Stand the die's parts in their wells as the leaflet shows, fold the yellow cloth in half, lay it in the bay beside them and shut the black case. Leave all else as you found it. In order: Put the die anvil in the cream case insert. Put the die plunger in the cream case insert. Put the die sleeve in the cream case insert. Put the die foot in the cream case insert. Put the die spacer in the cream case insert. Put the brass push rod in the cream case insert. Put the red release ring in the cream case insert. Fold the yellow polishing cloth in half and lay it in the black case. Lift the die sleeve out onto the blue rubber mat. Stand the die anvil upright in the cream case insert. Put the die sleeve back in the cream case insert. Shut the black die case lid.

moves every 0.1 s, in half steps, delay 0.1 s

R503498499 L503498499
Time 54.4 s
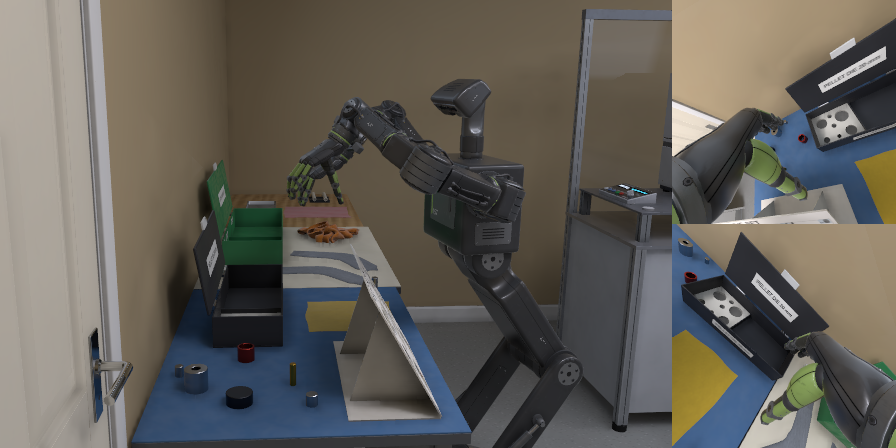C512 R491588763499600499403499476096t515488623i521606624m504606625r487607622l472604602e549529838 L488566676500600500597500525096t515512623i521394624m504394625r487393622l472396602e549543619

Rm500498500
Ri498500500m500481499r500489501l500498501
Ri496500500m500456485r500458494l502476507
Ri495500500m502444462r502436467l506446496
Rm502457456r503448447l507438468
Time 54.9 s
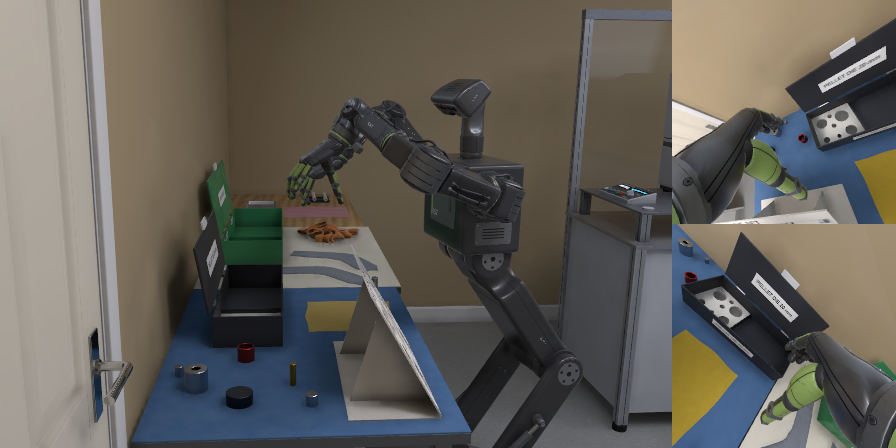C512 R491588763500600499403499476087t515488623i518605624m504574618r487579621l473591608e549529838 L488566676500600500597500525096t515512623i521394624m504394625r487393622l472396602e549543619

Ri498500500m502481468r502476454l504461454
Rm501495486r501496475l502487462
Rm500499493r500500493l500501484
Rm500500495l501500495
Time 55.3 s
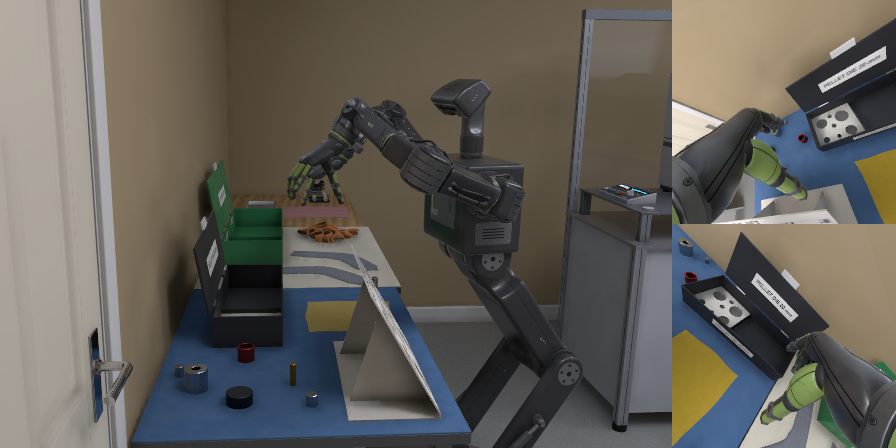C512 R491588763500600499403499476072t515488623i516605624m506544579r490540569l478539563e549529838 L488566676500600500597500525096t515512623i521394624m504394625r487393622l472396602e549543619

Rr500500498 Lm500502500
Rl501500498 Li498500500m500519499r500511501l500502501
Li496500500m500544485r500542494l502524507
Rl500500499 Li495500500m501556462r502564467l506554496
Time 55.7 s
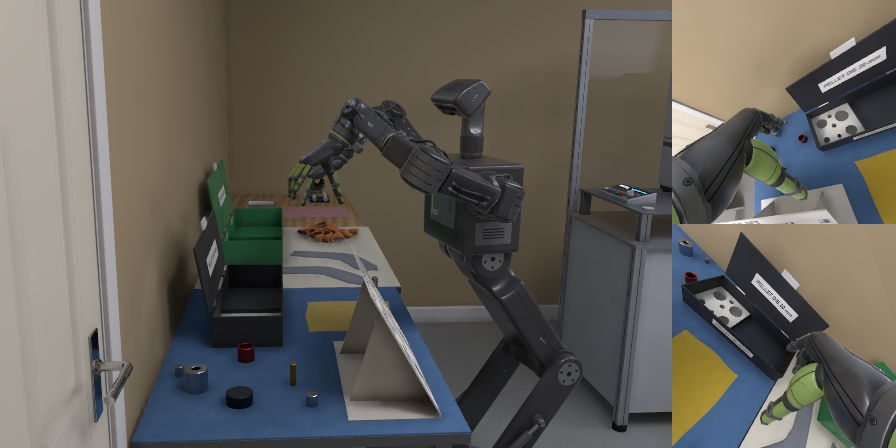C512 R491588763500600499403499476072t515488623i516605624m506544574r490540566l479539560e549529838 L488566676500600500597500525096t515512623i520394624m504405625r487399622l472397603e549543619

Lm502543456r503553448l507562468
Li498500500m502519468r502525453l504539454
Ll502513465
Lm501501494l501500485
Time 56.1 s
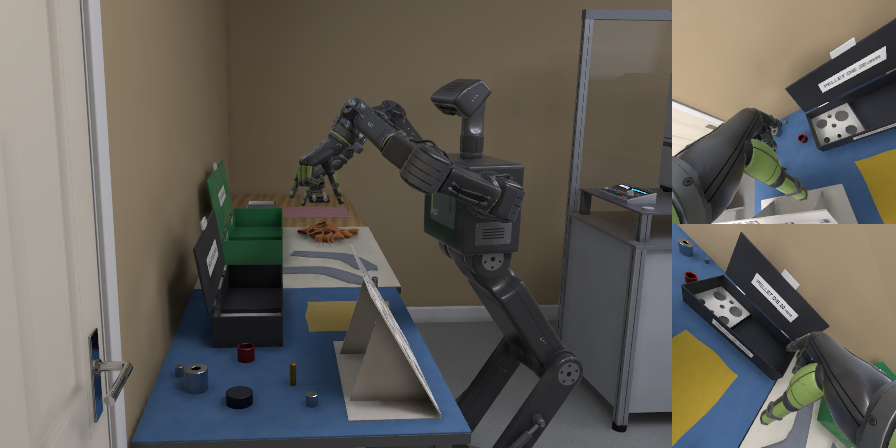C512 R491588763500600499403499476072t515488623i516605624m506544574r490540566l479539560e549529838 L488566676500600500597500525071t515512623i516396624m506456580r490460571l478462570e549543619

Lm500500495r500499497l501500497
R503492499 L503492499r500500498l501500498
R503478499e500480500 L503478499l500500498e500482500
R503462499e498462499 L504462500e500464500
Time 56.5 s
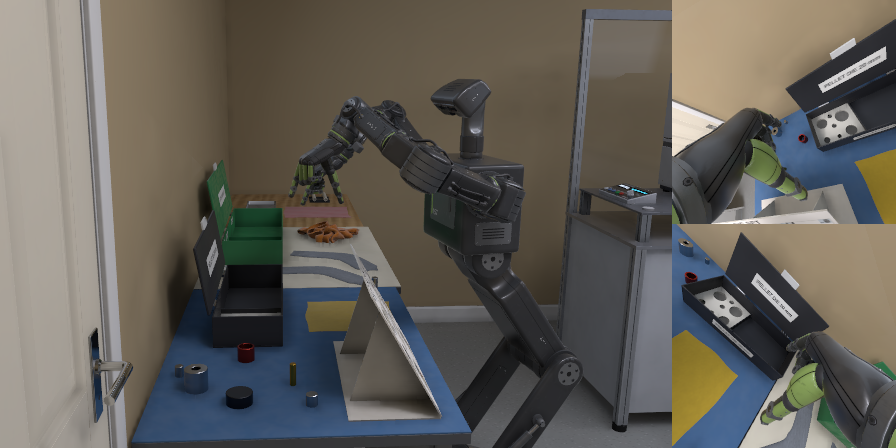C512 R491587763500600499403500476072t515488623i516605624m506544574r490540566l479539560e549529838 L488565676500600500597500525072t515512623i516395624m506456575r490460567l479461563e549543619

R503454499e498454499 L503454499l500500498e501456498
R503460499e498458499 L503460497e501460498
R503470499e498468499 L503472497e501472498
Ll500500499
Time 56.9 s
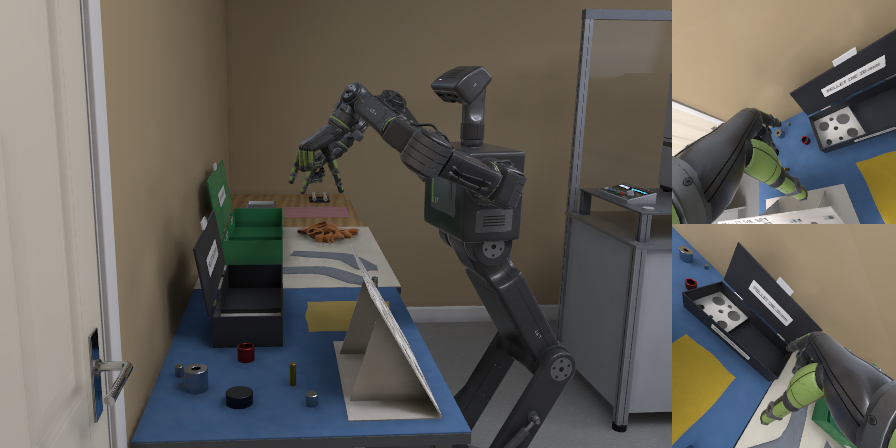C512 R490578763500600499403499476072t515488623i516605624m506544574r490540566l479539560e549520838 L488556676500600500597500525072t515512623i516395624m506456574r490460566l479461560e549535619

hold
hold
hold
L503496499
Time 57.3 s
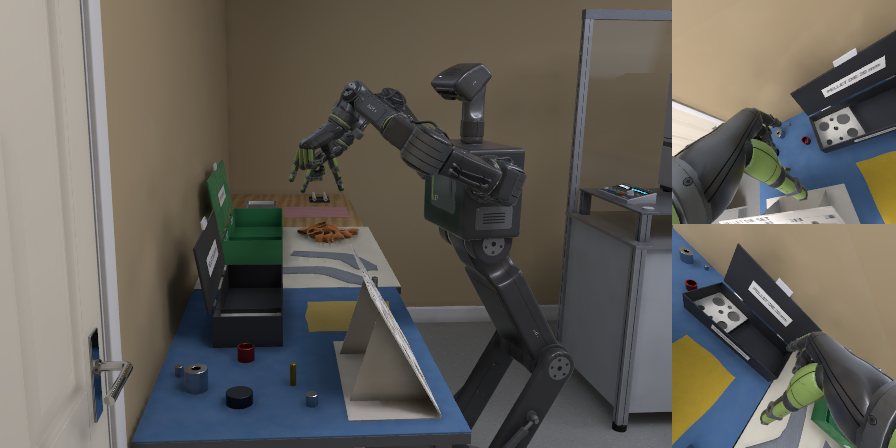C512 R491578763500600499403500476072t515488623i516605624m506544574r490540566l479539560e549518838 L488556676500600500597500525072t515512623i516395624m506456574r490460566l478461560e549533619

R503496499
hold
R501496503500502500500
R501494509499504502500
R499494514497504501500e512506509
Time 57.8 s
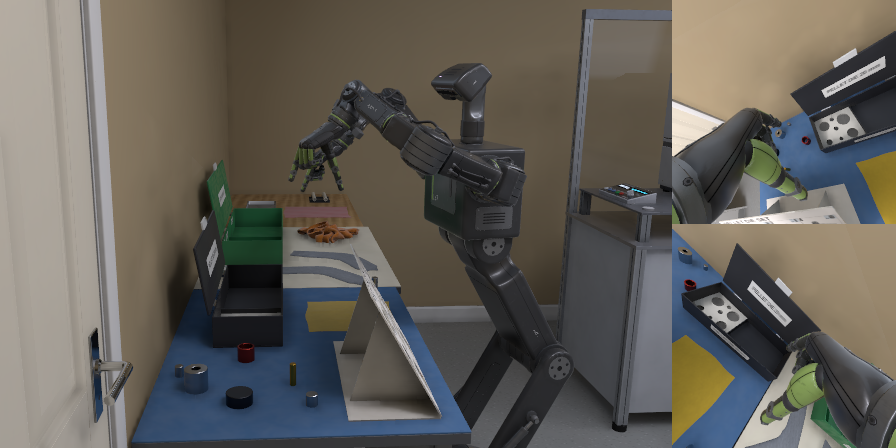C512 R490578764500600499403499477072t515488623i516605624m506544574r490540566l479539560e549519839 L488556676500600500597500525072t515512623i516395624m506456574r490460566l478461560e549533619

R498494521497504501500e515506510
R497494525497506501500e516510513
R496494526495508502500e519516516
R495494528495510502500e520520519
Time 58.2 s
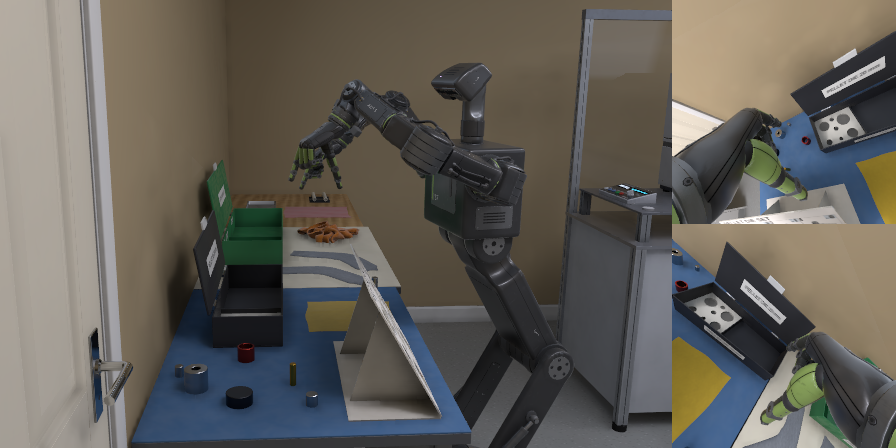C512 R489577769499600497402498481072t515488623i516605624m506544574r490540566l479539560e552521841 L488555676500600500597500525072t515512623i516395624m506456574r490460566l478461560e549533619

R496494531493508501500e522524520
R498496532494508500500e522526520
R499498530492508499500e520530519
R498500527491508501500e520536521
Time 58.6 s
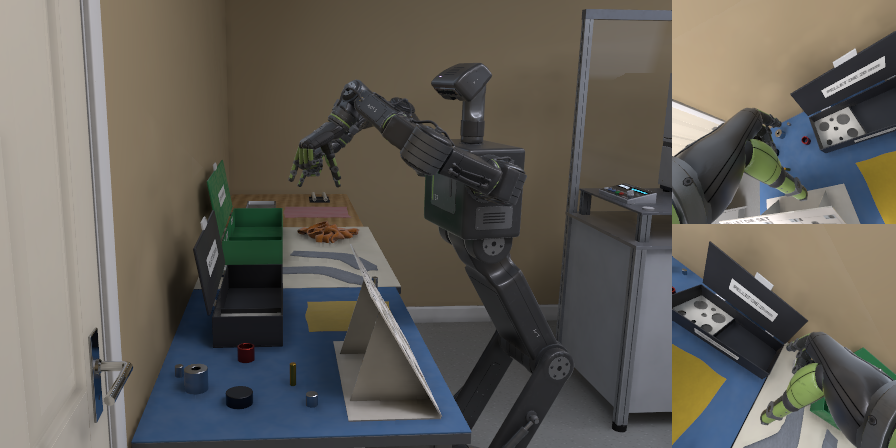C512 R488576775498600492401497487072t515488623i516605624m506544574r490540566l479539560e557526846 L488555676500600500597500525072t515512623i516395624m506456574r490460566l478461560e549533619

R497502525489506500500e516538519
R499506519490504498500
R499508513490502498500
R500512506487500499500e503554514
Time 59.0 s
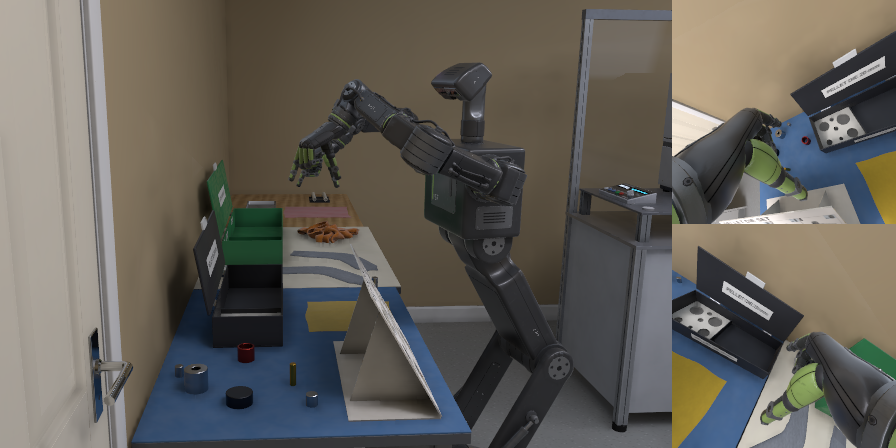C512 R487577780498599484400496491072t515488623i516605624m506544574r490540566l479539560e561535850 L488555676500600500597500525072t515512623i516395624m506456574r490460566l478461560e549533619

R501512498487496499500e497562514
R499512491490494498500e486554507
R498512484490492498500e481550503
R500512474490490498500e474550500
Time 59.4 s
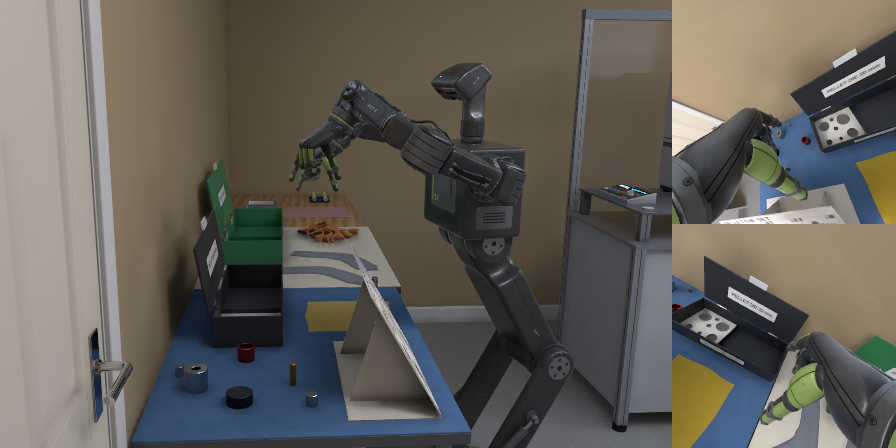C512 R486581780500597474401497489072t515488623i516605624m506544574r490540566l479539560e561546853 L488555676500600500597500525072t515512623i516395624m506456574r490460566l478461560e549533619

R501512466492486499500e467546496
R499508461494484500500
R500508457496482499500
R502504453500480500500e457524485 Le499500502
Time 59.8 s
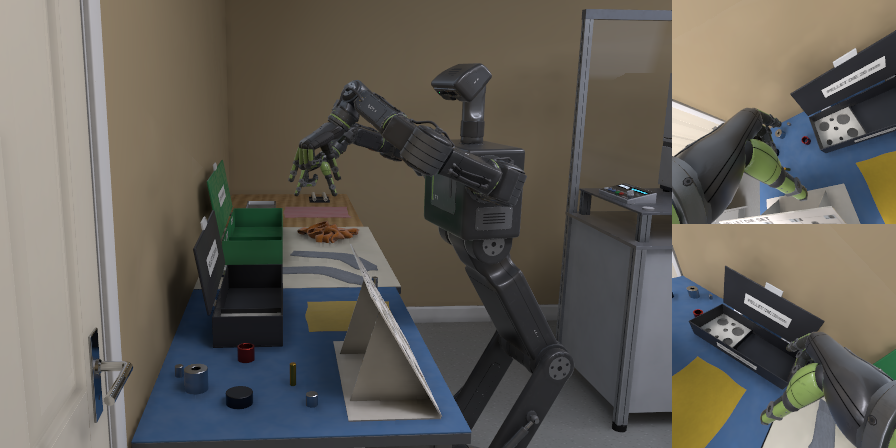C512 R486584773503595469402497480072t515488623i516605624m506544574r490540566l479539560e555556852 L488556676500600500597500525072t515512623i516395624m506456574r490460566l478461560e549533619

R502504451501480503500e455516482
R504500448503478503500e452506481 Le497502501
R505500450506478502500e450500480
R504496457507480505500e457494478
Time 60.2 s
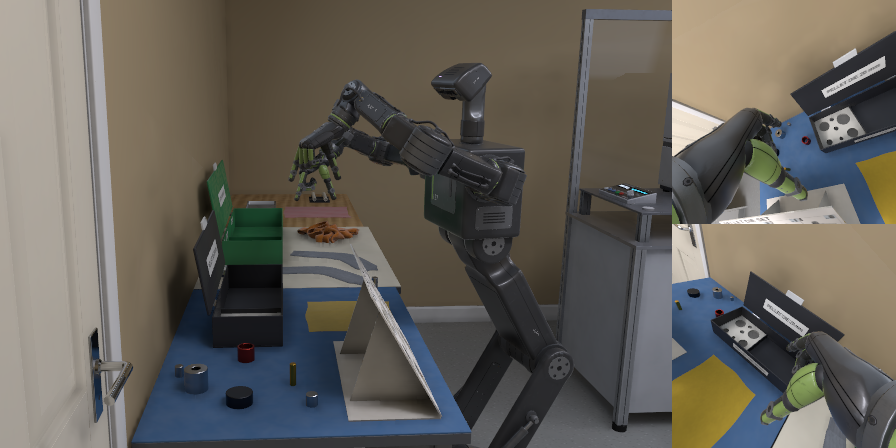C512 R485585762508595471407497464072t515488623i516605624m506544574r490540566l479539560e545560849 L488556676500600500597500525072t515512623i516395624m506456574r490460566l478461560e549533619

R506496459509482506500e461488478 Le500498500
R504496463510482506500e461482478 Le502500501
R504496467512484507500e466480478
R505494472512484507500e471474480
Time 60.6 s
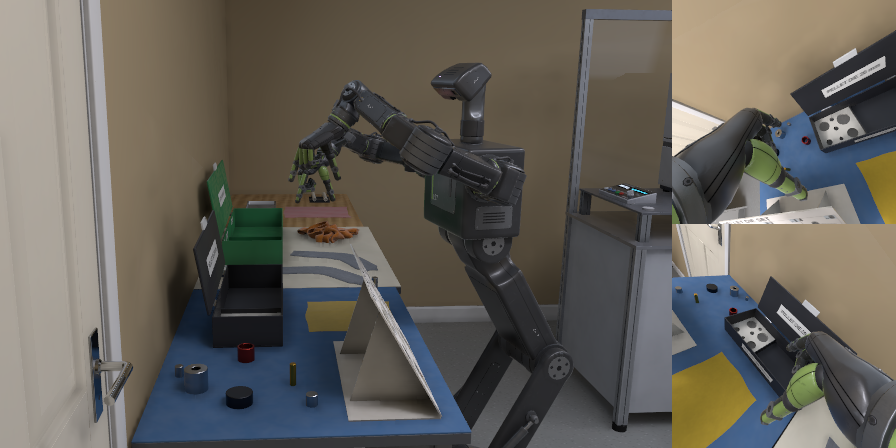C512 R486585754508598479413496451072t515488623i516605624m506544574r490540566l479539560e536557844 L488556676500600500597500525072t515512623i516395624m506456574r490460566l478461560e549533619

R505494476512486507500e475474481
R504494480512488507500e476478480
R502496484512490507500e480476481
R501496487513492505500e483474484
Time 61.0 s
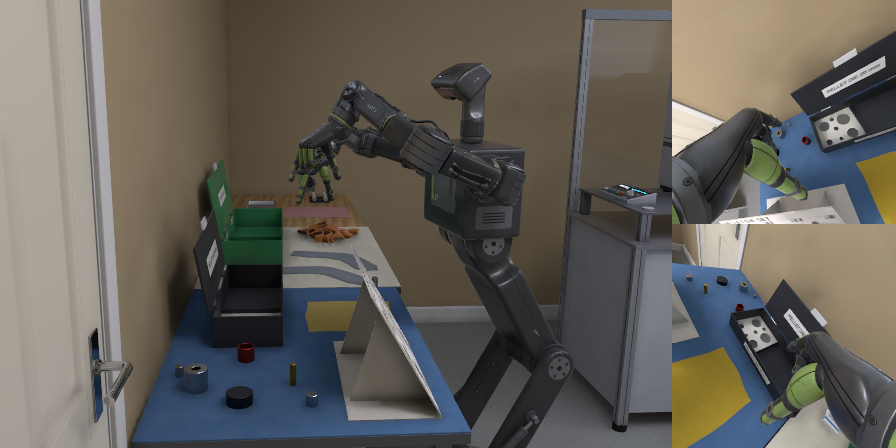C512 R486584750505599488418497443072t515488623i516605624m506544574r490540566l479539560e530552840 L488555676500600500597500525072t515512623i516395624m506456574r490460566l478461560e549533619

R501494492511492504500e488474487
R502494494509494506500e493480491
R502494494507496505500
R501496496506498502500
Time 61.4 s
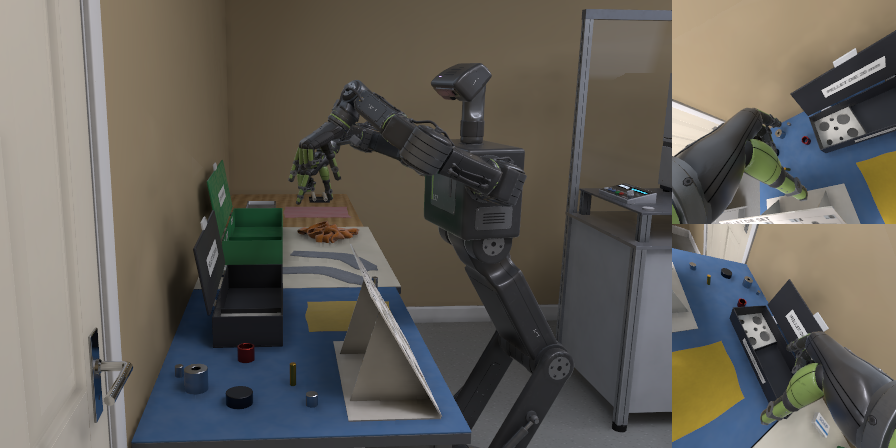C512 R485584748501600497422499438072t515488623i516605624m506544574r490540566l479539560e528547837 L488556676500600500597500525072t515512623i516395624m506456574r490460566l478461560e549533619

R501498498504498501500e497486492
Re500488496
R503496499502500501500
hold
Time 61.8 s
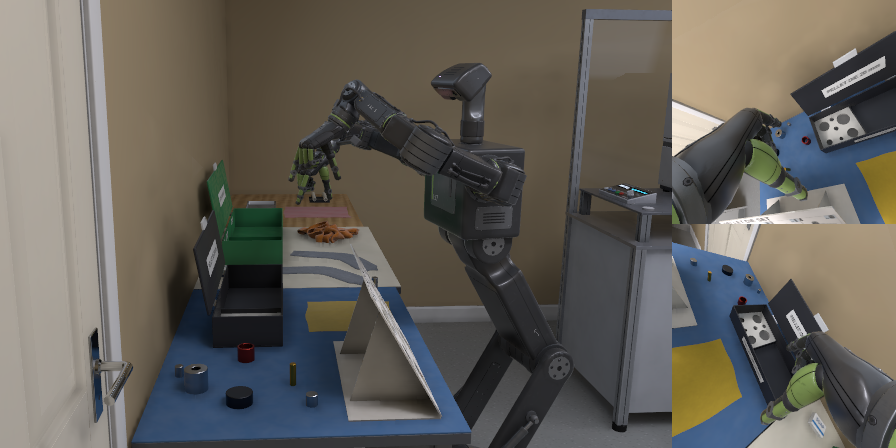C512 R485583748500600500423500437072t515488623i516605624m506544574r490540566l479539560e527545836 L488555676500600500597500525072t515512623i516395624m506456574r490460566l478461560e549533619

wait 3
R505498498
R507496499
R505496498
hold
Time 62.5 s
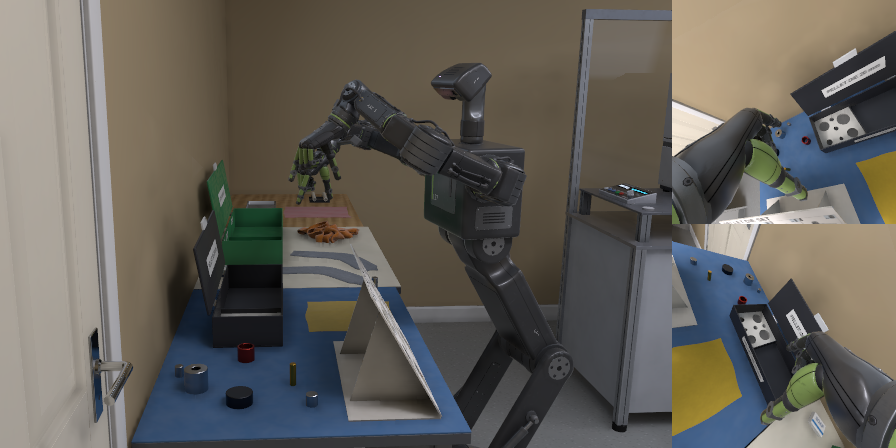C512 R485583748500600500423500437072t515488623i516605624m506544574r490540566l479539560e527544836 L488555676500600500597500525072t515512623i516395624m506456574r490460566l478461560e549533619

hold
hold
B503503494
B510511481
B518521465
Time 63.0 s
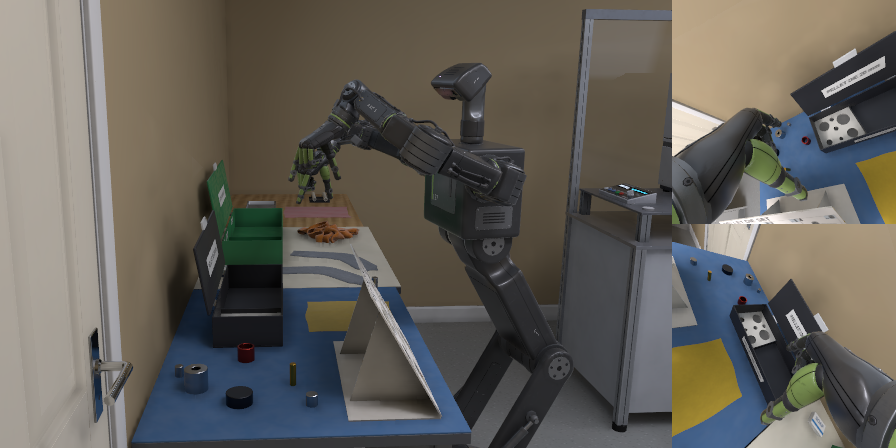C512 R485583748500600500422500437072t515488623i516605624m506544574r490540566l479539560e527544836 L488555676500600500597500524072t515512623i516395624m506456574r490460566l478461560e548533619

B526530451
B533536440
B537540433
B537540432
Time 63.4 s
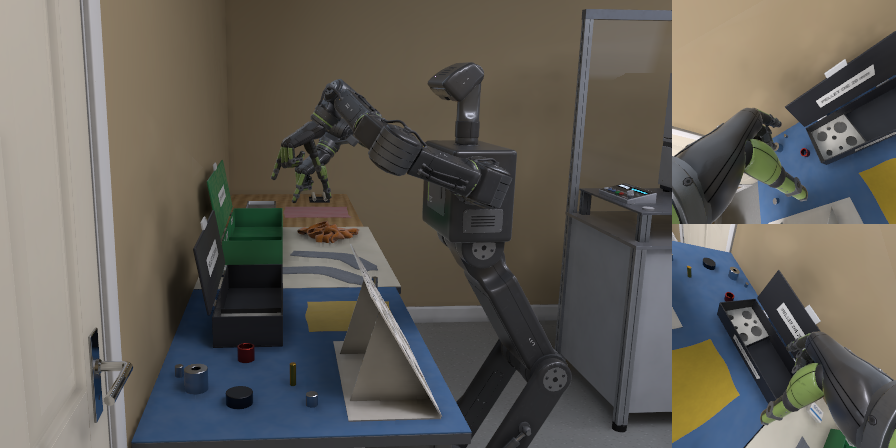C512 R483583750500600500416500446072t515488623i516605624m506544574r490540566l479539560e535544831 L477555678499600500599501513072t515512623i516395624m506456574r490460566l478461560e526533612

B535538434
B531534441
B525528453
B518519467
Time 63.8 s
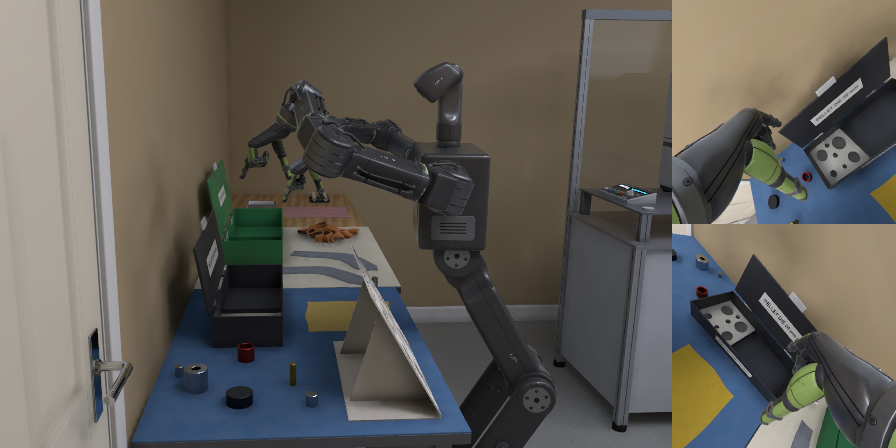C512 R477583752501600500406501466072t515488623i516605624m506544574r490540566l479539560e546544822 L455556684500600500600500491072t515512623i516395624m506456574r490460566l478461560e494533610

B509509484
hold
hold
hold
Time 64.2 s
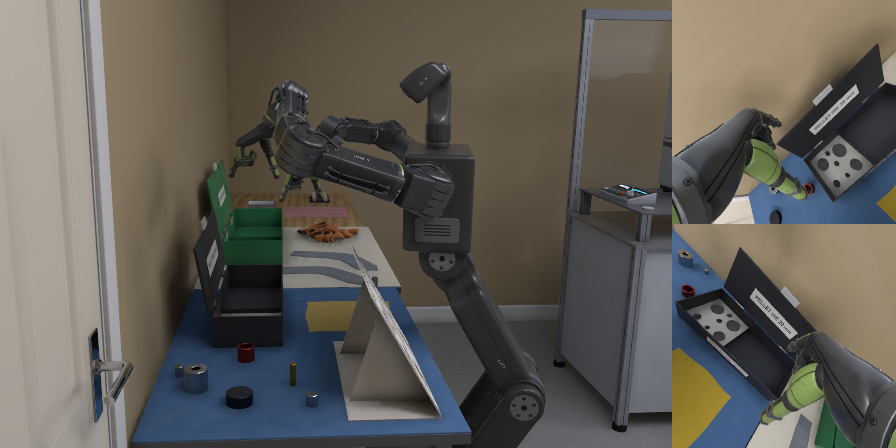C512 R475583754501600500404501472072t515488623i516605624m506544574r490540566l479539560e549544819 L449556686500600500599500485072t515512623i516395624m506456574r490460566l478461560e484533611

hold
hold
hold
hold
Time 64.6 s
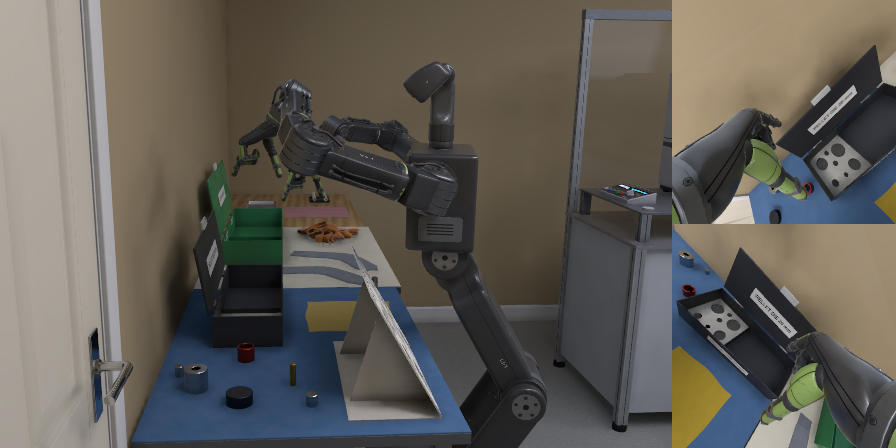C512 R476583755500600500404500472072t515488623i516605624m506544574r490540566l479539560e549544819 L450555687500600500599500485072t515512623i516395624m506456574r490460566l478461560e484533611

hold
hold
L505514483502492501500t500498501i500502501
L505536461504484501500t500488501i500511501
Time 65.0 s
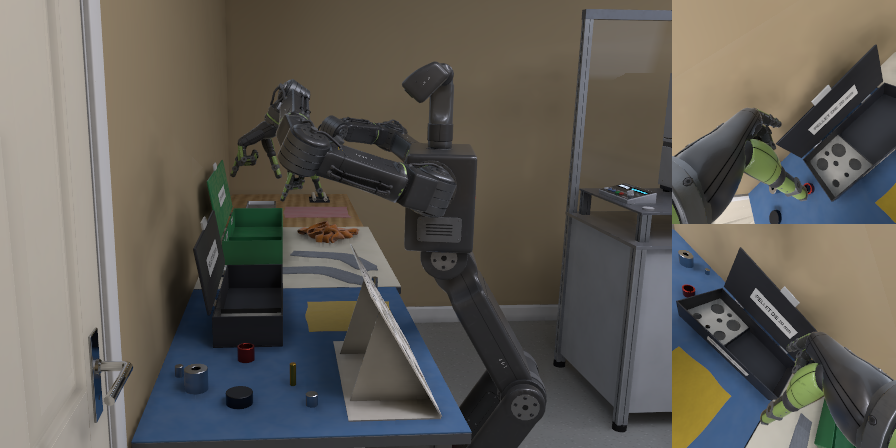C512 R476583755500600500404500472072t515488623i516605624m506544574r490540566l479539560e549544819 L450555687500600500599500485072t515512623i516395624m506456574r490460566l478461560e484533611

L507556440503476503500
L509566428505472504500t500487501i500514501
L510572426506468502500i499513500
L507576428506466502500t500495498i500513500
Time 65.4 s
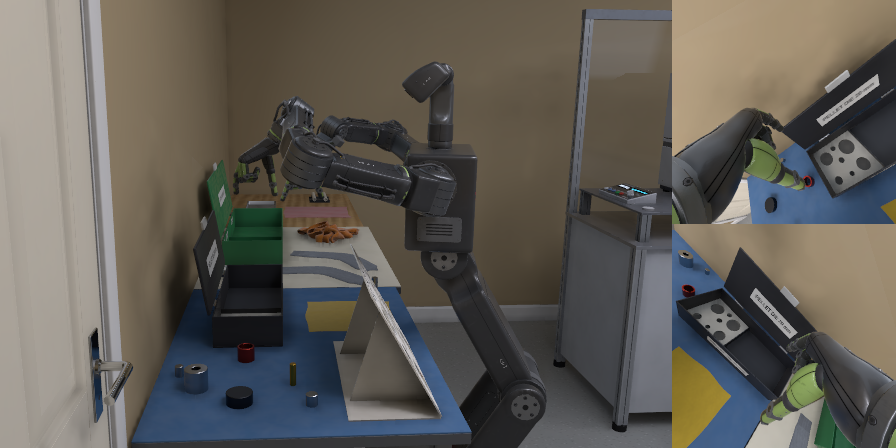C512 R476583755500600500404500472072t515488623i516605624m506544574r490540566l479539560e549544819 L451567676497600503600503501053t515499626i516407625m506456574r490460566l478461560e486539601

L501578427505466504500t500491500i500511500
L497580428505466504500t500489500i500506500e527538455
L492580430505464504500t500488500i500505500
L486580432506464502500t500490500i500505500
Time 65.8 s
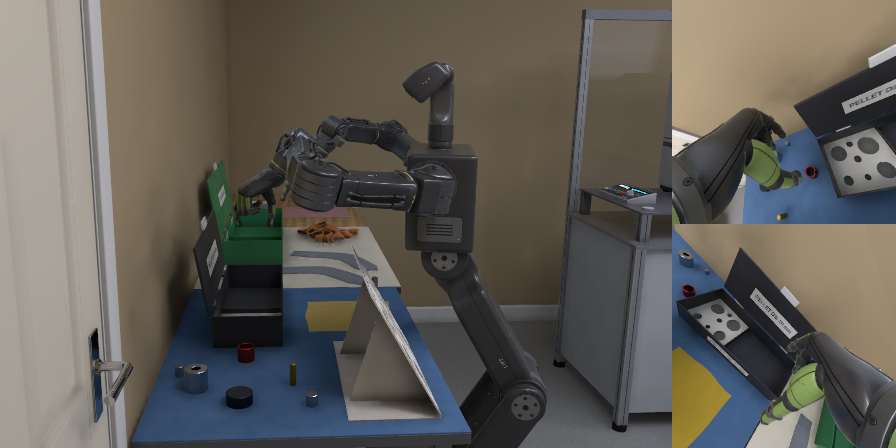C512 R476583754500600500404500472072t515488623i516605624m506544574r490540566l479539560e549544819 L450584661493600506596505527036t515490625i515421625m506456574r490460566l478461560e491549589

L482580437506464502500t500495499i500510499m500500499r500499499l501500499
L477582439505464504500t500499500i500502500m500501500r500499500l501500500
L469582442505464504500t500492499i500509499m500500499r500500499l501500499
L464582445505464504500t500499500i500497500m500500501r500500501l500499500e507532494
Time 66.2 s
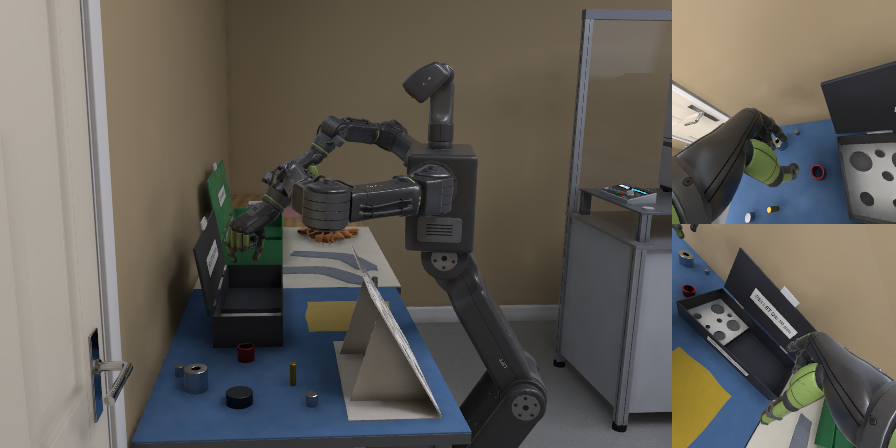C512 R476583754500600500404500472072t515488623i516605624m506544574r490540566l479539560e549544819 L446602647489599509585505552024t515482624i515429625m506457574r490460565l479461559e496558583

L460582449505464504500e499526504
L457580452504464506500m500500501l500500501e494532509
L451578457504464506500e490538515
L447578459505466504500e484536524
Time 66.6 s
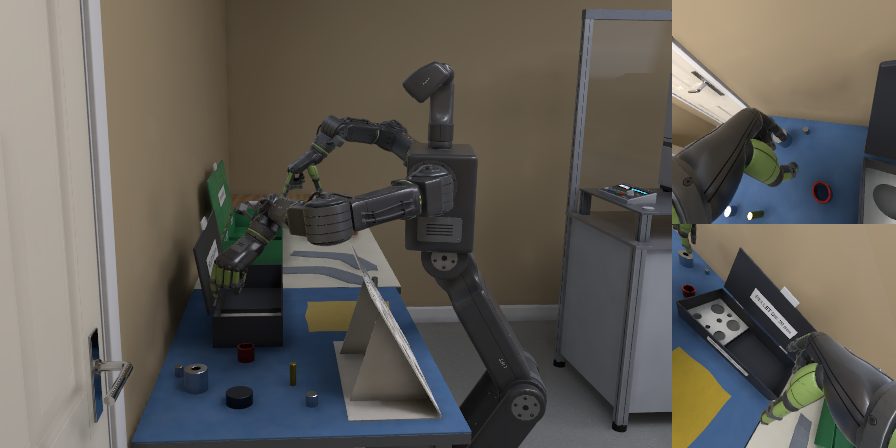C512 R476583754500600500404500472072t515488623i516605624m506544574r490540566l479539560e549544819 L436620636484598509568504573023t515480624i515426625m506457575r490460566l479461559e496565583

L443576464505466504500
L440574467505466504500
L437572470505468504500
L439566474504470506500
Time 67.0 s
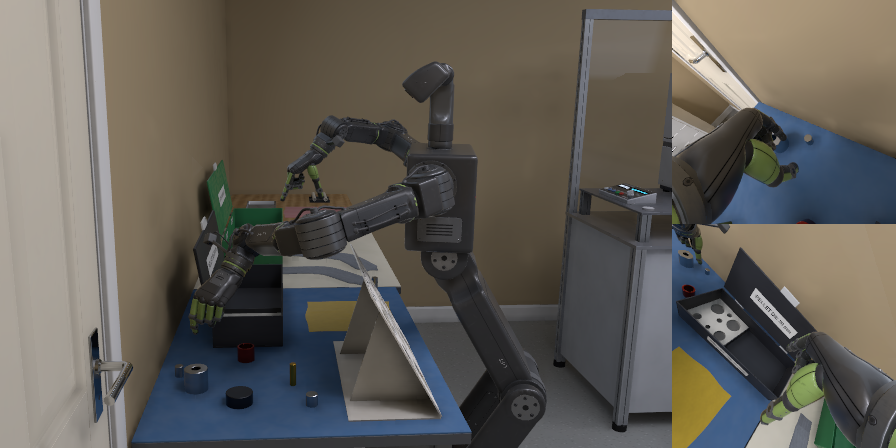C512 R476583754500600500404500472072t515488623i516605624m506544574r490540566l479539560e549544819 L423638628480598508546502589024t515480624i515426625m506457575r490460566l479461560e492573589

L454550480504476506500
L469534485503484503500
L483516493501490503500
hold
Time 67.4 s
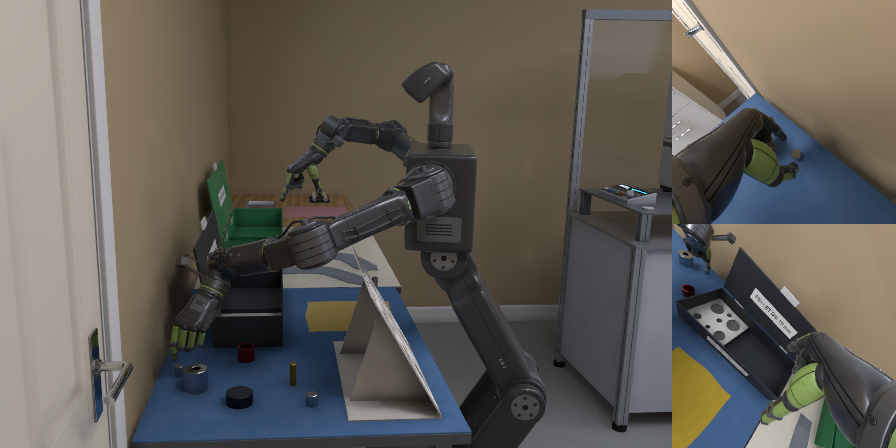C512 R476583754500600500404500472072t515488623i516605624m506544574r490540566l479539560e549544819 L412649623476597507531501595024t515480624i515426625m506457575r490460566l479461560e488580598

hold
hold
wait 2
L502496501
hold
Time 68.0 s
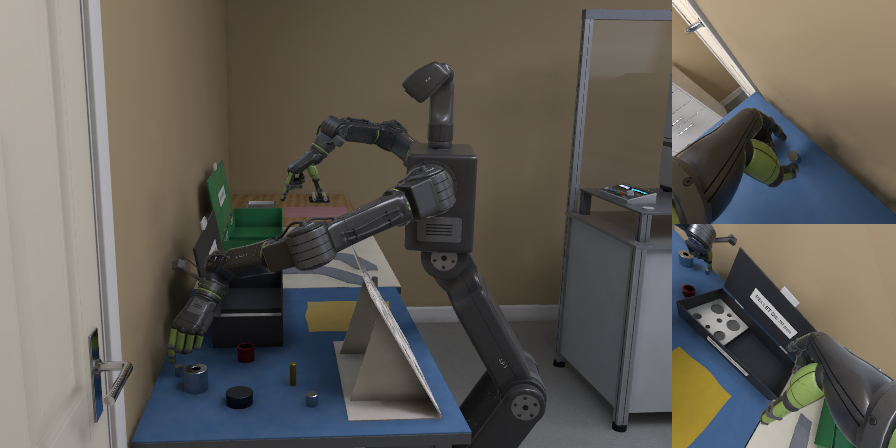C512 R476583754500600500404500472072t515488623i516605624m506544574r490540566l479539560e549544819 L411650623475597506528501596024t515480624i515426625m506457575r490460566l479461560e488581599

hold
L503496499
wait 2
L503512499t500496500i500504500e494502509
L501524498501500498500
L500528500t500499500i500499500
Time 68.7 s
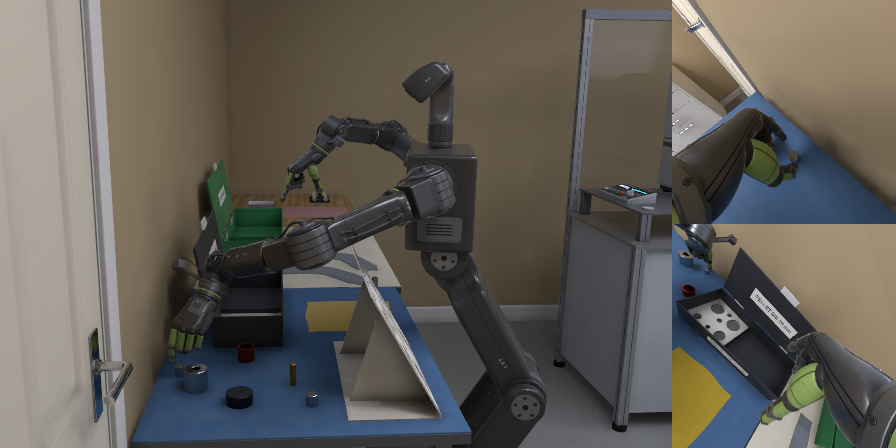C512 R476583754500600500404500472072t515488623i516605624m506544574r490540566l479539560e549544819 L411651623475597506528501596023t515480624i515426625m506457575r490460566l479461560e488581599

L503526499t500492499i500507499m500500499r500500499l500500499
L503522499t500501500i500499500m500499500
L503518499t501492499i501509499m500500498r500500498
L502508501t500503501i500499501m500500501r500500501
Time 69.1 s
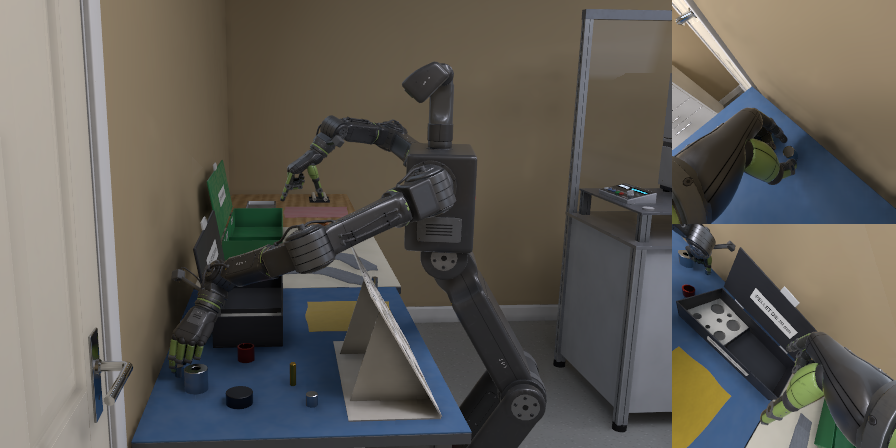C512 R476583754500600500404500472072t515488623i516605624m506544574r490540566l479539560e549544819 L411657623476597507528500596015t515474624i516431625m506457574r490460566l478461559e488584602

Lr500500501
L503498499m500500501r500500501
hold
Li499499500
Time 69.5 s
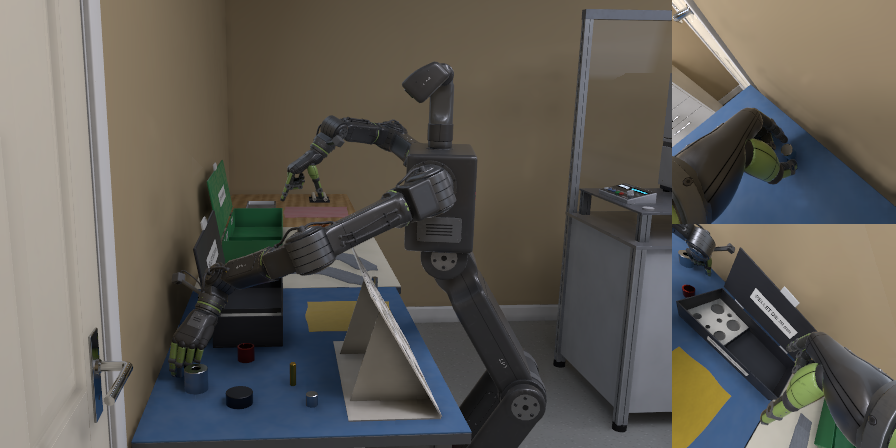C512 R476583754500600500404500472072t515488623i516605624m506544574r490540566l479539560e549544819 L411659623476597507528500596018t515476625i516430626m506457574r490460566l478461559e488584602

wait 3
L503498499
hold
hold
Lt500494500i500506500
hold
Lt500494500i500506500
Lt500495500i501506500
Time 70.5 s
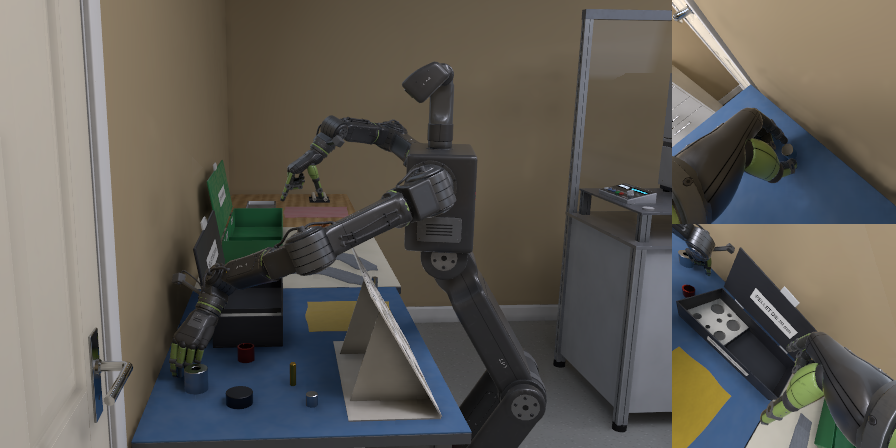C512 R476583754500600500404500472072t515488623i516605624m506544574r490540566l479539560e549544819 L411659623476597507528500596013t515473625i515433626m506457574r490460566l478461559e488584602

Lt500495500i501506500
Lt500500499i501506500
Lt500497499i500503499
Lt501492498i501507498m500500498r500500498l501500499
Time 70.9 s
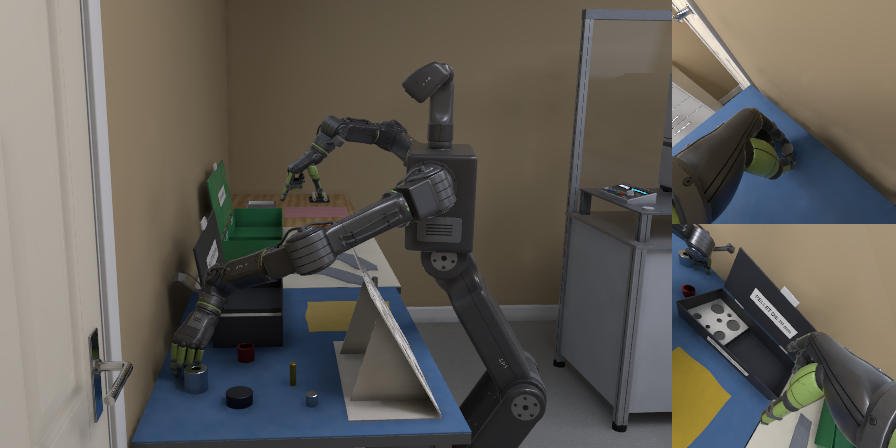C512 R476583754500600500404500472072t515488623i516605624m506544574r490540566l479539560e549544819 L411659623476597507528500596008t515470625i516438626m506457574r490460566l478461559e488584602

Lt501487496i501510496m500500497r500500497l501500497
Lt501488497m500500497
Lt501488497m500500497r500500497
Li502511497m500500497r500500497l501499498
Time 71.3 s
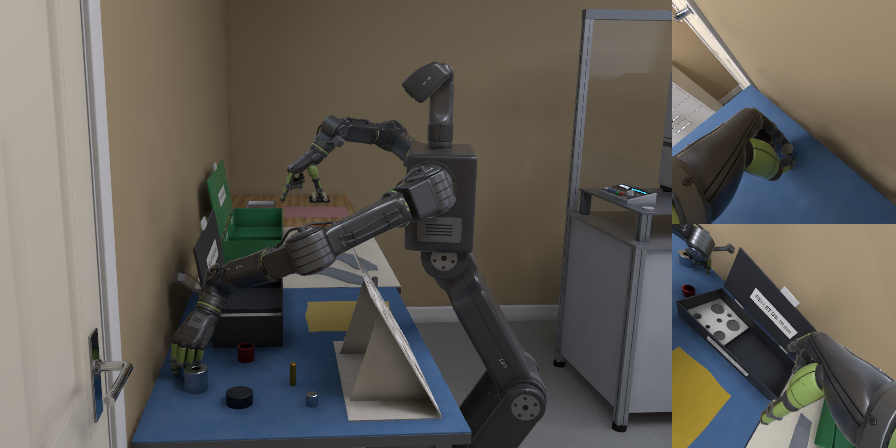C512 R476583754500600500404500472072t515488623i516605624m506544574r490540566l479539560e549544819 L411659623476597507528500596006t515469624i515439626m506456572r490460564l479461557e488584602

Lm500500497l501499498
Lm500500497r500500497l501499498
Lm500500497l500500498
L501484498m500500497r500499497l500500498
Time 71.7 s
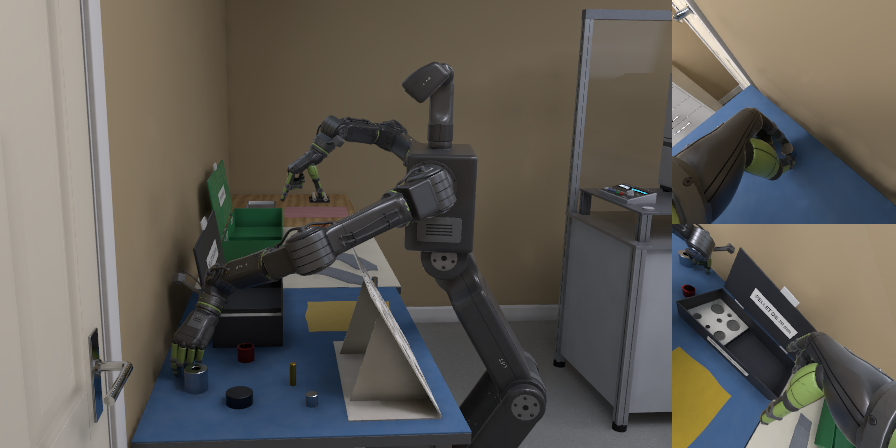C512 R476583754500600500404500472072t515488623i516605624m506544574r490540566l479539560e549544819 L411659623476597507528500596006t515469624i516439626m507456568r490460561l479460554e488584602

L503462499
L503438499t501489497m500500497r500499498l500499498
L502420501e499460480
L504410501e499456480
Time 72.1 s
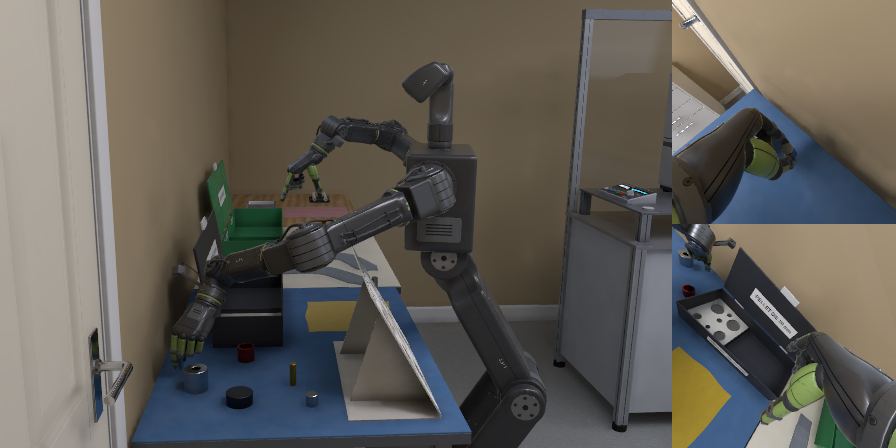C512 R476583754500600500404500472072t515488623i516605624m506544574r490540566l479539560e549544819 L411654623476597507528500596006t515469624i516439626m507456566r490459558l479460553e488581599

L505408504m500499498r500499499l500499499e500458483
L516420519500502500500e501468487
L534440544500506500500e498478495
L550468568501506498500r499499499e493490508
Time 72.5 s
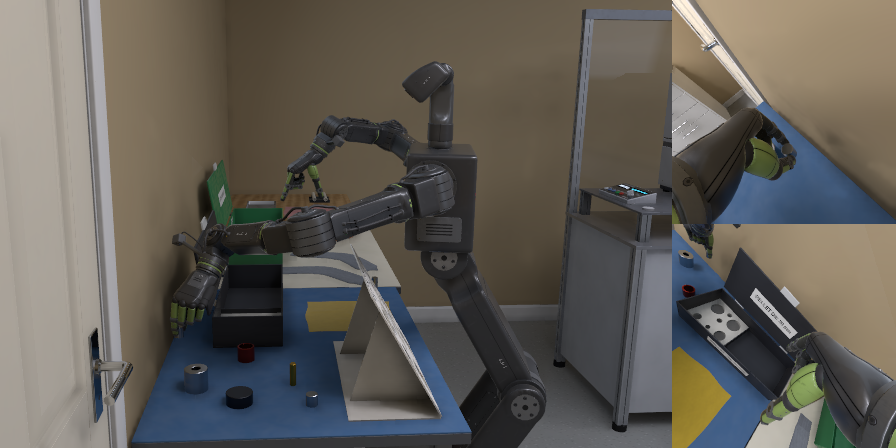C512 R476583754500600500404500472072t515488623i516605624m506544574r490540566l479539560e549544819 L413633625476597507529500596006t515469624i516439626m507455563r490458557l478458551e488573595

L559492580500506500500
L559508588500508500500
L554516591500508500500
L543516597500508500500e476518555
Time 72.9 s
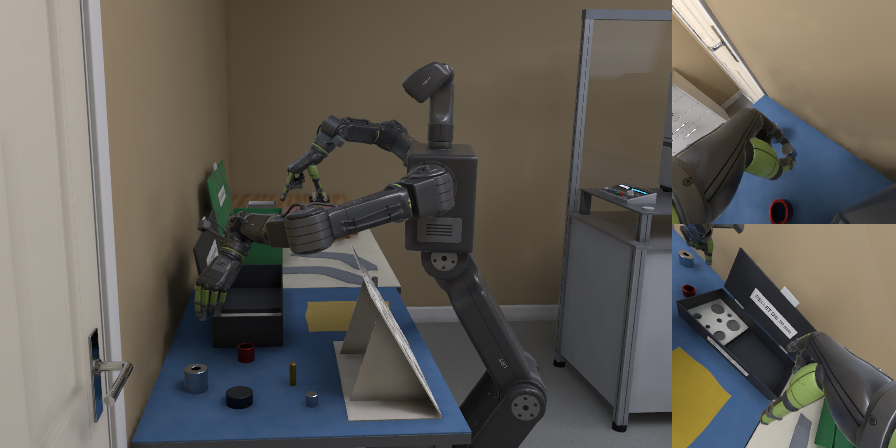C512 R476583754500600500404500472072t515488623i516605624m506544574r490540566l479539560e549544819 L424630641476597508534500594007t515469624i516439626m507455562r490458556l478458551e486573598

L531514601501508498500e471512568
L519514603501508498500
L508514603500508500500
L501514600500506500500
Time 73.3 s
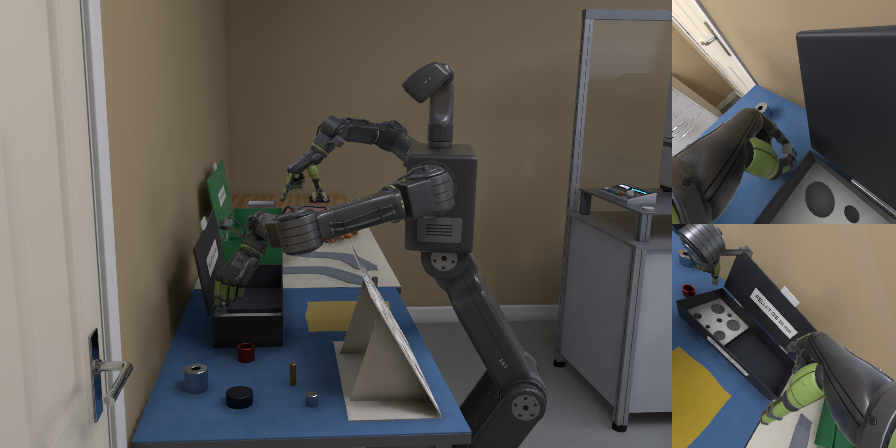C512 R476583754500600500404500472072t515488623i516605624m506544574r490540566l479539560e549544819 L432634663477597510539500592007t515469624i516439626m507455562r490458556l478458551e481577612

L498518596500506500500e485514591
L496530580502506501500e493518581
L497546555502506501500e501526561
L499554530e506526539
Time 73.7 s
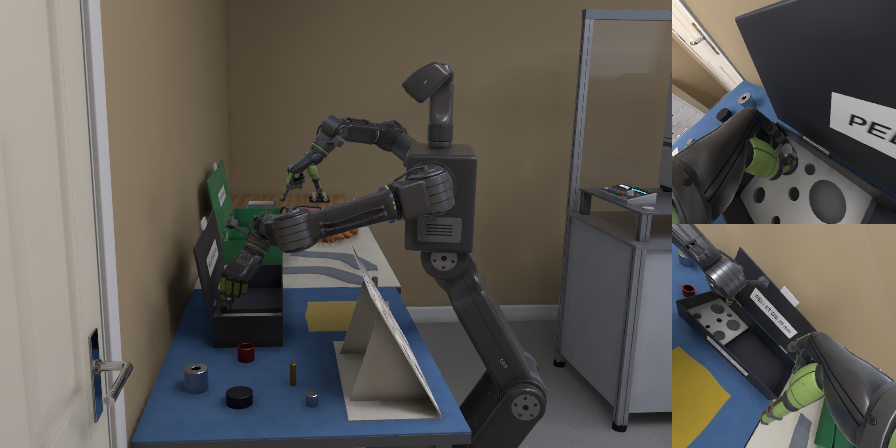C512 R476583755500600500404500472072t515488623i516605624m506544574r490540566l479539560e549544819 L431639683478597510543500590007t515469624i516439626m507455562r490458556l478458551e478581630

L500550511
L502532501
hold
hold
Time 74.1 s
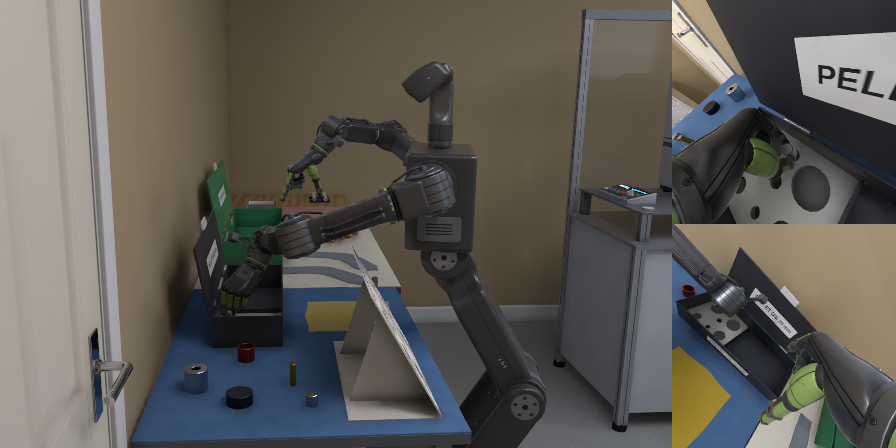C512 R476583755500600500404500472072t515488623i516605624m506544574r490540566l479539560e549544819 L431650688478597511545500589007t515469624i516439626m507455562r490458556l478458551e480586636

hold
L501498498
hold
L499504497
L500510496
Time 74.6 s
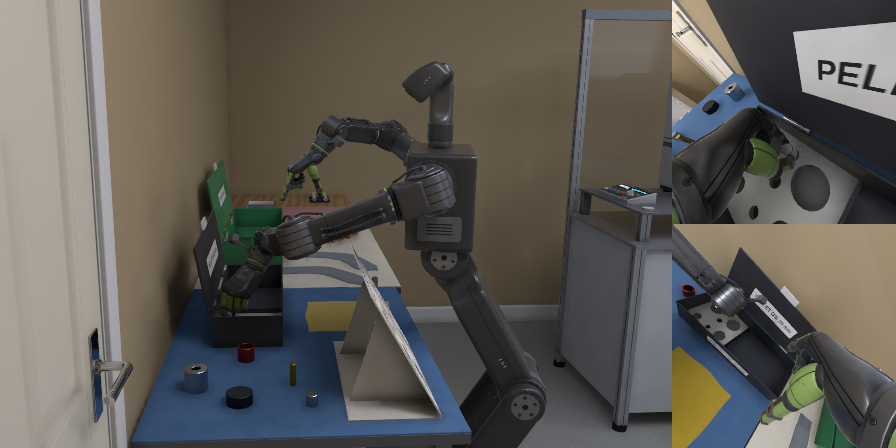C512 R476583755500600500404500472072t515488623i516605624m506544574r490540566l479539560e549544819 L431650688478597511545500589007t515469624i516439626m507455562r490458556l478458551e480586636

L501508496
hold
hold
L501500498
L501504498
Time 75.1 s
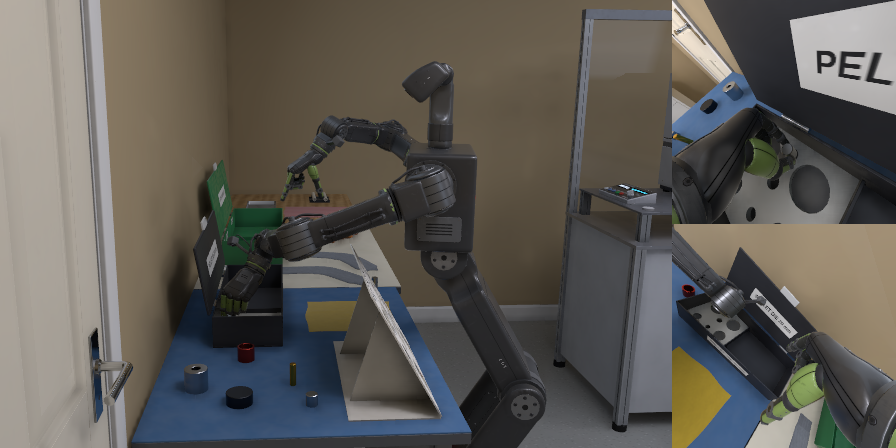C512 R476583755500600500404500472072t515488623i516605624m506544574r490540566l479539560e549544819 L431652688478597511545500589007t515469624i516439626m507455562r490458556l478458551e480587636

L503508499
L503508499
L503508499t502489497r500499500
L501508498
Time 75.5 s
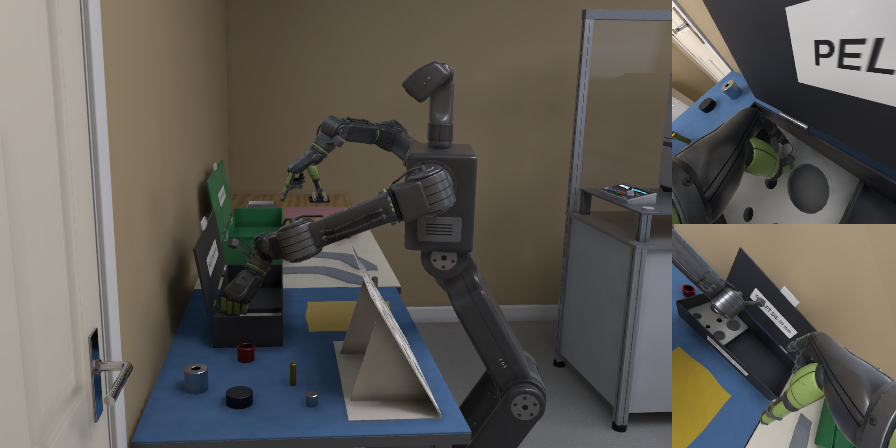C512 R476583755500600500404500472072t515488623i516605624m506544574r490540566l479539560e549544819 L431653688478597511545500589007t515469624i516439626m507455562r490458556l478458551e481588637

hold
hold
hold
hold
R508506497500492500500t500505501i499495501 Lt502492498i501509497
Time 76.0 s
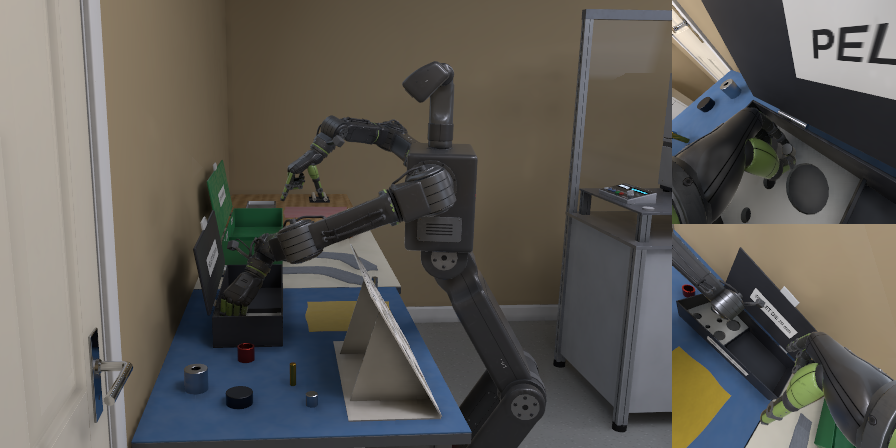C512 R476583755500600500404500472072t515488623i516605624m506544574r490540566l479539560e549544819 L430655688478597511545500589007t515469624i516439626m507455562r490457556l478458551e481588637

R517514494501482498500t500512501i499489501 L503496499t500497499i500503499
R526522493501472498500t500512501i500488501 L503476499t500501500i500499500
R533526494499466497500t500513500i500487500 L503450497i500499500
R535528493499464497500t500512500i500487500 L507428492497504501500t500503500i500497500e486462481
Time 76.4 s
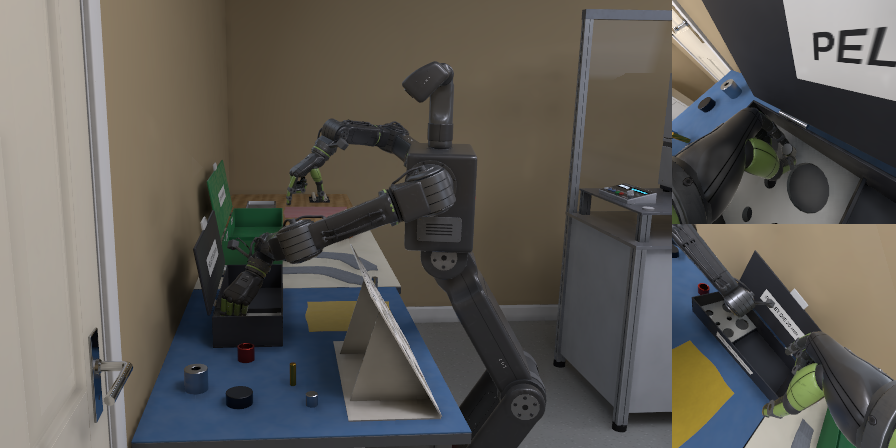C512 R479586754501600500408501461056t515498624i515595625m506544574r490540566l479539560e551546820 L431653688478597511545500589008t515470625i515438626m507455562r490457556l478458551e481588637

R538530491501464498500t500513500i500487500 L513420488497510501500t500505500i500495500m500500501e486456471
R536530491501464498500t500513500i500487500 L524438477494520498500t500517500i500483500m500500502r500500503l500501501
R533528492499462497500t500504500i500496500 L534464468493528495500t500526500i500474500m500501507r500500504l501502505
R535530493499462497500t500515498i501485498m500500498r500501498l500500498 L540486464491534496500t500521499r500504505l500502504
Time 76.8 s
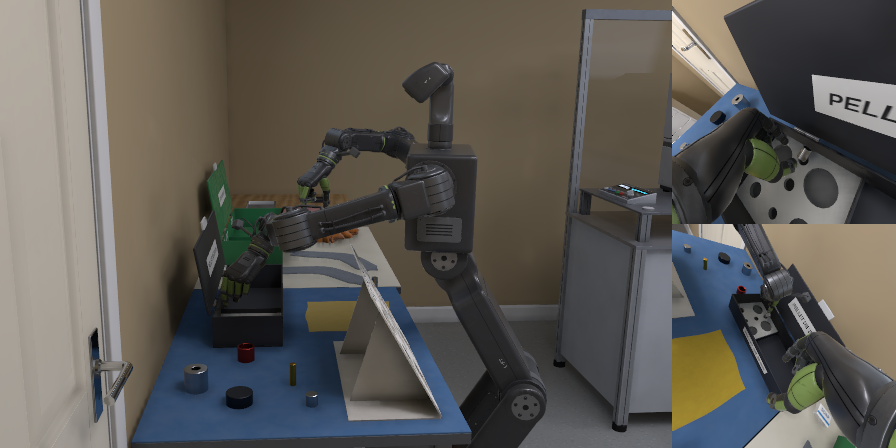C512 R487593753503600501422503437034t515513624i515579625m506544574r490540566l479539560e556551822 L433638686478597511552502585018t515476625i516431626m507455563r490457557l478458551e478580630

R535530493499464497500t500502500i500497500m501500500r500501500l501500500 L540494464491536496500t500512499m500500506r500502506l501502504
R535530494499462497500t500502500m500500501 L541498463491536496500m500500506r500500503l500501505
R534530496501462498500t500505500i500495500m500500501 L541498463493534497500r500499503e512482444
R533530498501464496500t500500501i500502500 L536500465493534497500r500500502e513478447
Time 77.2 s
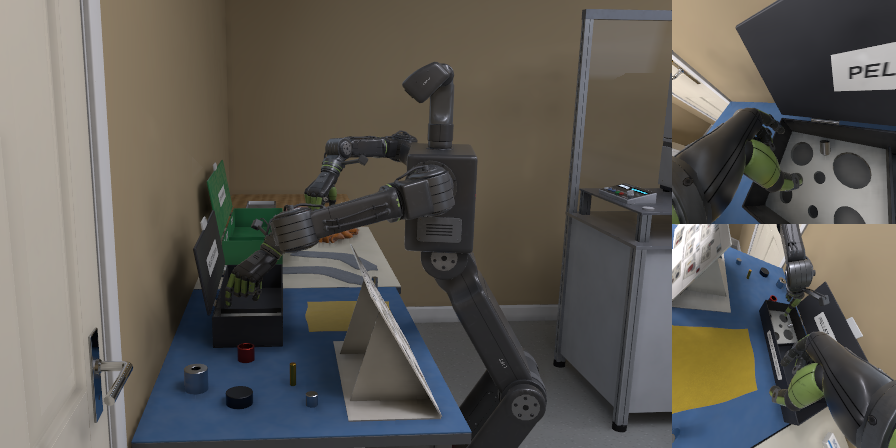C512 R493600752504600501440504420022t515521624i515571625m506544573r490540565l479539559e559554823 L441637679483598509570506571048t515496624i516410626m507456570r490460563l478461556e480577617

R533530498500464496500 L529498464491534496500r500501502
R532530500499462497500t500497500 L522498466491534496500
R533530503501462498500 L516498465491534496500
R533530504501464498500 L509498467491534496500r500500501
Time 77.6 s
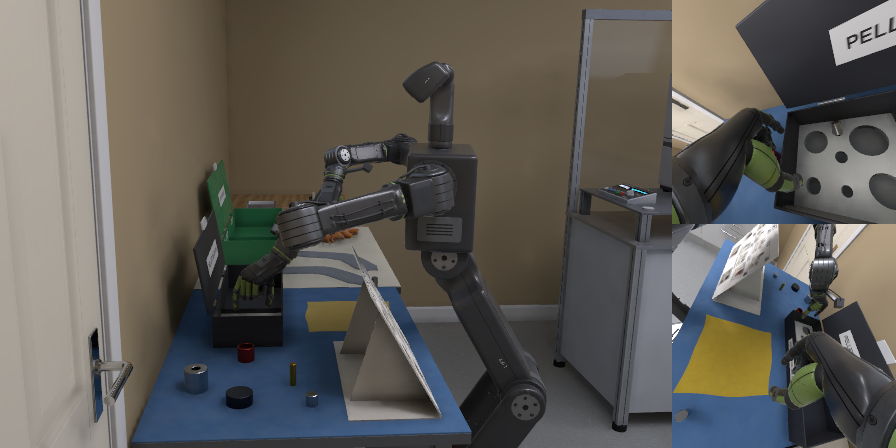C512 R501608752506600503468505405024t515520625i515574625m506544574r490541566l479539560e559556823 L448637670487599506588509547049t515497624i516410626m507456574r490459565l478461559e483573605

R533530504499462497500 L503500467491536496500
R532530506499462497500 L494498467493536497500
R532530506501462498500 L486498466493534497500
R531530508501464496500e486500497 L478496470493534497500e521472463
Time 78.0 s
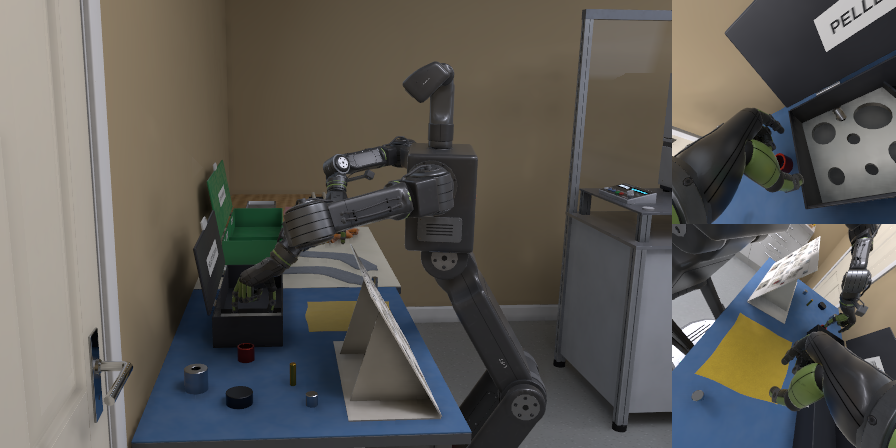C512 R508615753506600504496505400024t515520624i515574625m506544574r490541566l479539560e559558823 L449637663491600501597509521049t515497624i516410626m507456574r490460566l478461559e488569594

R529530509501464496500 L471496469493534497500
R530528512501462498500 L464498471491534496500
R531530515499462497500 L460500471491534496500
R530530516499464497500 L458498470493536497500
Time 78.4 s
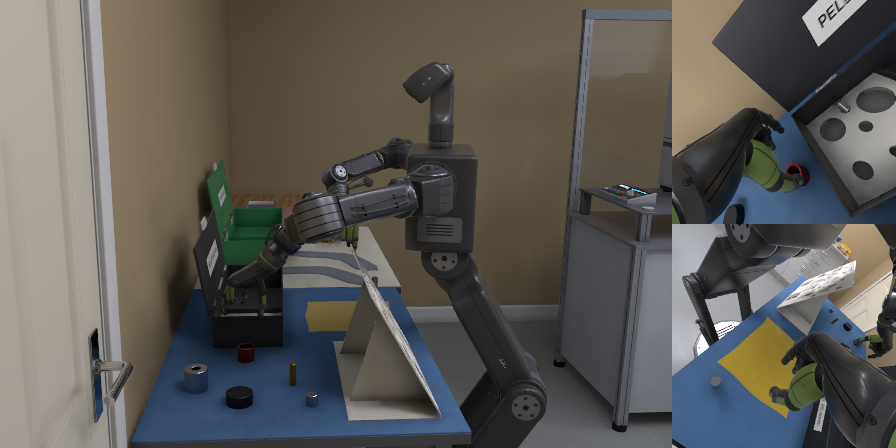C512 R514622755507600507524505403024t515520624i515574625m506544574r490541566l479539560e557559823 L442637657493600497600507495049t515497624i516410626m507456574r490459566l478461559e492564588

R528530516501464498500 L458496470493536497500
R530530516501462498500 L458496470493534497500
R529530518501462496500 L461498474492532499500
R529530520501464496500 L470498479494524500500
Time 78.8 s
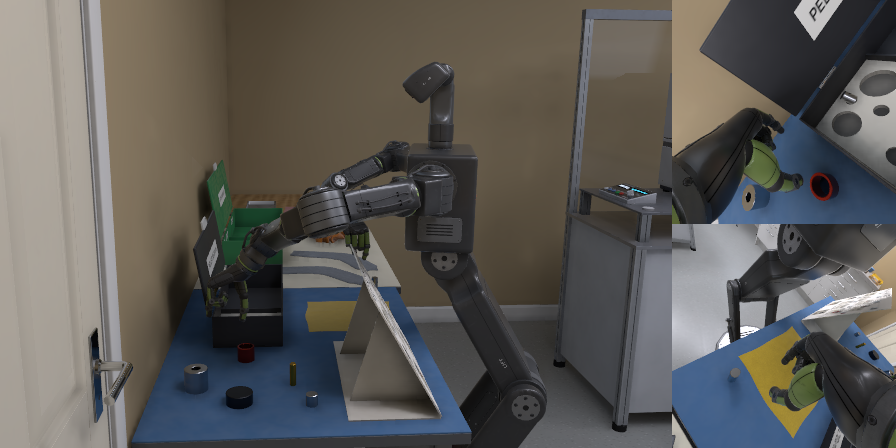C512 R520629759506599508551504414024t515520624i515574625m506544574r490541566l479539560e555561822 L433637650495600492595503469049t515497624i516410626m507456574r490459566l478461559e494560585

R529530520501464498500 L478496485496518499500e498482506
R529530520499464497500 L490496492498510499500
R529530520499464497500
R529530520501464498500e484502496
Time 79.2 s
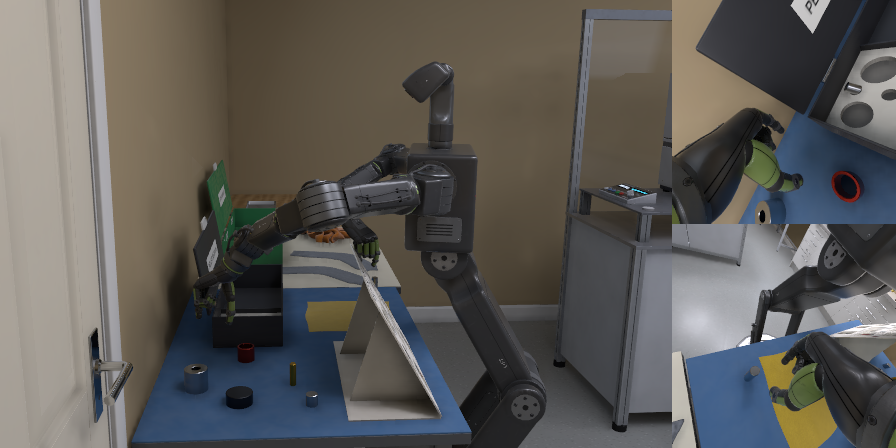C512 R526636763506599510572503431024t515520624i515574625m506544574r490541566l479539560e553563822 L427637647494599489590500456049t515497624i516410626m507456574r490459566l478461559e494557585

R527528517501466498500e486502497
R520520515501472498500
R515514510501480498500
hold
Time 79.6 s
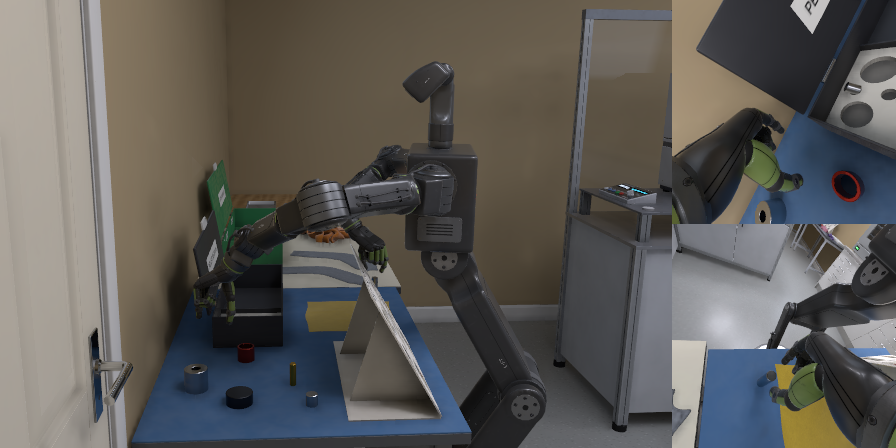C512 R532642767505599512587501451024t515520624i515574625m506544574r490541566l479539560e551564821 L427637647494599489590501456049t515497624i516410626m507456574r490459566l478461559e494557585

R504500500500498500500
hold
hold
R502516501t500504500i500496500
R503532499
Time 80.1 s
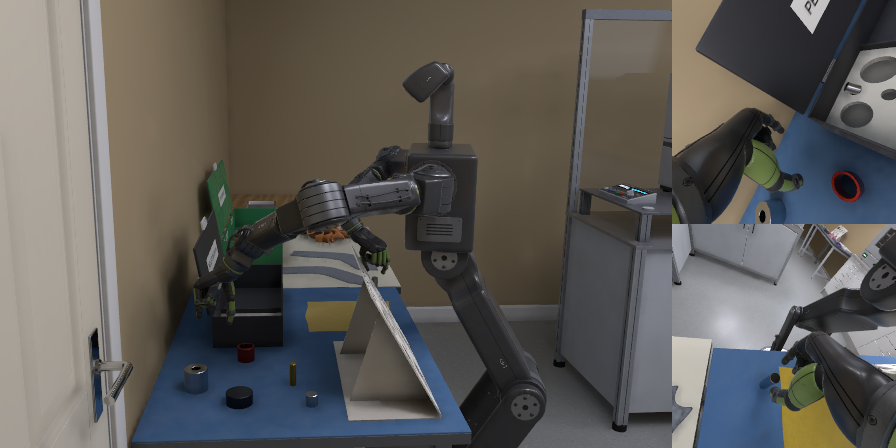C512 R533643768505599512589501455024t515520624i515574625m506544574r490541566l479539560e550565821 L427637647494599489590501456049t515497624i516410626m507456574r490459566l478461559e494557585

R503536499
R503528499t500507499i500494499m500500499r500500499l500500499
R502516501t500499500i500501500m500500501r500499500l499500500
Rt501508499i501493499m500500499r500500499l500500499
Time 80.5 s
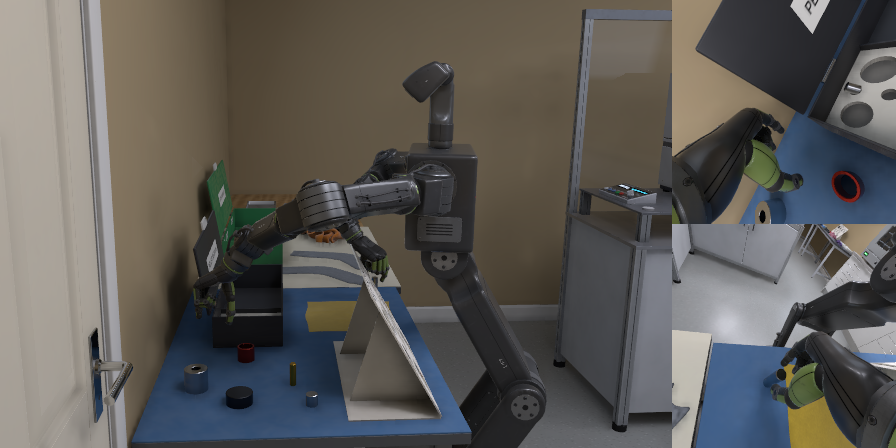C512 R533650768505599512589501455018t515524624i515570625m506544574r490541566l479539559e548568820 L427637647494599489590501456049t515497624i516410626m507456574r490459566l478461559e494557585

Rt500497501i500502501m500500501r500500501l500500501
R501498498
R501498498
Ri499501500
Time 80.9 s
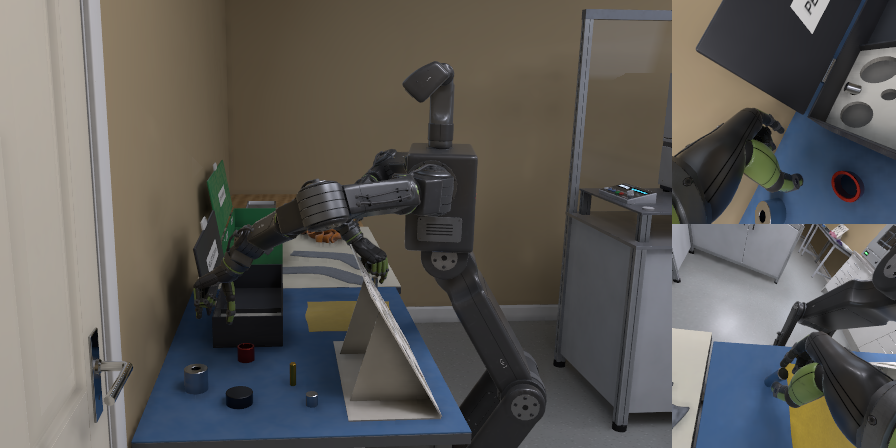C512 R533651768505599512589501455014t516527624i516568625m506543574r490540566l479539559e548568820 L427637647494599489590501456049t515497624i516410626m507456574r490459566l478461559e494557585

R501498498t500506500i500495500
hold
Rt500506500i500495500
Rt500505500i500495500
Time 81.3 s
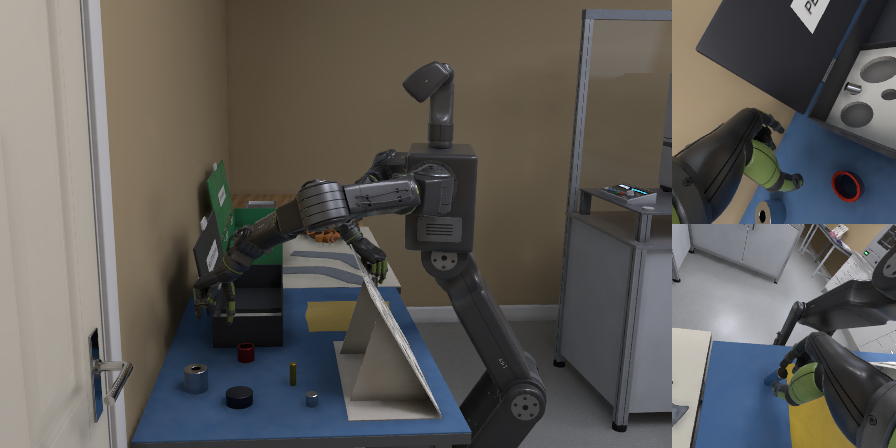C512 R533651768505599512589501455013t515528625i516567626m506543575r490540566l479539560e548568820 L427637647494599489590501456049t515497624i516410626m507456574r490459566l478461559e494557585

Rt500504500i500495500
Rt500505500i500494500
Rt500502499i500497499
Rt500507498i501493498m500500498r500500498l500500498
Rt501511496i502490496m500500497r500500497l501500497
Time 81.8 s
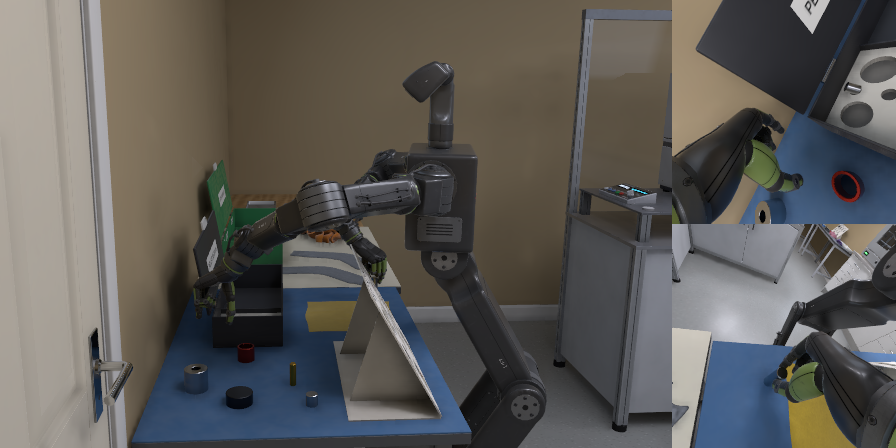C512 R533651768505599512589501455007t515531625i515563626m506543575r490540566l479539560e548568820 L427637647494599489590501456049t515497624i516410626m507456574r490459566l478461559e494557585

hold
R503498499t501511497i502489497m500500497r500500497l501501497
Ri501489497m500500497r500500497
Rm500500497l501500498
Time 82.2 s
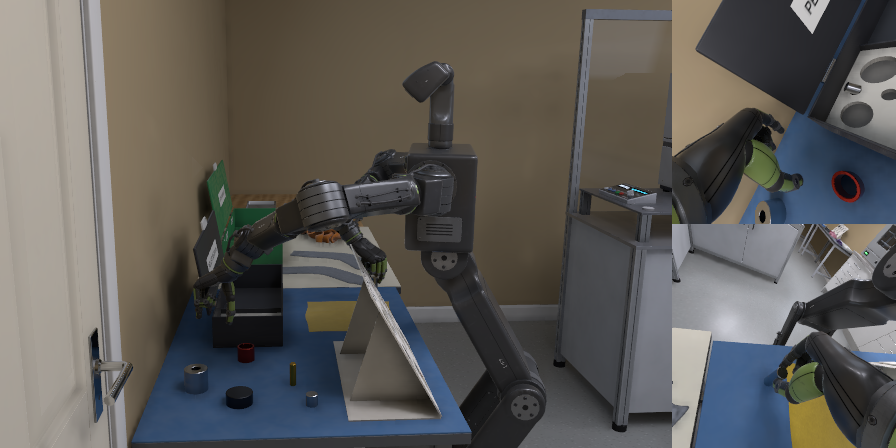C512 R533651768505599512589501455006t515532624i516562625m506544572r490540563l479539557e548568820 L427637647494599489590501456049t515497624i516410626m507456574r490459566l478461559e494557585

Rm500500497r500500497l500500498
hold
R503494499m500500497r500500497l500500498
R501474498
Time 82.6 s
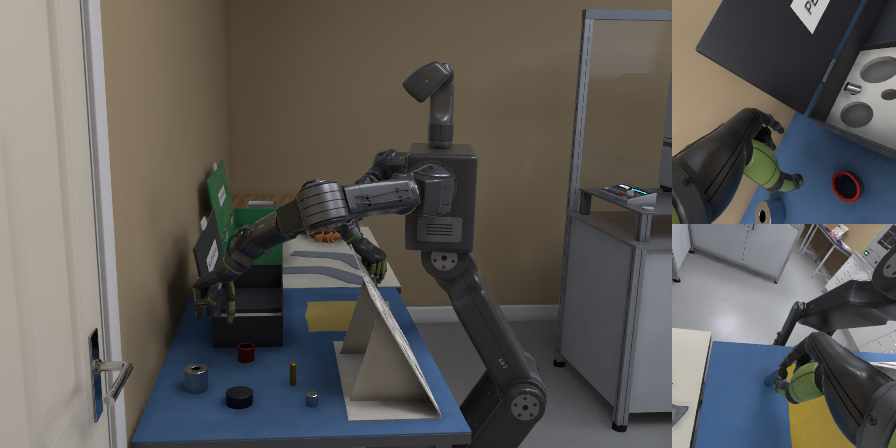C512 R533651768505599512589501455006t515532624i515562625m507544568r490540560l479540554e548568820 L427637647494599489590501456049t515497624i516410626m507456574r490459566l478461559e494557585

R497452497500502500500m500500497r500501498l500501498
R481436482500510500500
R464430466500518500500m500501497r499501498
R447446451500526500500e458482487
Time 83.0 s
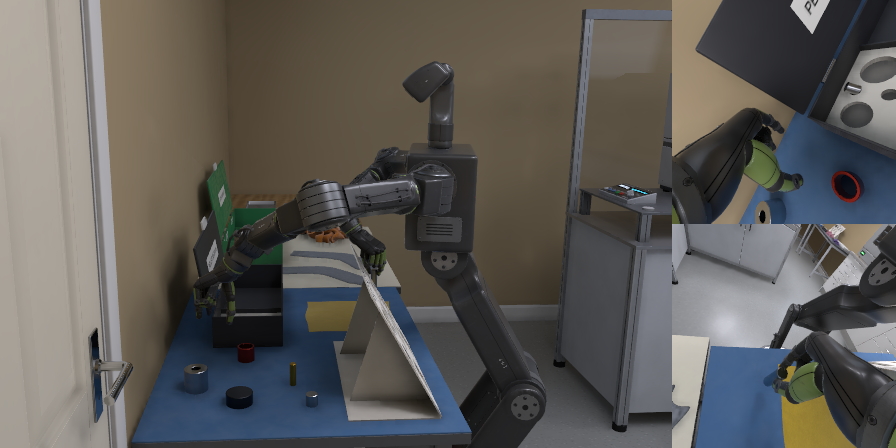C512 R531643766505599511588501452006t515532624i515562625m507544565r490541558l479540552e549565820 L427637647494599489590501456049t515497624i516410626m507456574r490459566l478461559e494557585

R436470440500534500500r500501499l500501499
R432482434500536500500
R431484436500536500500
R429484435499538502500r499502499
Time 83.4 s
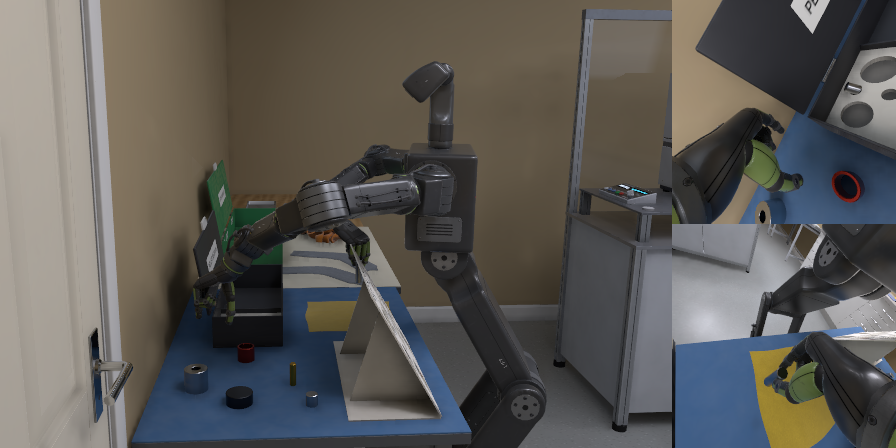C512 R517635754508599510574501433006t515532624i515562625m507545563r490542556l478541551e538563817 L427637647494599489590500456049t515497624i516410626m507456574r490459566l478461559e494557585

R431486436497538501500e448498468
R431486436497536501500
R429484435499536502500
R431484436499538502500
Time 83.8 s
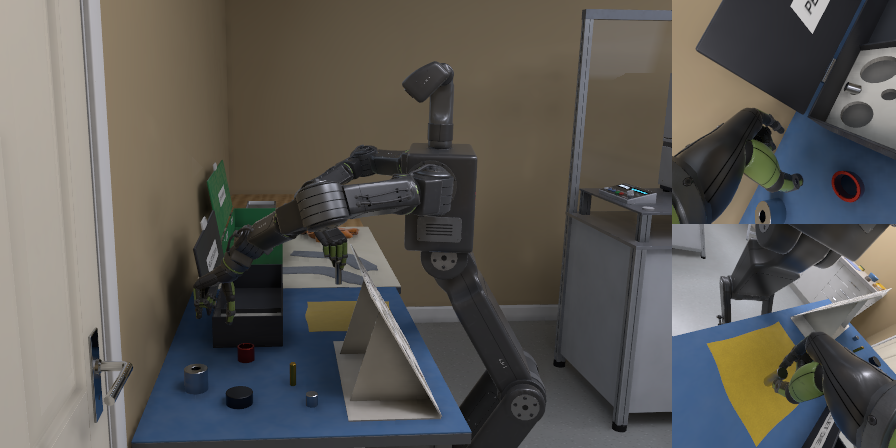C512 R501632740510599507553500415006t515532624i515562625m507545563r490543556l478542551e527563810 L427637647494599489590501456049t515497624i516410626m507456574r490459566l478461559e494557585

R431486436499538502500
R431486436499536502500e457498461
R431486436499536502500e455492456
R430484438499536502500e458492455
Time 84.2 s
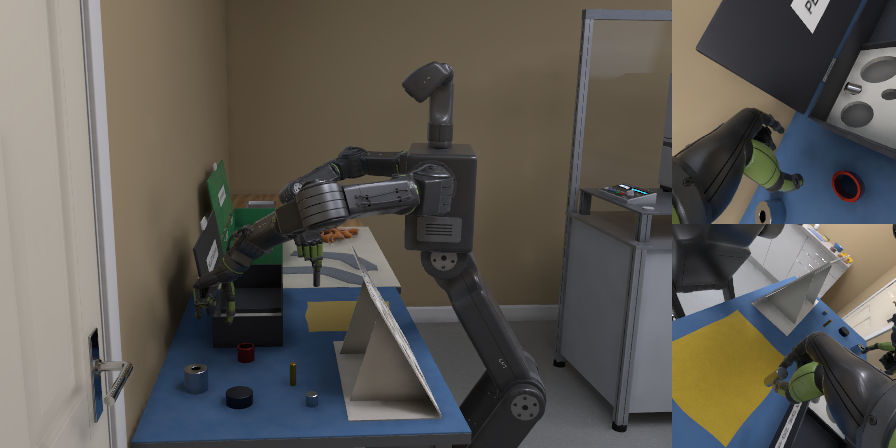C512 R485629726512599504528500404006t515532624i515562625m507545563r489543556l478542551e517564802 L427637647494599489590501456049t515497624i516410626m507456574r490459566l478461559e494557585

R431486436499538502500e460496454
R431484436499538502500e460492449
R430484438499538502500e463490448
R432484438499536502500e465488447
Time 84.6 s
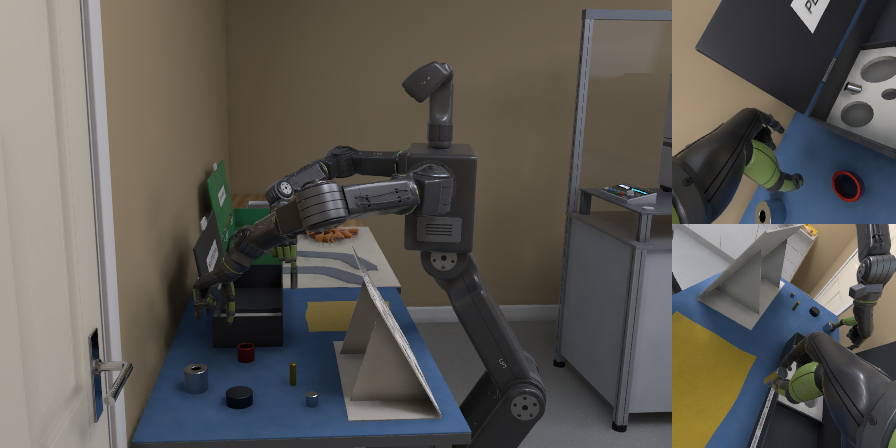C512 R469626712512599500500500400006t515532624i515562625m507545563r489543556l478542551e508562792 L427637647494599489590501456049t515497624i516410626m507456574r490459566l478461559e494557585

R432486438499536502500e466488441
R433494441499536502500e466488439
R436502444499534502500
R448524453501530503500
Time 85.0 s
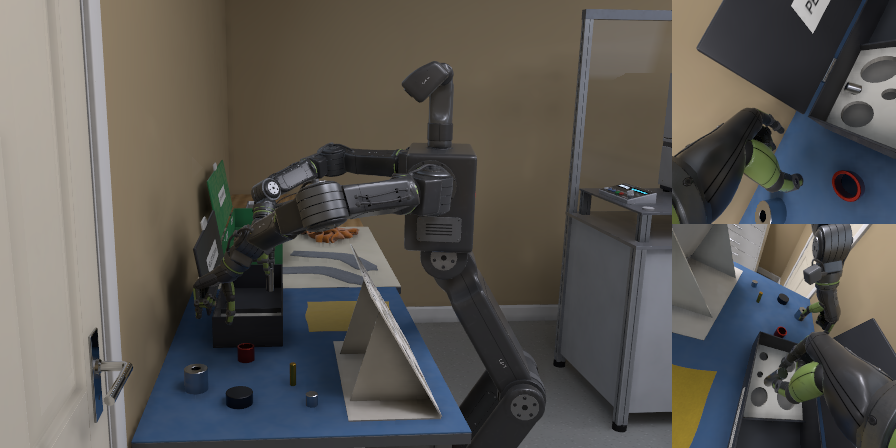C512 R454624698512599496473500404006t515532624i515562625m507545563r489543556l478542551e500559780 L427637647494599489590501456049t515497624i516410626m507456574r490459566l478461559e494557585

R457540461501524503500
R473554476499516502500
R486558488499508502500
R494552498499504502500
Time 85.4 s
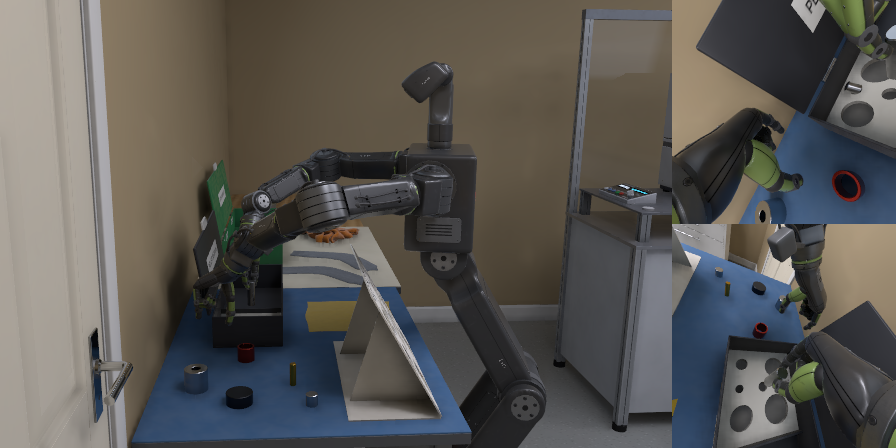C512 R444632689511599494457500410006t515532624i515562625m507545563r489543556l478542551e496563769 L427637647494599489590501456049t515497624i516410626m507456574r490459566l478461559e494557585

R499542502
R501522503
R504506501
hold
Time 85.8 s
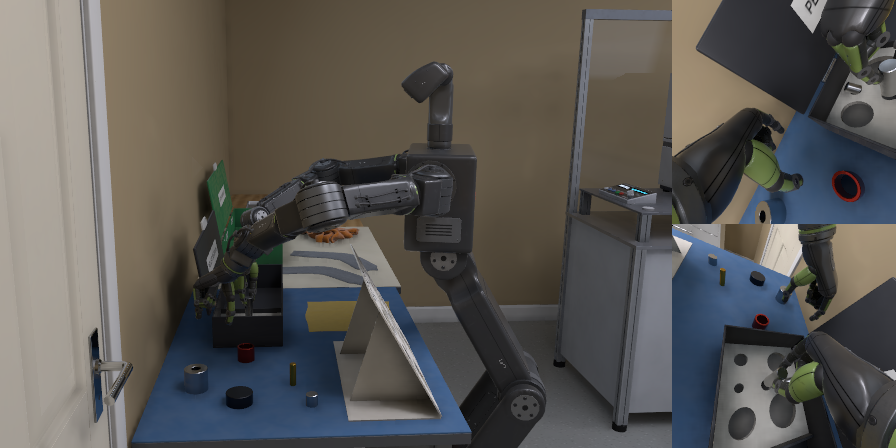C512 R443642689511599494455499411006t515532624i515562625m507545563r489543556l478542551e496569766 L427637647494599489590501456049t515497624i516410626m507456574r490459566l478461559e494557585

hold
hold
hold
R503496503
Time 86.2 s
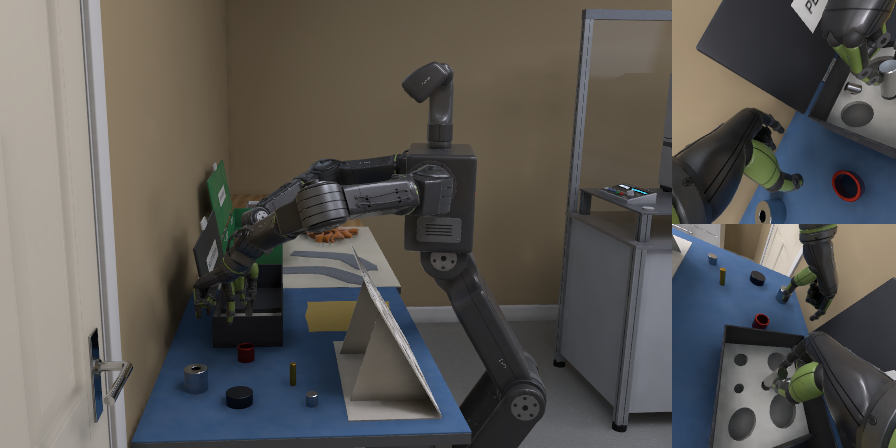C512 R443642689510599494455499411006t515532624i515562625m507545563r489543556l478542551e496569766 L427637647494599489590501456049t515497624i516410626m507456574r490459566l478461559e494557585

R502496505
hold
hold
hold
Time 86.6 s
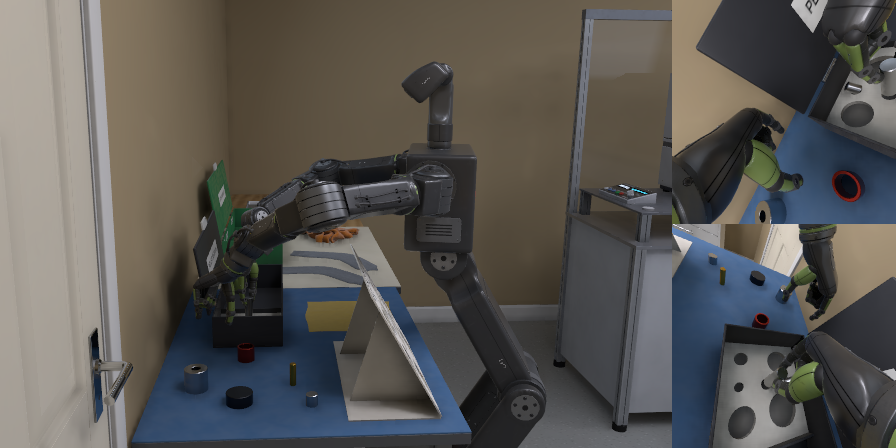C512 R443642689510599494455499411006t515532624i515562625m507545563r489543556l478542551e496569767 L427637647494599489590501456049t515497624i516410626m507456574r490459566l478461559e494557585

R504500501
R503506503
R503508503e499504493
R503508503
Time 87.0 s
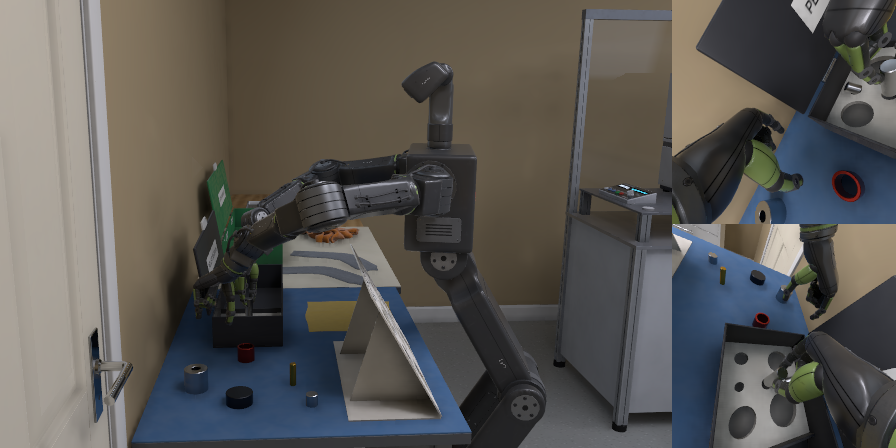C512 R443643689510599494455499411006t515532624i515562625m507545563r489543556l478542551e496570767 L427637647494599489590501456049t515497624i516410626m507456574r490459566l478461559e494557585

hold
hold
hold
R501500503
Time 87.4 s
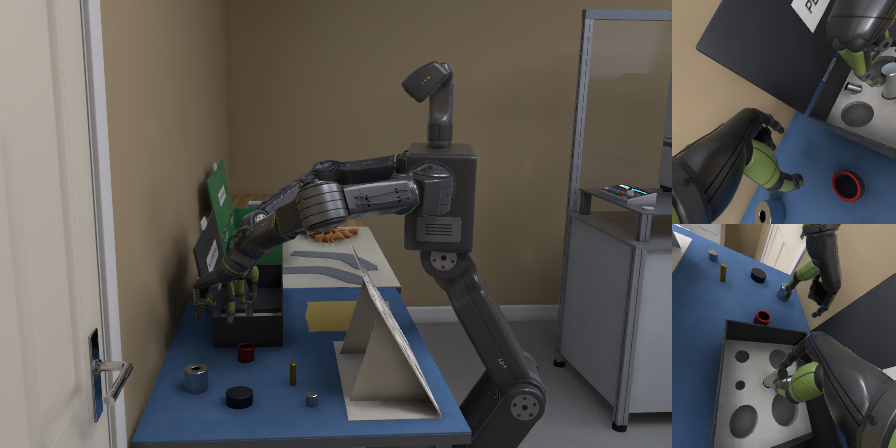C512 R443644690510599494455499411006t515532624i515562625m507545563r489543556l478542551e496570766 L427637647494599489590501456049t515497624i516410626m507456574r490459566l478461559e494557585

R501504503
R502508501
R502508501
R502510501
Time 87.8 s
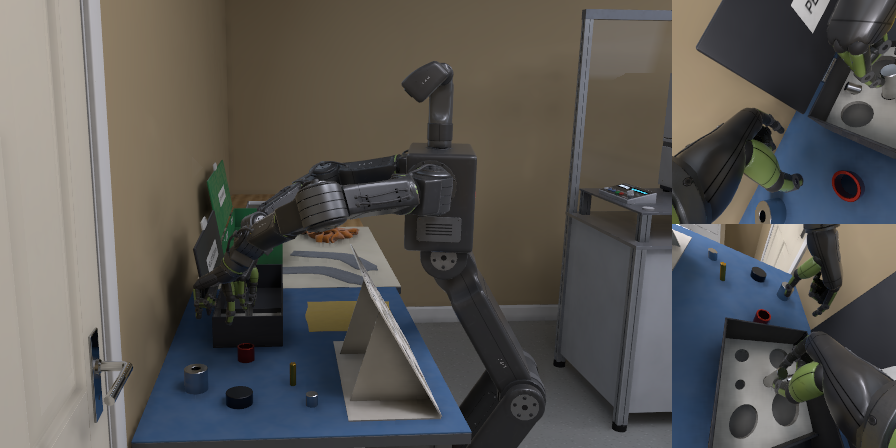C512 R442646690510599494455499411006t515532624i515562625m507545563r489543556l478542551e496571766 L427637647494599489590501456049t515497624i516410626m507456574r490459566l478461559e494557585

R504510501
R504506501
hold
hold
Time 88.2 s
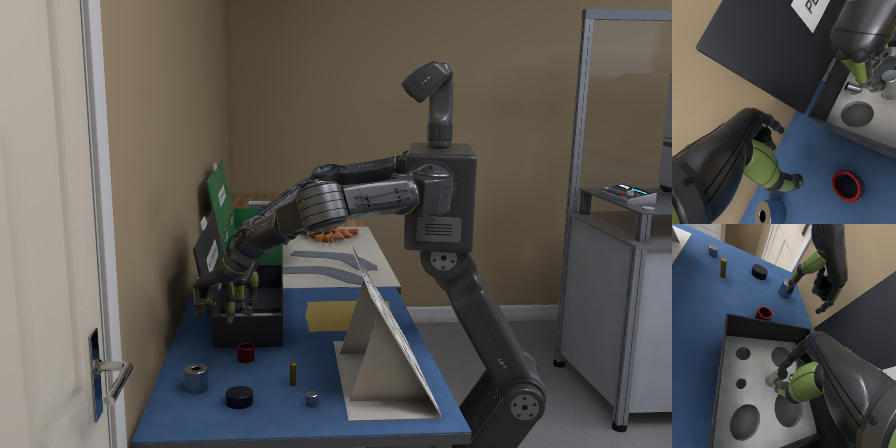C512 R443648690510599494455499411006t515532624i515562625m507545563r489543556l478542551e496573765 L427637647494599489590501456049t515497624i516410626m507456574r490459566l478461559e494557585

Rt500508498i501492498 L490502483502500501500
R503494503t500503499i500497499 L475506460503500499500
R505476504500502500500t500499500i500501500 L468512433505500498500
R510456513502506501500t500497500i500503500 L468514414507500499500
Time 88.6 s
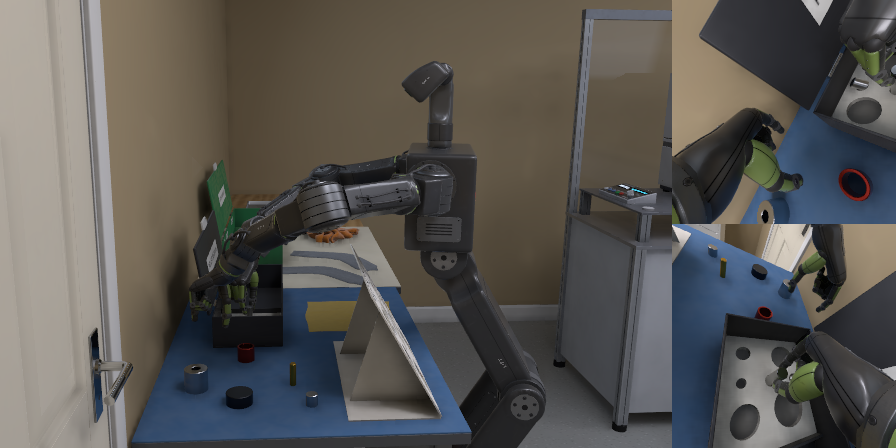C512 R443648690510599494455499411007t515532624i515562626m507545563r489543556l478542551e496573765 L424638643494599490590501456049t515497624i516410626m507456574r490459566l478461559e495558584

R528454537503518503500t501495500i500505500e507430548 L480516404508500497500
R548462562505528504500t500484500i500516500m500499505r500498504l500498504 L494516403508500497500
R553470571503532503500t500477500i500523500m500499504r500499503l500499503 L508514411505500498500
R549472567503532503500i500518500m500500506r500498507l501498506 L519512419505500498500e530514473
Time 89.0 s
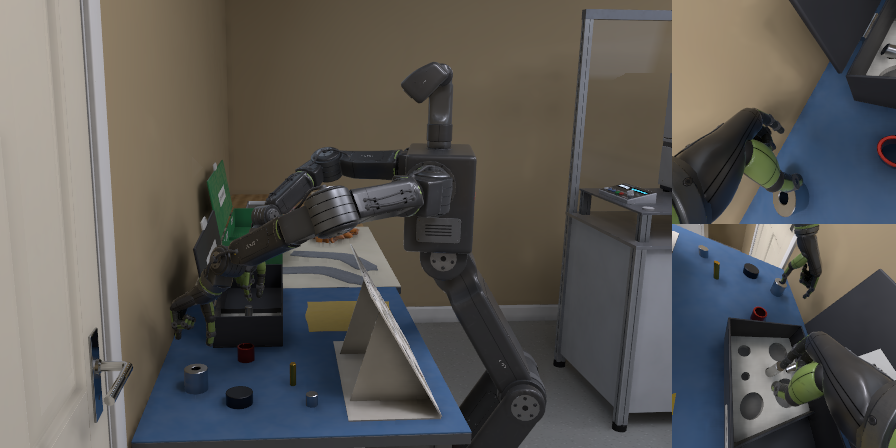C512 R448640697507600495445500417016t515526625i515569626m507545564r490543556l478541552e498558775 L419642623498600496590500455049t515497624i516410626m507456574r490459566l478461559e500559579

R540474568504532501500m500500506r500499504e529446546 L522512434505500498500e528510474
R531472573504534501500m500500506r500500504l500500503e542502577 L521510448
R514472583504536501500m500499505r500500502l500500502e549512582 L516504470
R499472588505536504500r500500502 L510498491500500500500
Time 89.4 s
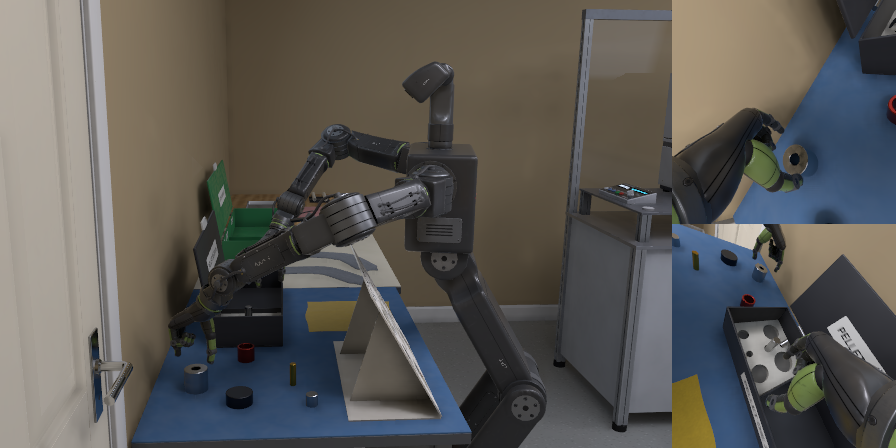C512 R456633712504600496426500432044t515507624i515587626m507544572r490541563l478539557e506546788 L423645608499600500590501456049t515497624i516410626m507456574r490459566l478461559e507561573

R489470586507536505500r500500502 L504496501
R482472581506534502500r500500502l501500501
R481476570504528501500
R485480554503522503500r500499501
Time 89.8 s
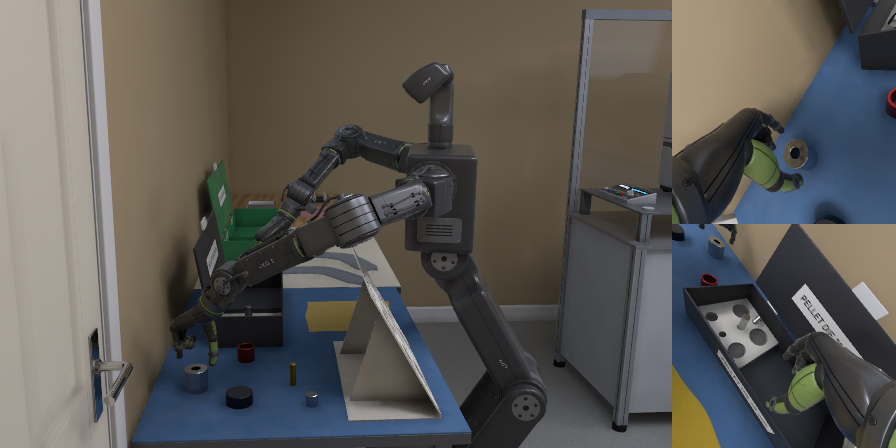C512 R454628730500600499411500454044t515506624i515587626m507543574r490541565l478539559e515546800 L423645606499600500590501455049t515497624i516410626m507456574r490459566l478461559e508562572

R494488532503514503500
R500494515
hold
hold
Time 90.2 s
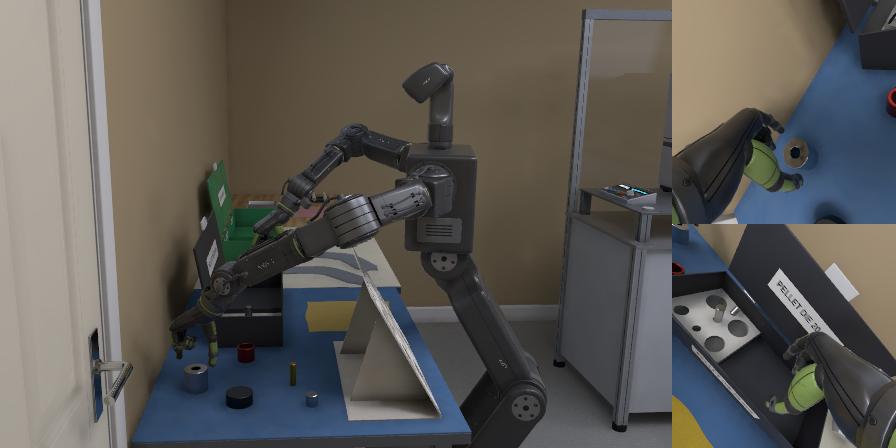C512 R452625738499600500406499465044t515506624i515587626m507543574r490540566l479539559e519546803 L423645606499600500590501455049t515497624i516410626m507456574r490459566l478461559e508562572

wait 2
R502498501
R502500501 L503496503
hold
L503496503
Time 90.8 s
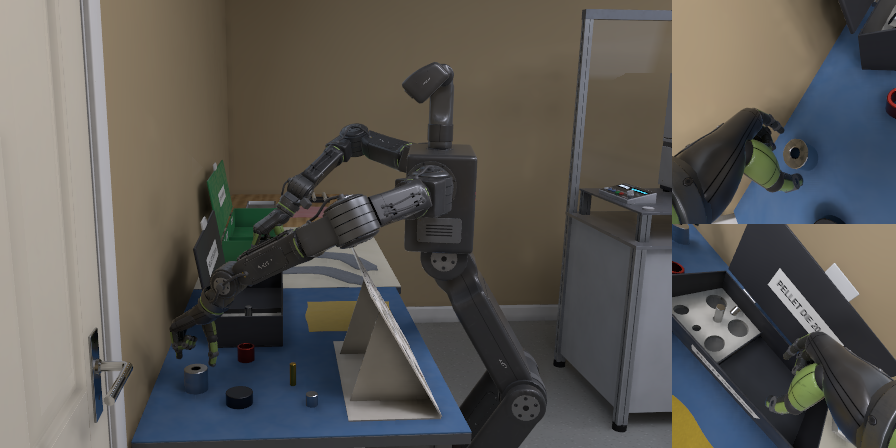C512 R452625738499600501407499464044t515506624i515587626m507543574r490540566l479539559e519546803 L423645607499600500590501456049t515497624i516410626m507456574r490459566l478461559e508562572

hold
hold
L502510501t500496500i500503499
L502522501501500498500
R502498501 L503526503i500504500
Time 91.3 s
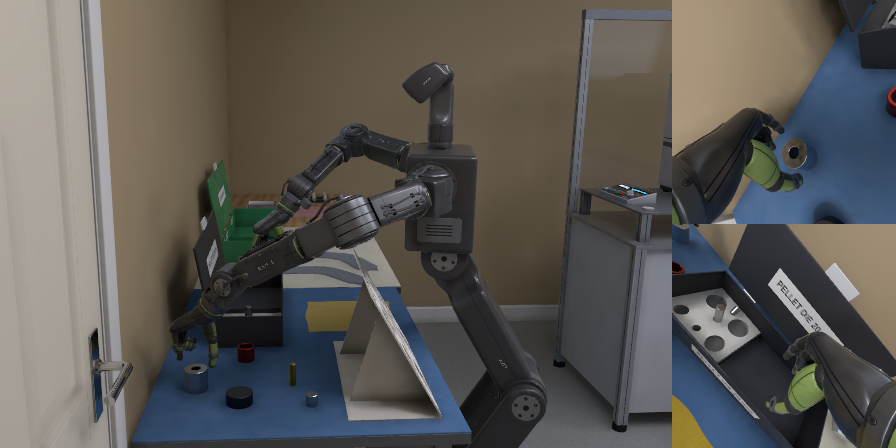C512 R452625738499600501407499464044t515506624i515587626m507543574r490540566l479539559e519546803 L423647607499600500590500455046t515495624i516411625m507456574r490459566l478461559e508562572

L503522503t500493500i500505500r500500499
L501520503t499499500i499501500r500501500
L502516501
L504508501t500503500
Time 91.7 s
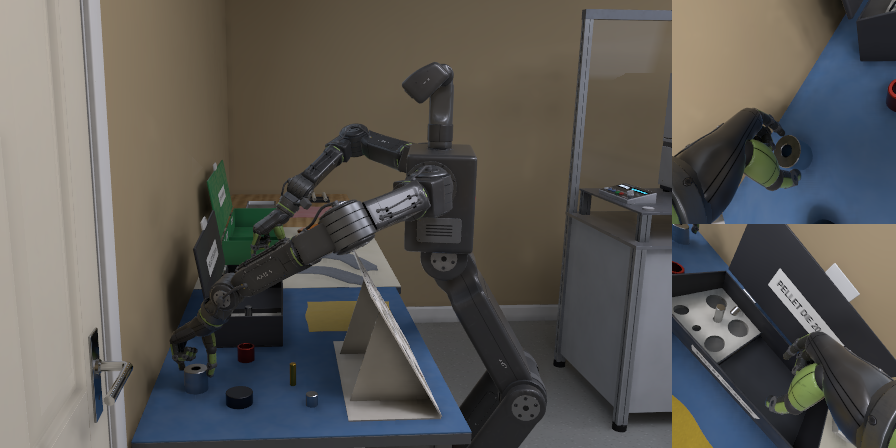C512 R452625738499600501407499464044t515506624i515587626m507543574r490540566l479539559e519546803 L423653607500600500590500455040t515490624i515415625m507456574r490460566l478461559e506565574

Li500499500
Lr500499500
hold
Lt500494500i500506500
hold
Li500506500
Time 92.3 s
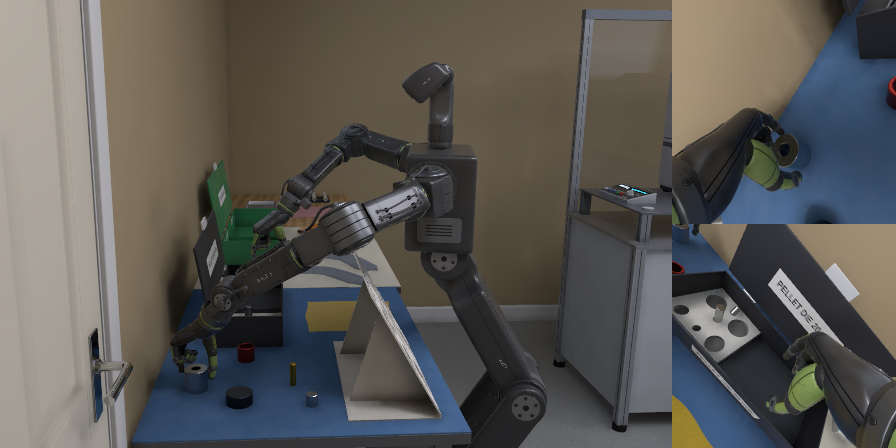C512 R452625738499600501407499464044t515506624i515587626m507543574r490540566l479539559e519546803 L423653607500600500590500455042t515492624i515415625m507456574r490460566l478461559e506566574

Lt500496500i500505500
Lt500496500i500505500
Li500505500
Lt500496500i500499500
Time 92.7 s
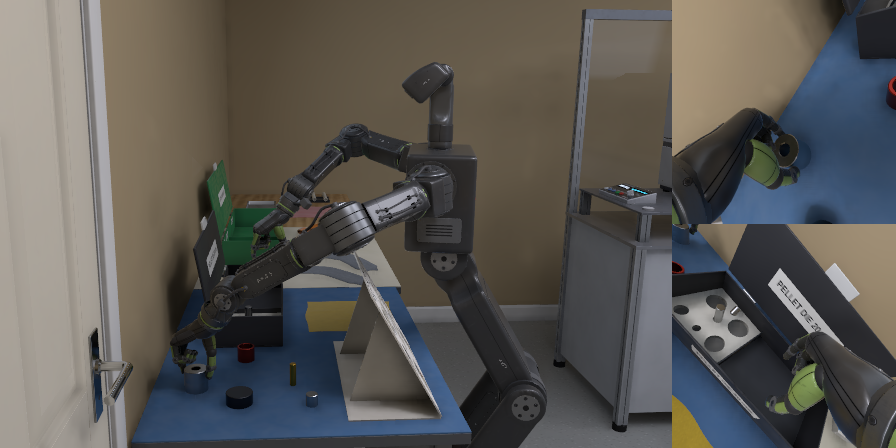C512 R452625738499600501407499464044t515506624i515587626m507543574r490540566l479539559e519546803 L423653607500600500590500455031t515485624i515422625m507456574r490460566l478461559e506566574

Li500504500
Lt501487499i502514498m500500498r500500498l501499498
Lt502478496i503524495m500500497r500500497
Lt502476495i503526494l501499497
Lt502474494i503527493m500500497r500500497
Li503527493m500500497r500500497l500500498
Lm500500497l500500498
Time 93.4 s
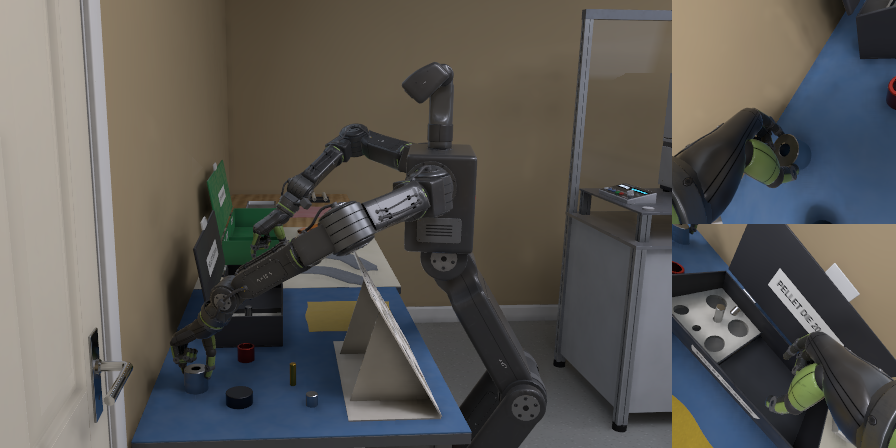C512 R452625738499600501407499464044t515506624i515587626m507543574r490540566l479539559e519546803 L423653607500600500590500456028t515483624i515424625m507456570r490460563l479460556e506566574

Lm500500497r500500497l500500498
L504484501
L503464503m500500497r500499497l500499498
L501436513501500503500
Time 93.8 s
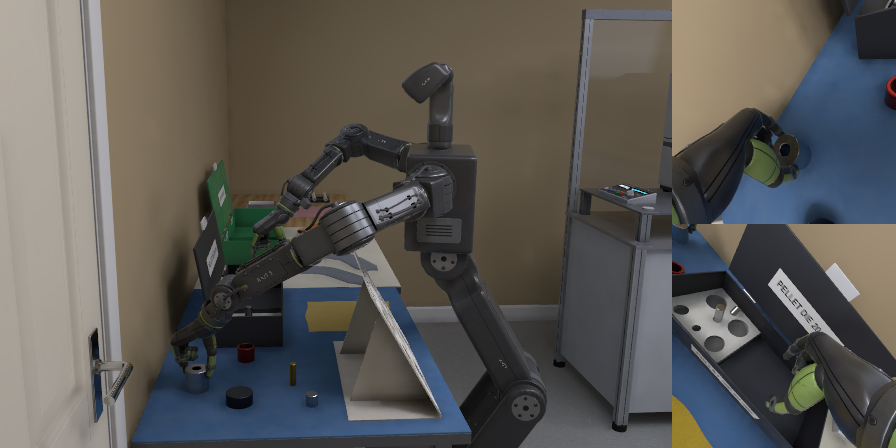C512 R452625738499600501407499464044t515506624i515587626m507543574r490540566l479539559e519546803 L424653607501600500589499455028t515483624i515424625m507456567r490460560l479460554e506566574

L504416532m500500497r500499498l500499498e508458490
L511416554
L513430574m500499498r500499498l500499498
L516448588
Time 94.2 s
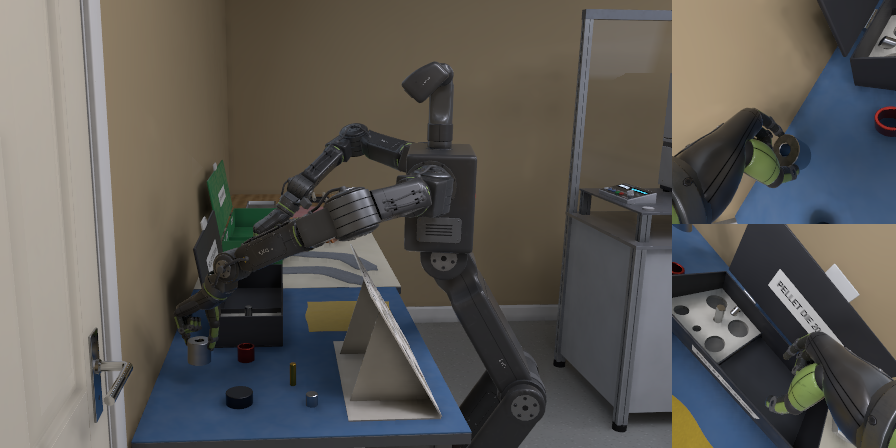C512 R452625738499600501407499464044t515506624i515587626m507543574r490540566l479539559e519546803 L425638614499600500590501456028t515483624i515424625m507456564r490459557l478459552e508558572

L517456597
L517458597
L517458597
L519458598e462478535
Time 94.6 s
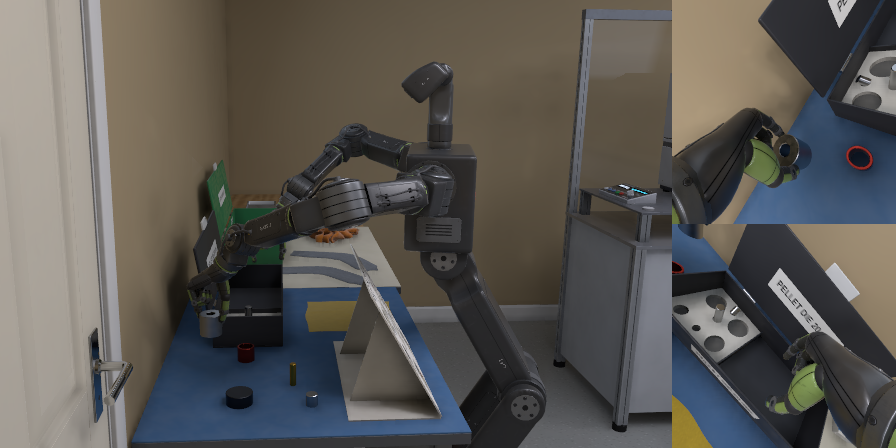C512 R452625738499600501407499464044t515506624i515587626m507543574r490540566l479539559e519546803 L429629634499600500590500456028t515483624i515424625m507455563r490458556l478458551e505554575

L519458598
L518460595
L520464596
L519478592
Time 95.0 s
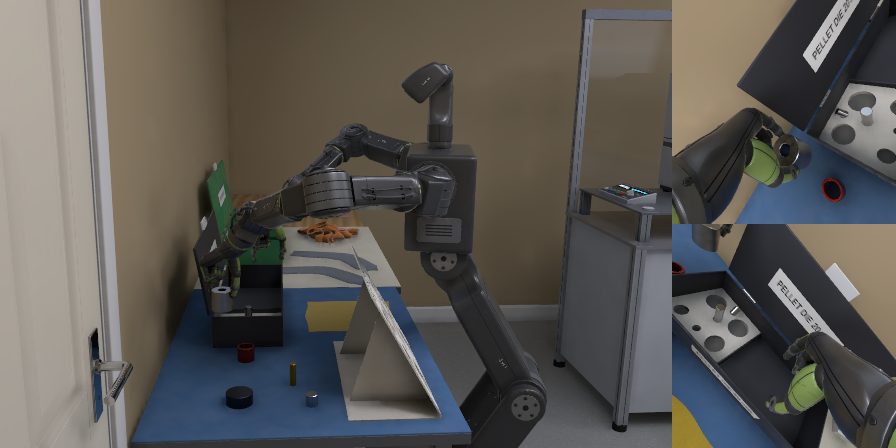C512 R452625738499600501407499464044t515506624i515587626m507543574r490540566l479539559e519546803 L432622655499600500590501456028t515483624i515424625m507455563r490458556l478458551e497550582

L517494587e456496556
L514516572e458506556
L509536553e466520547
L508548533e475532535
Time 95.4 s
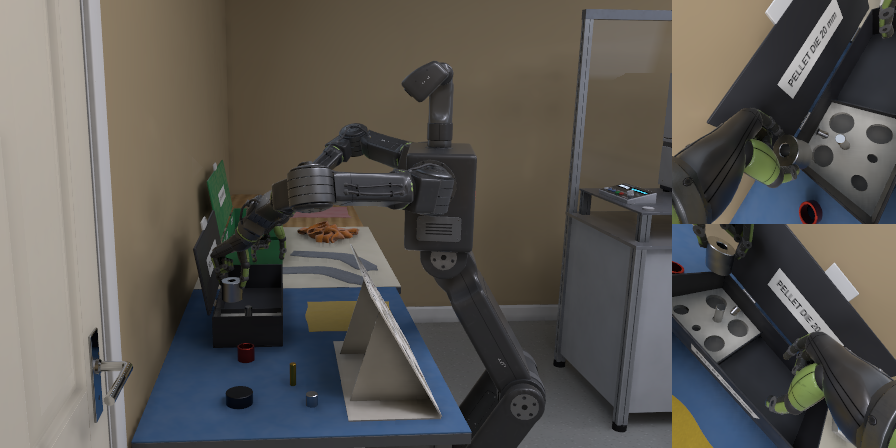C512 R452625738499600501407499464044t515506624i515587626m507543574r490540566l479539559e519545803 L436624672500600500590500456028t515483624i515424625m507455563r490458556l478458551e488550593

L506550517e483534526
L503548508e488534519
L504548501e490532515
R503496499500500500500 L504542501e492526514
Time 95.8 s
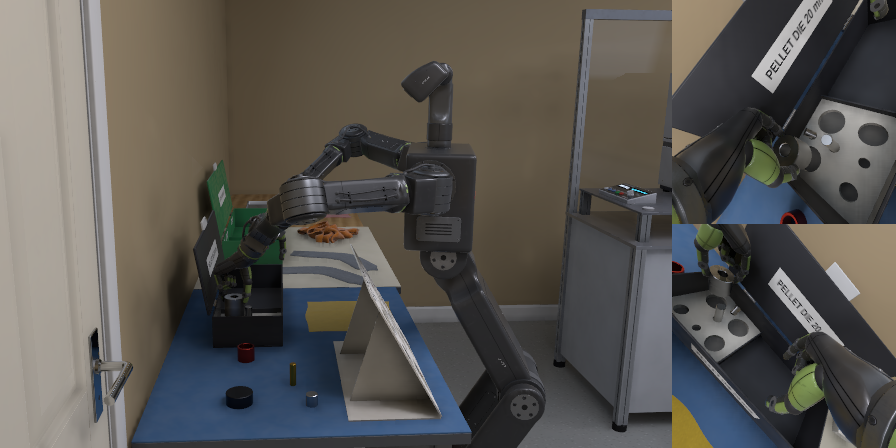C512 R452625738499600501407499464044t515506624i515587626m507543574r490540566l479539559e519546803 L436636676500600500590500456028t515483624i515424625m507455563r490458556l478458551e485557599

Re496494494 L504538500e496526511
L503524499e497520507
L500506500e498508506
Le499504502
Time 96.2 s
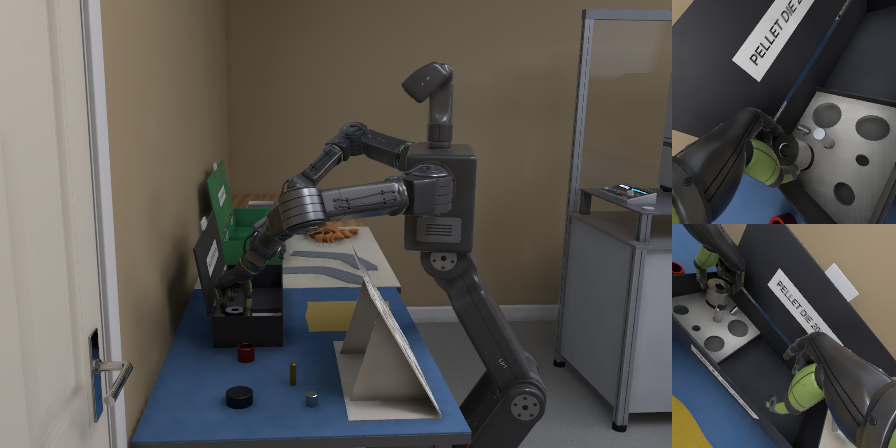C512 R452625738499600500407499464044t515506624i515587626m507543574r490540566l479539559e518544802 L436644676500600500590501456028t515483624i515424625m507455563r490458556l478458551e484562600

hold
hold
hold
hold
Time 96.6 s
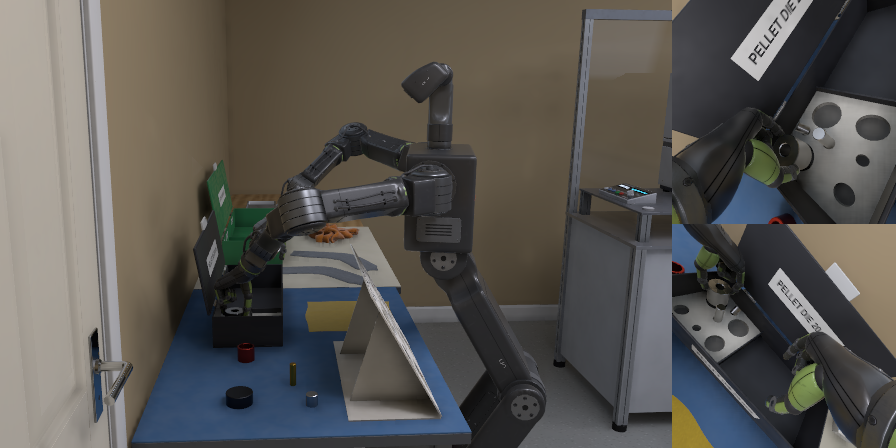C512 R452625738499600501407499464044t515506624i515587626m507543574r490540566l479539559e518545802 L436644676499600500590501456028t515483624i515424625m507455563r490458556l478458551e484563600

L501492496
hold
L503494499
hold
hold
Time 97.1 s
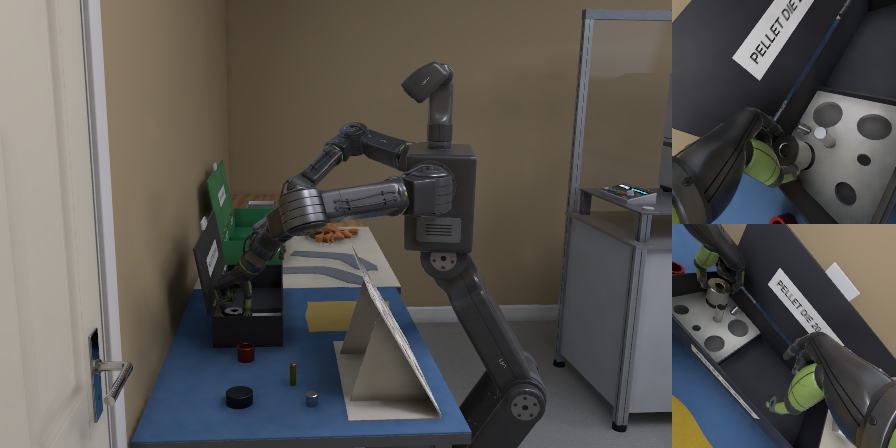C512 R452625738499600500407499464044t515506624i515587626m507543574r490540566l479539559e518545802 L436644676499600500590501456028t515483624i515424625m507455563r490458556l478458551e484563600

L506494500503500508500
L509498499507500516500
L510502497509500516500
L508502497507500516500
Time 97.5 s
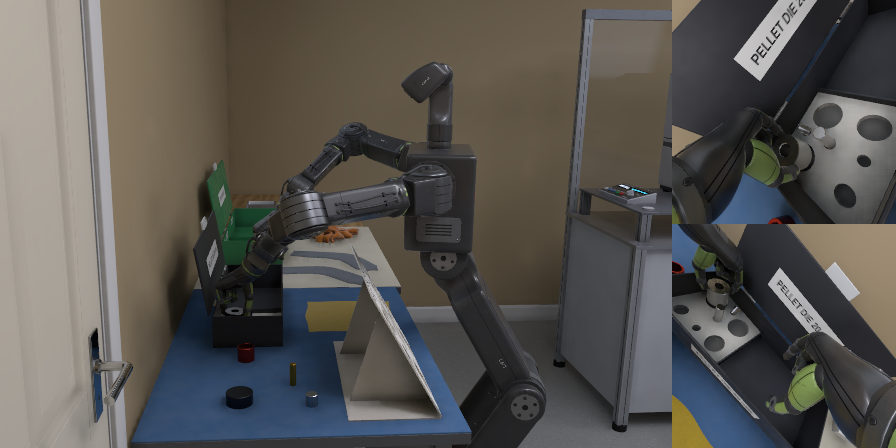C512 R452625738499600500407499464044t515506624i515587626m507543574r490540566l479539559e518545802 L436645676494600503589507456028t515483624i515424625m507455563r490458556l478458551e485566598

L507502499504500510500e507518494
L504502500
L504500501
L506498500
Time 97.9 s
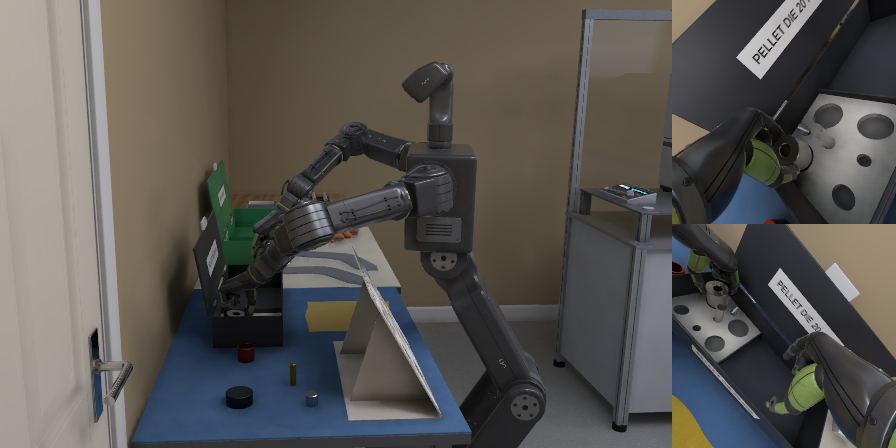C512 R452625738499600501407499464044t515506624i515587626m507543574r490540566l479539559e518545802 L437646676486599506589515457028t515483624i515424625m507455563r490458556l478458551e487570595

L507494499
hold
L503494499499500497500
L499496502497500492500
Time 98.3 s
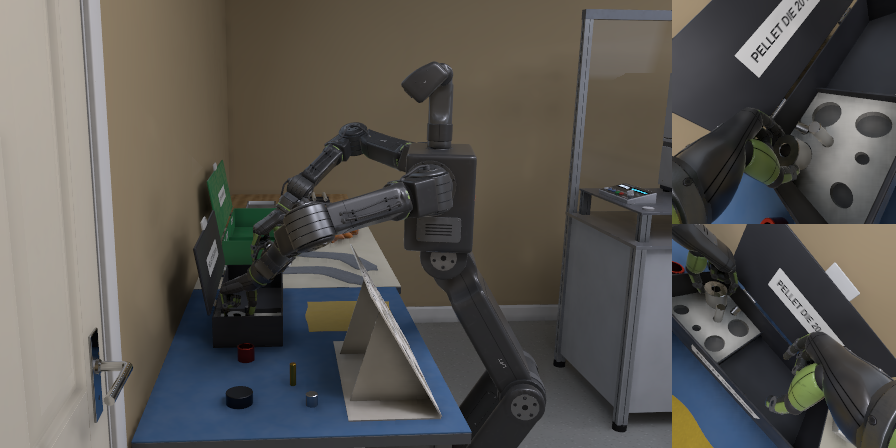C512 R452625738499600500407499464044t515506624i515587626m507543574r490540566l479539559e518545802 L437647675487599506589515457028t515483624i515424625m507455563r490458556l478458551e488570595

L496498505494500489500
L494500504493500486500
L494502504494500487500e483482527
L495502502495500491500
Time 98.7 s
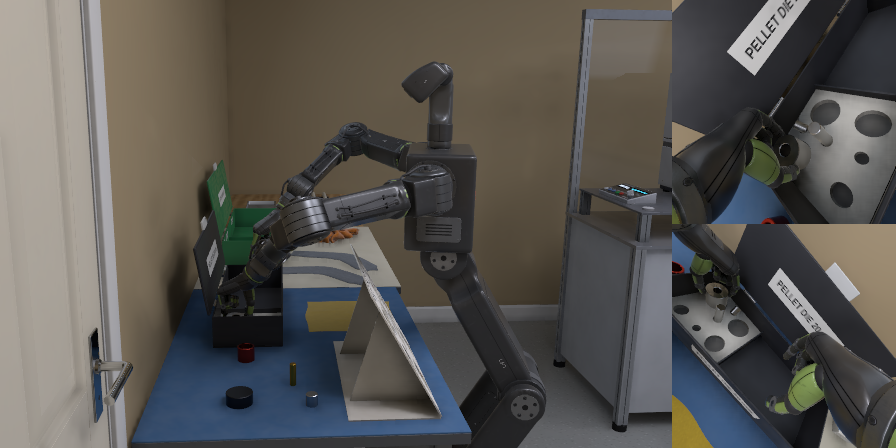C512 R452625738499600501407499464044t515506624i515587626m507543574r490540566l479539559e518545802 L437648676493600503590508456028t515483624i515424625m507455563r490458556l478458551e485567599

L499502502
R504496500 L502500501
hold
hold
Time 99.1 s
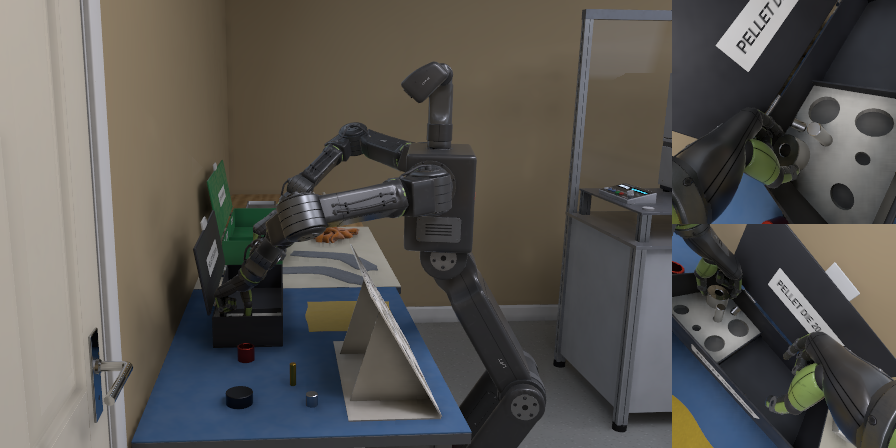C512 R452625738499600500407499464044t515506624i515587626m507543574r490540566l479539559e518545802 L436650676499600500590501456028t515483624i515424625m507455563r490458556l478458551e484566601

L502496501
L502496501501500498500
hold
hold
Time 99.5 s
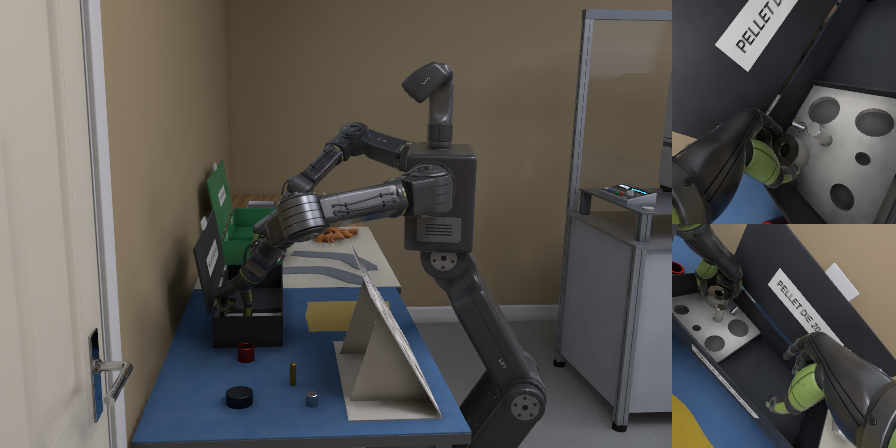C512 R452625738499600500407499464044t515506624i515587626m507543574r490540566l479539559e518545802 L436650676499600500590501456028t515483624i515424625m507455563r490458556l478458551e484566602

L504498500t501480496i502520496r499499500
Lt501493499i501507499r500499500
Lt500501500i500499500r500501500
L503498499t500504500i500497500r500501500
Lt500505500i500496500
Lt500507500i500494500m500501505r500501504l500502504
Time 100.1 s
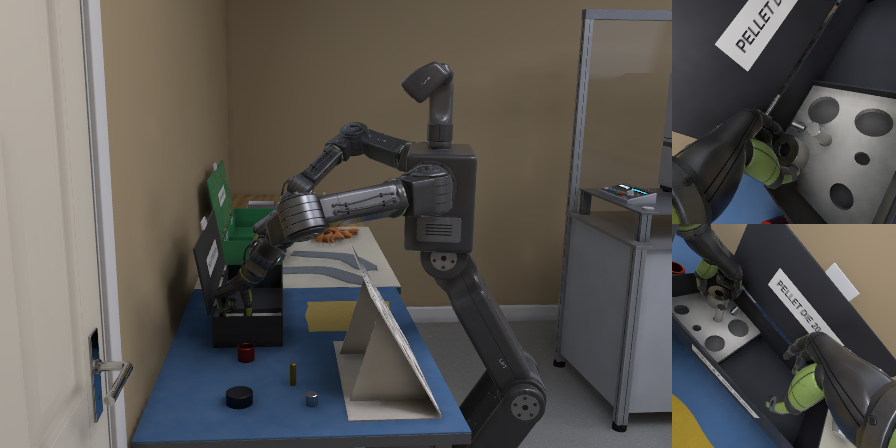C512 R452625738499600500407499464044t515506624i515587626m507543574r490540566l479539559e518545802 L436650676499600500590501456032t515485624i515421625m507455563r490458556l478458551e484566602

Lt500504500i500496500m500501506l500501503
Li500499500m500500506r500501507l501502506
L503496499t500499500m500500506l501501502
L503476499m500500505r500500504l500500502
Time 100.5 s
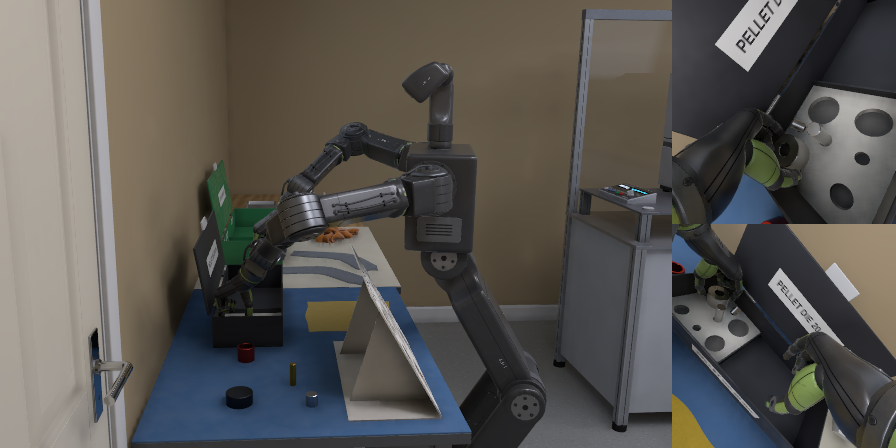C512 R452625738499600500407499464044t515506624i515587626m507543574r490540566l479539559e518545802 L436650676499600500590501456039t515490624i515417625m507456568r490459560l478460554e484566602

L503452499m500501504r500500502l500500502e500466494
L504430491499496502500r500500502e503452488
L507420477498490499500t500506500i500494500r500500502
L511432457498480499500t500510500i500489500l500500502
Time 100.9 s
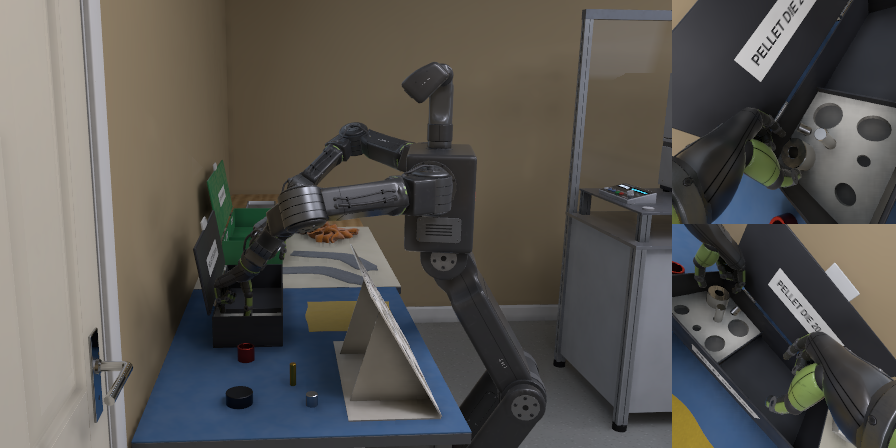C512 R452625738499600500407499464044t515506624i515587626m507543574r490540566l479539559e518545802 L436643676499600501590501456037t515489624i515417625m507456573r490460564l478460557e484560600

L513450441498472499500t500510500
L513478430496468499500
L515498426496466499500
L515510426496464499500l501501500e523504468
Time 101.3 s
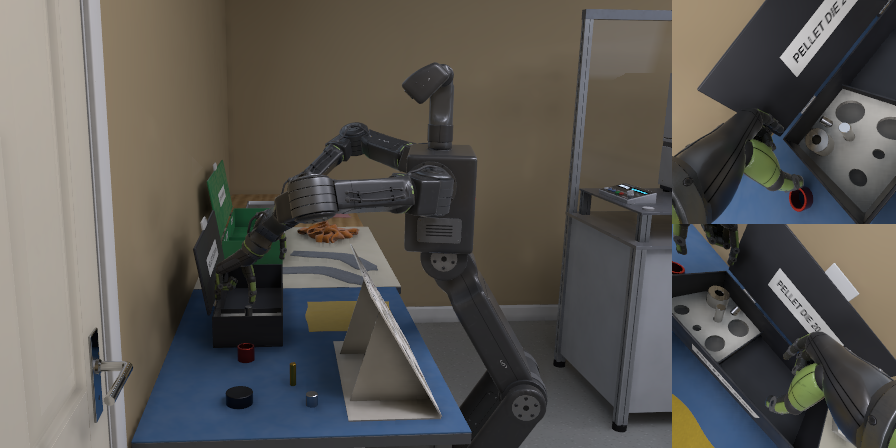C512 R452625738499600500407499464044t515506624i515587626m507543574r490540566l479539559e519545802 L438631664499600499597500475052t515499625i515407625m507457574r490460566l478460559e490555591

L515514426496464499500e522502472
L515516426496464499500e520504476
L515518424496464499500
L515516424496466499500
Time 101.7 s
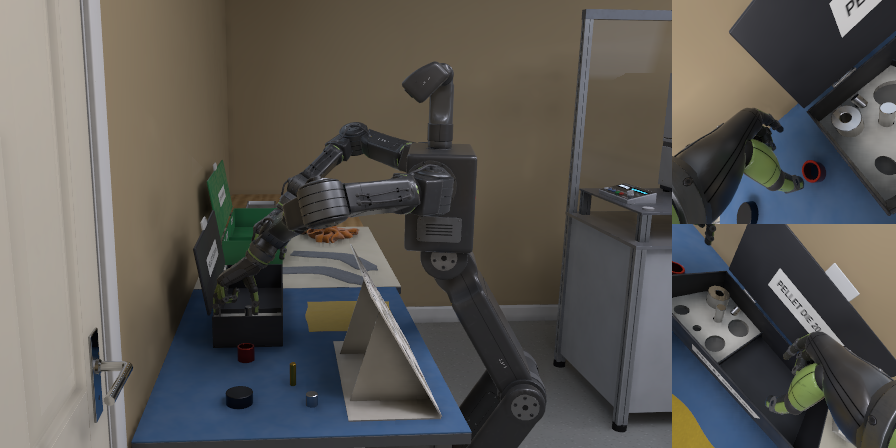C512 R452625738499600500407499464044t515506624i515587626m507543574r490540566l479539559e518544802 L440634647501600497600499502053t515500624i515407625m507457574r490460566l479461559e495556584

L515514424496466500500
L515514426496464500500
L515514426496464499500
L513514425496464499500e517502483
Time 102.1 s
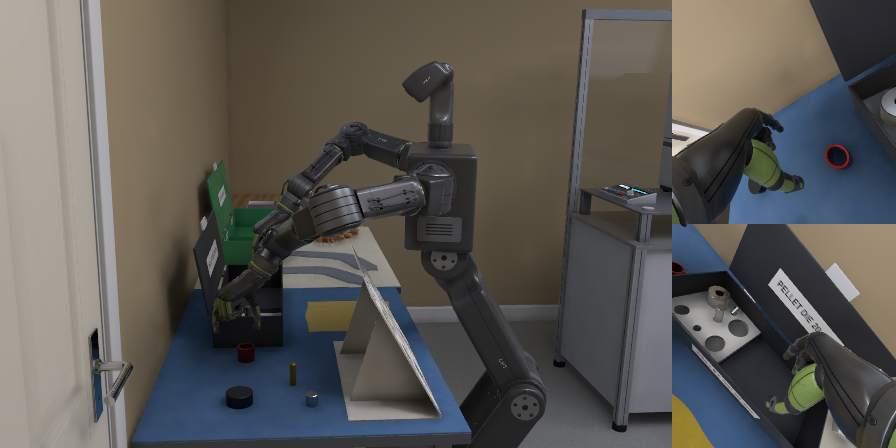C512 R452625738499600500407499464044t515506624i515587626m507543574r490540566l479539559e518544802 L443638630502600495596499528053t515500624i515407625m507457574r490460566l479461559e501559578

L515516426496464499500
L515514426496466499500
L515514424496466499500
L515516426496464500500
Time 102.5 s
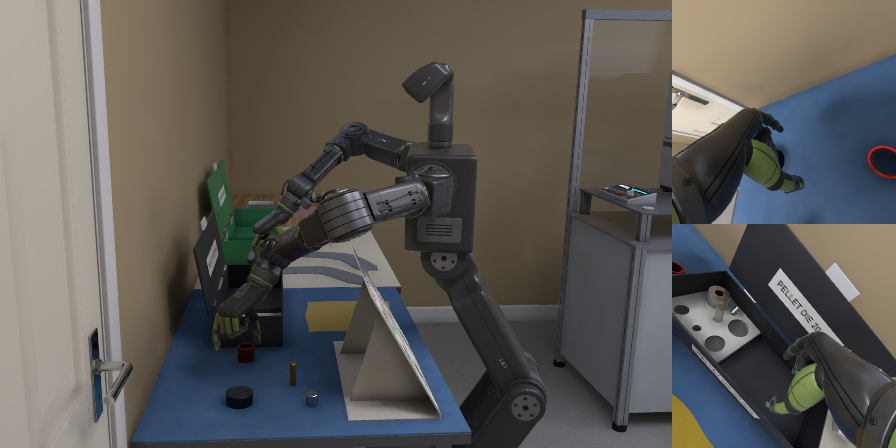C512 R452625738499600501407499464044t515506624i515587626m507543574r490540566l479539559e518545802 L445641614505600494585499553053t515500624i515407625m507457574r490460566l479461559e506560573

L515516426496464500500
L514514428496466499500e512502492
L513514434496468499500e506500496
L510522452496478499500
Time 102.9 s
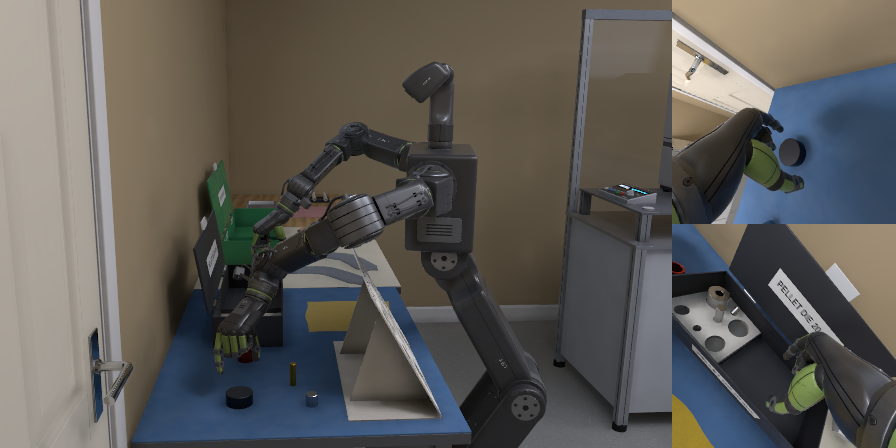C512 R452625738499600501407499464044t515506624i515587626m507543574r490540566l479539559e518545802 L448645599507600493570500571053t515500624i515407625m507457574r490460566l479461559e510561570

L506528474498488499500
L504518491
hold
L501498503499500502500
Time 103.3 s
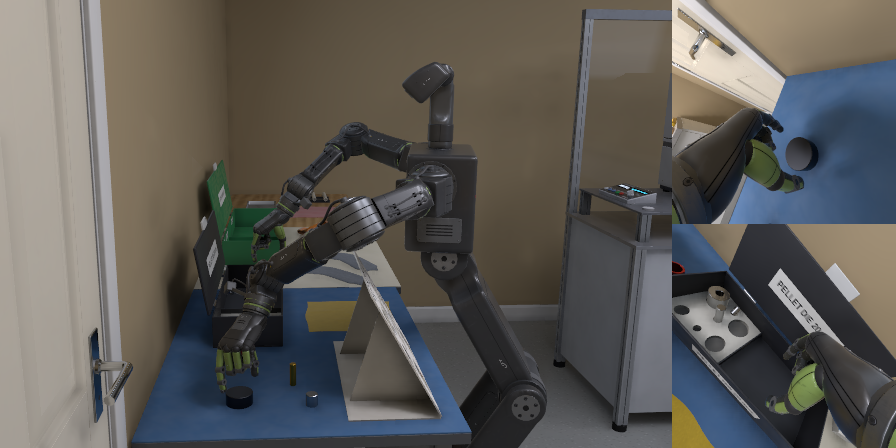C512 R452625738499600501407499464044t515506624i515587626m507543574r490540566l479539559e518545802 L449650590509599493559500581053t515500624i515407625m507457574r490460566l479461559e510563571

hold
hold
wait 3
L503496503
hold
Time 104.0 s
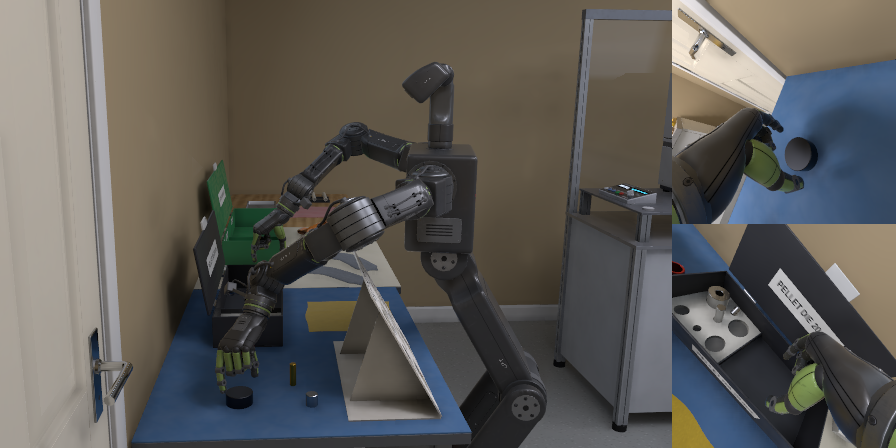C512 R452625738499600501407499464044t515506624i515587626m507543574r490540566l479539559e518545802 L449651590508599493559501581053t515500624i515407625m507457574r490460566l479461559e510563571

hold
hold
L501516503t500498500i500502500
L501532503499500497500t500490501i500510501m500500499r500500498l500499499
L502534501t500497500i500503500m499500500r499500500l500499500
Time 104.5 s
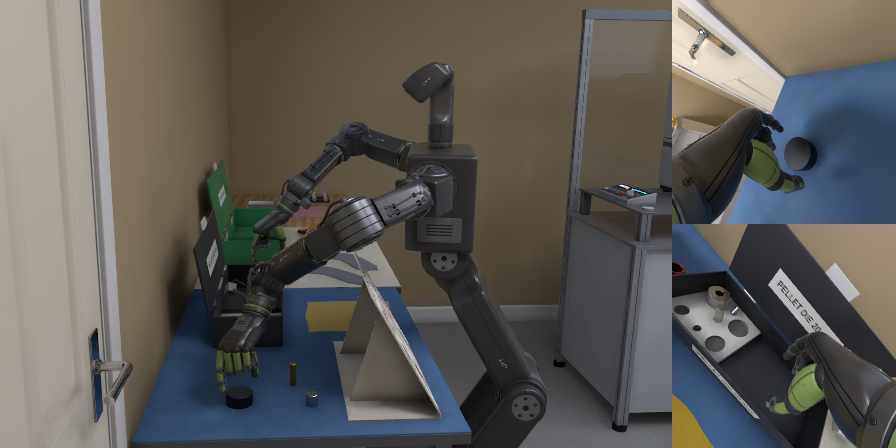C512 R452625738499600501407499464044t515506624i515587626m507543574r490540566l479539559e518545802 L449652591508599493559501581053t515500624i515407625m507457574r490460566l479461559e509563571

L502528501t501488500i501511500m500500498r500500498l500500499
L502516501t500499500i500501500m500500501r500500501l500500501
Lt501489500i501511500m500500499r500500498l500500499
Lt500506500i500494500m500500502r500500501l500500501
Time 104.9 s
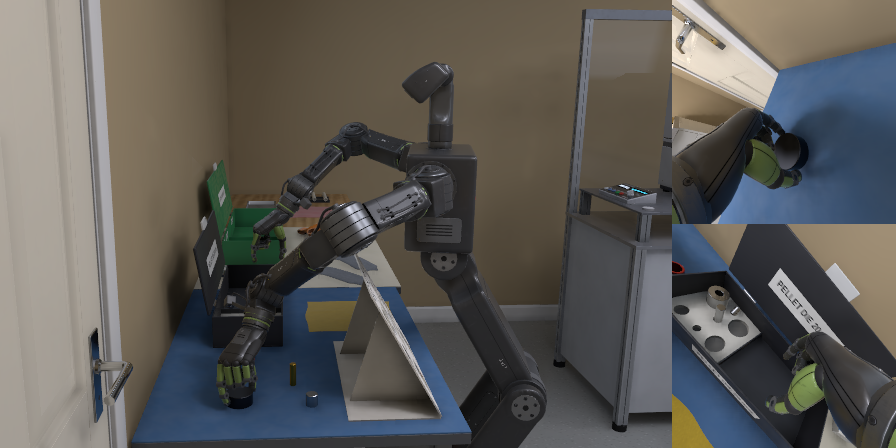C512 R452625738499600501407499464044t515506624i515587626m507543574r490540566l479539559e518545802 L449659591510599493559500581038t515490625i516417626m506457573r490460565l479461559e507566573

Lt500499499i500502499
Lt500499499i500504499m500500501
Lt500487499i500516498m500500498r500500498l500500498
Lt500497500i499500500m500499500r500500501l501500500
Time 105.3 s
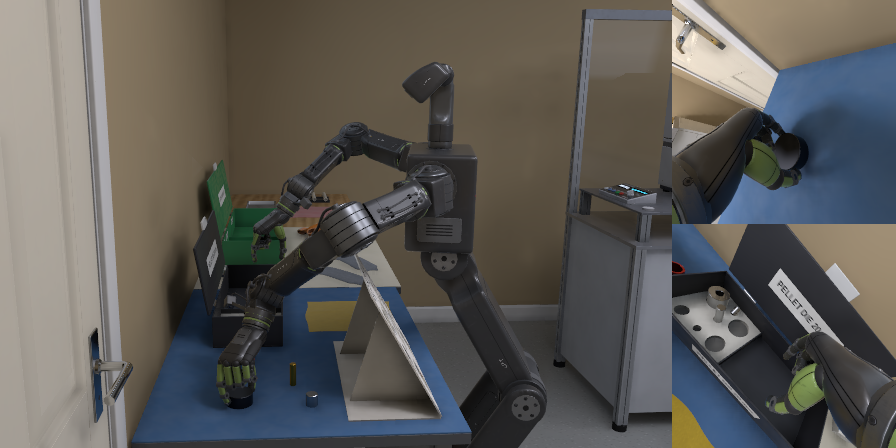C512 R452625738499600501407499464044t515506624i515587626m507543574r490540566l479539559e518545802 L449659590509599492559501581036t515489624i515419625m506457574r490460565l478461559e507566573

Lt500495500i500504500r500500501
Lt500486499i501513499m500500498r500500499l500500499
Lt501478497i502523497r500500497l500500497
Lt501477496i502524496m500500497
Lt501475496i503525495m500500497r500500497l501499497
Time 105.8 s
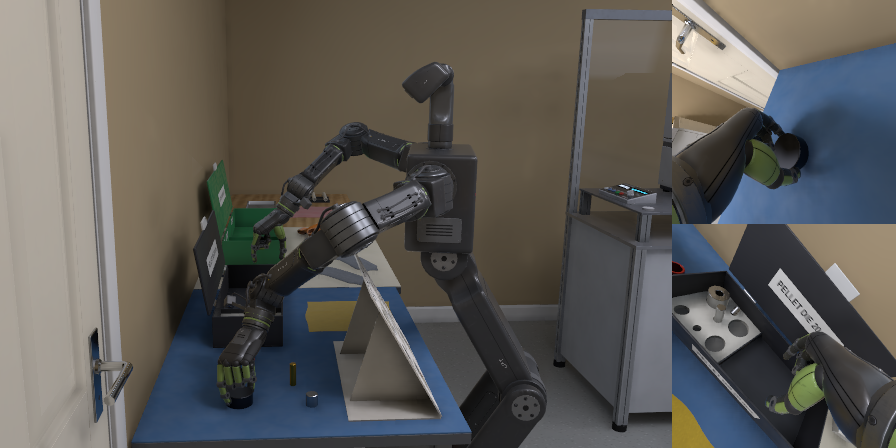C512 R452625738499600501407499464044t515506624i515587626m507543574r490540566l479539559e518545802 L449659590509599492559501581034t515487624i515420625m506456572r490460564l479461558e507566573

Lm500500497r500500497
Lm500500497l501499498
Lm500500497r500500497l500500498
hold
L501494503m500500497r500499497l500500498
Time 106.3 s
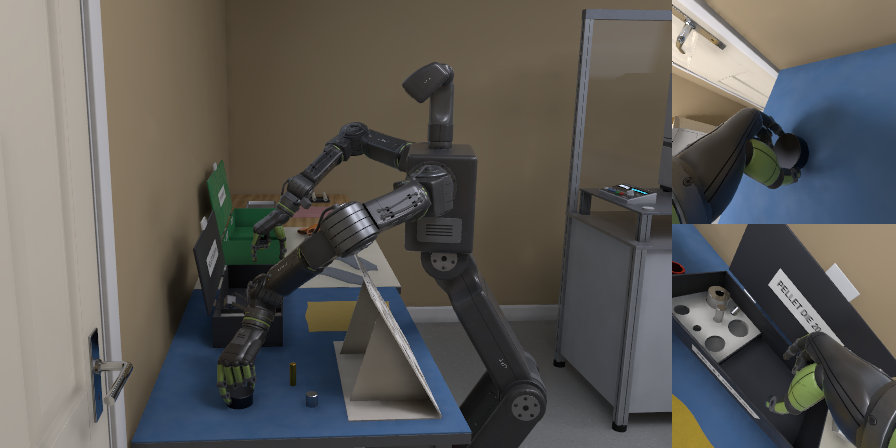C512 R452625738499600501407499464044t515506624i515587626m507543574r490540566l479539559e518545802 L449659590509599493559500581034t516487625i515421625m506456567r490460560l479460554e507566573

L503472503
L502446505m500500497l500499498
L500422517499506502500m500499498r499499499e513470488
L497410533500512500500e507468494
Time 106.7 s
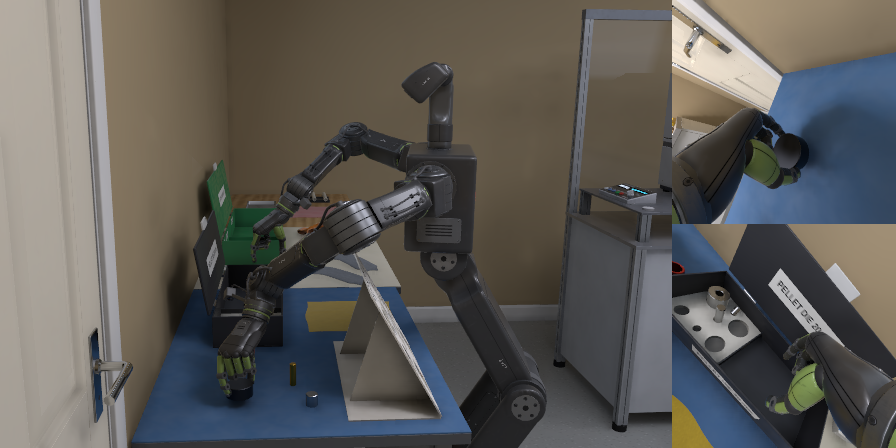C512 R452625738499600501407499464044t515506624i515587626m507543574r490540566l479539559e518545802 L449652591509599492559501580034t515487625i516421626m506456564r490459557l479459552e509564572

L494418558500520500500e497476501
L490436578500528500500r500499499l500499500e483484510
L488458594500534500500e465488527
L485476602500536500500e457490532
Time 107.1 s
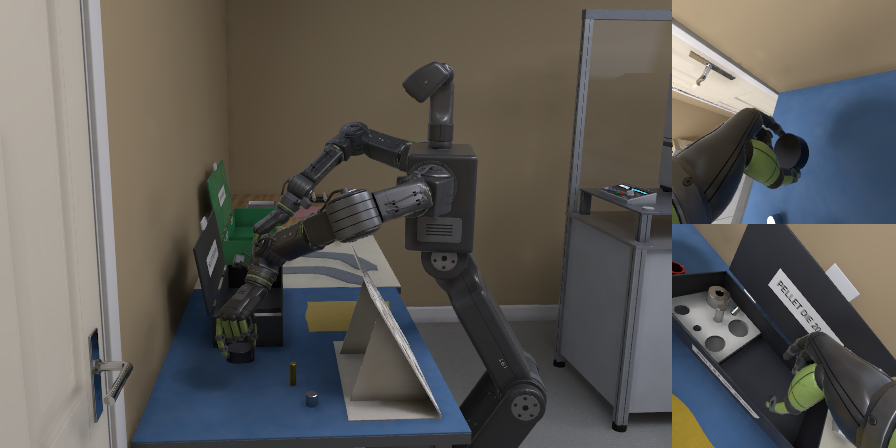C512 R452625738499600501407499464044t515506624i515587626m507543574r490540566l479539559e518545802 L447637604508599491572501569034t515487625i516421626m506455563r490458557l478458551e509559571

L486484604500536500500e453494537
L489486603500536500500e453498542
L489488603502538501500e454492544
L488488605502538501500
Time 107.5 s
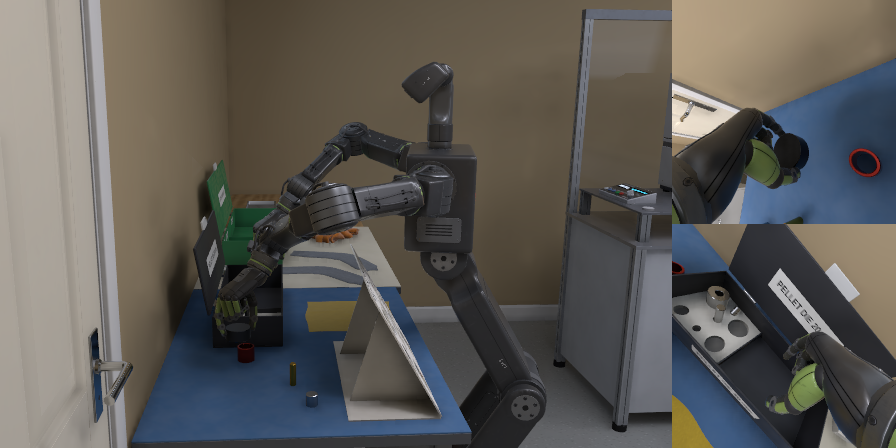C512 R452625738499600501407499464044t515506624i515587626m507543574r490540566l479539559e518545802 L444635627505599488589501546034t515487625i516421626m506455563r490458556l478458551e499558579

L488486605500536500500
L488488605500536500500
L489488603502538501500e460494557
L488486601502538501500e463494561
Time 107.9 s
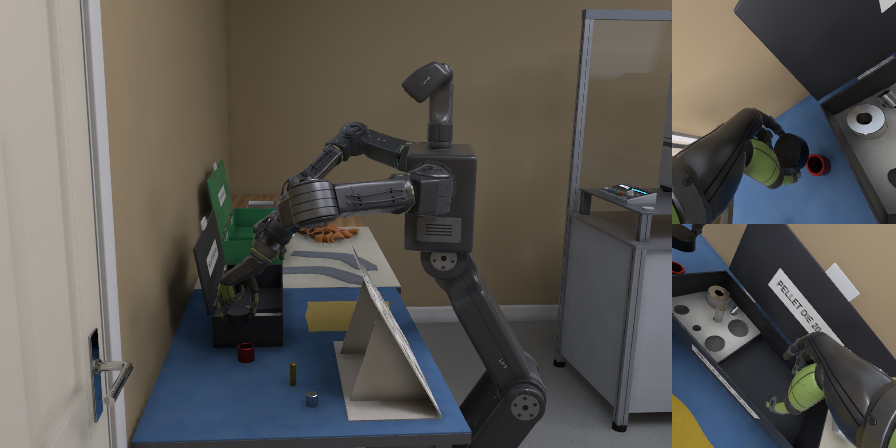C512 R452625738499600501407499464044t515506624i515587626m507543574r490540566l479539559e518545802 L442634647502599487597501523034t515487625i516421626m506455563r490458556l478458551e490557591

L489486603500538500500e465496561
L489488603500536500500e468500565
L487486602502536501500e470496563
L490490601502538501500e475498563
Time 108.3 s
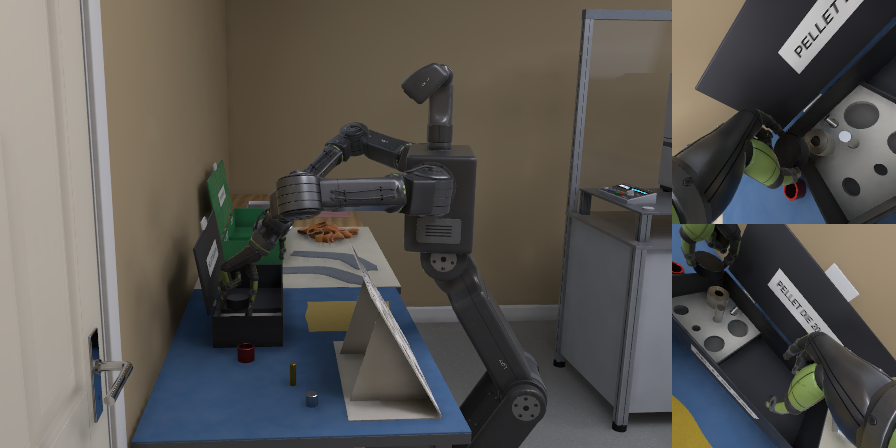C512 R452625738499600501407499464044t515506624i515587626m507543574r490540566l479539559e519545802 L439632672499599487600500492034t515487625i516421626m506455563r490458556l478458551e482556604

L488492599501538503500e477502562
L491510591500534500500e482514562
L490520578502528501500e484520556
L495542561502522501500e490530548
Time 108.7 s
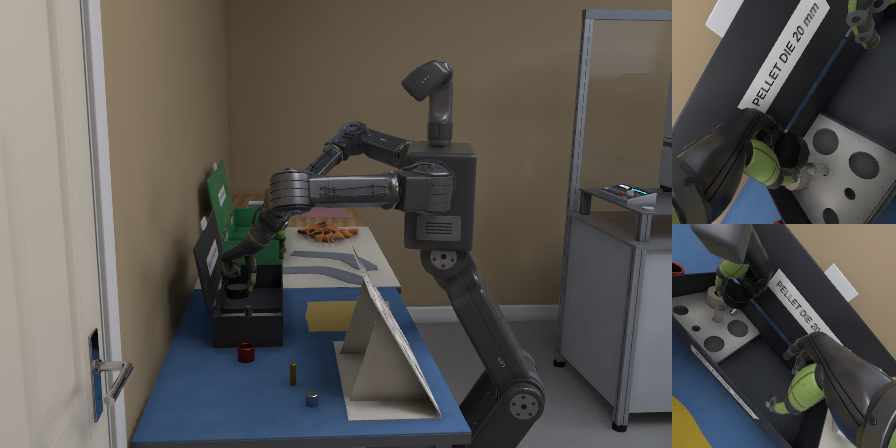C512 R452625738499600500407499464044t515506624i515587626m507543574r490540566l479539559e518544802 L436633693495599488594500466034t515487625i516421626m506455563r490458556l478458551e477556618

L497548540502516501500e494534536
L499554519502508501500e497542529
L500548506502504501500e500534515
L502544501e500532515
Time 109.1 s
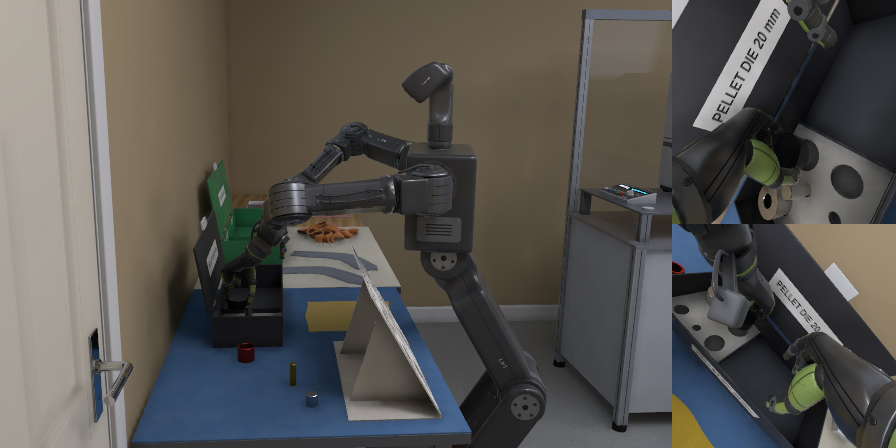C512 R452625738499600500407499464044t515506624i515587626m507543574r490540566l479539559e519544802 L435645701494599489590500456034t515487625i516421626m506455563r490458556l478458551e476564626

L503522499e501520509
L503502499e500508506
Le499500502
L503494497
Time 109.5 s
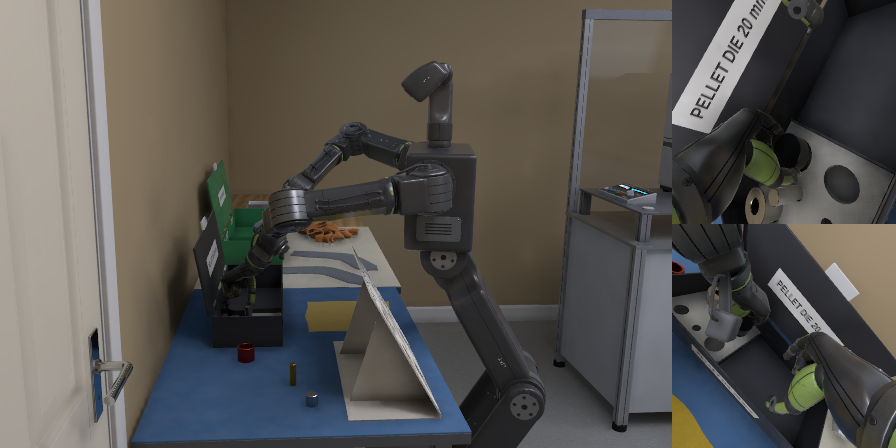C512 R452625738499600500407499464044t515506624i515587626m507543574r490540566l479539559e518544802 L435650701494599489590500456034t515487625i516421626m506455563r490458556l478458551e476568628

hold
L501494496501500503500
L501496496503500508500t503475495i502524495r500499499
L504498495504500512500
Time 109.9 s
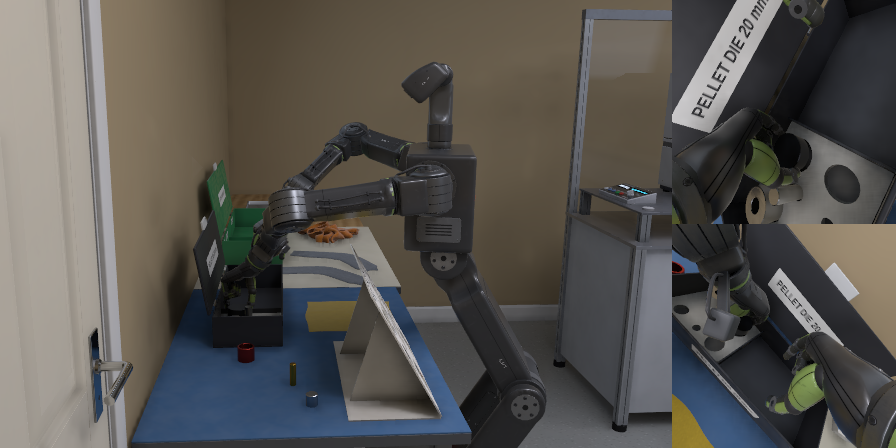C512 R452625738499600500407499464044t515506624i515587626m507543574r490540566l479539559e519545802 L435650701493599490590502456034t515487625i516421626m506455563r490458556l478458551e476568627

L505500493507500514500
L505500493507500514500
L503502497505500509500
L503502499
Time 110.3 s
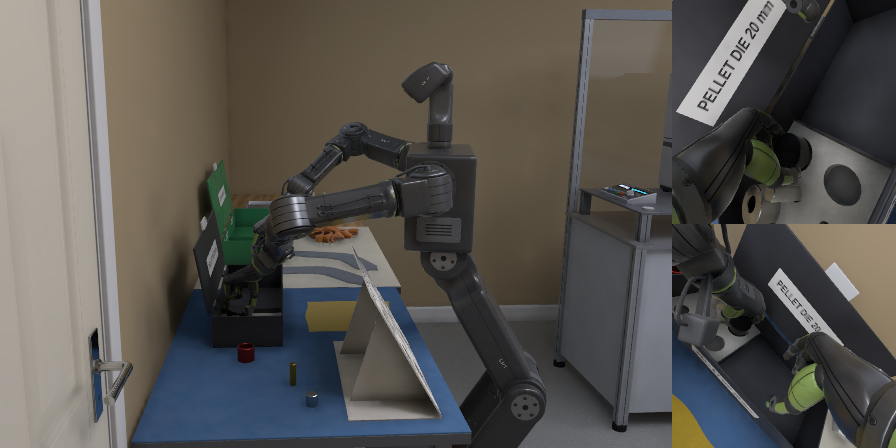C512 R452625738499600500407499464044t515506624i515587626m507543574r490540566l479539559e518545802 L435651701483598495589512456034t516487625i516421626m506455563r490457556l478458551e477571624

hold
L505498498
L506496496t500476495
L508496497
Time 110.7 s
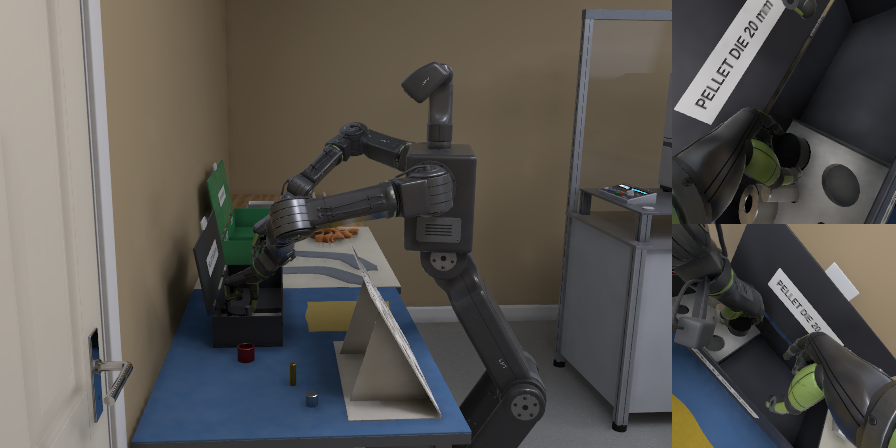C512 R452625738499600500407499464044t515506624i515587626m507543574r490540566l479539559e518545802 L435652700483598495589513456034t516487625i516421626m506455563r490457556l478458551e477573624

L505496498499500497500
L502498501496500494500e496492516
L497500501494500489500e494484519
L496500500494500487500
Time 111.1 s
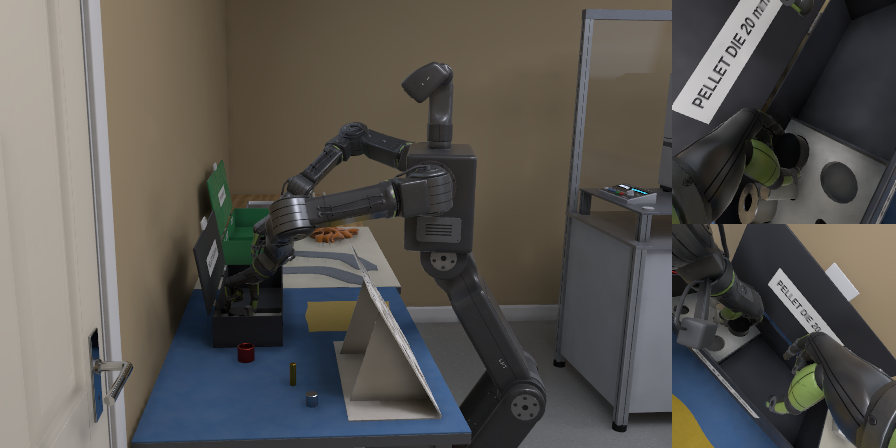C512 R452625738499600500407499464044t515506624i515587626m507543574r490540566l479539559e518544802 L435653700486599493589509456034t515487624i516421626m506455563r490457556l478458551e477572625

L497500501496500490500
L497502501497500492500
hold
L502498501
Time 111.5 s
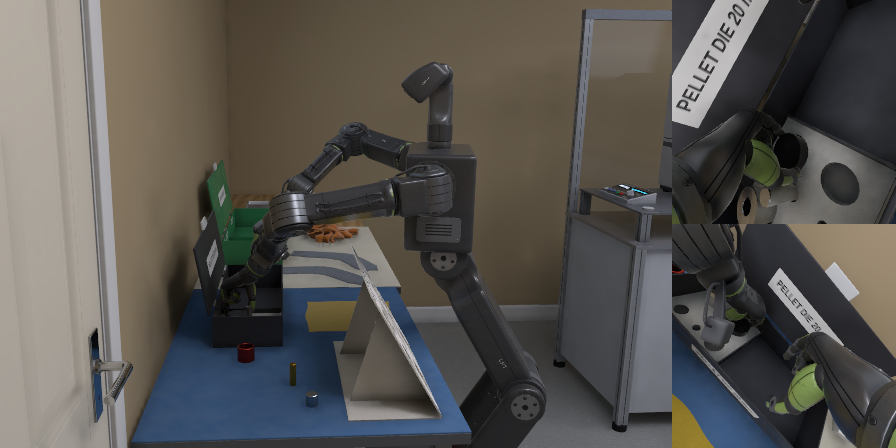C512 R452625738499600500407499464044t515506624i515587626m507543574r490540566l479539559e518545802 L434654701494599489590501456034t515487624i516421626m506455563r490457556l478458551e476570628

hold
hold
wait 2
L501494496
L502494494
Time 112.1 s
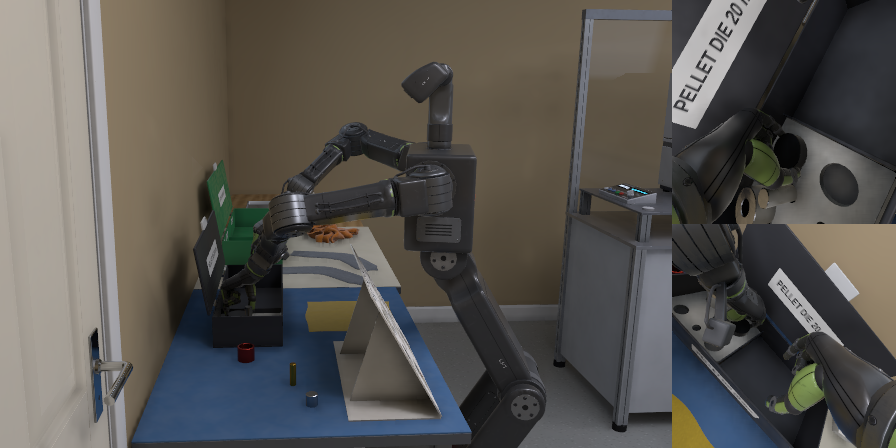C512 R452625738499600500407499464044t515506624i515587626m507543574r490540566l479539559e518545802 L435655701494599489590501456034t515487624i516421626m506455563r490457556l478458551e476571628

hold
hold
hold
L501498498t501488499i501512499
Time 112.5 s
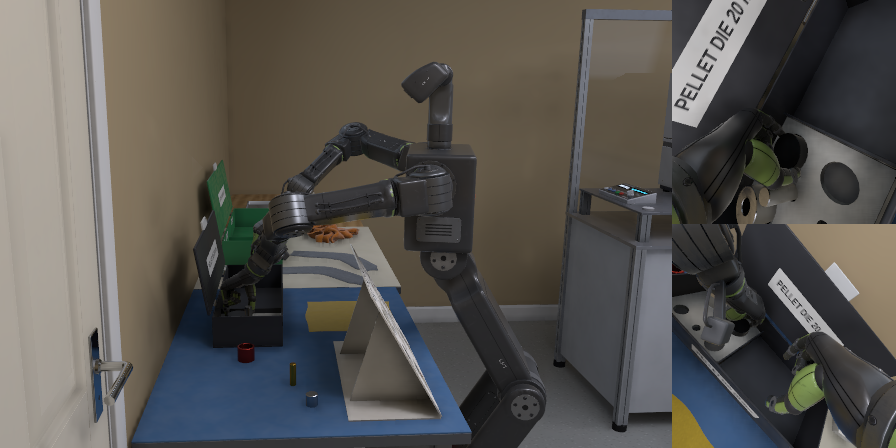C512 R452625738499600500407499464044t515506624i515587626m507543574r490540566l479539559e518545802 L435655700494599490590501456034t515487624i516421626m506455563r490457556l478458551e477571628

Lt500499500i500500501
Lt500502500i500498500
L503496497t500504500i500496500
Lt500506500i500494499m500501503r500501502l500501501
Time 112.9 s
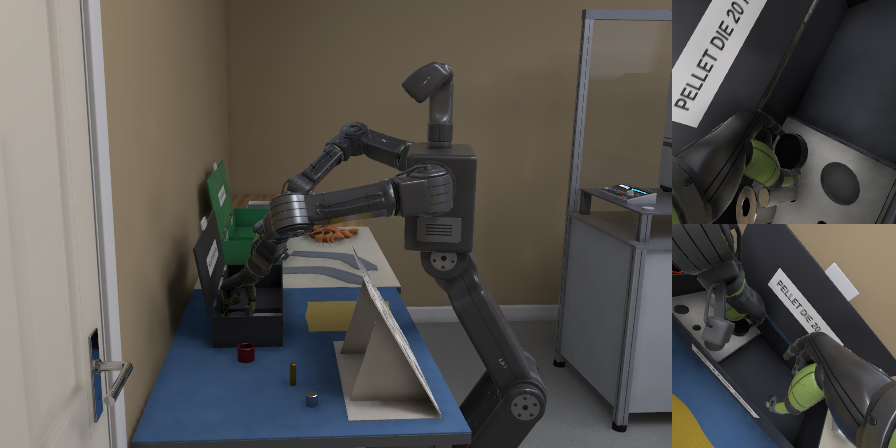C512 R452625738499600500407499464044t515506624i515587626m507543574r490540566l479539559e518545802 L434655700494599490590501456037t516489624i515418626m506455563r490457556l478458551e477571628

Lm500501506r500503503l501502505
Lt499502500i499498500r500502506l500501503
Lt499499500m500500506r500501504l501501506
L503486499i500501500m500500505l500501504
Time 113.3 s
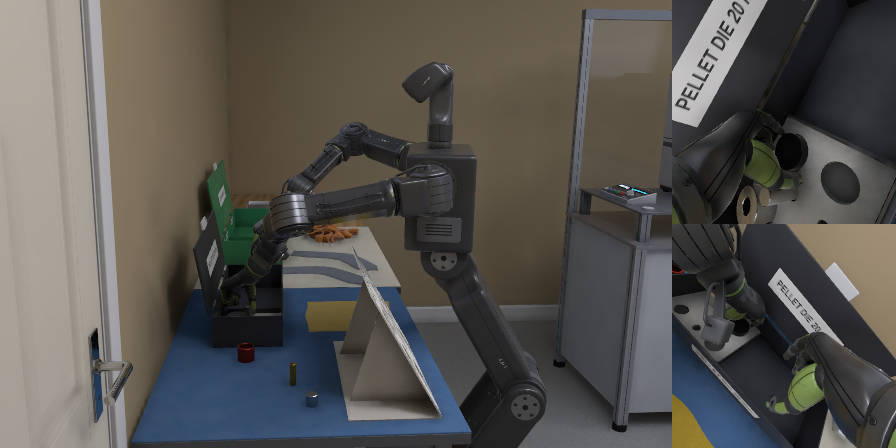C512 R452625738499600500407499464044t515506624i515587626m507543574r490540566l479539559e518545802 L434655700494599490590501456044t515494624i515413625m506456569r490459560l478460555e477571628

L503462499m500500505r500500502
L504436495498496499500r500500502l500501502e496454494
L510420487498492499500r500500502
L515420474498484499500t500496500i500505500r500500504l501500501
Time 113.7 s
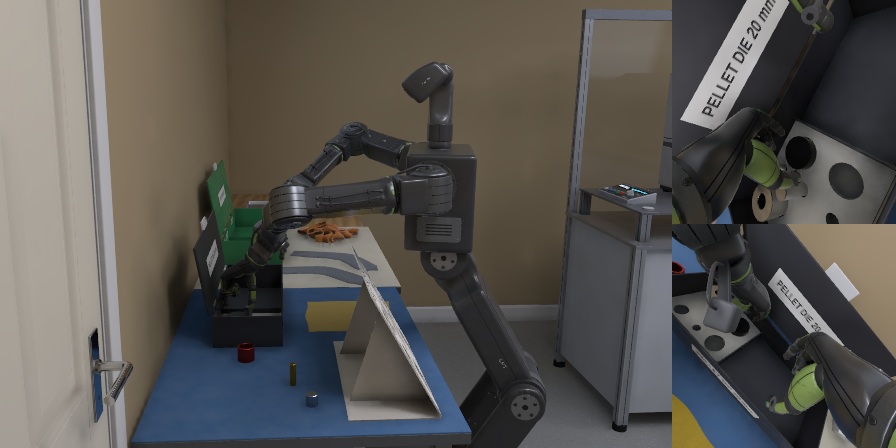C512 R452625738499600500407499464044t515506624i515587626m507543574r490540566l479539559e518544802 L435645700494599489591501458042t515493624i515414625m506456574r490459563l478461559e476566627

L522434457499474497500
L525458448497468497500t500496500i500505500r500500502
L528482442495464496500t500496500i500505500e505486476
L530498441495464496500e505494483
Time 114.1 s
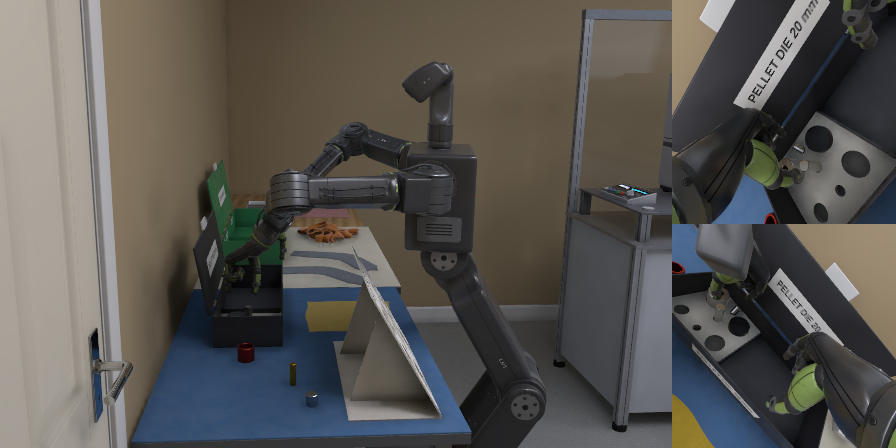C512 R452625738499600500407499464044t515506624i515587626m507543574r490540566l479539559e518544802 L439633690498599487597499476036t515489624i515419625m506456574r490460566l479461559e477558620

L528506440497464497500t500497500e505498483
L530508441497464497500t500501500
L528504442497462497500t500494499i500507499m500500499r500500499
L529508443495462496500t501498500i499500500m499500500r500501500
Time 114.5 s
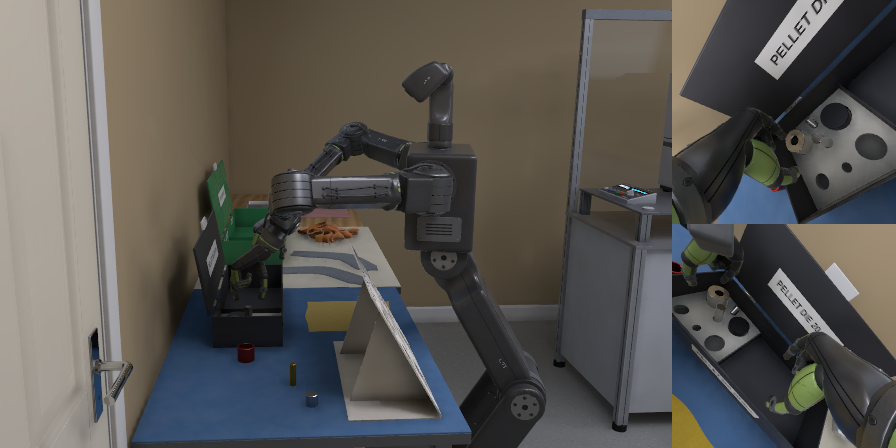C512 R452625738499600500407499464044t515506624i515587626m507543574r490540566l479539559e518544802 L445634679503599485600497500031t515486624i515423625m506456574r490460566l479461559e478557615

L530506441495464496500t500493499i500505499m500500499r500500499
L530506441495464496500t500501500i500496500m500500501r500500501
L530506441497464497500t500501500e507504477
L528506440497464497500e509502478
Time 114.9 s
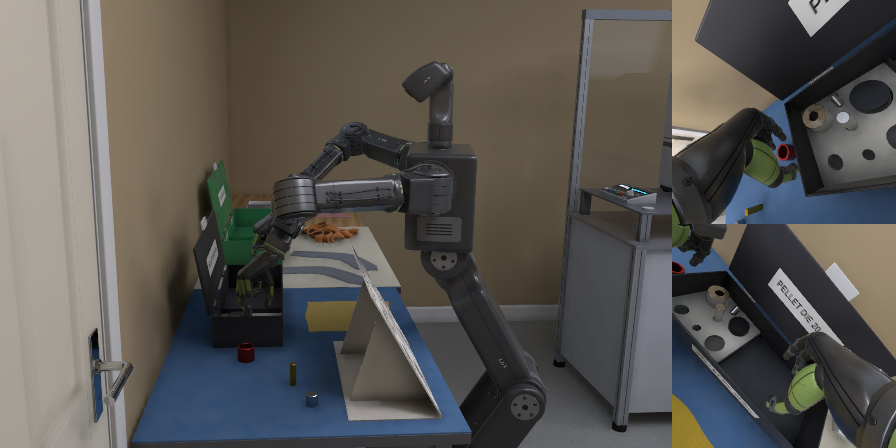C512 R452625738499600500407499464044t515506624i515587626m507543574r490540566l479539559e518544802 L452636664511598485595494532026t515482624i515425625m506456574r490460566l479461559e480559609

L528506442495464496500e509504478
L530506441495464496500
L530506441497464497500
L528506440497464497500
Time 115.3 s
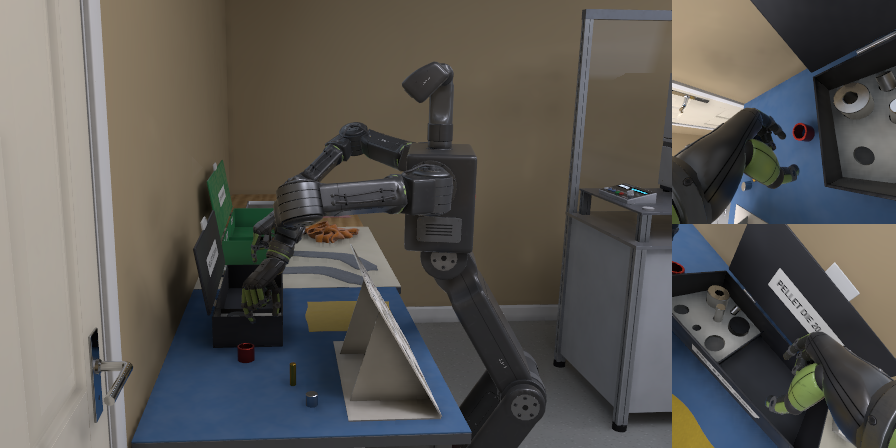C512 R452625738499600500407499464044t515506624i515587626m507543574r490540566l479539559e518545802 L457638653517598486584493553029t515483624i515423625m506456575r490460566l479461559e482559603

L528506440495462496500
L529506443495464496500
L529506443496464499500
L530506441496464499500e521504470
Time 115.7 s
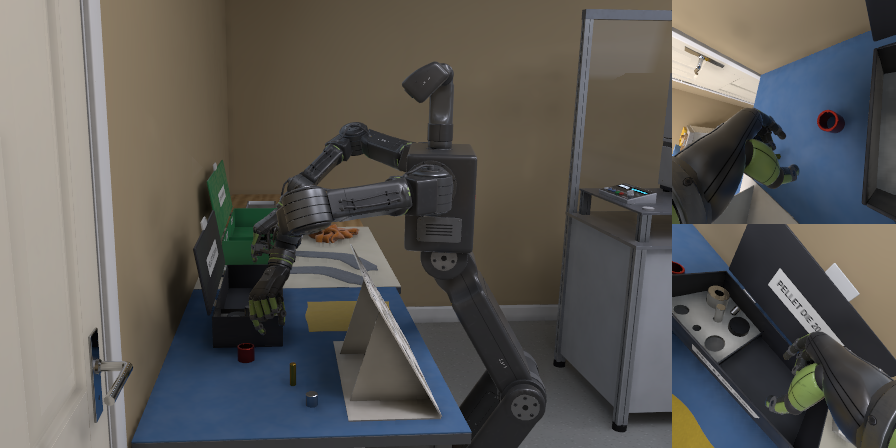C512 R452625738499600500407499464044t515506624i515587626m507543574r490540566l479539559e518544802 L463640639523597490564493577029t515483624i515423625m506456575r490460566l479461559e486562596

L530506441497464497500e520498471
L530506441497464497500e523500470
L530506441495462496500e527506465
L528502440497462497500
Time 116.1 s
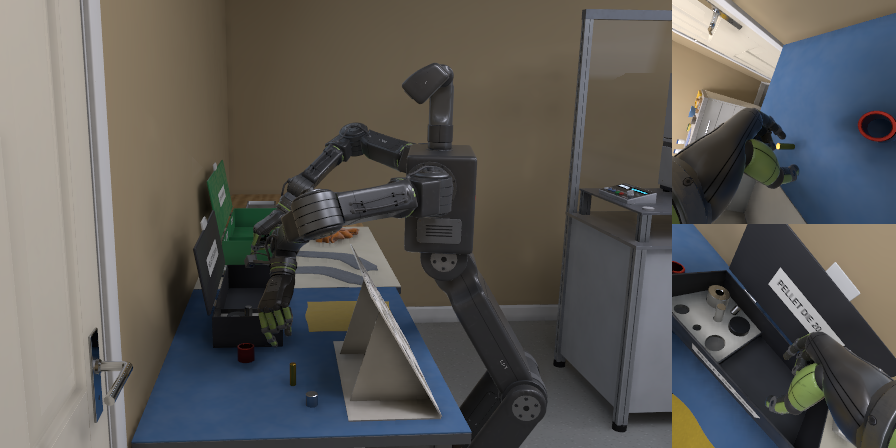C512 R452625738499600501407499464044t515506624i515587626m507543574r490540566l479539559e518545802 L470642626527596495540494591029t515483624i515423625m506456575r490460566l479461559e491562588

L530506441497464497500
L530506441497464497500
L530506441495464496500
L529506443495464496500
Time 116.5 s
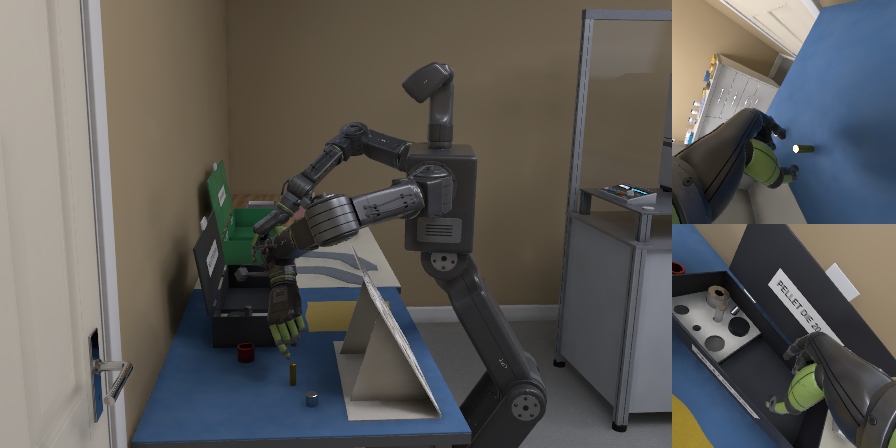C512 R452625738499600500407499464044t515506624i515587626m507543574r490540566l479539559e518545802 L475643614530596500516495599029t515483624i515423625m506456575r490460566l479461559e499563580

L531506444497464497500
L530504441497464497500
L530504441496464499500
L531506444497464497500
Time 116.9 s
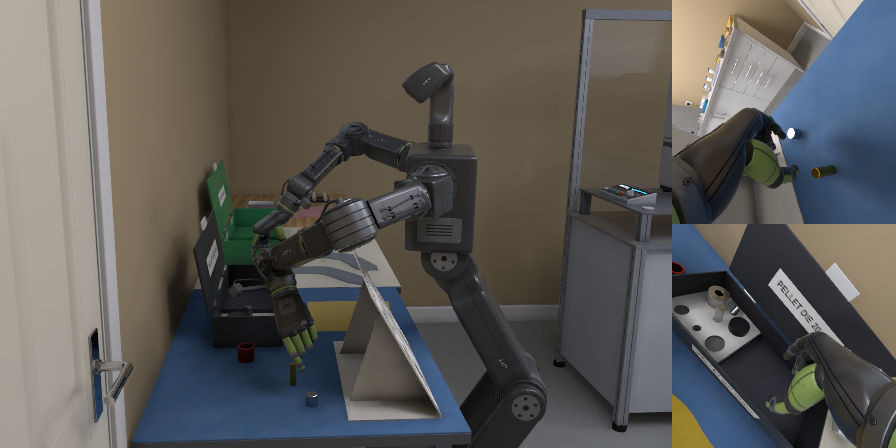C512 R452625738499600501407499464044t515506624i515587626m507543574r490540566l479539559e518545802 L482645600531595507485497599029t515483624i515423625m506456575r490460566l479461559e507564573

L531506445497464497500
L525512454496470499500e520498489
L516522470496482499500
L508522486498492499500
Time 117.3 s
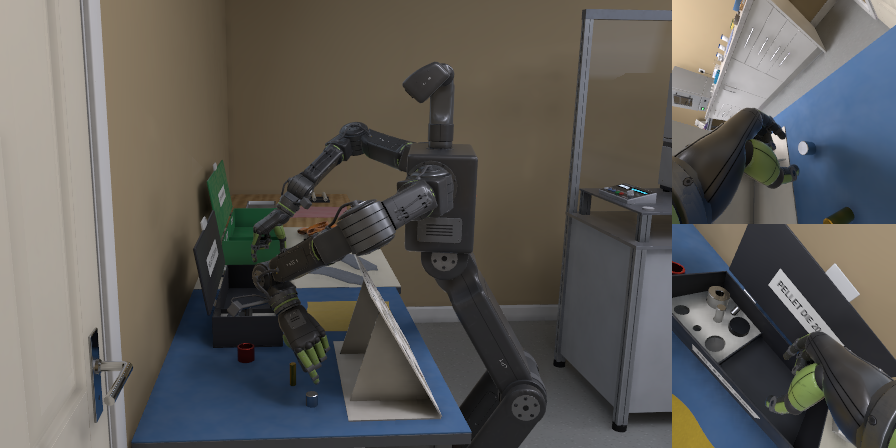C512 R452625738499600501407499464044t515506624i515587626m507543574r490540566l479539559e518545802 L487648589530594513462500592029t515483624i515423625m506456575r490460566l479461559e515564568

L504512495
hold
L504496501500500500500
hold
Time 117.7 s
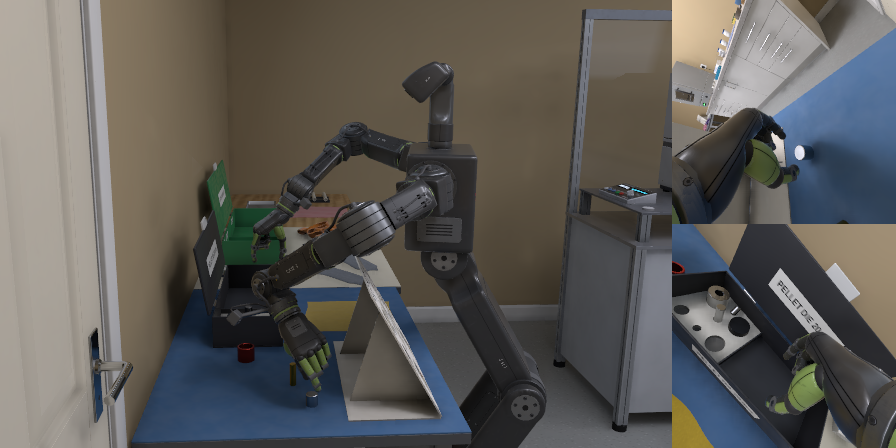C512 R452625738499600501407499464044t515506624i515587626m507543574r490540566l479539559e518545802 L487651588531594513460500592029t515483624i515423625m506456575r490460566l479461559e515565568

L501504503t500498500i500501500
L500516504t501491499i501508499m500500498r500500498l500500499
L502524505t500498500i500502500m500500499r500500499l500500501
L502526505t501490499i501509499m500500498r500500498l500500499
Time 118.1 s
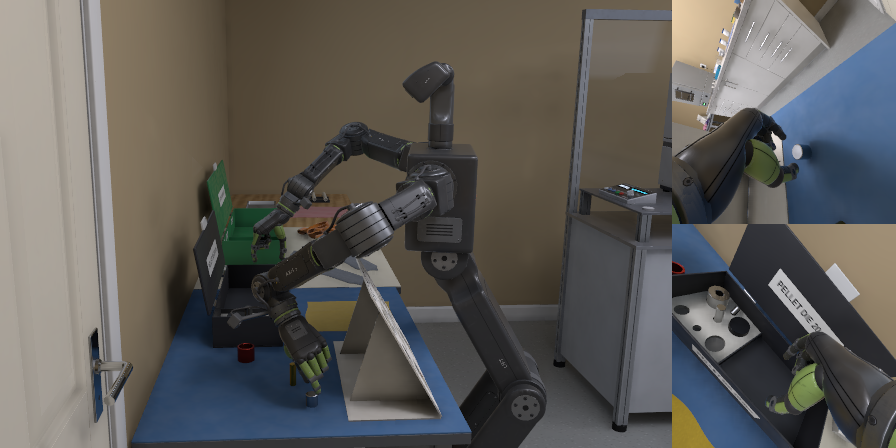C512 R452625738499600501407499464044t515506624i515587626m507543574r490540566l479539559e518544802 L487653588531594513460500592023t516479624i516427625m506456574r490460566l479461559e514565568

L503524503t499501501i499499501m500500501r500500501l500500501
L502520501t500494500i500506500m500501500r499500500l500500499
L502512501t499504501i499497501m500500501r500500501l500500501
hold
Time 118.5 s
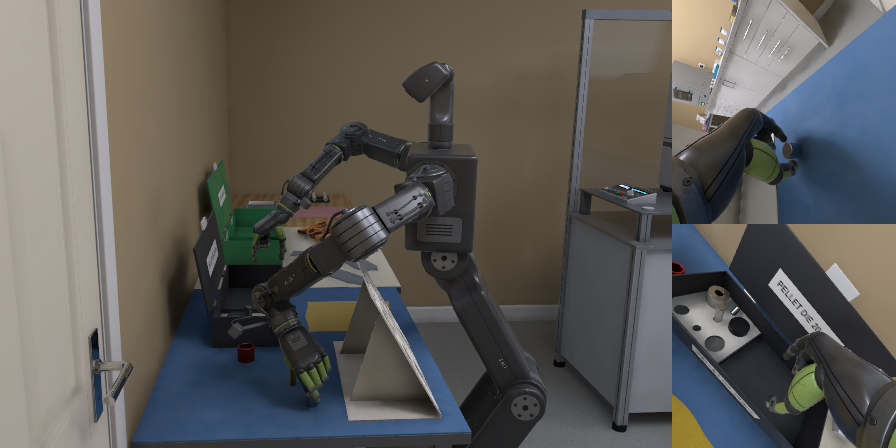C512 R452625738499600501407499464044t515506624i515587626m507543574r490540566l479539559e518544802 L487658588531594513460500592017t515476624i515430625m506457573r490460566l478461559e512567570

hold
hold
L504498501
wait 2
L502498505500498500500
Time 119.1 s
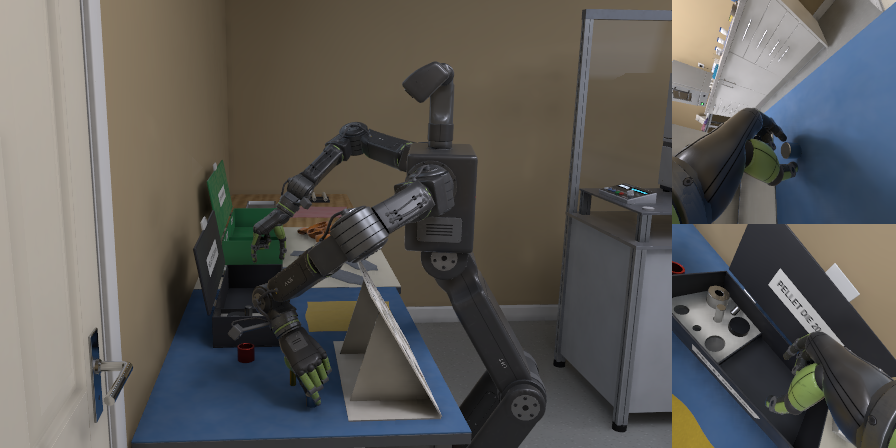C512 R452625738499600501407499464044t515506624i515587626m507543574r490540566l479539559e518544802 L487659589531594513460500592022t515479625i515427625m506456574r490460566l478461560e511568570

hold
hold
hold
L500498500
Lt500493500i500505500
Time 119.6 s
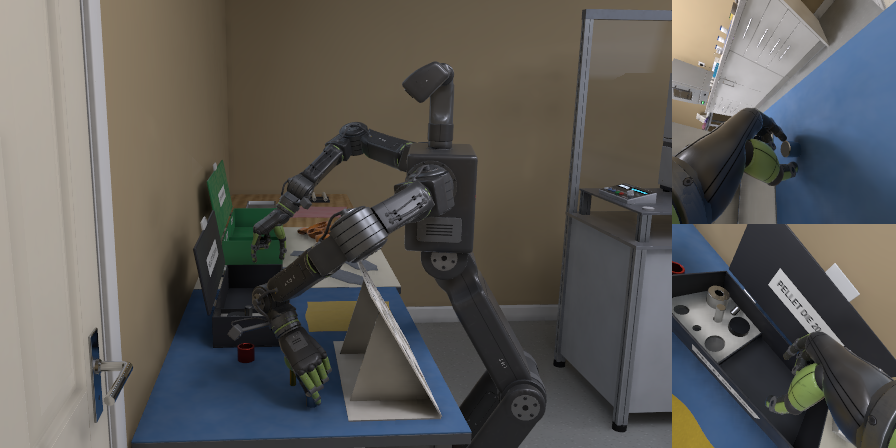C512 R452625738499600501407499464044t515506624i515587626m507543574r490540566l479539559e518544802 L487659589531594513459500591022t515479625i515427625m506456574r490460566l478461560e511568570

L500498500
Li500506500
Lt500495500i500506500
Lt500495500i500506500
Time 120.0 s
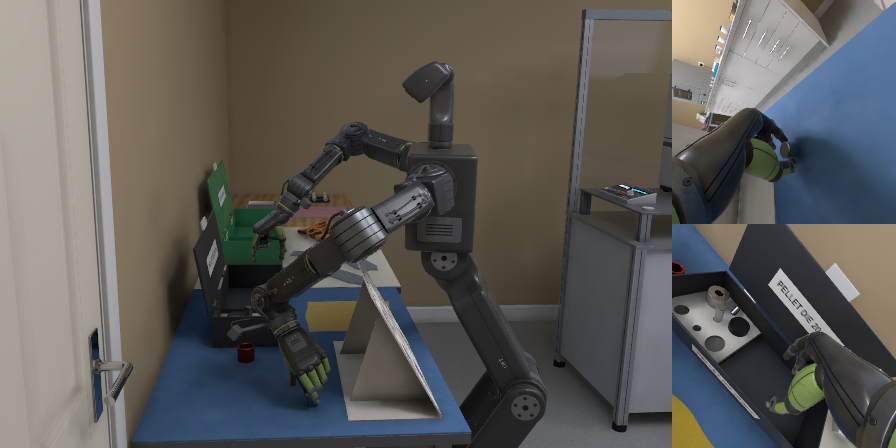C512 R452625738499600501407499464044t515506624i515587626m507543574r490540566l479539559e518544802 L487659589531594514459500591013t515473625i515432626m506456574r490460566l478461560e511568570

Li500501500
Lt500497499i500505499
Lt501493498i501509498m500500498r500500498l501500498
Lt501490497i502512497m500500497r500500497
Lm500500497l501500497
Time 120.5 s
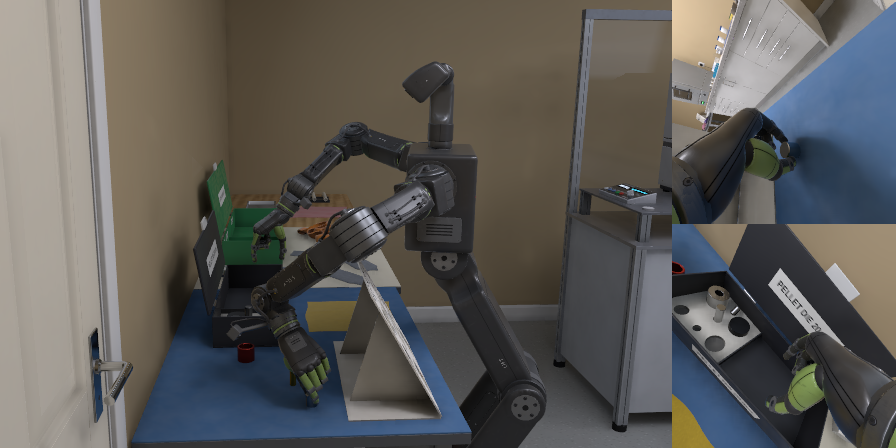C512 R452625738499600501407499464044t515506624i515587626m507543574r490540566l479539559e518544802 L487659589531594513459500591011t515471625i515434626m506456574r490460566l479461560e511568570

Lt501489497i502512497m500500497r500500497l501500497
Lm500500497r500500497
Lm500500497r500500497l500500498
Lm500500497r500500497l500500498
hold
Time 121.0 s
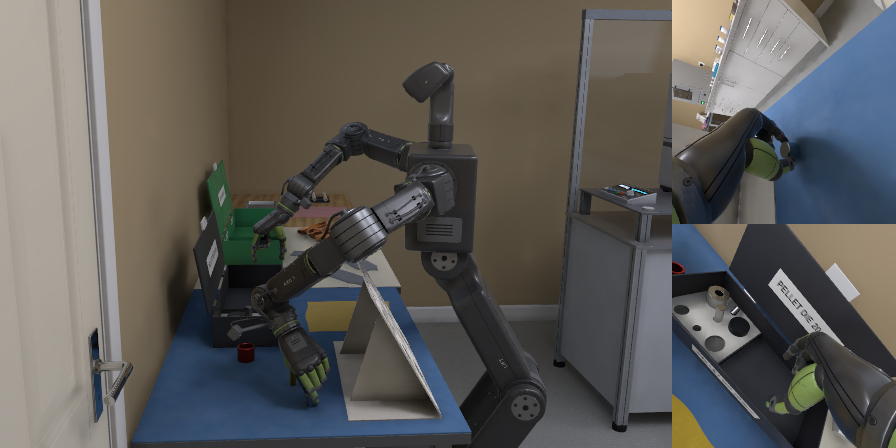C512 R452625738499600501407499464044t515506624i515587626m507543574r490540566l479539559e518544802 L487659589531594513459500591010t515470624i515434626m506456569r490460561l479461556e511568570

Lm500500497r500499497l500499498
L499496502
Lm500500497l500499498
hold
Lm500499498r499499499
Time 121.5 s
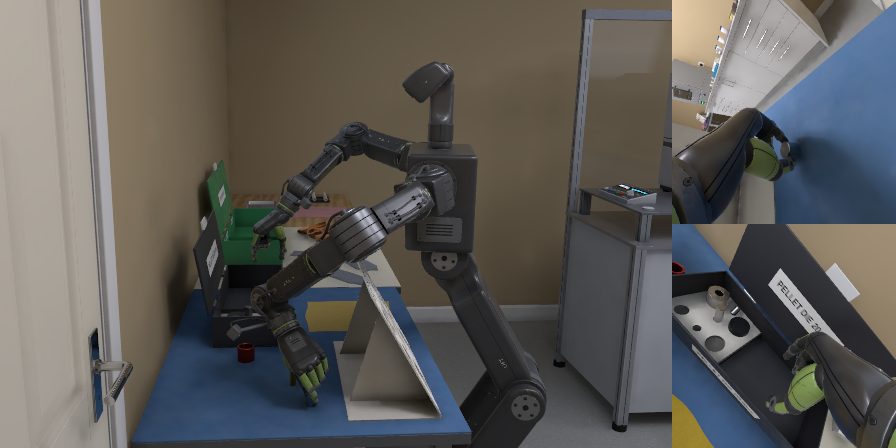C512 R452625738499600501407499464044t515506624i515587626m507543574r490540566l479539559e518544802 L487659589531594513459500591010t515470624i515434626m507456565r491459558l479460553e511568571

hold
L504484501l500499499
L503464503500502500500r500499499
L497444514500506500500
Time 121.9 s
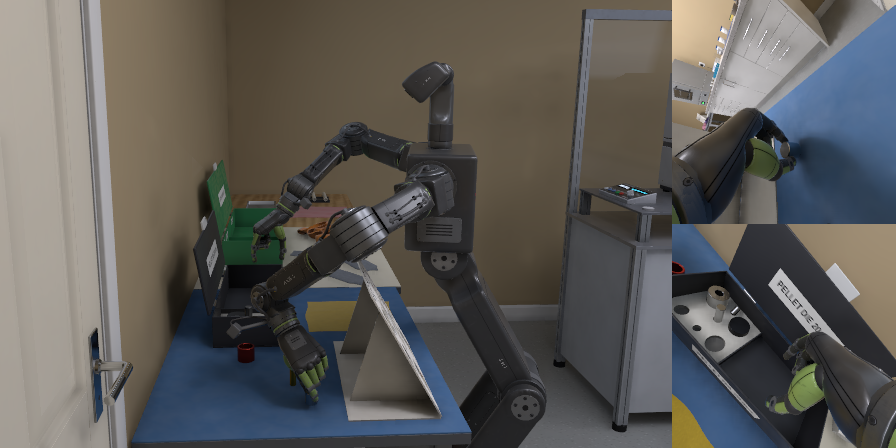C512 R452625738499600501407499464044t515506624i515587626m507543574r490540566l479539559e518544802 L487657589531594513459500591010t515470624i515435626m507455563r490458557l478459552e511568570

L489430532500512500500
L482436555500520500500e475480514
L476454576500530500500
L471470588500534500500
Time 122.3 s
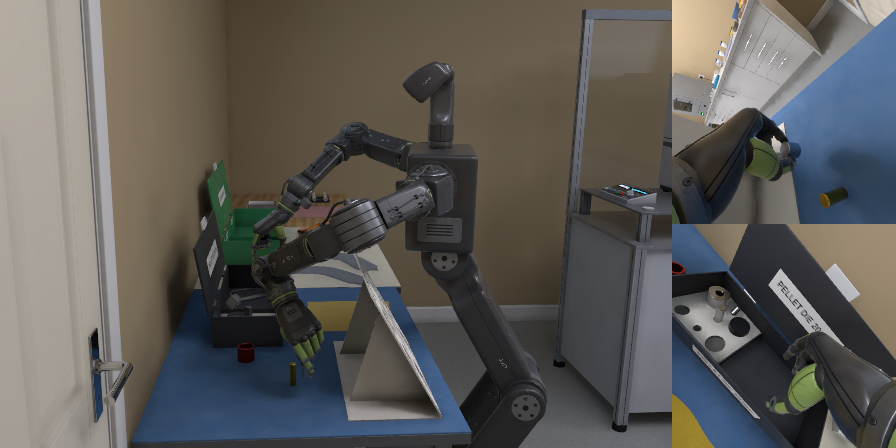C512 R452625738499600501407499464044t515506624i515587626m507543574r490540566l479539559e518545802 L484644597532594510471500596010t515470624i515435626m507455563r490458556l478459551e511564570

L471480589501534498500
L471484588501534498500
L472484590500536500500e435490566
L472482590500536500500e433476575
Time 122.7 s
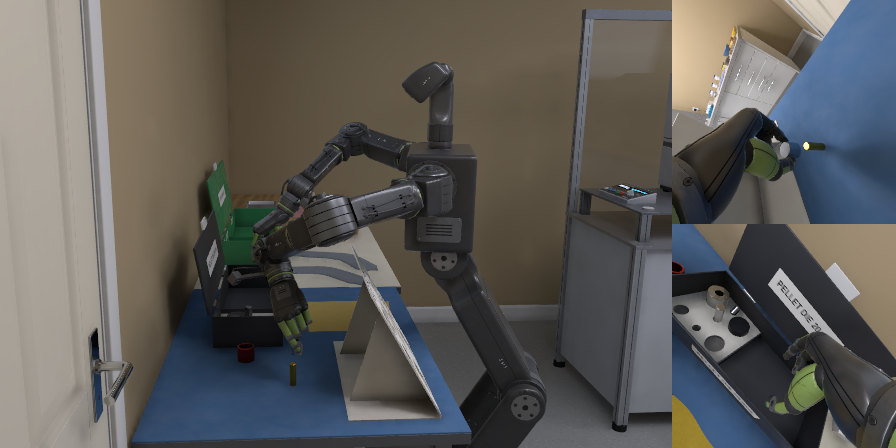C512 R452625738499600501407499464044t515506624i515587626m507543574r490540566l479539559e518545802 L478640616534594501497500600010t515470624i515435626m507455563r490458556l478459551e498564581

L472482590502534501500e442478576
Re500502500 L473482588502534501500e446474582
L471480588502536501500e452474588
L471482588500534500500e460484583
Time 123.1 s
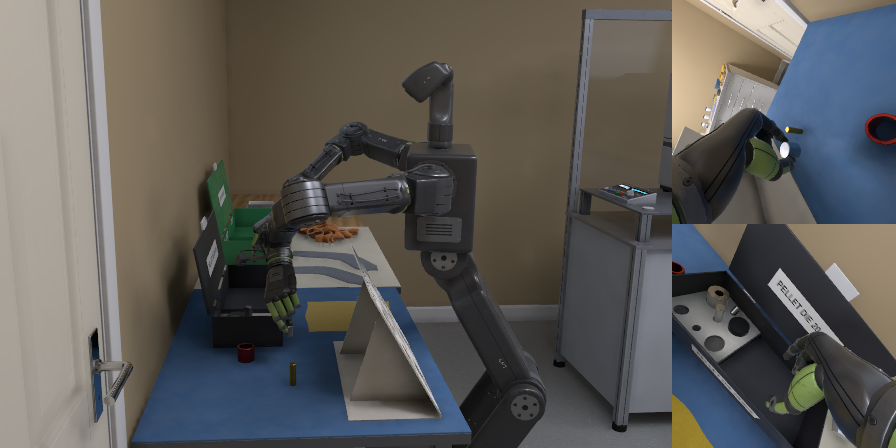C512 R452625738499600501407499464044t515506624i515587626m507543574r490540566l479539559e518544802 L471637635533594492523500597010t515470624i515435626m507455563r490458556l478459551e485558598

L471482588500534500500e466488584
L473482588502536501500e472476586
L473482588501536503500e478474586
L472488586501534503500e484486582
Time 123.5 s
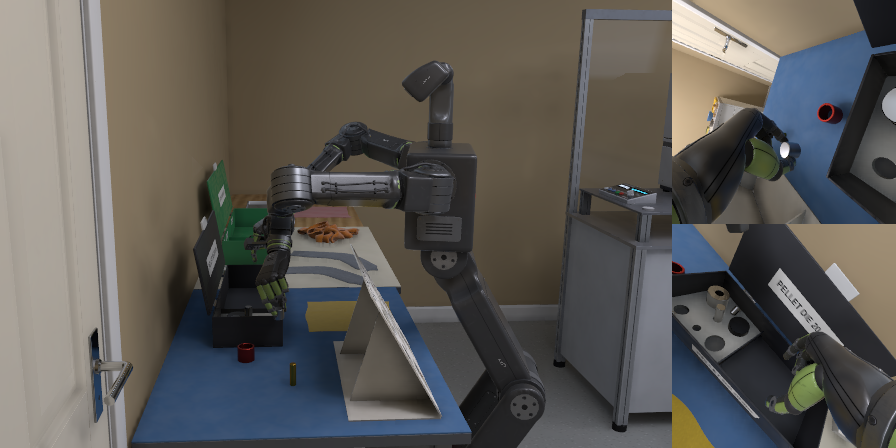C512 R452625738499600500407499464044t515506624i515587626m507543574r490540566l479539559e518544802 L465633655530594484548500588010t515470624i515435626m507455563r490458556l478459551e478554616

L476498581500532500500e489500575
L477512573502530501500
L481532559502524501500
L487548542502518501500e496544542
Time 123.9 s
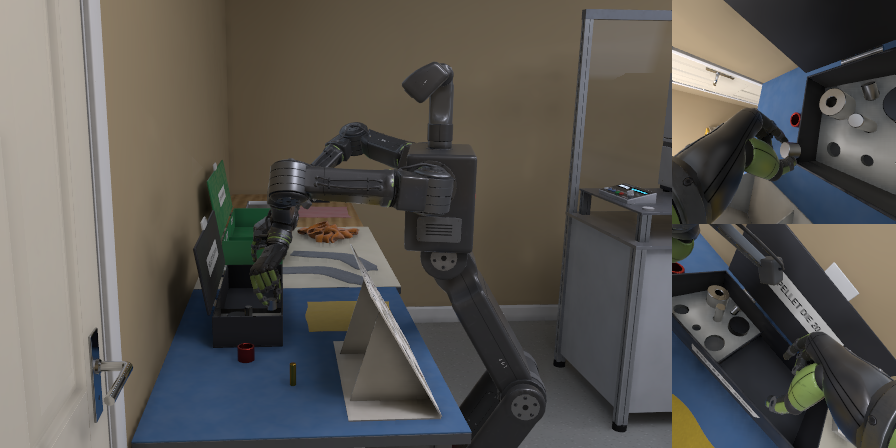C512 R452625739499600500407499464044t515506624i515587626m507543574r490540566l479539559e518544802 L460635672525594477567500574010t515470624i515435626m507455563r490458556l478459551e475553633

L492554525502510501500
L498552510501506503500
L501546503
L503532499
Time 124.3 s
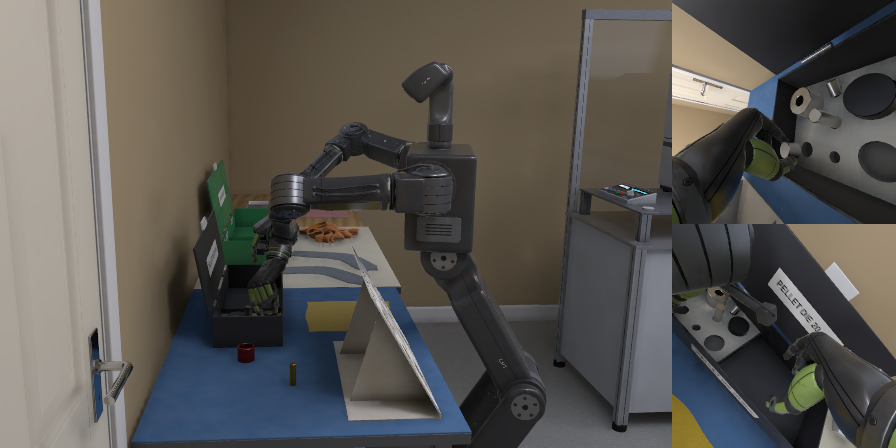C512 R452625738499600500407499464044t515506624i515587626m507543574r490540566l479539559e518544802 L458647677523594475573500569010t515470624i515435626m507455563r490458556l478459551e475562640

L501512496500500500500
L501500498
hold
hold
hold
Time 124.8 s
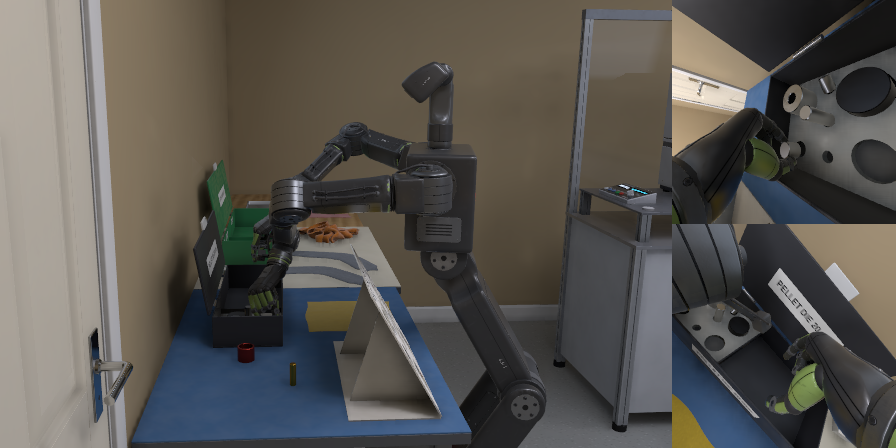C512 R452625738499600500407499464044t515506624i515587626m507543574r490540566l479539559e518544802 L458650677523594475573500569010t515470624i515435626m507455563r490458556l478459551e476565641

hold
L502498494
hold
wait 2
L501502498
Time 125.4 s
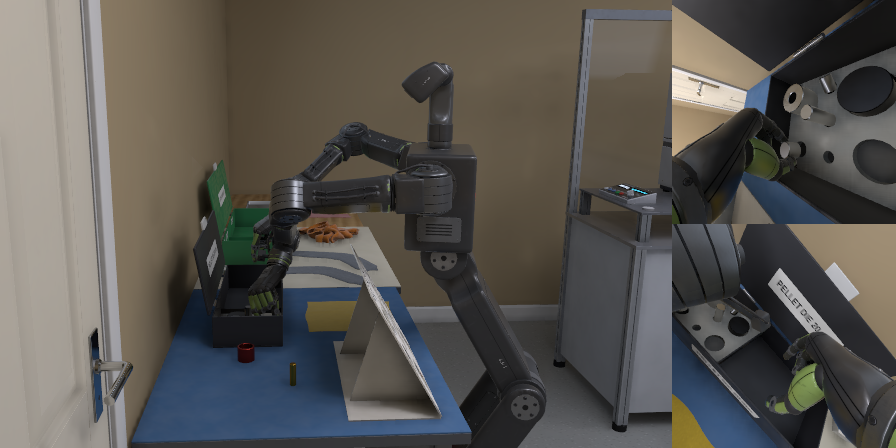C512 R452625738499600500407499464044t515506624i515587626m507543574r490540566l479539559e518544802 L458650677523594475573500569010t515470624i515435626m507455563r490458556l478459551e476565641

L499506497
L499508497
L500506496
L501502496
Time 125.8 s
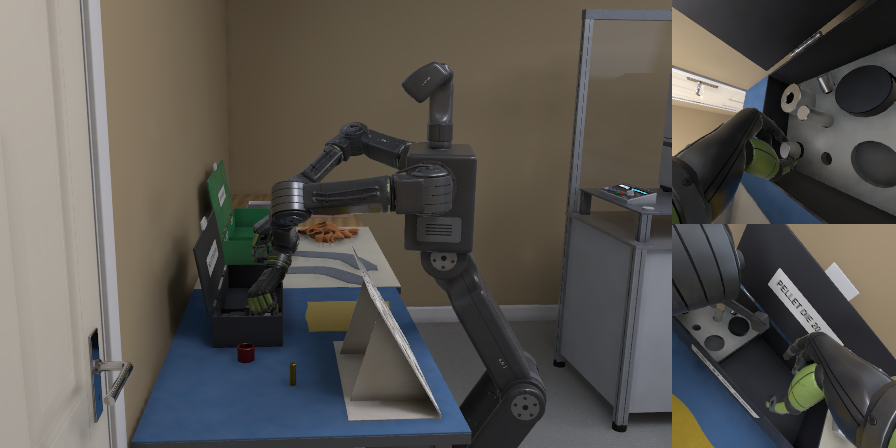C512 R452625738499600500407499464044t515506624i515587626m507543574r490540566l479539559e518544802 L458651677523594475573500569010t515470624i515435626m507455563r490458556l478459551e476566641

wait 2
L502500501
L502504501
L501506498
L501508498
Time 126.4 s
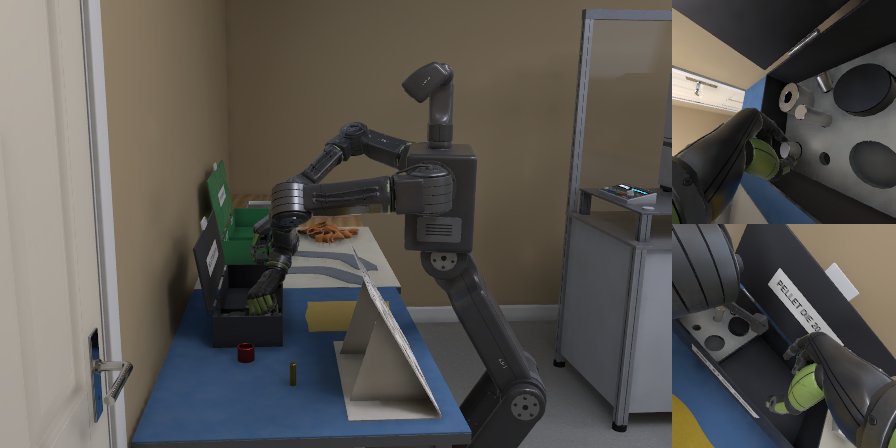C512 R452625738499600500407499464044t515506624i515587626m507543574r490540566l479539559e518544802 L458653677523594475573500569010t515470624i515435626m507455563r490458556l478459551e476567641

L503508499
L503506499
L501504498
hold
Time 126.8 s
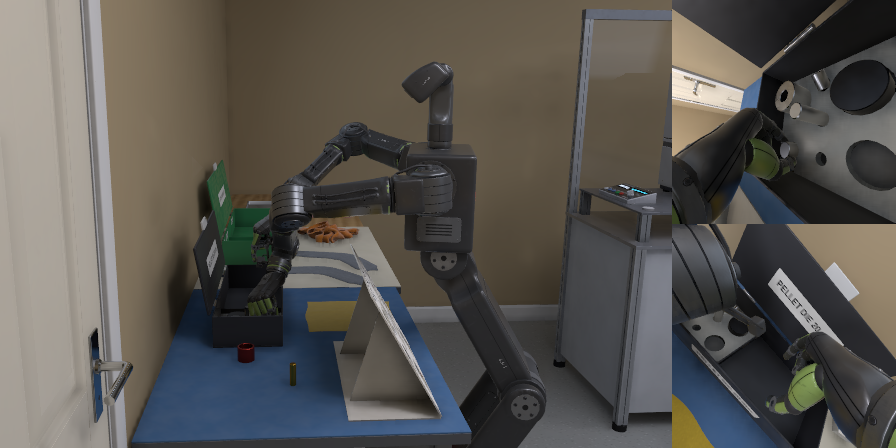C512 R452625738499600500407499464044t515506624i515587626m507543574r490540566l479539559e518544802 L457655677523594475573500569010t515470624i515435626m507455563r490458556l478459551e476568642

hold
L503498499t501492498i501509498r500499500
Lt500497499i500503499r500499500
Lt500501500i500499500r500501500
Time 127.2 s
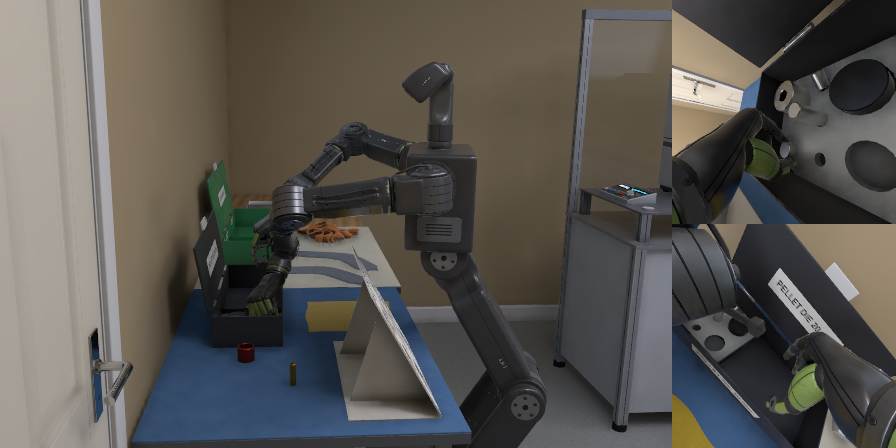C512 R452625738499600500407499464044t515506624i515587626m507543574r490540566l479539559e518544802 L457655677523594475573500569011t515471625i515434626m507455563r490457556l478459551e476569642

Lt500503500i500497500r500501500
Lt500505500i500495500
Lt500505500i500495500m500501505r500501504l500500503
Lt500503500i500497500m500502507l500501503
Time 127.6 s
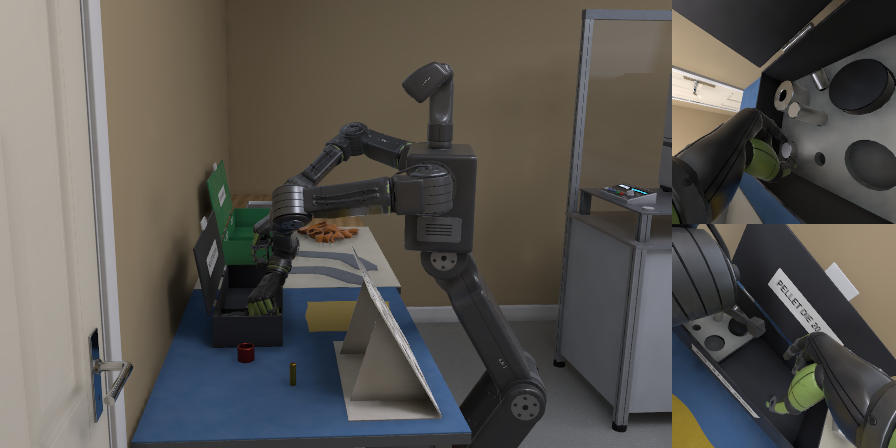C512 R452625738499600500407499464044t515506624i515587626m507543574r490540566l479539559e518544802 L458655677523594475573500569017t515475625i515431626m507455563r490458556l478459551e476569642

Li500500499m500501509r500501507l501502506
L501494498i500501500r500501505
L501476496i500501500m500499504r500500504l500500503
L502454494r500500502l500500502e496468494
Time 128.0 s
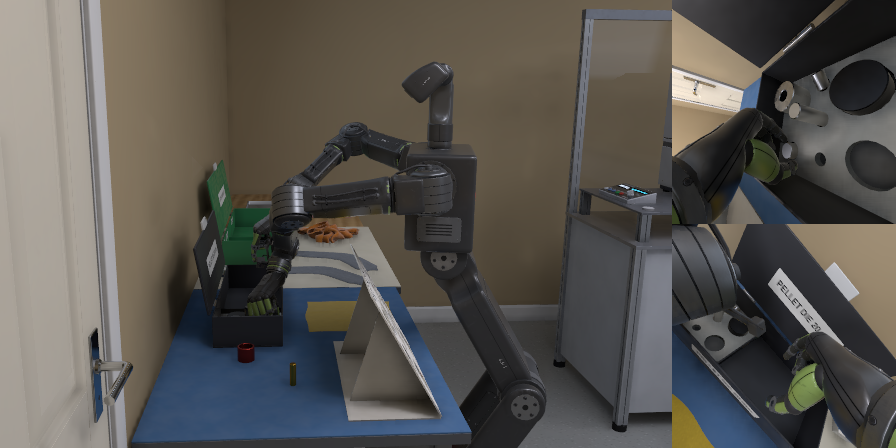C512 R452625738499600500407499464044t515506624i515587626m507543574r490540566l479539559e518544802 L457654677523594475573500569019t515477625i515429625m507457572r490460563l479461557e476569642

L505434487500496500500m500500502r500500502l500500502
L510422476502494501500t500501500i500499500
L516428455503490503500
L523446432502484505500
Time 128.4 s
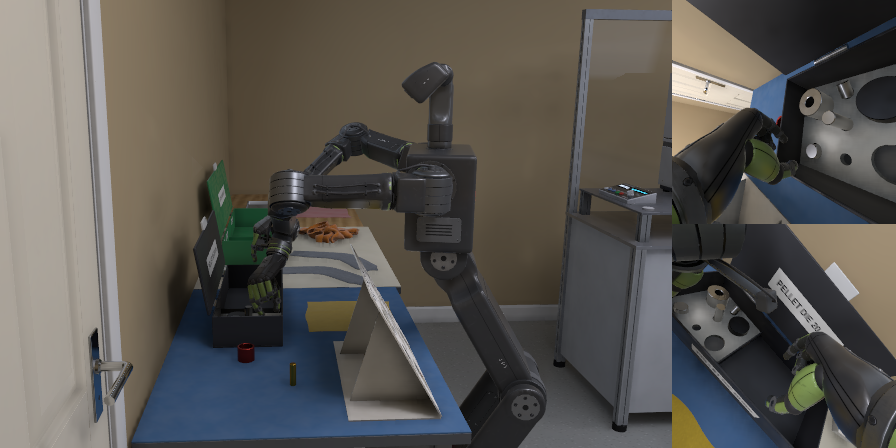C512 R452625739499600500407499464044t515506624i515587626m507543574r490540566l479539559e518545802 L458640673522595477571500571019t515477625i515429626m507457574r490460566l479461559e475560637

L530470415504480506500t500501500e511474418
L531490407505478509500e516484416
L532504403503478508500
L533512401503478508500
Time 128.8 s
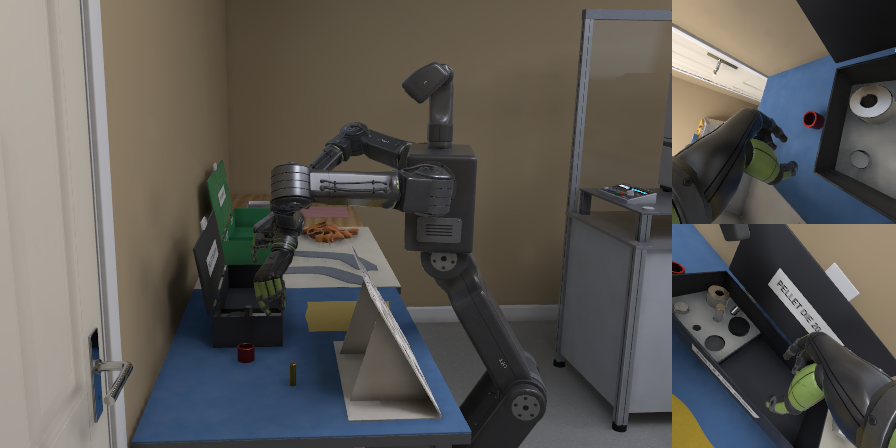C512 R452625738499600500407499464044t515506624i515587626m507543574r490540566l479539559e518545802 L464635655520597483559502581020t515478625i515429626m507457574r490460566l479461559e477553619

L533512401503478508500
L532512403505476509500
L532512403505476509500e549502416
L534512404503478508500e554500418
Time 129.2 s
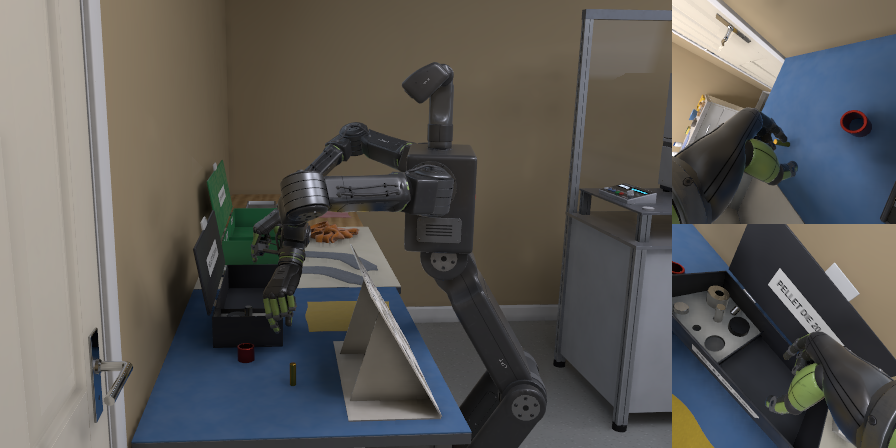C512 R452625738499600500407499464044t515506624i515587626m507543574r490540566l479539559e518545802 L470638634516598491544501590020t515478625i515429626m507457574r490460566l479461559e485555598

L533512408503478508500e564512416
L530514415503480508500e571526419
L522524440502486505500
L513526468501492503500
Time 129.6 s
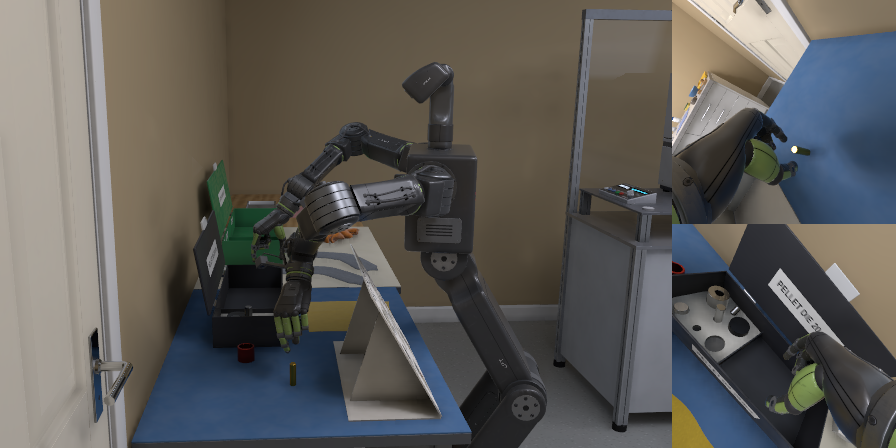C512 R452625738499600500407499464044t515506624i515587626m507543574r490540566l479539559e518545802 L476642614511599496530500595020t515478625i515429626m507457574r490460566l479460559e499557580

L506516490
hold
hold
L502498501
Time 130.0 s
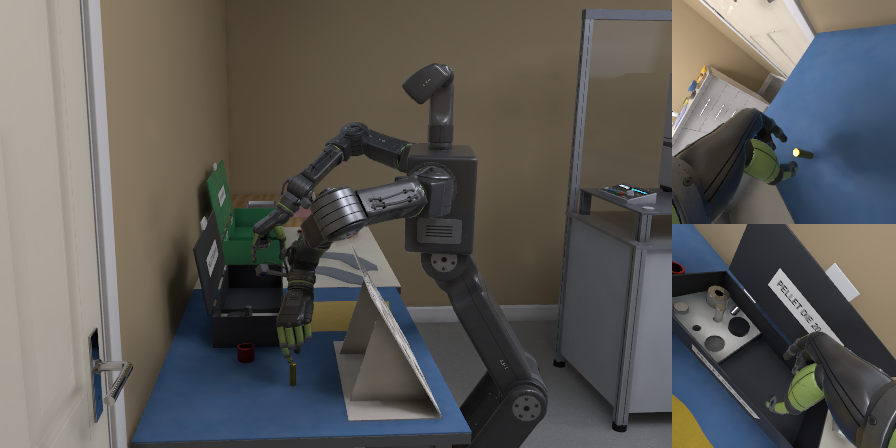C512 R452625738499600500407499464044t515506624i515587626m507543574r490540566l479539559e518545802 L477645612511599497528500596020t515478625i515429626m507457574r490460566l479460559e502560577

hold
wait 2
L501498503
hold
hold
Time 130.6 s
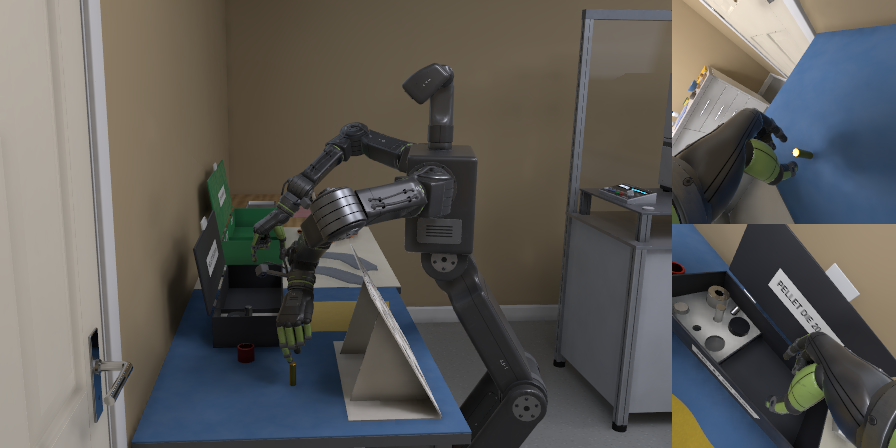C512 R452625738499600501407499464044t515506624i515587626m507543574r490540566l479539559e518545802 L477645612511599497528500596020t515478625i515429626m507457574r490460566l479460559e502560577

hold
L502510501t500496499i500504499
L501520503t501492499i501508499m500500498r500500498l500500499
L501524503t500497500i500502500m499500500r499500500l500501500e496522505
L502524501t500495499i500505499m500500499r500500499l500500499e499524504
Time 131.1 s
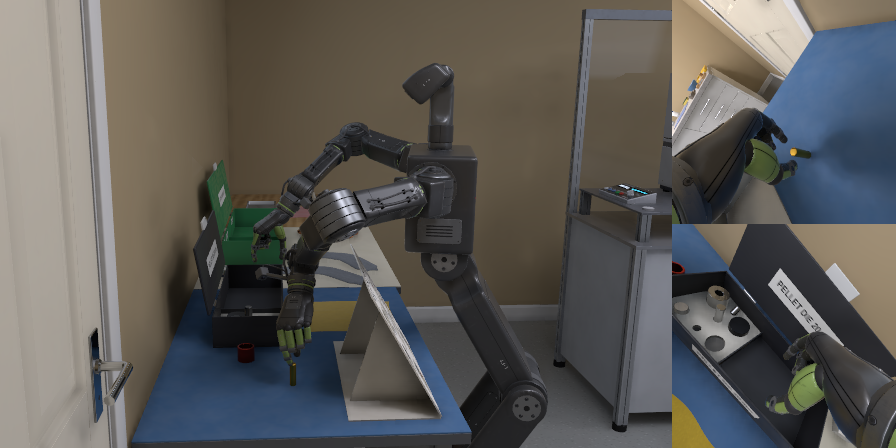C512 R452625738499600501407499464044t515506624i515587626m507543574r490540566l479539559e518545802 L476648612511599497528500596015t515475624i516432625m507457574r490460565l479461559e501561578

L503522499t500502500i499498500m500500501r500500501l500500501e499518502
L502516501r500500501e498518506
L502508501e499512504
Lt500501501e499504502
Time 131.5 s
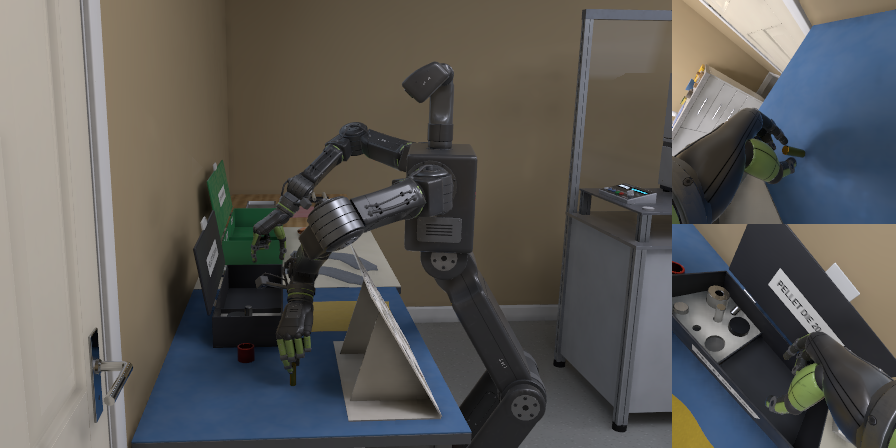C512 R452625738499600501407499464044t515506624i515587626m507543574r490540566l479539559e518545802 L476653612511599497528500596013t515473624i515433625m507457574r490460565l478461559e501565578

hold
hold
Lt500494500i500503500
hold
Lt500494500i500504501
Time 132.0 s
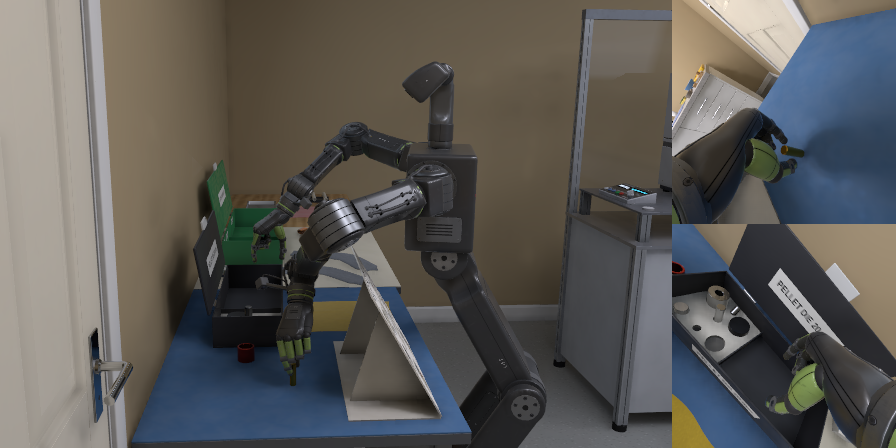C512 R452625738499600501407499464044t515506624i515587626m507543574r490540566l479539559e518544802 L476653612511599497528500596015t515474625i515432625m507457574r490460566l478461560e501566578

Lt500495500i500504500
Lt500496500i500504500
Lt500495500i501506500
Lt500495500
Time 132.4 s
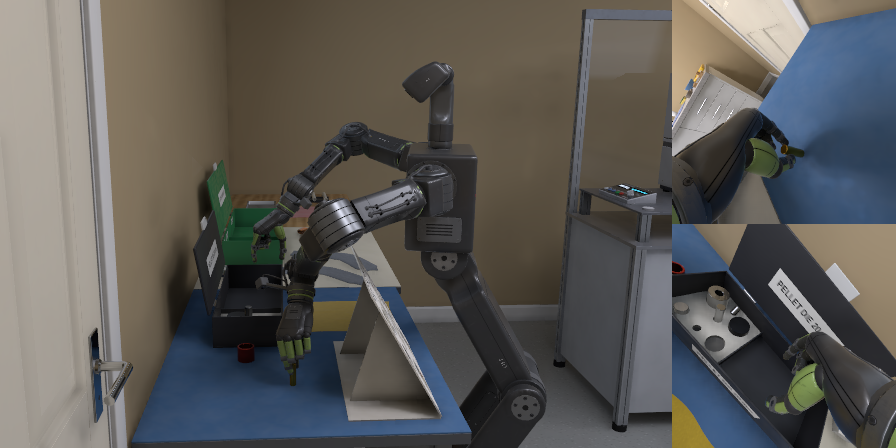C512 R452625738499600501407499464044t515506624i515587626m507543574r490540566l479539559e518544802 L476653612511599497528500596004t515467625i515437625m507457574r490460566l478461560e501566578

Lt500498499i500502499
Lt500494498i500505498m500500499r500500499l501500499
Lt501491497i501508497m500500497r500500497l501500497
Lt501491497
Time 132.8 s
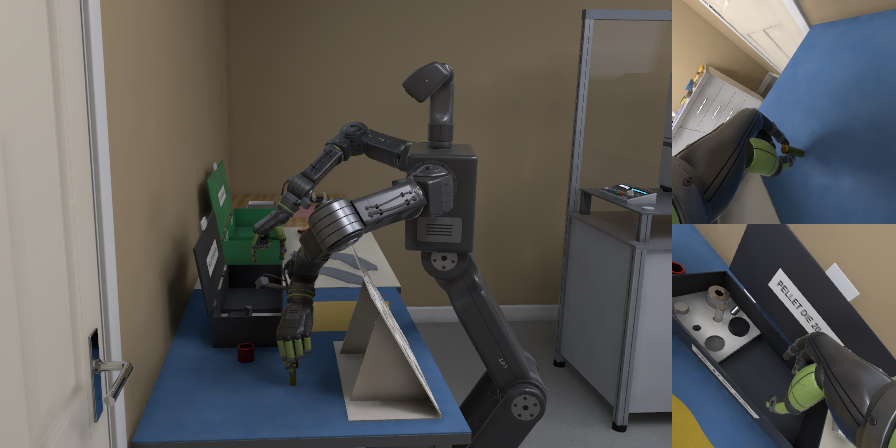C512 R452625738499600501407499464044t515506624i515587626m507543574r490540566l479539559e518544802 L476653612511599497528500596003t515466625i515439625m507457574r490460566l478461560e501566578

Lt501491497i502509497m500500497r500500497
Lm500500497r500500497l501500498
Lm500500497l501499498
Li501508498m500500497r500500497l501500498
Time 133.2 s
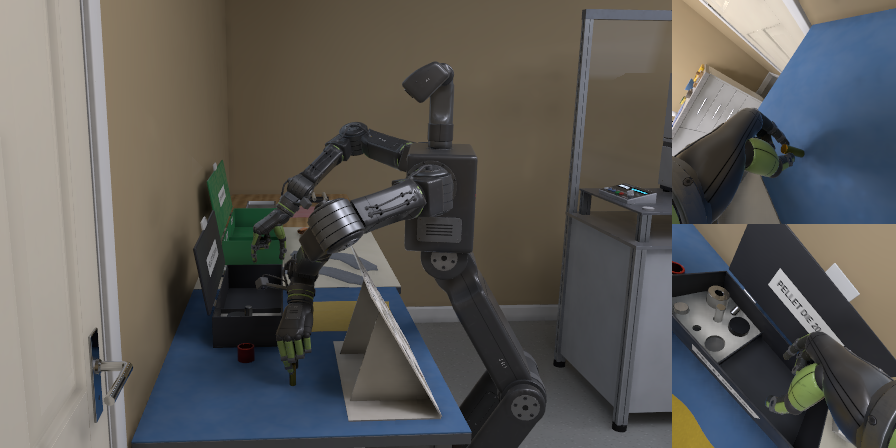C512 R452625738499600501407499464044t515506624i515587626m507543574r490540566l479539559e518544802 L476653612511599497528500596002t515465624i516440625m507456570r490460562l479461556e501566578

L502494501m500500497r500500497l500500498
L503474503499502502500
L503448503m500500497r500499497l500500498
L500426506500506500500
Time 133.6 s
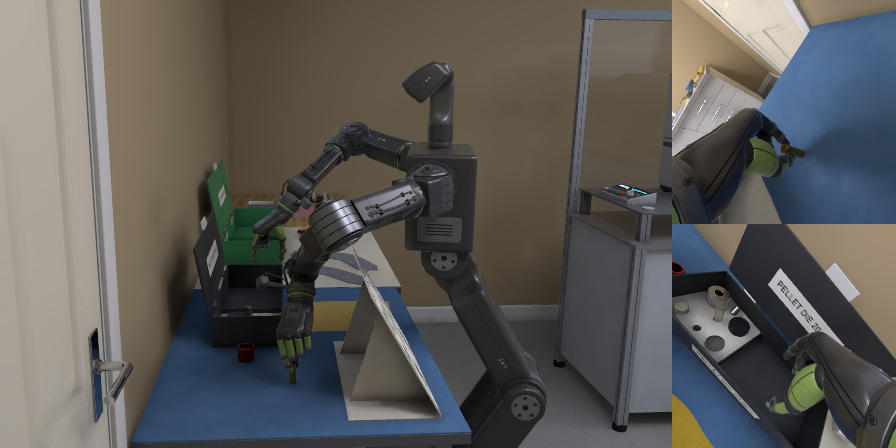C512 R452625738499600501407499464044t515506624i515587626m507543574r490540566l479539559e518544802 L476651613511599496528500596002t515465624i516439626m507456567r490460559l479460554e501565578

L499414514500514500500m500500497l500499498
L497424523498524499500
L495446528498530499500m500499498r500499499
L493468534500534500500e490482509
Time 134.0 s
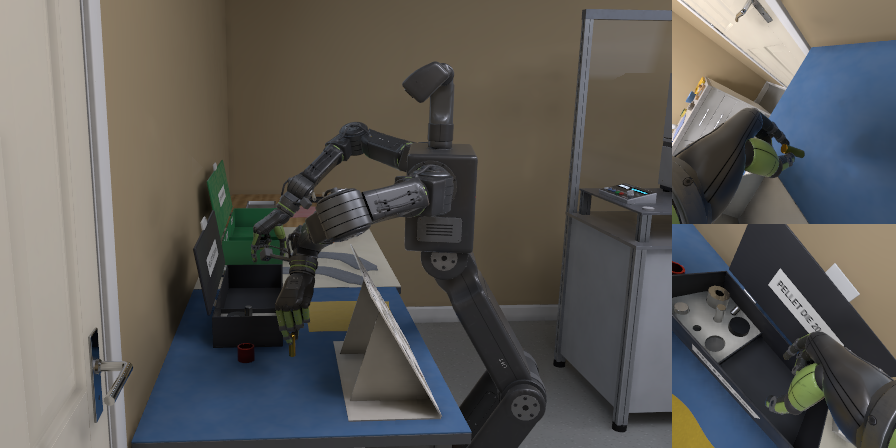C512 R452625738499600501407499464044t515506624i515587626m507543574r490540566l479539559e518544802 L476635615510599495538501592002t515465624i516439626m507456564r490459557l478460552e504559575

L492484536500536500500r499498499l500499499e487488512
L492492536500538500500e487494510
L495494535500538500500e489496511
L495494535500536500500e487490510
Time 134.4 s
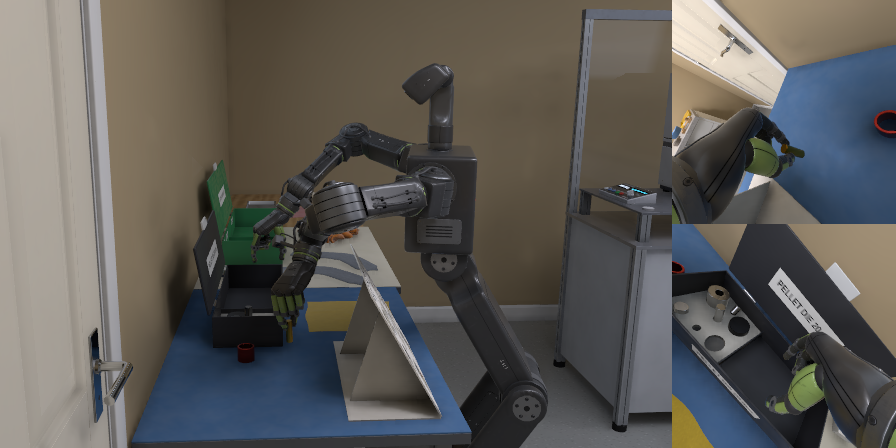C512 R452625738499600501407499464044t515506624i515587626m507543574r490540566l479539559e518545802 L474631622508599492562501579002t515465624i516439626m507455563r490458556l478459551e502557577

L495496535500536500500
L493494534500536500500
L495498535500538500500
R502498501 L495494535502536501500
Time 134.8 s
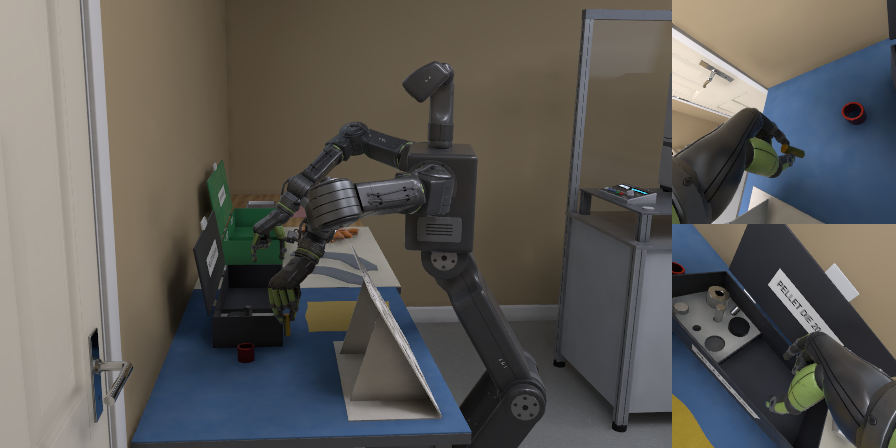C512 R452625738499600500407499464044t515506624i515587626m507543574r490540566l479539559e518544802 L472630630506599489581501559002t515465624i516439626m507455563r490457556l478458551e500555579

L494494532500536500500
L493494534500538500500
L495494535500536500500e494488504
L495494535502536501500t502492498e497486503
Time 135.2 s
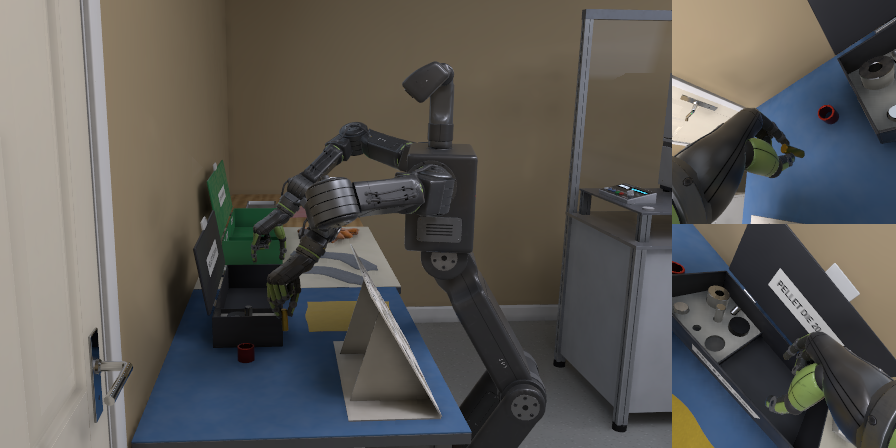C512 R452625738499600501407499464044t515506624i515587626m507543574r490540566l479539559e518544802 L471630637503599488594501534002t515465624i516439626m507455563r490457556l478458551e499555580

L493494534502536501500
L494496532500536500500
L496494533500538500500
L495494535500538500500
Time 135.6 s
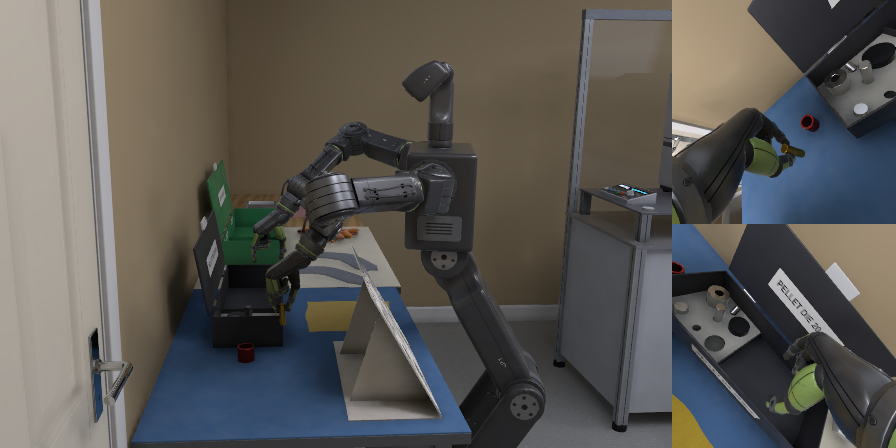C512 R452625738499600500407499464044t515506624i515587626m507543574r490540566l479539559e518544802 L469629644500599487600501507002t516465624i516439626m507455563r490457556l478458551e498553581

L493494534502536501500
L493494534502536501500
L494494532500536500500e503508497
L494494532500536500500
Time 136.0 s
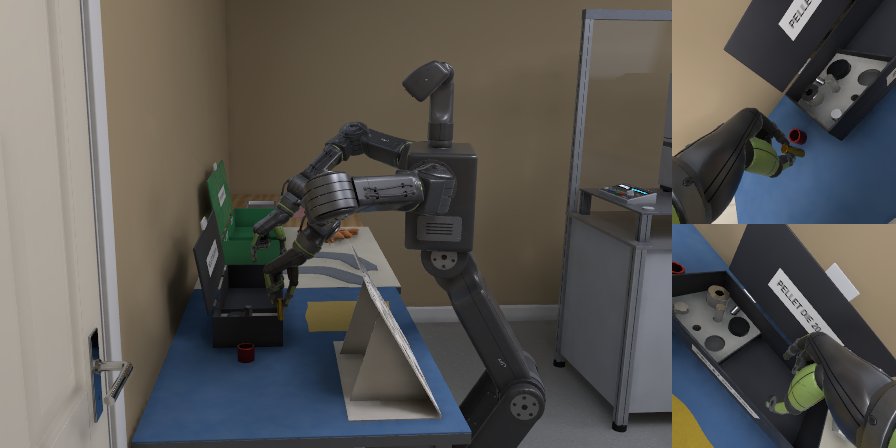C512 R452625738499600501407499464044t515506624i515587626m507543574r490540566l479539559e518544802 L467628651497599488598501483002t516465624i516439626m507455563r490457556l478458551e498552581

L496494533502538501500
L495492535502538501500
L493496534500536500500
L493496534500536500500
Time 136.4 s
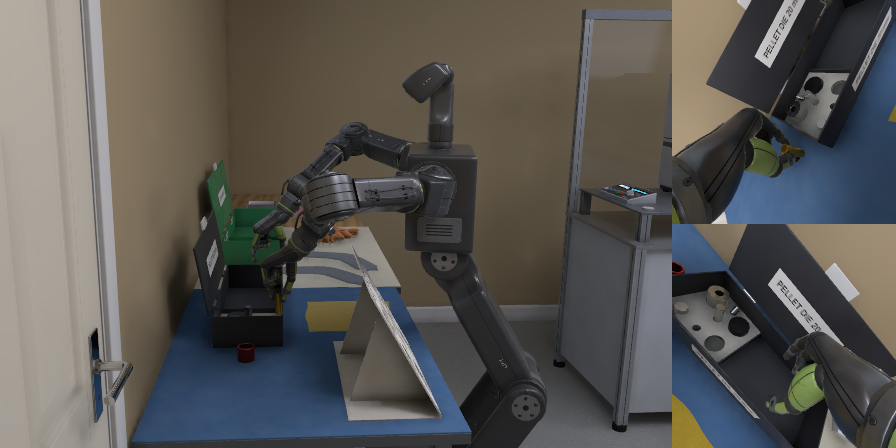C512 R452625738499600501407499464044t515506624i515587626m507543574r490540566l479539559e518545802 L466627658493599488590501456002t516465624i516439626m507455563r490457556l478458551e498552581

L496494533500536500500
L494494532502536501500e490482515
L494494532502536501500
L494494532500538500500
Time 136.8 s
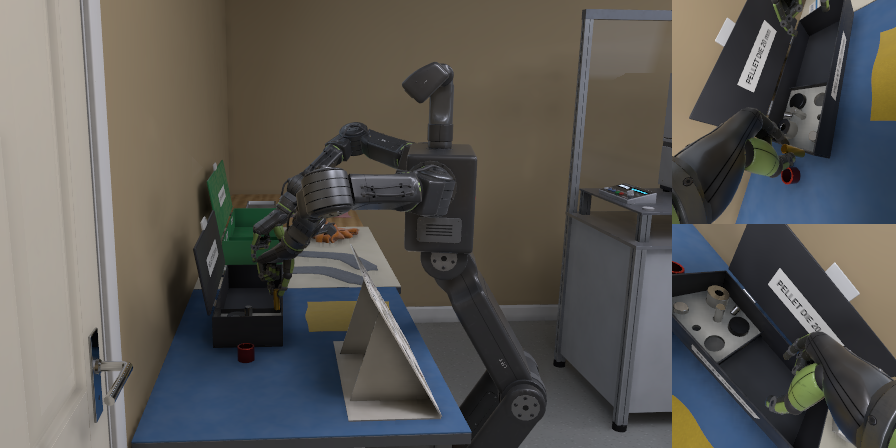C512 R452625738499600501407499464044t515506624i515587626m507543574r490540566l479539559e518545802 L463627666490599490572500430002t516465624i516439626m507455563r490457556l478458551e496549583

L494494532500536500500e487498516
L493494534500536500500e485498516
L495494535501538498500e483496521
L494494532500538500500e483494521
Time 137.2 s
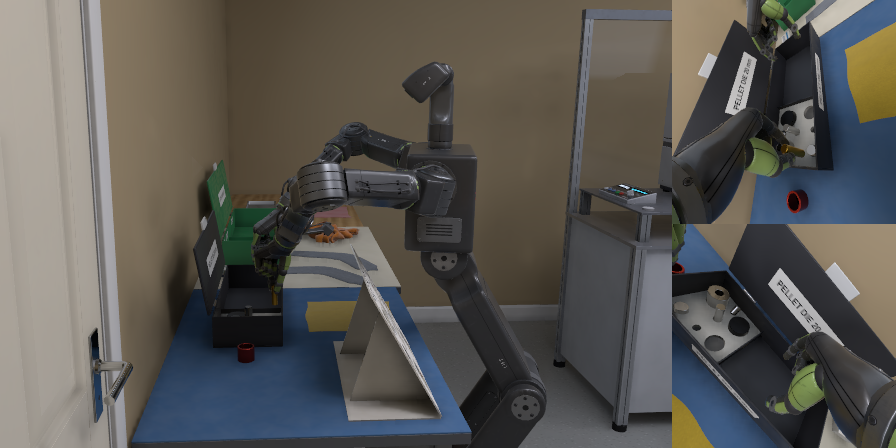C512 R452625738499600501407499464044t515506624i515587626m507543574r490540566l479539559e518544802 L462626674488599493550499413002t516465624i516439626m507455563r490457556l478458551e493547587

L494496532500536500500e483500521
L494494532502536501500e483502526
L496496533500538500500e481506527
L494500530500536500500e479508530
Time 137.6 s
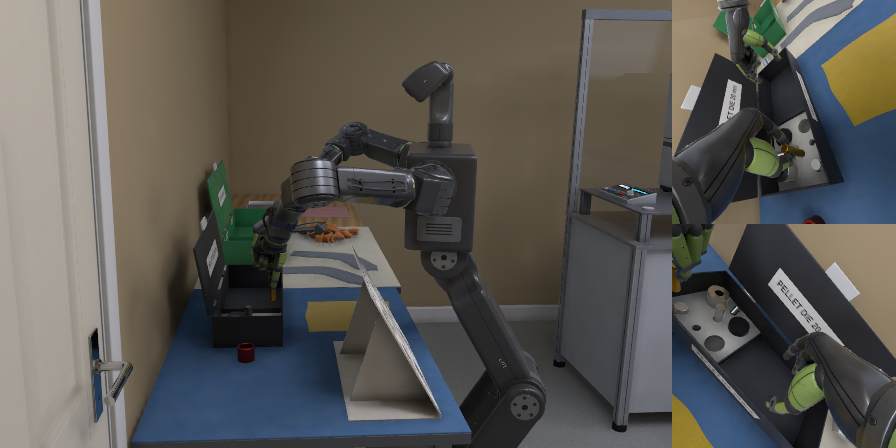C512 R452625738499600501407499464044t515506624i515587626m507543574r490540566l479539559e518545802 L460626681488599496524499403002t516465624i516439626m507455563r490457556l478458551e489547592

L494508530502534501500
L496530526500532500500
L497546525500528500500
L499558514500518500500
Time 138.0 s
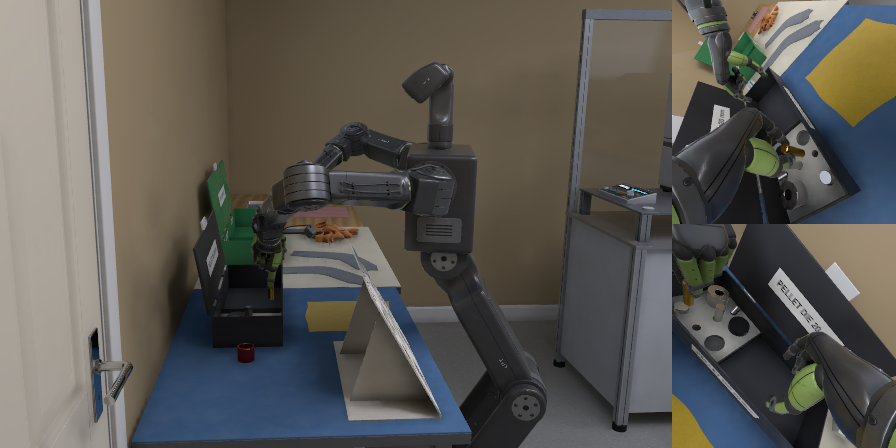C512 R452625738499600501407499464044t515506624i515587626m507543574r490540566l479539559e518545802 L459627687487599499501499400002t516465624i516439626m507455563r490457556l478458551e485551598

L500556506502510501500e488538519
L501534503e493520512
Le498508506
hold
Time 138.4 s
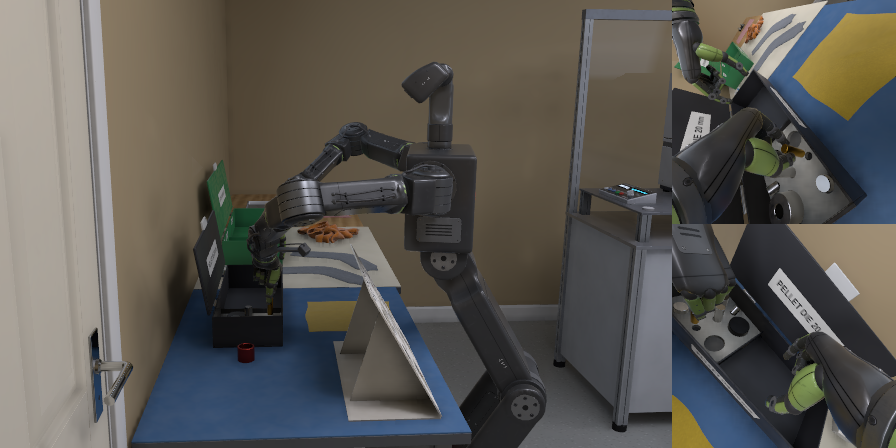C512 R452625738499600500407499464044t515506624i515587626m507543574r490540566l479539559e518545802 L458640690488599501489500401002t516465624i516439626m507455563r490457556l478458551e483559602

hold
L503498499
hold
L503508499
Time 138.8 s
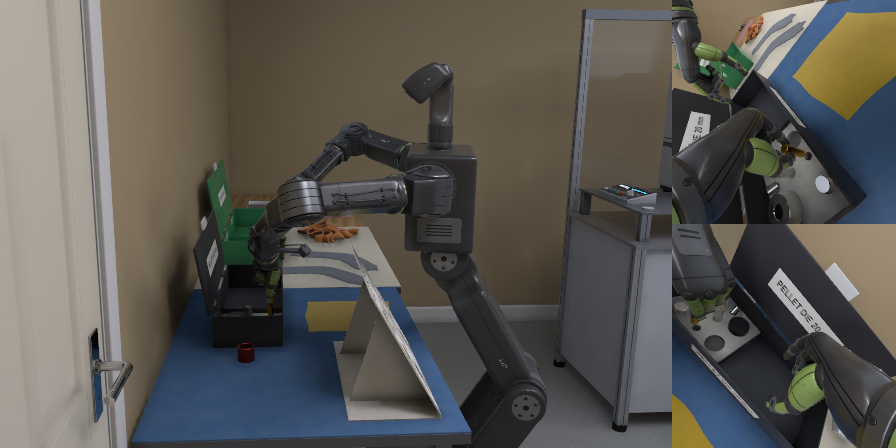C512 R452625738499600500407499464044t515506624i515587626m507543574r490540566l479539559e518545802 L458640690488599501489500401002t516465624i516439626m507455563r490457556l478458551e483559602

L503526499
L503528499500502500500
L503514499
hold
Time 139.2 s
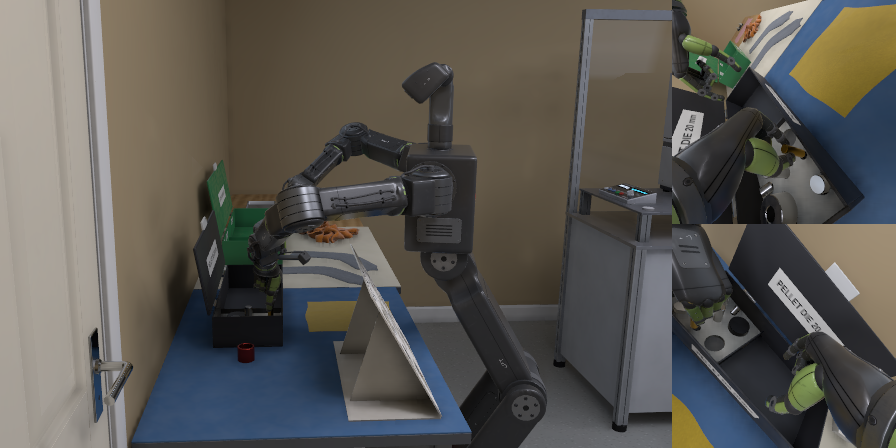C512 R452625738499600500407499464044t515506624i515587626m507543574r490540566l479539559e518545802 L458645690488599501488500401002t516465624i516439626m507455563r490457556l478458551e482562603

hold
L499502502
L497506503
L497504501
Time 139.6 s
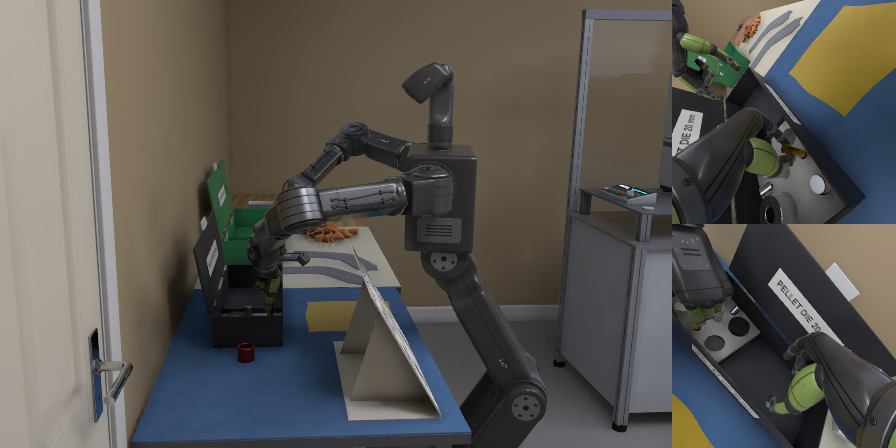C512 R452625738499600500407499464044t515506624i515587626m507543574r490540566l479539559e518545802 L458645690488599501488500401002t516465624i516439626m507455563r490457556l478458551e482563603

hold
hold
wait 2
L503502499
L503506499
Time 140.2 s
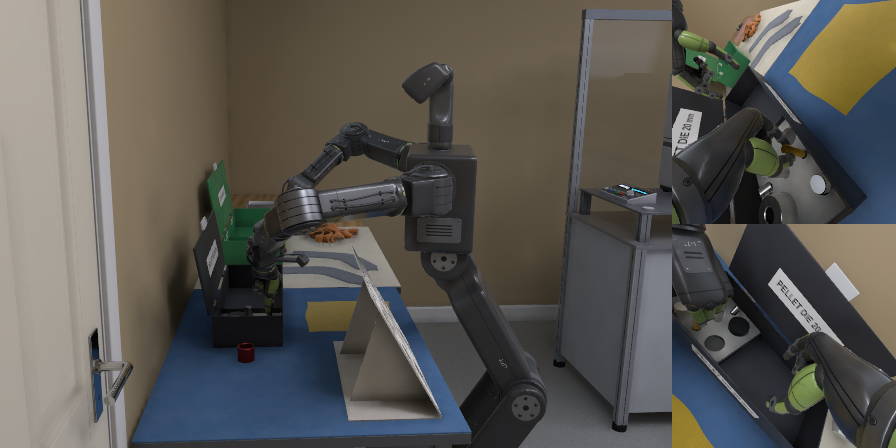C512 R452625738499600500407499464044t515506624i515587626m507543574r490540566l479539559e518545802 L457646690488599501488500401002t516465624i516439626m507455563r490457556l478458551e482564604

L502510501
L502510501
L503510499i501509497
L503510499
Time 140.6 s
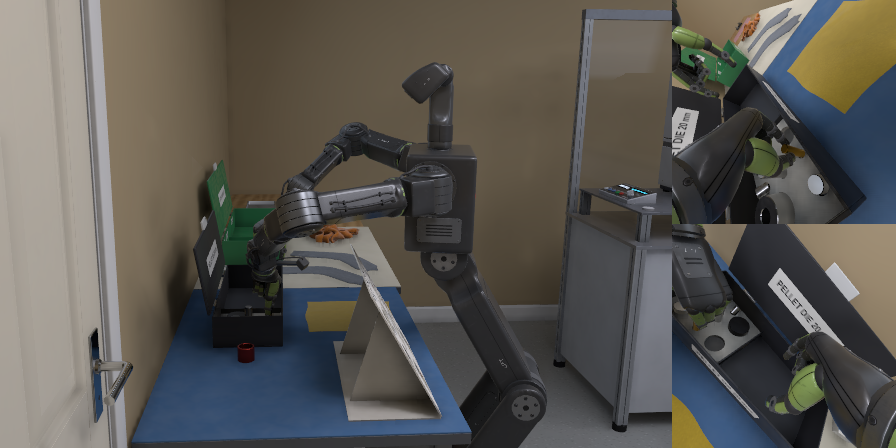C512 R452625738499600500407499464044t515506624i515587626m507543574r490540566l479539559e518545802 L457648690488599501488500401002t516465624i516439626m507455563r490457556l478458551e482565604

L503506499
hold
hold
L502498501t500496499i500504499
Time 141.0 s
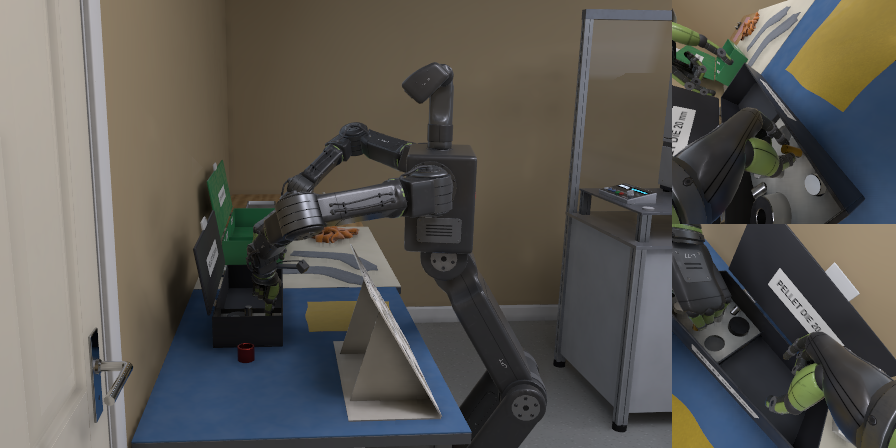C512 R452625738499600500407499464044t515506624i515587626m507543574r490540566l479539559e518545802 L457650690488599501488500401002t516465624i516440625m507455563r490457556l478458551e482566604

Lt499500500i500500501
Lt500502500i500498500
Lt500504500i500496500
L503500499i500497499
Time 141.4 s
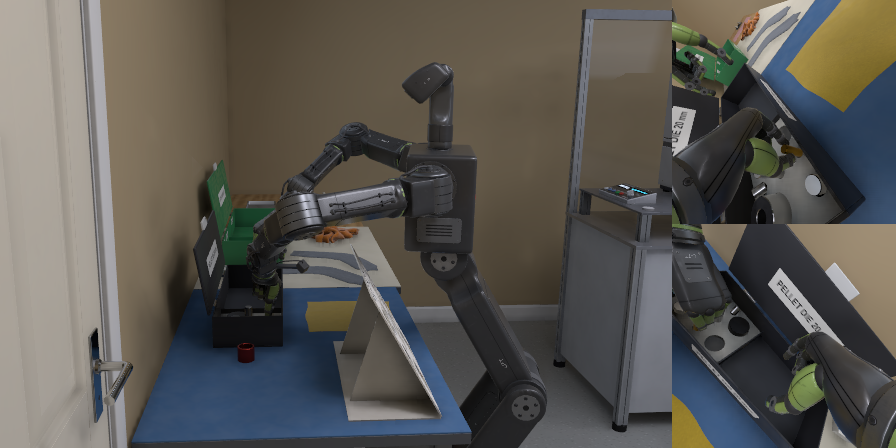C512 R452625738499600500407499464044t515506624i515587626m507543574r490540566l479539559e518545802 L457650690488599501488500401004t516466625i516438626m507455563r490457556l478458551e482566604

Li500498500
Lt500502500m500500501
Lm500501505r500503503l500501501
L503486499m500502507r500502506l501502505
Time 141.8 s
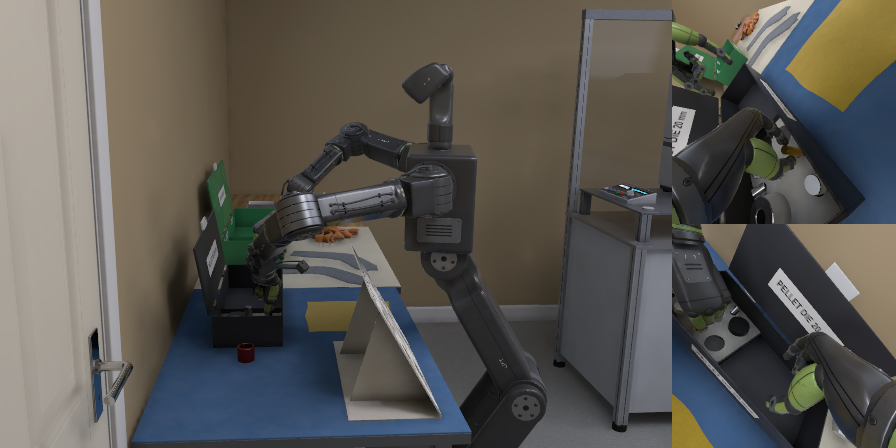C512 R452625738499600500407499464044t515506624i515587626m507543574r490540566l479539559e518545802 L457650690488599501488500401009t516470625i516435626m507455563r490457556l478458551e482567604

L503466499t499501500i499500500m500501505r500501505l500501504
L500444494501496498500t499512500i499489500r500500503l501501506
L499430482500488496500t499521500i499479500m500500502r500500502e510456476
L494438467503480493500r500500502l501501504e517462468
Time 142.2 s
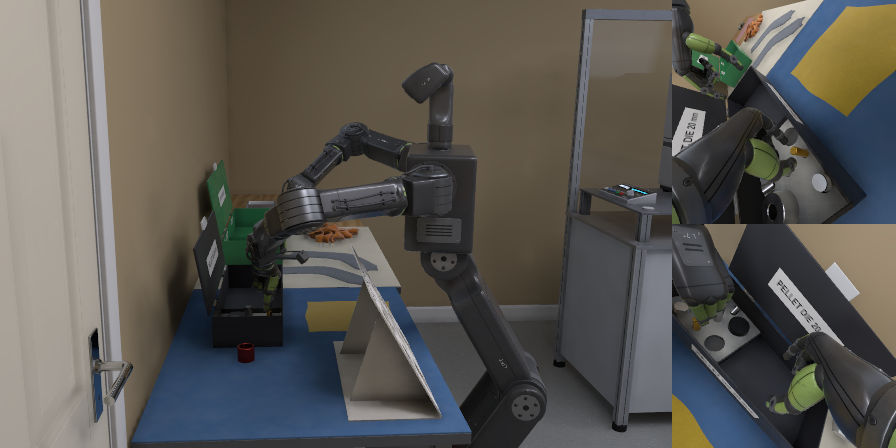C512 R452625738499600500407499464044t515506624i515587626m507543574r490540566l479539559e518545802 L457644690488599501489500401012t515472625i515433626m507457569r490459561l478460555e483563602

L491466453504476489500m499500505r500500502l500500502e521482463
L490490444505472487500r500500502e525498460
L488498444504468489500r500500502e527500459
L487502445503468488500r500500502e525504465
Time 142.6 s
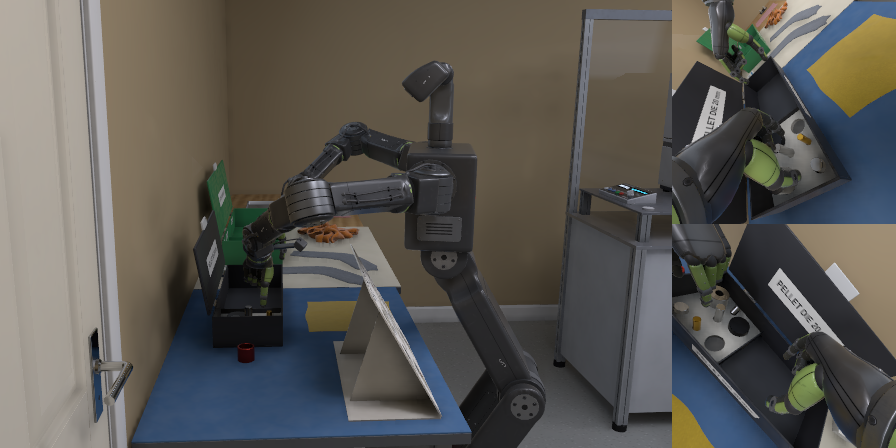C512 R452625738499600500407499464044t515506624i515587626m507543574r490540566l479539559e518544802 L454636679496600503510503401040t515491625i515415626m506457574r490460564l478461559e487557594

L487502445503468486500e524506467
L487502445505470487500e527506465
L487504445504470489500e526504467
L490506444504468489500e525504471
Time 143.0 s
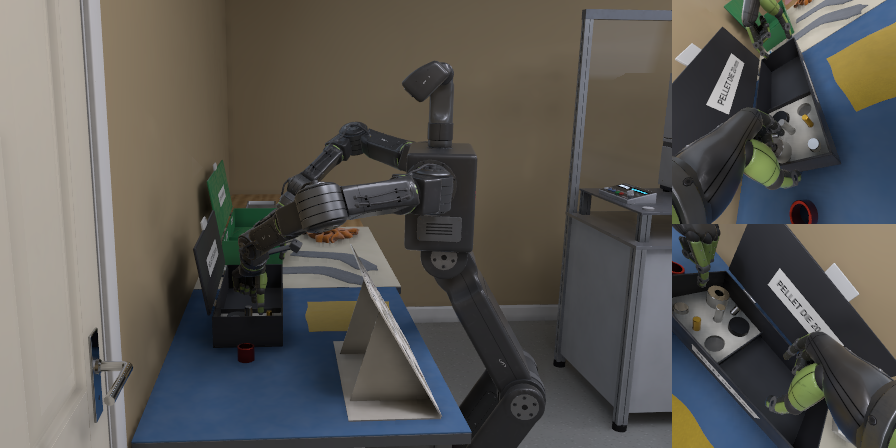C512 R452625738499600500407499464044t515506624i515587626m507543574r490540566l479539559e518544802 L451637667505600506534504406041t515491625i515414626m506457574r490460566l478461559e493558586

L490502444505468487500e524502473
L490502444505470487500
L488504444503470488500
L489514448503470488500
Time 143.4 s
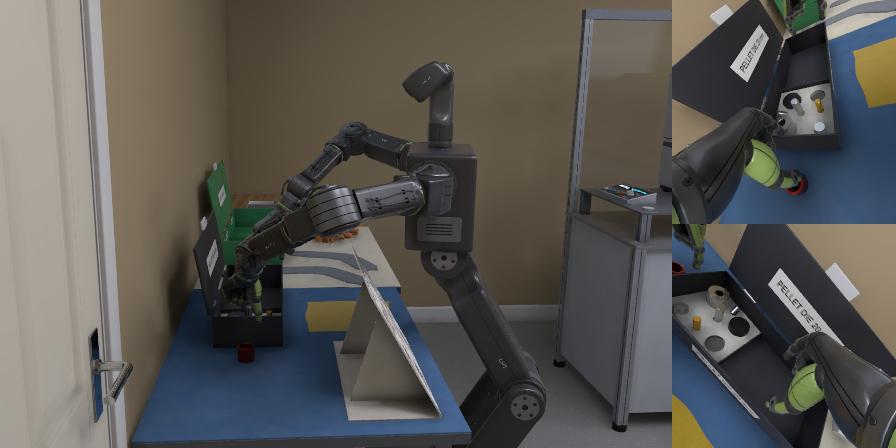C512 R452625738499600501407499464044t515506624i515587626m507543574r490540566l479539559e518544802 L449638655513598512555503417041t515491625i515414626m506457574r490460566l478461559e500559579

L490532455504474489500
L494544467503482493500
L498544484501490498500
L501532498
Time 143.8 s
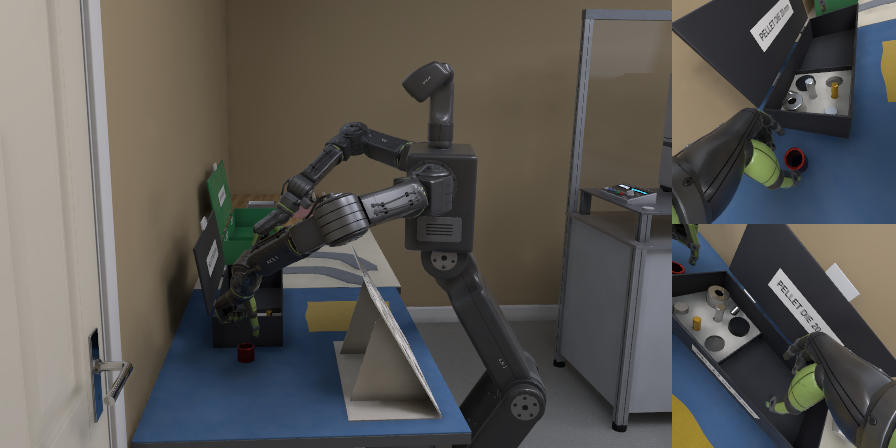C512 R452625738499600501407499464044t515506624i515587626m507543574r490540566l479539559e518544802 L446645647517597517568501427041t515491625i515414626m506457574r490460566l478461559e503562576

hold
L504500501500500500500
hold
hold
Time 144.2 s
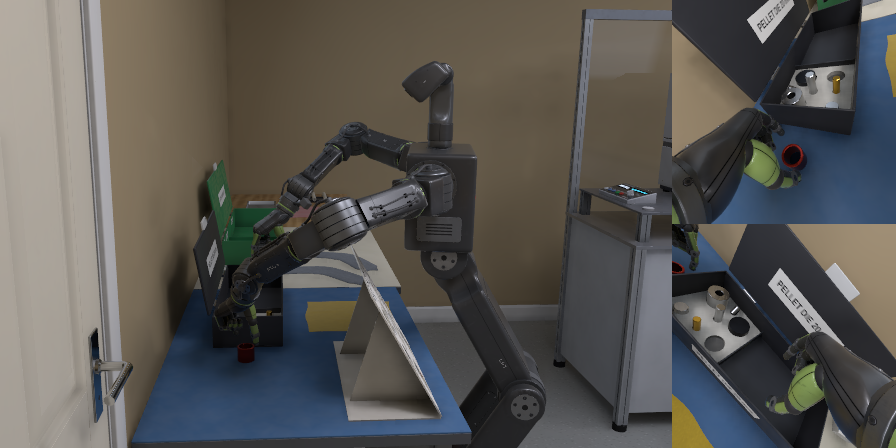C512 R452625738499600501407499464044t515506624i515587626m507543574r490540566l479539559e518544802 L446649647517597517569501428041t515491625i515414626m506457574r490460566l478461559e502564577

L502510501t500496500i500503500
L502520501
L502524501i500503500e487508512
L499524502e489510511
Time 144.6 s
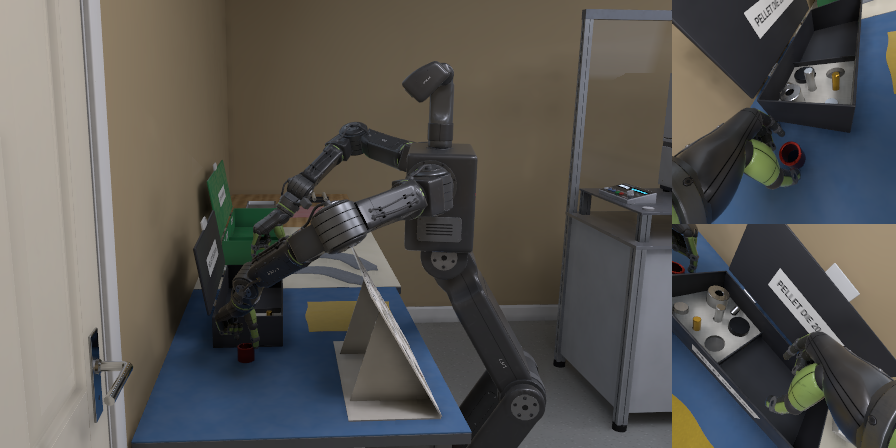C512 R452625738499600501407499464044t515506624i515587626m507543574r490540566l479539559e518544802 L446652647517597517569501428036t515488625i515417626m506457574r490460566l478461559e502566577

L501520503t501494499i501507499m500500498r500500498l501500499
L502516501t500499500i500502500m500499500r501500500l501500500
L502508501t501494499i501507499m500500499r500500499l501500499
Lt500503500i500497500m500500501r500500501l500500501
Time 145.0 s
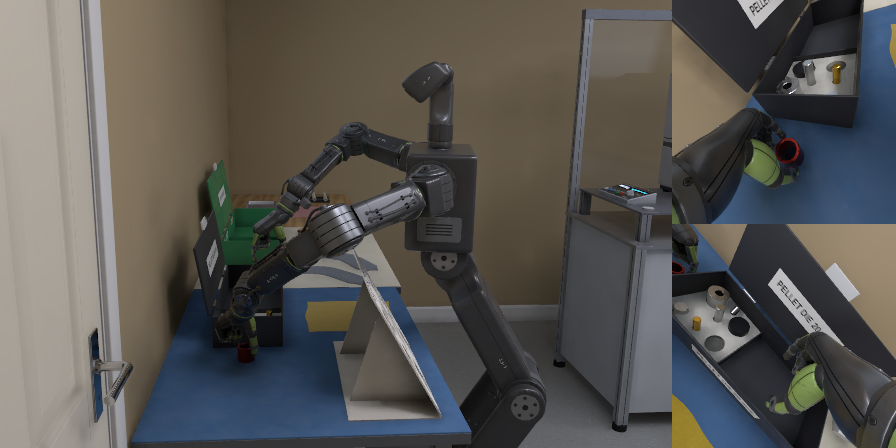C512 R452625738499600501407499464044t515506624i515587626m507543574r490540566l479539559e518544802 L446656647517597517569501428031t515485624i515421625m506456573r490460565l479461559e501568579

hold
Lt500496500i500504500r500500501
Lt500495500i500505500
hold
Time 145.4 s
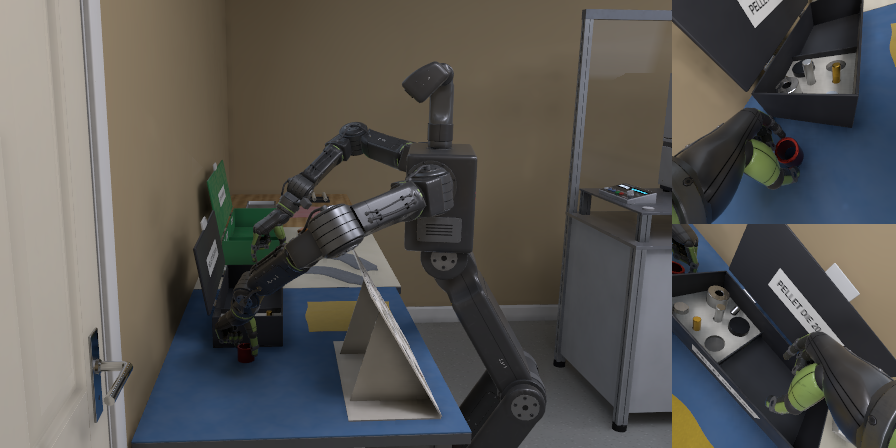C512 R452625738499600501407499464044t515506624i515587626m507543574r490540566l479539559e518544802 L446656647517597517569501428032t515486624i515420625m506457574r490460566l479461559e501568579

Lt500496500i500504500
Li500504500
Lt500497500
Lt500499500i500502500
Lt500495499i500506499m500500499r500500499l500500499
Lt500491498i501509498m500500497r500500497l501500497
hold
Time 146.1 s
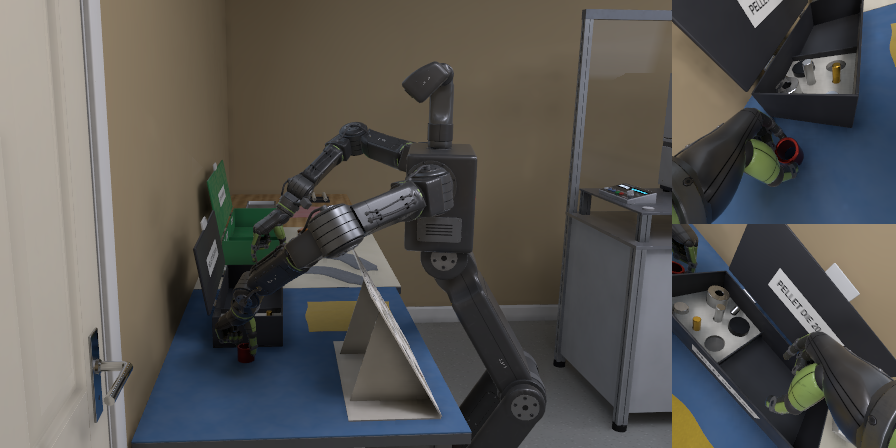C512 R452625738499600501407499464044t515506624i515587626m507543574r490540566l479539559e518544802 L446656647517597517569501428023t515480624i515427625m506457573r490460565l478461559e501568579

Lt500490499i501510499m500500497r500500497
Lm500500497r500500497l501500498
Lm500500497l500500498
L502494501i501509498m500500497r500500497l500500498
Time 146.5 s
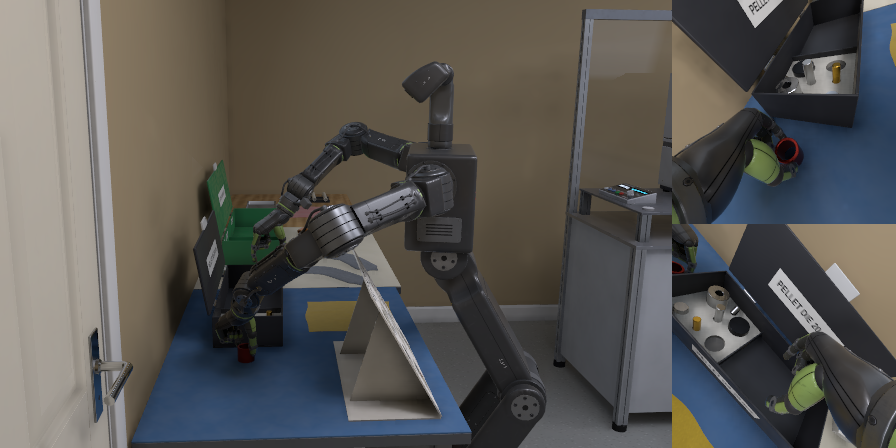C512 R452625738499600501407499464044t515506624i515587626m507543574r490540566l479539559e518544802 L446656647517597517569501428022t515479624i515428626m506457569r490460562l479461556e501568579

L502476501t501491498m501500497r500500497l500500498
L502452501
L503430508m500500497r500499497l500499498
L504418517
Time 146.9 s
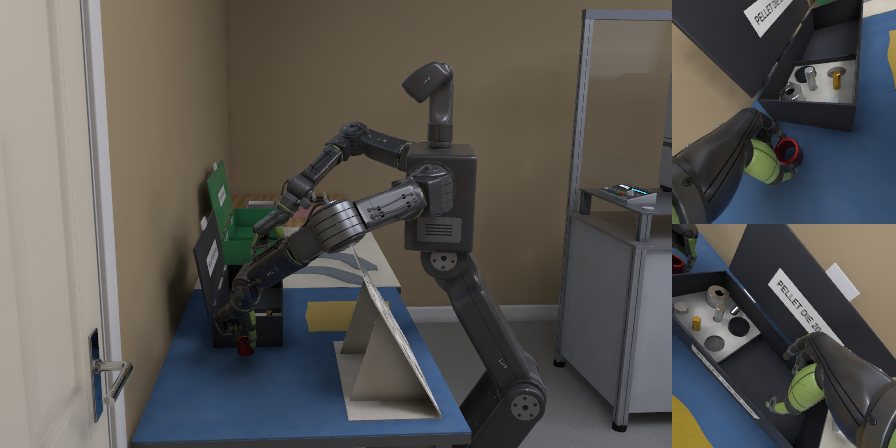C512 R452625738499600501407499464044t515506624i515587626m507543574r490540566l479539559e518544802 L446650647517597517569501428022t515479624i516428625m507457566r490460559l479460554e502566577

Re500500500 L506416533e495452502
L508422549m500499498r499499499l500499499
L511440569498502499500
L513458585e464476535
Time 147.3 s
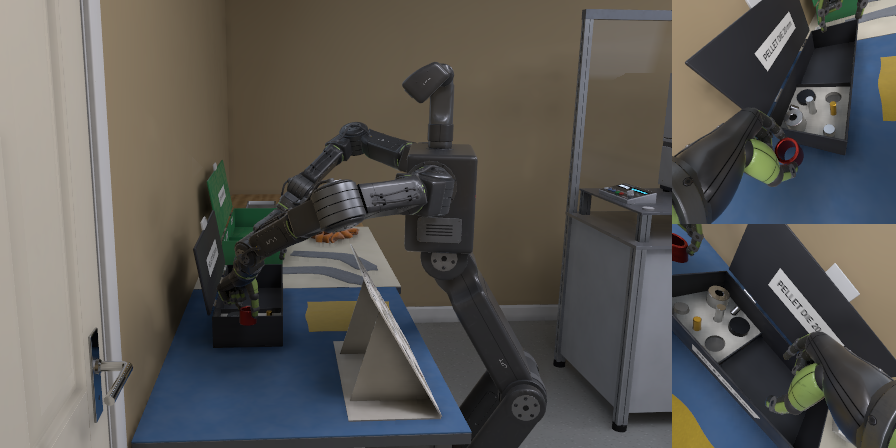C512 R452625738499600501407499464044t515506624i515587626m507543574r490540566l479539559e518545802 L447633655517597517569501428022t515479624i516428625m506456563r490459557l478459552e502555577

L513476596t502490498m500499500r500498499l500499499
L515490603e449494557
L515496603e449504562
L516500601e452504567
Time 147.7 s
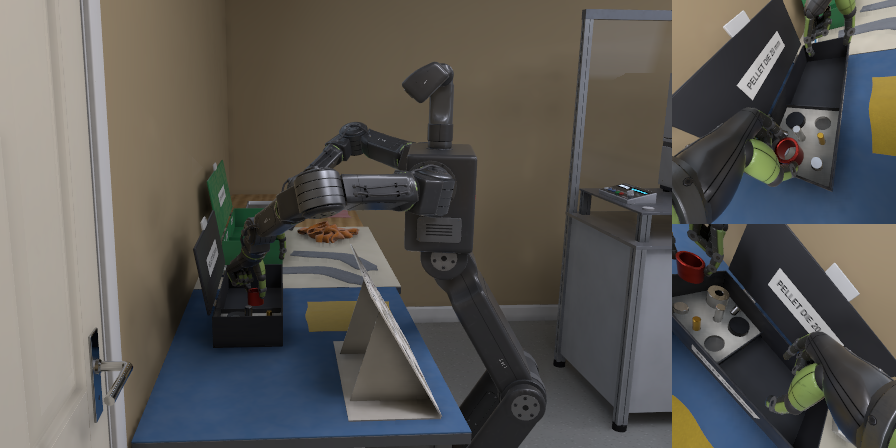C512 R452625738499600501407499464044t515506624i515587626m507543574r490540566l479539559e518544802 L450629675517597516568500427022t516479624i516428625m506455563r490457556l478458551e493551587

L515506597e454506572
L514514590e460516568
L513528576e467530562
L509544558e475540550
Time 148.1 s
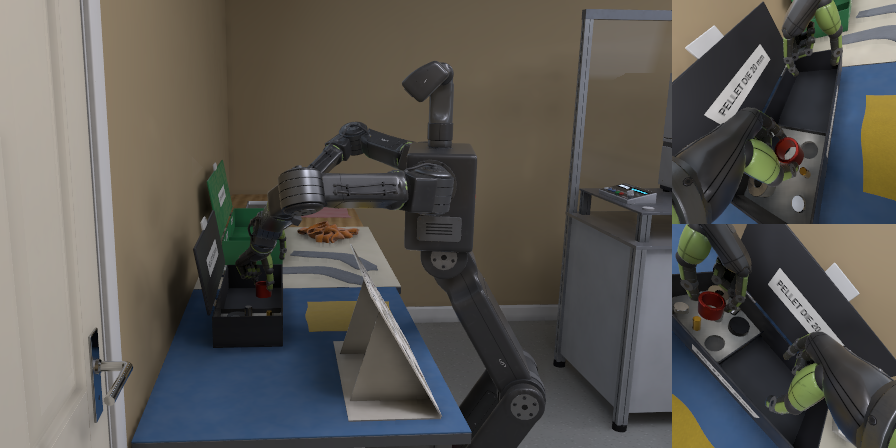C512 R452625738499600500407499464044t515506624i515587626m507543574r490540566l479539559e518544802 L453632696517597516569500427022t516479624i516428625m506455563r490457556l478458551e483553602

L507554535e485542537
L505554519e491544529
L504548506e496538516
L502540501e499528508
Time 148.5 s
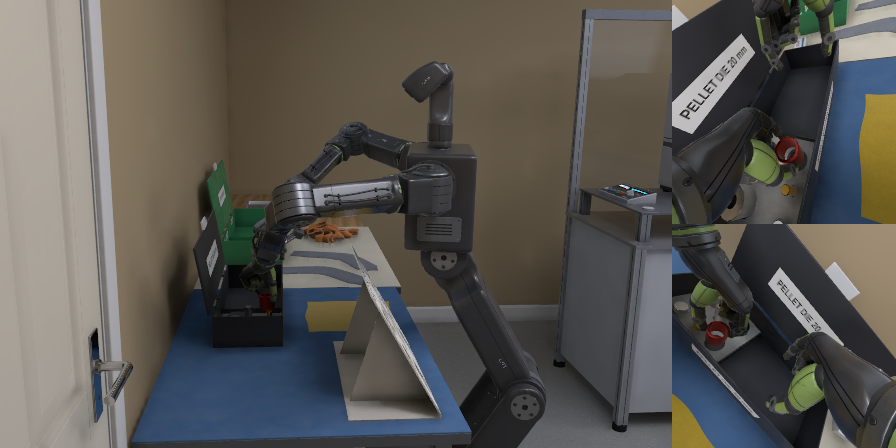C512 R452625738499600500407499464044t515506624i515587626m507543574r490540566l479539559e518544802 L454643703517597516569500427022t516479624i516428625m506455563r490457556l478458551e479562611

L503526497
hold
hold
hold
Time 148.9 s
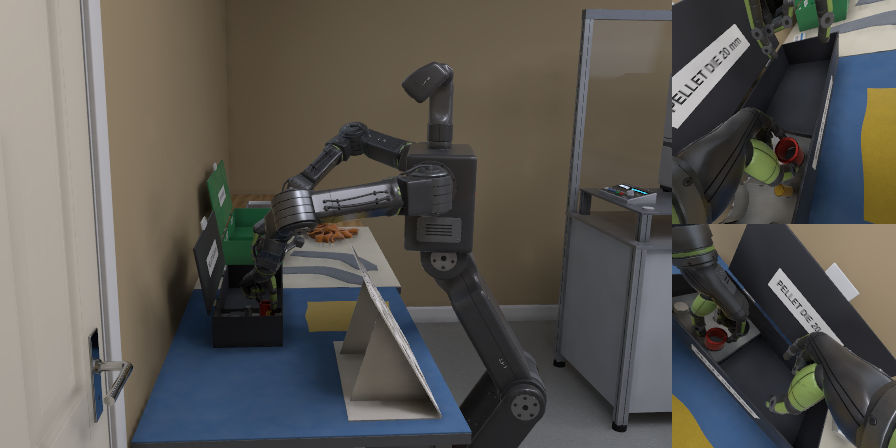C512 R452625738499600500407499464044t515506624i515587626m507543574r490540566l479539559e518544802 L454648703517597516569500427022t516479624i516428625m506455563r490457556l478458551e479566612

L499500502494500493500
L495502502486500486500
L494502504483500484500
L497504503484500485500
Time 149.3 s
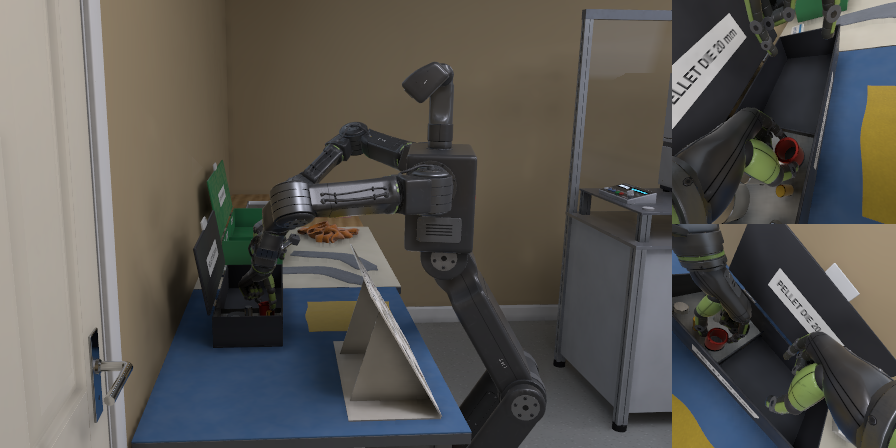C512 R452625738499600501407499464044t515506624i515587626m507543574r490540566l479539559e518544802 L454649704523597510569491428022t516479624i516428625m506455563r490457556l478458551e478562616

L499504502491500490500
L503504499
L503502499
L500500500
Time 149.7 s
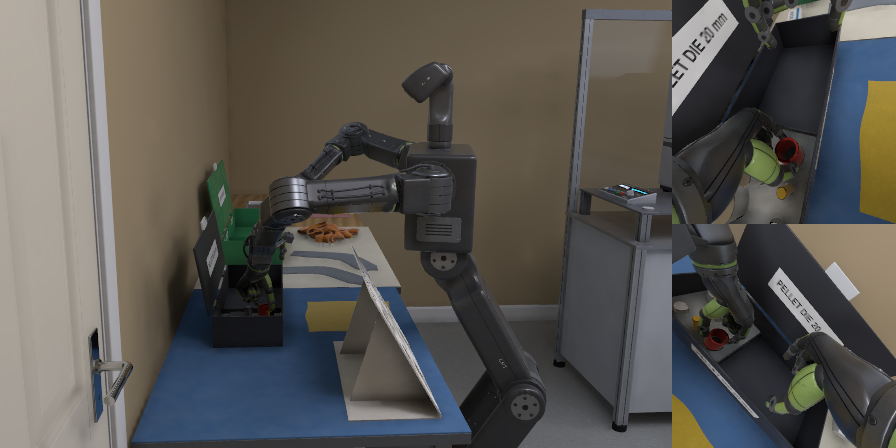C512 R452625739499600500407499464044t515506624i515587626m507543574r490540566l479539559e518544802 L453650704529596504568482429022t516479624i516428625m506455563r490457556l478458551e477561621

L499500502
L499500502
L500500500502500505500
L503500497507500509500
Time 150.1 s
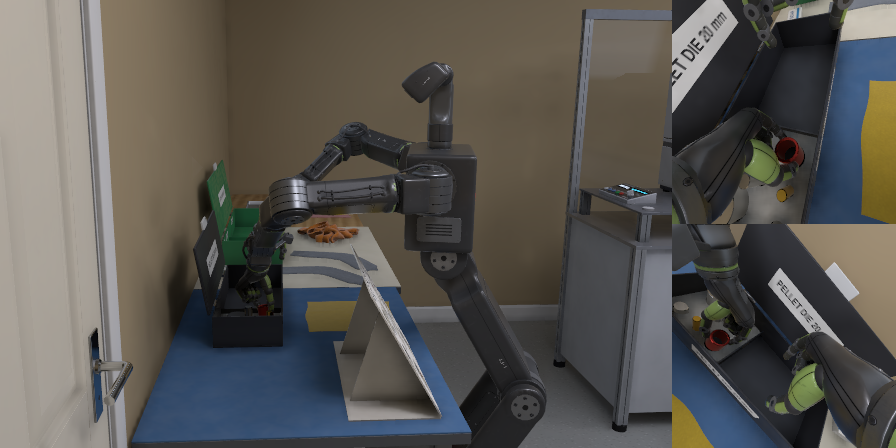C512 R452625738499600500407499464044t515506624i515587626m507543574r490540566l479539559e518544802 L453651704529596504568483429022t516479624i516428625m506455563r490457556l478458551e476562622

L507502492513500512500
L510504491516500513500
L509506493513500512500
L509508495509500510500e507526481
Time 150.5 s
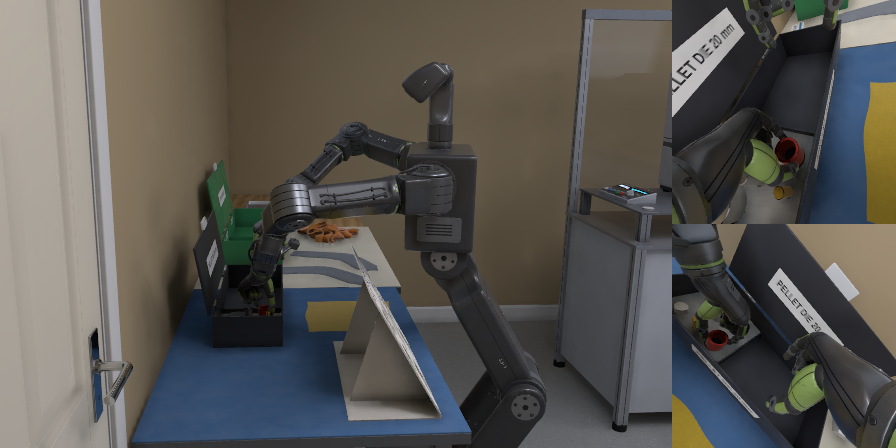C512 R452625738499600500407499464044t515506624i515587626m507543574r490540566l479539559e518544802 L453652704520597513569495428023t516479624i516428625m506455563r490457556l478458551e478564617

L505508498t500491499
L505506498
hold
hold
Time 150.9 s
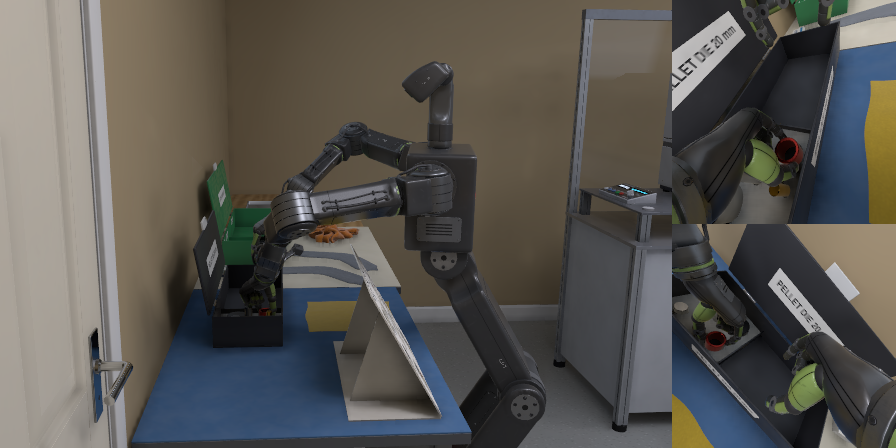C512 R452625738499600500407499464044t515506624i515587626m507543574r490540566l479539559e518544802 L454653703517597516569500427023t515479624i516428625m506455563r490457556l478458551e479568614

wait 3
L503500499
hold
hold
Lt500493499i500507499
Lt500498500i500502500
Lt500501500i500499500
Lt500503500i500497500
Lt500504500i500496500
hold
Lm500501503r500501502l500501501
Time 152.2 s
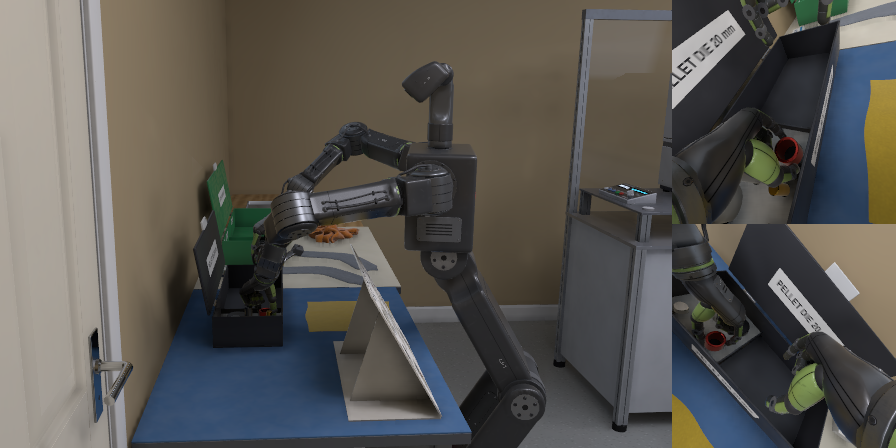C512 R452625738499600500407499464044t515506624i515587626m507543574r490540566l479539559e518544802 L454654703517597516569500427028t515483624i515424625m506455563r490457556l478458551e479568614

Lm500501507r500504504l501502505
L503494499m500502507r500501505l500501503
L503474499i500499500m500501507r500501503l501502505
L503452499m500500505r500499505l501501504
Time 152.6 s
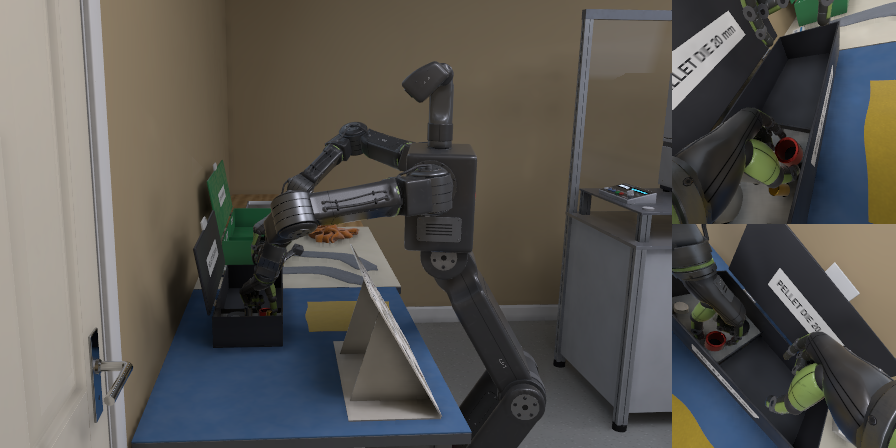C512 R452625738499600500407499464044t515506624i515587626m507543574r490540566l479539559e518544802 L454653703517597516569500427029t515484624i515423625m506457570r490459560l478459554e479568614

L503430497500498500500
Re500500500 L505416493499496502500t500506500i500494500l501501502e503440486
L507410488497490503500t500510500i500490500m500500501r500500502l500500502
L510416480492484503500
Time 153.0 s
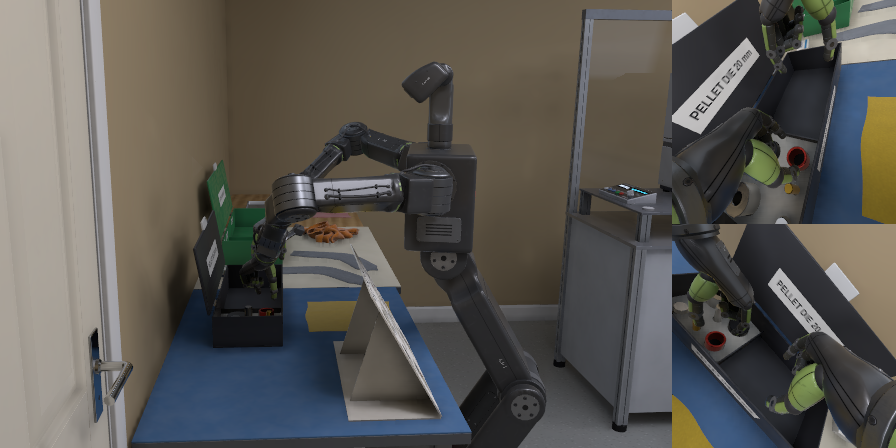C512 R452625738499600500407499464044t515506624i515587626m507543574r490540566l479539559e518544802 L454637702516597516571500429033t515486625i515419625m506456574r490459564l479461559e479558611

L511432472490478504500r500501501
L514456465489472506500r500501501
L513476462486470507500
L513488462486468509500
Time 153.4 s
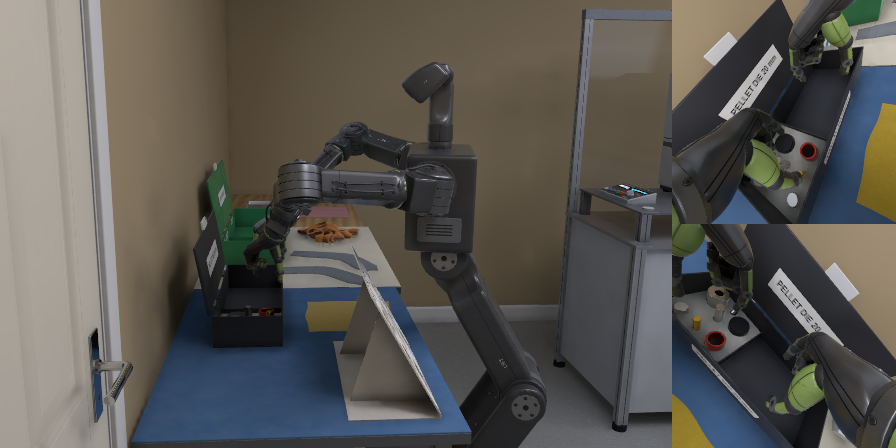C512 R452625738499600500407499464044t515506624i515587626m507543574r490540566l479539559e518544802 L456625695509599511583499444044t515494624i515413625m506457574r490460566l479461560e482550605

L512496464487470510500e500492500
L512498466488472508500
L509498473489476506500
L507500481492484503500
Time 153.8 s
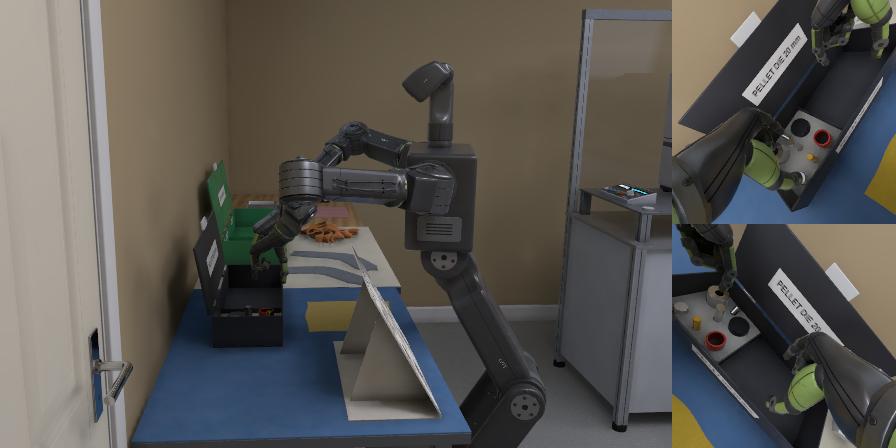C512 R452625738499600500407499464044t515506624i515587626m507543574r490540566l479539559e518544802 L458624687500600503593501463044t515494624i515413625m506457574r490460566l479461560e483549604

L506500491495492502500
L503498497
L503498499500500500500
hold
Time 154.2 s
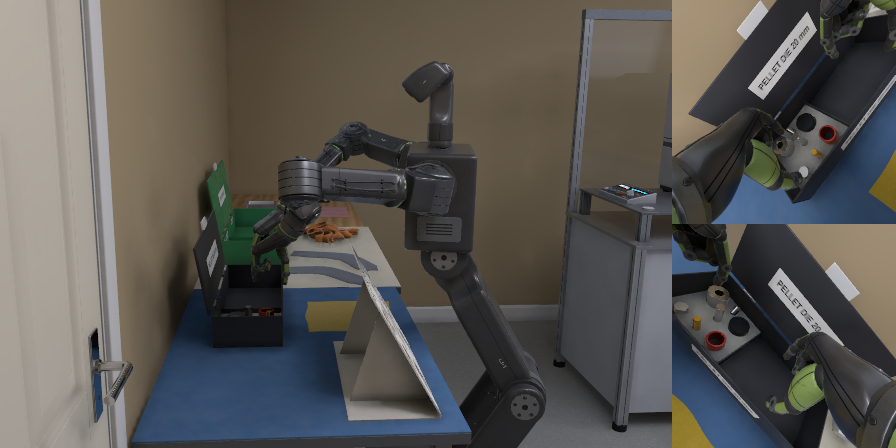C512 R452625738499600500407499464044t515506624i515587626m507543574r490540566l479539559e518544802 L458624685499600500595501469044t515494624i515413625m506457574r490460566l479461560e482549605

hold
B495495500
B487487500
B477478501
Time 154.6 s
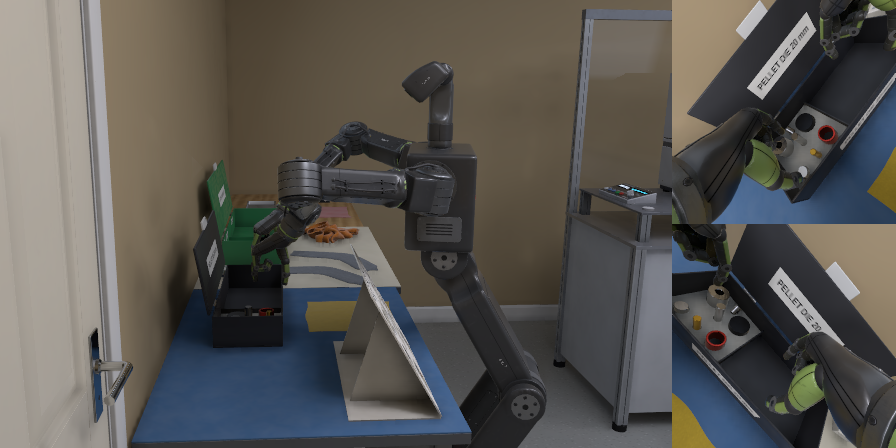C512 R453626739499600501407500464044t515506624i515587626m507543574r490540566l479539559e519544803 L459625686499600501595501468044t515494624i515413625m506457574r490460566l479461560e483549606

B469470501
B462464501
B458459501
B455457501
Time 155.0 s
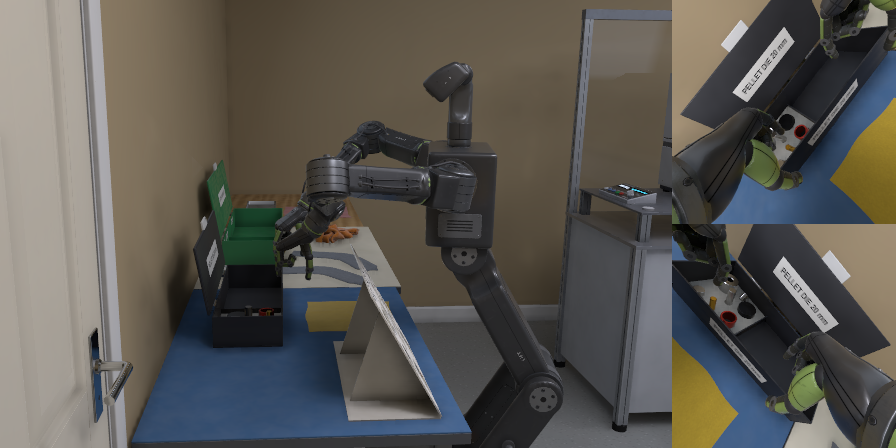C512 R470625751499600500407499464044t515506624i515587626m507543574r490540566l479539559e534544813 L476624698499600501595501469044t515494624i515413625m506457574r490460566l479461560e497549616

B455456501
B457458501
B461462501
B466467500
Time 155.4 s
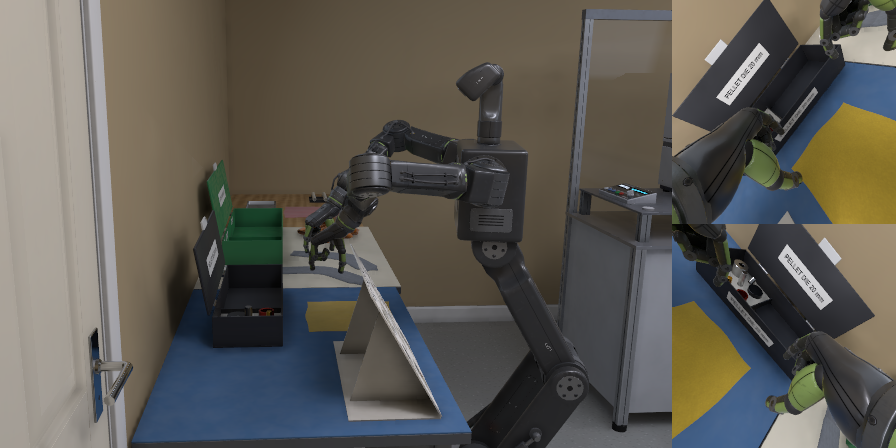C512 R491625766499600500407499464044t515506624i515587626m507543574r490540566l479539559e554544828 L498624713499600500595501469044t515494624i515413625m506457574r490460566l479461560e520549631

B473474500
B482482501
B491492501
hold
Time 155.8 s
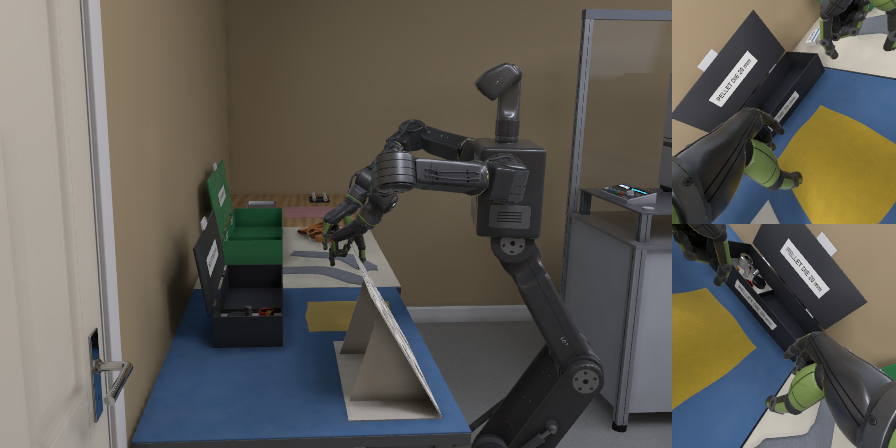C512 R503625774499600500407499464044t515506624i515587626m507543574r490540566l479539559e568544837 L509624722499600500595501469044t515494624i515413625m506457574r490460566l479461560e534549640

hold
hold
hold
hold
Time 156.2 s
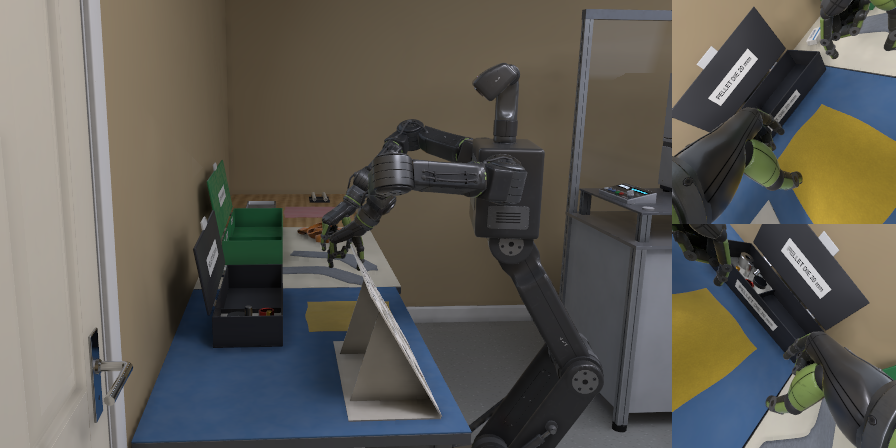C512 R502625773499600501407499464044t515506624i515587626m507543574r490540566l479539559e568544838 L508625720499600501595501469044t515494624i515413625m506457574r490460566l479461560e534549641

hold
hold
hold
hold
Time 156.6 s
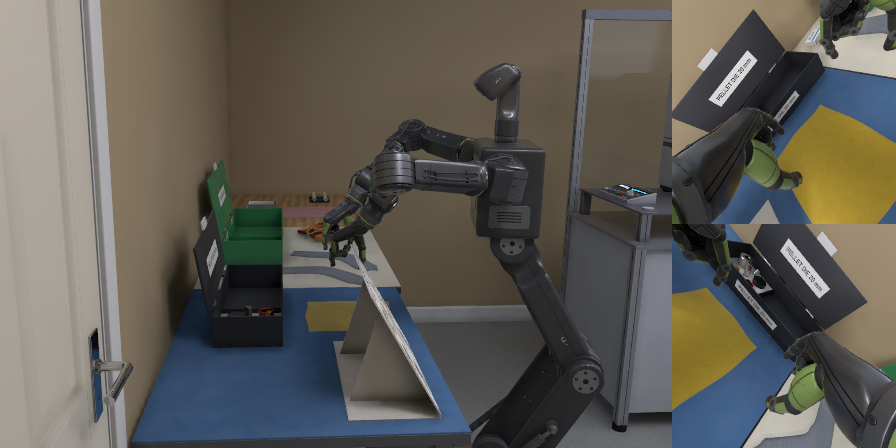C512 R503625774499600500407499464044t515506624i515587626m507543574r490540566l479539559e569544838 L509624721499600500595501469044t515494624i515413625m506457574r490460566l479461560e534549641

R496512483 L494512487
R492528467 L487526473
R492546451 L482544458
R496558440 L486558449
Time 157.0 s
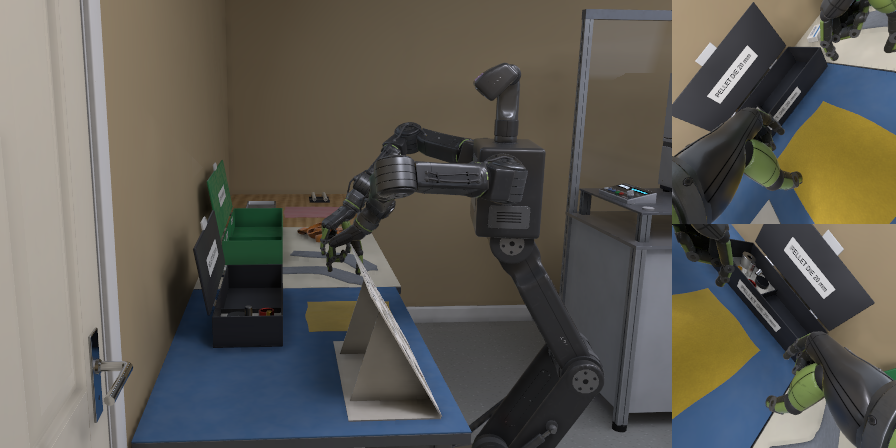C512 R501630769499600500407499464044t515506624i515587626m507543574r490540566l479539559e565546835 L507628718499600500595501469044t515494624i515413625m506457574r490460566l479461560e535551639

R510568437 L500570446
R524570441 L515572448
R539566451e480558470 L530566456e517534474
R547560463 L539558466
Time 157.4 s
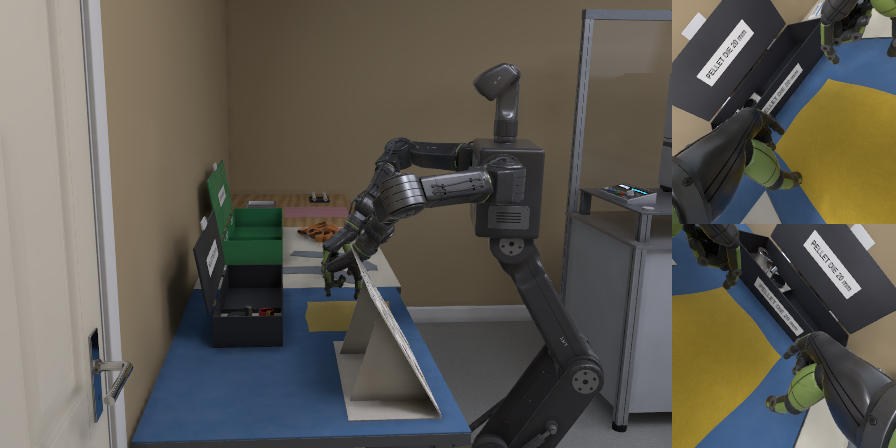C512 R503643758499600501407500464044t515506624i515587626m507543574r490540566l479539559e557559827 L506642708499600501595501469044t515494624i515413625m506457574r490460566l479461560e539560631

R545546475 L539544479
R534530486 L529530486
R519514495 L517514494
R507504499
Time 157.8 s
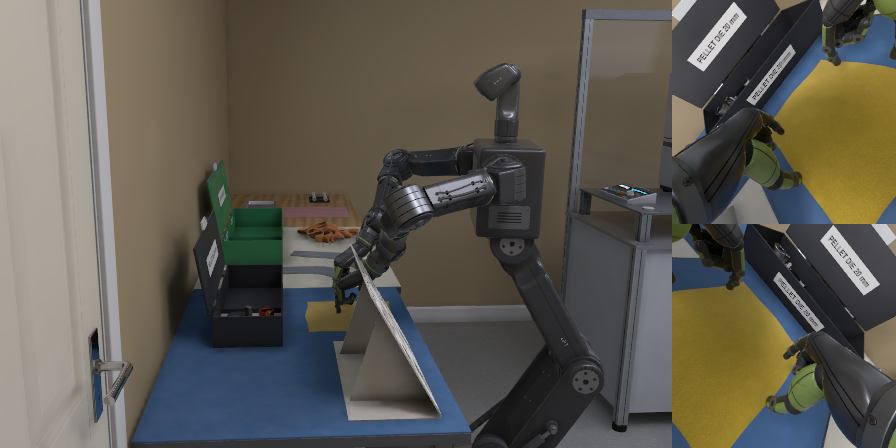C512 R512654751499600501407499463044t515506624i515587626m507543574r490540566l479539559e556568824 L514653702499600501595501469044t515494624i515413625m506457574r490460566l479461560e542566627

L502498501
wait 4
L501498503
hold
hold
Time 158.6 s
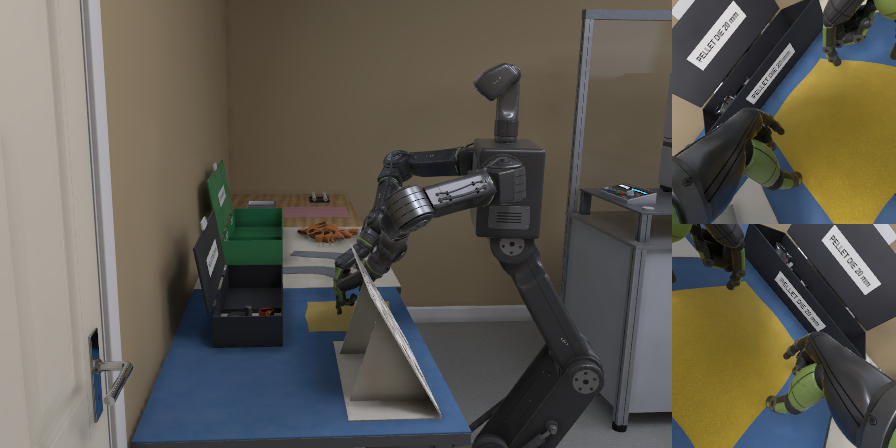C512 R512654751499600501407499463044t515506624i515587626m507543574r490540566l479539559e556569824 L514653702499600501595501469044t515494624i515413625m506457574r490460566l479461560e542567627

hold
R505516504 L504516501498502499500
R506534507 L503534503
R507536505 L503534503
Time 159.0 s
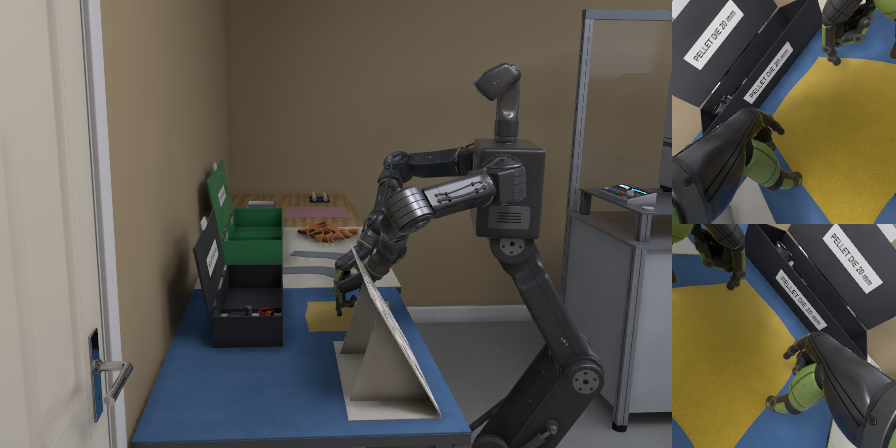C512 R513657751499600501407500463044t515506624i515587626m507543574r490540566l479539559e556570824 L514656702499600500595501469044t515494624i515413625m506457574r490460566l479461560e542567627

R504526501498500499500 L501524503
R502518501 L502518501
R502512501e497504492 L502512501e495504507
hold
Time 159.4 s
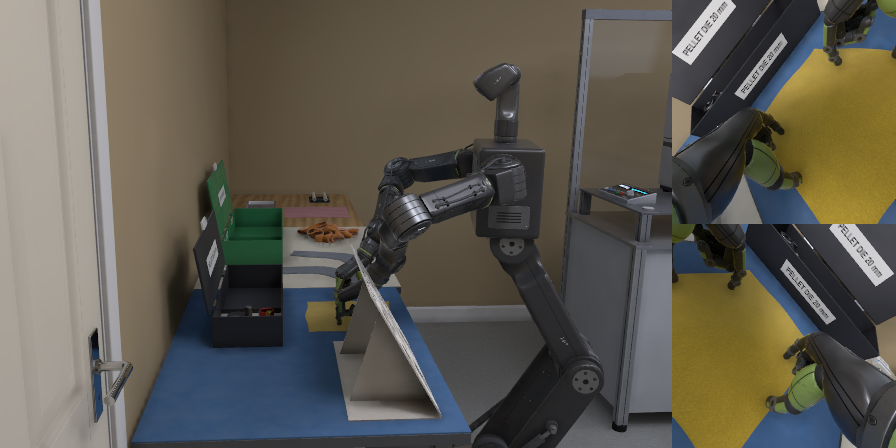C512 R513663752500600500407500463044t515506624i515587626m507543574r490540566l479539559e557575824 L514661702499600500595501468044t515494624i515412625m506457574r490460566l479461560e541572629

R502502501i500501500
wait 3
R502504501t500504500i500498500 L503502499i500501500
Rt500506500i500495500m500500499r500500499 L502502501t500493500i500508500m500500499r500500499l500500499
R503504499t501514500i501488500m500500497r500500497l500500498 Lt501486500i501514500m500500497r500500497l500500497
R503504497t501519499i501482499 L501502503t501481499i501519499l501500497
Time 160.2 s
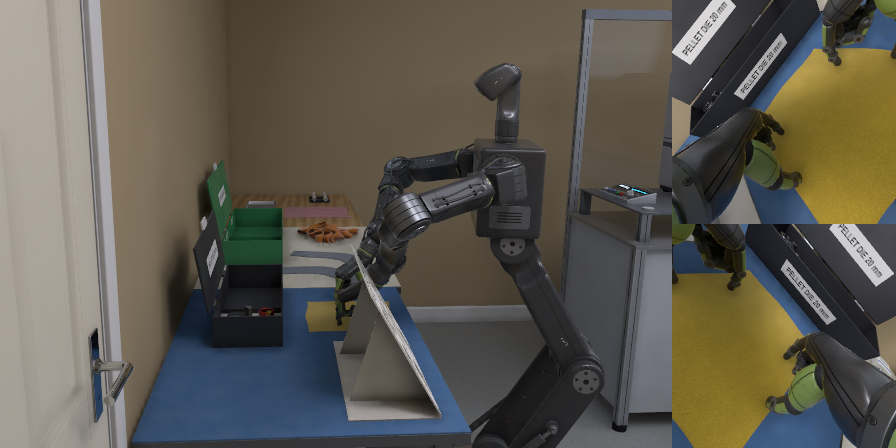C512 R513663751500600500407499463044t515506624i515586626m507543574r490540566l479539559e557575823 L514661702499600500595501469043t515493624i515414625m506456574r490460566l478461559e541572630

R503504497t501520498i501483498m500500497r500500497l501500497 Lt501481498i501518498m500500497r500500497
R503506497t502520497i502484497m500500497r500500497 L503504503t501482497i501517497m500500497r500500497l501499498
Rt502518497i501486497m500500497l501501498 Lt501483497i501513497m500500497l501500498
R499504497i501492499m500500497r500500497l500501498 L499502504t502488498i501507499m500500497r500500497l500500498
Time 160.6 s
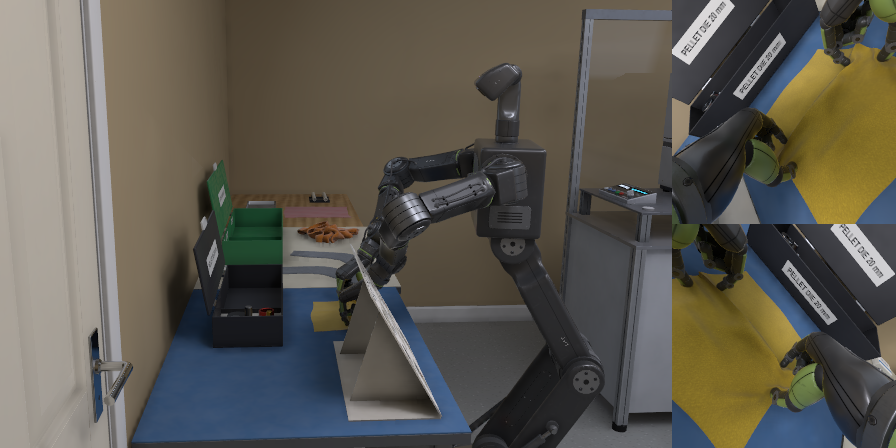C512 R513663751500600500407500463019t514521623i516566623m507543570r490540562l479539556e557575823 L514661703500600500595500468016t514476623i516435623m506456570r490460562l479460556e540572630

R500502496t501512498i500494499m500500497l500500498 L499500504m500500497r500500497l500500498
R500502496t501509499i500499500m500500497r500501497l500500498 L500500504t500499501i499499502m500500497l500500498
R501502496i500499500m500500497r500501497l500501498 L500500504m500500497r500499498l500499498
R501502496t501503500i499501501m500500497l500501498 Ll500499498
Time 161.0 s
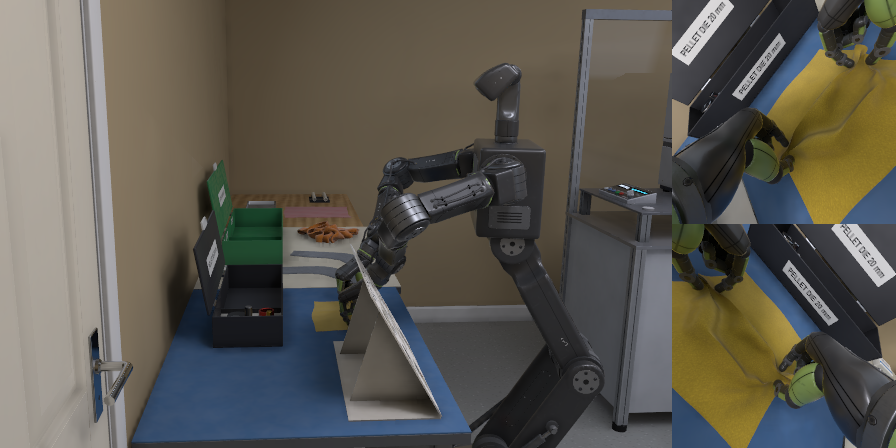C512 R513663750500600500407500463006t514530622i517559622m507543566r490541559l479540553e556575822 L514661704499600500595501469005t515469622i516440623m506457566r490460559l479460553e540572631

R501502496t502504500i500500501m500501498r500501498 L501500503t501497500i500501500m500499499
R501502496t502510498i500494499r500501499l500501499 L502500505i500501500r499499499l500499499
R501502496t503513497i501491497m500502499 Lt501496500i500502500m500499501l500500501
R501502496t503514497i501491497r500501499 L500500504t502491498i501507498r500499500
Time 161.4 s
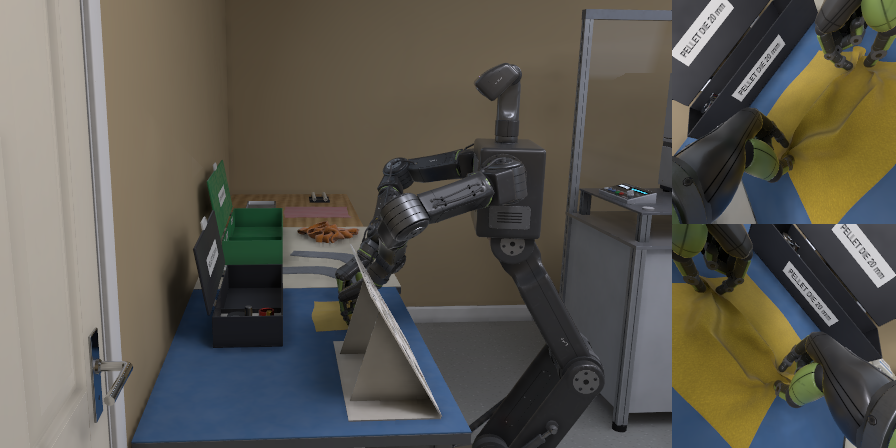C512 R513663750500600500407500463003t514533622i517557623m507544563r490542557l478541552e556575822 L514661704499600500595501469004t514467623i516441624m506456564r490459557l478459552e540572631

R501500496t502510498i501493498r500501499 Lt503487497i502511497m500499500r500499500l501500500
R501500496 L500502504t503487496i502510497m500500499r500499499l500499499
Rt502508498 L503500503t501491498i501507498m500500498
Rt502509497i501493498 Lt501491497i501508497r500499499
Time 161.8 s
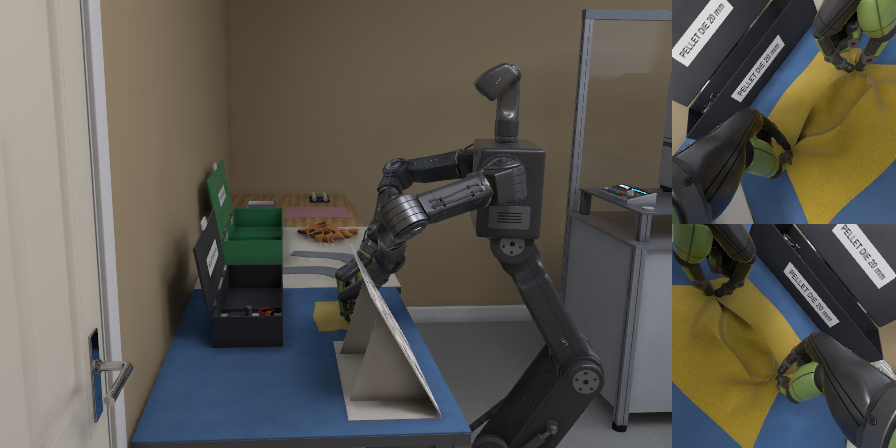C512 R513663749500600500407500463000t515539622i517553622m507545563r490543556l478542551e556576821 L514662705499600500595501469000t515461622i517447622m506455564r490458557l478459552e539572632

R503502499i501492498 L504500501r500499499l500500499
Rt502510497l500500499 Lt501490497i501509497
hold
Rt502511497i502491497
Rt502512496 L502500501t502489496i502511496
hold
Ri501490496
Rt502512496
hold
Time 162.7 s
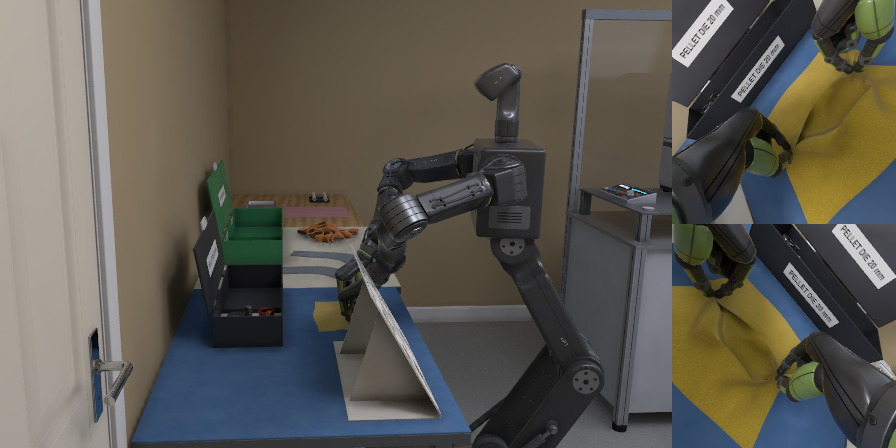C512 R513663749499600500407499463000t515539623i518552623m507545563r490543556l478542551e556576821 L514661705499600500595501469000t515460622i517447623m507455563r490457556l478458551e539573632

R503500499 L504498501
R503496499t503513496 L504494501t502488496
R502494501 L502492501
R504490501i502489496 L500488500i502511496
R504484501 L503482499
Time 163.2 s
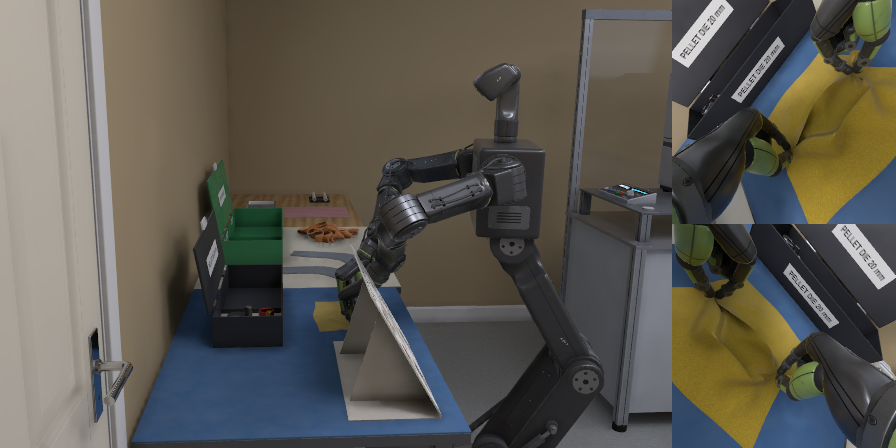C512 R513662748500600500407500463000t514540623i517553624m507545563r490543556l478542551e556575821 L514661705499600500595501469000t515460623i517447624m507455563r490457556l478458551e539572632

R502476501t502513495 L503478499i502512495
R502470501i502488495 L502472501t502488496
R502468501t502514495 L502468501i501513495e498478499
R502470501 L502468501e499478497
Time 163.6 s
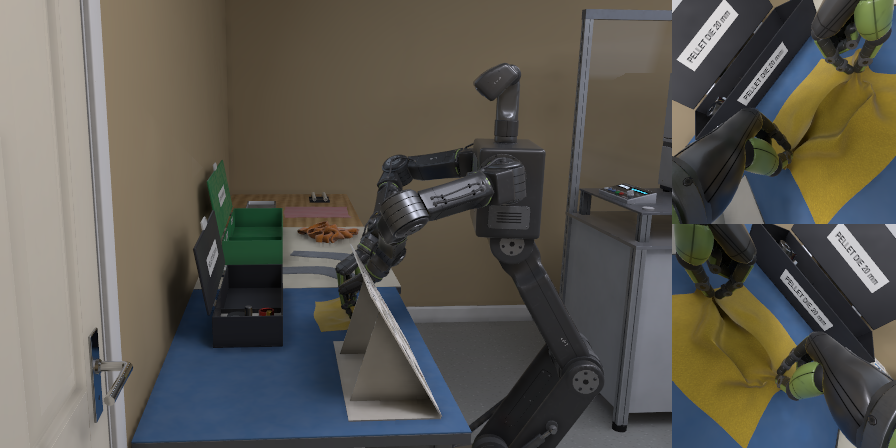C512 R513657748499600500407499463000t514540623i517552624m507545563r490543556l478542551e556573822 L514656705499600500595501469000t515460623i517447624m507455563r490457556l478458551e540570631

R502474501 L502474501i502513495e499482497
R504484500 L502484501t502487495
Lt502486495i502513494
R502498501
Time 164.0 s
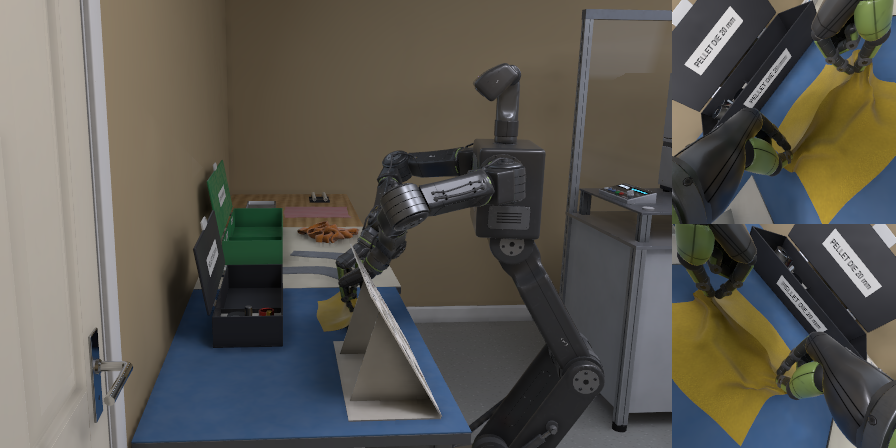C512 R513653748499600500407499463000t513540623i517551623m507545563r490543556l478542551e556569823 L514651705499600500595501469000t515460623i517447624m507455563r490457556l478458551e540566630

hold
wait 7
Rt503506497i501497498m500500502r500500502l501499501
Rt502489501i499514502m500499503r500499504l501499503
Rt502476501i498526502m499499509r500498508l501499506
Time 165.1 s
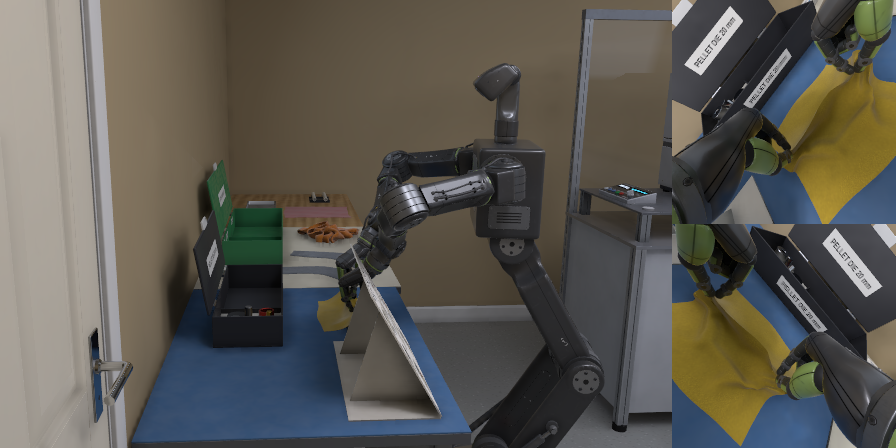C512 R513653748500600500407500463000t513540623i517552623m507545564r490542557l478541551e556569823 L514651705499600500595501469000t515459623i516447624m507455563r490457556l478458551e540566630

Rt501474502i497528502m500499505r500499505l500499505
Rt500482500i499517500m500500503
Rt500493500m500500505r500500502l500500502
Ri500501500l500500502
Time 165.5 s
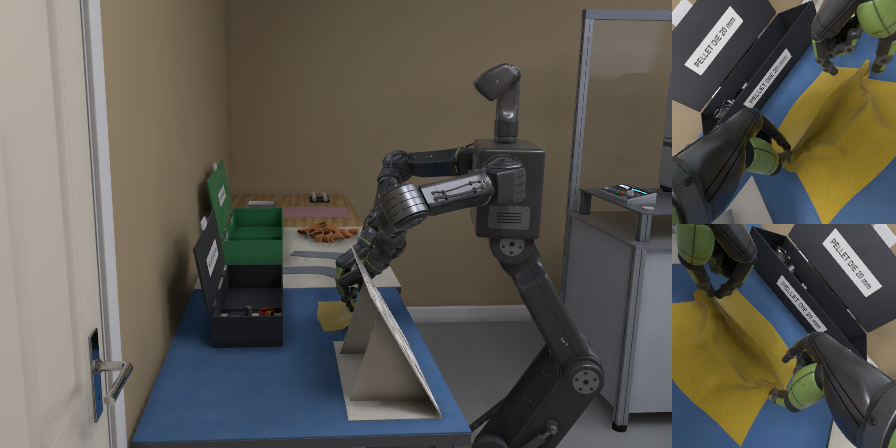C512 R513653748500600500407500463032t515515624i515579625m507544570r490541563l478540556e556569823 L514651705499600500595501469000t515459623i516447624m507455563r490457556l478458551e540566630

hold
Rm500500501r500500502
hold
Rr500499501l501499501
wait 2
R502522501
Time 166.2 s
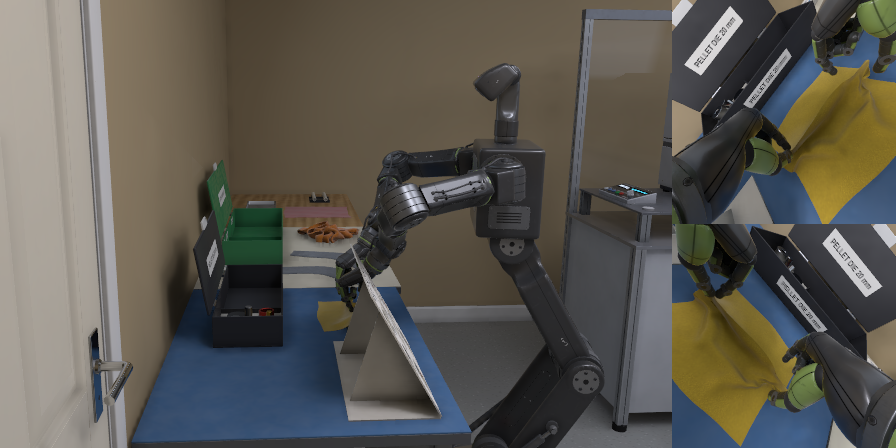C512 R513653748500600500407500463032t515514625i515580626m506544574r490540566l479539559e556569823 L514651705499600500595501469000t515459623i516447624m507455563r490457556l478458551e540566630

R502542501e498526488
R502540501
R500526500
R502518501
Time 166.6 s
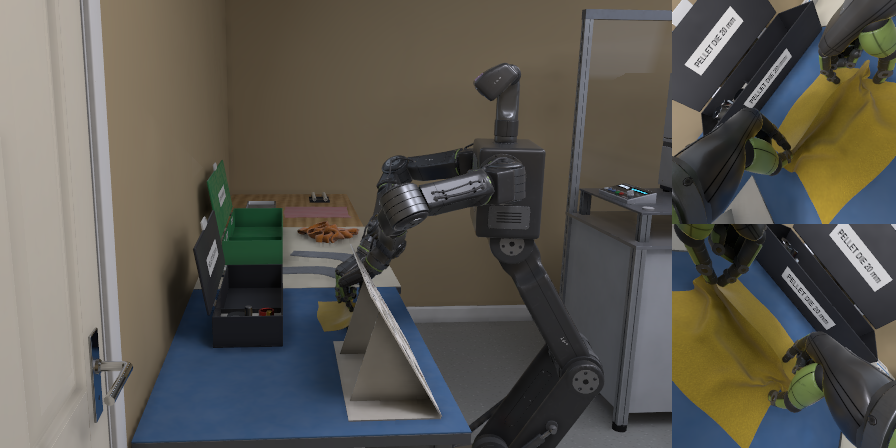C512 R513661748500600500407500463032t515514625i515580626m506544574r490540566l479539559e555573822 L514651705499600500595501469000t515459623i516447624m507455563r490457556l478458551e540566630

R502512501
hold
hold
hold
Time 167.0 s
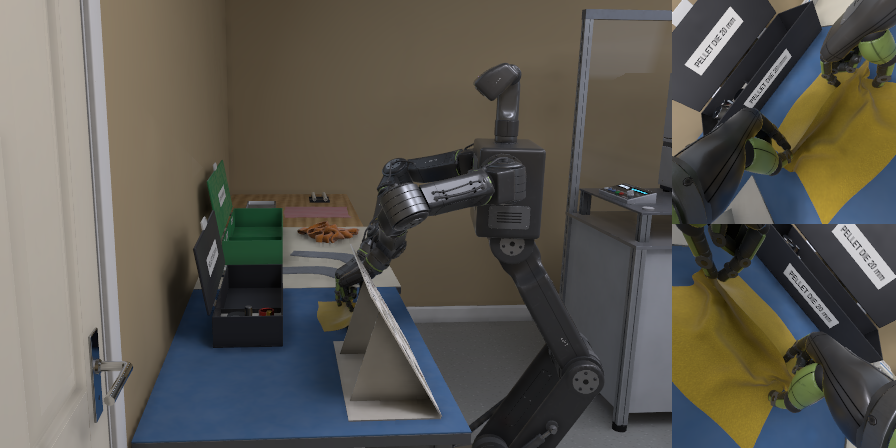C512 R513663748500600500407500463033t515514624i515579626m506544574r490540566l479539559e556576821 L514651705499600500595501469000t515459623i516447624m507455563r490457556l478458551e540566630

hold
R504504501t500505500i500495500
hold
Ri500495500
Ri500494500
Ri500494500
Rt500505500i500494500
Rt501501500i501493500
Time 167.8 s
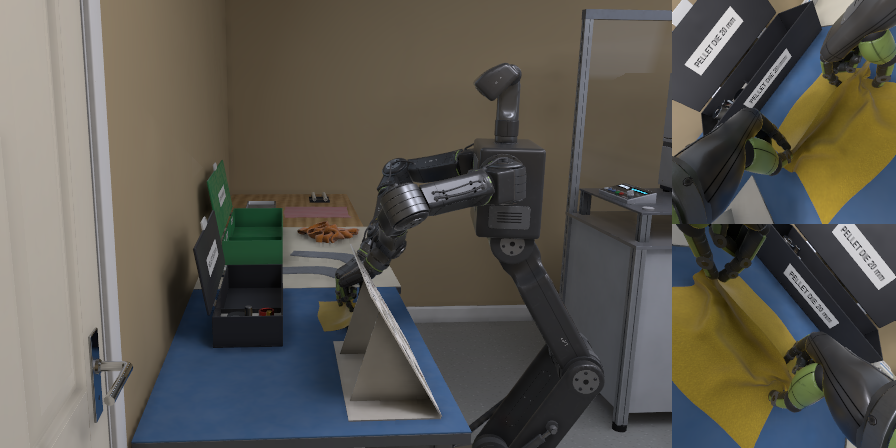C512 R513663748499600500407499463030t514514625i514576626m506544574r490540566l479539559e556576821 L514651705499600500595501469000t515459623i516447624m507455563r490457556l478458551e540566630

R503504503i501492500
Ri501491499
Ri500490499
Ri500490499
Rt500501500
Ri501493500
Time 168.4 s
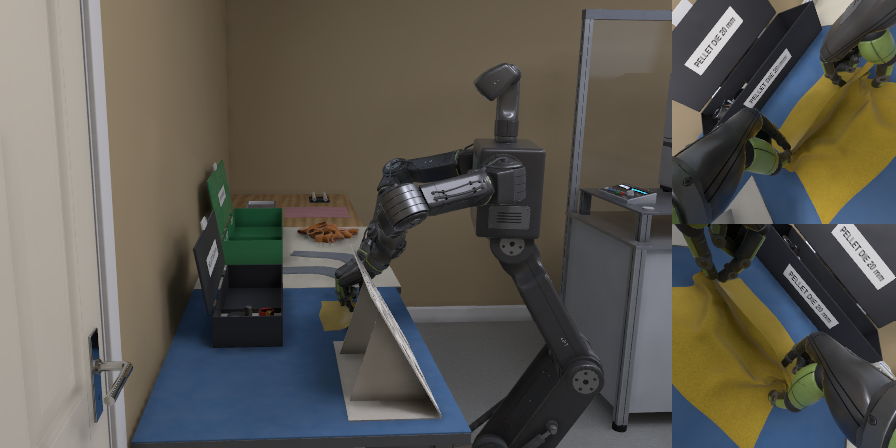C512 R512663748499600500407499463027t515514625i515569626m506544574r490540566l479539559e556576821 L514651705499600500595501469000t515459623i516447624m507455563r490457556l478458551e540566630

hold
Ri501492500
Ri501490499
Ri501490499
Ri501488499
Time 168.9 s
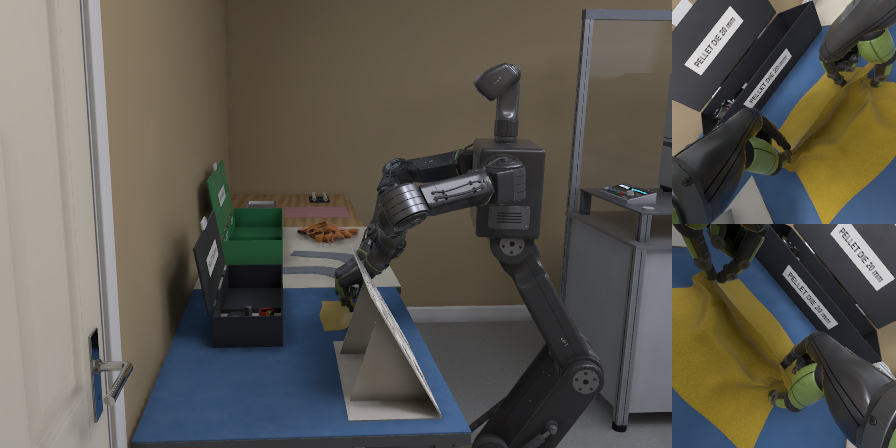C512 R512662748499600500407499463024t515515625i515564627m506544574r490540566l479539559e556576821 L514651705499600500595501469000t515459623i516447624m507455563r490457556l478458551e540566630

Ri501488499
Ri502487498
Ri502487497
Rt500509499i502488496m500500499
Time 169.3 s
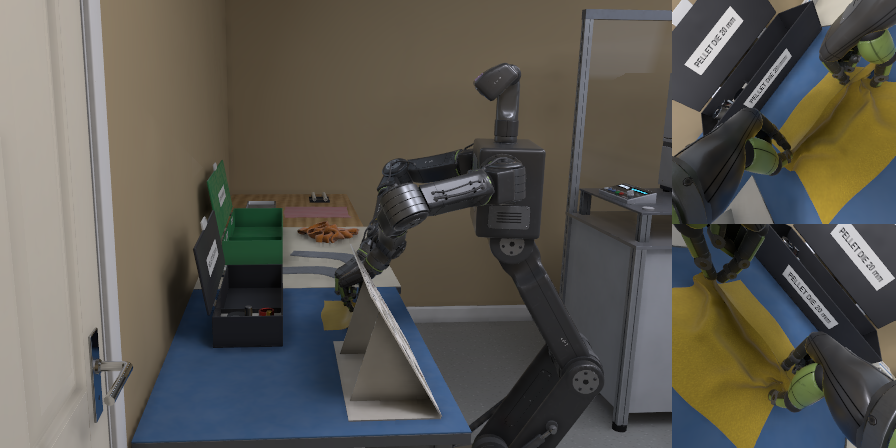C512 R512662748499600500407499463020t515515625i516557627m506544574r490540566l479539559e556576821 L514651705499600500595501469000t515459623i516447624m507455563r490457556l478458551e540566630

Rt501515498i502487495m500500497r500500497l500500498
Rt502521496i503484493
Ri502488494m500500497r500500497l501500497
Rt501516496i502491495m500500497r500500497
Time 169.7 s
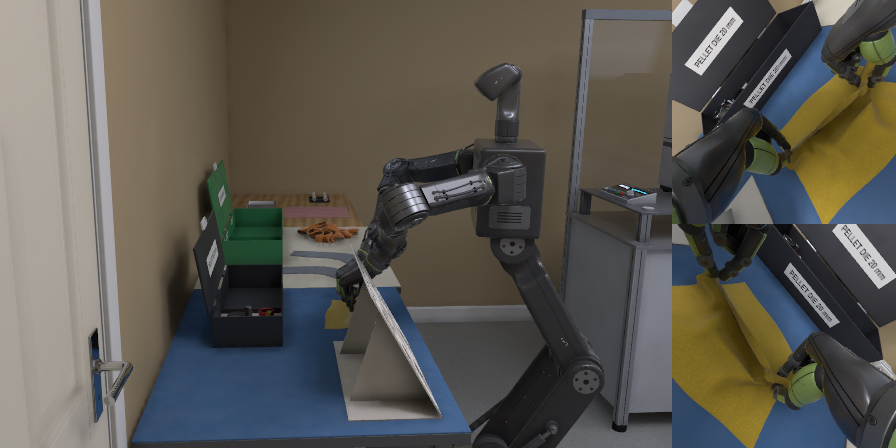C512 R513663748500600500407500463001t515525623i519539621m506544572r490540563l479539557e556576821 L514651705499600500595501469000t515459623i516447624m507455563r490457556l478458551e540566630

Rt501516496m500500497r500500497l501501498
Rt501516496m500500497r500500497l500500498
Rt502517496m500500497r500500497l500500498
Rm500500497l500500498
Rt502518496m500500497r500501497l500501498
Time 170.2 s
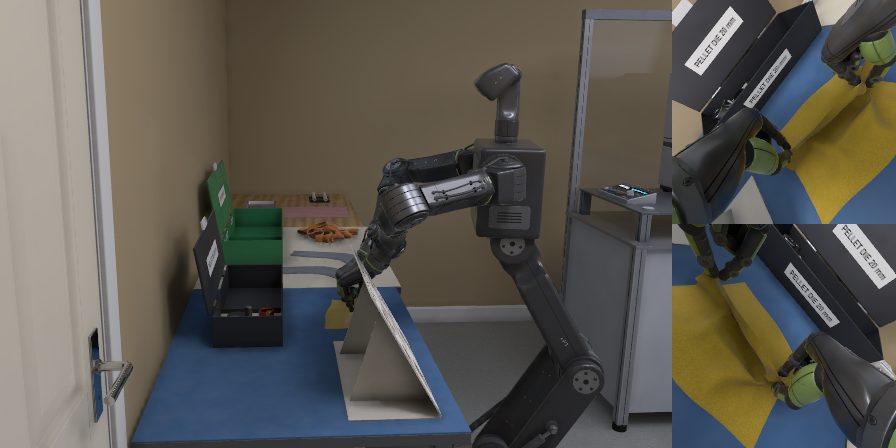C512 R513663748500600500407500463001t515526623i519540621m506544568r491540560l479539554e556576821 L514651705499600500595501469000t515459623i516447624m507455563r490457556l478458551e540566630

R499500502m500500497l500501498
R499498502
R500494500m500501498r499501499l500501499
R502492501l500501499
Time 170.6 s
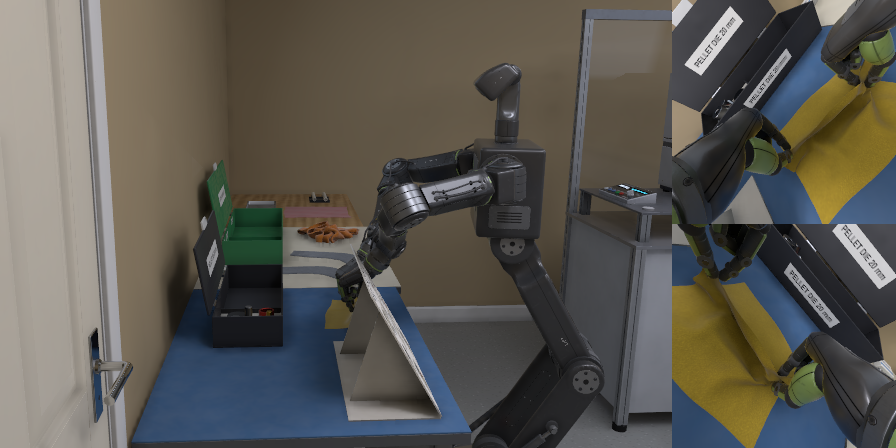C512 R513663748500600500407500463000t515528624i518541622m506544564r491540557l479540552e556576821 L514651705499600500595501469000t515459623i517447624m507455563r490457556l478458551e540566630

R502486501r499502499
R502480501
R502474501
R504470501
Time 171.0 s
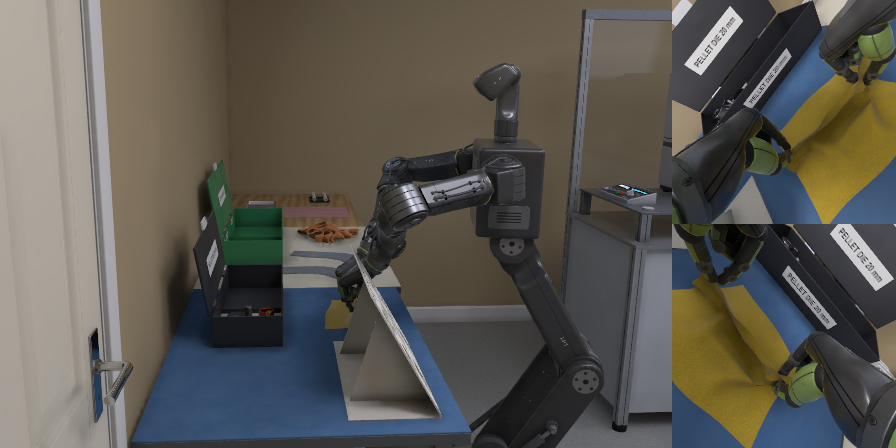C512 R513660748500600500407500463000t515528624i518541622m506545563r490542556l478541551e556574822 L514651705499600500595501469000t515459623i517447624m507455563r490457556l478458551e540566630

R502468501
R502472501r500501500e496474500
R504482500
R503490499
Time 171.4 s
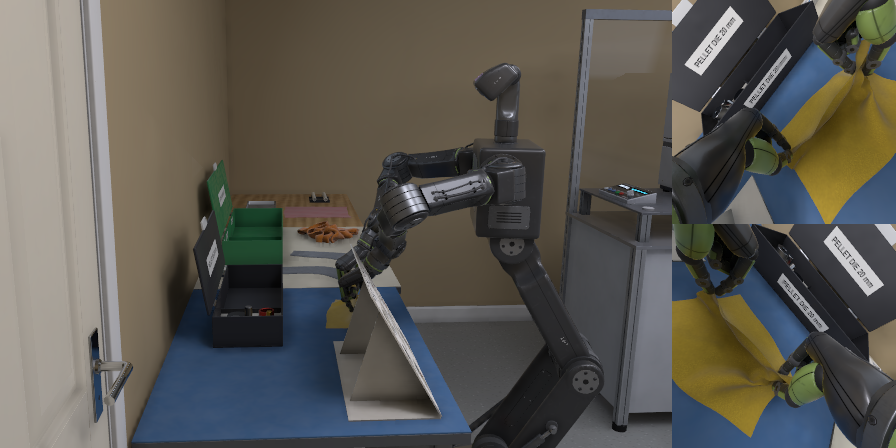C512 R513655748499600500407499464000t515528624i518541622m506545563r490542556l478541551e556570823 L514651705499600500595501469000t515459623i517447624m507455563r490457556l478458551e540566630

hold
hold
Lt501504502i499495502m500500502r500501502l501501502
Lt501500502i500499502m500501511r500503510l501503509
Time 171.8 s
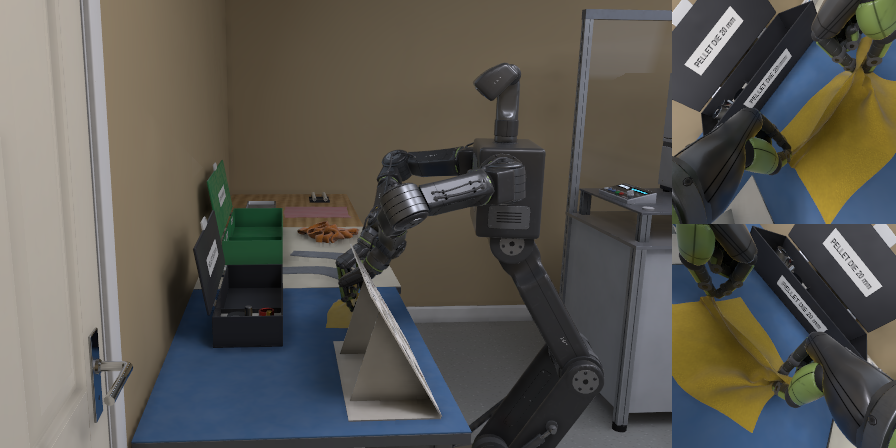C512 R513653748500600500407500463000t515528624i518541622m506545563r490543556l478541551e555569823 L514651705499600500595501469000t514458623i517449623m507455563r490457556l478458551e540566630

hold
Lt500497500i500503500
Lt501494498i501506498r500500502l500500501
Lt502487495i502512495m500500498r500499498l501499498
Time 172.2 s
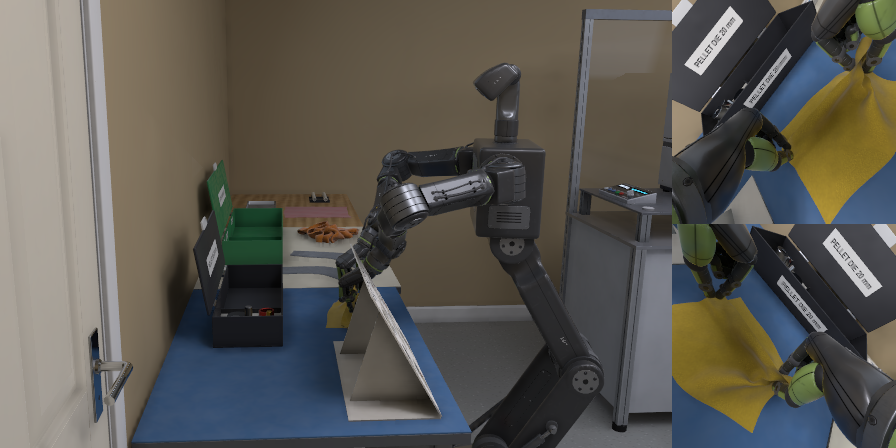C512 R513653748500600500407500463000t515528624i518541622m506545563r490543556l478541551e555569823 L514651705499600500595501469000t515459625i517446626m507457573r490460565l479461559e540566630

Lt501495498i501505498m500500497r500500497
Lr500500498
Lt501501500i500498500
Lt500516501i498484502m500500501r500500501l500500501
Lt500530501i498471501m500500503r500500502l500500502
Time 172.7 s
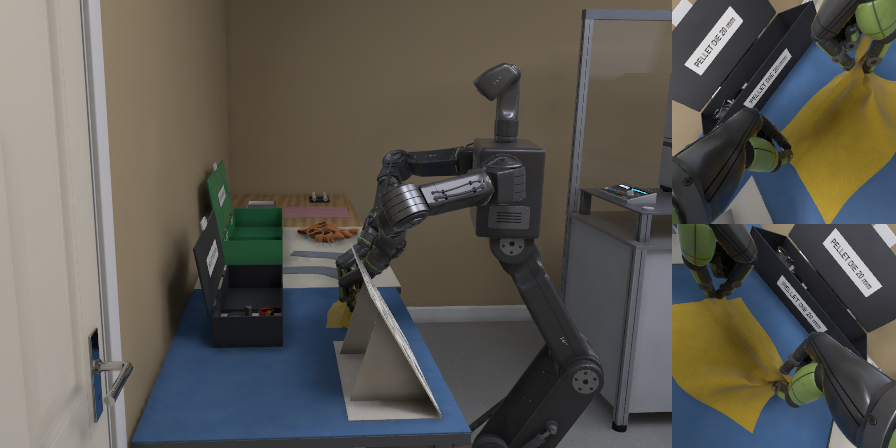C512 R513653748500600500407500463000t515528624i518541622m506545563r490543556l478541551e555569823 L514651705499600500595501469000t515459624i517447625m507456571r490460563l479460557e540566630

Lt500530500i499473500m500500502
Li499482499m500500502r500500502
Li500493499
hold
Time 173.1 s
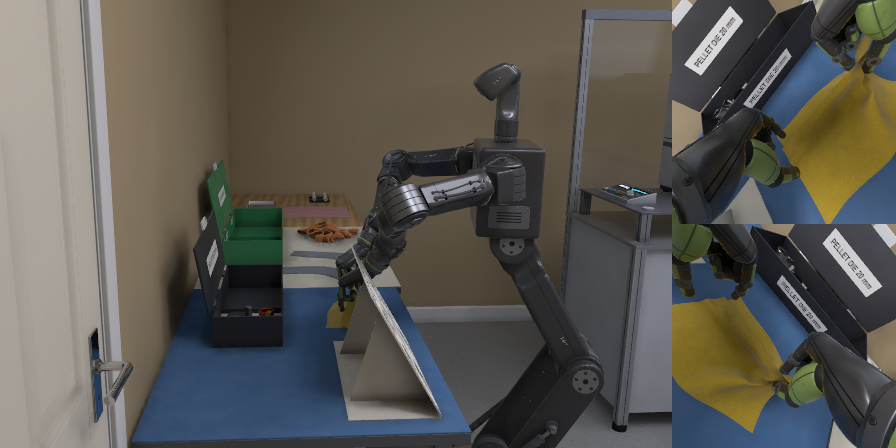C512 R513653748500600500407500463000t515528624i518541622m506545563r490543556l478541551e555569823 L514651705499600500595501469033t515486625i515420626m507457573r490460565l479461559e540566630

hold
hold
hold
L493504506
L481512510
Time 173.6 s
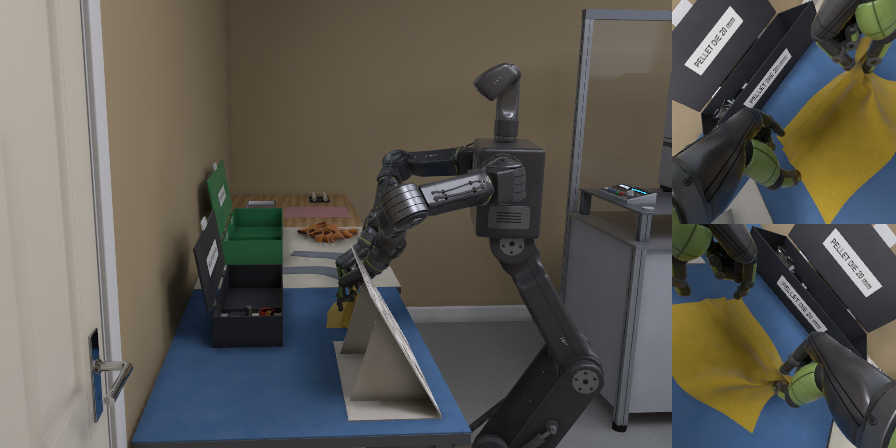C512 R513653748500600500407500463000t515528624i518541622m506545563r490543556l478541551e555569823 L514651705499600500595501469040t515491624i515416626m507457574r490460566l479460559e540566630

L481520510
L489526506
L497528503
L502528501
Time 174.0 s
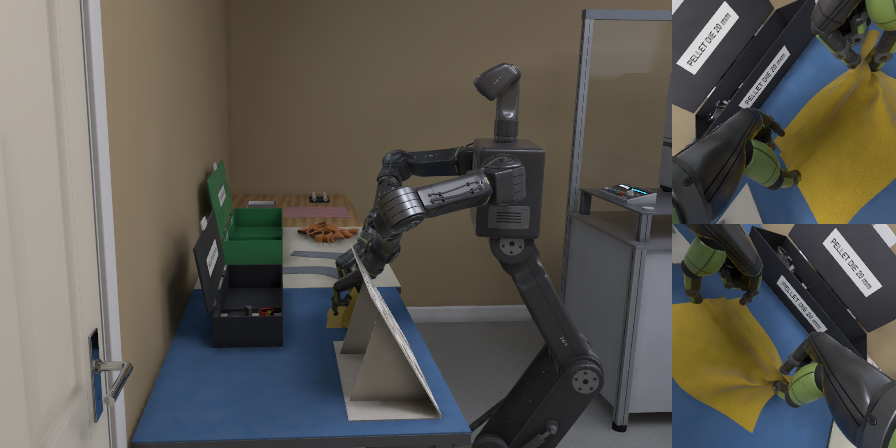C512 R513653748500600500407500463000t515528624i518541622m506545563r490543556l478541551e555569823 L511655707500600500595500469040t515491625i515416626m507457574r490460566l479460559e538569633

L503518499
hold
hold
L504498501t500498500i500501500
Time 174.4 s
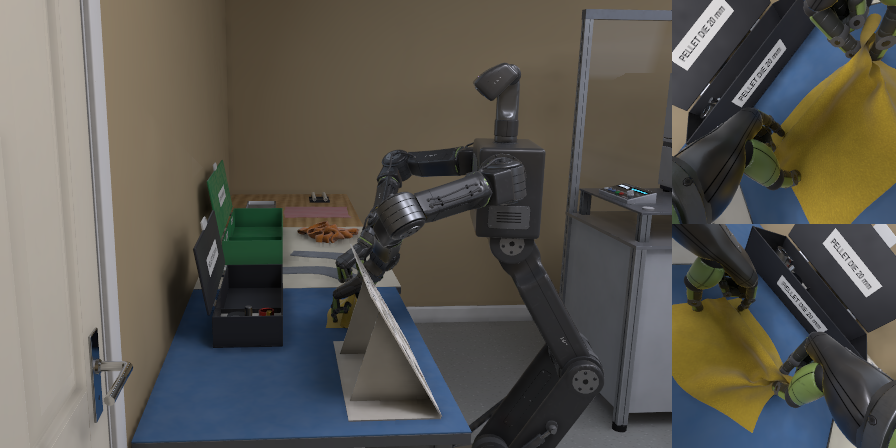C512 R513653748500600500407500463000t515528624i518541622m506545563r490543556l478541551e555569823 L510660707499600500595501469040t515491625i515416626m507457574r490460566l479460559e538572634

L506498502t500497500i500502500
L506498500t501491500i501508500m500500498r500500498l500500499
L506498500t500496500i500504500m499500500r499500500l500501500
L506498500t500497500i500505500m500500501r500500501
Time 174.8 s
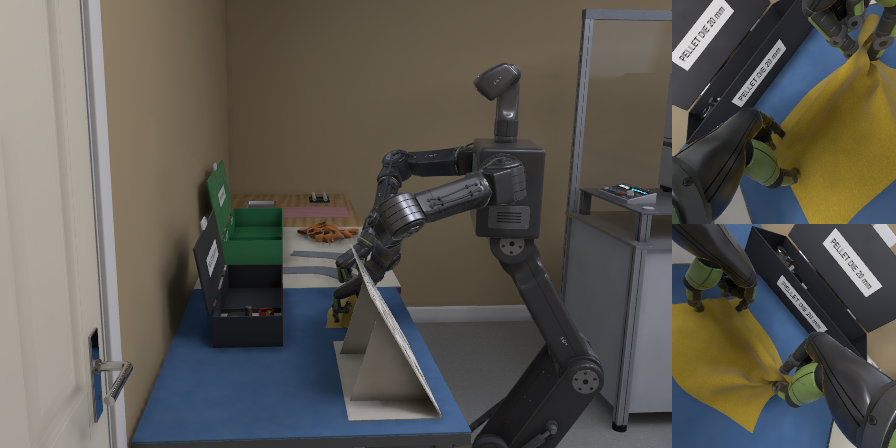C512 R513653748500600500407500463000t515528624i518541622m506545563r490543556l478541551e555569823 L511660707499600500595501469035t515488625i515419626m507456574r490460566l479460559e538572633

L508498501t500497500i500506500r500500501l500500501
L508498501
L506498500t500496500i500506500
L506498500t500496500i500505500
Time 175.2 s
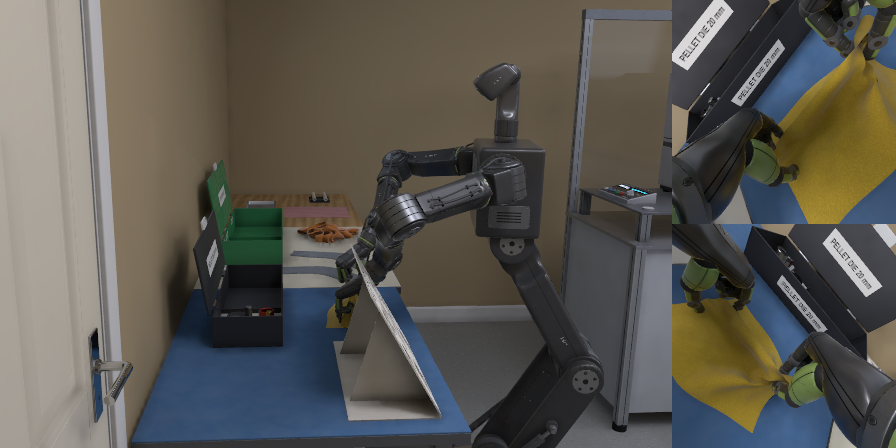C512 R513653748500600500407500463000t515528624i518541622m506545563r490543556l478541551e555569823 L512660707499600500595501468026t515482625i515427626m507457574r490460566l479461560e539572633

L506498500t500495500i500506500e495494507
L506498500t500495500e495494507
L507498503t500494500i500506500e499502502
L508500501t500495500e500502500
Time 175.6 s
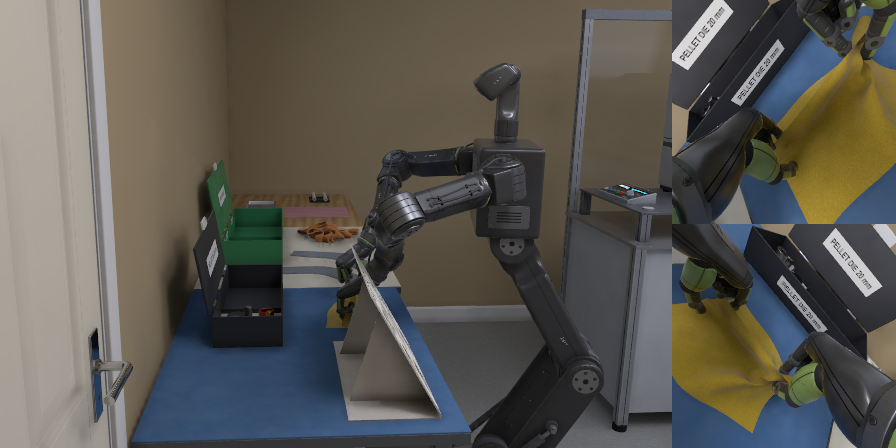C512 R513653748500600500407500463000t515528624i518541622m506545563r490543556l478541551e555569823 L513660707499600500595501469017t515477625i516433626m507457574r490460566l479461560e538572634

L506498500t500495500i500506500e500502500
L506498500t500495500e500502500
L508498501t500495500
Lt500495500
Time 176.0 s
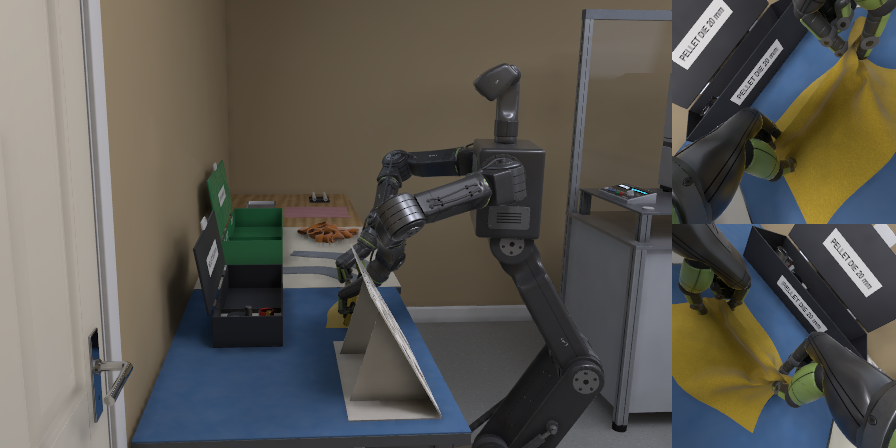C512 R513653748500600500407500463000t515528624i518541622m506545563r490543556l478541551e555569823 L514661707499600500595501469008t515471625i516439626m507457575r490460566l479461560e538572633

Lt500496499i501506499m500500499l500500499
Lt500495500i501506500m499500500l501500500
Lt500495500i501506500
Li500505500
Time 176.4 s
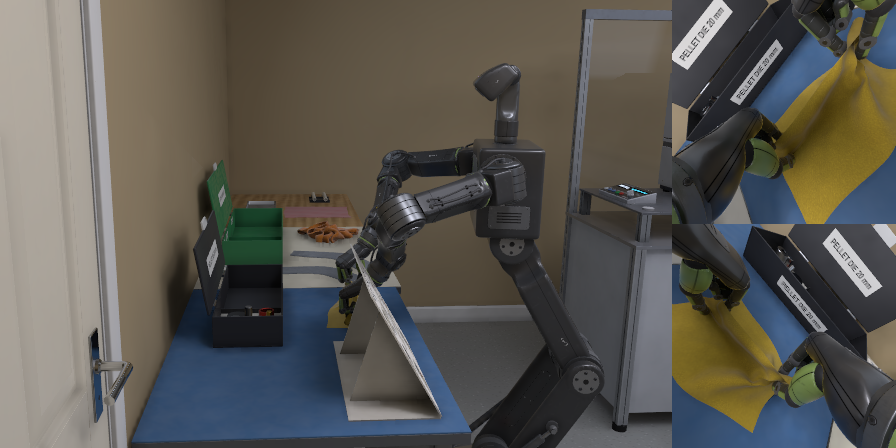C512 R513653748500600500407500463000t515528624i518541622m506545563r490543556l478541551e555569823 L514660707499600500595501469001t515466624i516444626m506457574r490460566l479461560e538572633

Lt499495500i500506499
Lt500495500i501506499
Lt500495500i501505499
Lt500493499i501506498
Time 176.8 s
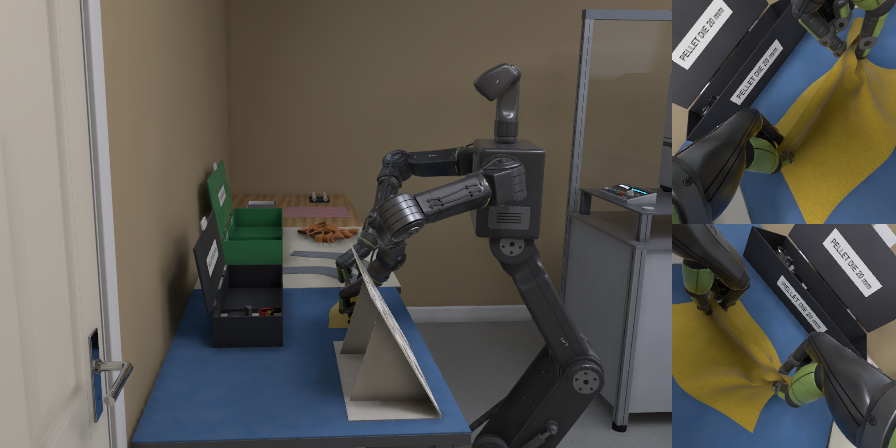C512 R513653748500600500407500463000t515528624i518541622m506545563r490543556l478541551e555569823 L514660707499600500595501469000t515462625i517447626m506457574r490460566l479461560e538572634

Lt500491499
Lt500491497i501508497m501500499r500500499l500500499
Lt501485494i502515494m501500497r500500497l500500497
Lt502480491i504522491
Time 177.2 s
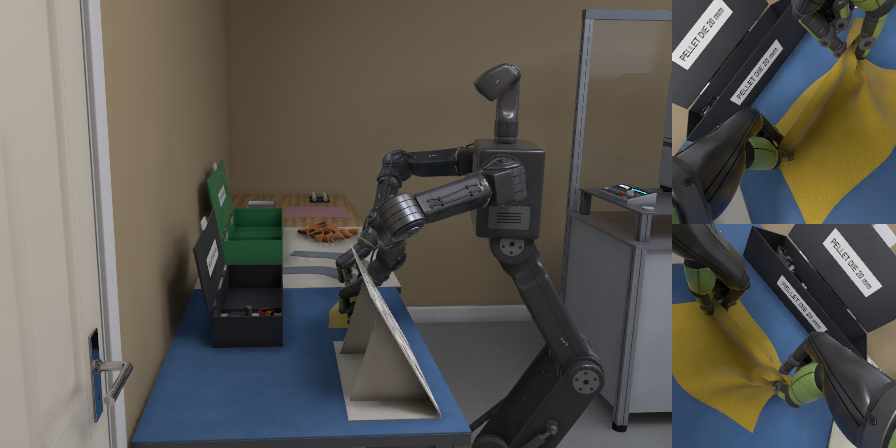C512 R513653748500600500407500463000t515528624i518541622m506545563r490543556l478541551e555569823 L514660707499600500595501469000t515461626i516446626m506456574r490460566l479461559e538572634

Lm500500497r500500497
Lt502479492m500500497r500500497l501500498
Lm500500497l501500498
Lm500500497r500500497l501499498
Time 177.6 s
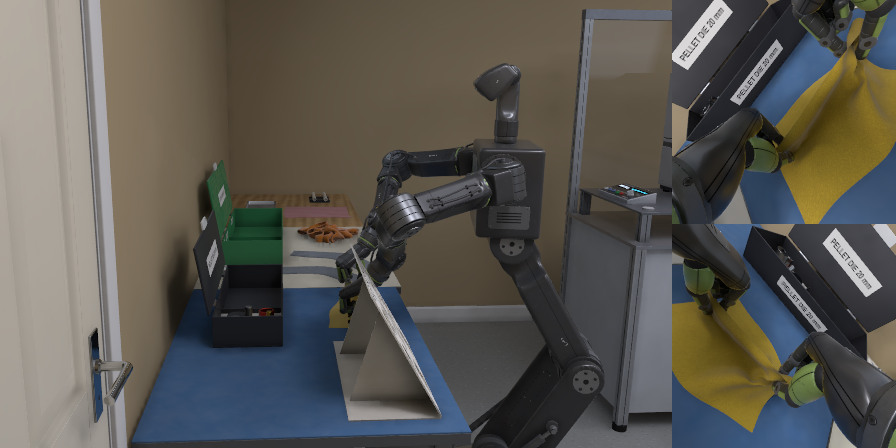C512 R513653748500600500407500463000t515528624i518541622m506545563r490543556l478541551e555569823 L514660707499600500595501469000t515462625i517448626m506456570r490460562l479461556e538572633

Lm500500497r500500497l500500498
Lm500500497l500500498
L502492501m500500497r500499497l500500498
L502486501m500500497l500499498
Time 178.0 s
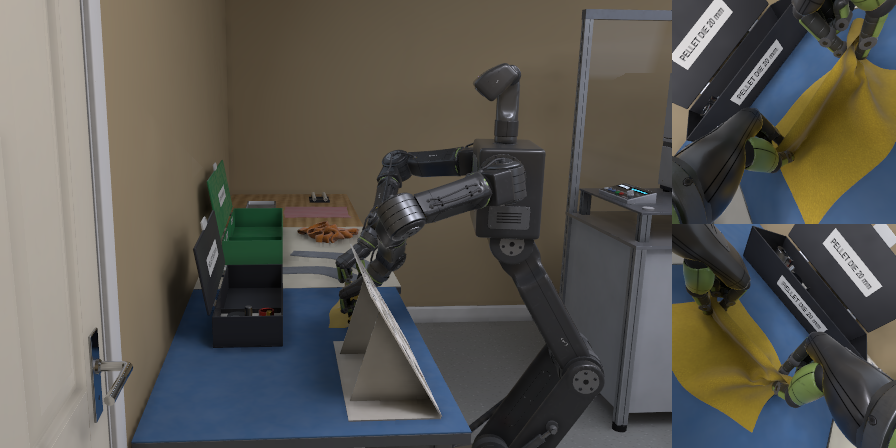C512 R513653748500600500407500463000t515528624i518541622m506545563r490543556l478541551e555569823 L514660707499600500595501469000t515462625i517448626m507456566r490460559l479460553e538572633

L502476501
R503494503 L502466501m500499498r499499499l500499499
R502476512 L500450511l500499499
R500454522 L500436522500502500500m500499499r500499499e491460507
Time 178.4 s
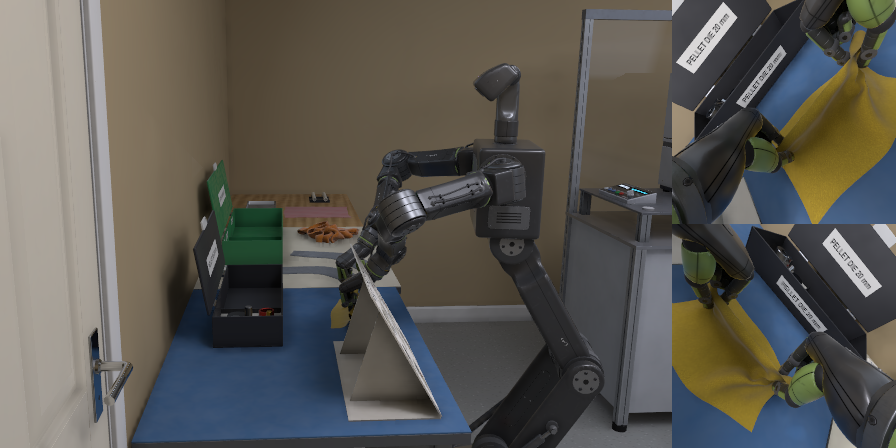C512 R513653749500600500407500463000t515528624i518541622m506545563r490543556l478541551e555569823 L514655707499600500595501469000t515462625i517448626m507456563r490459557l479459552e539570632

R500438532500504500500 L501424535r500499499l500499499e484450519
R499430540 L500416543499504502500e481448525
R499426551502506501500e513470520 L499416551500506500500r500499499e480450533
R499426556502506501500e536444540 L498422558500506500500
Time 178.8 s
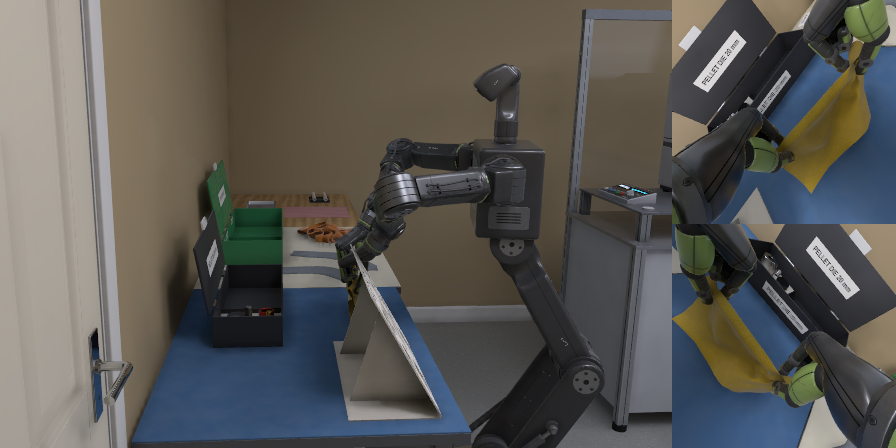C512 R512639756499600500406499466000t515528624i518541622m506545563r490543556l478541551e559559829 L514638715498600500594501466000t515462625i517448626m507455563r490458556l478458551e536560635

R498438549e532444532 L497438551500504500500
R498456536498502499500e524462520 L499458534
R500476517e512482509 L500476517
Re502496501 L500492504
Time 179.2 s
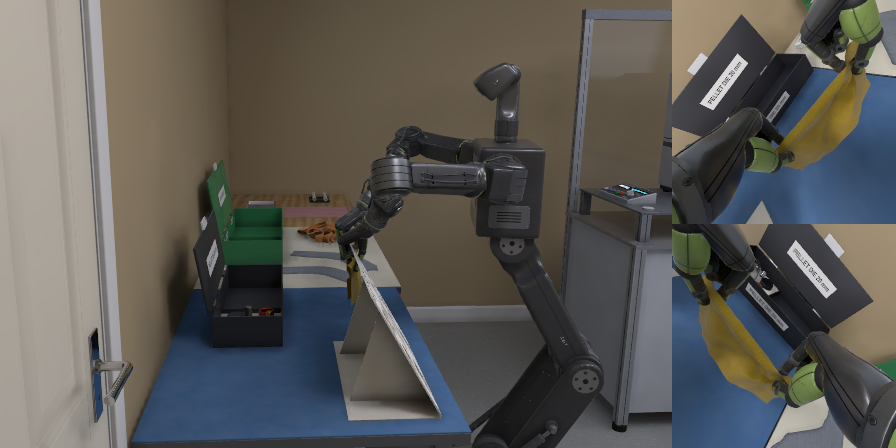C512 R512628765499600500405499468000t515528624i518541622m506545563r490543556l478541551e566549837 L514627724499600500593501464000t515462625i517448626m507455563r490457556l478458551e533552643

L501498498
R503498499
hold
hold
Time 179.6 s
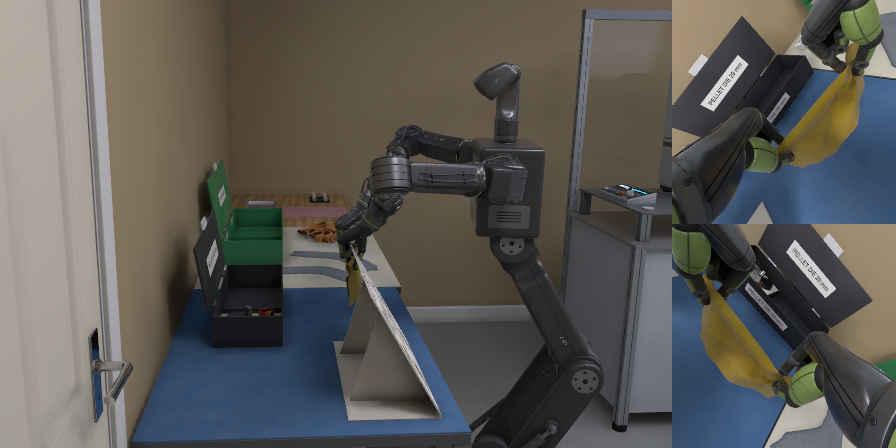C512 R511627766499600500405499468000t515528624i518541622m506545563r490543556l478541551e567549837 L514626725499600500593501464000t515462625i517448626m507455563r490457556l478458551e533551643

hold
B501500500
B507503500
B517509500
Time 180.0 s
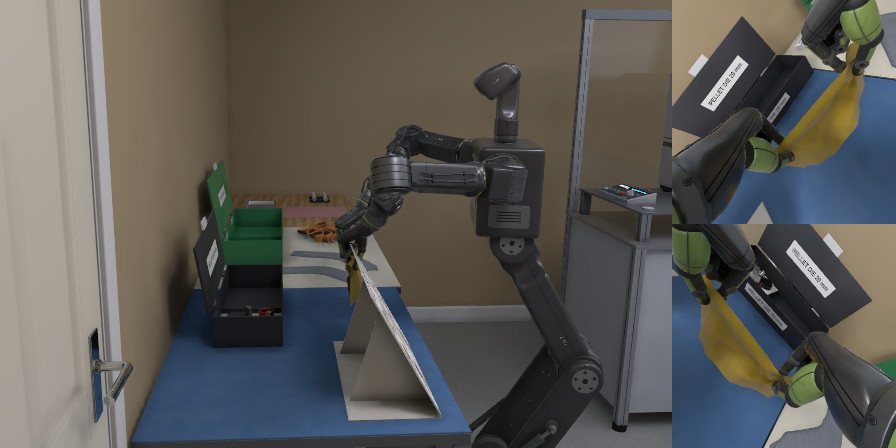C512 R511627766499600500405499468000t515528624i518541622m506545563r490543556l478541551e567549837 L514626725499600500593501464000t515462625i517448626m507455563r490457556l478458551e533551643

B529515501
B538519501
B545522501
B548524501
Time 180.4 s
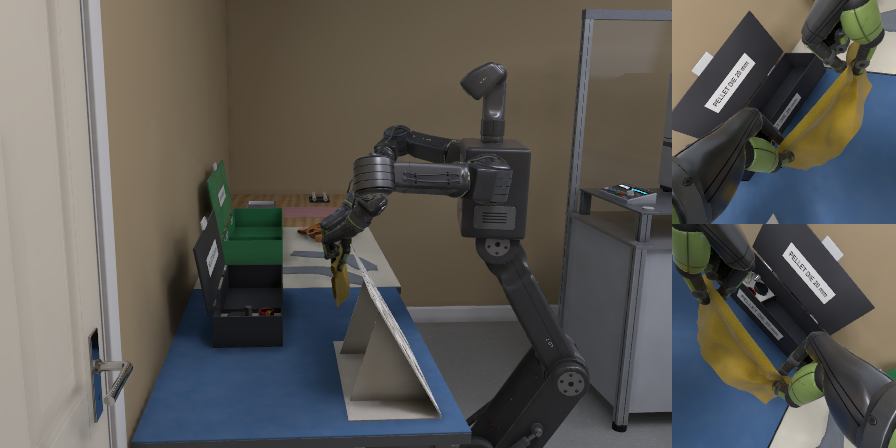C512 R500627762499600500405499468000t515529624i518541622m506545563r490543556l478541551e554549833 L503626721498600500593501464000t515462625i517448626m507455563r490457556l478458551e521551639

B547524501
B543522501
B537518501
B528514501
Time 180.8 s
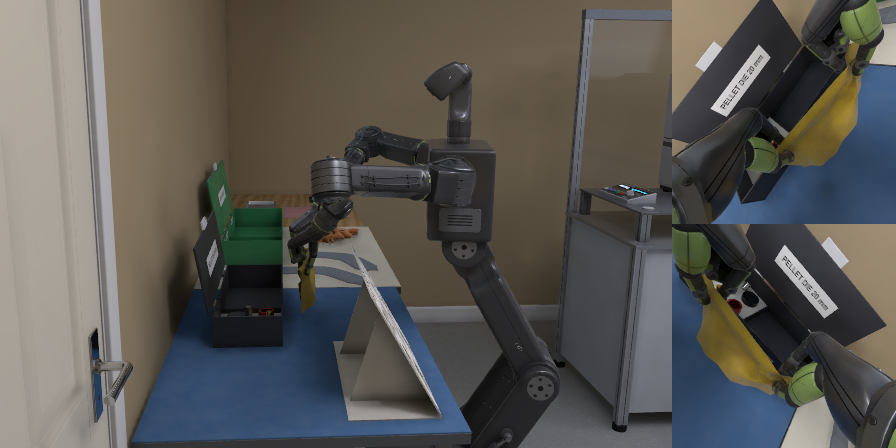C512 R475628753499600500405499468000t515529624i518541622m506545563r490543556l478541551e533549826 L478627712499600500593501464000t515462625i517448626m507455563r490457556l478458551e500551632

B517509500
hold
hold
hold
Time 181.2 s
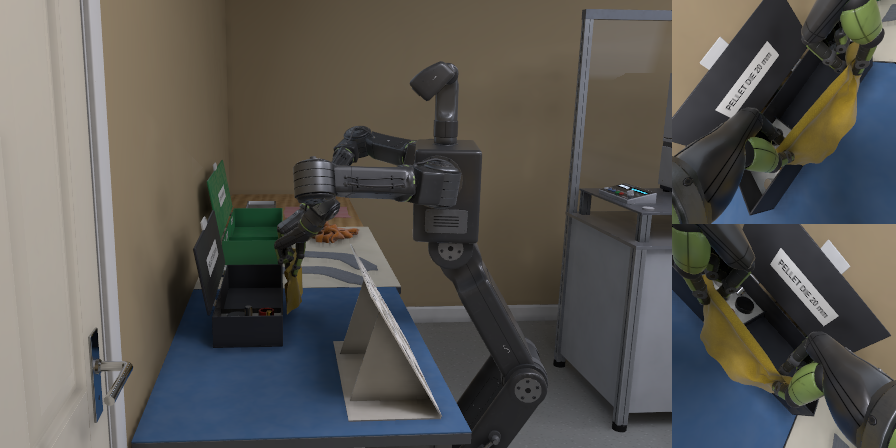C512 R469627751499600500405499468000t515529624i518541622m506545563r490543556l478541551e524549823 L471626709499600500593501465000t515462625i517448626m507455563r490457556l478458551e491551628

hold
hold
hold
hold
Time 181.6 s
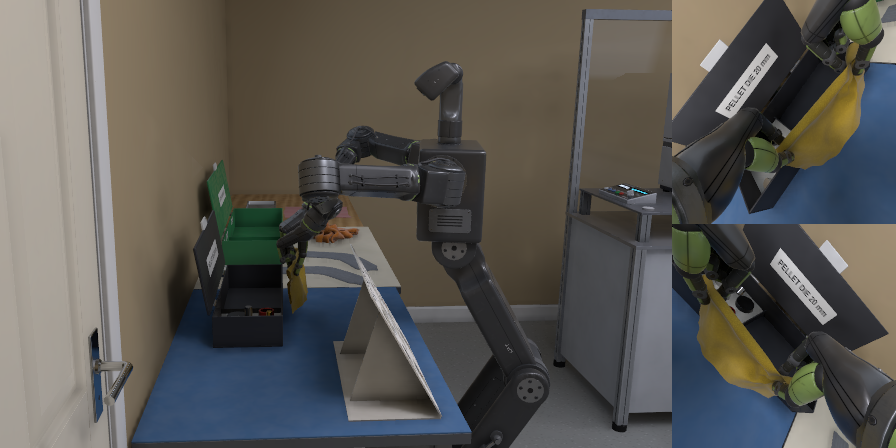C512 R469627751499600500405499468000t515529624i518541622m506545563r490543556l478541551e524549823 L472626710499600500593501464000t515462625i517448626m507455563r490457556l478458551e491551629

hold
hold
hold
hold
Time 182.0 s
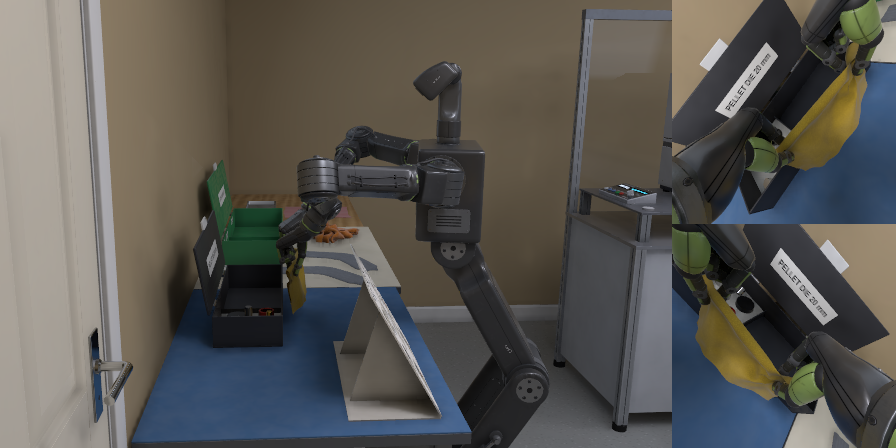C512 R469627751499600500405499468000t515529624i518541622m506545563r490543556l478541551e524549823 L472626710499600500593501464000t515462625i517448626m507455563r490457556l478458551e491551629

hold
hold
hold
hold
hold
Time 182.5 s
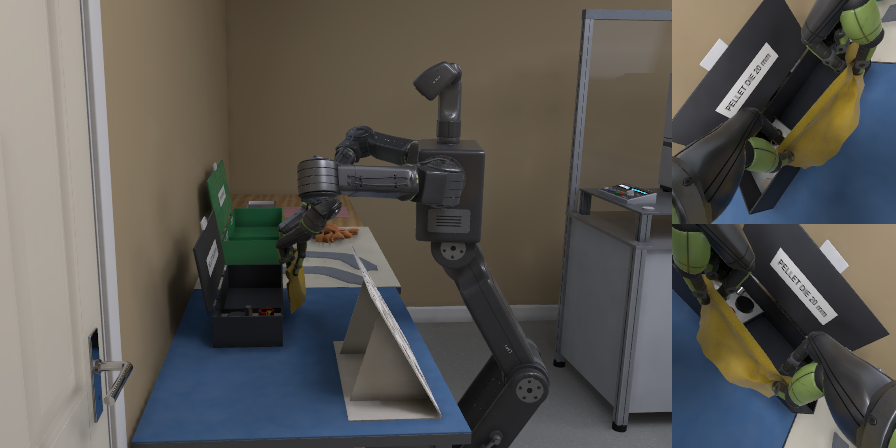C512 R469627751499600500405499468000t515529624i518541622m506545563r490543556l478541551e524549823 L472626710499600500593501464000t515462625i517448626m507455563r490457556l478458551e491551629

hold
hold
hold
hold
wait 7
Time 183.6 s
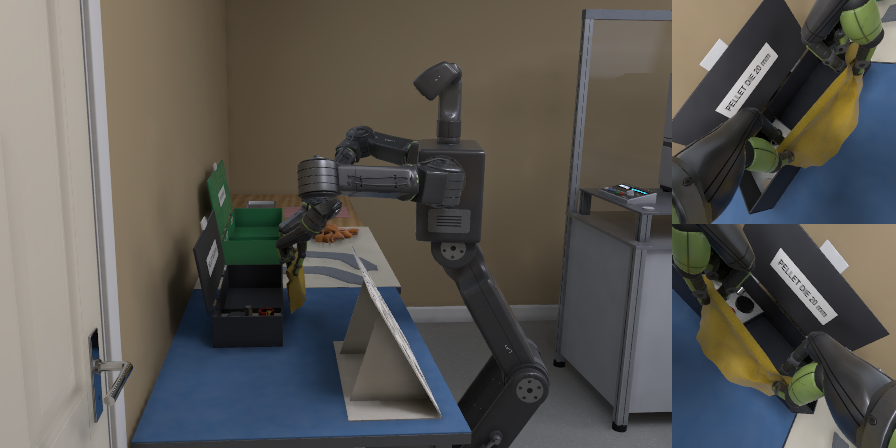C512 R469627751499600500405499468000t515529624i518541622m506545563r490543556l478541551e524549823 L472626710499600500593501464000t515462625i517448626m507455563r490457556l478458551e491551629

hold
hold
hold
hold
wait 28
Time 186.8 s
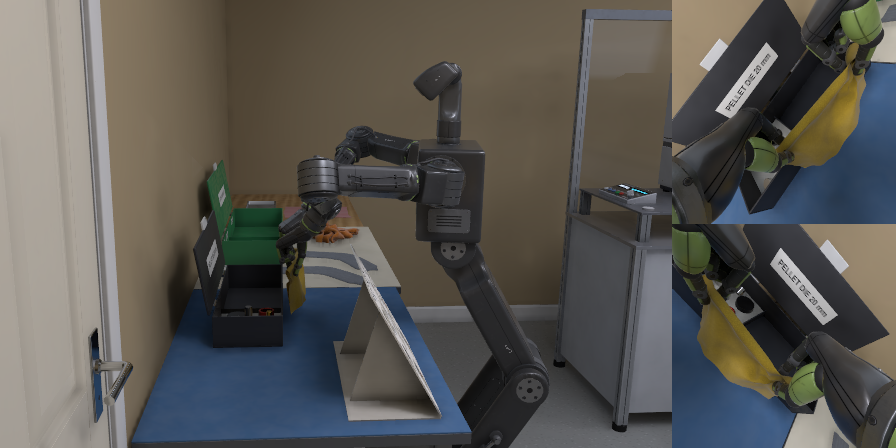C512 R469627751499600500405499468000t514529624i518541622m506545563r490543556l478541551e524549823 L472626710499600500593501464000t515462625i517448626m507455563r490457556l478458551e491551629

hold
hold
hold
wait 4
R493498523500496500500 L499500523500498500500
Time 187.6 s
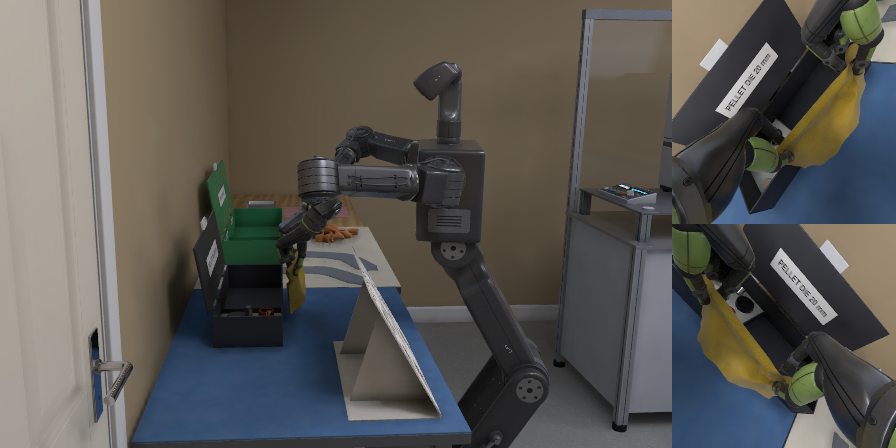C512 R469627751499600500405499468000t514529624i518541622m506545563r490543556l478541551e524549823 L472626710499600500593501464000t515462625i517448626m507455563r490457556l478458551e491551629

R484500550500494500500 L493500551500494500500
R472502575500492500500 L484502578500490500500
R458506584500490500500 L471504588500490500500e476510592
R434518562500492500500e498512499 L447518563500492500500e483514569
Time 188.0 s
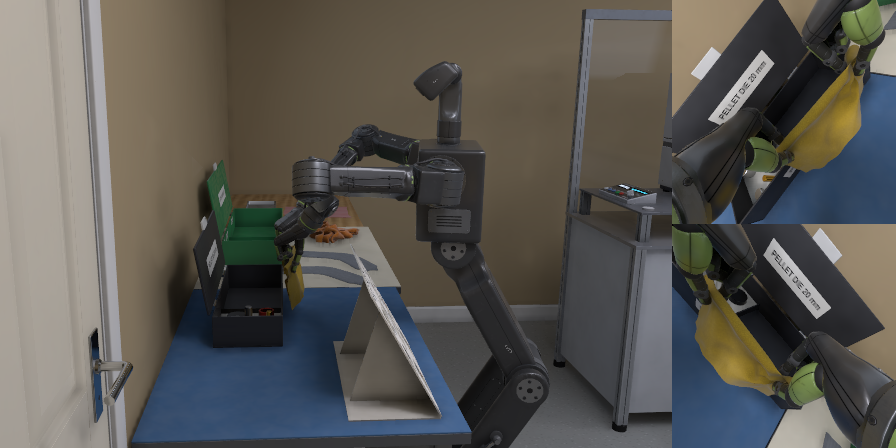C512 R465628763499600500407499463000t514529624i518541622m506545563r490543556l478541551e529548827 L469627722499600500595501469000t515462625i517448626m507455563r490457556l478458551e488553639

R420532528500496500500 L426532529e493524534
R426544501 L428546501e496532516
R444552490 L444554490e501534509
R462554491 L461554491e499538513
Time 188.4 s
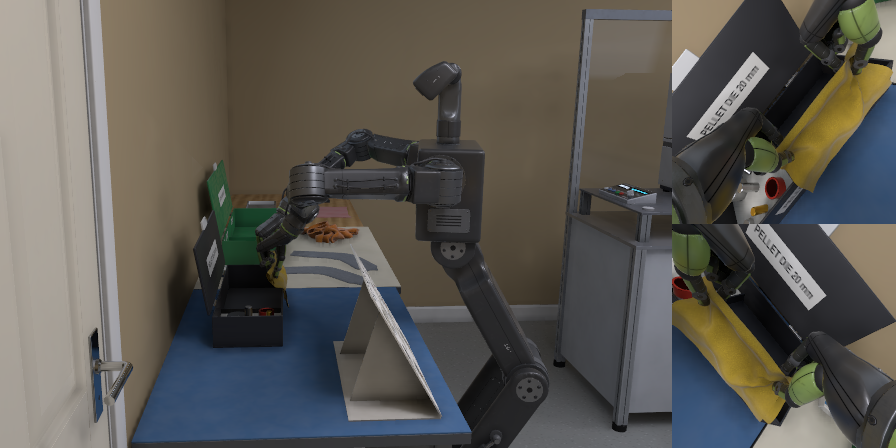C512 R449636770500600500408500460000t514529624i518541622m506545563r490543556l478541551e525551824 L455635729500600500596500472000t515462625i517448626m507455563r490457556l478458551e486557650

R475550497 L474552494e501538509
R477548497 L477548497e501536513
R474546496 L474544496e501532513
R470540494 L470540494e502526512
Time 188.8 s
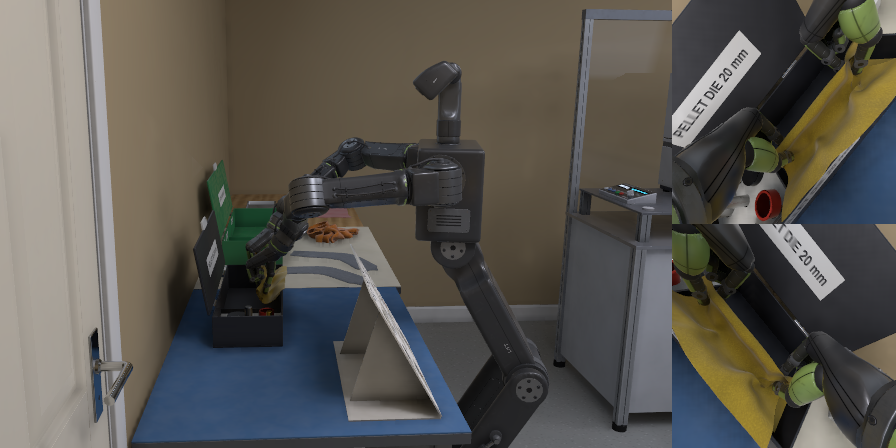C512 R442648769500600500408500460000t514529624i518541622m506545563r490543556l478541551e518558817 L448647728500600500596500472000t515462625i517448626m507455563r490457556l478458551e486565652

R470534494 L468536494
R466526493 L465528495
R467526496 L465524495
R469522496 L469522496
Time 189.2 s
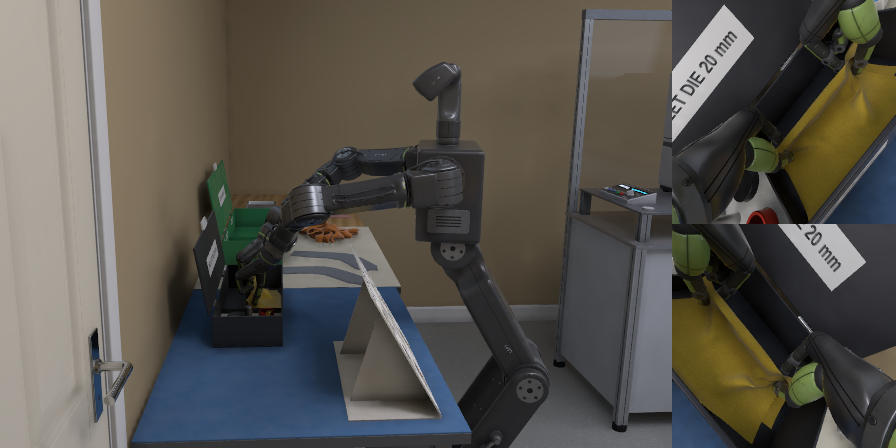C512 R435655769500600501408500460000t514529624i518541622m506545563r490543556l478541551e514565811 L440655728500600500596500472000t515462625i517448626m507455563r490457556l478458551e486570655

R474520496 L473520498
R484510496 L484512498
R496502499
hold
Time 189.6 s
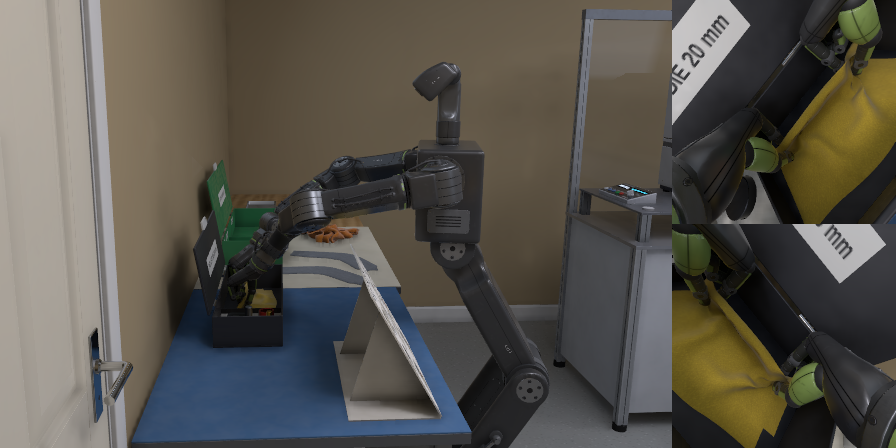C512 R430660769500600501408500460000t514529624i518541622m506545563r490543556l478541551e512572806 L435658728500600500596500472000t515462625i517448626m507455563r490457556l478458551e487574658

hold
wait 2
R503496497 L501498496
hold
hold
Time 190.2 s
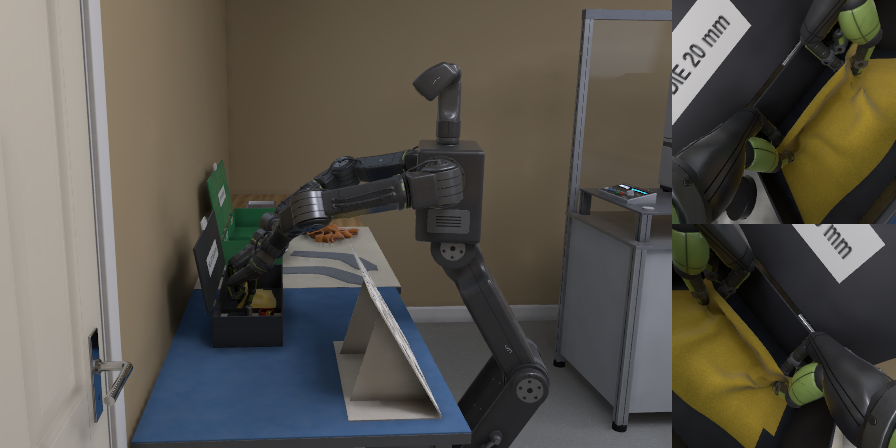C512 R430659769499600501408500461000t514529624i518541622m506545563r490543556l478541551e512572805 L435658727500600500596500472000t515462625i517448626m507455563r490457556l478458551e487574658

R503496497
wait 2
Rt502515496i501492496m500500501 Lt502482493i503517493m500500501r500500501l500500501
Rt501509498i499504500m500499505r500498504l500499501 Lt501492496i501506497m500501505r500501504l501502504
Rt501503500i497518503m500499509r500496506l501498505 Lt500505499i499492500m500501509r500502508l501502506
Rt501500501i496522503m500501508r500498505l501498508 Lt500509499i499488500m500499508r500502505l501502507
Ri496521502m500500506r500500503 Lt500511500i499487500m500500503
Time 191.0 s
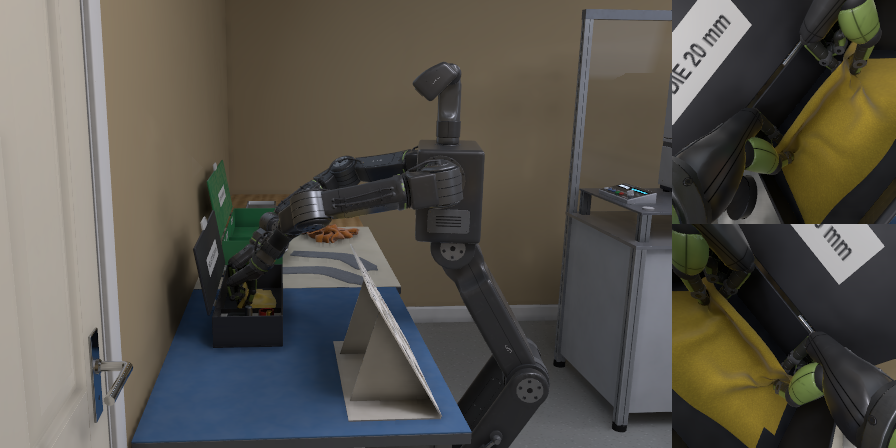C512 R430659768499600501408500461000t514532623i518547623m506544567r490541559l478540553e512572805 L435658727500600500596500472000t515462624i516447625m507456567r490459560l479460554e487574657

Ri498510501m500500502r500500502 Lt500507500i499492500m500500502r500500502l500501503
Ri500502500m500499501r500500502 L503498499i499498500
Rm500499501r500500502l500500501 Lm500500502r500500502
R505488498r500500502 L503490499m500500502r500500502
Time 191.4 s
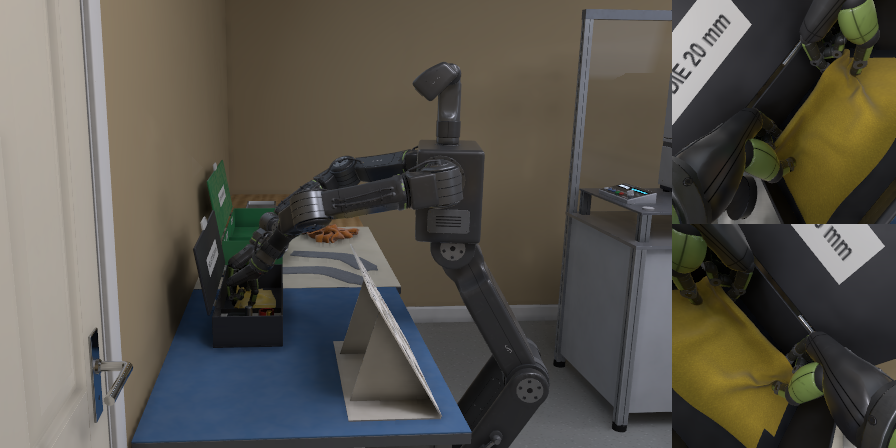C512 R430659768499600501408500461011t515529625i515565625m507544573r490540563l479539559e512572805 L435658727500600500596500472011t515471624i515435625m507456572r490460564l479461559e487574657

R507472499r500500502 L505474498
R509456499e501468509 L507456499e495470491
R510448497e500462511 L509448499e496464494
R510448497e504468512 L509450499
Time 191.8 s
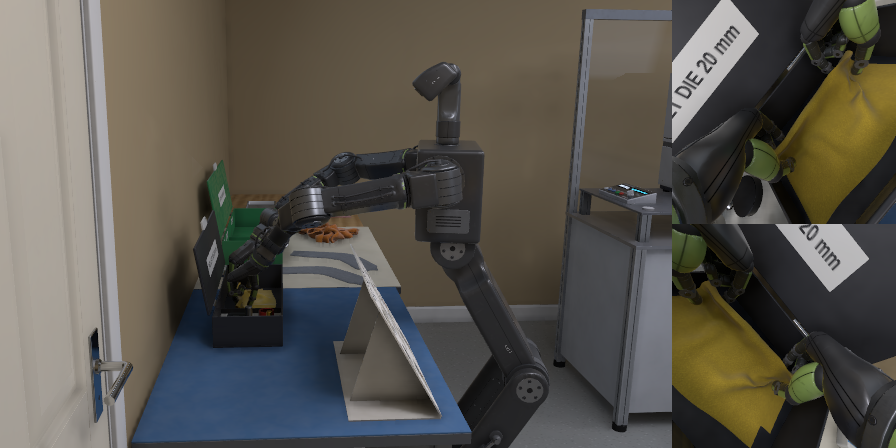C512 R430654769499600501408499461010t515529625i515564625m507543574r490540566l479539560e512568807 L436654727499600500596501472010t515471624i515436626m507456574r490460565l479461559e486571656

R507458499e503474508 L507458499
R507472499e502488505 L505472498
Re503498503
R503496499
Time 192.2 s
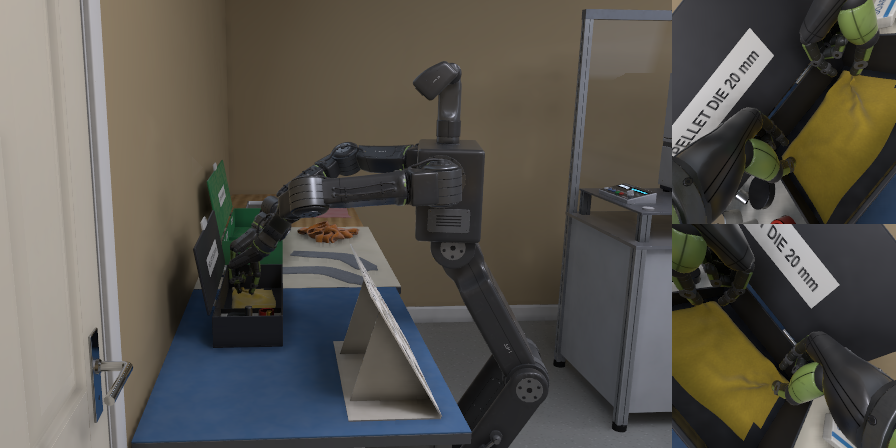C512 R431646768499600501408499461010t515529625i515564625m507543574r490540566l479539560e513561810 L437645727499600500596501472010t515471624i515436626m507456574r490460565l479461559e486564654

L503498499
hold
hold
R505474498 L500480483t500506501i500494500
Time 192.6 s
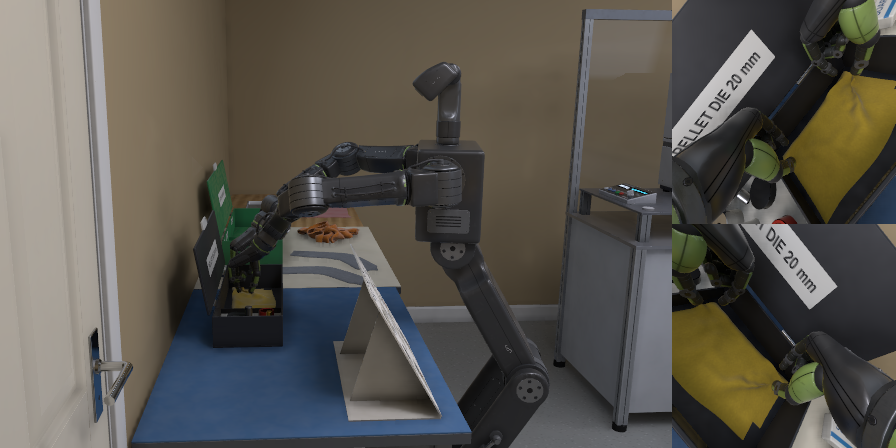C512 R431645769499600501408499461010t515529625i515564625m507543574r490540566l479539560e513561810 L437645727499600500596501472010t515471624i515436626m507456574r490460565l479461559e486564654

R505450498 L497458464t500509501i500490500
R503428497 L496436447
R504418495e508456507 L499424437t500505500e509448439
R503412497 L502416432e515446435
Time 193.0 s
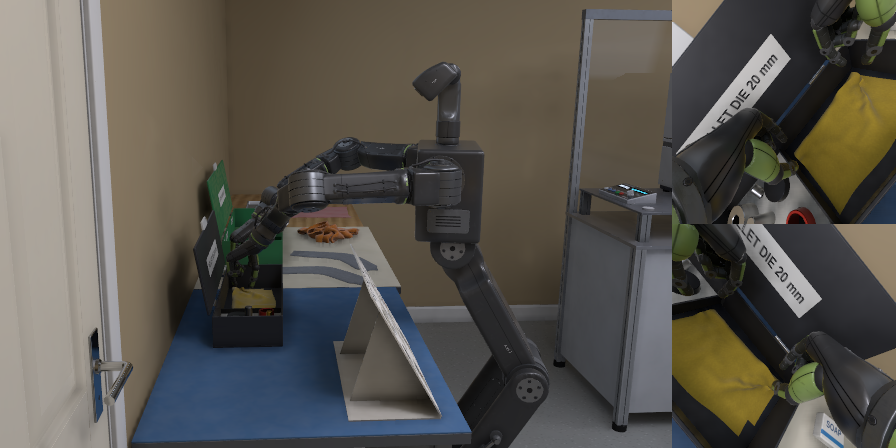C512 R431639769499600501408499461010t515529625i515564625m507543574r490540566l479539560e514556812 L436639722499600500596501472020t515477625i515429626m507456574r490460565l479461559e486559646

R503412497 L506414431e522444434
R503414497 L510416433
R504416500 L515416435
R501408498 L521408437
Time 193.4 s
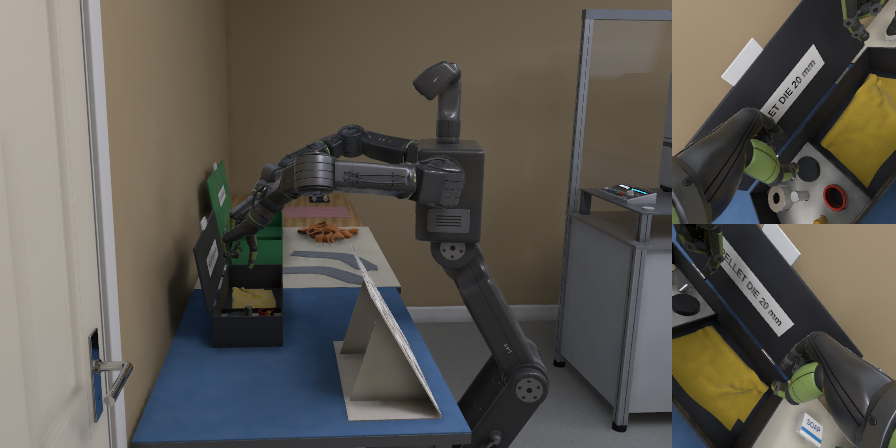C512 R431619768499600501408499461010t515529625i515564625m507543574r490540566l479539560e517546814 L436620706499600500596501472025t515481625i515426626m507456574r490460565l479461559e491548631

R500414494499498502500e506466496 L527412438
R494414483498498506500e504466491 L531414439
R489418468494498509500t500494500i500506500e499472487 L534414442
R481430451491498516500t500491500i500509500 L538416444
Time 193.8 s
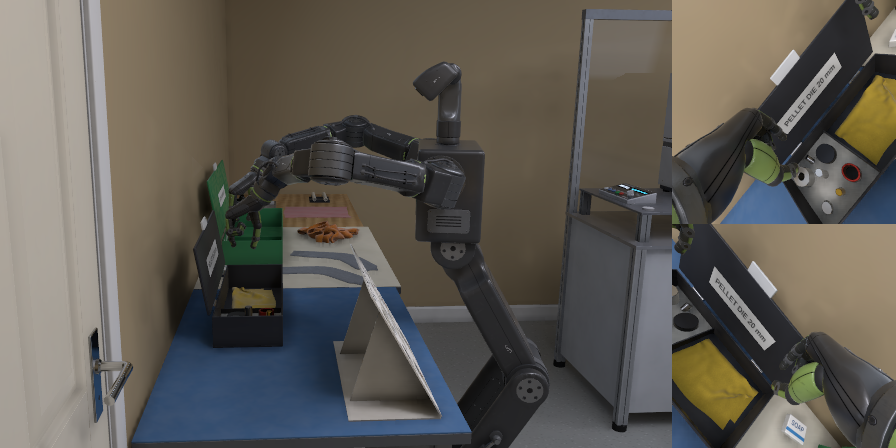C512 R430599767497600500408497460010t515529625i515564625m507543574r490540566l479539560e519539814 L441601692499600500596501472025t515481625i515426626m507456574r490460565l479461559e500539617

R474446436489496522500 L540422449
R468466425488496525500 L535438462
R464482417486496529500e474502462 L526456474e527486481
R461496415485496531500e471506454 L514476486
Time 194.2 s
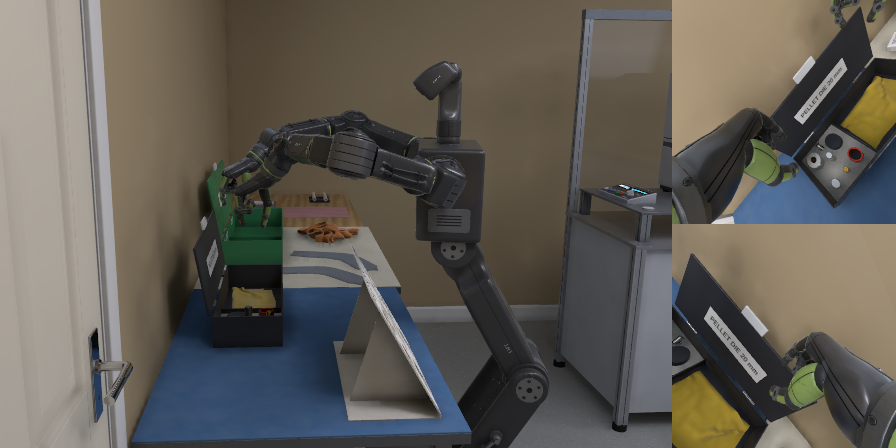C512 R425588755485599493410483459022t515521625i515573625m507543574r490540566l479539560e517536810 L448586682499600500596501472025t515481625i515426626m507456574r490460565l479461559e510535606

R461498415484496530500e468514451
R463500416484494530500
R466500419484494528500
R473500438488496523500
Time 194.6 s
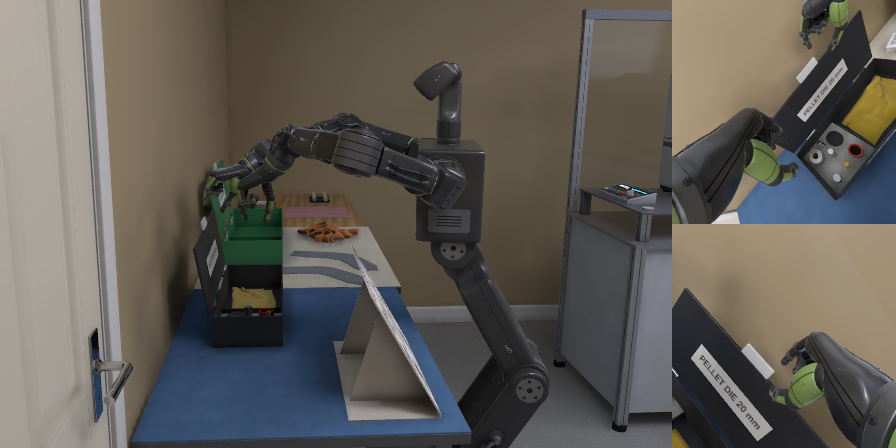C512 R414587734462591481420457458023t515520625i515573625m507543574r490540566l479539560e510538800 L451582679499600500596501472025t515481625i515426626m507456574r490460565l479461559e512533605

R484500459491498518500
R493498480
R499498497
hold
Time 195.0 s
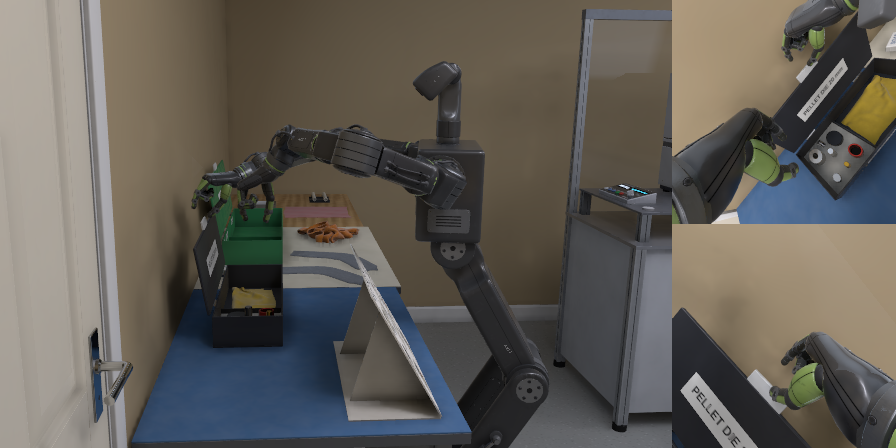C512 R408587723452584475426446460023t515520625i515573625m507543574r490540566l479539560e506549796 L450582679499600500596500472025t515481625i515426626m507456574r490460565l479461559e512533605

hold
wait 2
L503498503
R505498504 L502496505
hold
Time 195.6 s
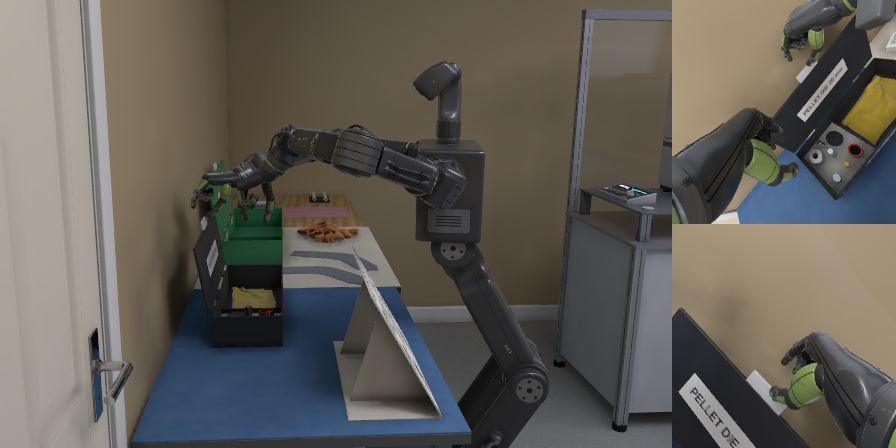C512 R408587723452584474427445460023t515520625i515573625m507543574r490540566l479539560e506549796 L450582679499600500596501472025t515481625i515426626m507456574r490460565l479461559e512533605

hold
hold
L497518507497502501500t500504500i500496500
L490542515495506502500t500514500i500486500
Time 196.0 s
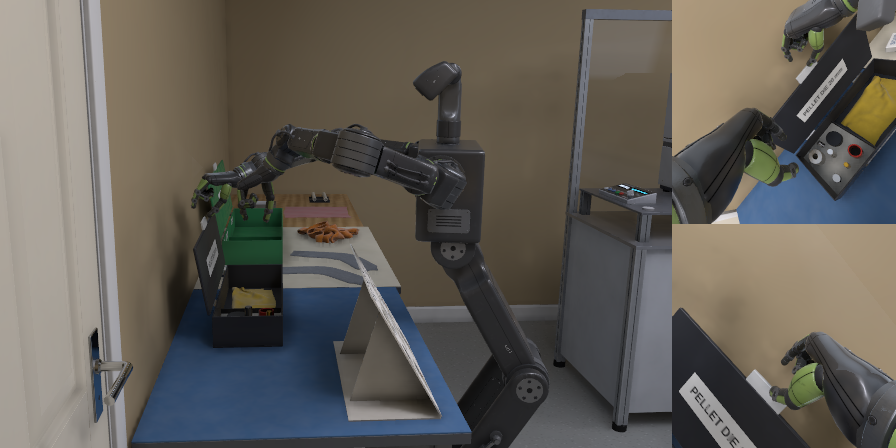C512 R408587723452584474427445460023t515520625i515573625m507543574r490540566l479539560e506549796 L450582680499600500596501472025t515481625i515426626m507456574r490460565l479461559e512533605

L481566520494512504500
L477582521491514505500
L475590518490514504500e465530527
R504498501 L478592513491516507500e471530525
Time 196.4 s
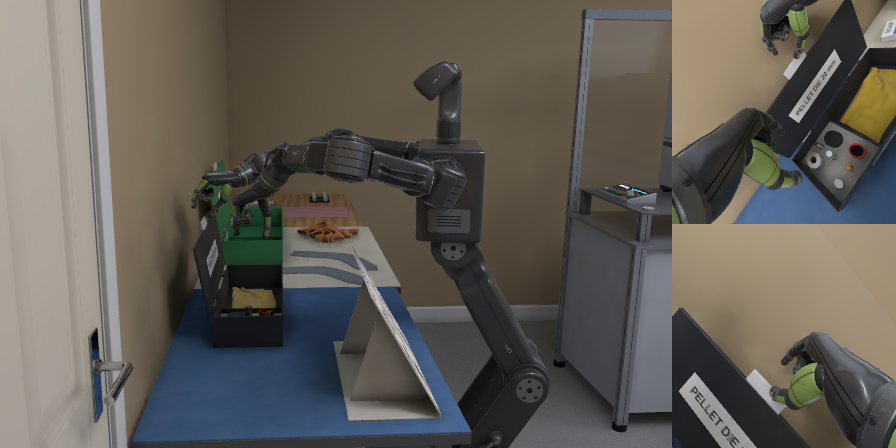C512 R408587724452584475427445460023t515520625i515573625m507543574r490540566l479539560e506549796 L446595683497600495594501465044t515493625i515412626m507456574r490460565l479461559e506538609

L481594505491516507500e475536520
L483596495489516506500e479542515
L483594489491516507500e482544512
L485594483491516505500
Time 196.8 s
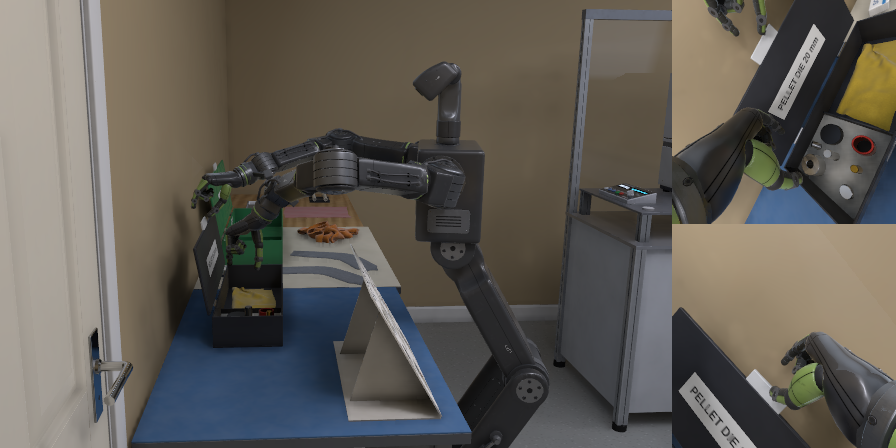C512 R408587724452584474427445460023t515520625i515573625m507543574r490540566l479539560e506549796 L441616684492599488589501454046t515495625i515412626m507456574r490460565l479461559e501545613

L487590478491514505500
L490584472491514505500
L494564476493512506500
L499542482494508504500
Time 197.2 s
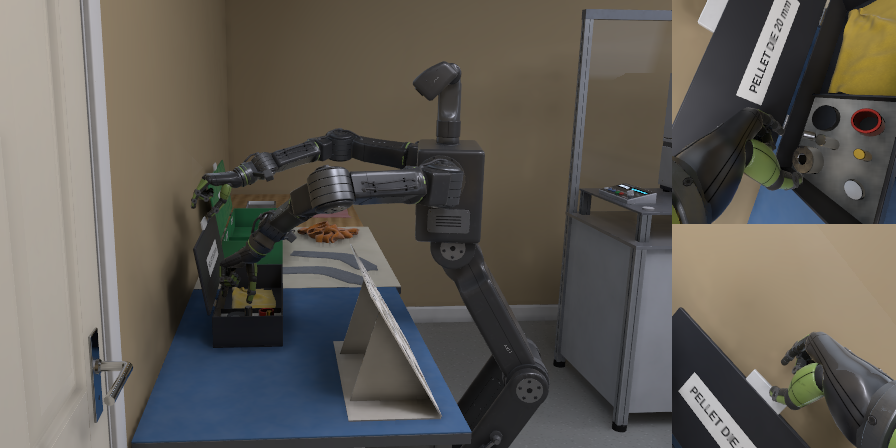C512 R408587724452584475427445460023t515520625i515573625m507543574r490540566l479539560e506549796 L437634680488598483584501445046t515495625i515412626m507456574r490460565l479461559e498555614

L499520491
hold
hold
hold
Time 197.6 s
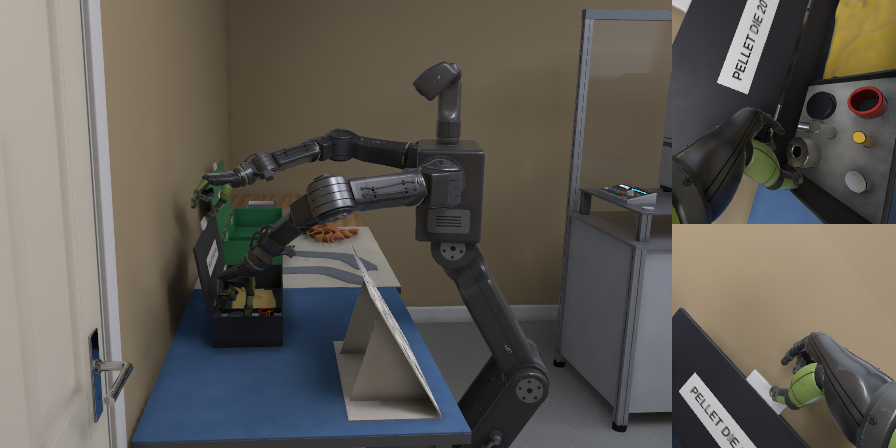C512 R408587723452584474427445460023t515520625i515573625m507543574r490540566l479539560e506549796 L436642677485597481581501441046t515495625i515412626m507456574r490460565l479461559e499559614

hold
hold
L504508501t500498500i500502500
L504520501t501489500i501510500m500501498r500500499l500500499e494510509
L504526501t500496500i500504500m500501500r499500500l501500500e494514510
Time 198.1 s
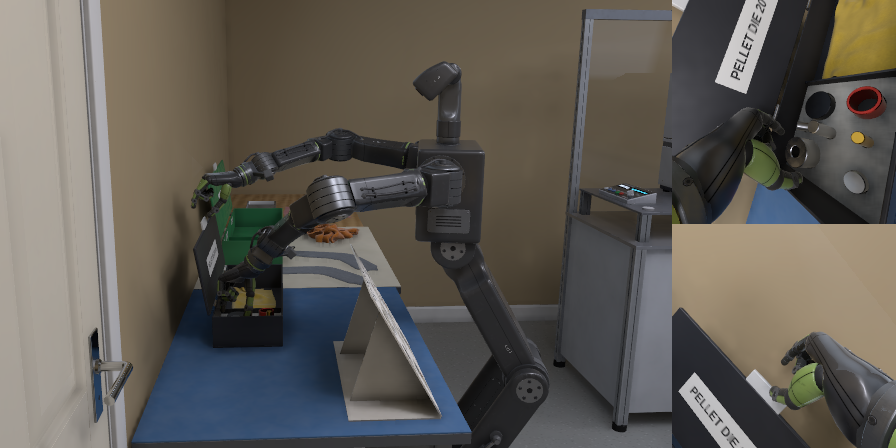C512 R408587724452584475427445460023t515520625i515573625m507543574r490540566l479539560e506549796 L436644677485597481581501441044t515494625i515413626m507456574r490460565l479461559e499559614

L502524501t501486499i501513499m500500498r500500498l500499498e494516510
L502520501t499504500i499496500m500500501r500500501l500500501e494514510
L502516501
L504508501t499508500i499492500
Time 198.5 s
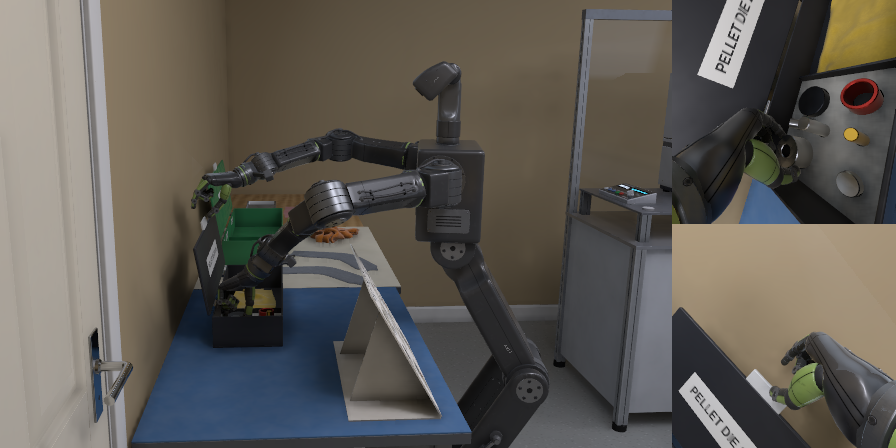C512 R408587724452584475427445460023t515520625i515573625m507543574r490540566l479539560e506549796 L436649677485597481581501441034t515487625i515419626m507457573r490460565l479461559e498562616

R504498501 Li500497500
Lt500501500
hold
Lt500495500i500504500
Lt500496500
hold
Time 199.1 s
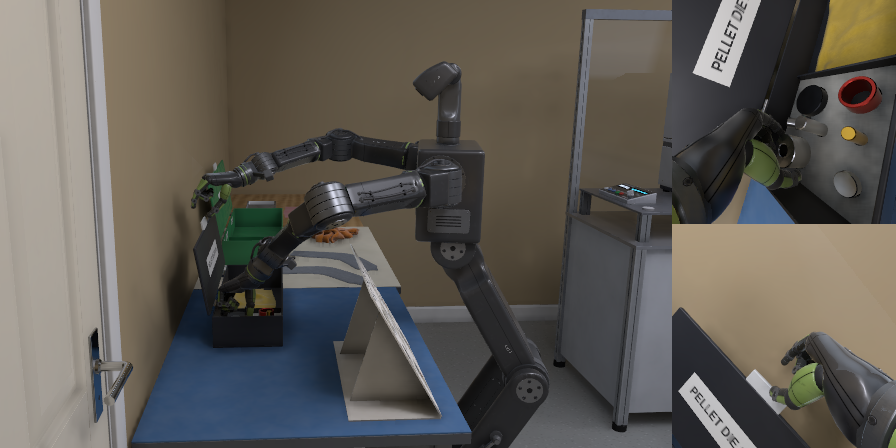C512 R408587724452584475427445460023t515520625i515573625m507543574r490540566l479539560e506549796 L436650677485597481581501441041t515492625i515415626m507457574r490460566l478461560e498563616

Lt500497500i500504500
Li500504500
Lt500497500i500505500
Lt500497500i500505500
Lt500496500i500501500
hold
Lt501496499i501506499
Lt501487498i502517497m500500498r500500498l501499498
Lt502477495i503526494m500500497r500500497
Lt502475494i503527493m500500497l501500497
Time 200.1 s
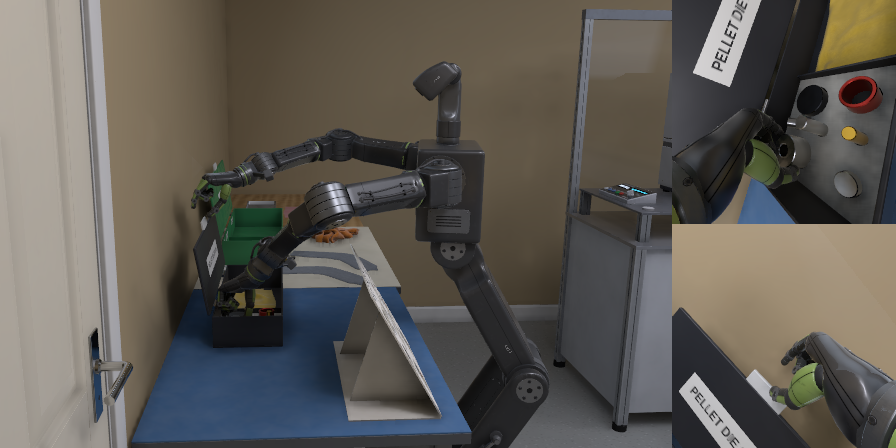C512 R408587723452584474427445460023t515520625i515573625m507543574r490540566l479539560e506549796 L436650677485597481581501441030t515484624i515422625m507457574r490460566l479461559e498563616

Lt502474494i503527493m500500497r500500497l501500497
Lm500500497r500500497
Lm500500497l500500498
Lm500500497r500500497l500500498
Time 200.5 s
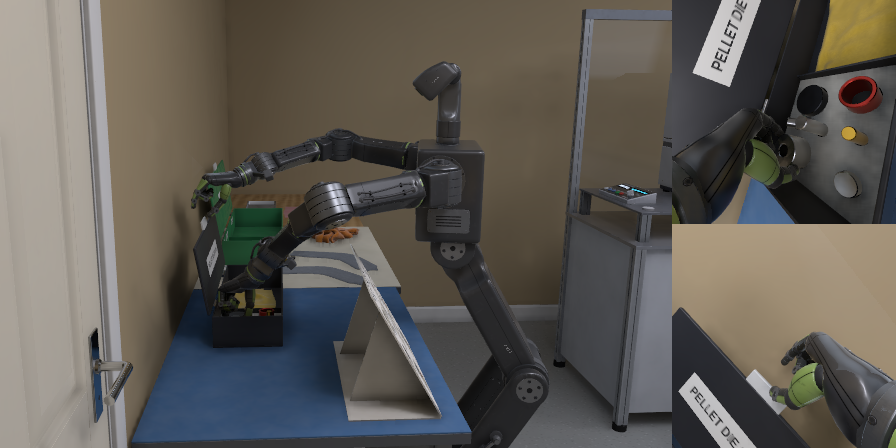C512 R408587723452584475427445460023t515520625i515573625m507543574r490540566l479539560e506549796 L436650677485597481581501441028t515483624i515423625m507457569r490460561l479460555e498563616

hold
Lm500500497r500499497l500499498
hold
L504496501t501475494m500500497r499499498l500499498
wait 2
L504486501m500499499r500499499l500499499
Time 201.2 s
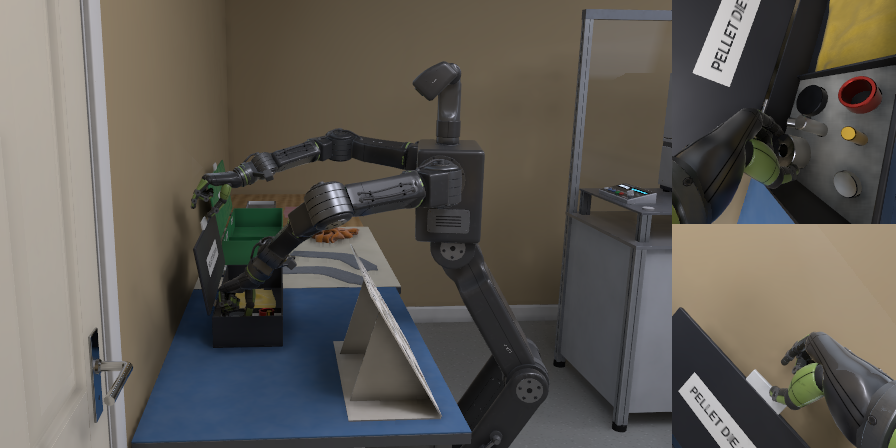C512 R408587723452584475427445460023t515520625i515573625m507543574r490540566l479539560e506549796 L436650677485597481581501441028t515483624i515423625m507457564r490459557l479459552e498563616

L504474501
L499462502
L501454503
L503434503
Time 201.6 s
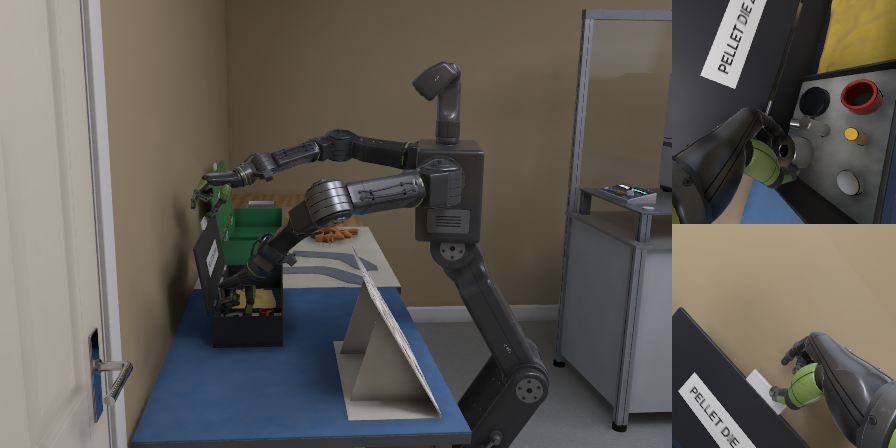C512 R408587723452584475427445460023t515520625i515573625m507543574r490540566l479539560e506549796 L436648676485597481581501441029t515483624i515423625m507456563r490458556l478458551e498561615

L504418500
L504412484e516452483
L507420462e526454472
L508450432
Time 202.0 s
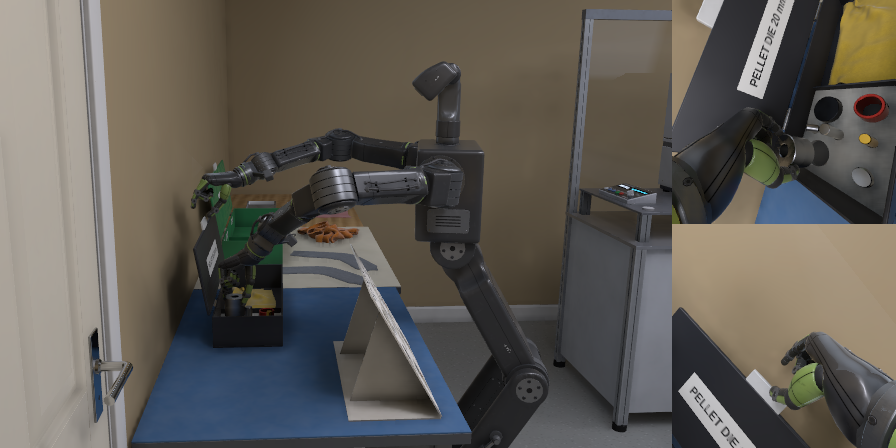C512 R408587724452584474427445460023t515520625i515573625m507543574r490540566l479539560e506549796 L436632675485597481581501441029t515483624i515424625m507456563r490458556l478458551e501552611

L510486409e554508442
L512512401
L510522409
L508536436
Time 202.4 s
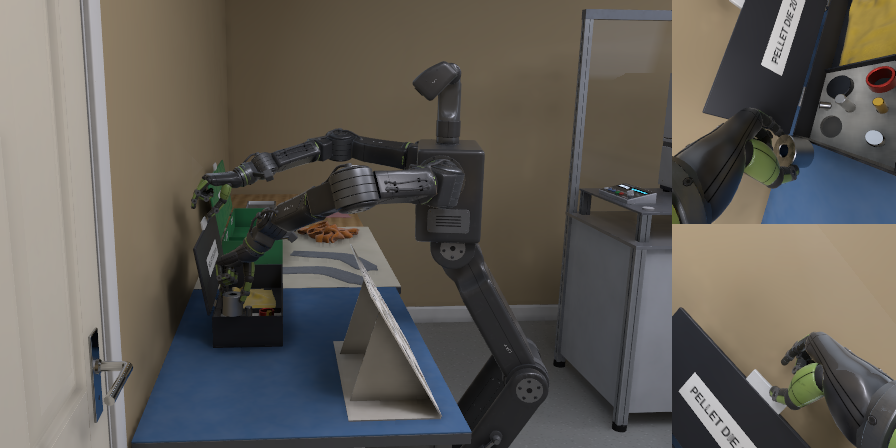C512 R408587723452584474427445460023t515520625i515573625m507543574r490540566l479539560e506549796 L438629657485597481581501441029t515483624i515424625m507456563r490458556l478458551e512552599

L505548465
L503552486
L503548499
L503546503
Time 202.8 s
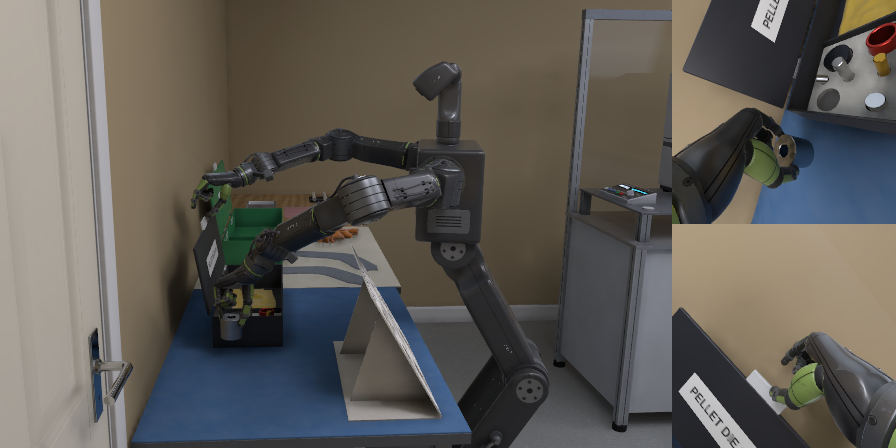C512 R408587723452584475427445460023t515520625i515573625m507543574r490540566l479539560e506549796 L438640646485597481581501441029t515483624i515424625m507456563r490458556l478458551e515557596

L504540501
L504530501
L503518503e490510509
L503510503e490506509
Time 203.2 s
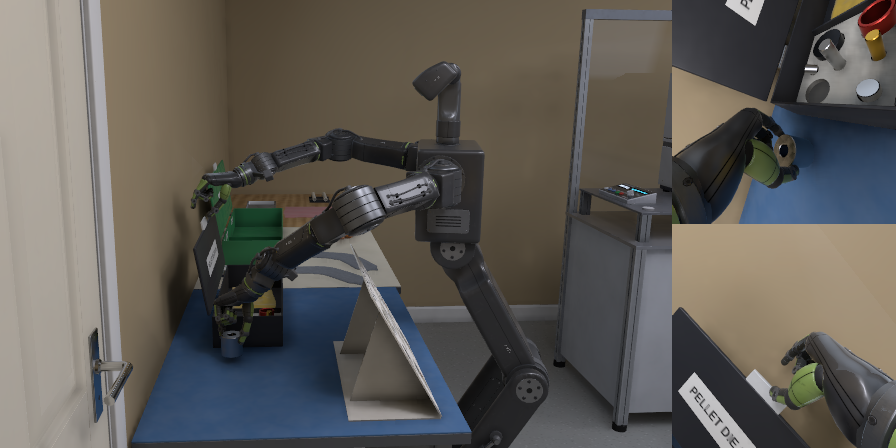C512 R408587723452584475427445460023t515520625i515573625m507543574r490540566l479539560e506549796 L438650647485597481581501441029t515483624i515424625m507456563r490458556l478458551e513562598

L503508503e490506509
L503502503
hold
L504494501
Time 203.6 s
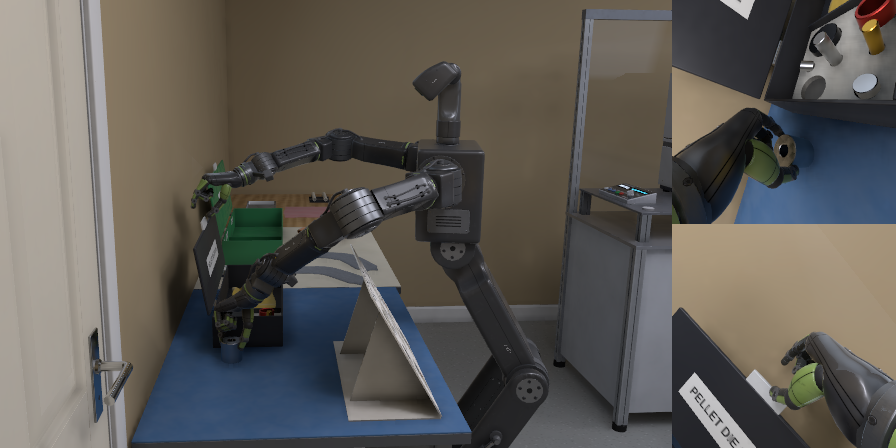C512 R408587723452584475427445460023t515520625i515573625m507543574r490540566l479539560e506549796 L438653647485597481581501441029t515483624i515424625m507456563r490458556l478458551e512563599

hold
L504496501t501480496i502520496r500499500
Lt501493499i501507499
Lt500501500i500499500r500501500
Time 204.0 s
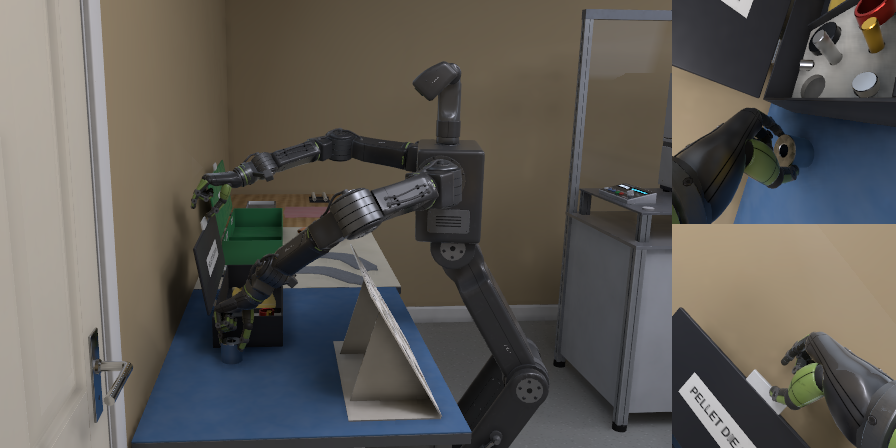C512 R408587723452584475427445460023t515520625i515573625m507543574r490540566l479539560e506549796 L438653646485597481581501441029t515483624i515423625m507456563r490458556l478458551e512564599

Lt500503500i500497500r500501500
Lt500505500i500495500
Lt500507500i500492500m500501505r500500503l501502502
L504500501i500495500m500500506r500501504l501502505
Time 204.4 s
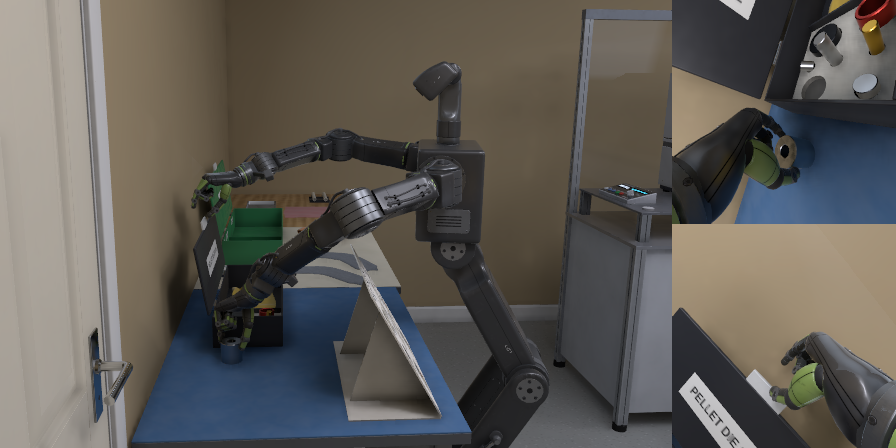C512 R408587723452584474427445460023t515520625i515573625m507543574r490540566l479539560e506549796 L438653647485597481581501441035t515488624i515419625m507456563r490458556l478458551e512563599

Lt500502500m500500506r500501508l500501504
L504496501m500500506l500501503
L504474501m500500505l500500502
L502450505500502500500t500494500i500506500m499500504r500500503l501501504
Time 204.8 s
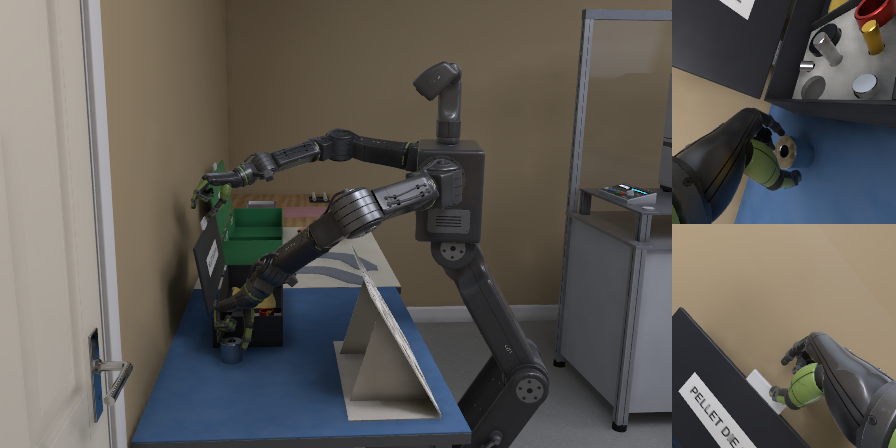C512 R408587723452584475427445460023t515520625i515573625m507543574r490540566l479539560e506549796 L438652647485597481581501441040t515491624i515415625m507456571r490460564l478460556e512563599

L500430522499508504500t500488500i500512500
L495428539497516507500i500512500m500500501
L490448556497526512500t500490500i500511500l500500501
L488474568497532514500t500497500i500505500e473488524
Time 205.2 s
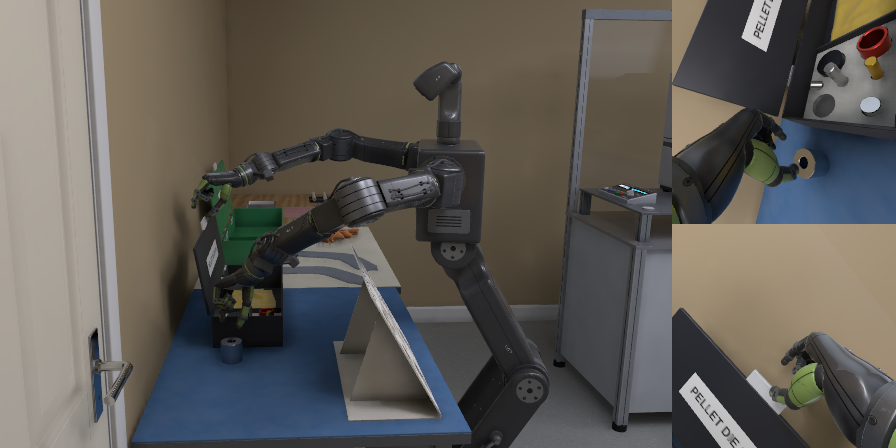C512 R408587723452584474427445460023t515520625i515573625m507543574r490540566l479539560e506549796 L437638652479596481575503434024t515481624i515426625m506456574r490460566l479461559e513557598

L487488575497534514500t500498500i500504500e466494532
L487492576496534516500t500497500e465500533
L487496575498534516500t501495499i501507499r500500499l500500499
L488496573498534516500t500497500i500501500l500499500
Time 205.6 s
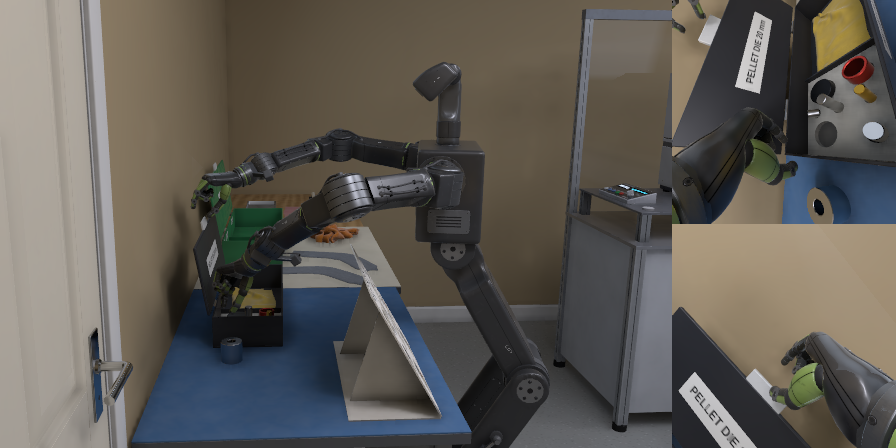C512 R408587723452584475427445460023t515520625i515573625m507543574r490540566l479539560e506549796 L433636668464592486555509417018t515477624i515431625m507456574r490460566l479461560e507556604

L489498571497534514500t500499500i500499500l500499500
L488502568497532514500l500500501
L490524556497526512500
L494546541498520510500
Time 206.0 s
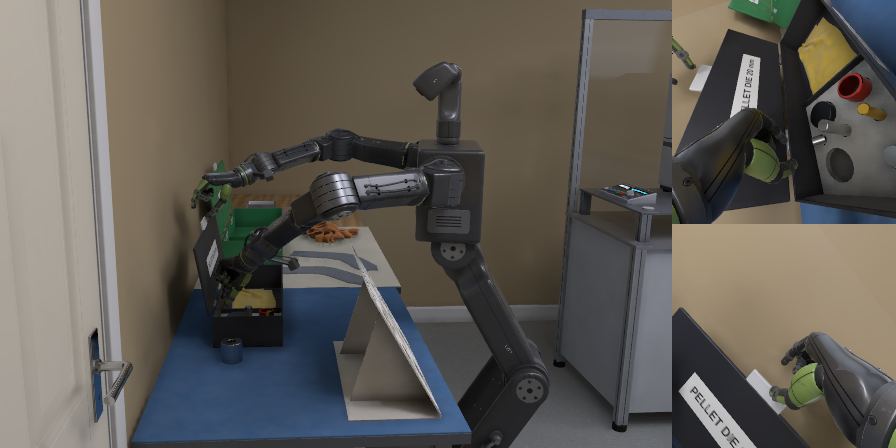C512 R408587724452584475427445460023t515520625i515573625m507543574r490540566l479539560e506549796 L429637684452588494533511406016t515475624i515432625m507456574r490460566l479461560e500557612

L497550523
L501544509501504503500
L501524503
L502506501
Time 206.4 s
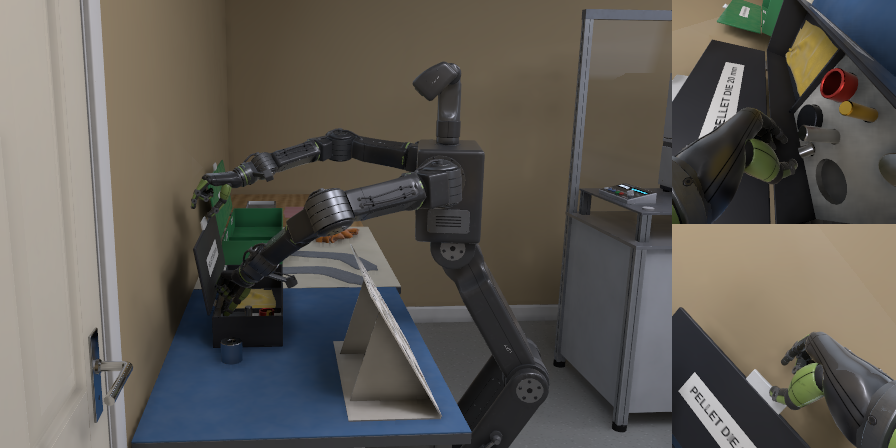C512 R408587723452584475427445460023t515520625i515573625m507543574r490540566l479539560e506549796 L428648688450586497525512404016t515475624i515431625m507456574r490460566l478461560e498566616

hold
L504498501
L504500501
L504508501
L504518501
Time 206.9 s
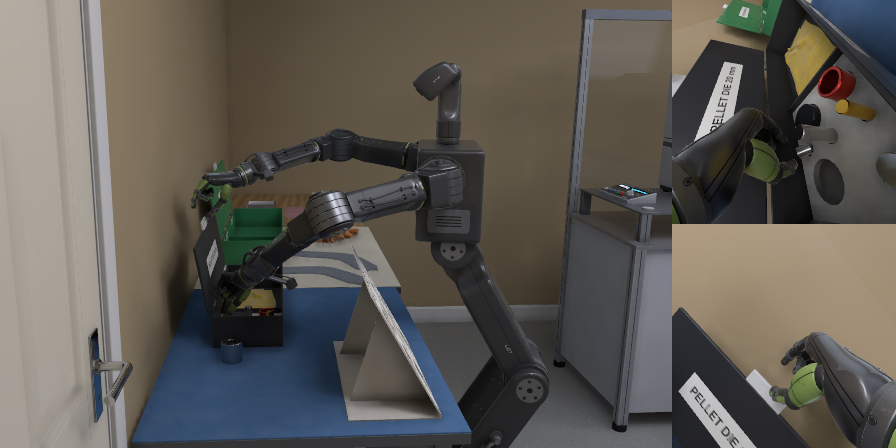C512 R408587724452584474427445460023t515520625i515573625m507543574r490540566l479539560e506549796 L428648688449586497525512404016t515475624i515431625m507456574r490460566l478461560e498568616

L504522501
L502518501
L502514501
L502512501
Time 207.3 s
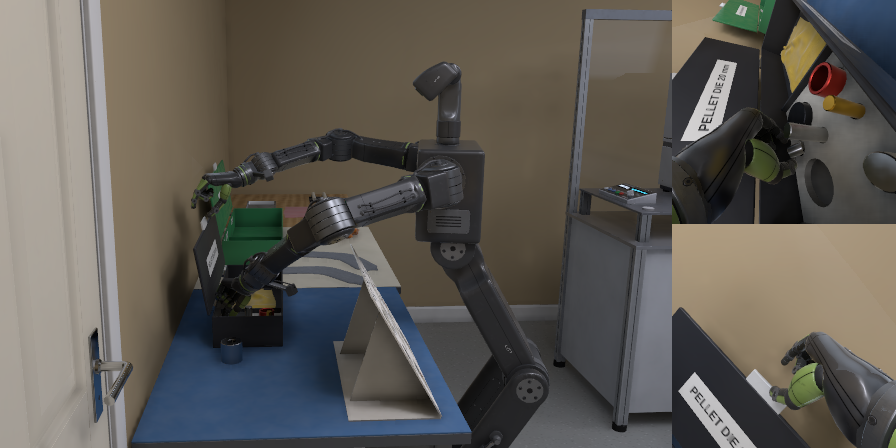C512 R408587723452584475427445460023t515520625i515573625m507543574r490540566l479539560e506549796 L428652688449586497525512404016t515475624i515431625m507456574r490460566l478461560e498572617

L502504501
hold
hold
hold
Lt500495500i500504500
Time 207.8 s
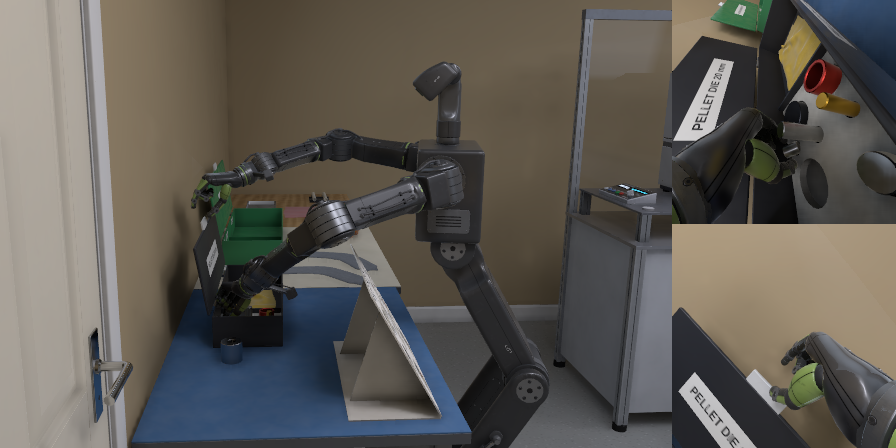C512 R408587723452584474427445460023t515520625i515573625m507543574r490540566l479539560e506549796 L428654688449586497525512404016t515475624i515431625m507456574r490460566l478461560e499573617

hold
Lt500495500i500505500
Lt500496500i500505500
Lt500496500i500505500
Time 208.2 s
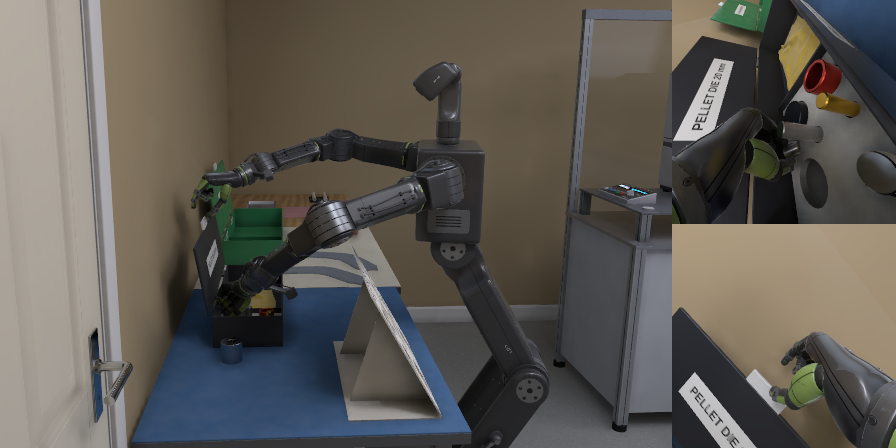C512 R408587723452584474427445460023t515520625i515573625m507543574r490540566l479539560e506549796 L428654688449586497525512404009t515470624i515436625m507456574r490460566l478461560e499573617

Lt500499500i500505500
Lt500497499i500504499l500500499
Lt501493498i501507498m500500497r500500497l501500497
hold
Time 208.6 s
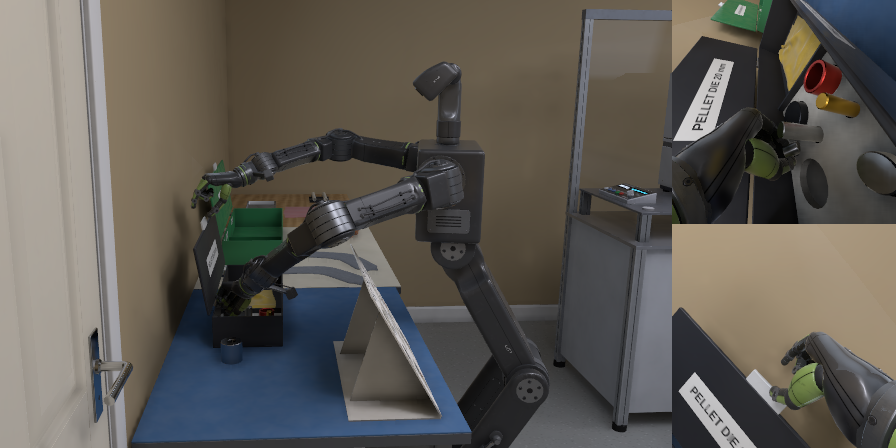C512 R408587724452584474427445460023t515520625i515573625m507543574r490540566l479539560e506549796 L428654688449586497525512404007t515470625i515438626m507456574r490460566l478461560e499573617

Lt500491498i501508498m500500497r500500497
Lm500500497r500500497l501500497
Lm500500497
Lm500500497r500500497
L504498501m500500497r500499497l500500498
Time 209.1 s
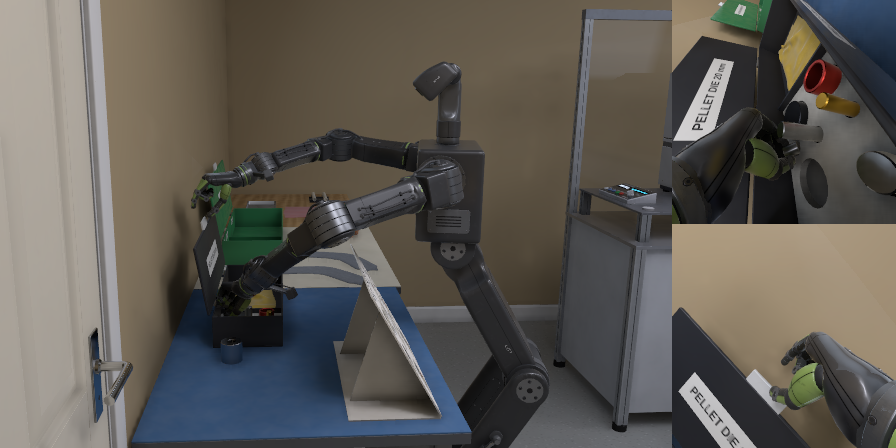C512 R408587723452584474427445460023t515520625i515573625m507543574r490540566l479539560e506549796 L428654688449586497525512404006t515468624i515438626m507456569r491460561l479461555e499573617

L506496502
L506494502t501492498m500500497l500499498
L507494503
L509492504r499499499l500499499
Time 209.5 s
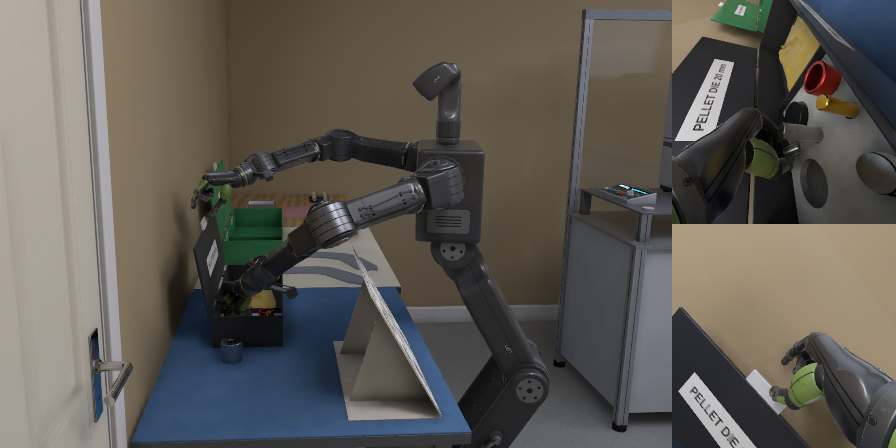C512 R408587723452584475427445460023t515520625i515573625m507543574r490540566l479539560e506549796 L429654688449586497525512404006t515468624i515438626m507456566r491459558l479460553e499573617

L511492504
L511494504
L512494503
L512496503
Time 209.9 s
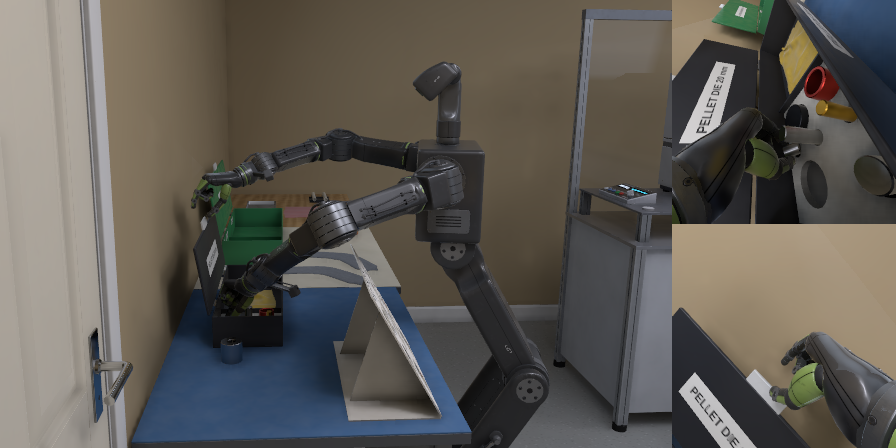C512 R408587723452584474427445460023t515520625i515573625m507543574r490540566l479539560e506549796 L430653688449586497525512404006t515468624i515438626m507456565r490458558l479460552e499573615

L511496504
L509498504
L507498503
hold
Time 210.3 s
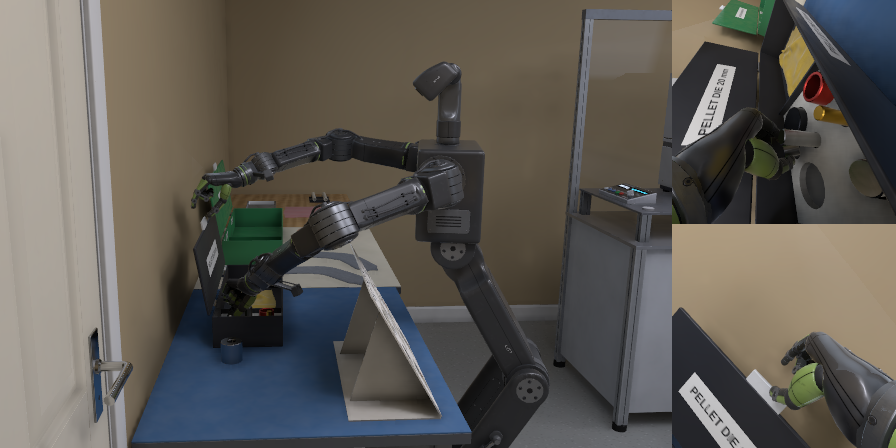C512 R408587723452584475427445460023t515520625i515573625m507543574r490540566l479539560e506549796 L432652688449586497525512404006t514468624i515438626m507456565r490458558l479460552e500574614

hold
hold
L506500502
L507500503
L508500501
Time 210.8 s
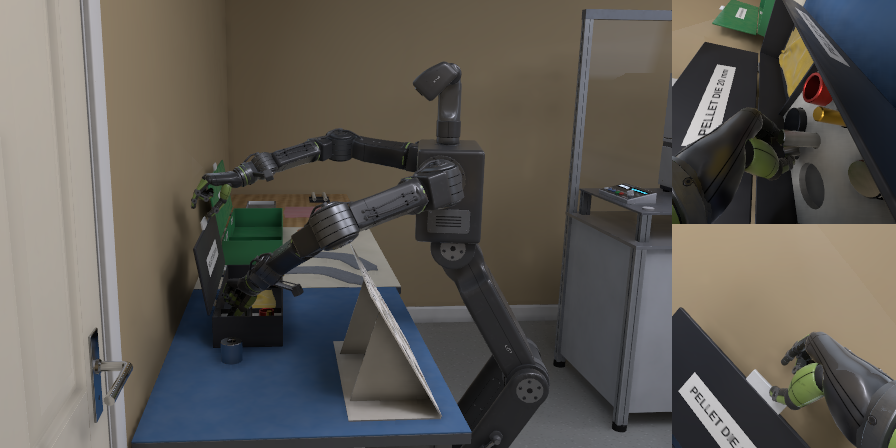C512 R408587723452584475427445460023t515520625i515573625m507543574r490540566l479539560e506549796 L432652689449586497525512404006t514468624i515438626m507456565r490458558l479460552e500574614

L510500502
L510500502
L508500501
hold
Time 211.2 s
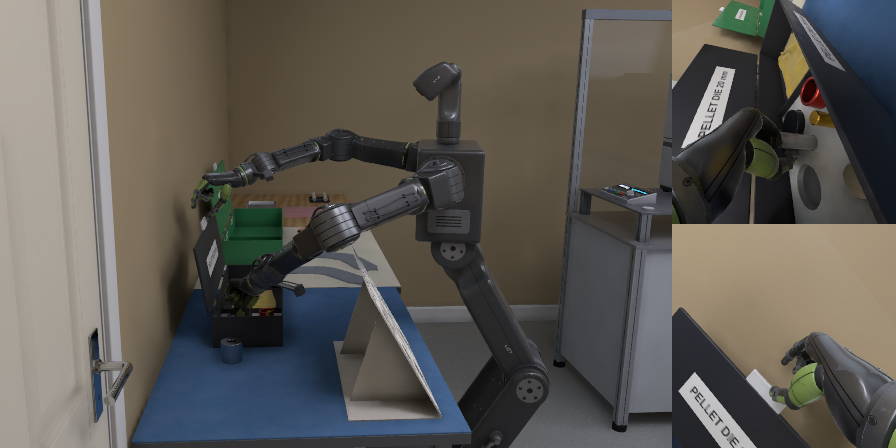C512 R408587724452584474427445460023t515520625i515573625m507543574r490540566l479539560e506549796 L434652689449586497525512404006t514468624i515438626m507456565r490458558l479460552e501575613

L504500500
hold
L504498501
hold
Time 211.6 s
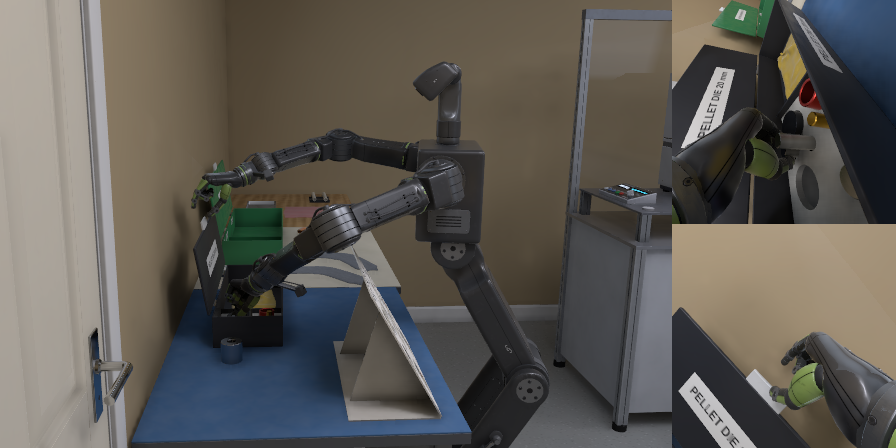C512 R408587724452584474427445460023t515520625i515573625m507543574r490540566l479539560e506549796 L434653689449586497525512404006t514468624i515438626m507456565r490458558l479460552e502575613

Lt503492498r500499500l500499500
hold
L502496501
L499494502500498500500
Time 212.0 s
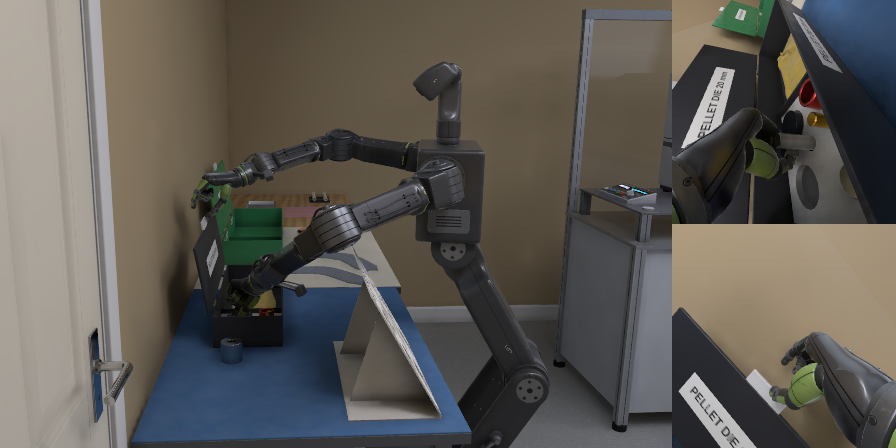C512 R408587723452584475427445460023t515520625i515573625m507543574r490540566l479539560e506549796 L434653689449586497526512404006t514468624i515438626m507456565r490458557l478459552e502575613

L495492502500492500500
L490494503500486500500
L488494502500482500500
L491496501500482500500
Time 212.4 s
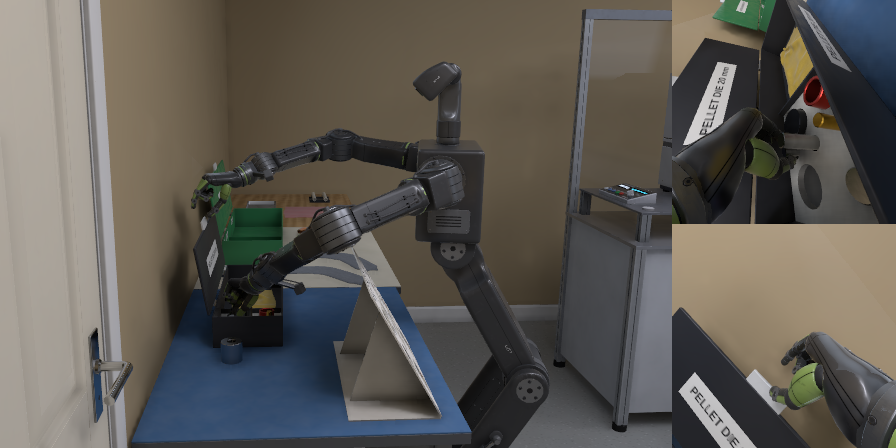C512 R408587723452584474427445460023t515520625i515573625m507543574r490540566l479539560e506549796 L433652689450586494531512406006t516468624i515438626m507456565r490458558l478459552e502576613

L493498501
hold
hold
hold
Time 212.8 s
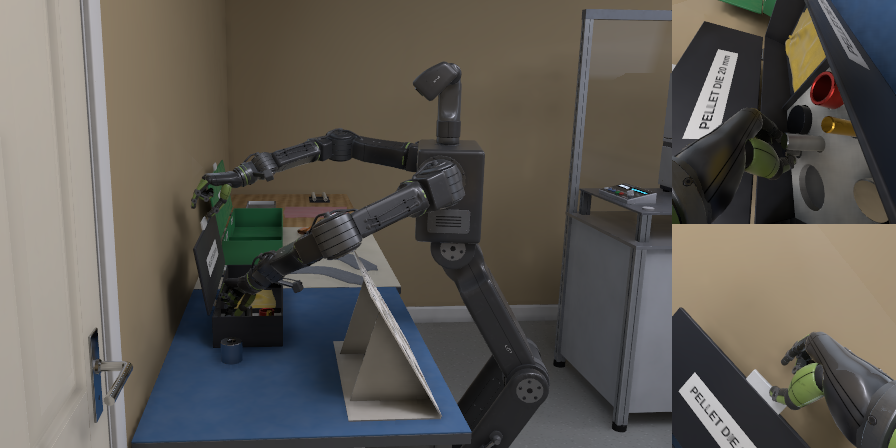C512 R408587723452584474427445460023t515520625i515573625m507543574r490540566l479539560e506549796 L431652688450586491538512408006t516468624i515438626m507456565r490458558l478459552e502579614

L500496500
L499496497t499492498
hold
L501498498
L500500500
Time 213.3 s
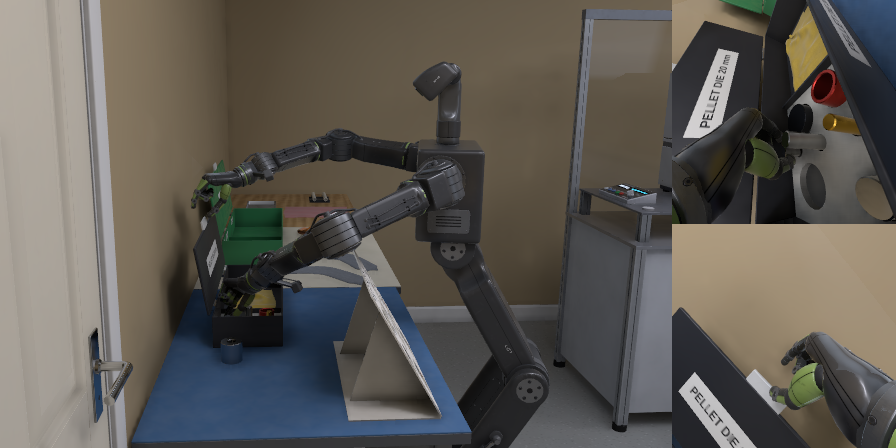C512 R408587723452584475427445460023t515520625i515573625m507543574r490540566l479539560e506549796 L430652688450586491538512408006t515468624i515438626m507456565r490458558l478459552e502579614

L500502500
L504504501
L504502501
L503502503
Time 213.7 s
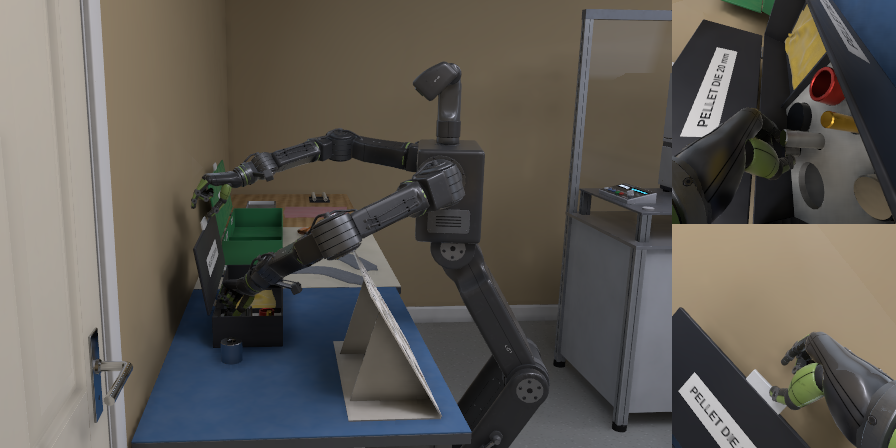C512 R408587724452584475427445460023t515520625i515573625m507543574r490540566l479539560e506549796 L430653688450586491538512408006t515468624i515438626m507456565r490458558l478459552e502579614

L503502503
hold
hold
L502496501
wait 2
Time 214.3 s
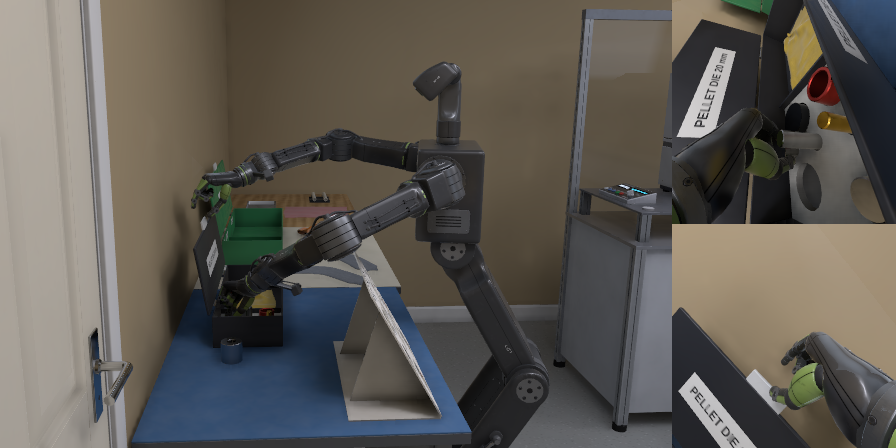C512 R408587723452584475427445460023t515520625i515573625m507543574r490540566l479539560e506549796 L430654688450586491538512408006t515468624i515438626m507456565r490458558l478459552e502580615

L502498501
L504500501
hold
L503500503t500494499i501506498
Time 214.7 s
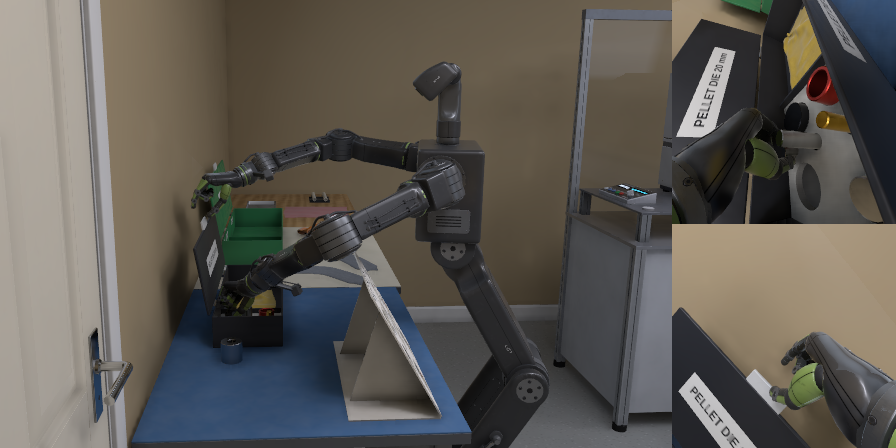C512 R408587723452584474427445460023t515520625i515573625m507543574r490540566l479539560e506549796 L430654688450586491538512408006t515468624i515438626m507456565r490458558l478459552e502580615

L503500503t500498500i500502500
Lt500501500i500499500
Lt500503500i499497500
Lt501505500i500495500
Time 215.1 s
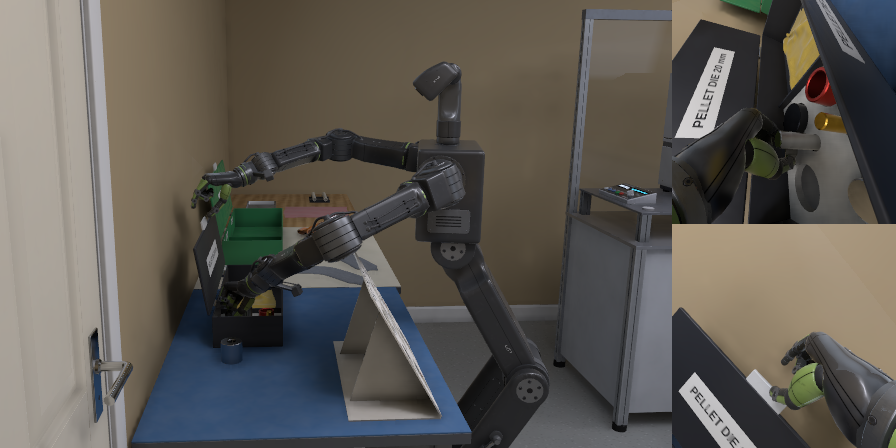C512 R408587724452584474427445460023t515520625i515573625m507543574r490540566l479539560e506549796 L430654688450586491538512408008t515469625i515437626m507456565r490458558l478459552e502581615

Li500496500
Lt501504500
hold
Lt501503500
hold
Lt501503500
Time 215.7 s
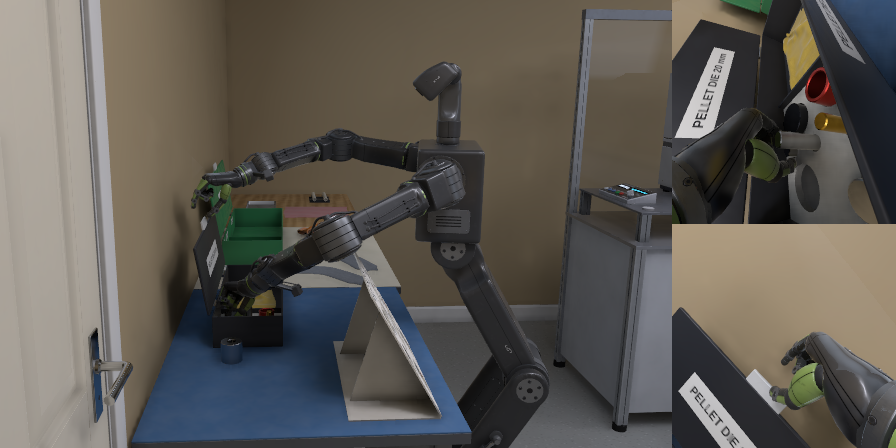C512 R408587724452584474427445460023t515520625i515573625m507543574r490540566l479539560e506549796 L430654688450586491538512408014t515474624i515433626m507456565r490458558l478459552e502580615

Lt501503500
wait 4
L503476499500498500500
L503452497t502501501
L504430489501498498500t500498500m500500502r500500502l500500502
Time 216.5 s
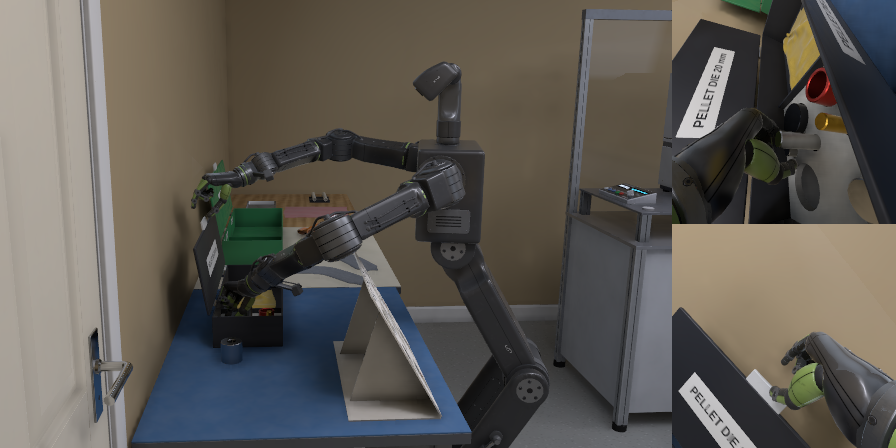C512 R408587724452584474427445460023t515520625i515573625m507543574r490540566l479539560e506549796 L430654688451586490538512408016t515475624i515433626m507456565r490458558l478459552e502580614

L508424475500494494500t500504500i500494499m500499504r500500503
L511434451502488490500t499516500i500482499m500500504r500502506l501503503
L518452429503482486500t499521500i500478500l500501503e524442462
L519474415503478482500m499501505r500500502l500500503e531452461
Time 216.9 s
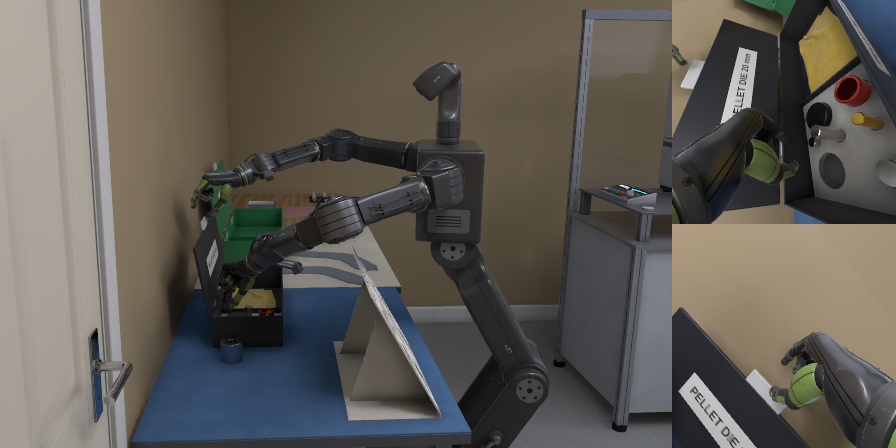C512 R408587724452584474427445460023t515520625i515573625m507543574r490540566l479539560e506549796 L432638682454588489544511411024t515480625i515426625m507455568r490458561l478459555e504568608

L518486408504476480500m499501505r500500502l500500503e535464462
L519496404504476480500r500500502
L518500406504476480500m500500502r500501503
L518516417503480482500l501500501
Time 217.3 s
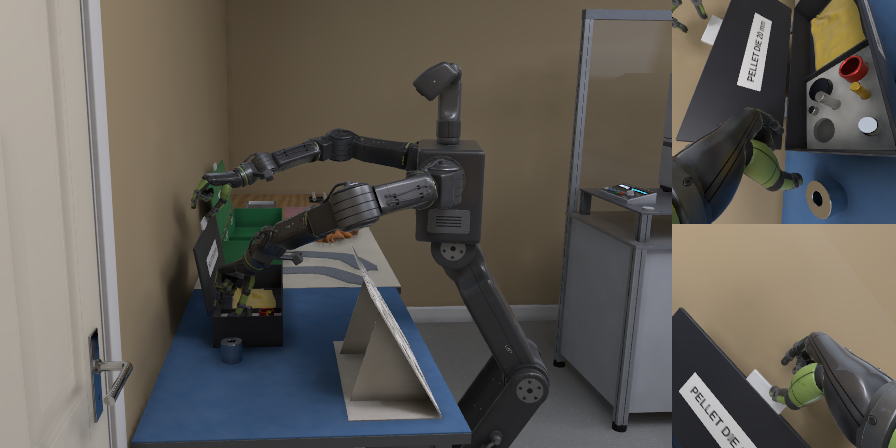C512 R408587723452584474427445460023t515520625i515573625m507543574r490540566l479539560e506549796 L435635664467593485558507419048t515496624i515410626m506457573r490459564l478460558e512560599

L515534435501484486500l501500501
L509544461501490492500
L503540486
L503522499
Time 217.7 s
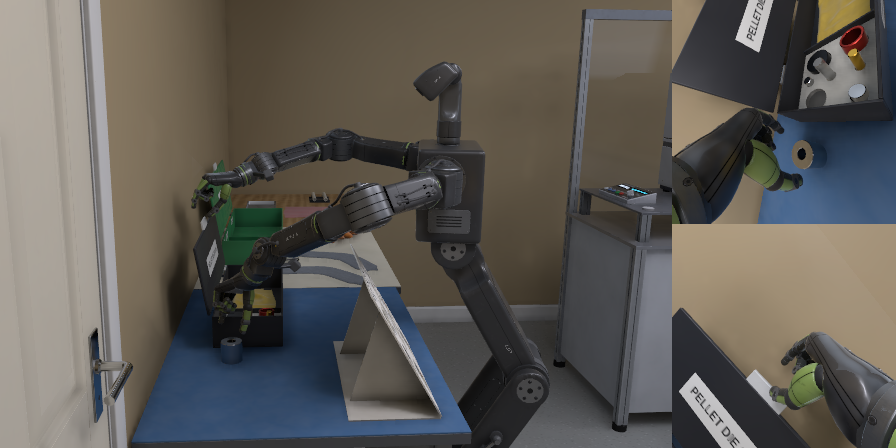C512 R408587723452584475427445460023t515520625i515573625m507543574r490540566l479539560e506549796 L438642647482597484569501428048t515497624i515410626m506456574r490460566l479461559e516560595

hold
hold
hold
L501510503498498499500t500496500i500502499
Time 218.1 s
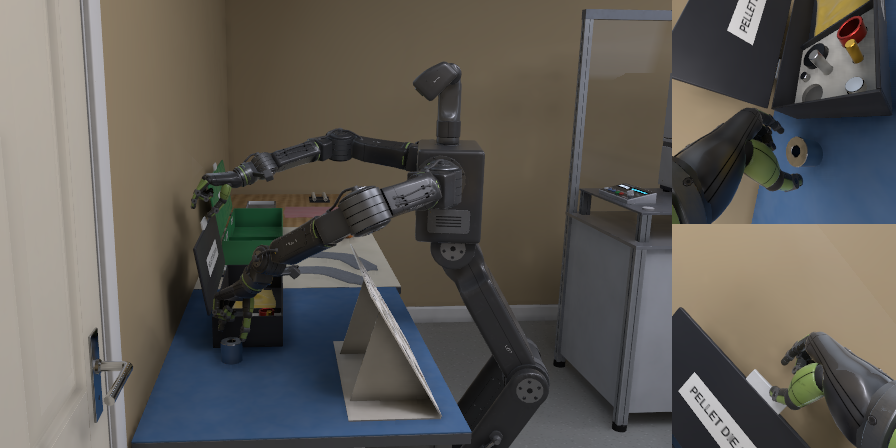C512 R408587724452584474427445460023t515520625i515573625m507543574r490540566l479539560e506549796 L438645646482597484569501428048t515497624i515410626m506456574r490460566l479461560e516562596

L500522504
L500526504i500503500
L499522502t500496500i500504500r500500499
L501518503t500499500i500502500r500500499e490504509
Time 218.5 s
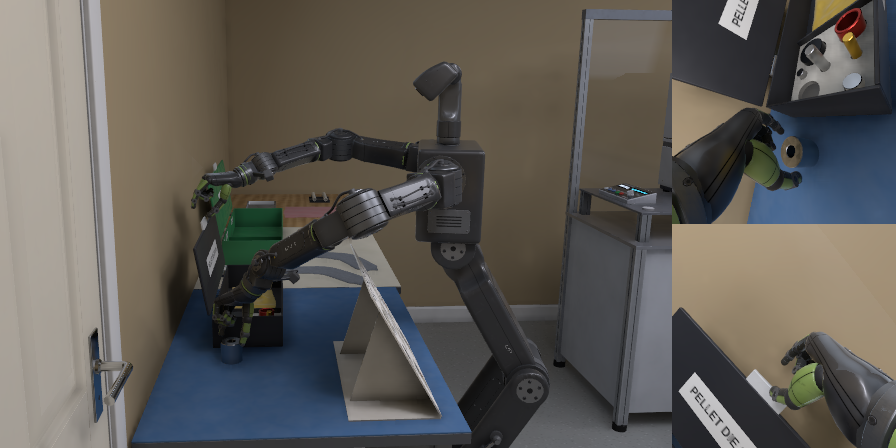C512 R408587723452584475427445460023t515520625i515573625m507543574r490540566l479539560e506549796 L438650646483597483570500428044t515493624i515412625m506456574r490460566l479461560e514564597

L504516501r500500499e490502509
L504508501t500501500r500500501
hold
hold
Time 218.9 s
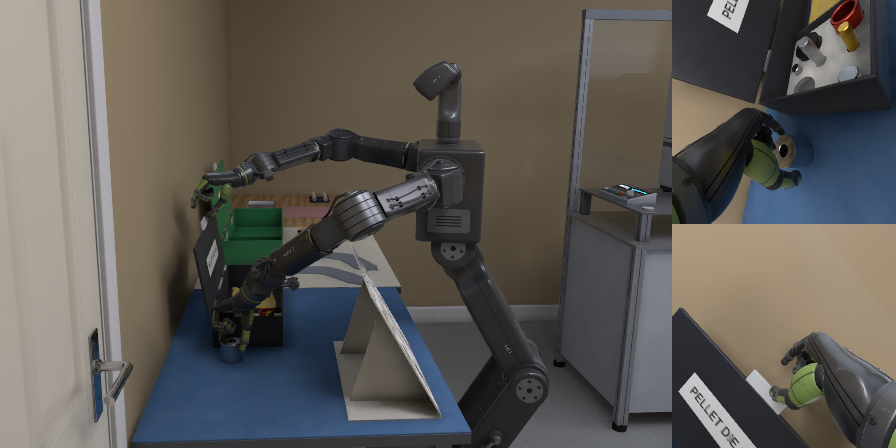C512 R408587723452584475427445460023t515520625i515573625m507543574r490540566l479539560e506549796 L438653646482597483570500428041t515492624i515414625m506456574r490460566l479461560e513565598

Lt500496500i500506500
Lr500500499
Lt500496500i500506500
Lt500496500i500505500
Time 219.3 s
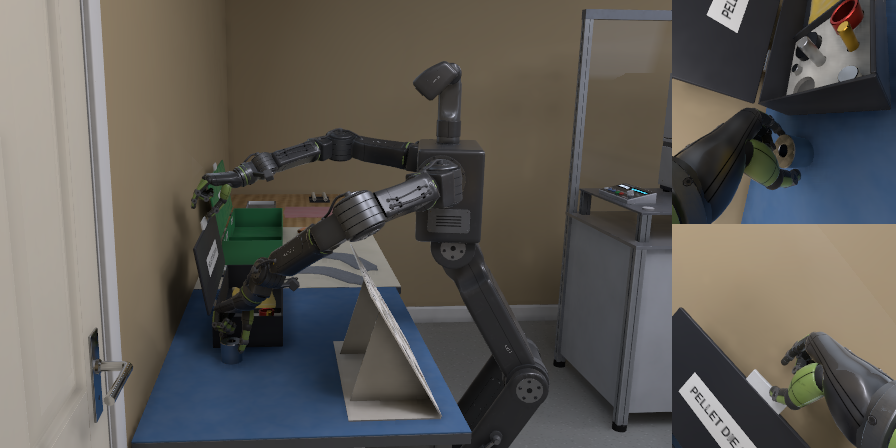C512 R408587723452584475427445460023t515520625i515573625m507543574r490540566l479539560e506549796 L438654647482597483570500428036t515489624i515419625m506456574r490460566l479461560e513565598

Li500505500
Lt500497500i500501500
Lt501496500i500499500
hold
Li500505500
Lt500487498i501516498m500500497r500500498l500500498
Lt501478496i502525495r500500497
Lt502475495i503527494m500500497l501500497
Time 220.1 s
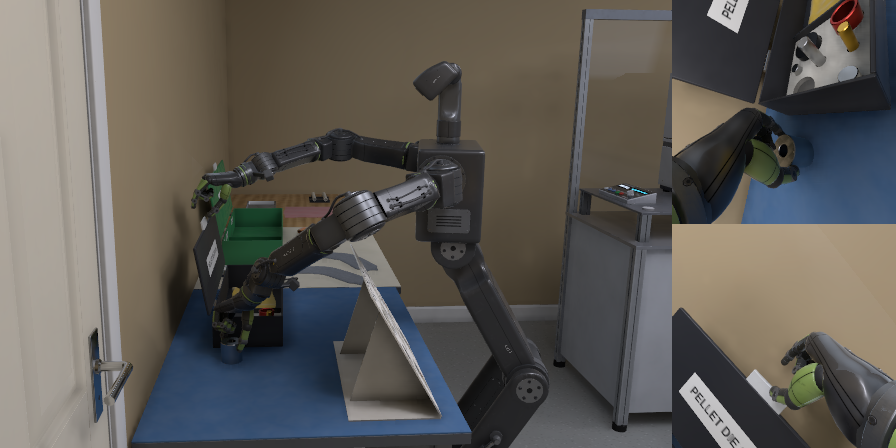C512 R408587723452584475427445460023t515520625i515573625m507543574r490540566l479539560e506549796 L438653647482597483570500428029t515484624i515422625m506456573r490460565l479461559e513565598

Lt502474494i503527493m500500497r500500497
Lm500500497r500500497l501500498
Lt503473494m500500497l500500498
Lt503474494m500500497r500500497l500500498
hold
L502494501m500500497r500499497l500499498
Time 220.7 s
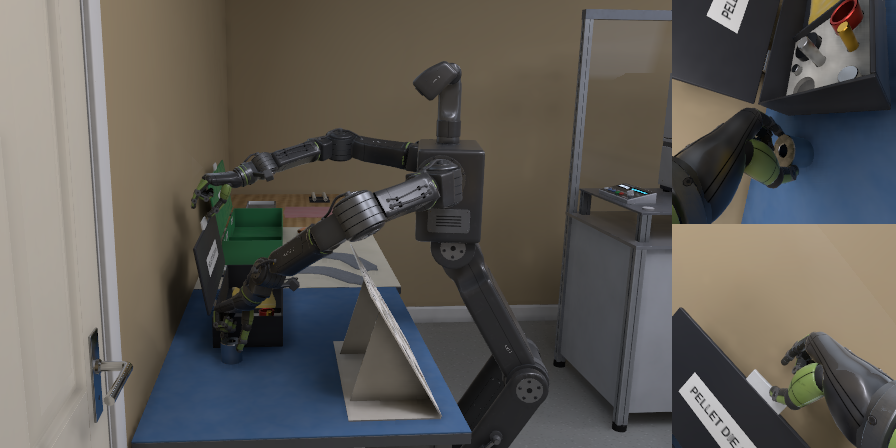C512 R408587723452584475427445460023t515520625i515573625m507543574r490540566l479539560e506549796 L438654647482597483570500428028t514483624i515423625m506456567r490460560l479460555e513565598

L502476501
L503454503m500500497r500499498l500499498
L502428512
L501410520
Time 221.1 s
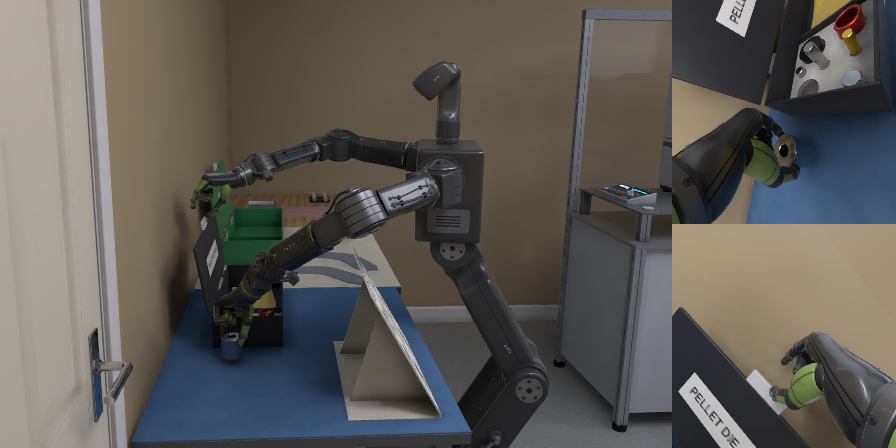C512 R408587723452584475426445460023t515520625i515573625m507543574r490540566l479539560e506549796 L438648646483597483570500428029t516484624i515424625m506456564r490459558l479459552e514563597

L501410535500496500500t500474494m500499499r499499499l500499499
L500420554500492500500
L497440572500488500500
L494454584500486500500t499474494r500498499e454488540
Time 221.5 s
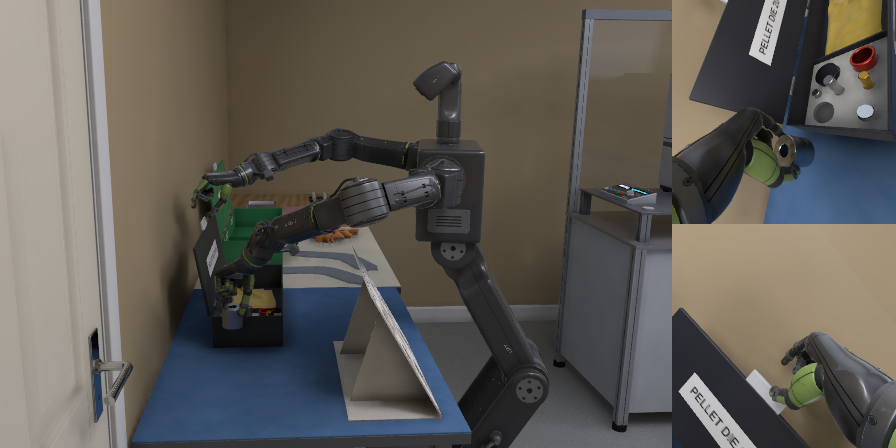C512 R408587723452584475427445460023t515520625i515573625m507543574r490540566l479539560e506549796 L438632655483597482573500431029t516484624i515424625m506455563r490458557l478458551e515557596

L495478587500486500500e449494546
L497496583499488502500e450504549
L501522563499490502500e456518545
L499538545501494503500e467522539
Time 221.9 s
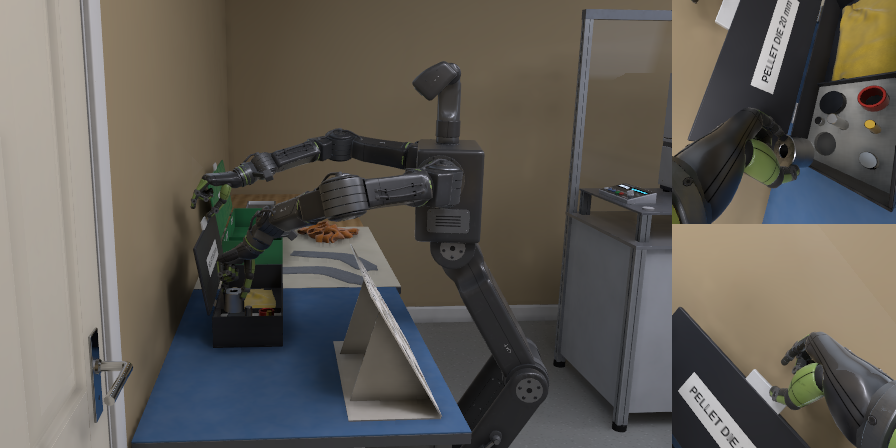C512 R408587724452584475426445460023t515520625i515573625m507543574r490540566l479539560e506549796 L437629670485597481579500438029t515484624i515424625m506455563r490457556l478458551e506557605

L502546522500496500500e477530530
L502544512500498500500e485528520
L502538505
L504532501
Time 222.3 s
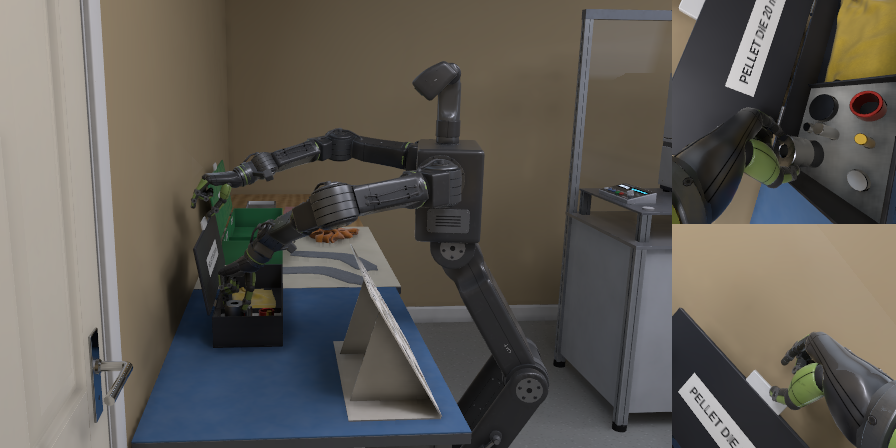C512 R408587723452584475427445460023t515520625i515573625m507543574r490540566l479539560e506549796 L436641677485597481581501441029t515483624i515423625m506455563r490457556l478458551e501562611

L504514501
hold
L503492503
hold
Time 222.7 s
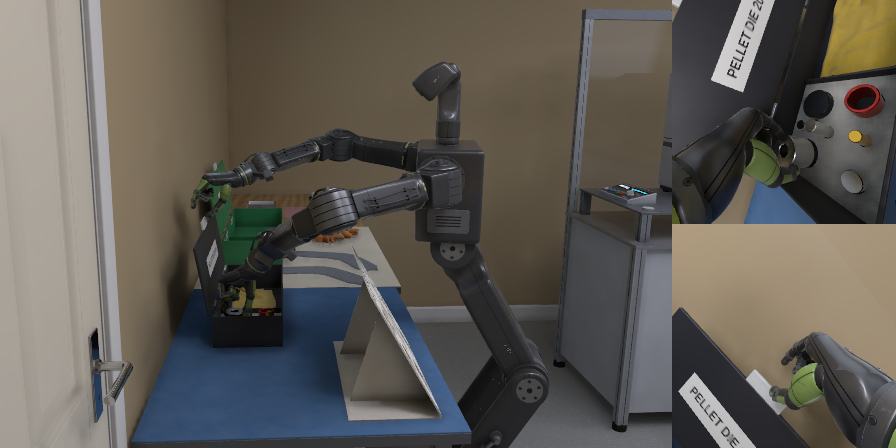C512 R408587723452584474427445460023t515520625i515573625m507543574r490540566l479539560e506549796 L436645676485597481581501441029t515484624i515424625m506455563r490457556l478458551e500565612

hold
L500494504496500494500
L498498506492500488500
L495498507489500485500
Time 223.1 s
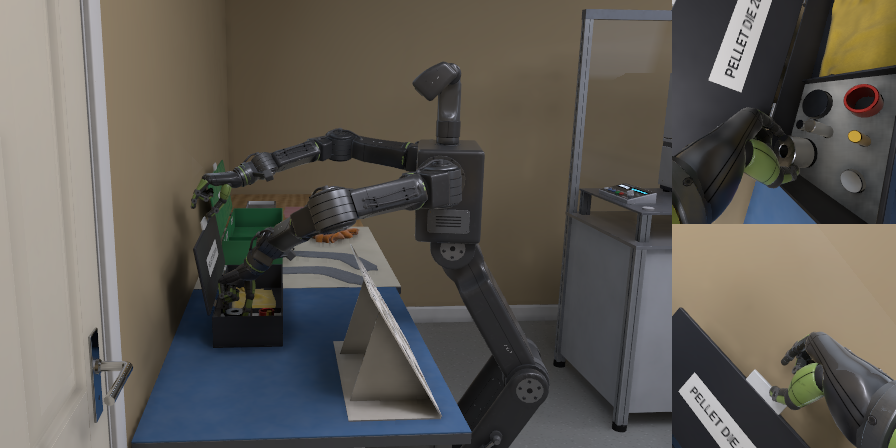C512 R408587723452584475427445460023t515520625i515573625m507543574r490540566l479539560e506549796 L436645677488597479581497441029t515484624i515424625m506455563r490457556l478458551e500565613

L495500507488500487500t499474494i504527493
L498502506492500493500
L501500503
L504498501500500500500
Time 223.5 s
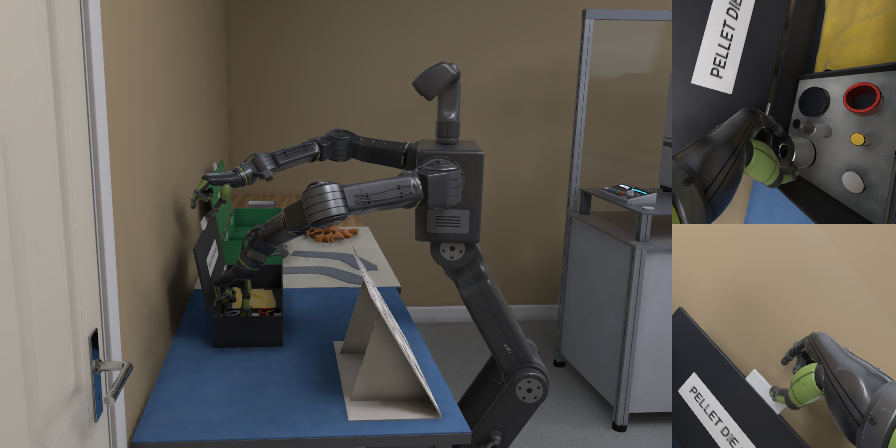C512 R408587724452584475426445460023t515520625i515573625m507543574r490540566l479539560e506549796 L435647677496596472580487441029t514483624i516423625m506455563r490457556l478458551e496563619

L501496503
hold
L500494506
L502494505503500503500
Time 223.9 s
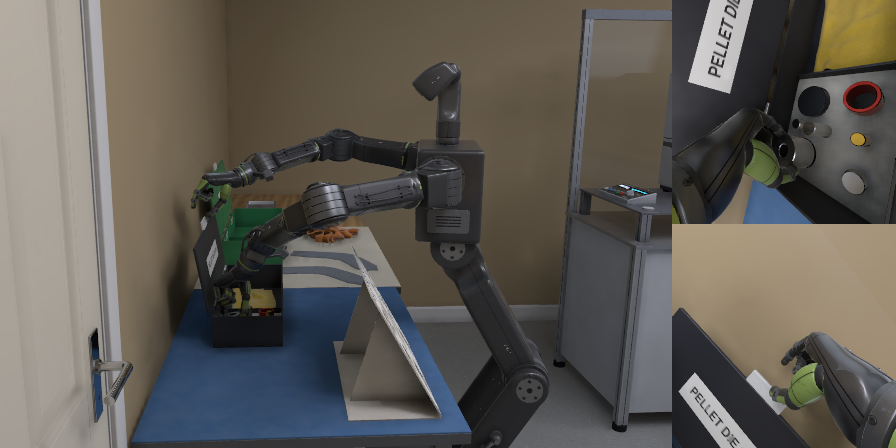C512 R408587723452584475427445460023t515520625i515573625m507543574r490540566l479539560e506549796 L435647677496596473580487441029t513483624i517423625m506455563r490457556l478458551e496564619

L506496500506500507500t502474494
L510498497506500511500
L510500496507500514500
L510502496508500512500
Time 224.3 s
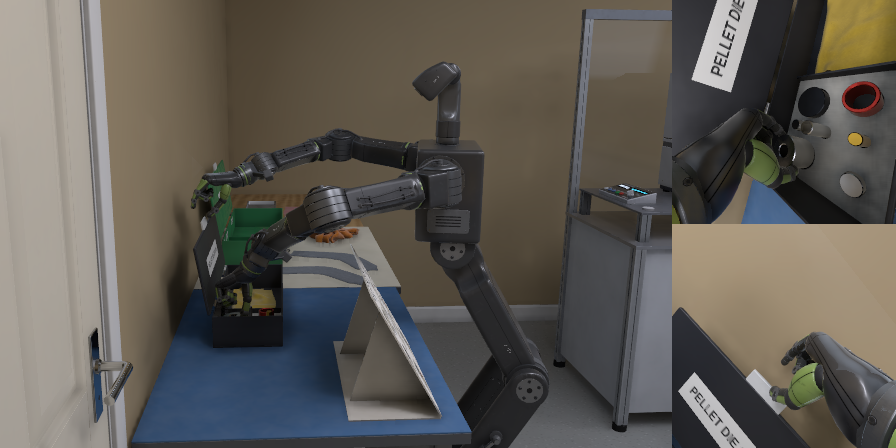C512 R408587723452584474427445460023t515520625i515573625m507543574r490540566l479539560e506549796 L435648677491597476580493441029t513483624i517423625m506455563r490457556l478458551e497565617

L509502499507500509500
L506502500t503474494
L504502501
hold
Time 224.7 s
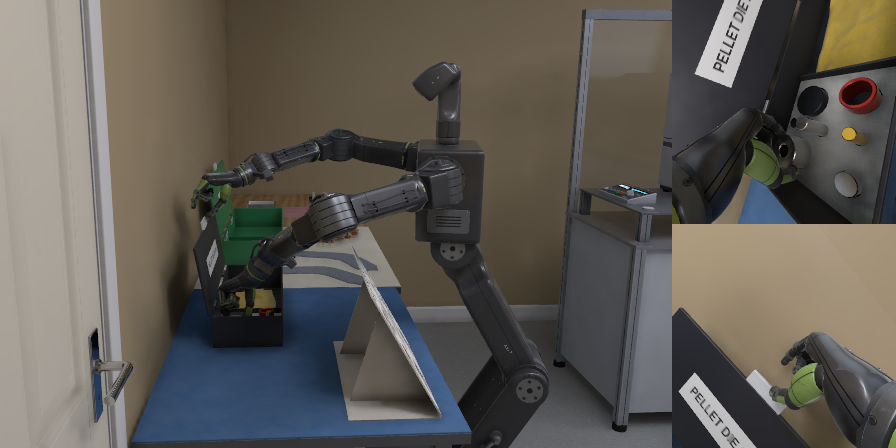C512 R408587723452584475427445460023t515520625i515573625m507543574r490540566l479539560e506549796 L436650676485597481581501441029t514483624i517423625m506455563r490457556l478458551e500568613

hold
L504496501
hold
L504500501t502480496i501520496
Lt501493499i500507499
L504498501t500501500i500499500
Lt500503500i500497500
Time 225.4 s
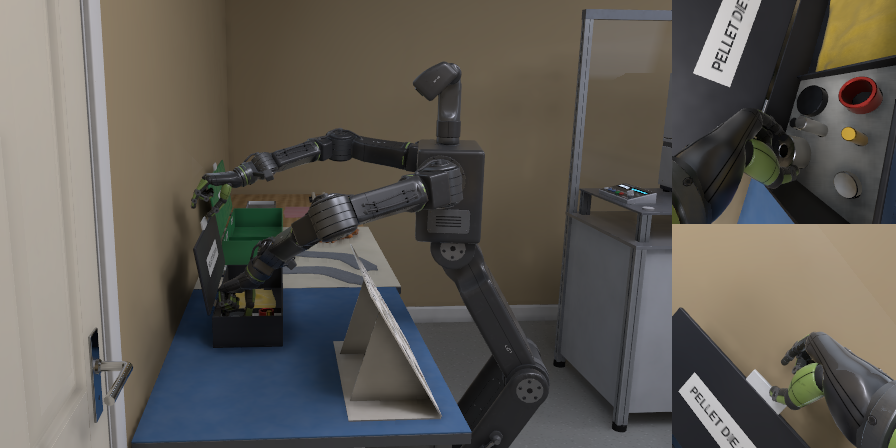C512 R408587723452584474427445460023t515520625i515573625m507543574r490540566l479539560e506549796 L436650677485597481581501441030t514484624i516423625m506455563r490457556l478458551e500569614

Lt500505500i501495500
Lt501506500i500494500m500501505r500502503l500501501
Lt500504500i499497500m500502507r500503504l501502505
Lt500501500m500502508r500502507l500501504
L504494501t500499500m500500506l500501503
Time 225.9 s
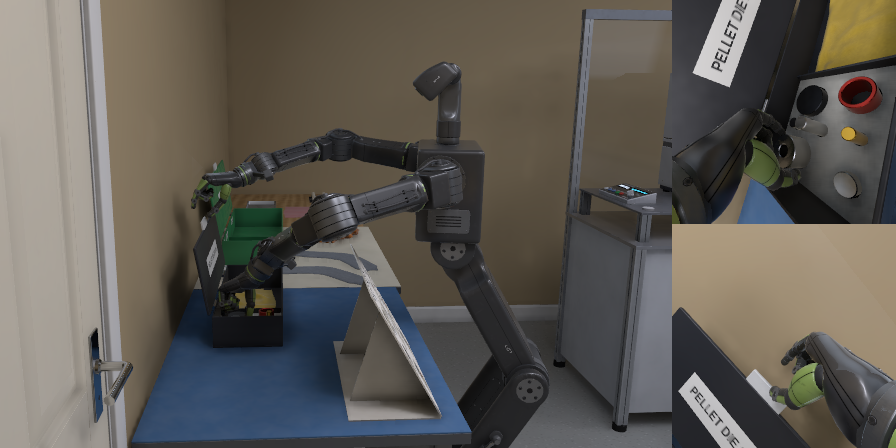C512 R408587723452584475427445460023t515520625i515573625m507543574r490540566l479539560e506549796 L436650677485597481581501441039t515490624i516416625m506457567r490459558l478459553e500569614

L502478501m500499504r500500503l500500502e498482499
L503458497m500499503r500500502
L506442485r500500502l500500502
L511438468r500500502
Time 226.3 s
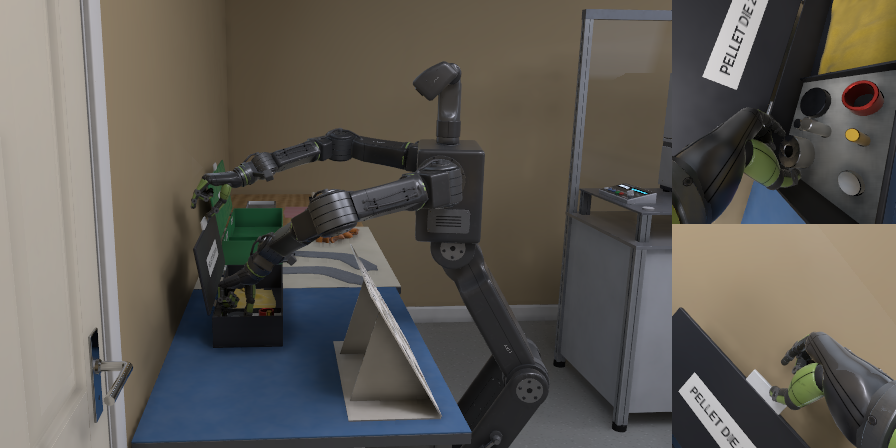C512 R408587723452584475427445460023t515520625i515573625m507543574r490540566l479539560e506549796 L436646676485597481581501441038t515490624i515417625m506457573r490459563l478460557e500566613

L517454442r500500502l500500502
L522476423
L524492413l501500501e551486449
L522496412e551484454
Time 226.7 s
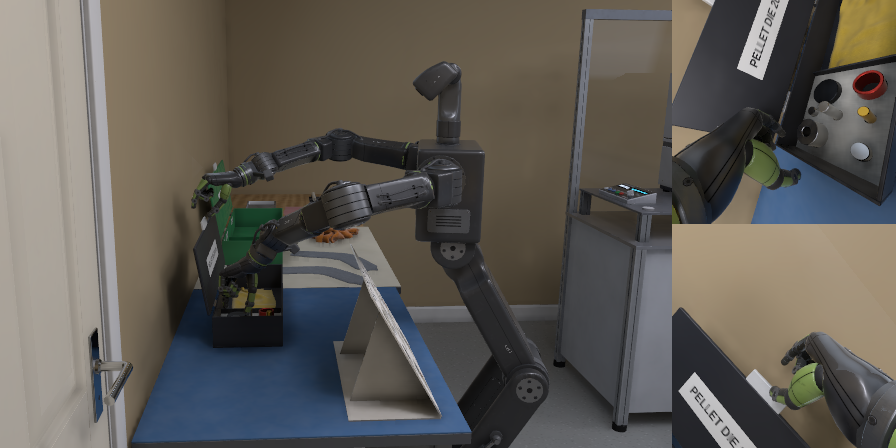C512 R408587724452584474427445460023t515520625i515573625m507543574r490540566l479539560e506549796 L439637664485597481581501441037t515489624i515417625m506457574r490460566l478460559e508560602

L523498416l501501501
L520498424
L518498440
L513496458
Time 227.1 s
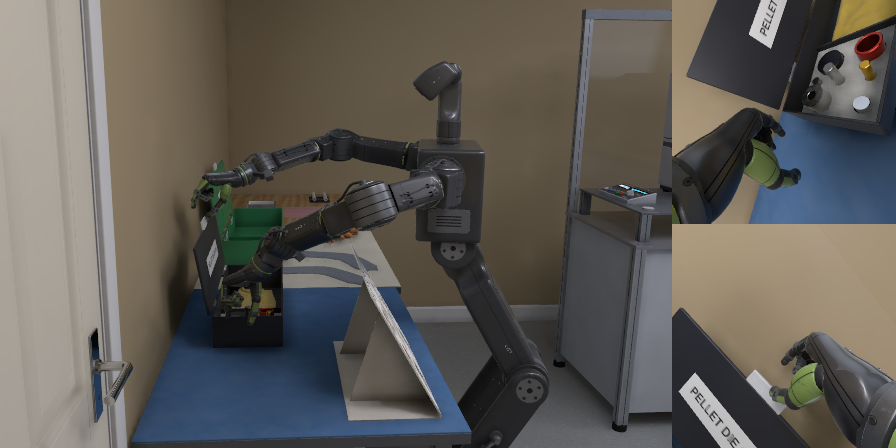C512 R408587723452584474427445460023t515520625i515573625m507543574r490540566l479539560e506549796 L443637648485597481581501441037t515489624i515417625m506457574r490460566l479461559e520558593

L508498480
hold
hold
hold
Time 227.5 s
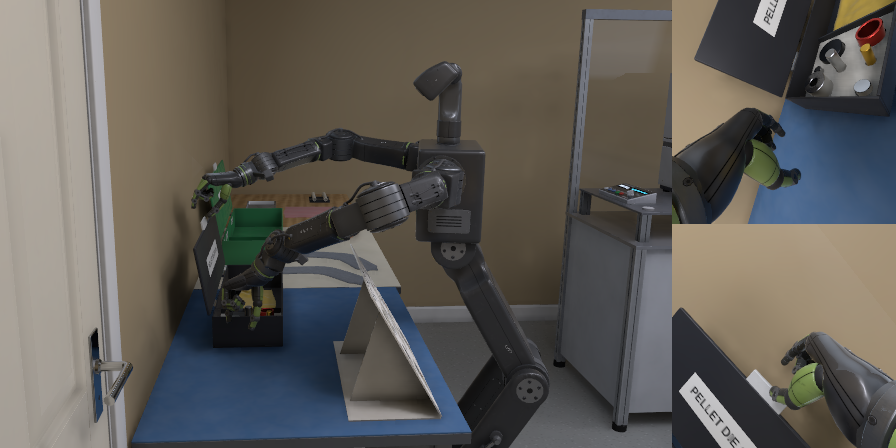C512 R408587723452584475427445460023t515520625i515573625m507543574r490540566l479539560e506549796 L444637640485597481581501441037t515489624i515417625m506457574r490460566l479461560e524558590

hold
R506516500
R510536502
R509548504499500502500
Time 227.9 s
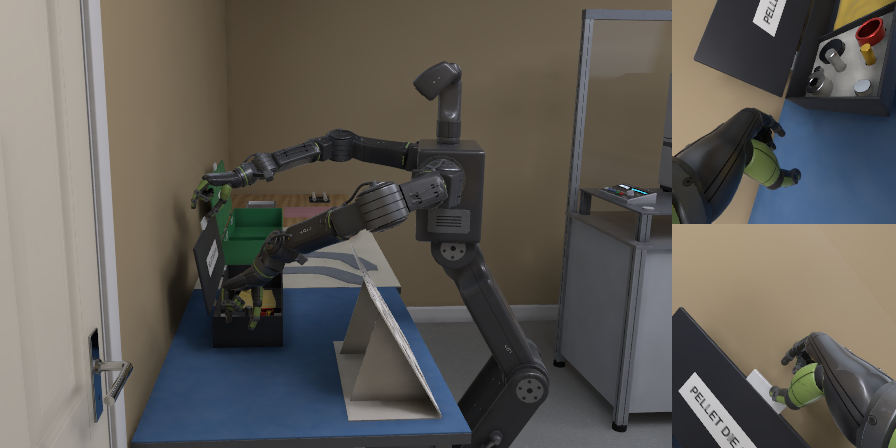C512 R409588723452584475427445460023t515520625i515573625m507543574r490540566l479539560e506550796 L444637640485597481581501441037t515489624i515417625m506457574r490460566l479461560e524558590

R513546505
R535532503499500504500
R561512505496500505500 L502496501
R582502509495500507500
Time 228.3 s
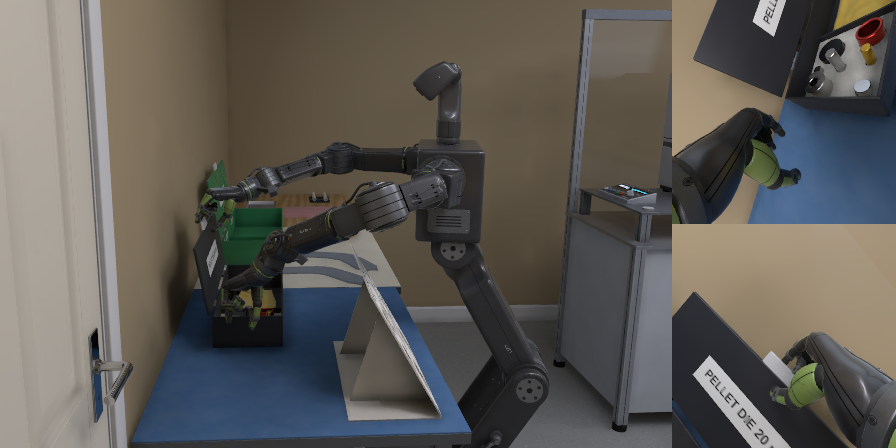C512 R412598724451583474427444460023t515520625i515574625m507543574r490540566l479539560e508562800 L444637640485597481581501441037t515489624i515417625m506457574r490460566l479461560e524558590

R597500511496500509500e538548556 L504496501
R601508510494500509500e543550554
R601518510494500509500e546556546
R598530509494500509500i499498500
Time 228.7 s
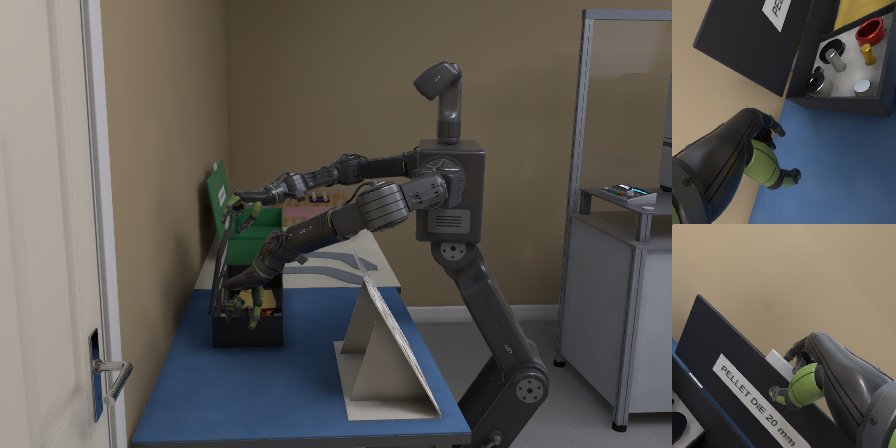C512 R431599725446579472431439462023t515520625i515574625m507543574r490540566l479539560e516573813 L444637640485597481581501441037t515489624i515417625m506457574r490460566l479461560e524558590

R592540507494498509500
R586556506494498509500i500499500
R577566507494500509500
R564578508494500509500e562574507
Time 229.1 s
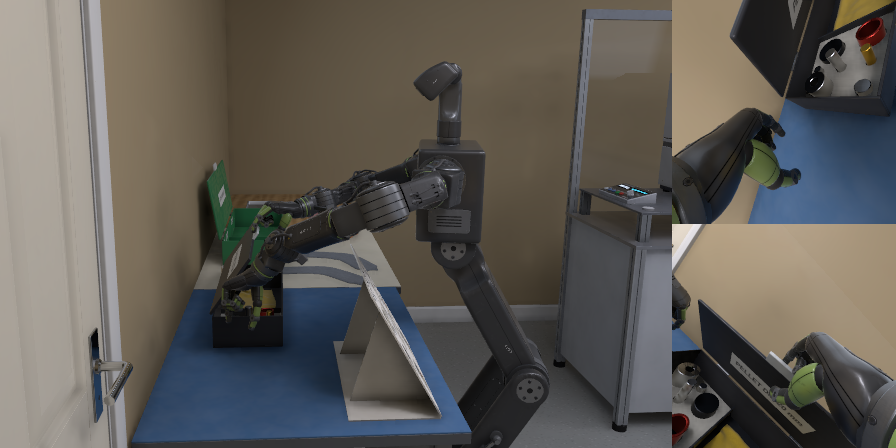C512 R449606726441575469435433464023t515520625i515573625m507543574r490540566l479539560e529588820 L444637640485597481581501441037t515489624i515417625m506457574r490460566l479461560e524558590

R551586507496500509500e563572499
R537592504496498509500e565574489
R527588502494500509500e564572480
R516572502495500507500e551556480
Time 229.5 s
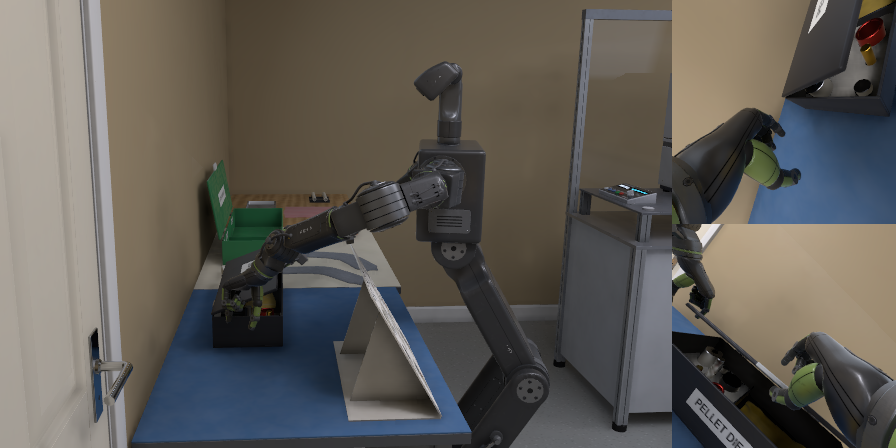C512 R462626727436569466440428466023t515520625i515573625m507543574r490540566l479539560e543605820 L444637640485597481581501441037t515489624i515417625m506457574r490460566l479461560e524558590

R510554502498500506500e538542481
R506542502498500506500e526532483
R502536501e522526483
R499530502499500504500e517522483
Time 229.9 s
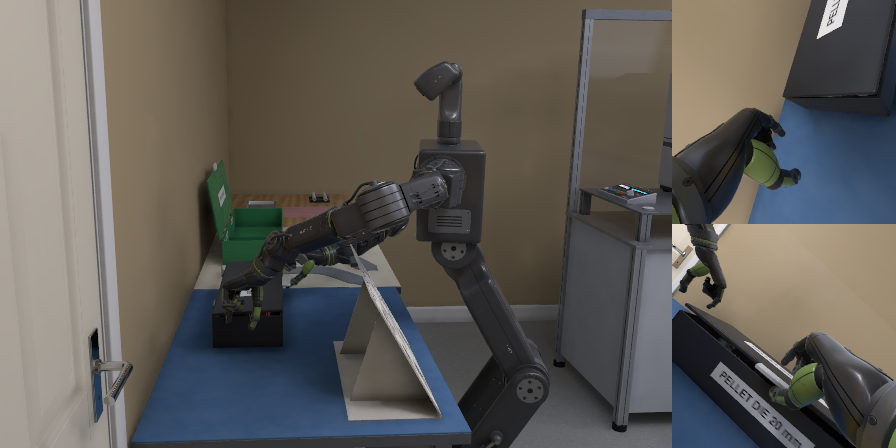C512 R465640727433566464443424468023t515520625i515573625m507543574r490540566l479539560e552615815 L444637640485597481581501441037t515489624i515417625m506457574r490460566l479461560e524558590

R502524505499500504500
R520512515
R536494528
R541478542501500496500
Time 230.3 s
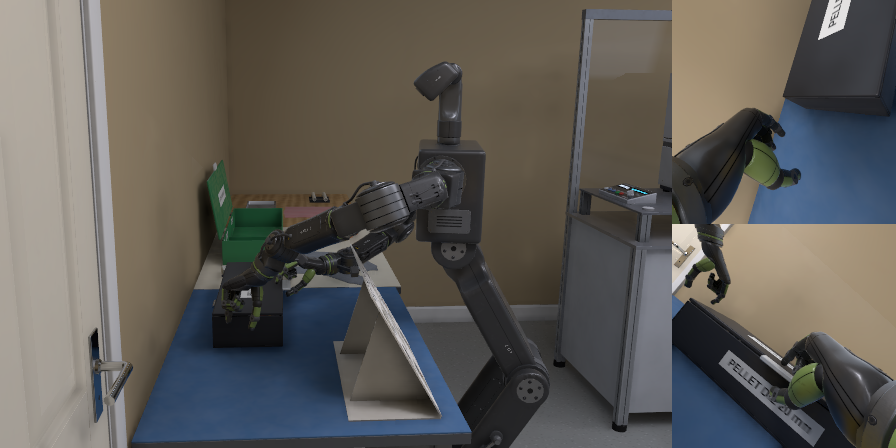C512 R466645728432564464444423468023t515520625i515573625m507543574r490540566l479539560e556618814 L444637640485597481581501441037t515489624i515417625m506457574r490460566l479461560e524558590

R534462555504500491500
R518442563508500486500
R505428569512500481500e474392576
R498422568513500479500e474382569
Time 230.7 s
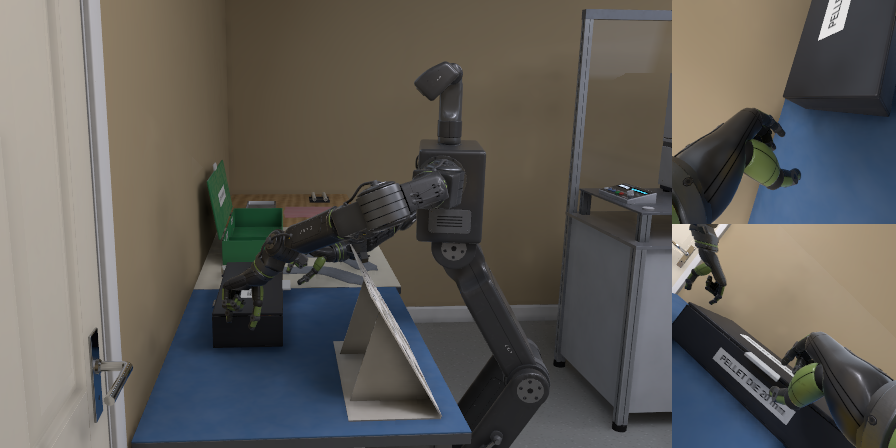C512 R473640737435568465441427467023t515520625i515573625m507543574r490540566l479539560e560608826 L444637640485597480581501441037t515489624i515417625m506457574r490460566l479461560e524558590

R497426566511500478500e486384557
R501440552507500481500
R502456538507500488500
R501478518
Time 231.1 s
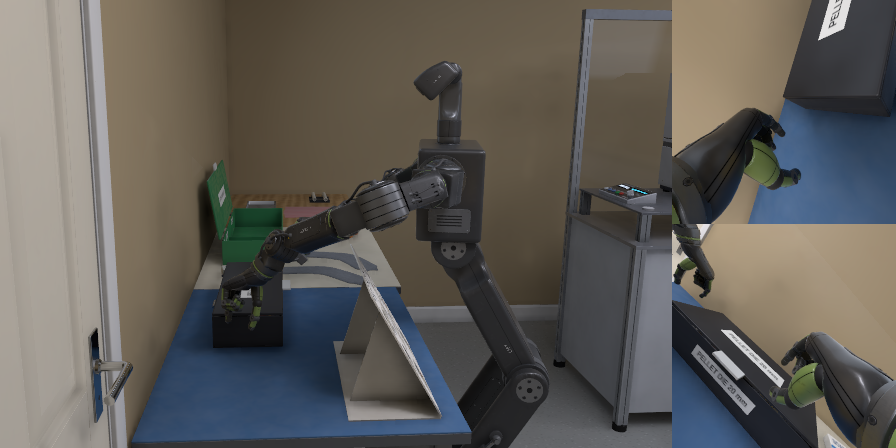C512 R472623753447580472430440462023t515520625i515573625m507543574r490540566l479539560e557584838 L444637640485597480581501441037t515489624i515417625m506457574r490460566l479461560e524558590

hold
hold
R502498501
hold
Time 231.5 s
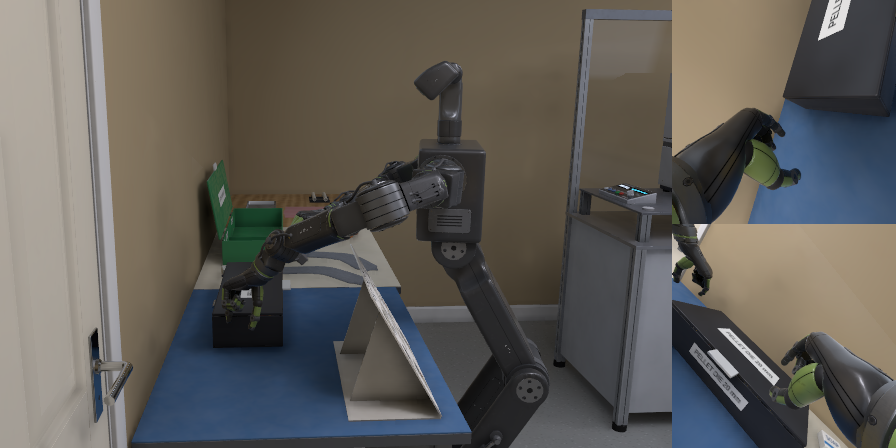C512 R473620755449582473428442461023t515520625i515573625m507543574r490540566l479539560e557580840 L444637640485597480581501441037t515489624i515417625m506457574r490460566l479461560e524558590

hold
hold
hold
hold
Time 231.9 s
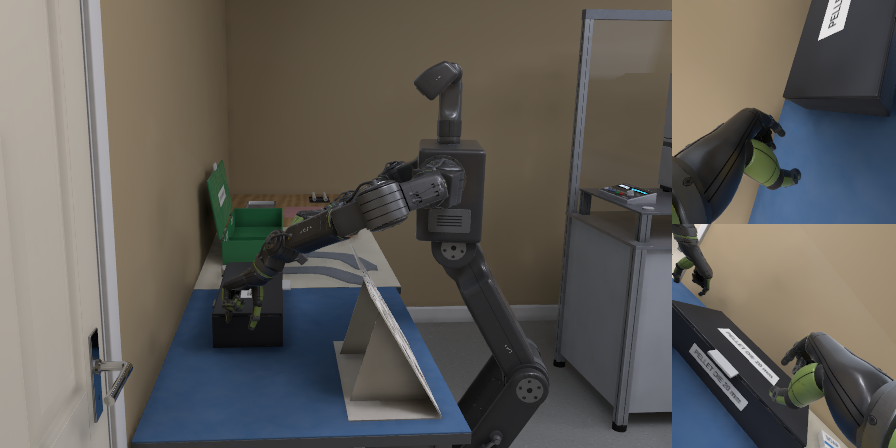C512 R473620755449582473428442461023t515520625i515573625m507543574r490540566l479539560e557580840 L444637640485597480581501441037t515489624i515417625m506457574r490460566l479461560e524558590

hold
hold
hold
hold
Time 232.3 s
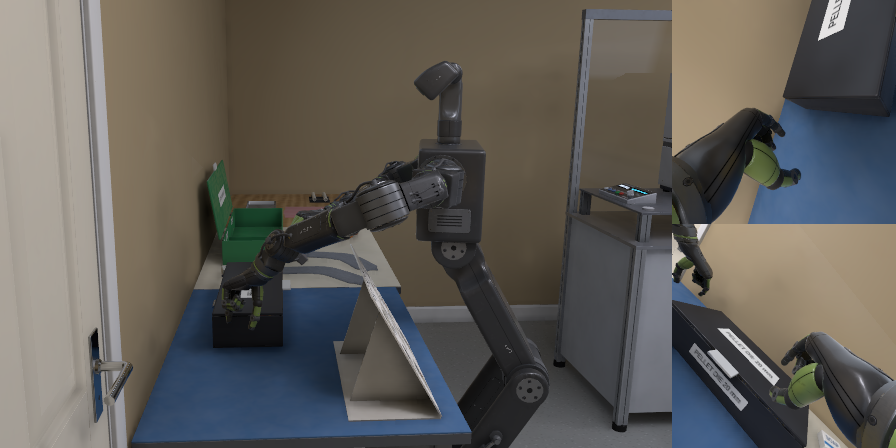C512 R473620755449582473428442461023t515520625i515573625m507543574r490540566l479539560e557580840 L444637640485597480581501441037t515489624i515417625m506457574r490460566l479461560e524558590

done
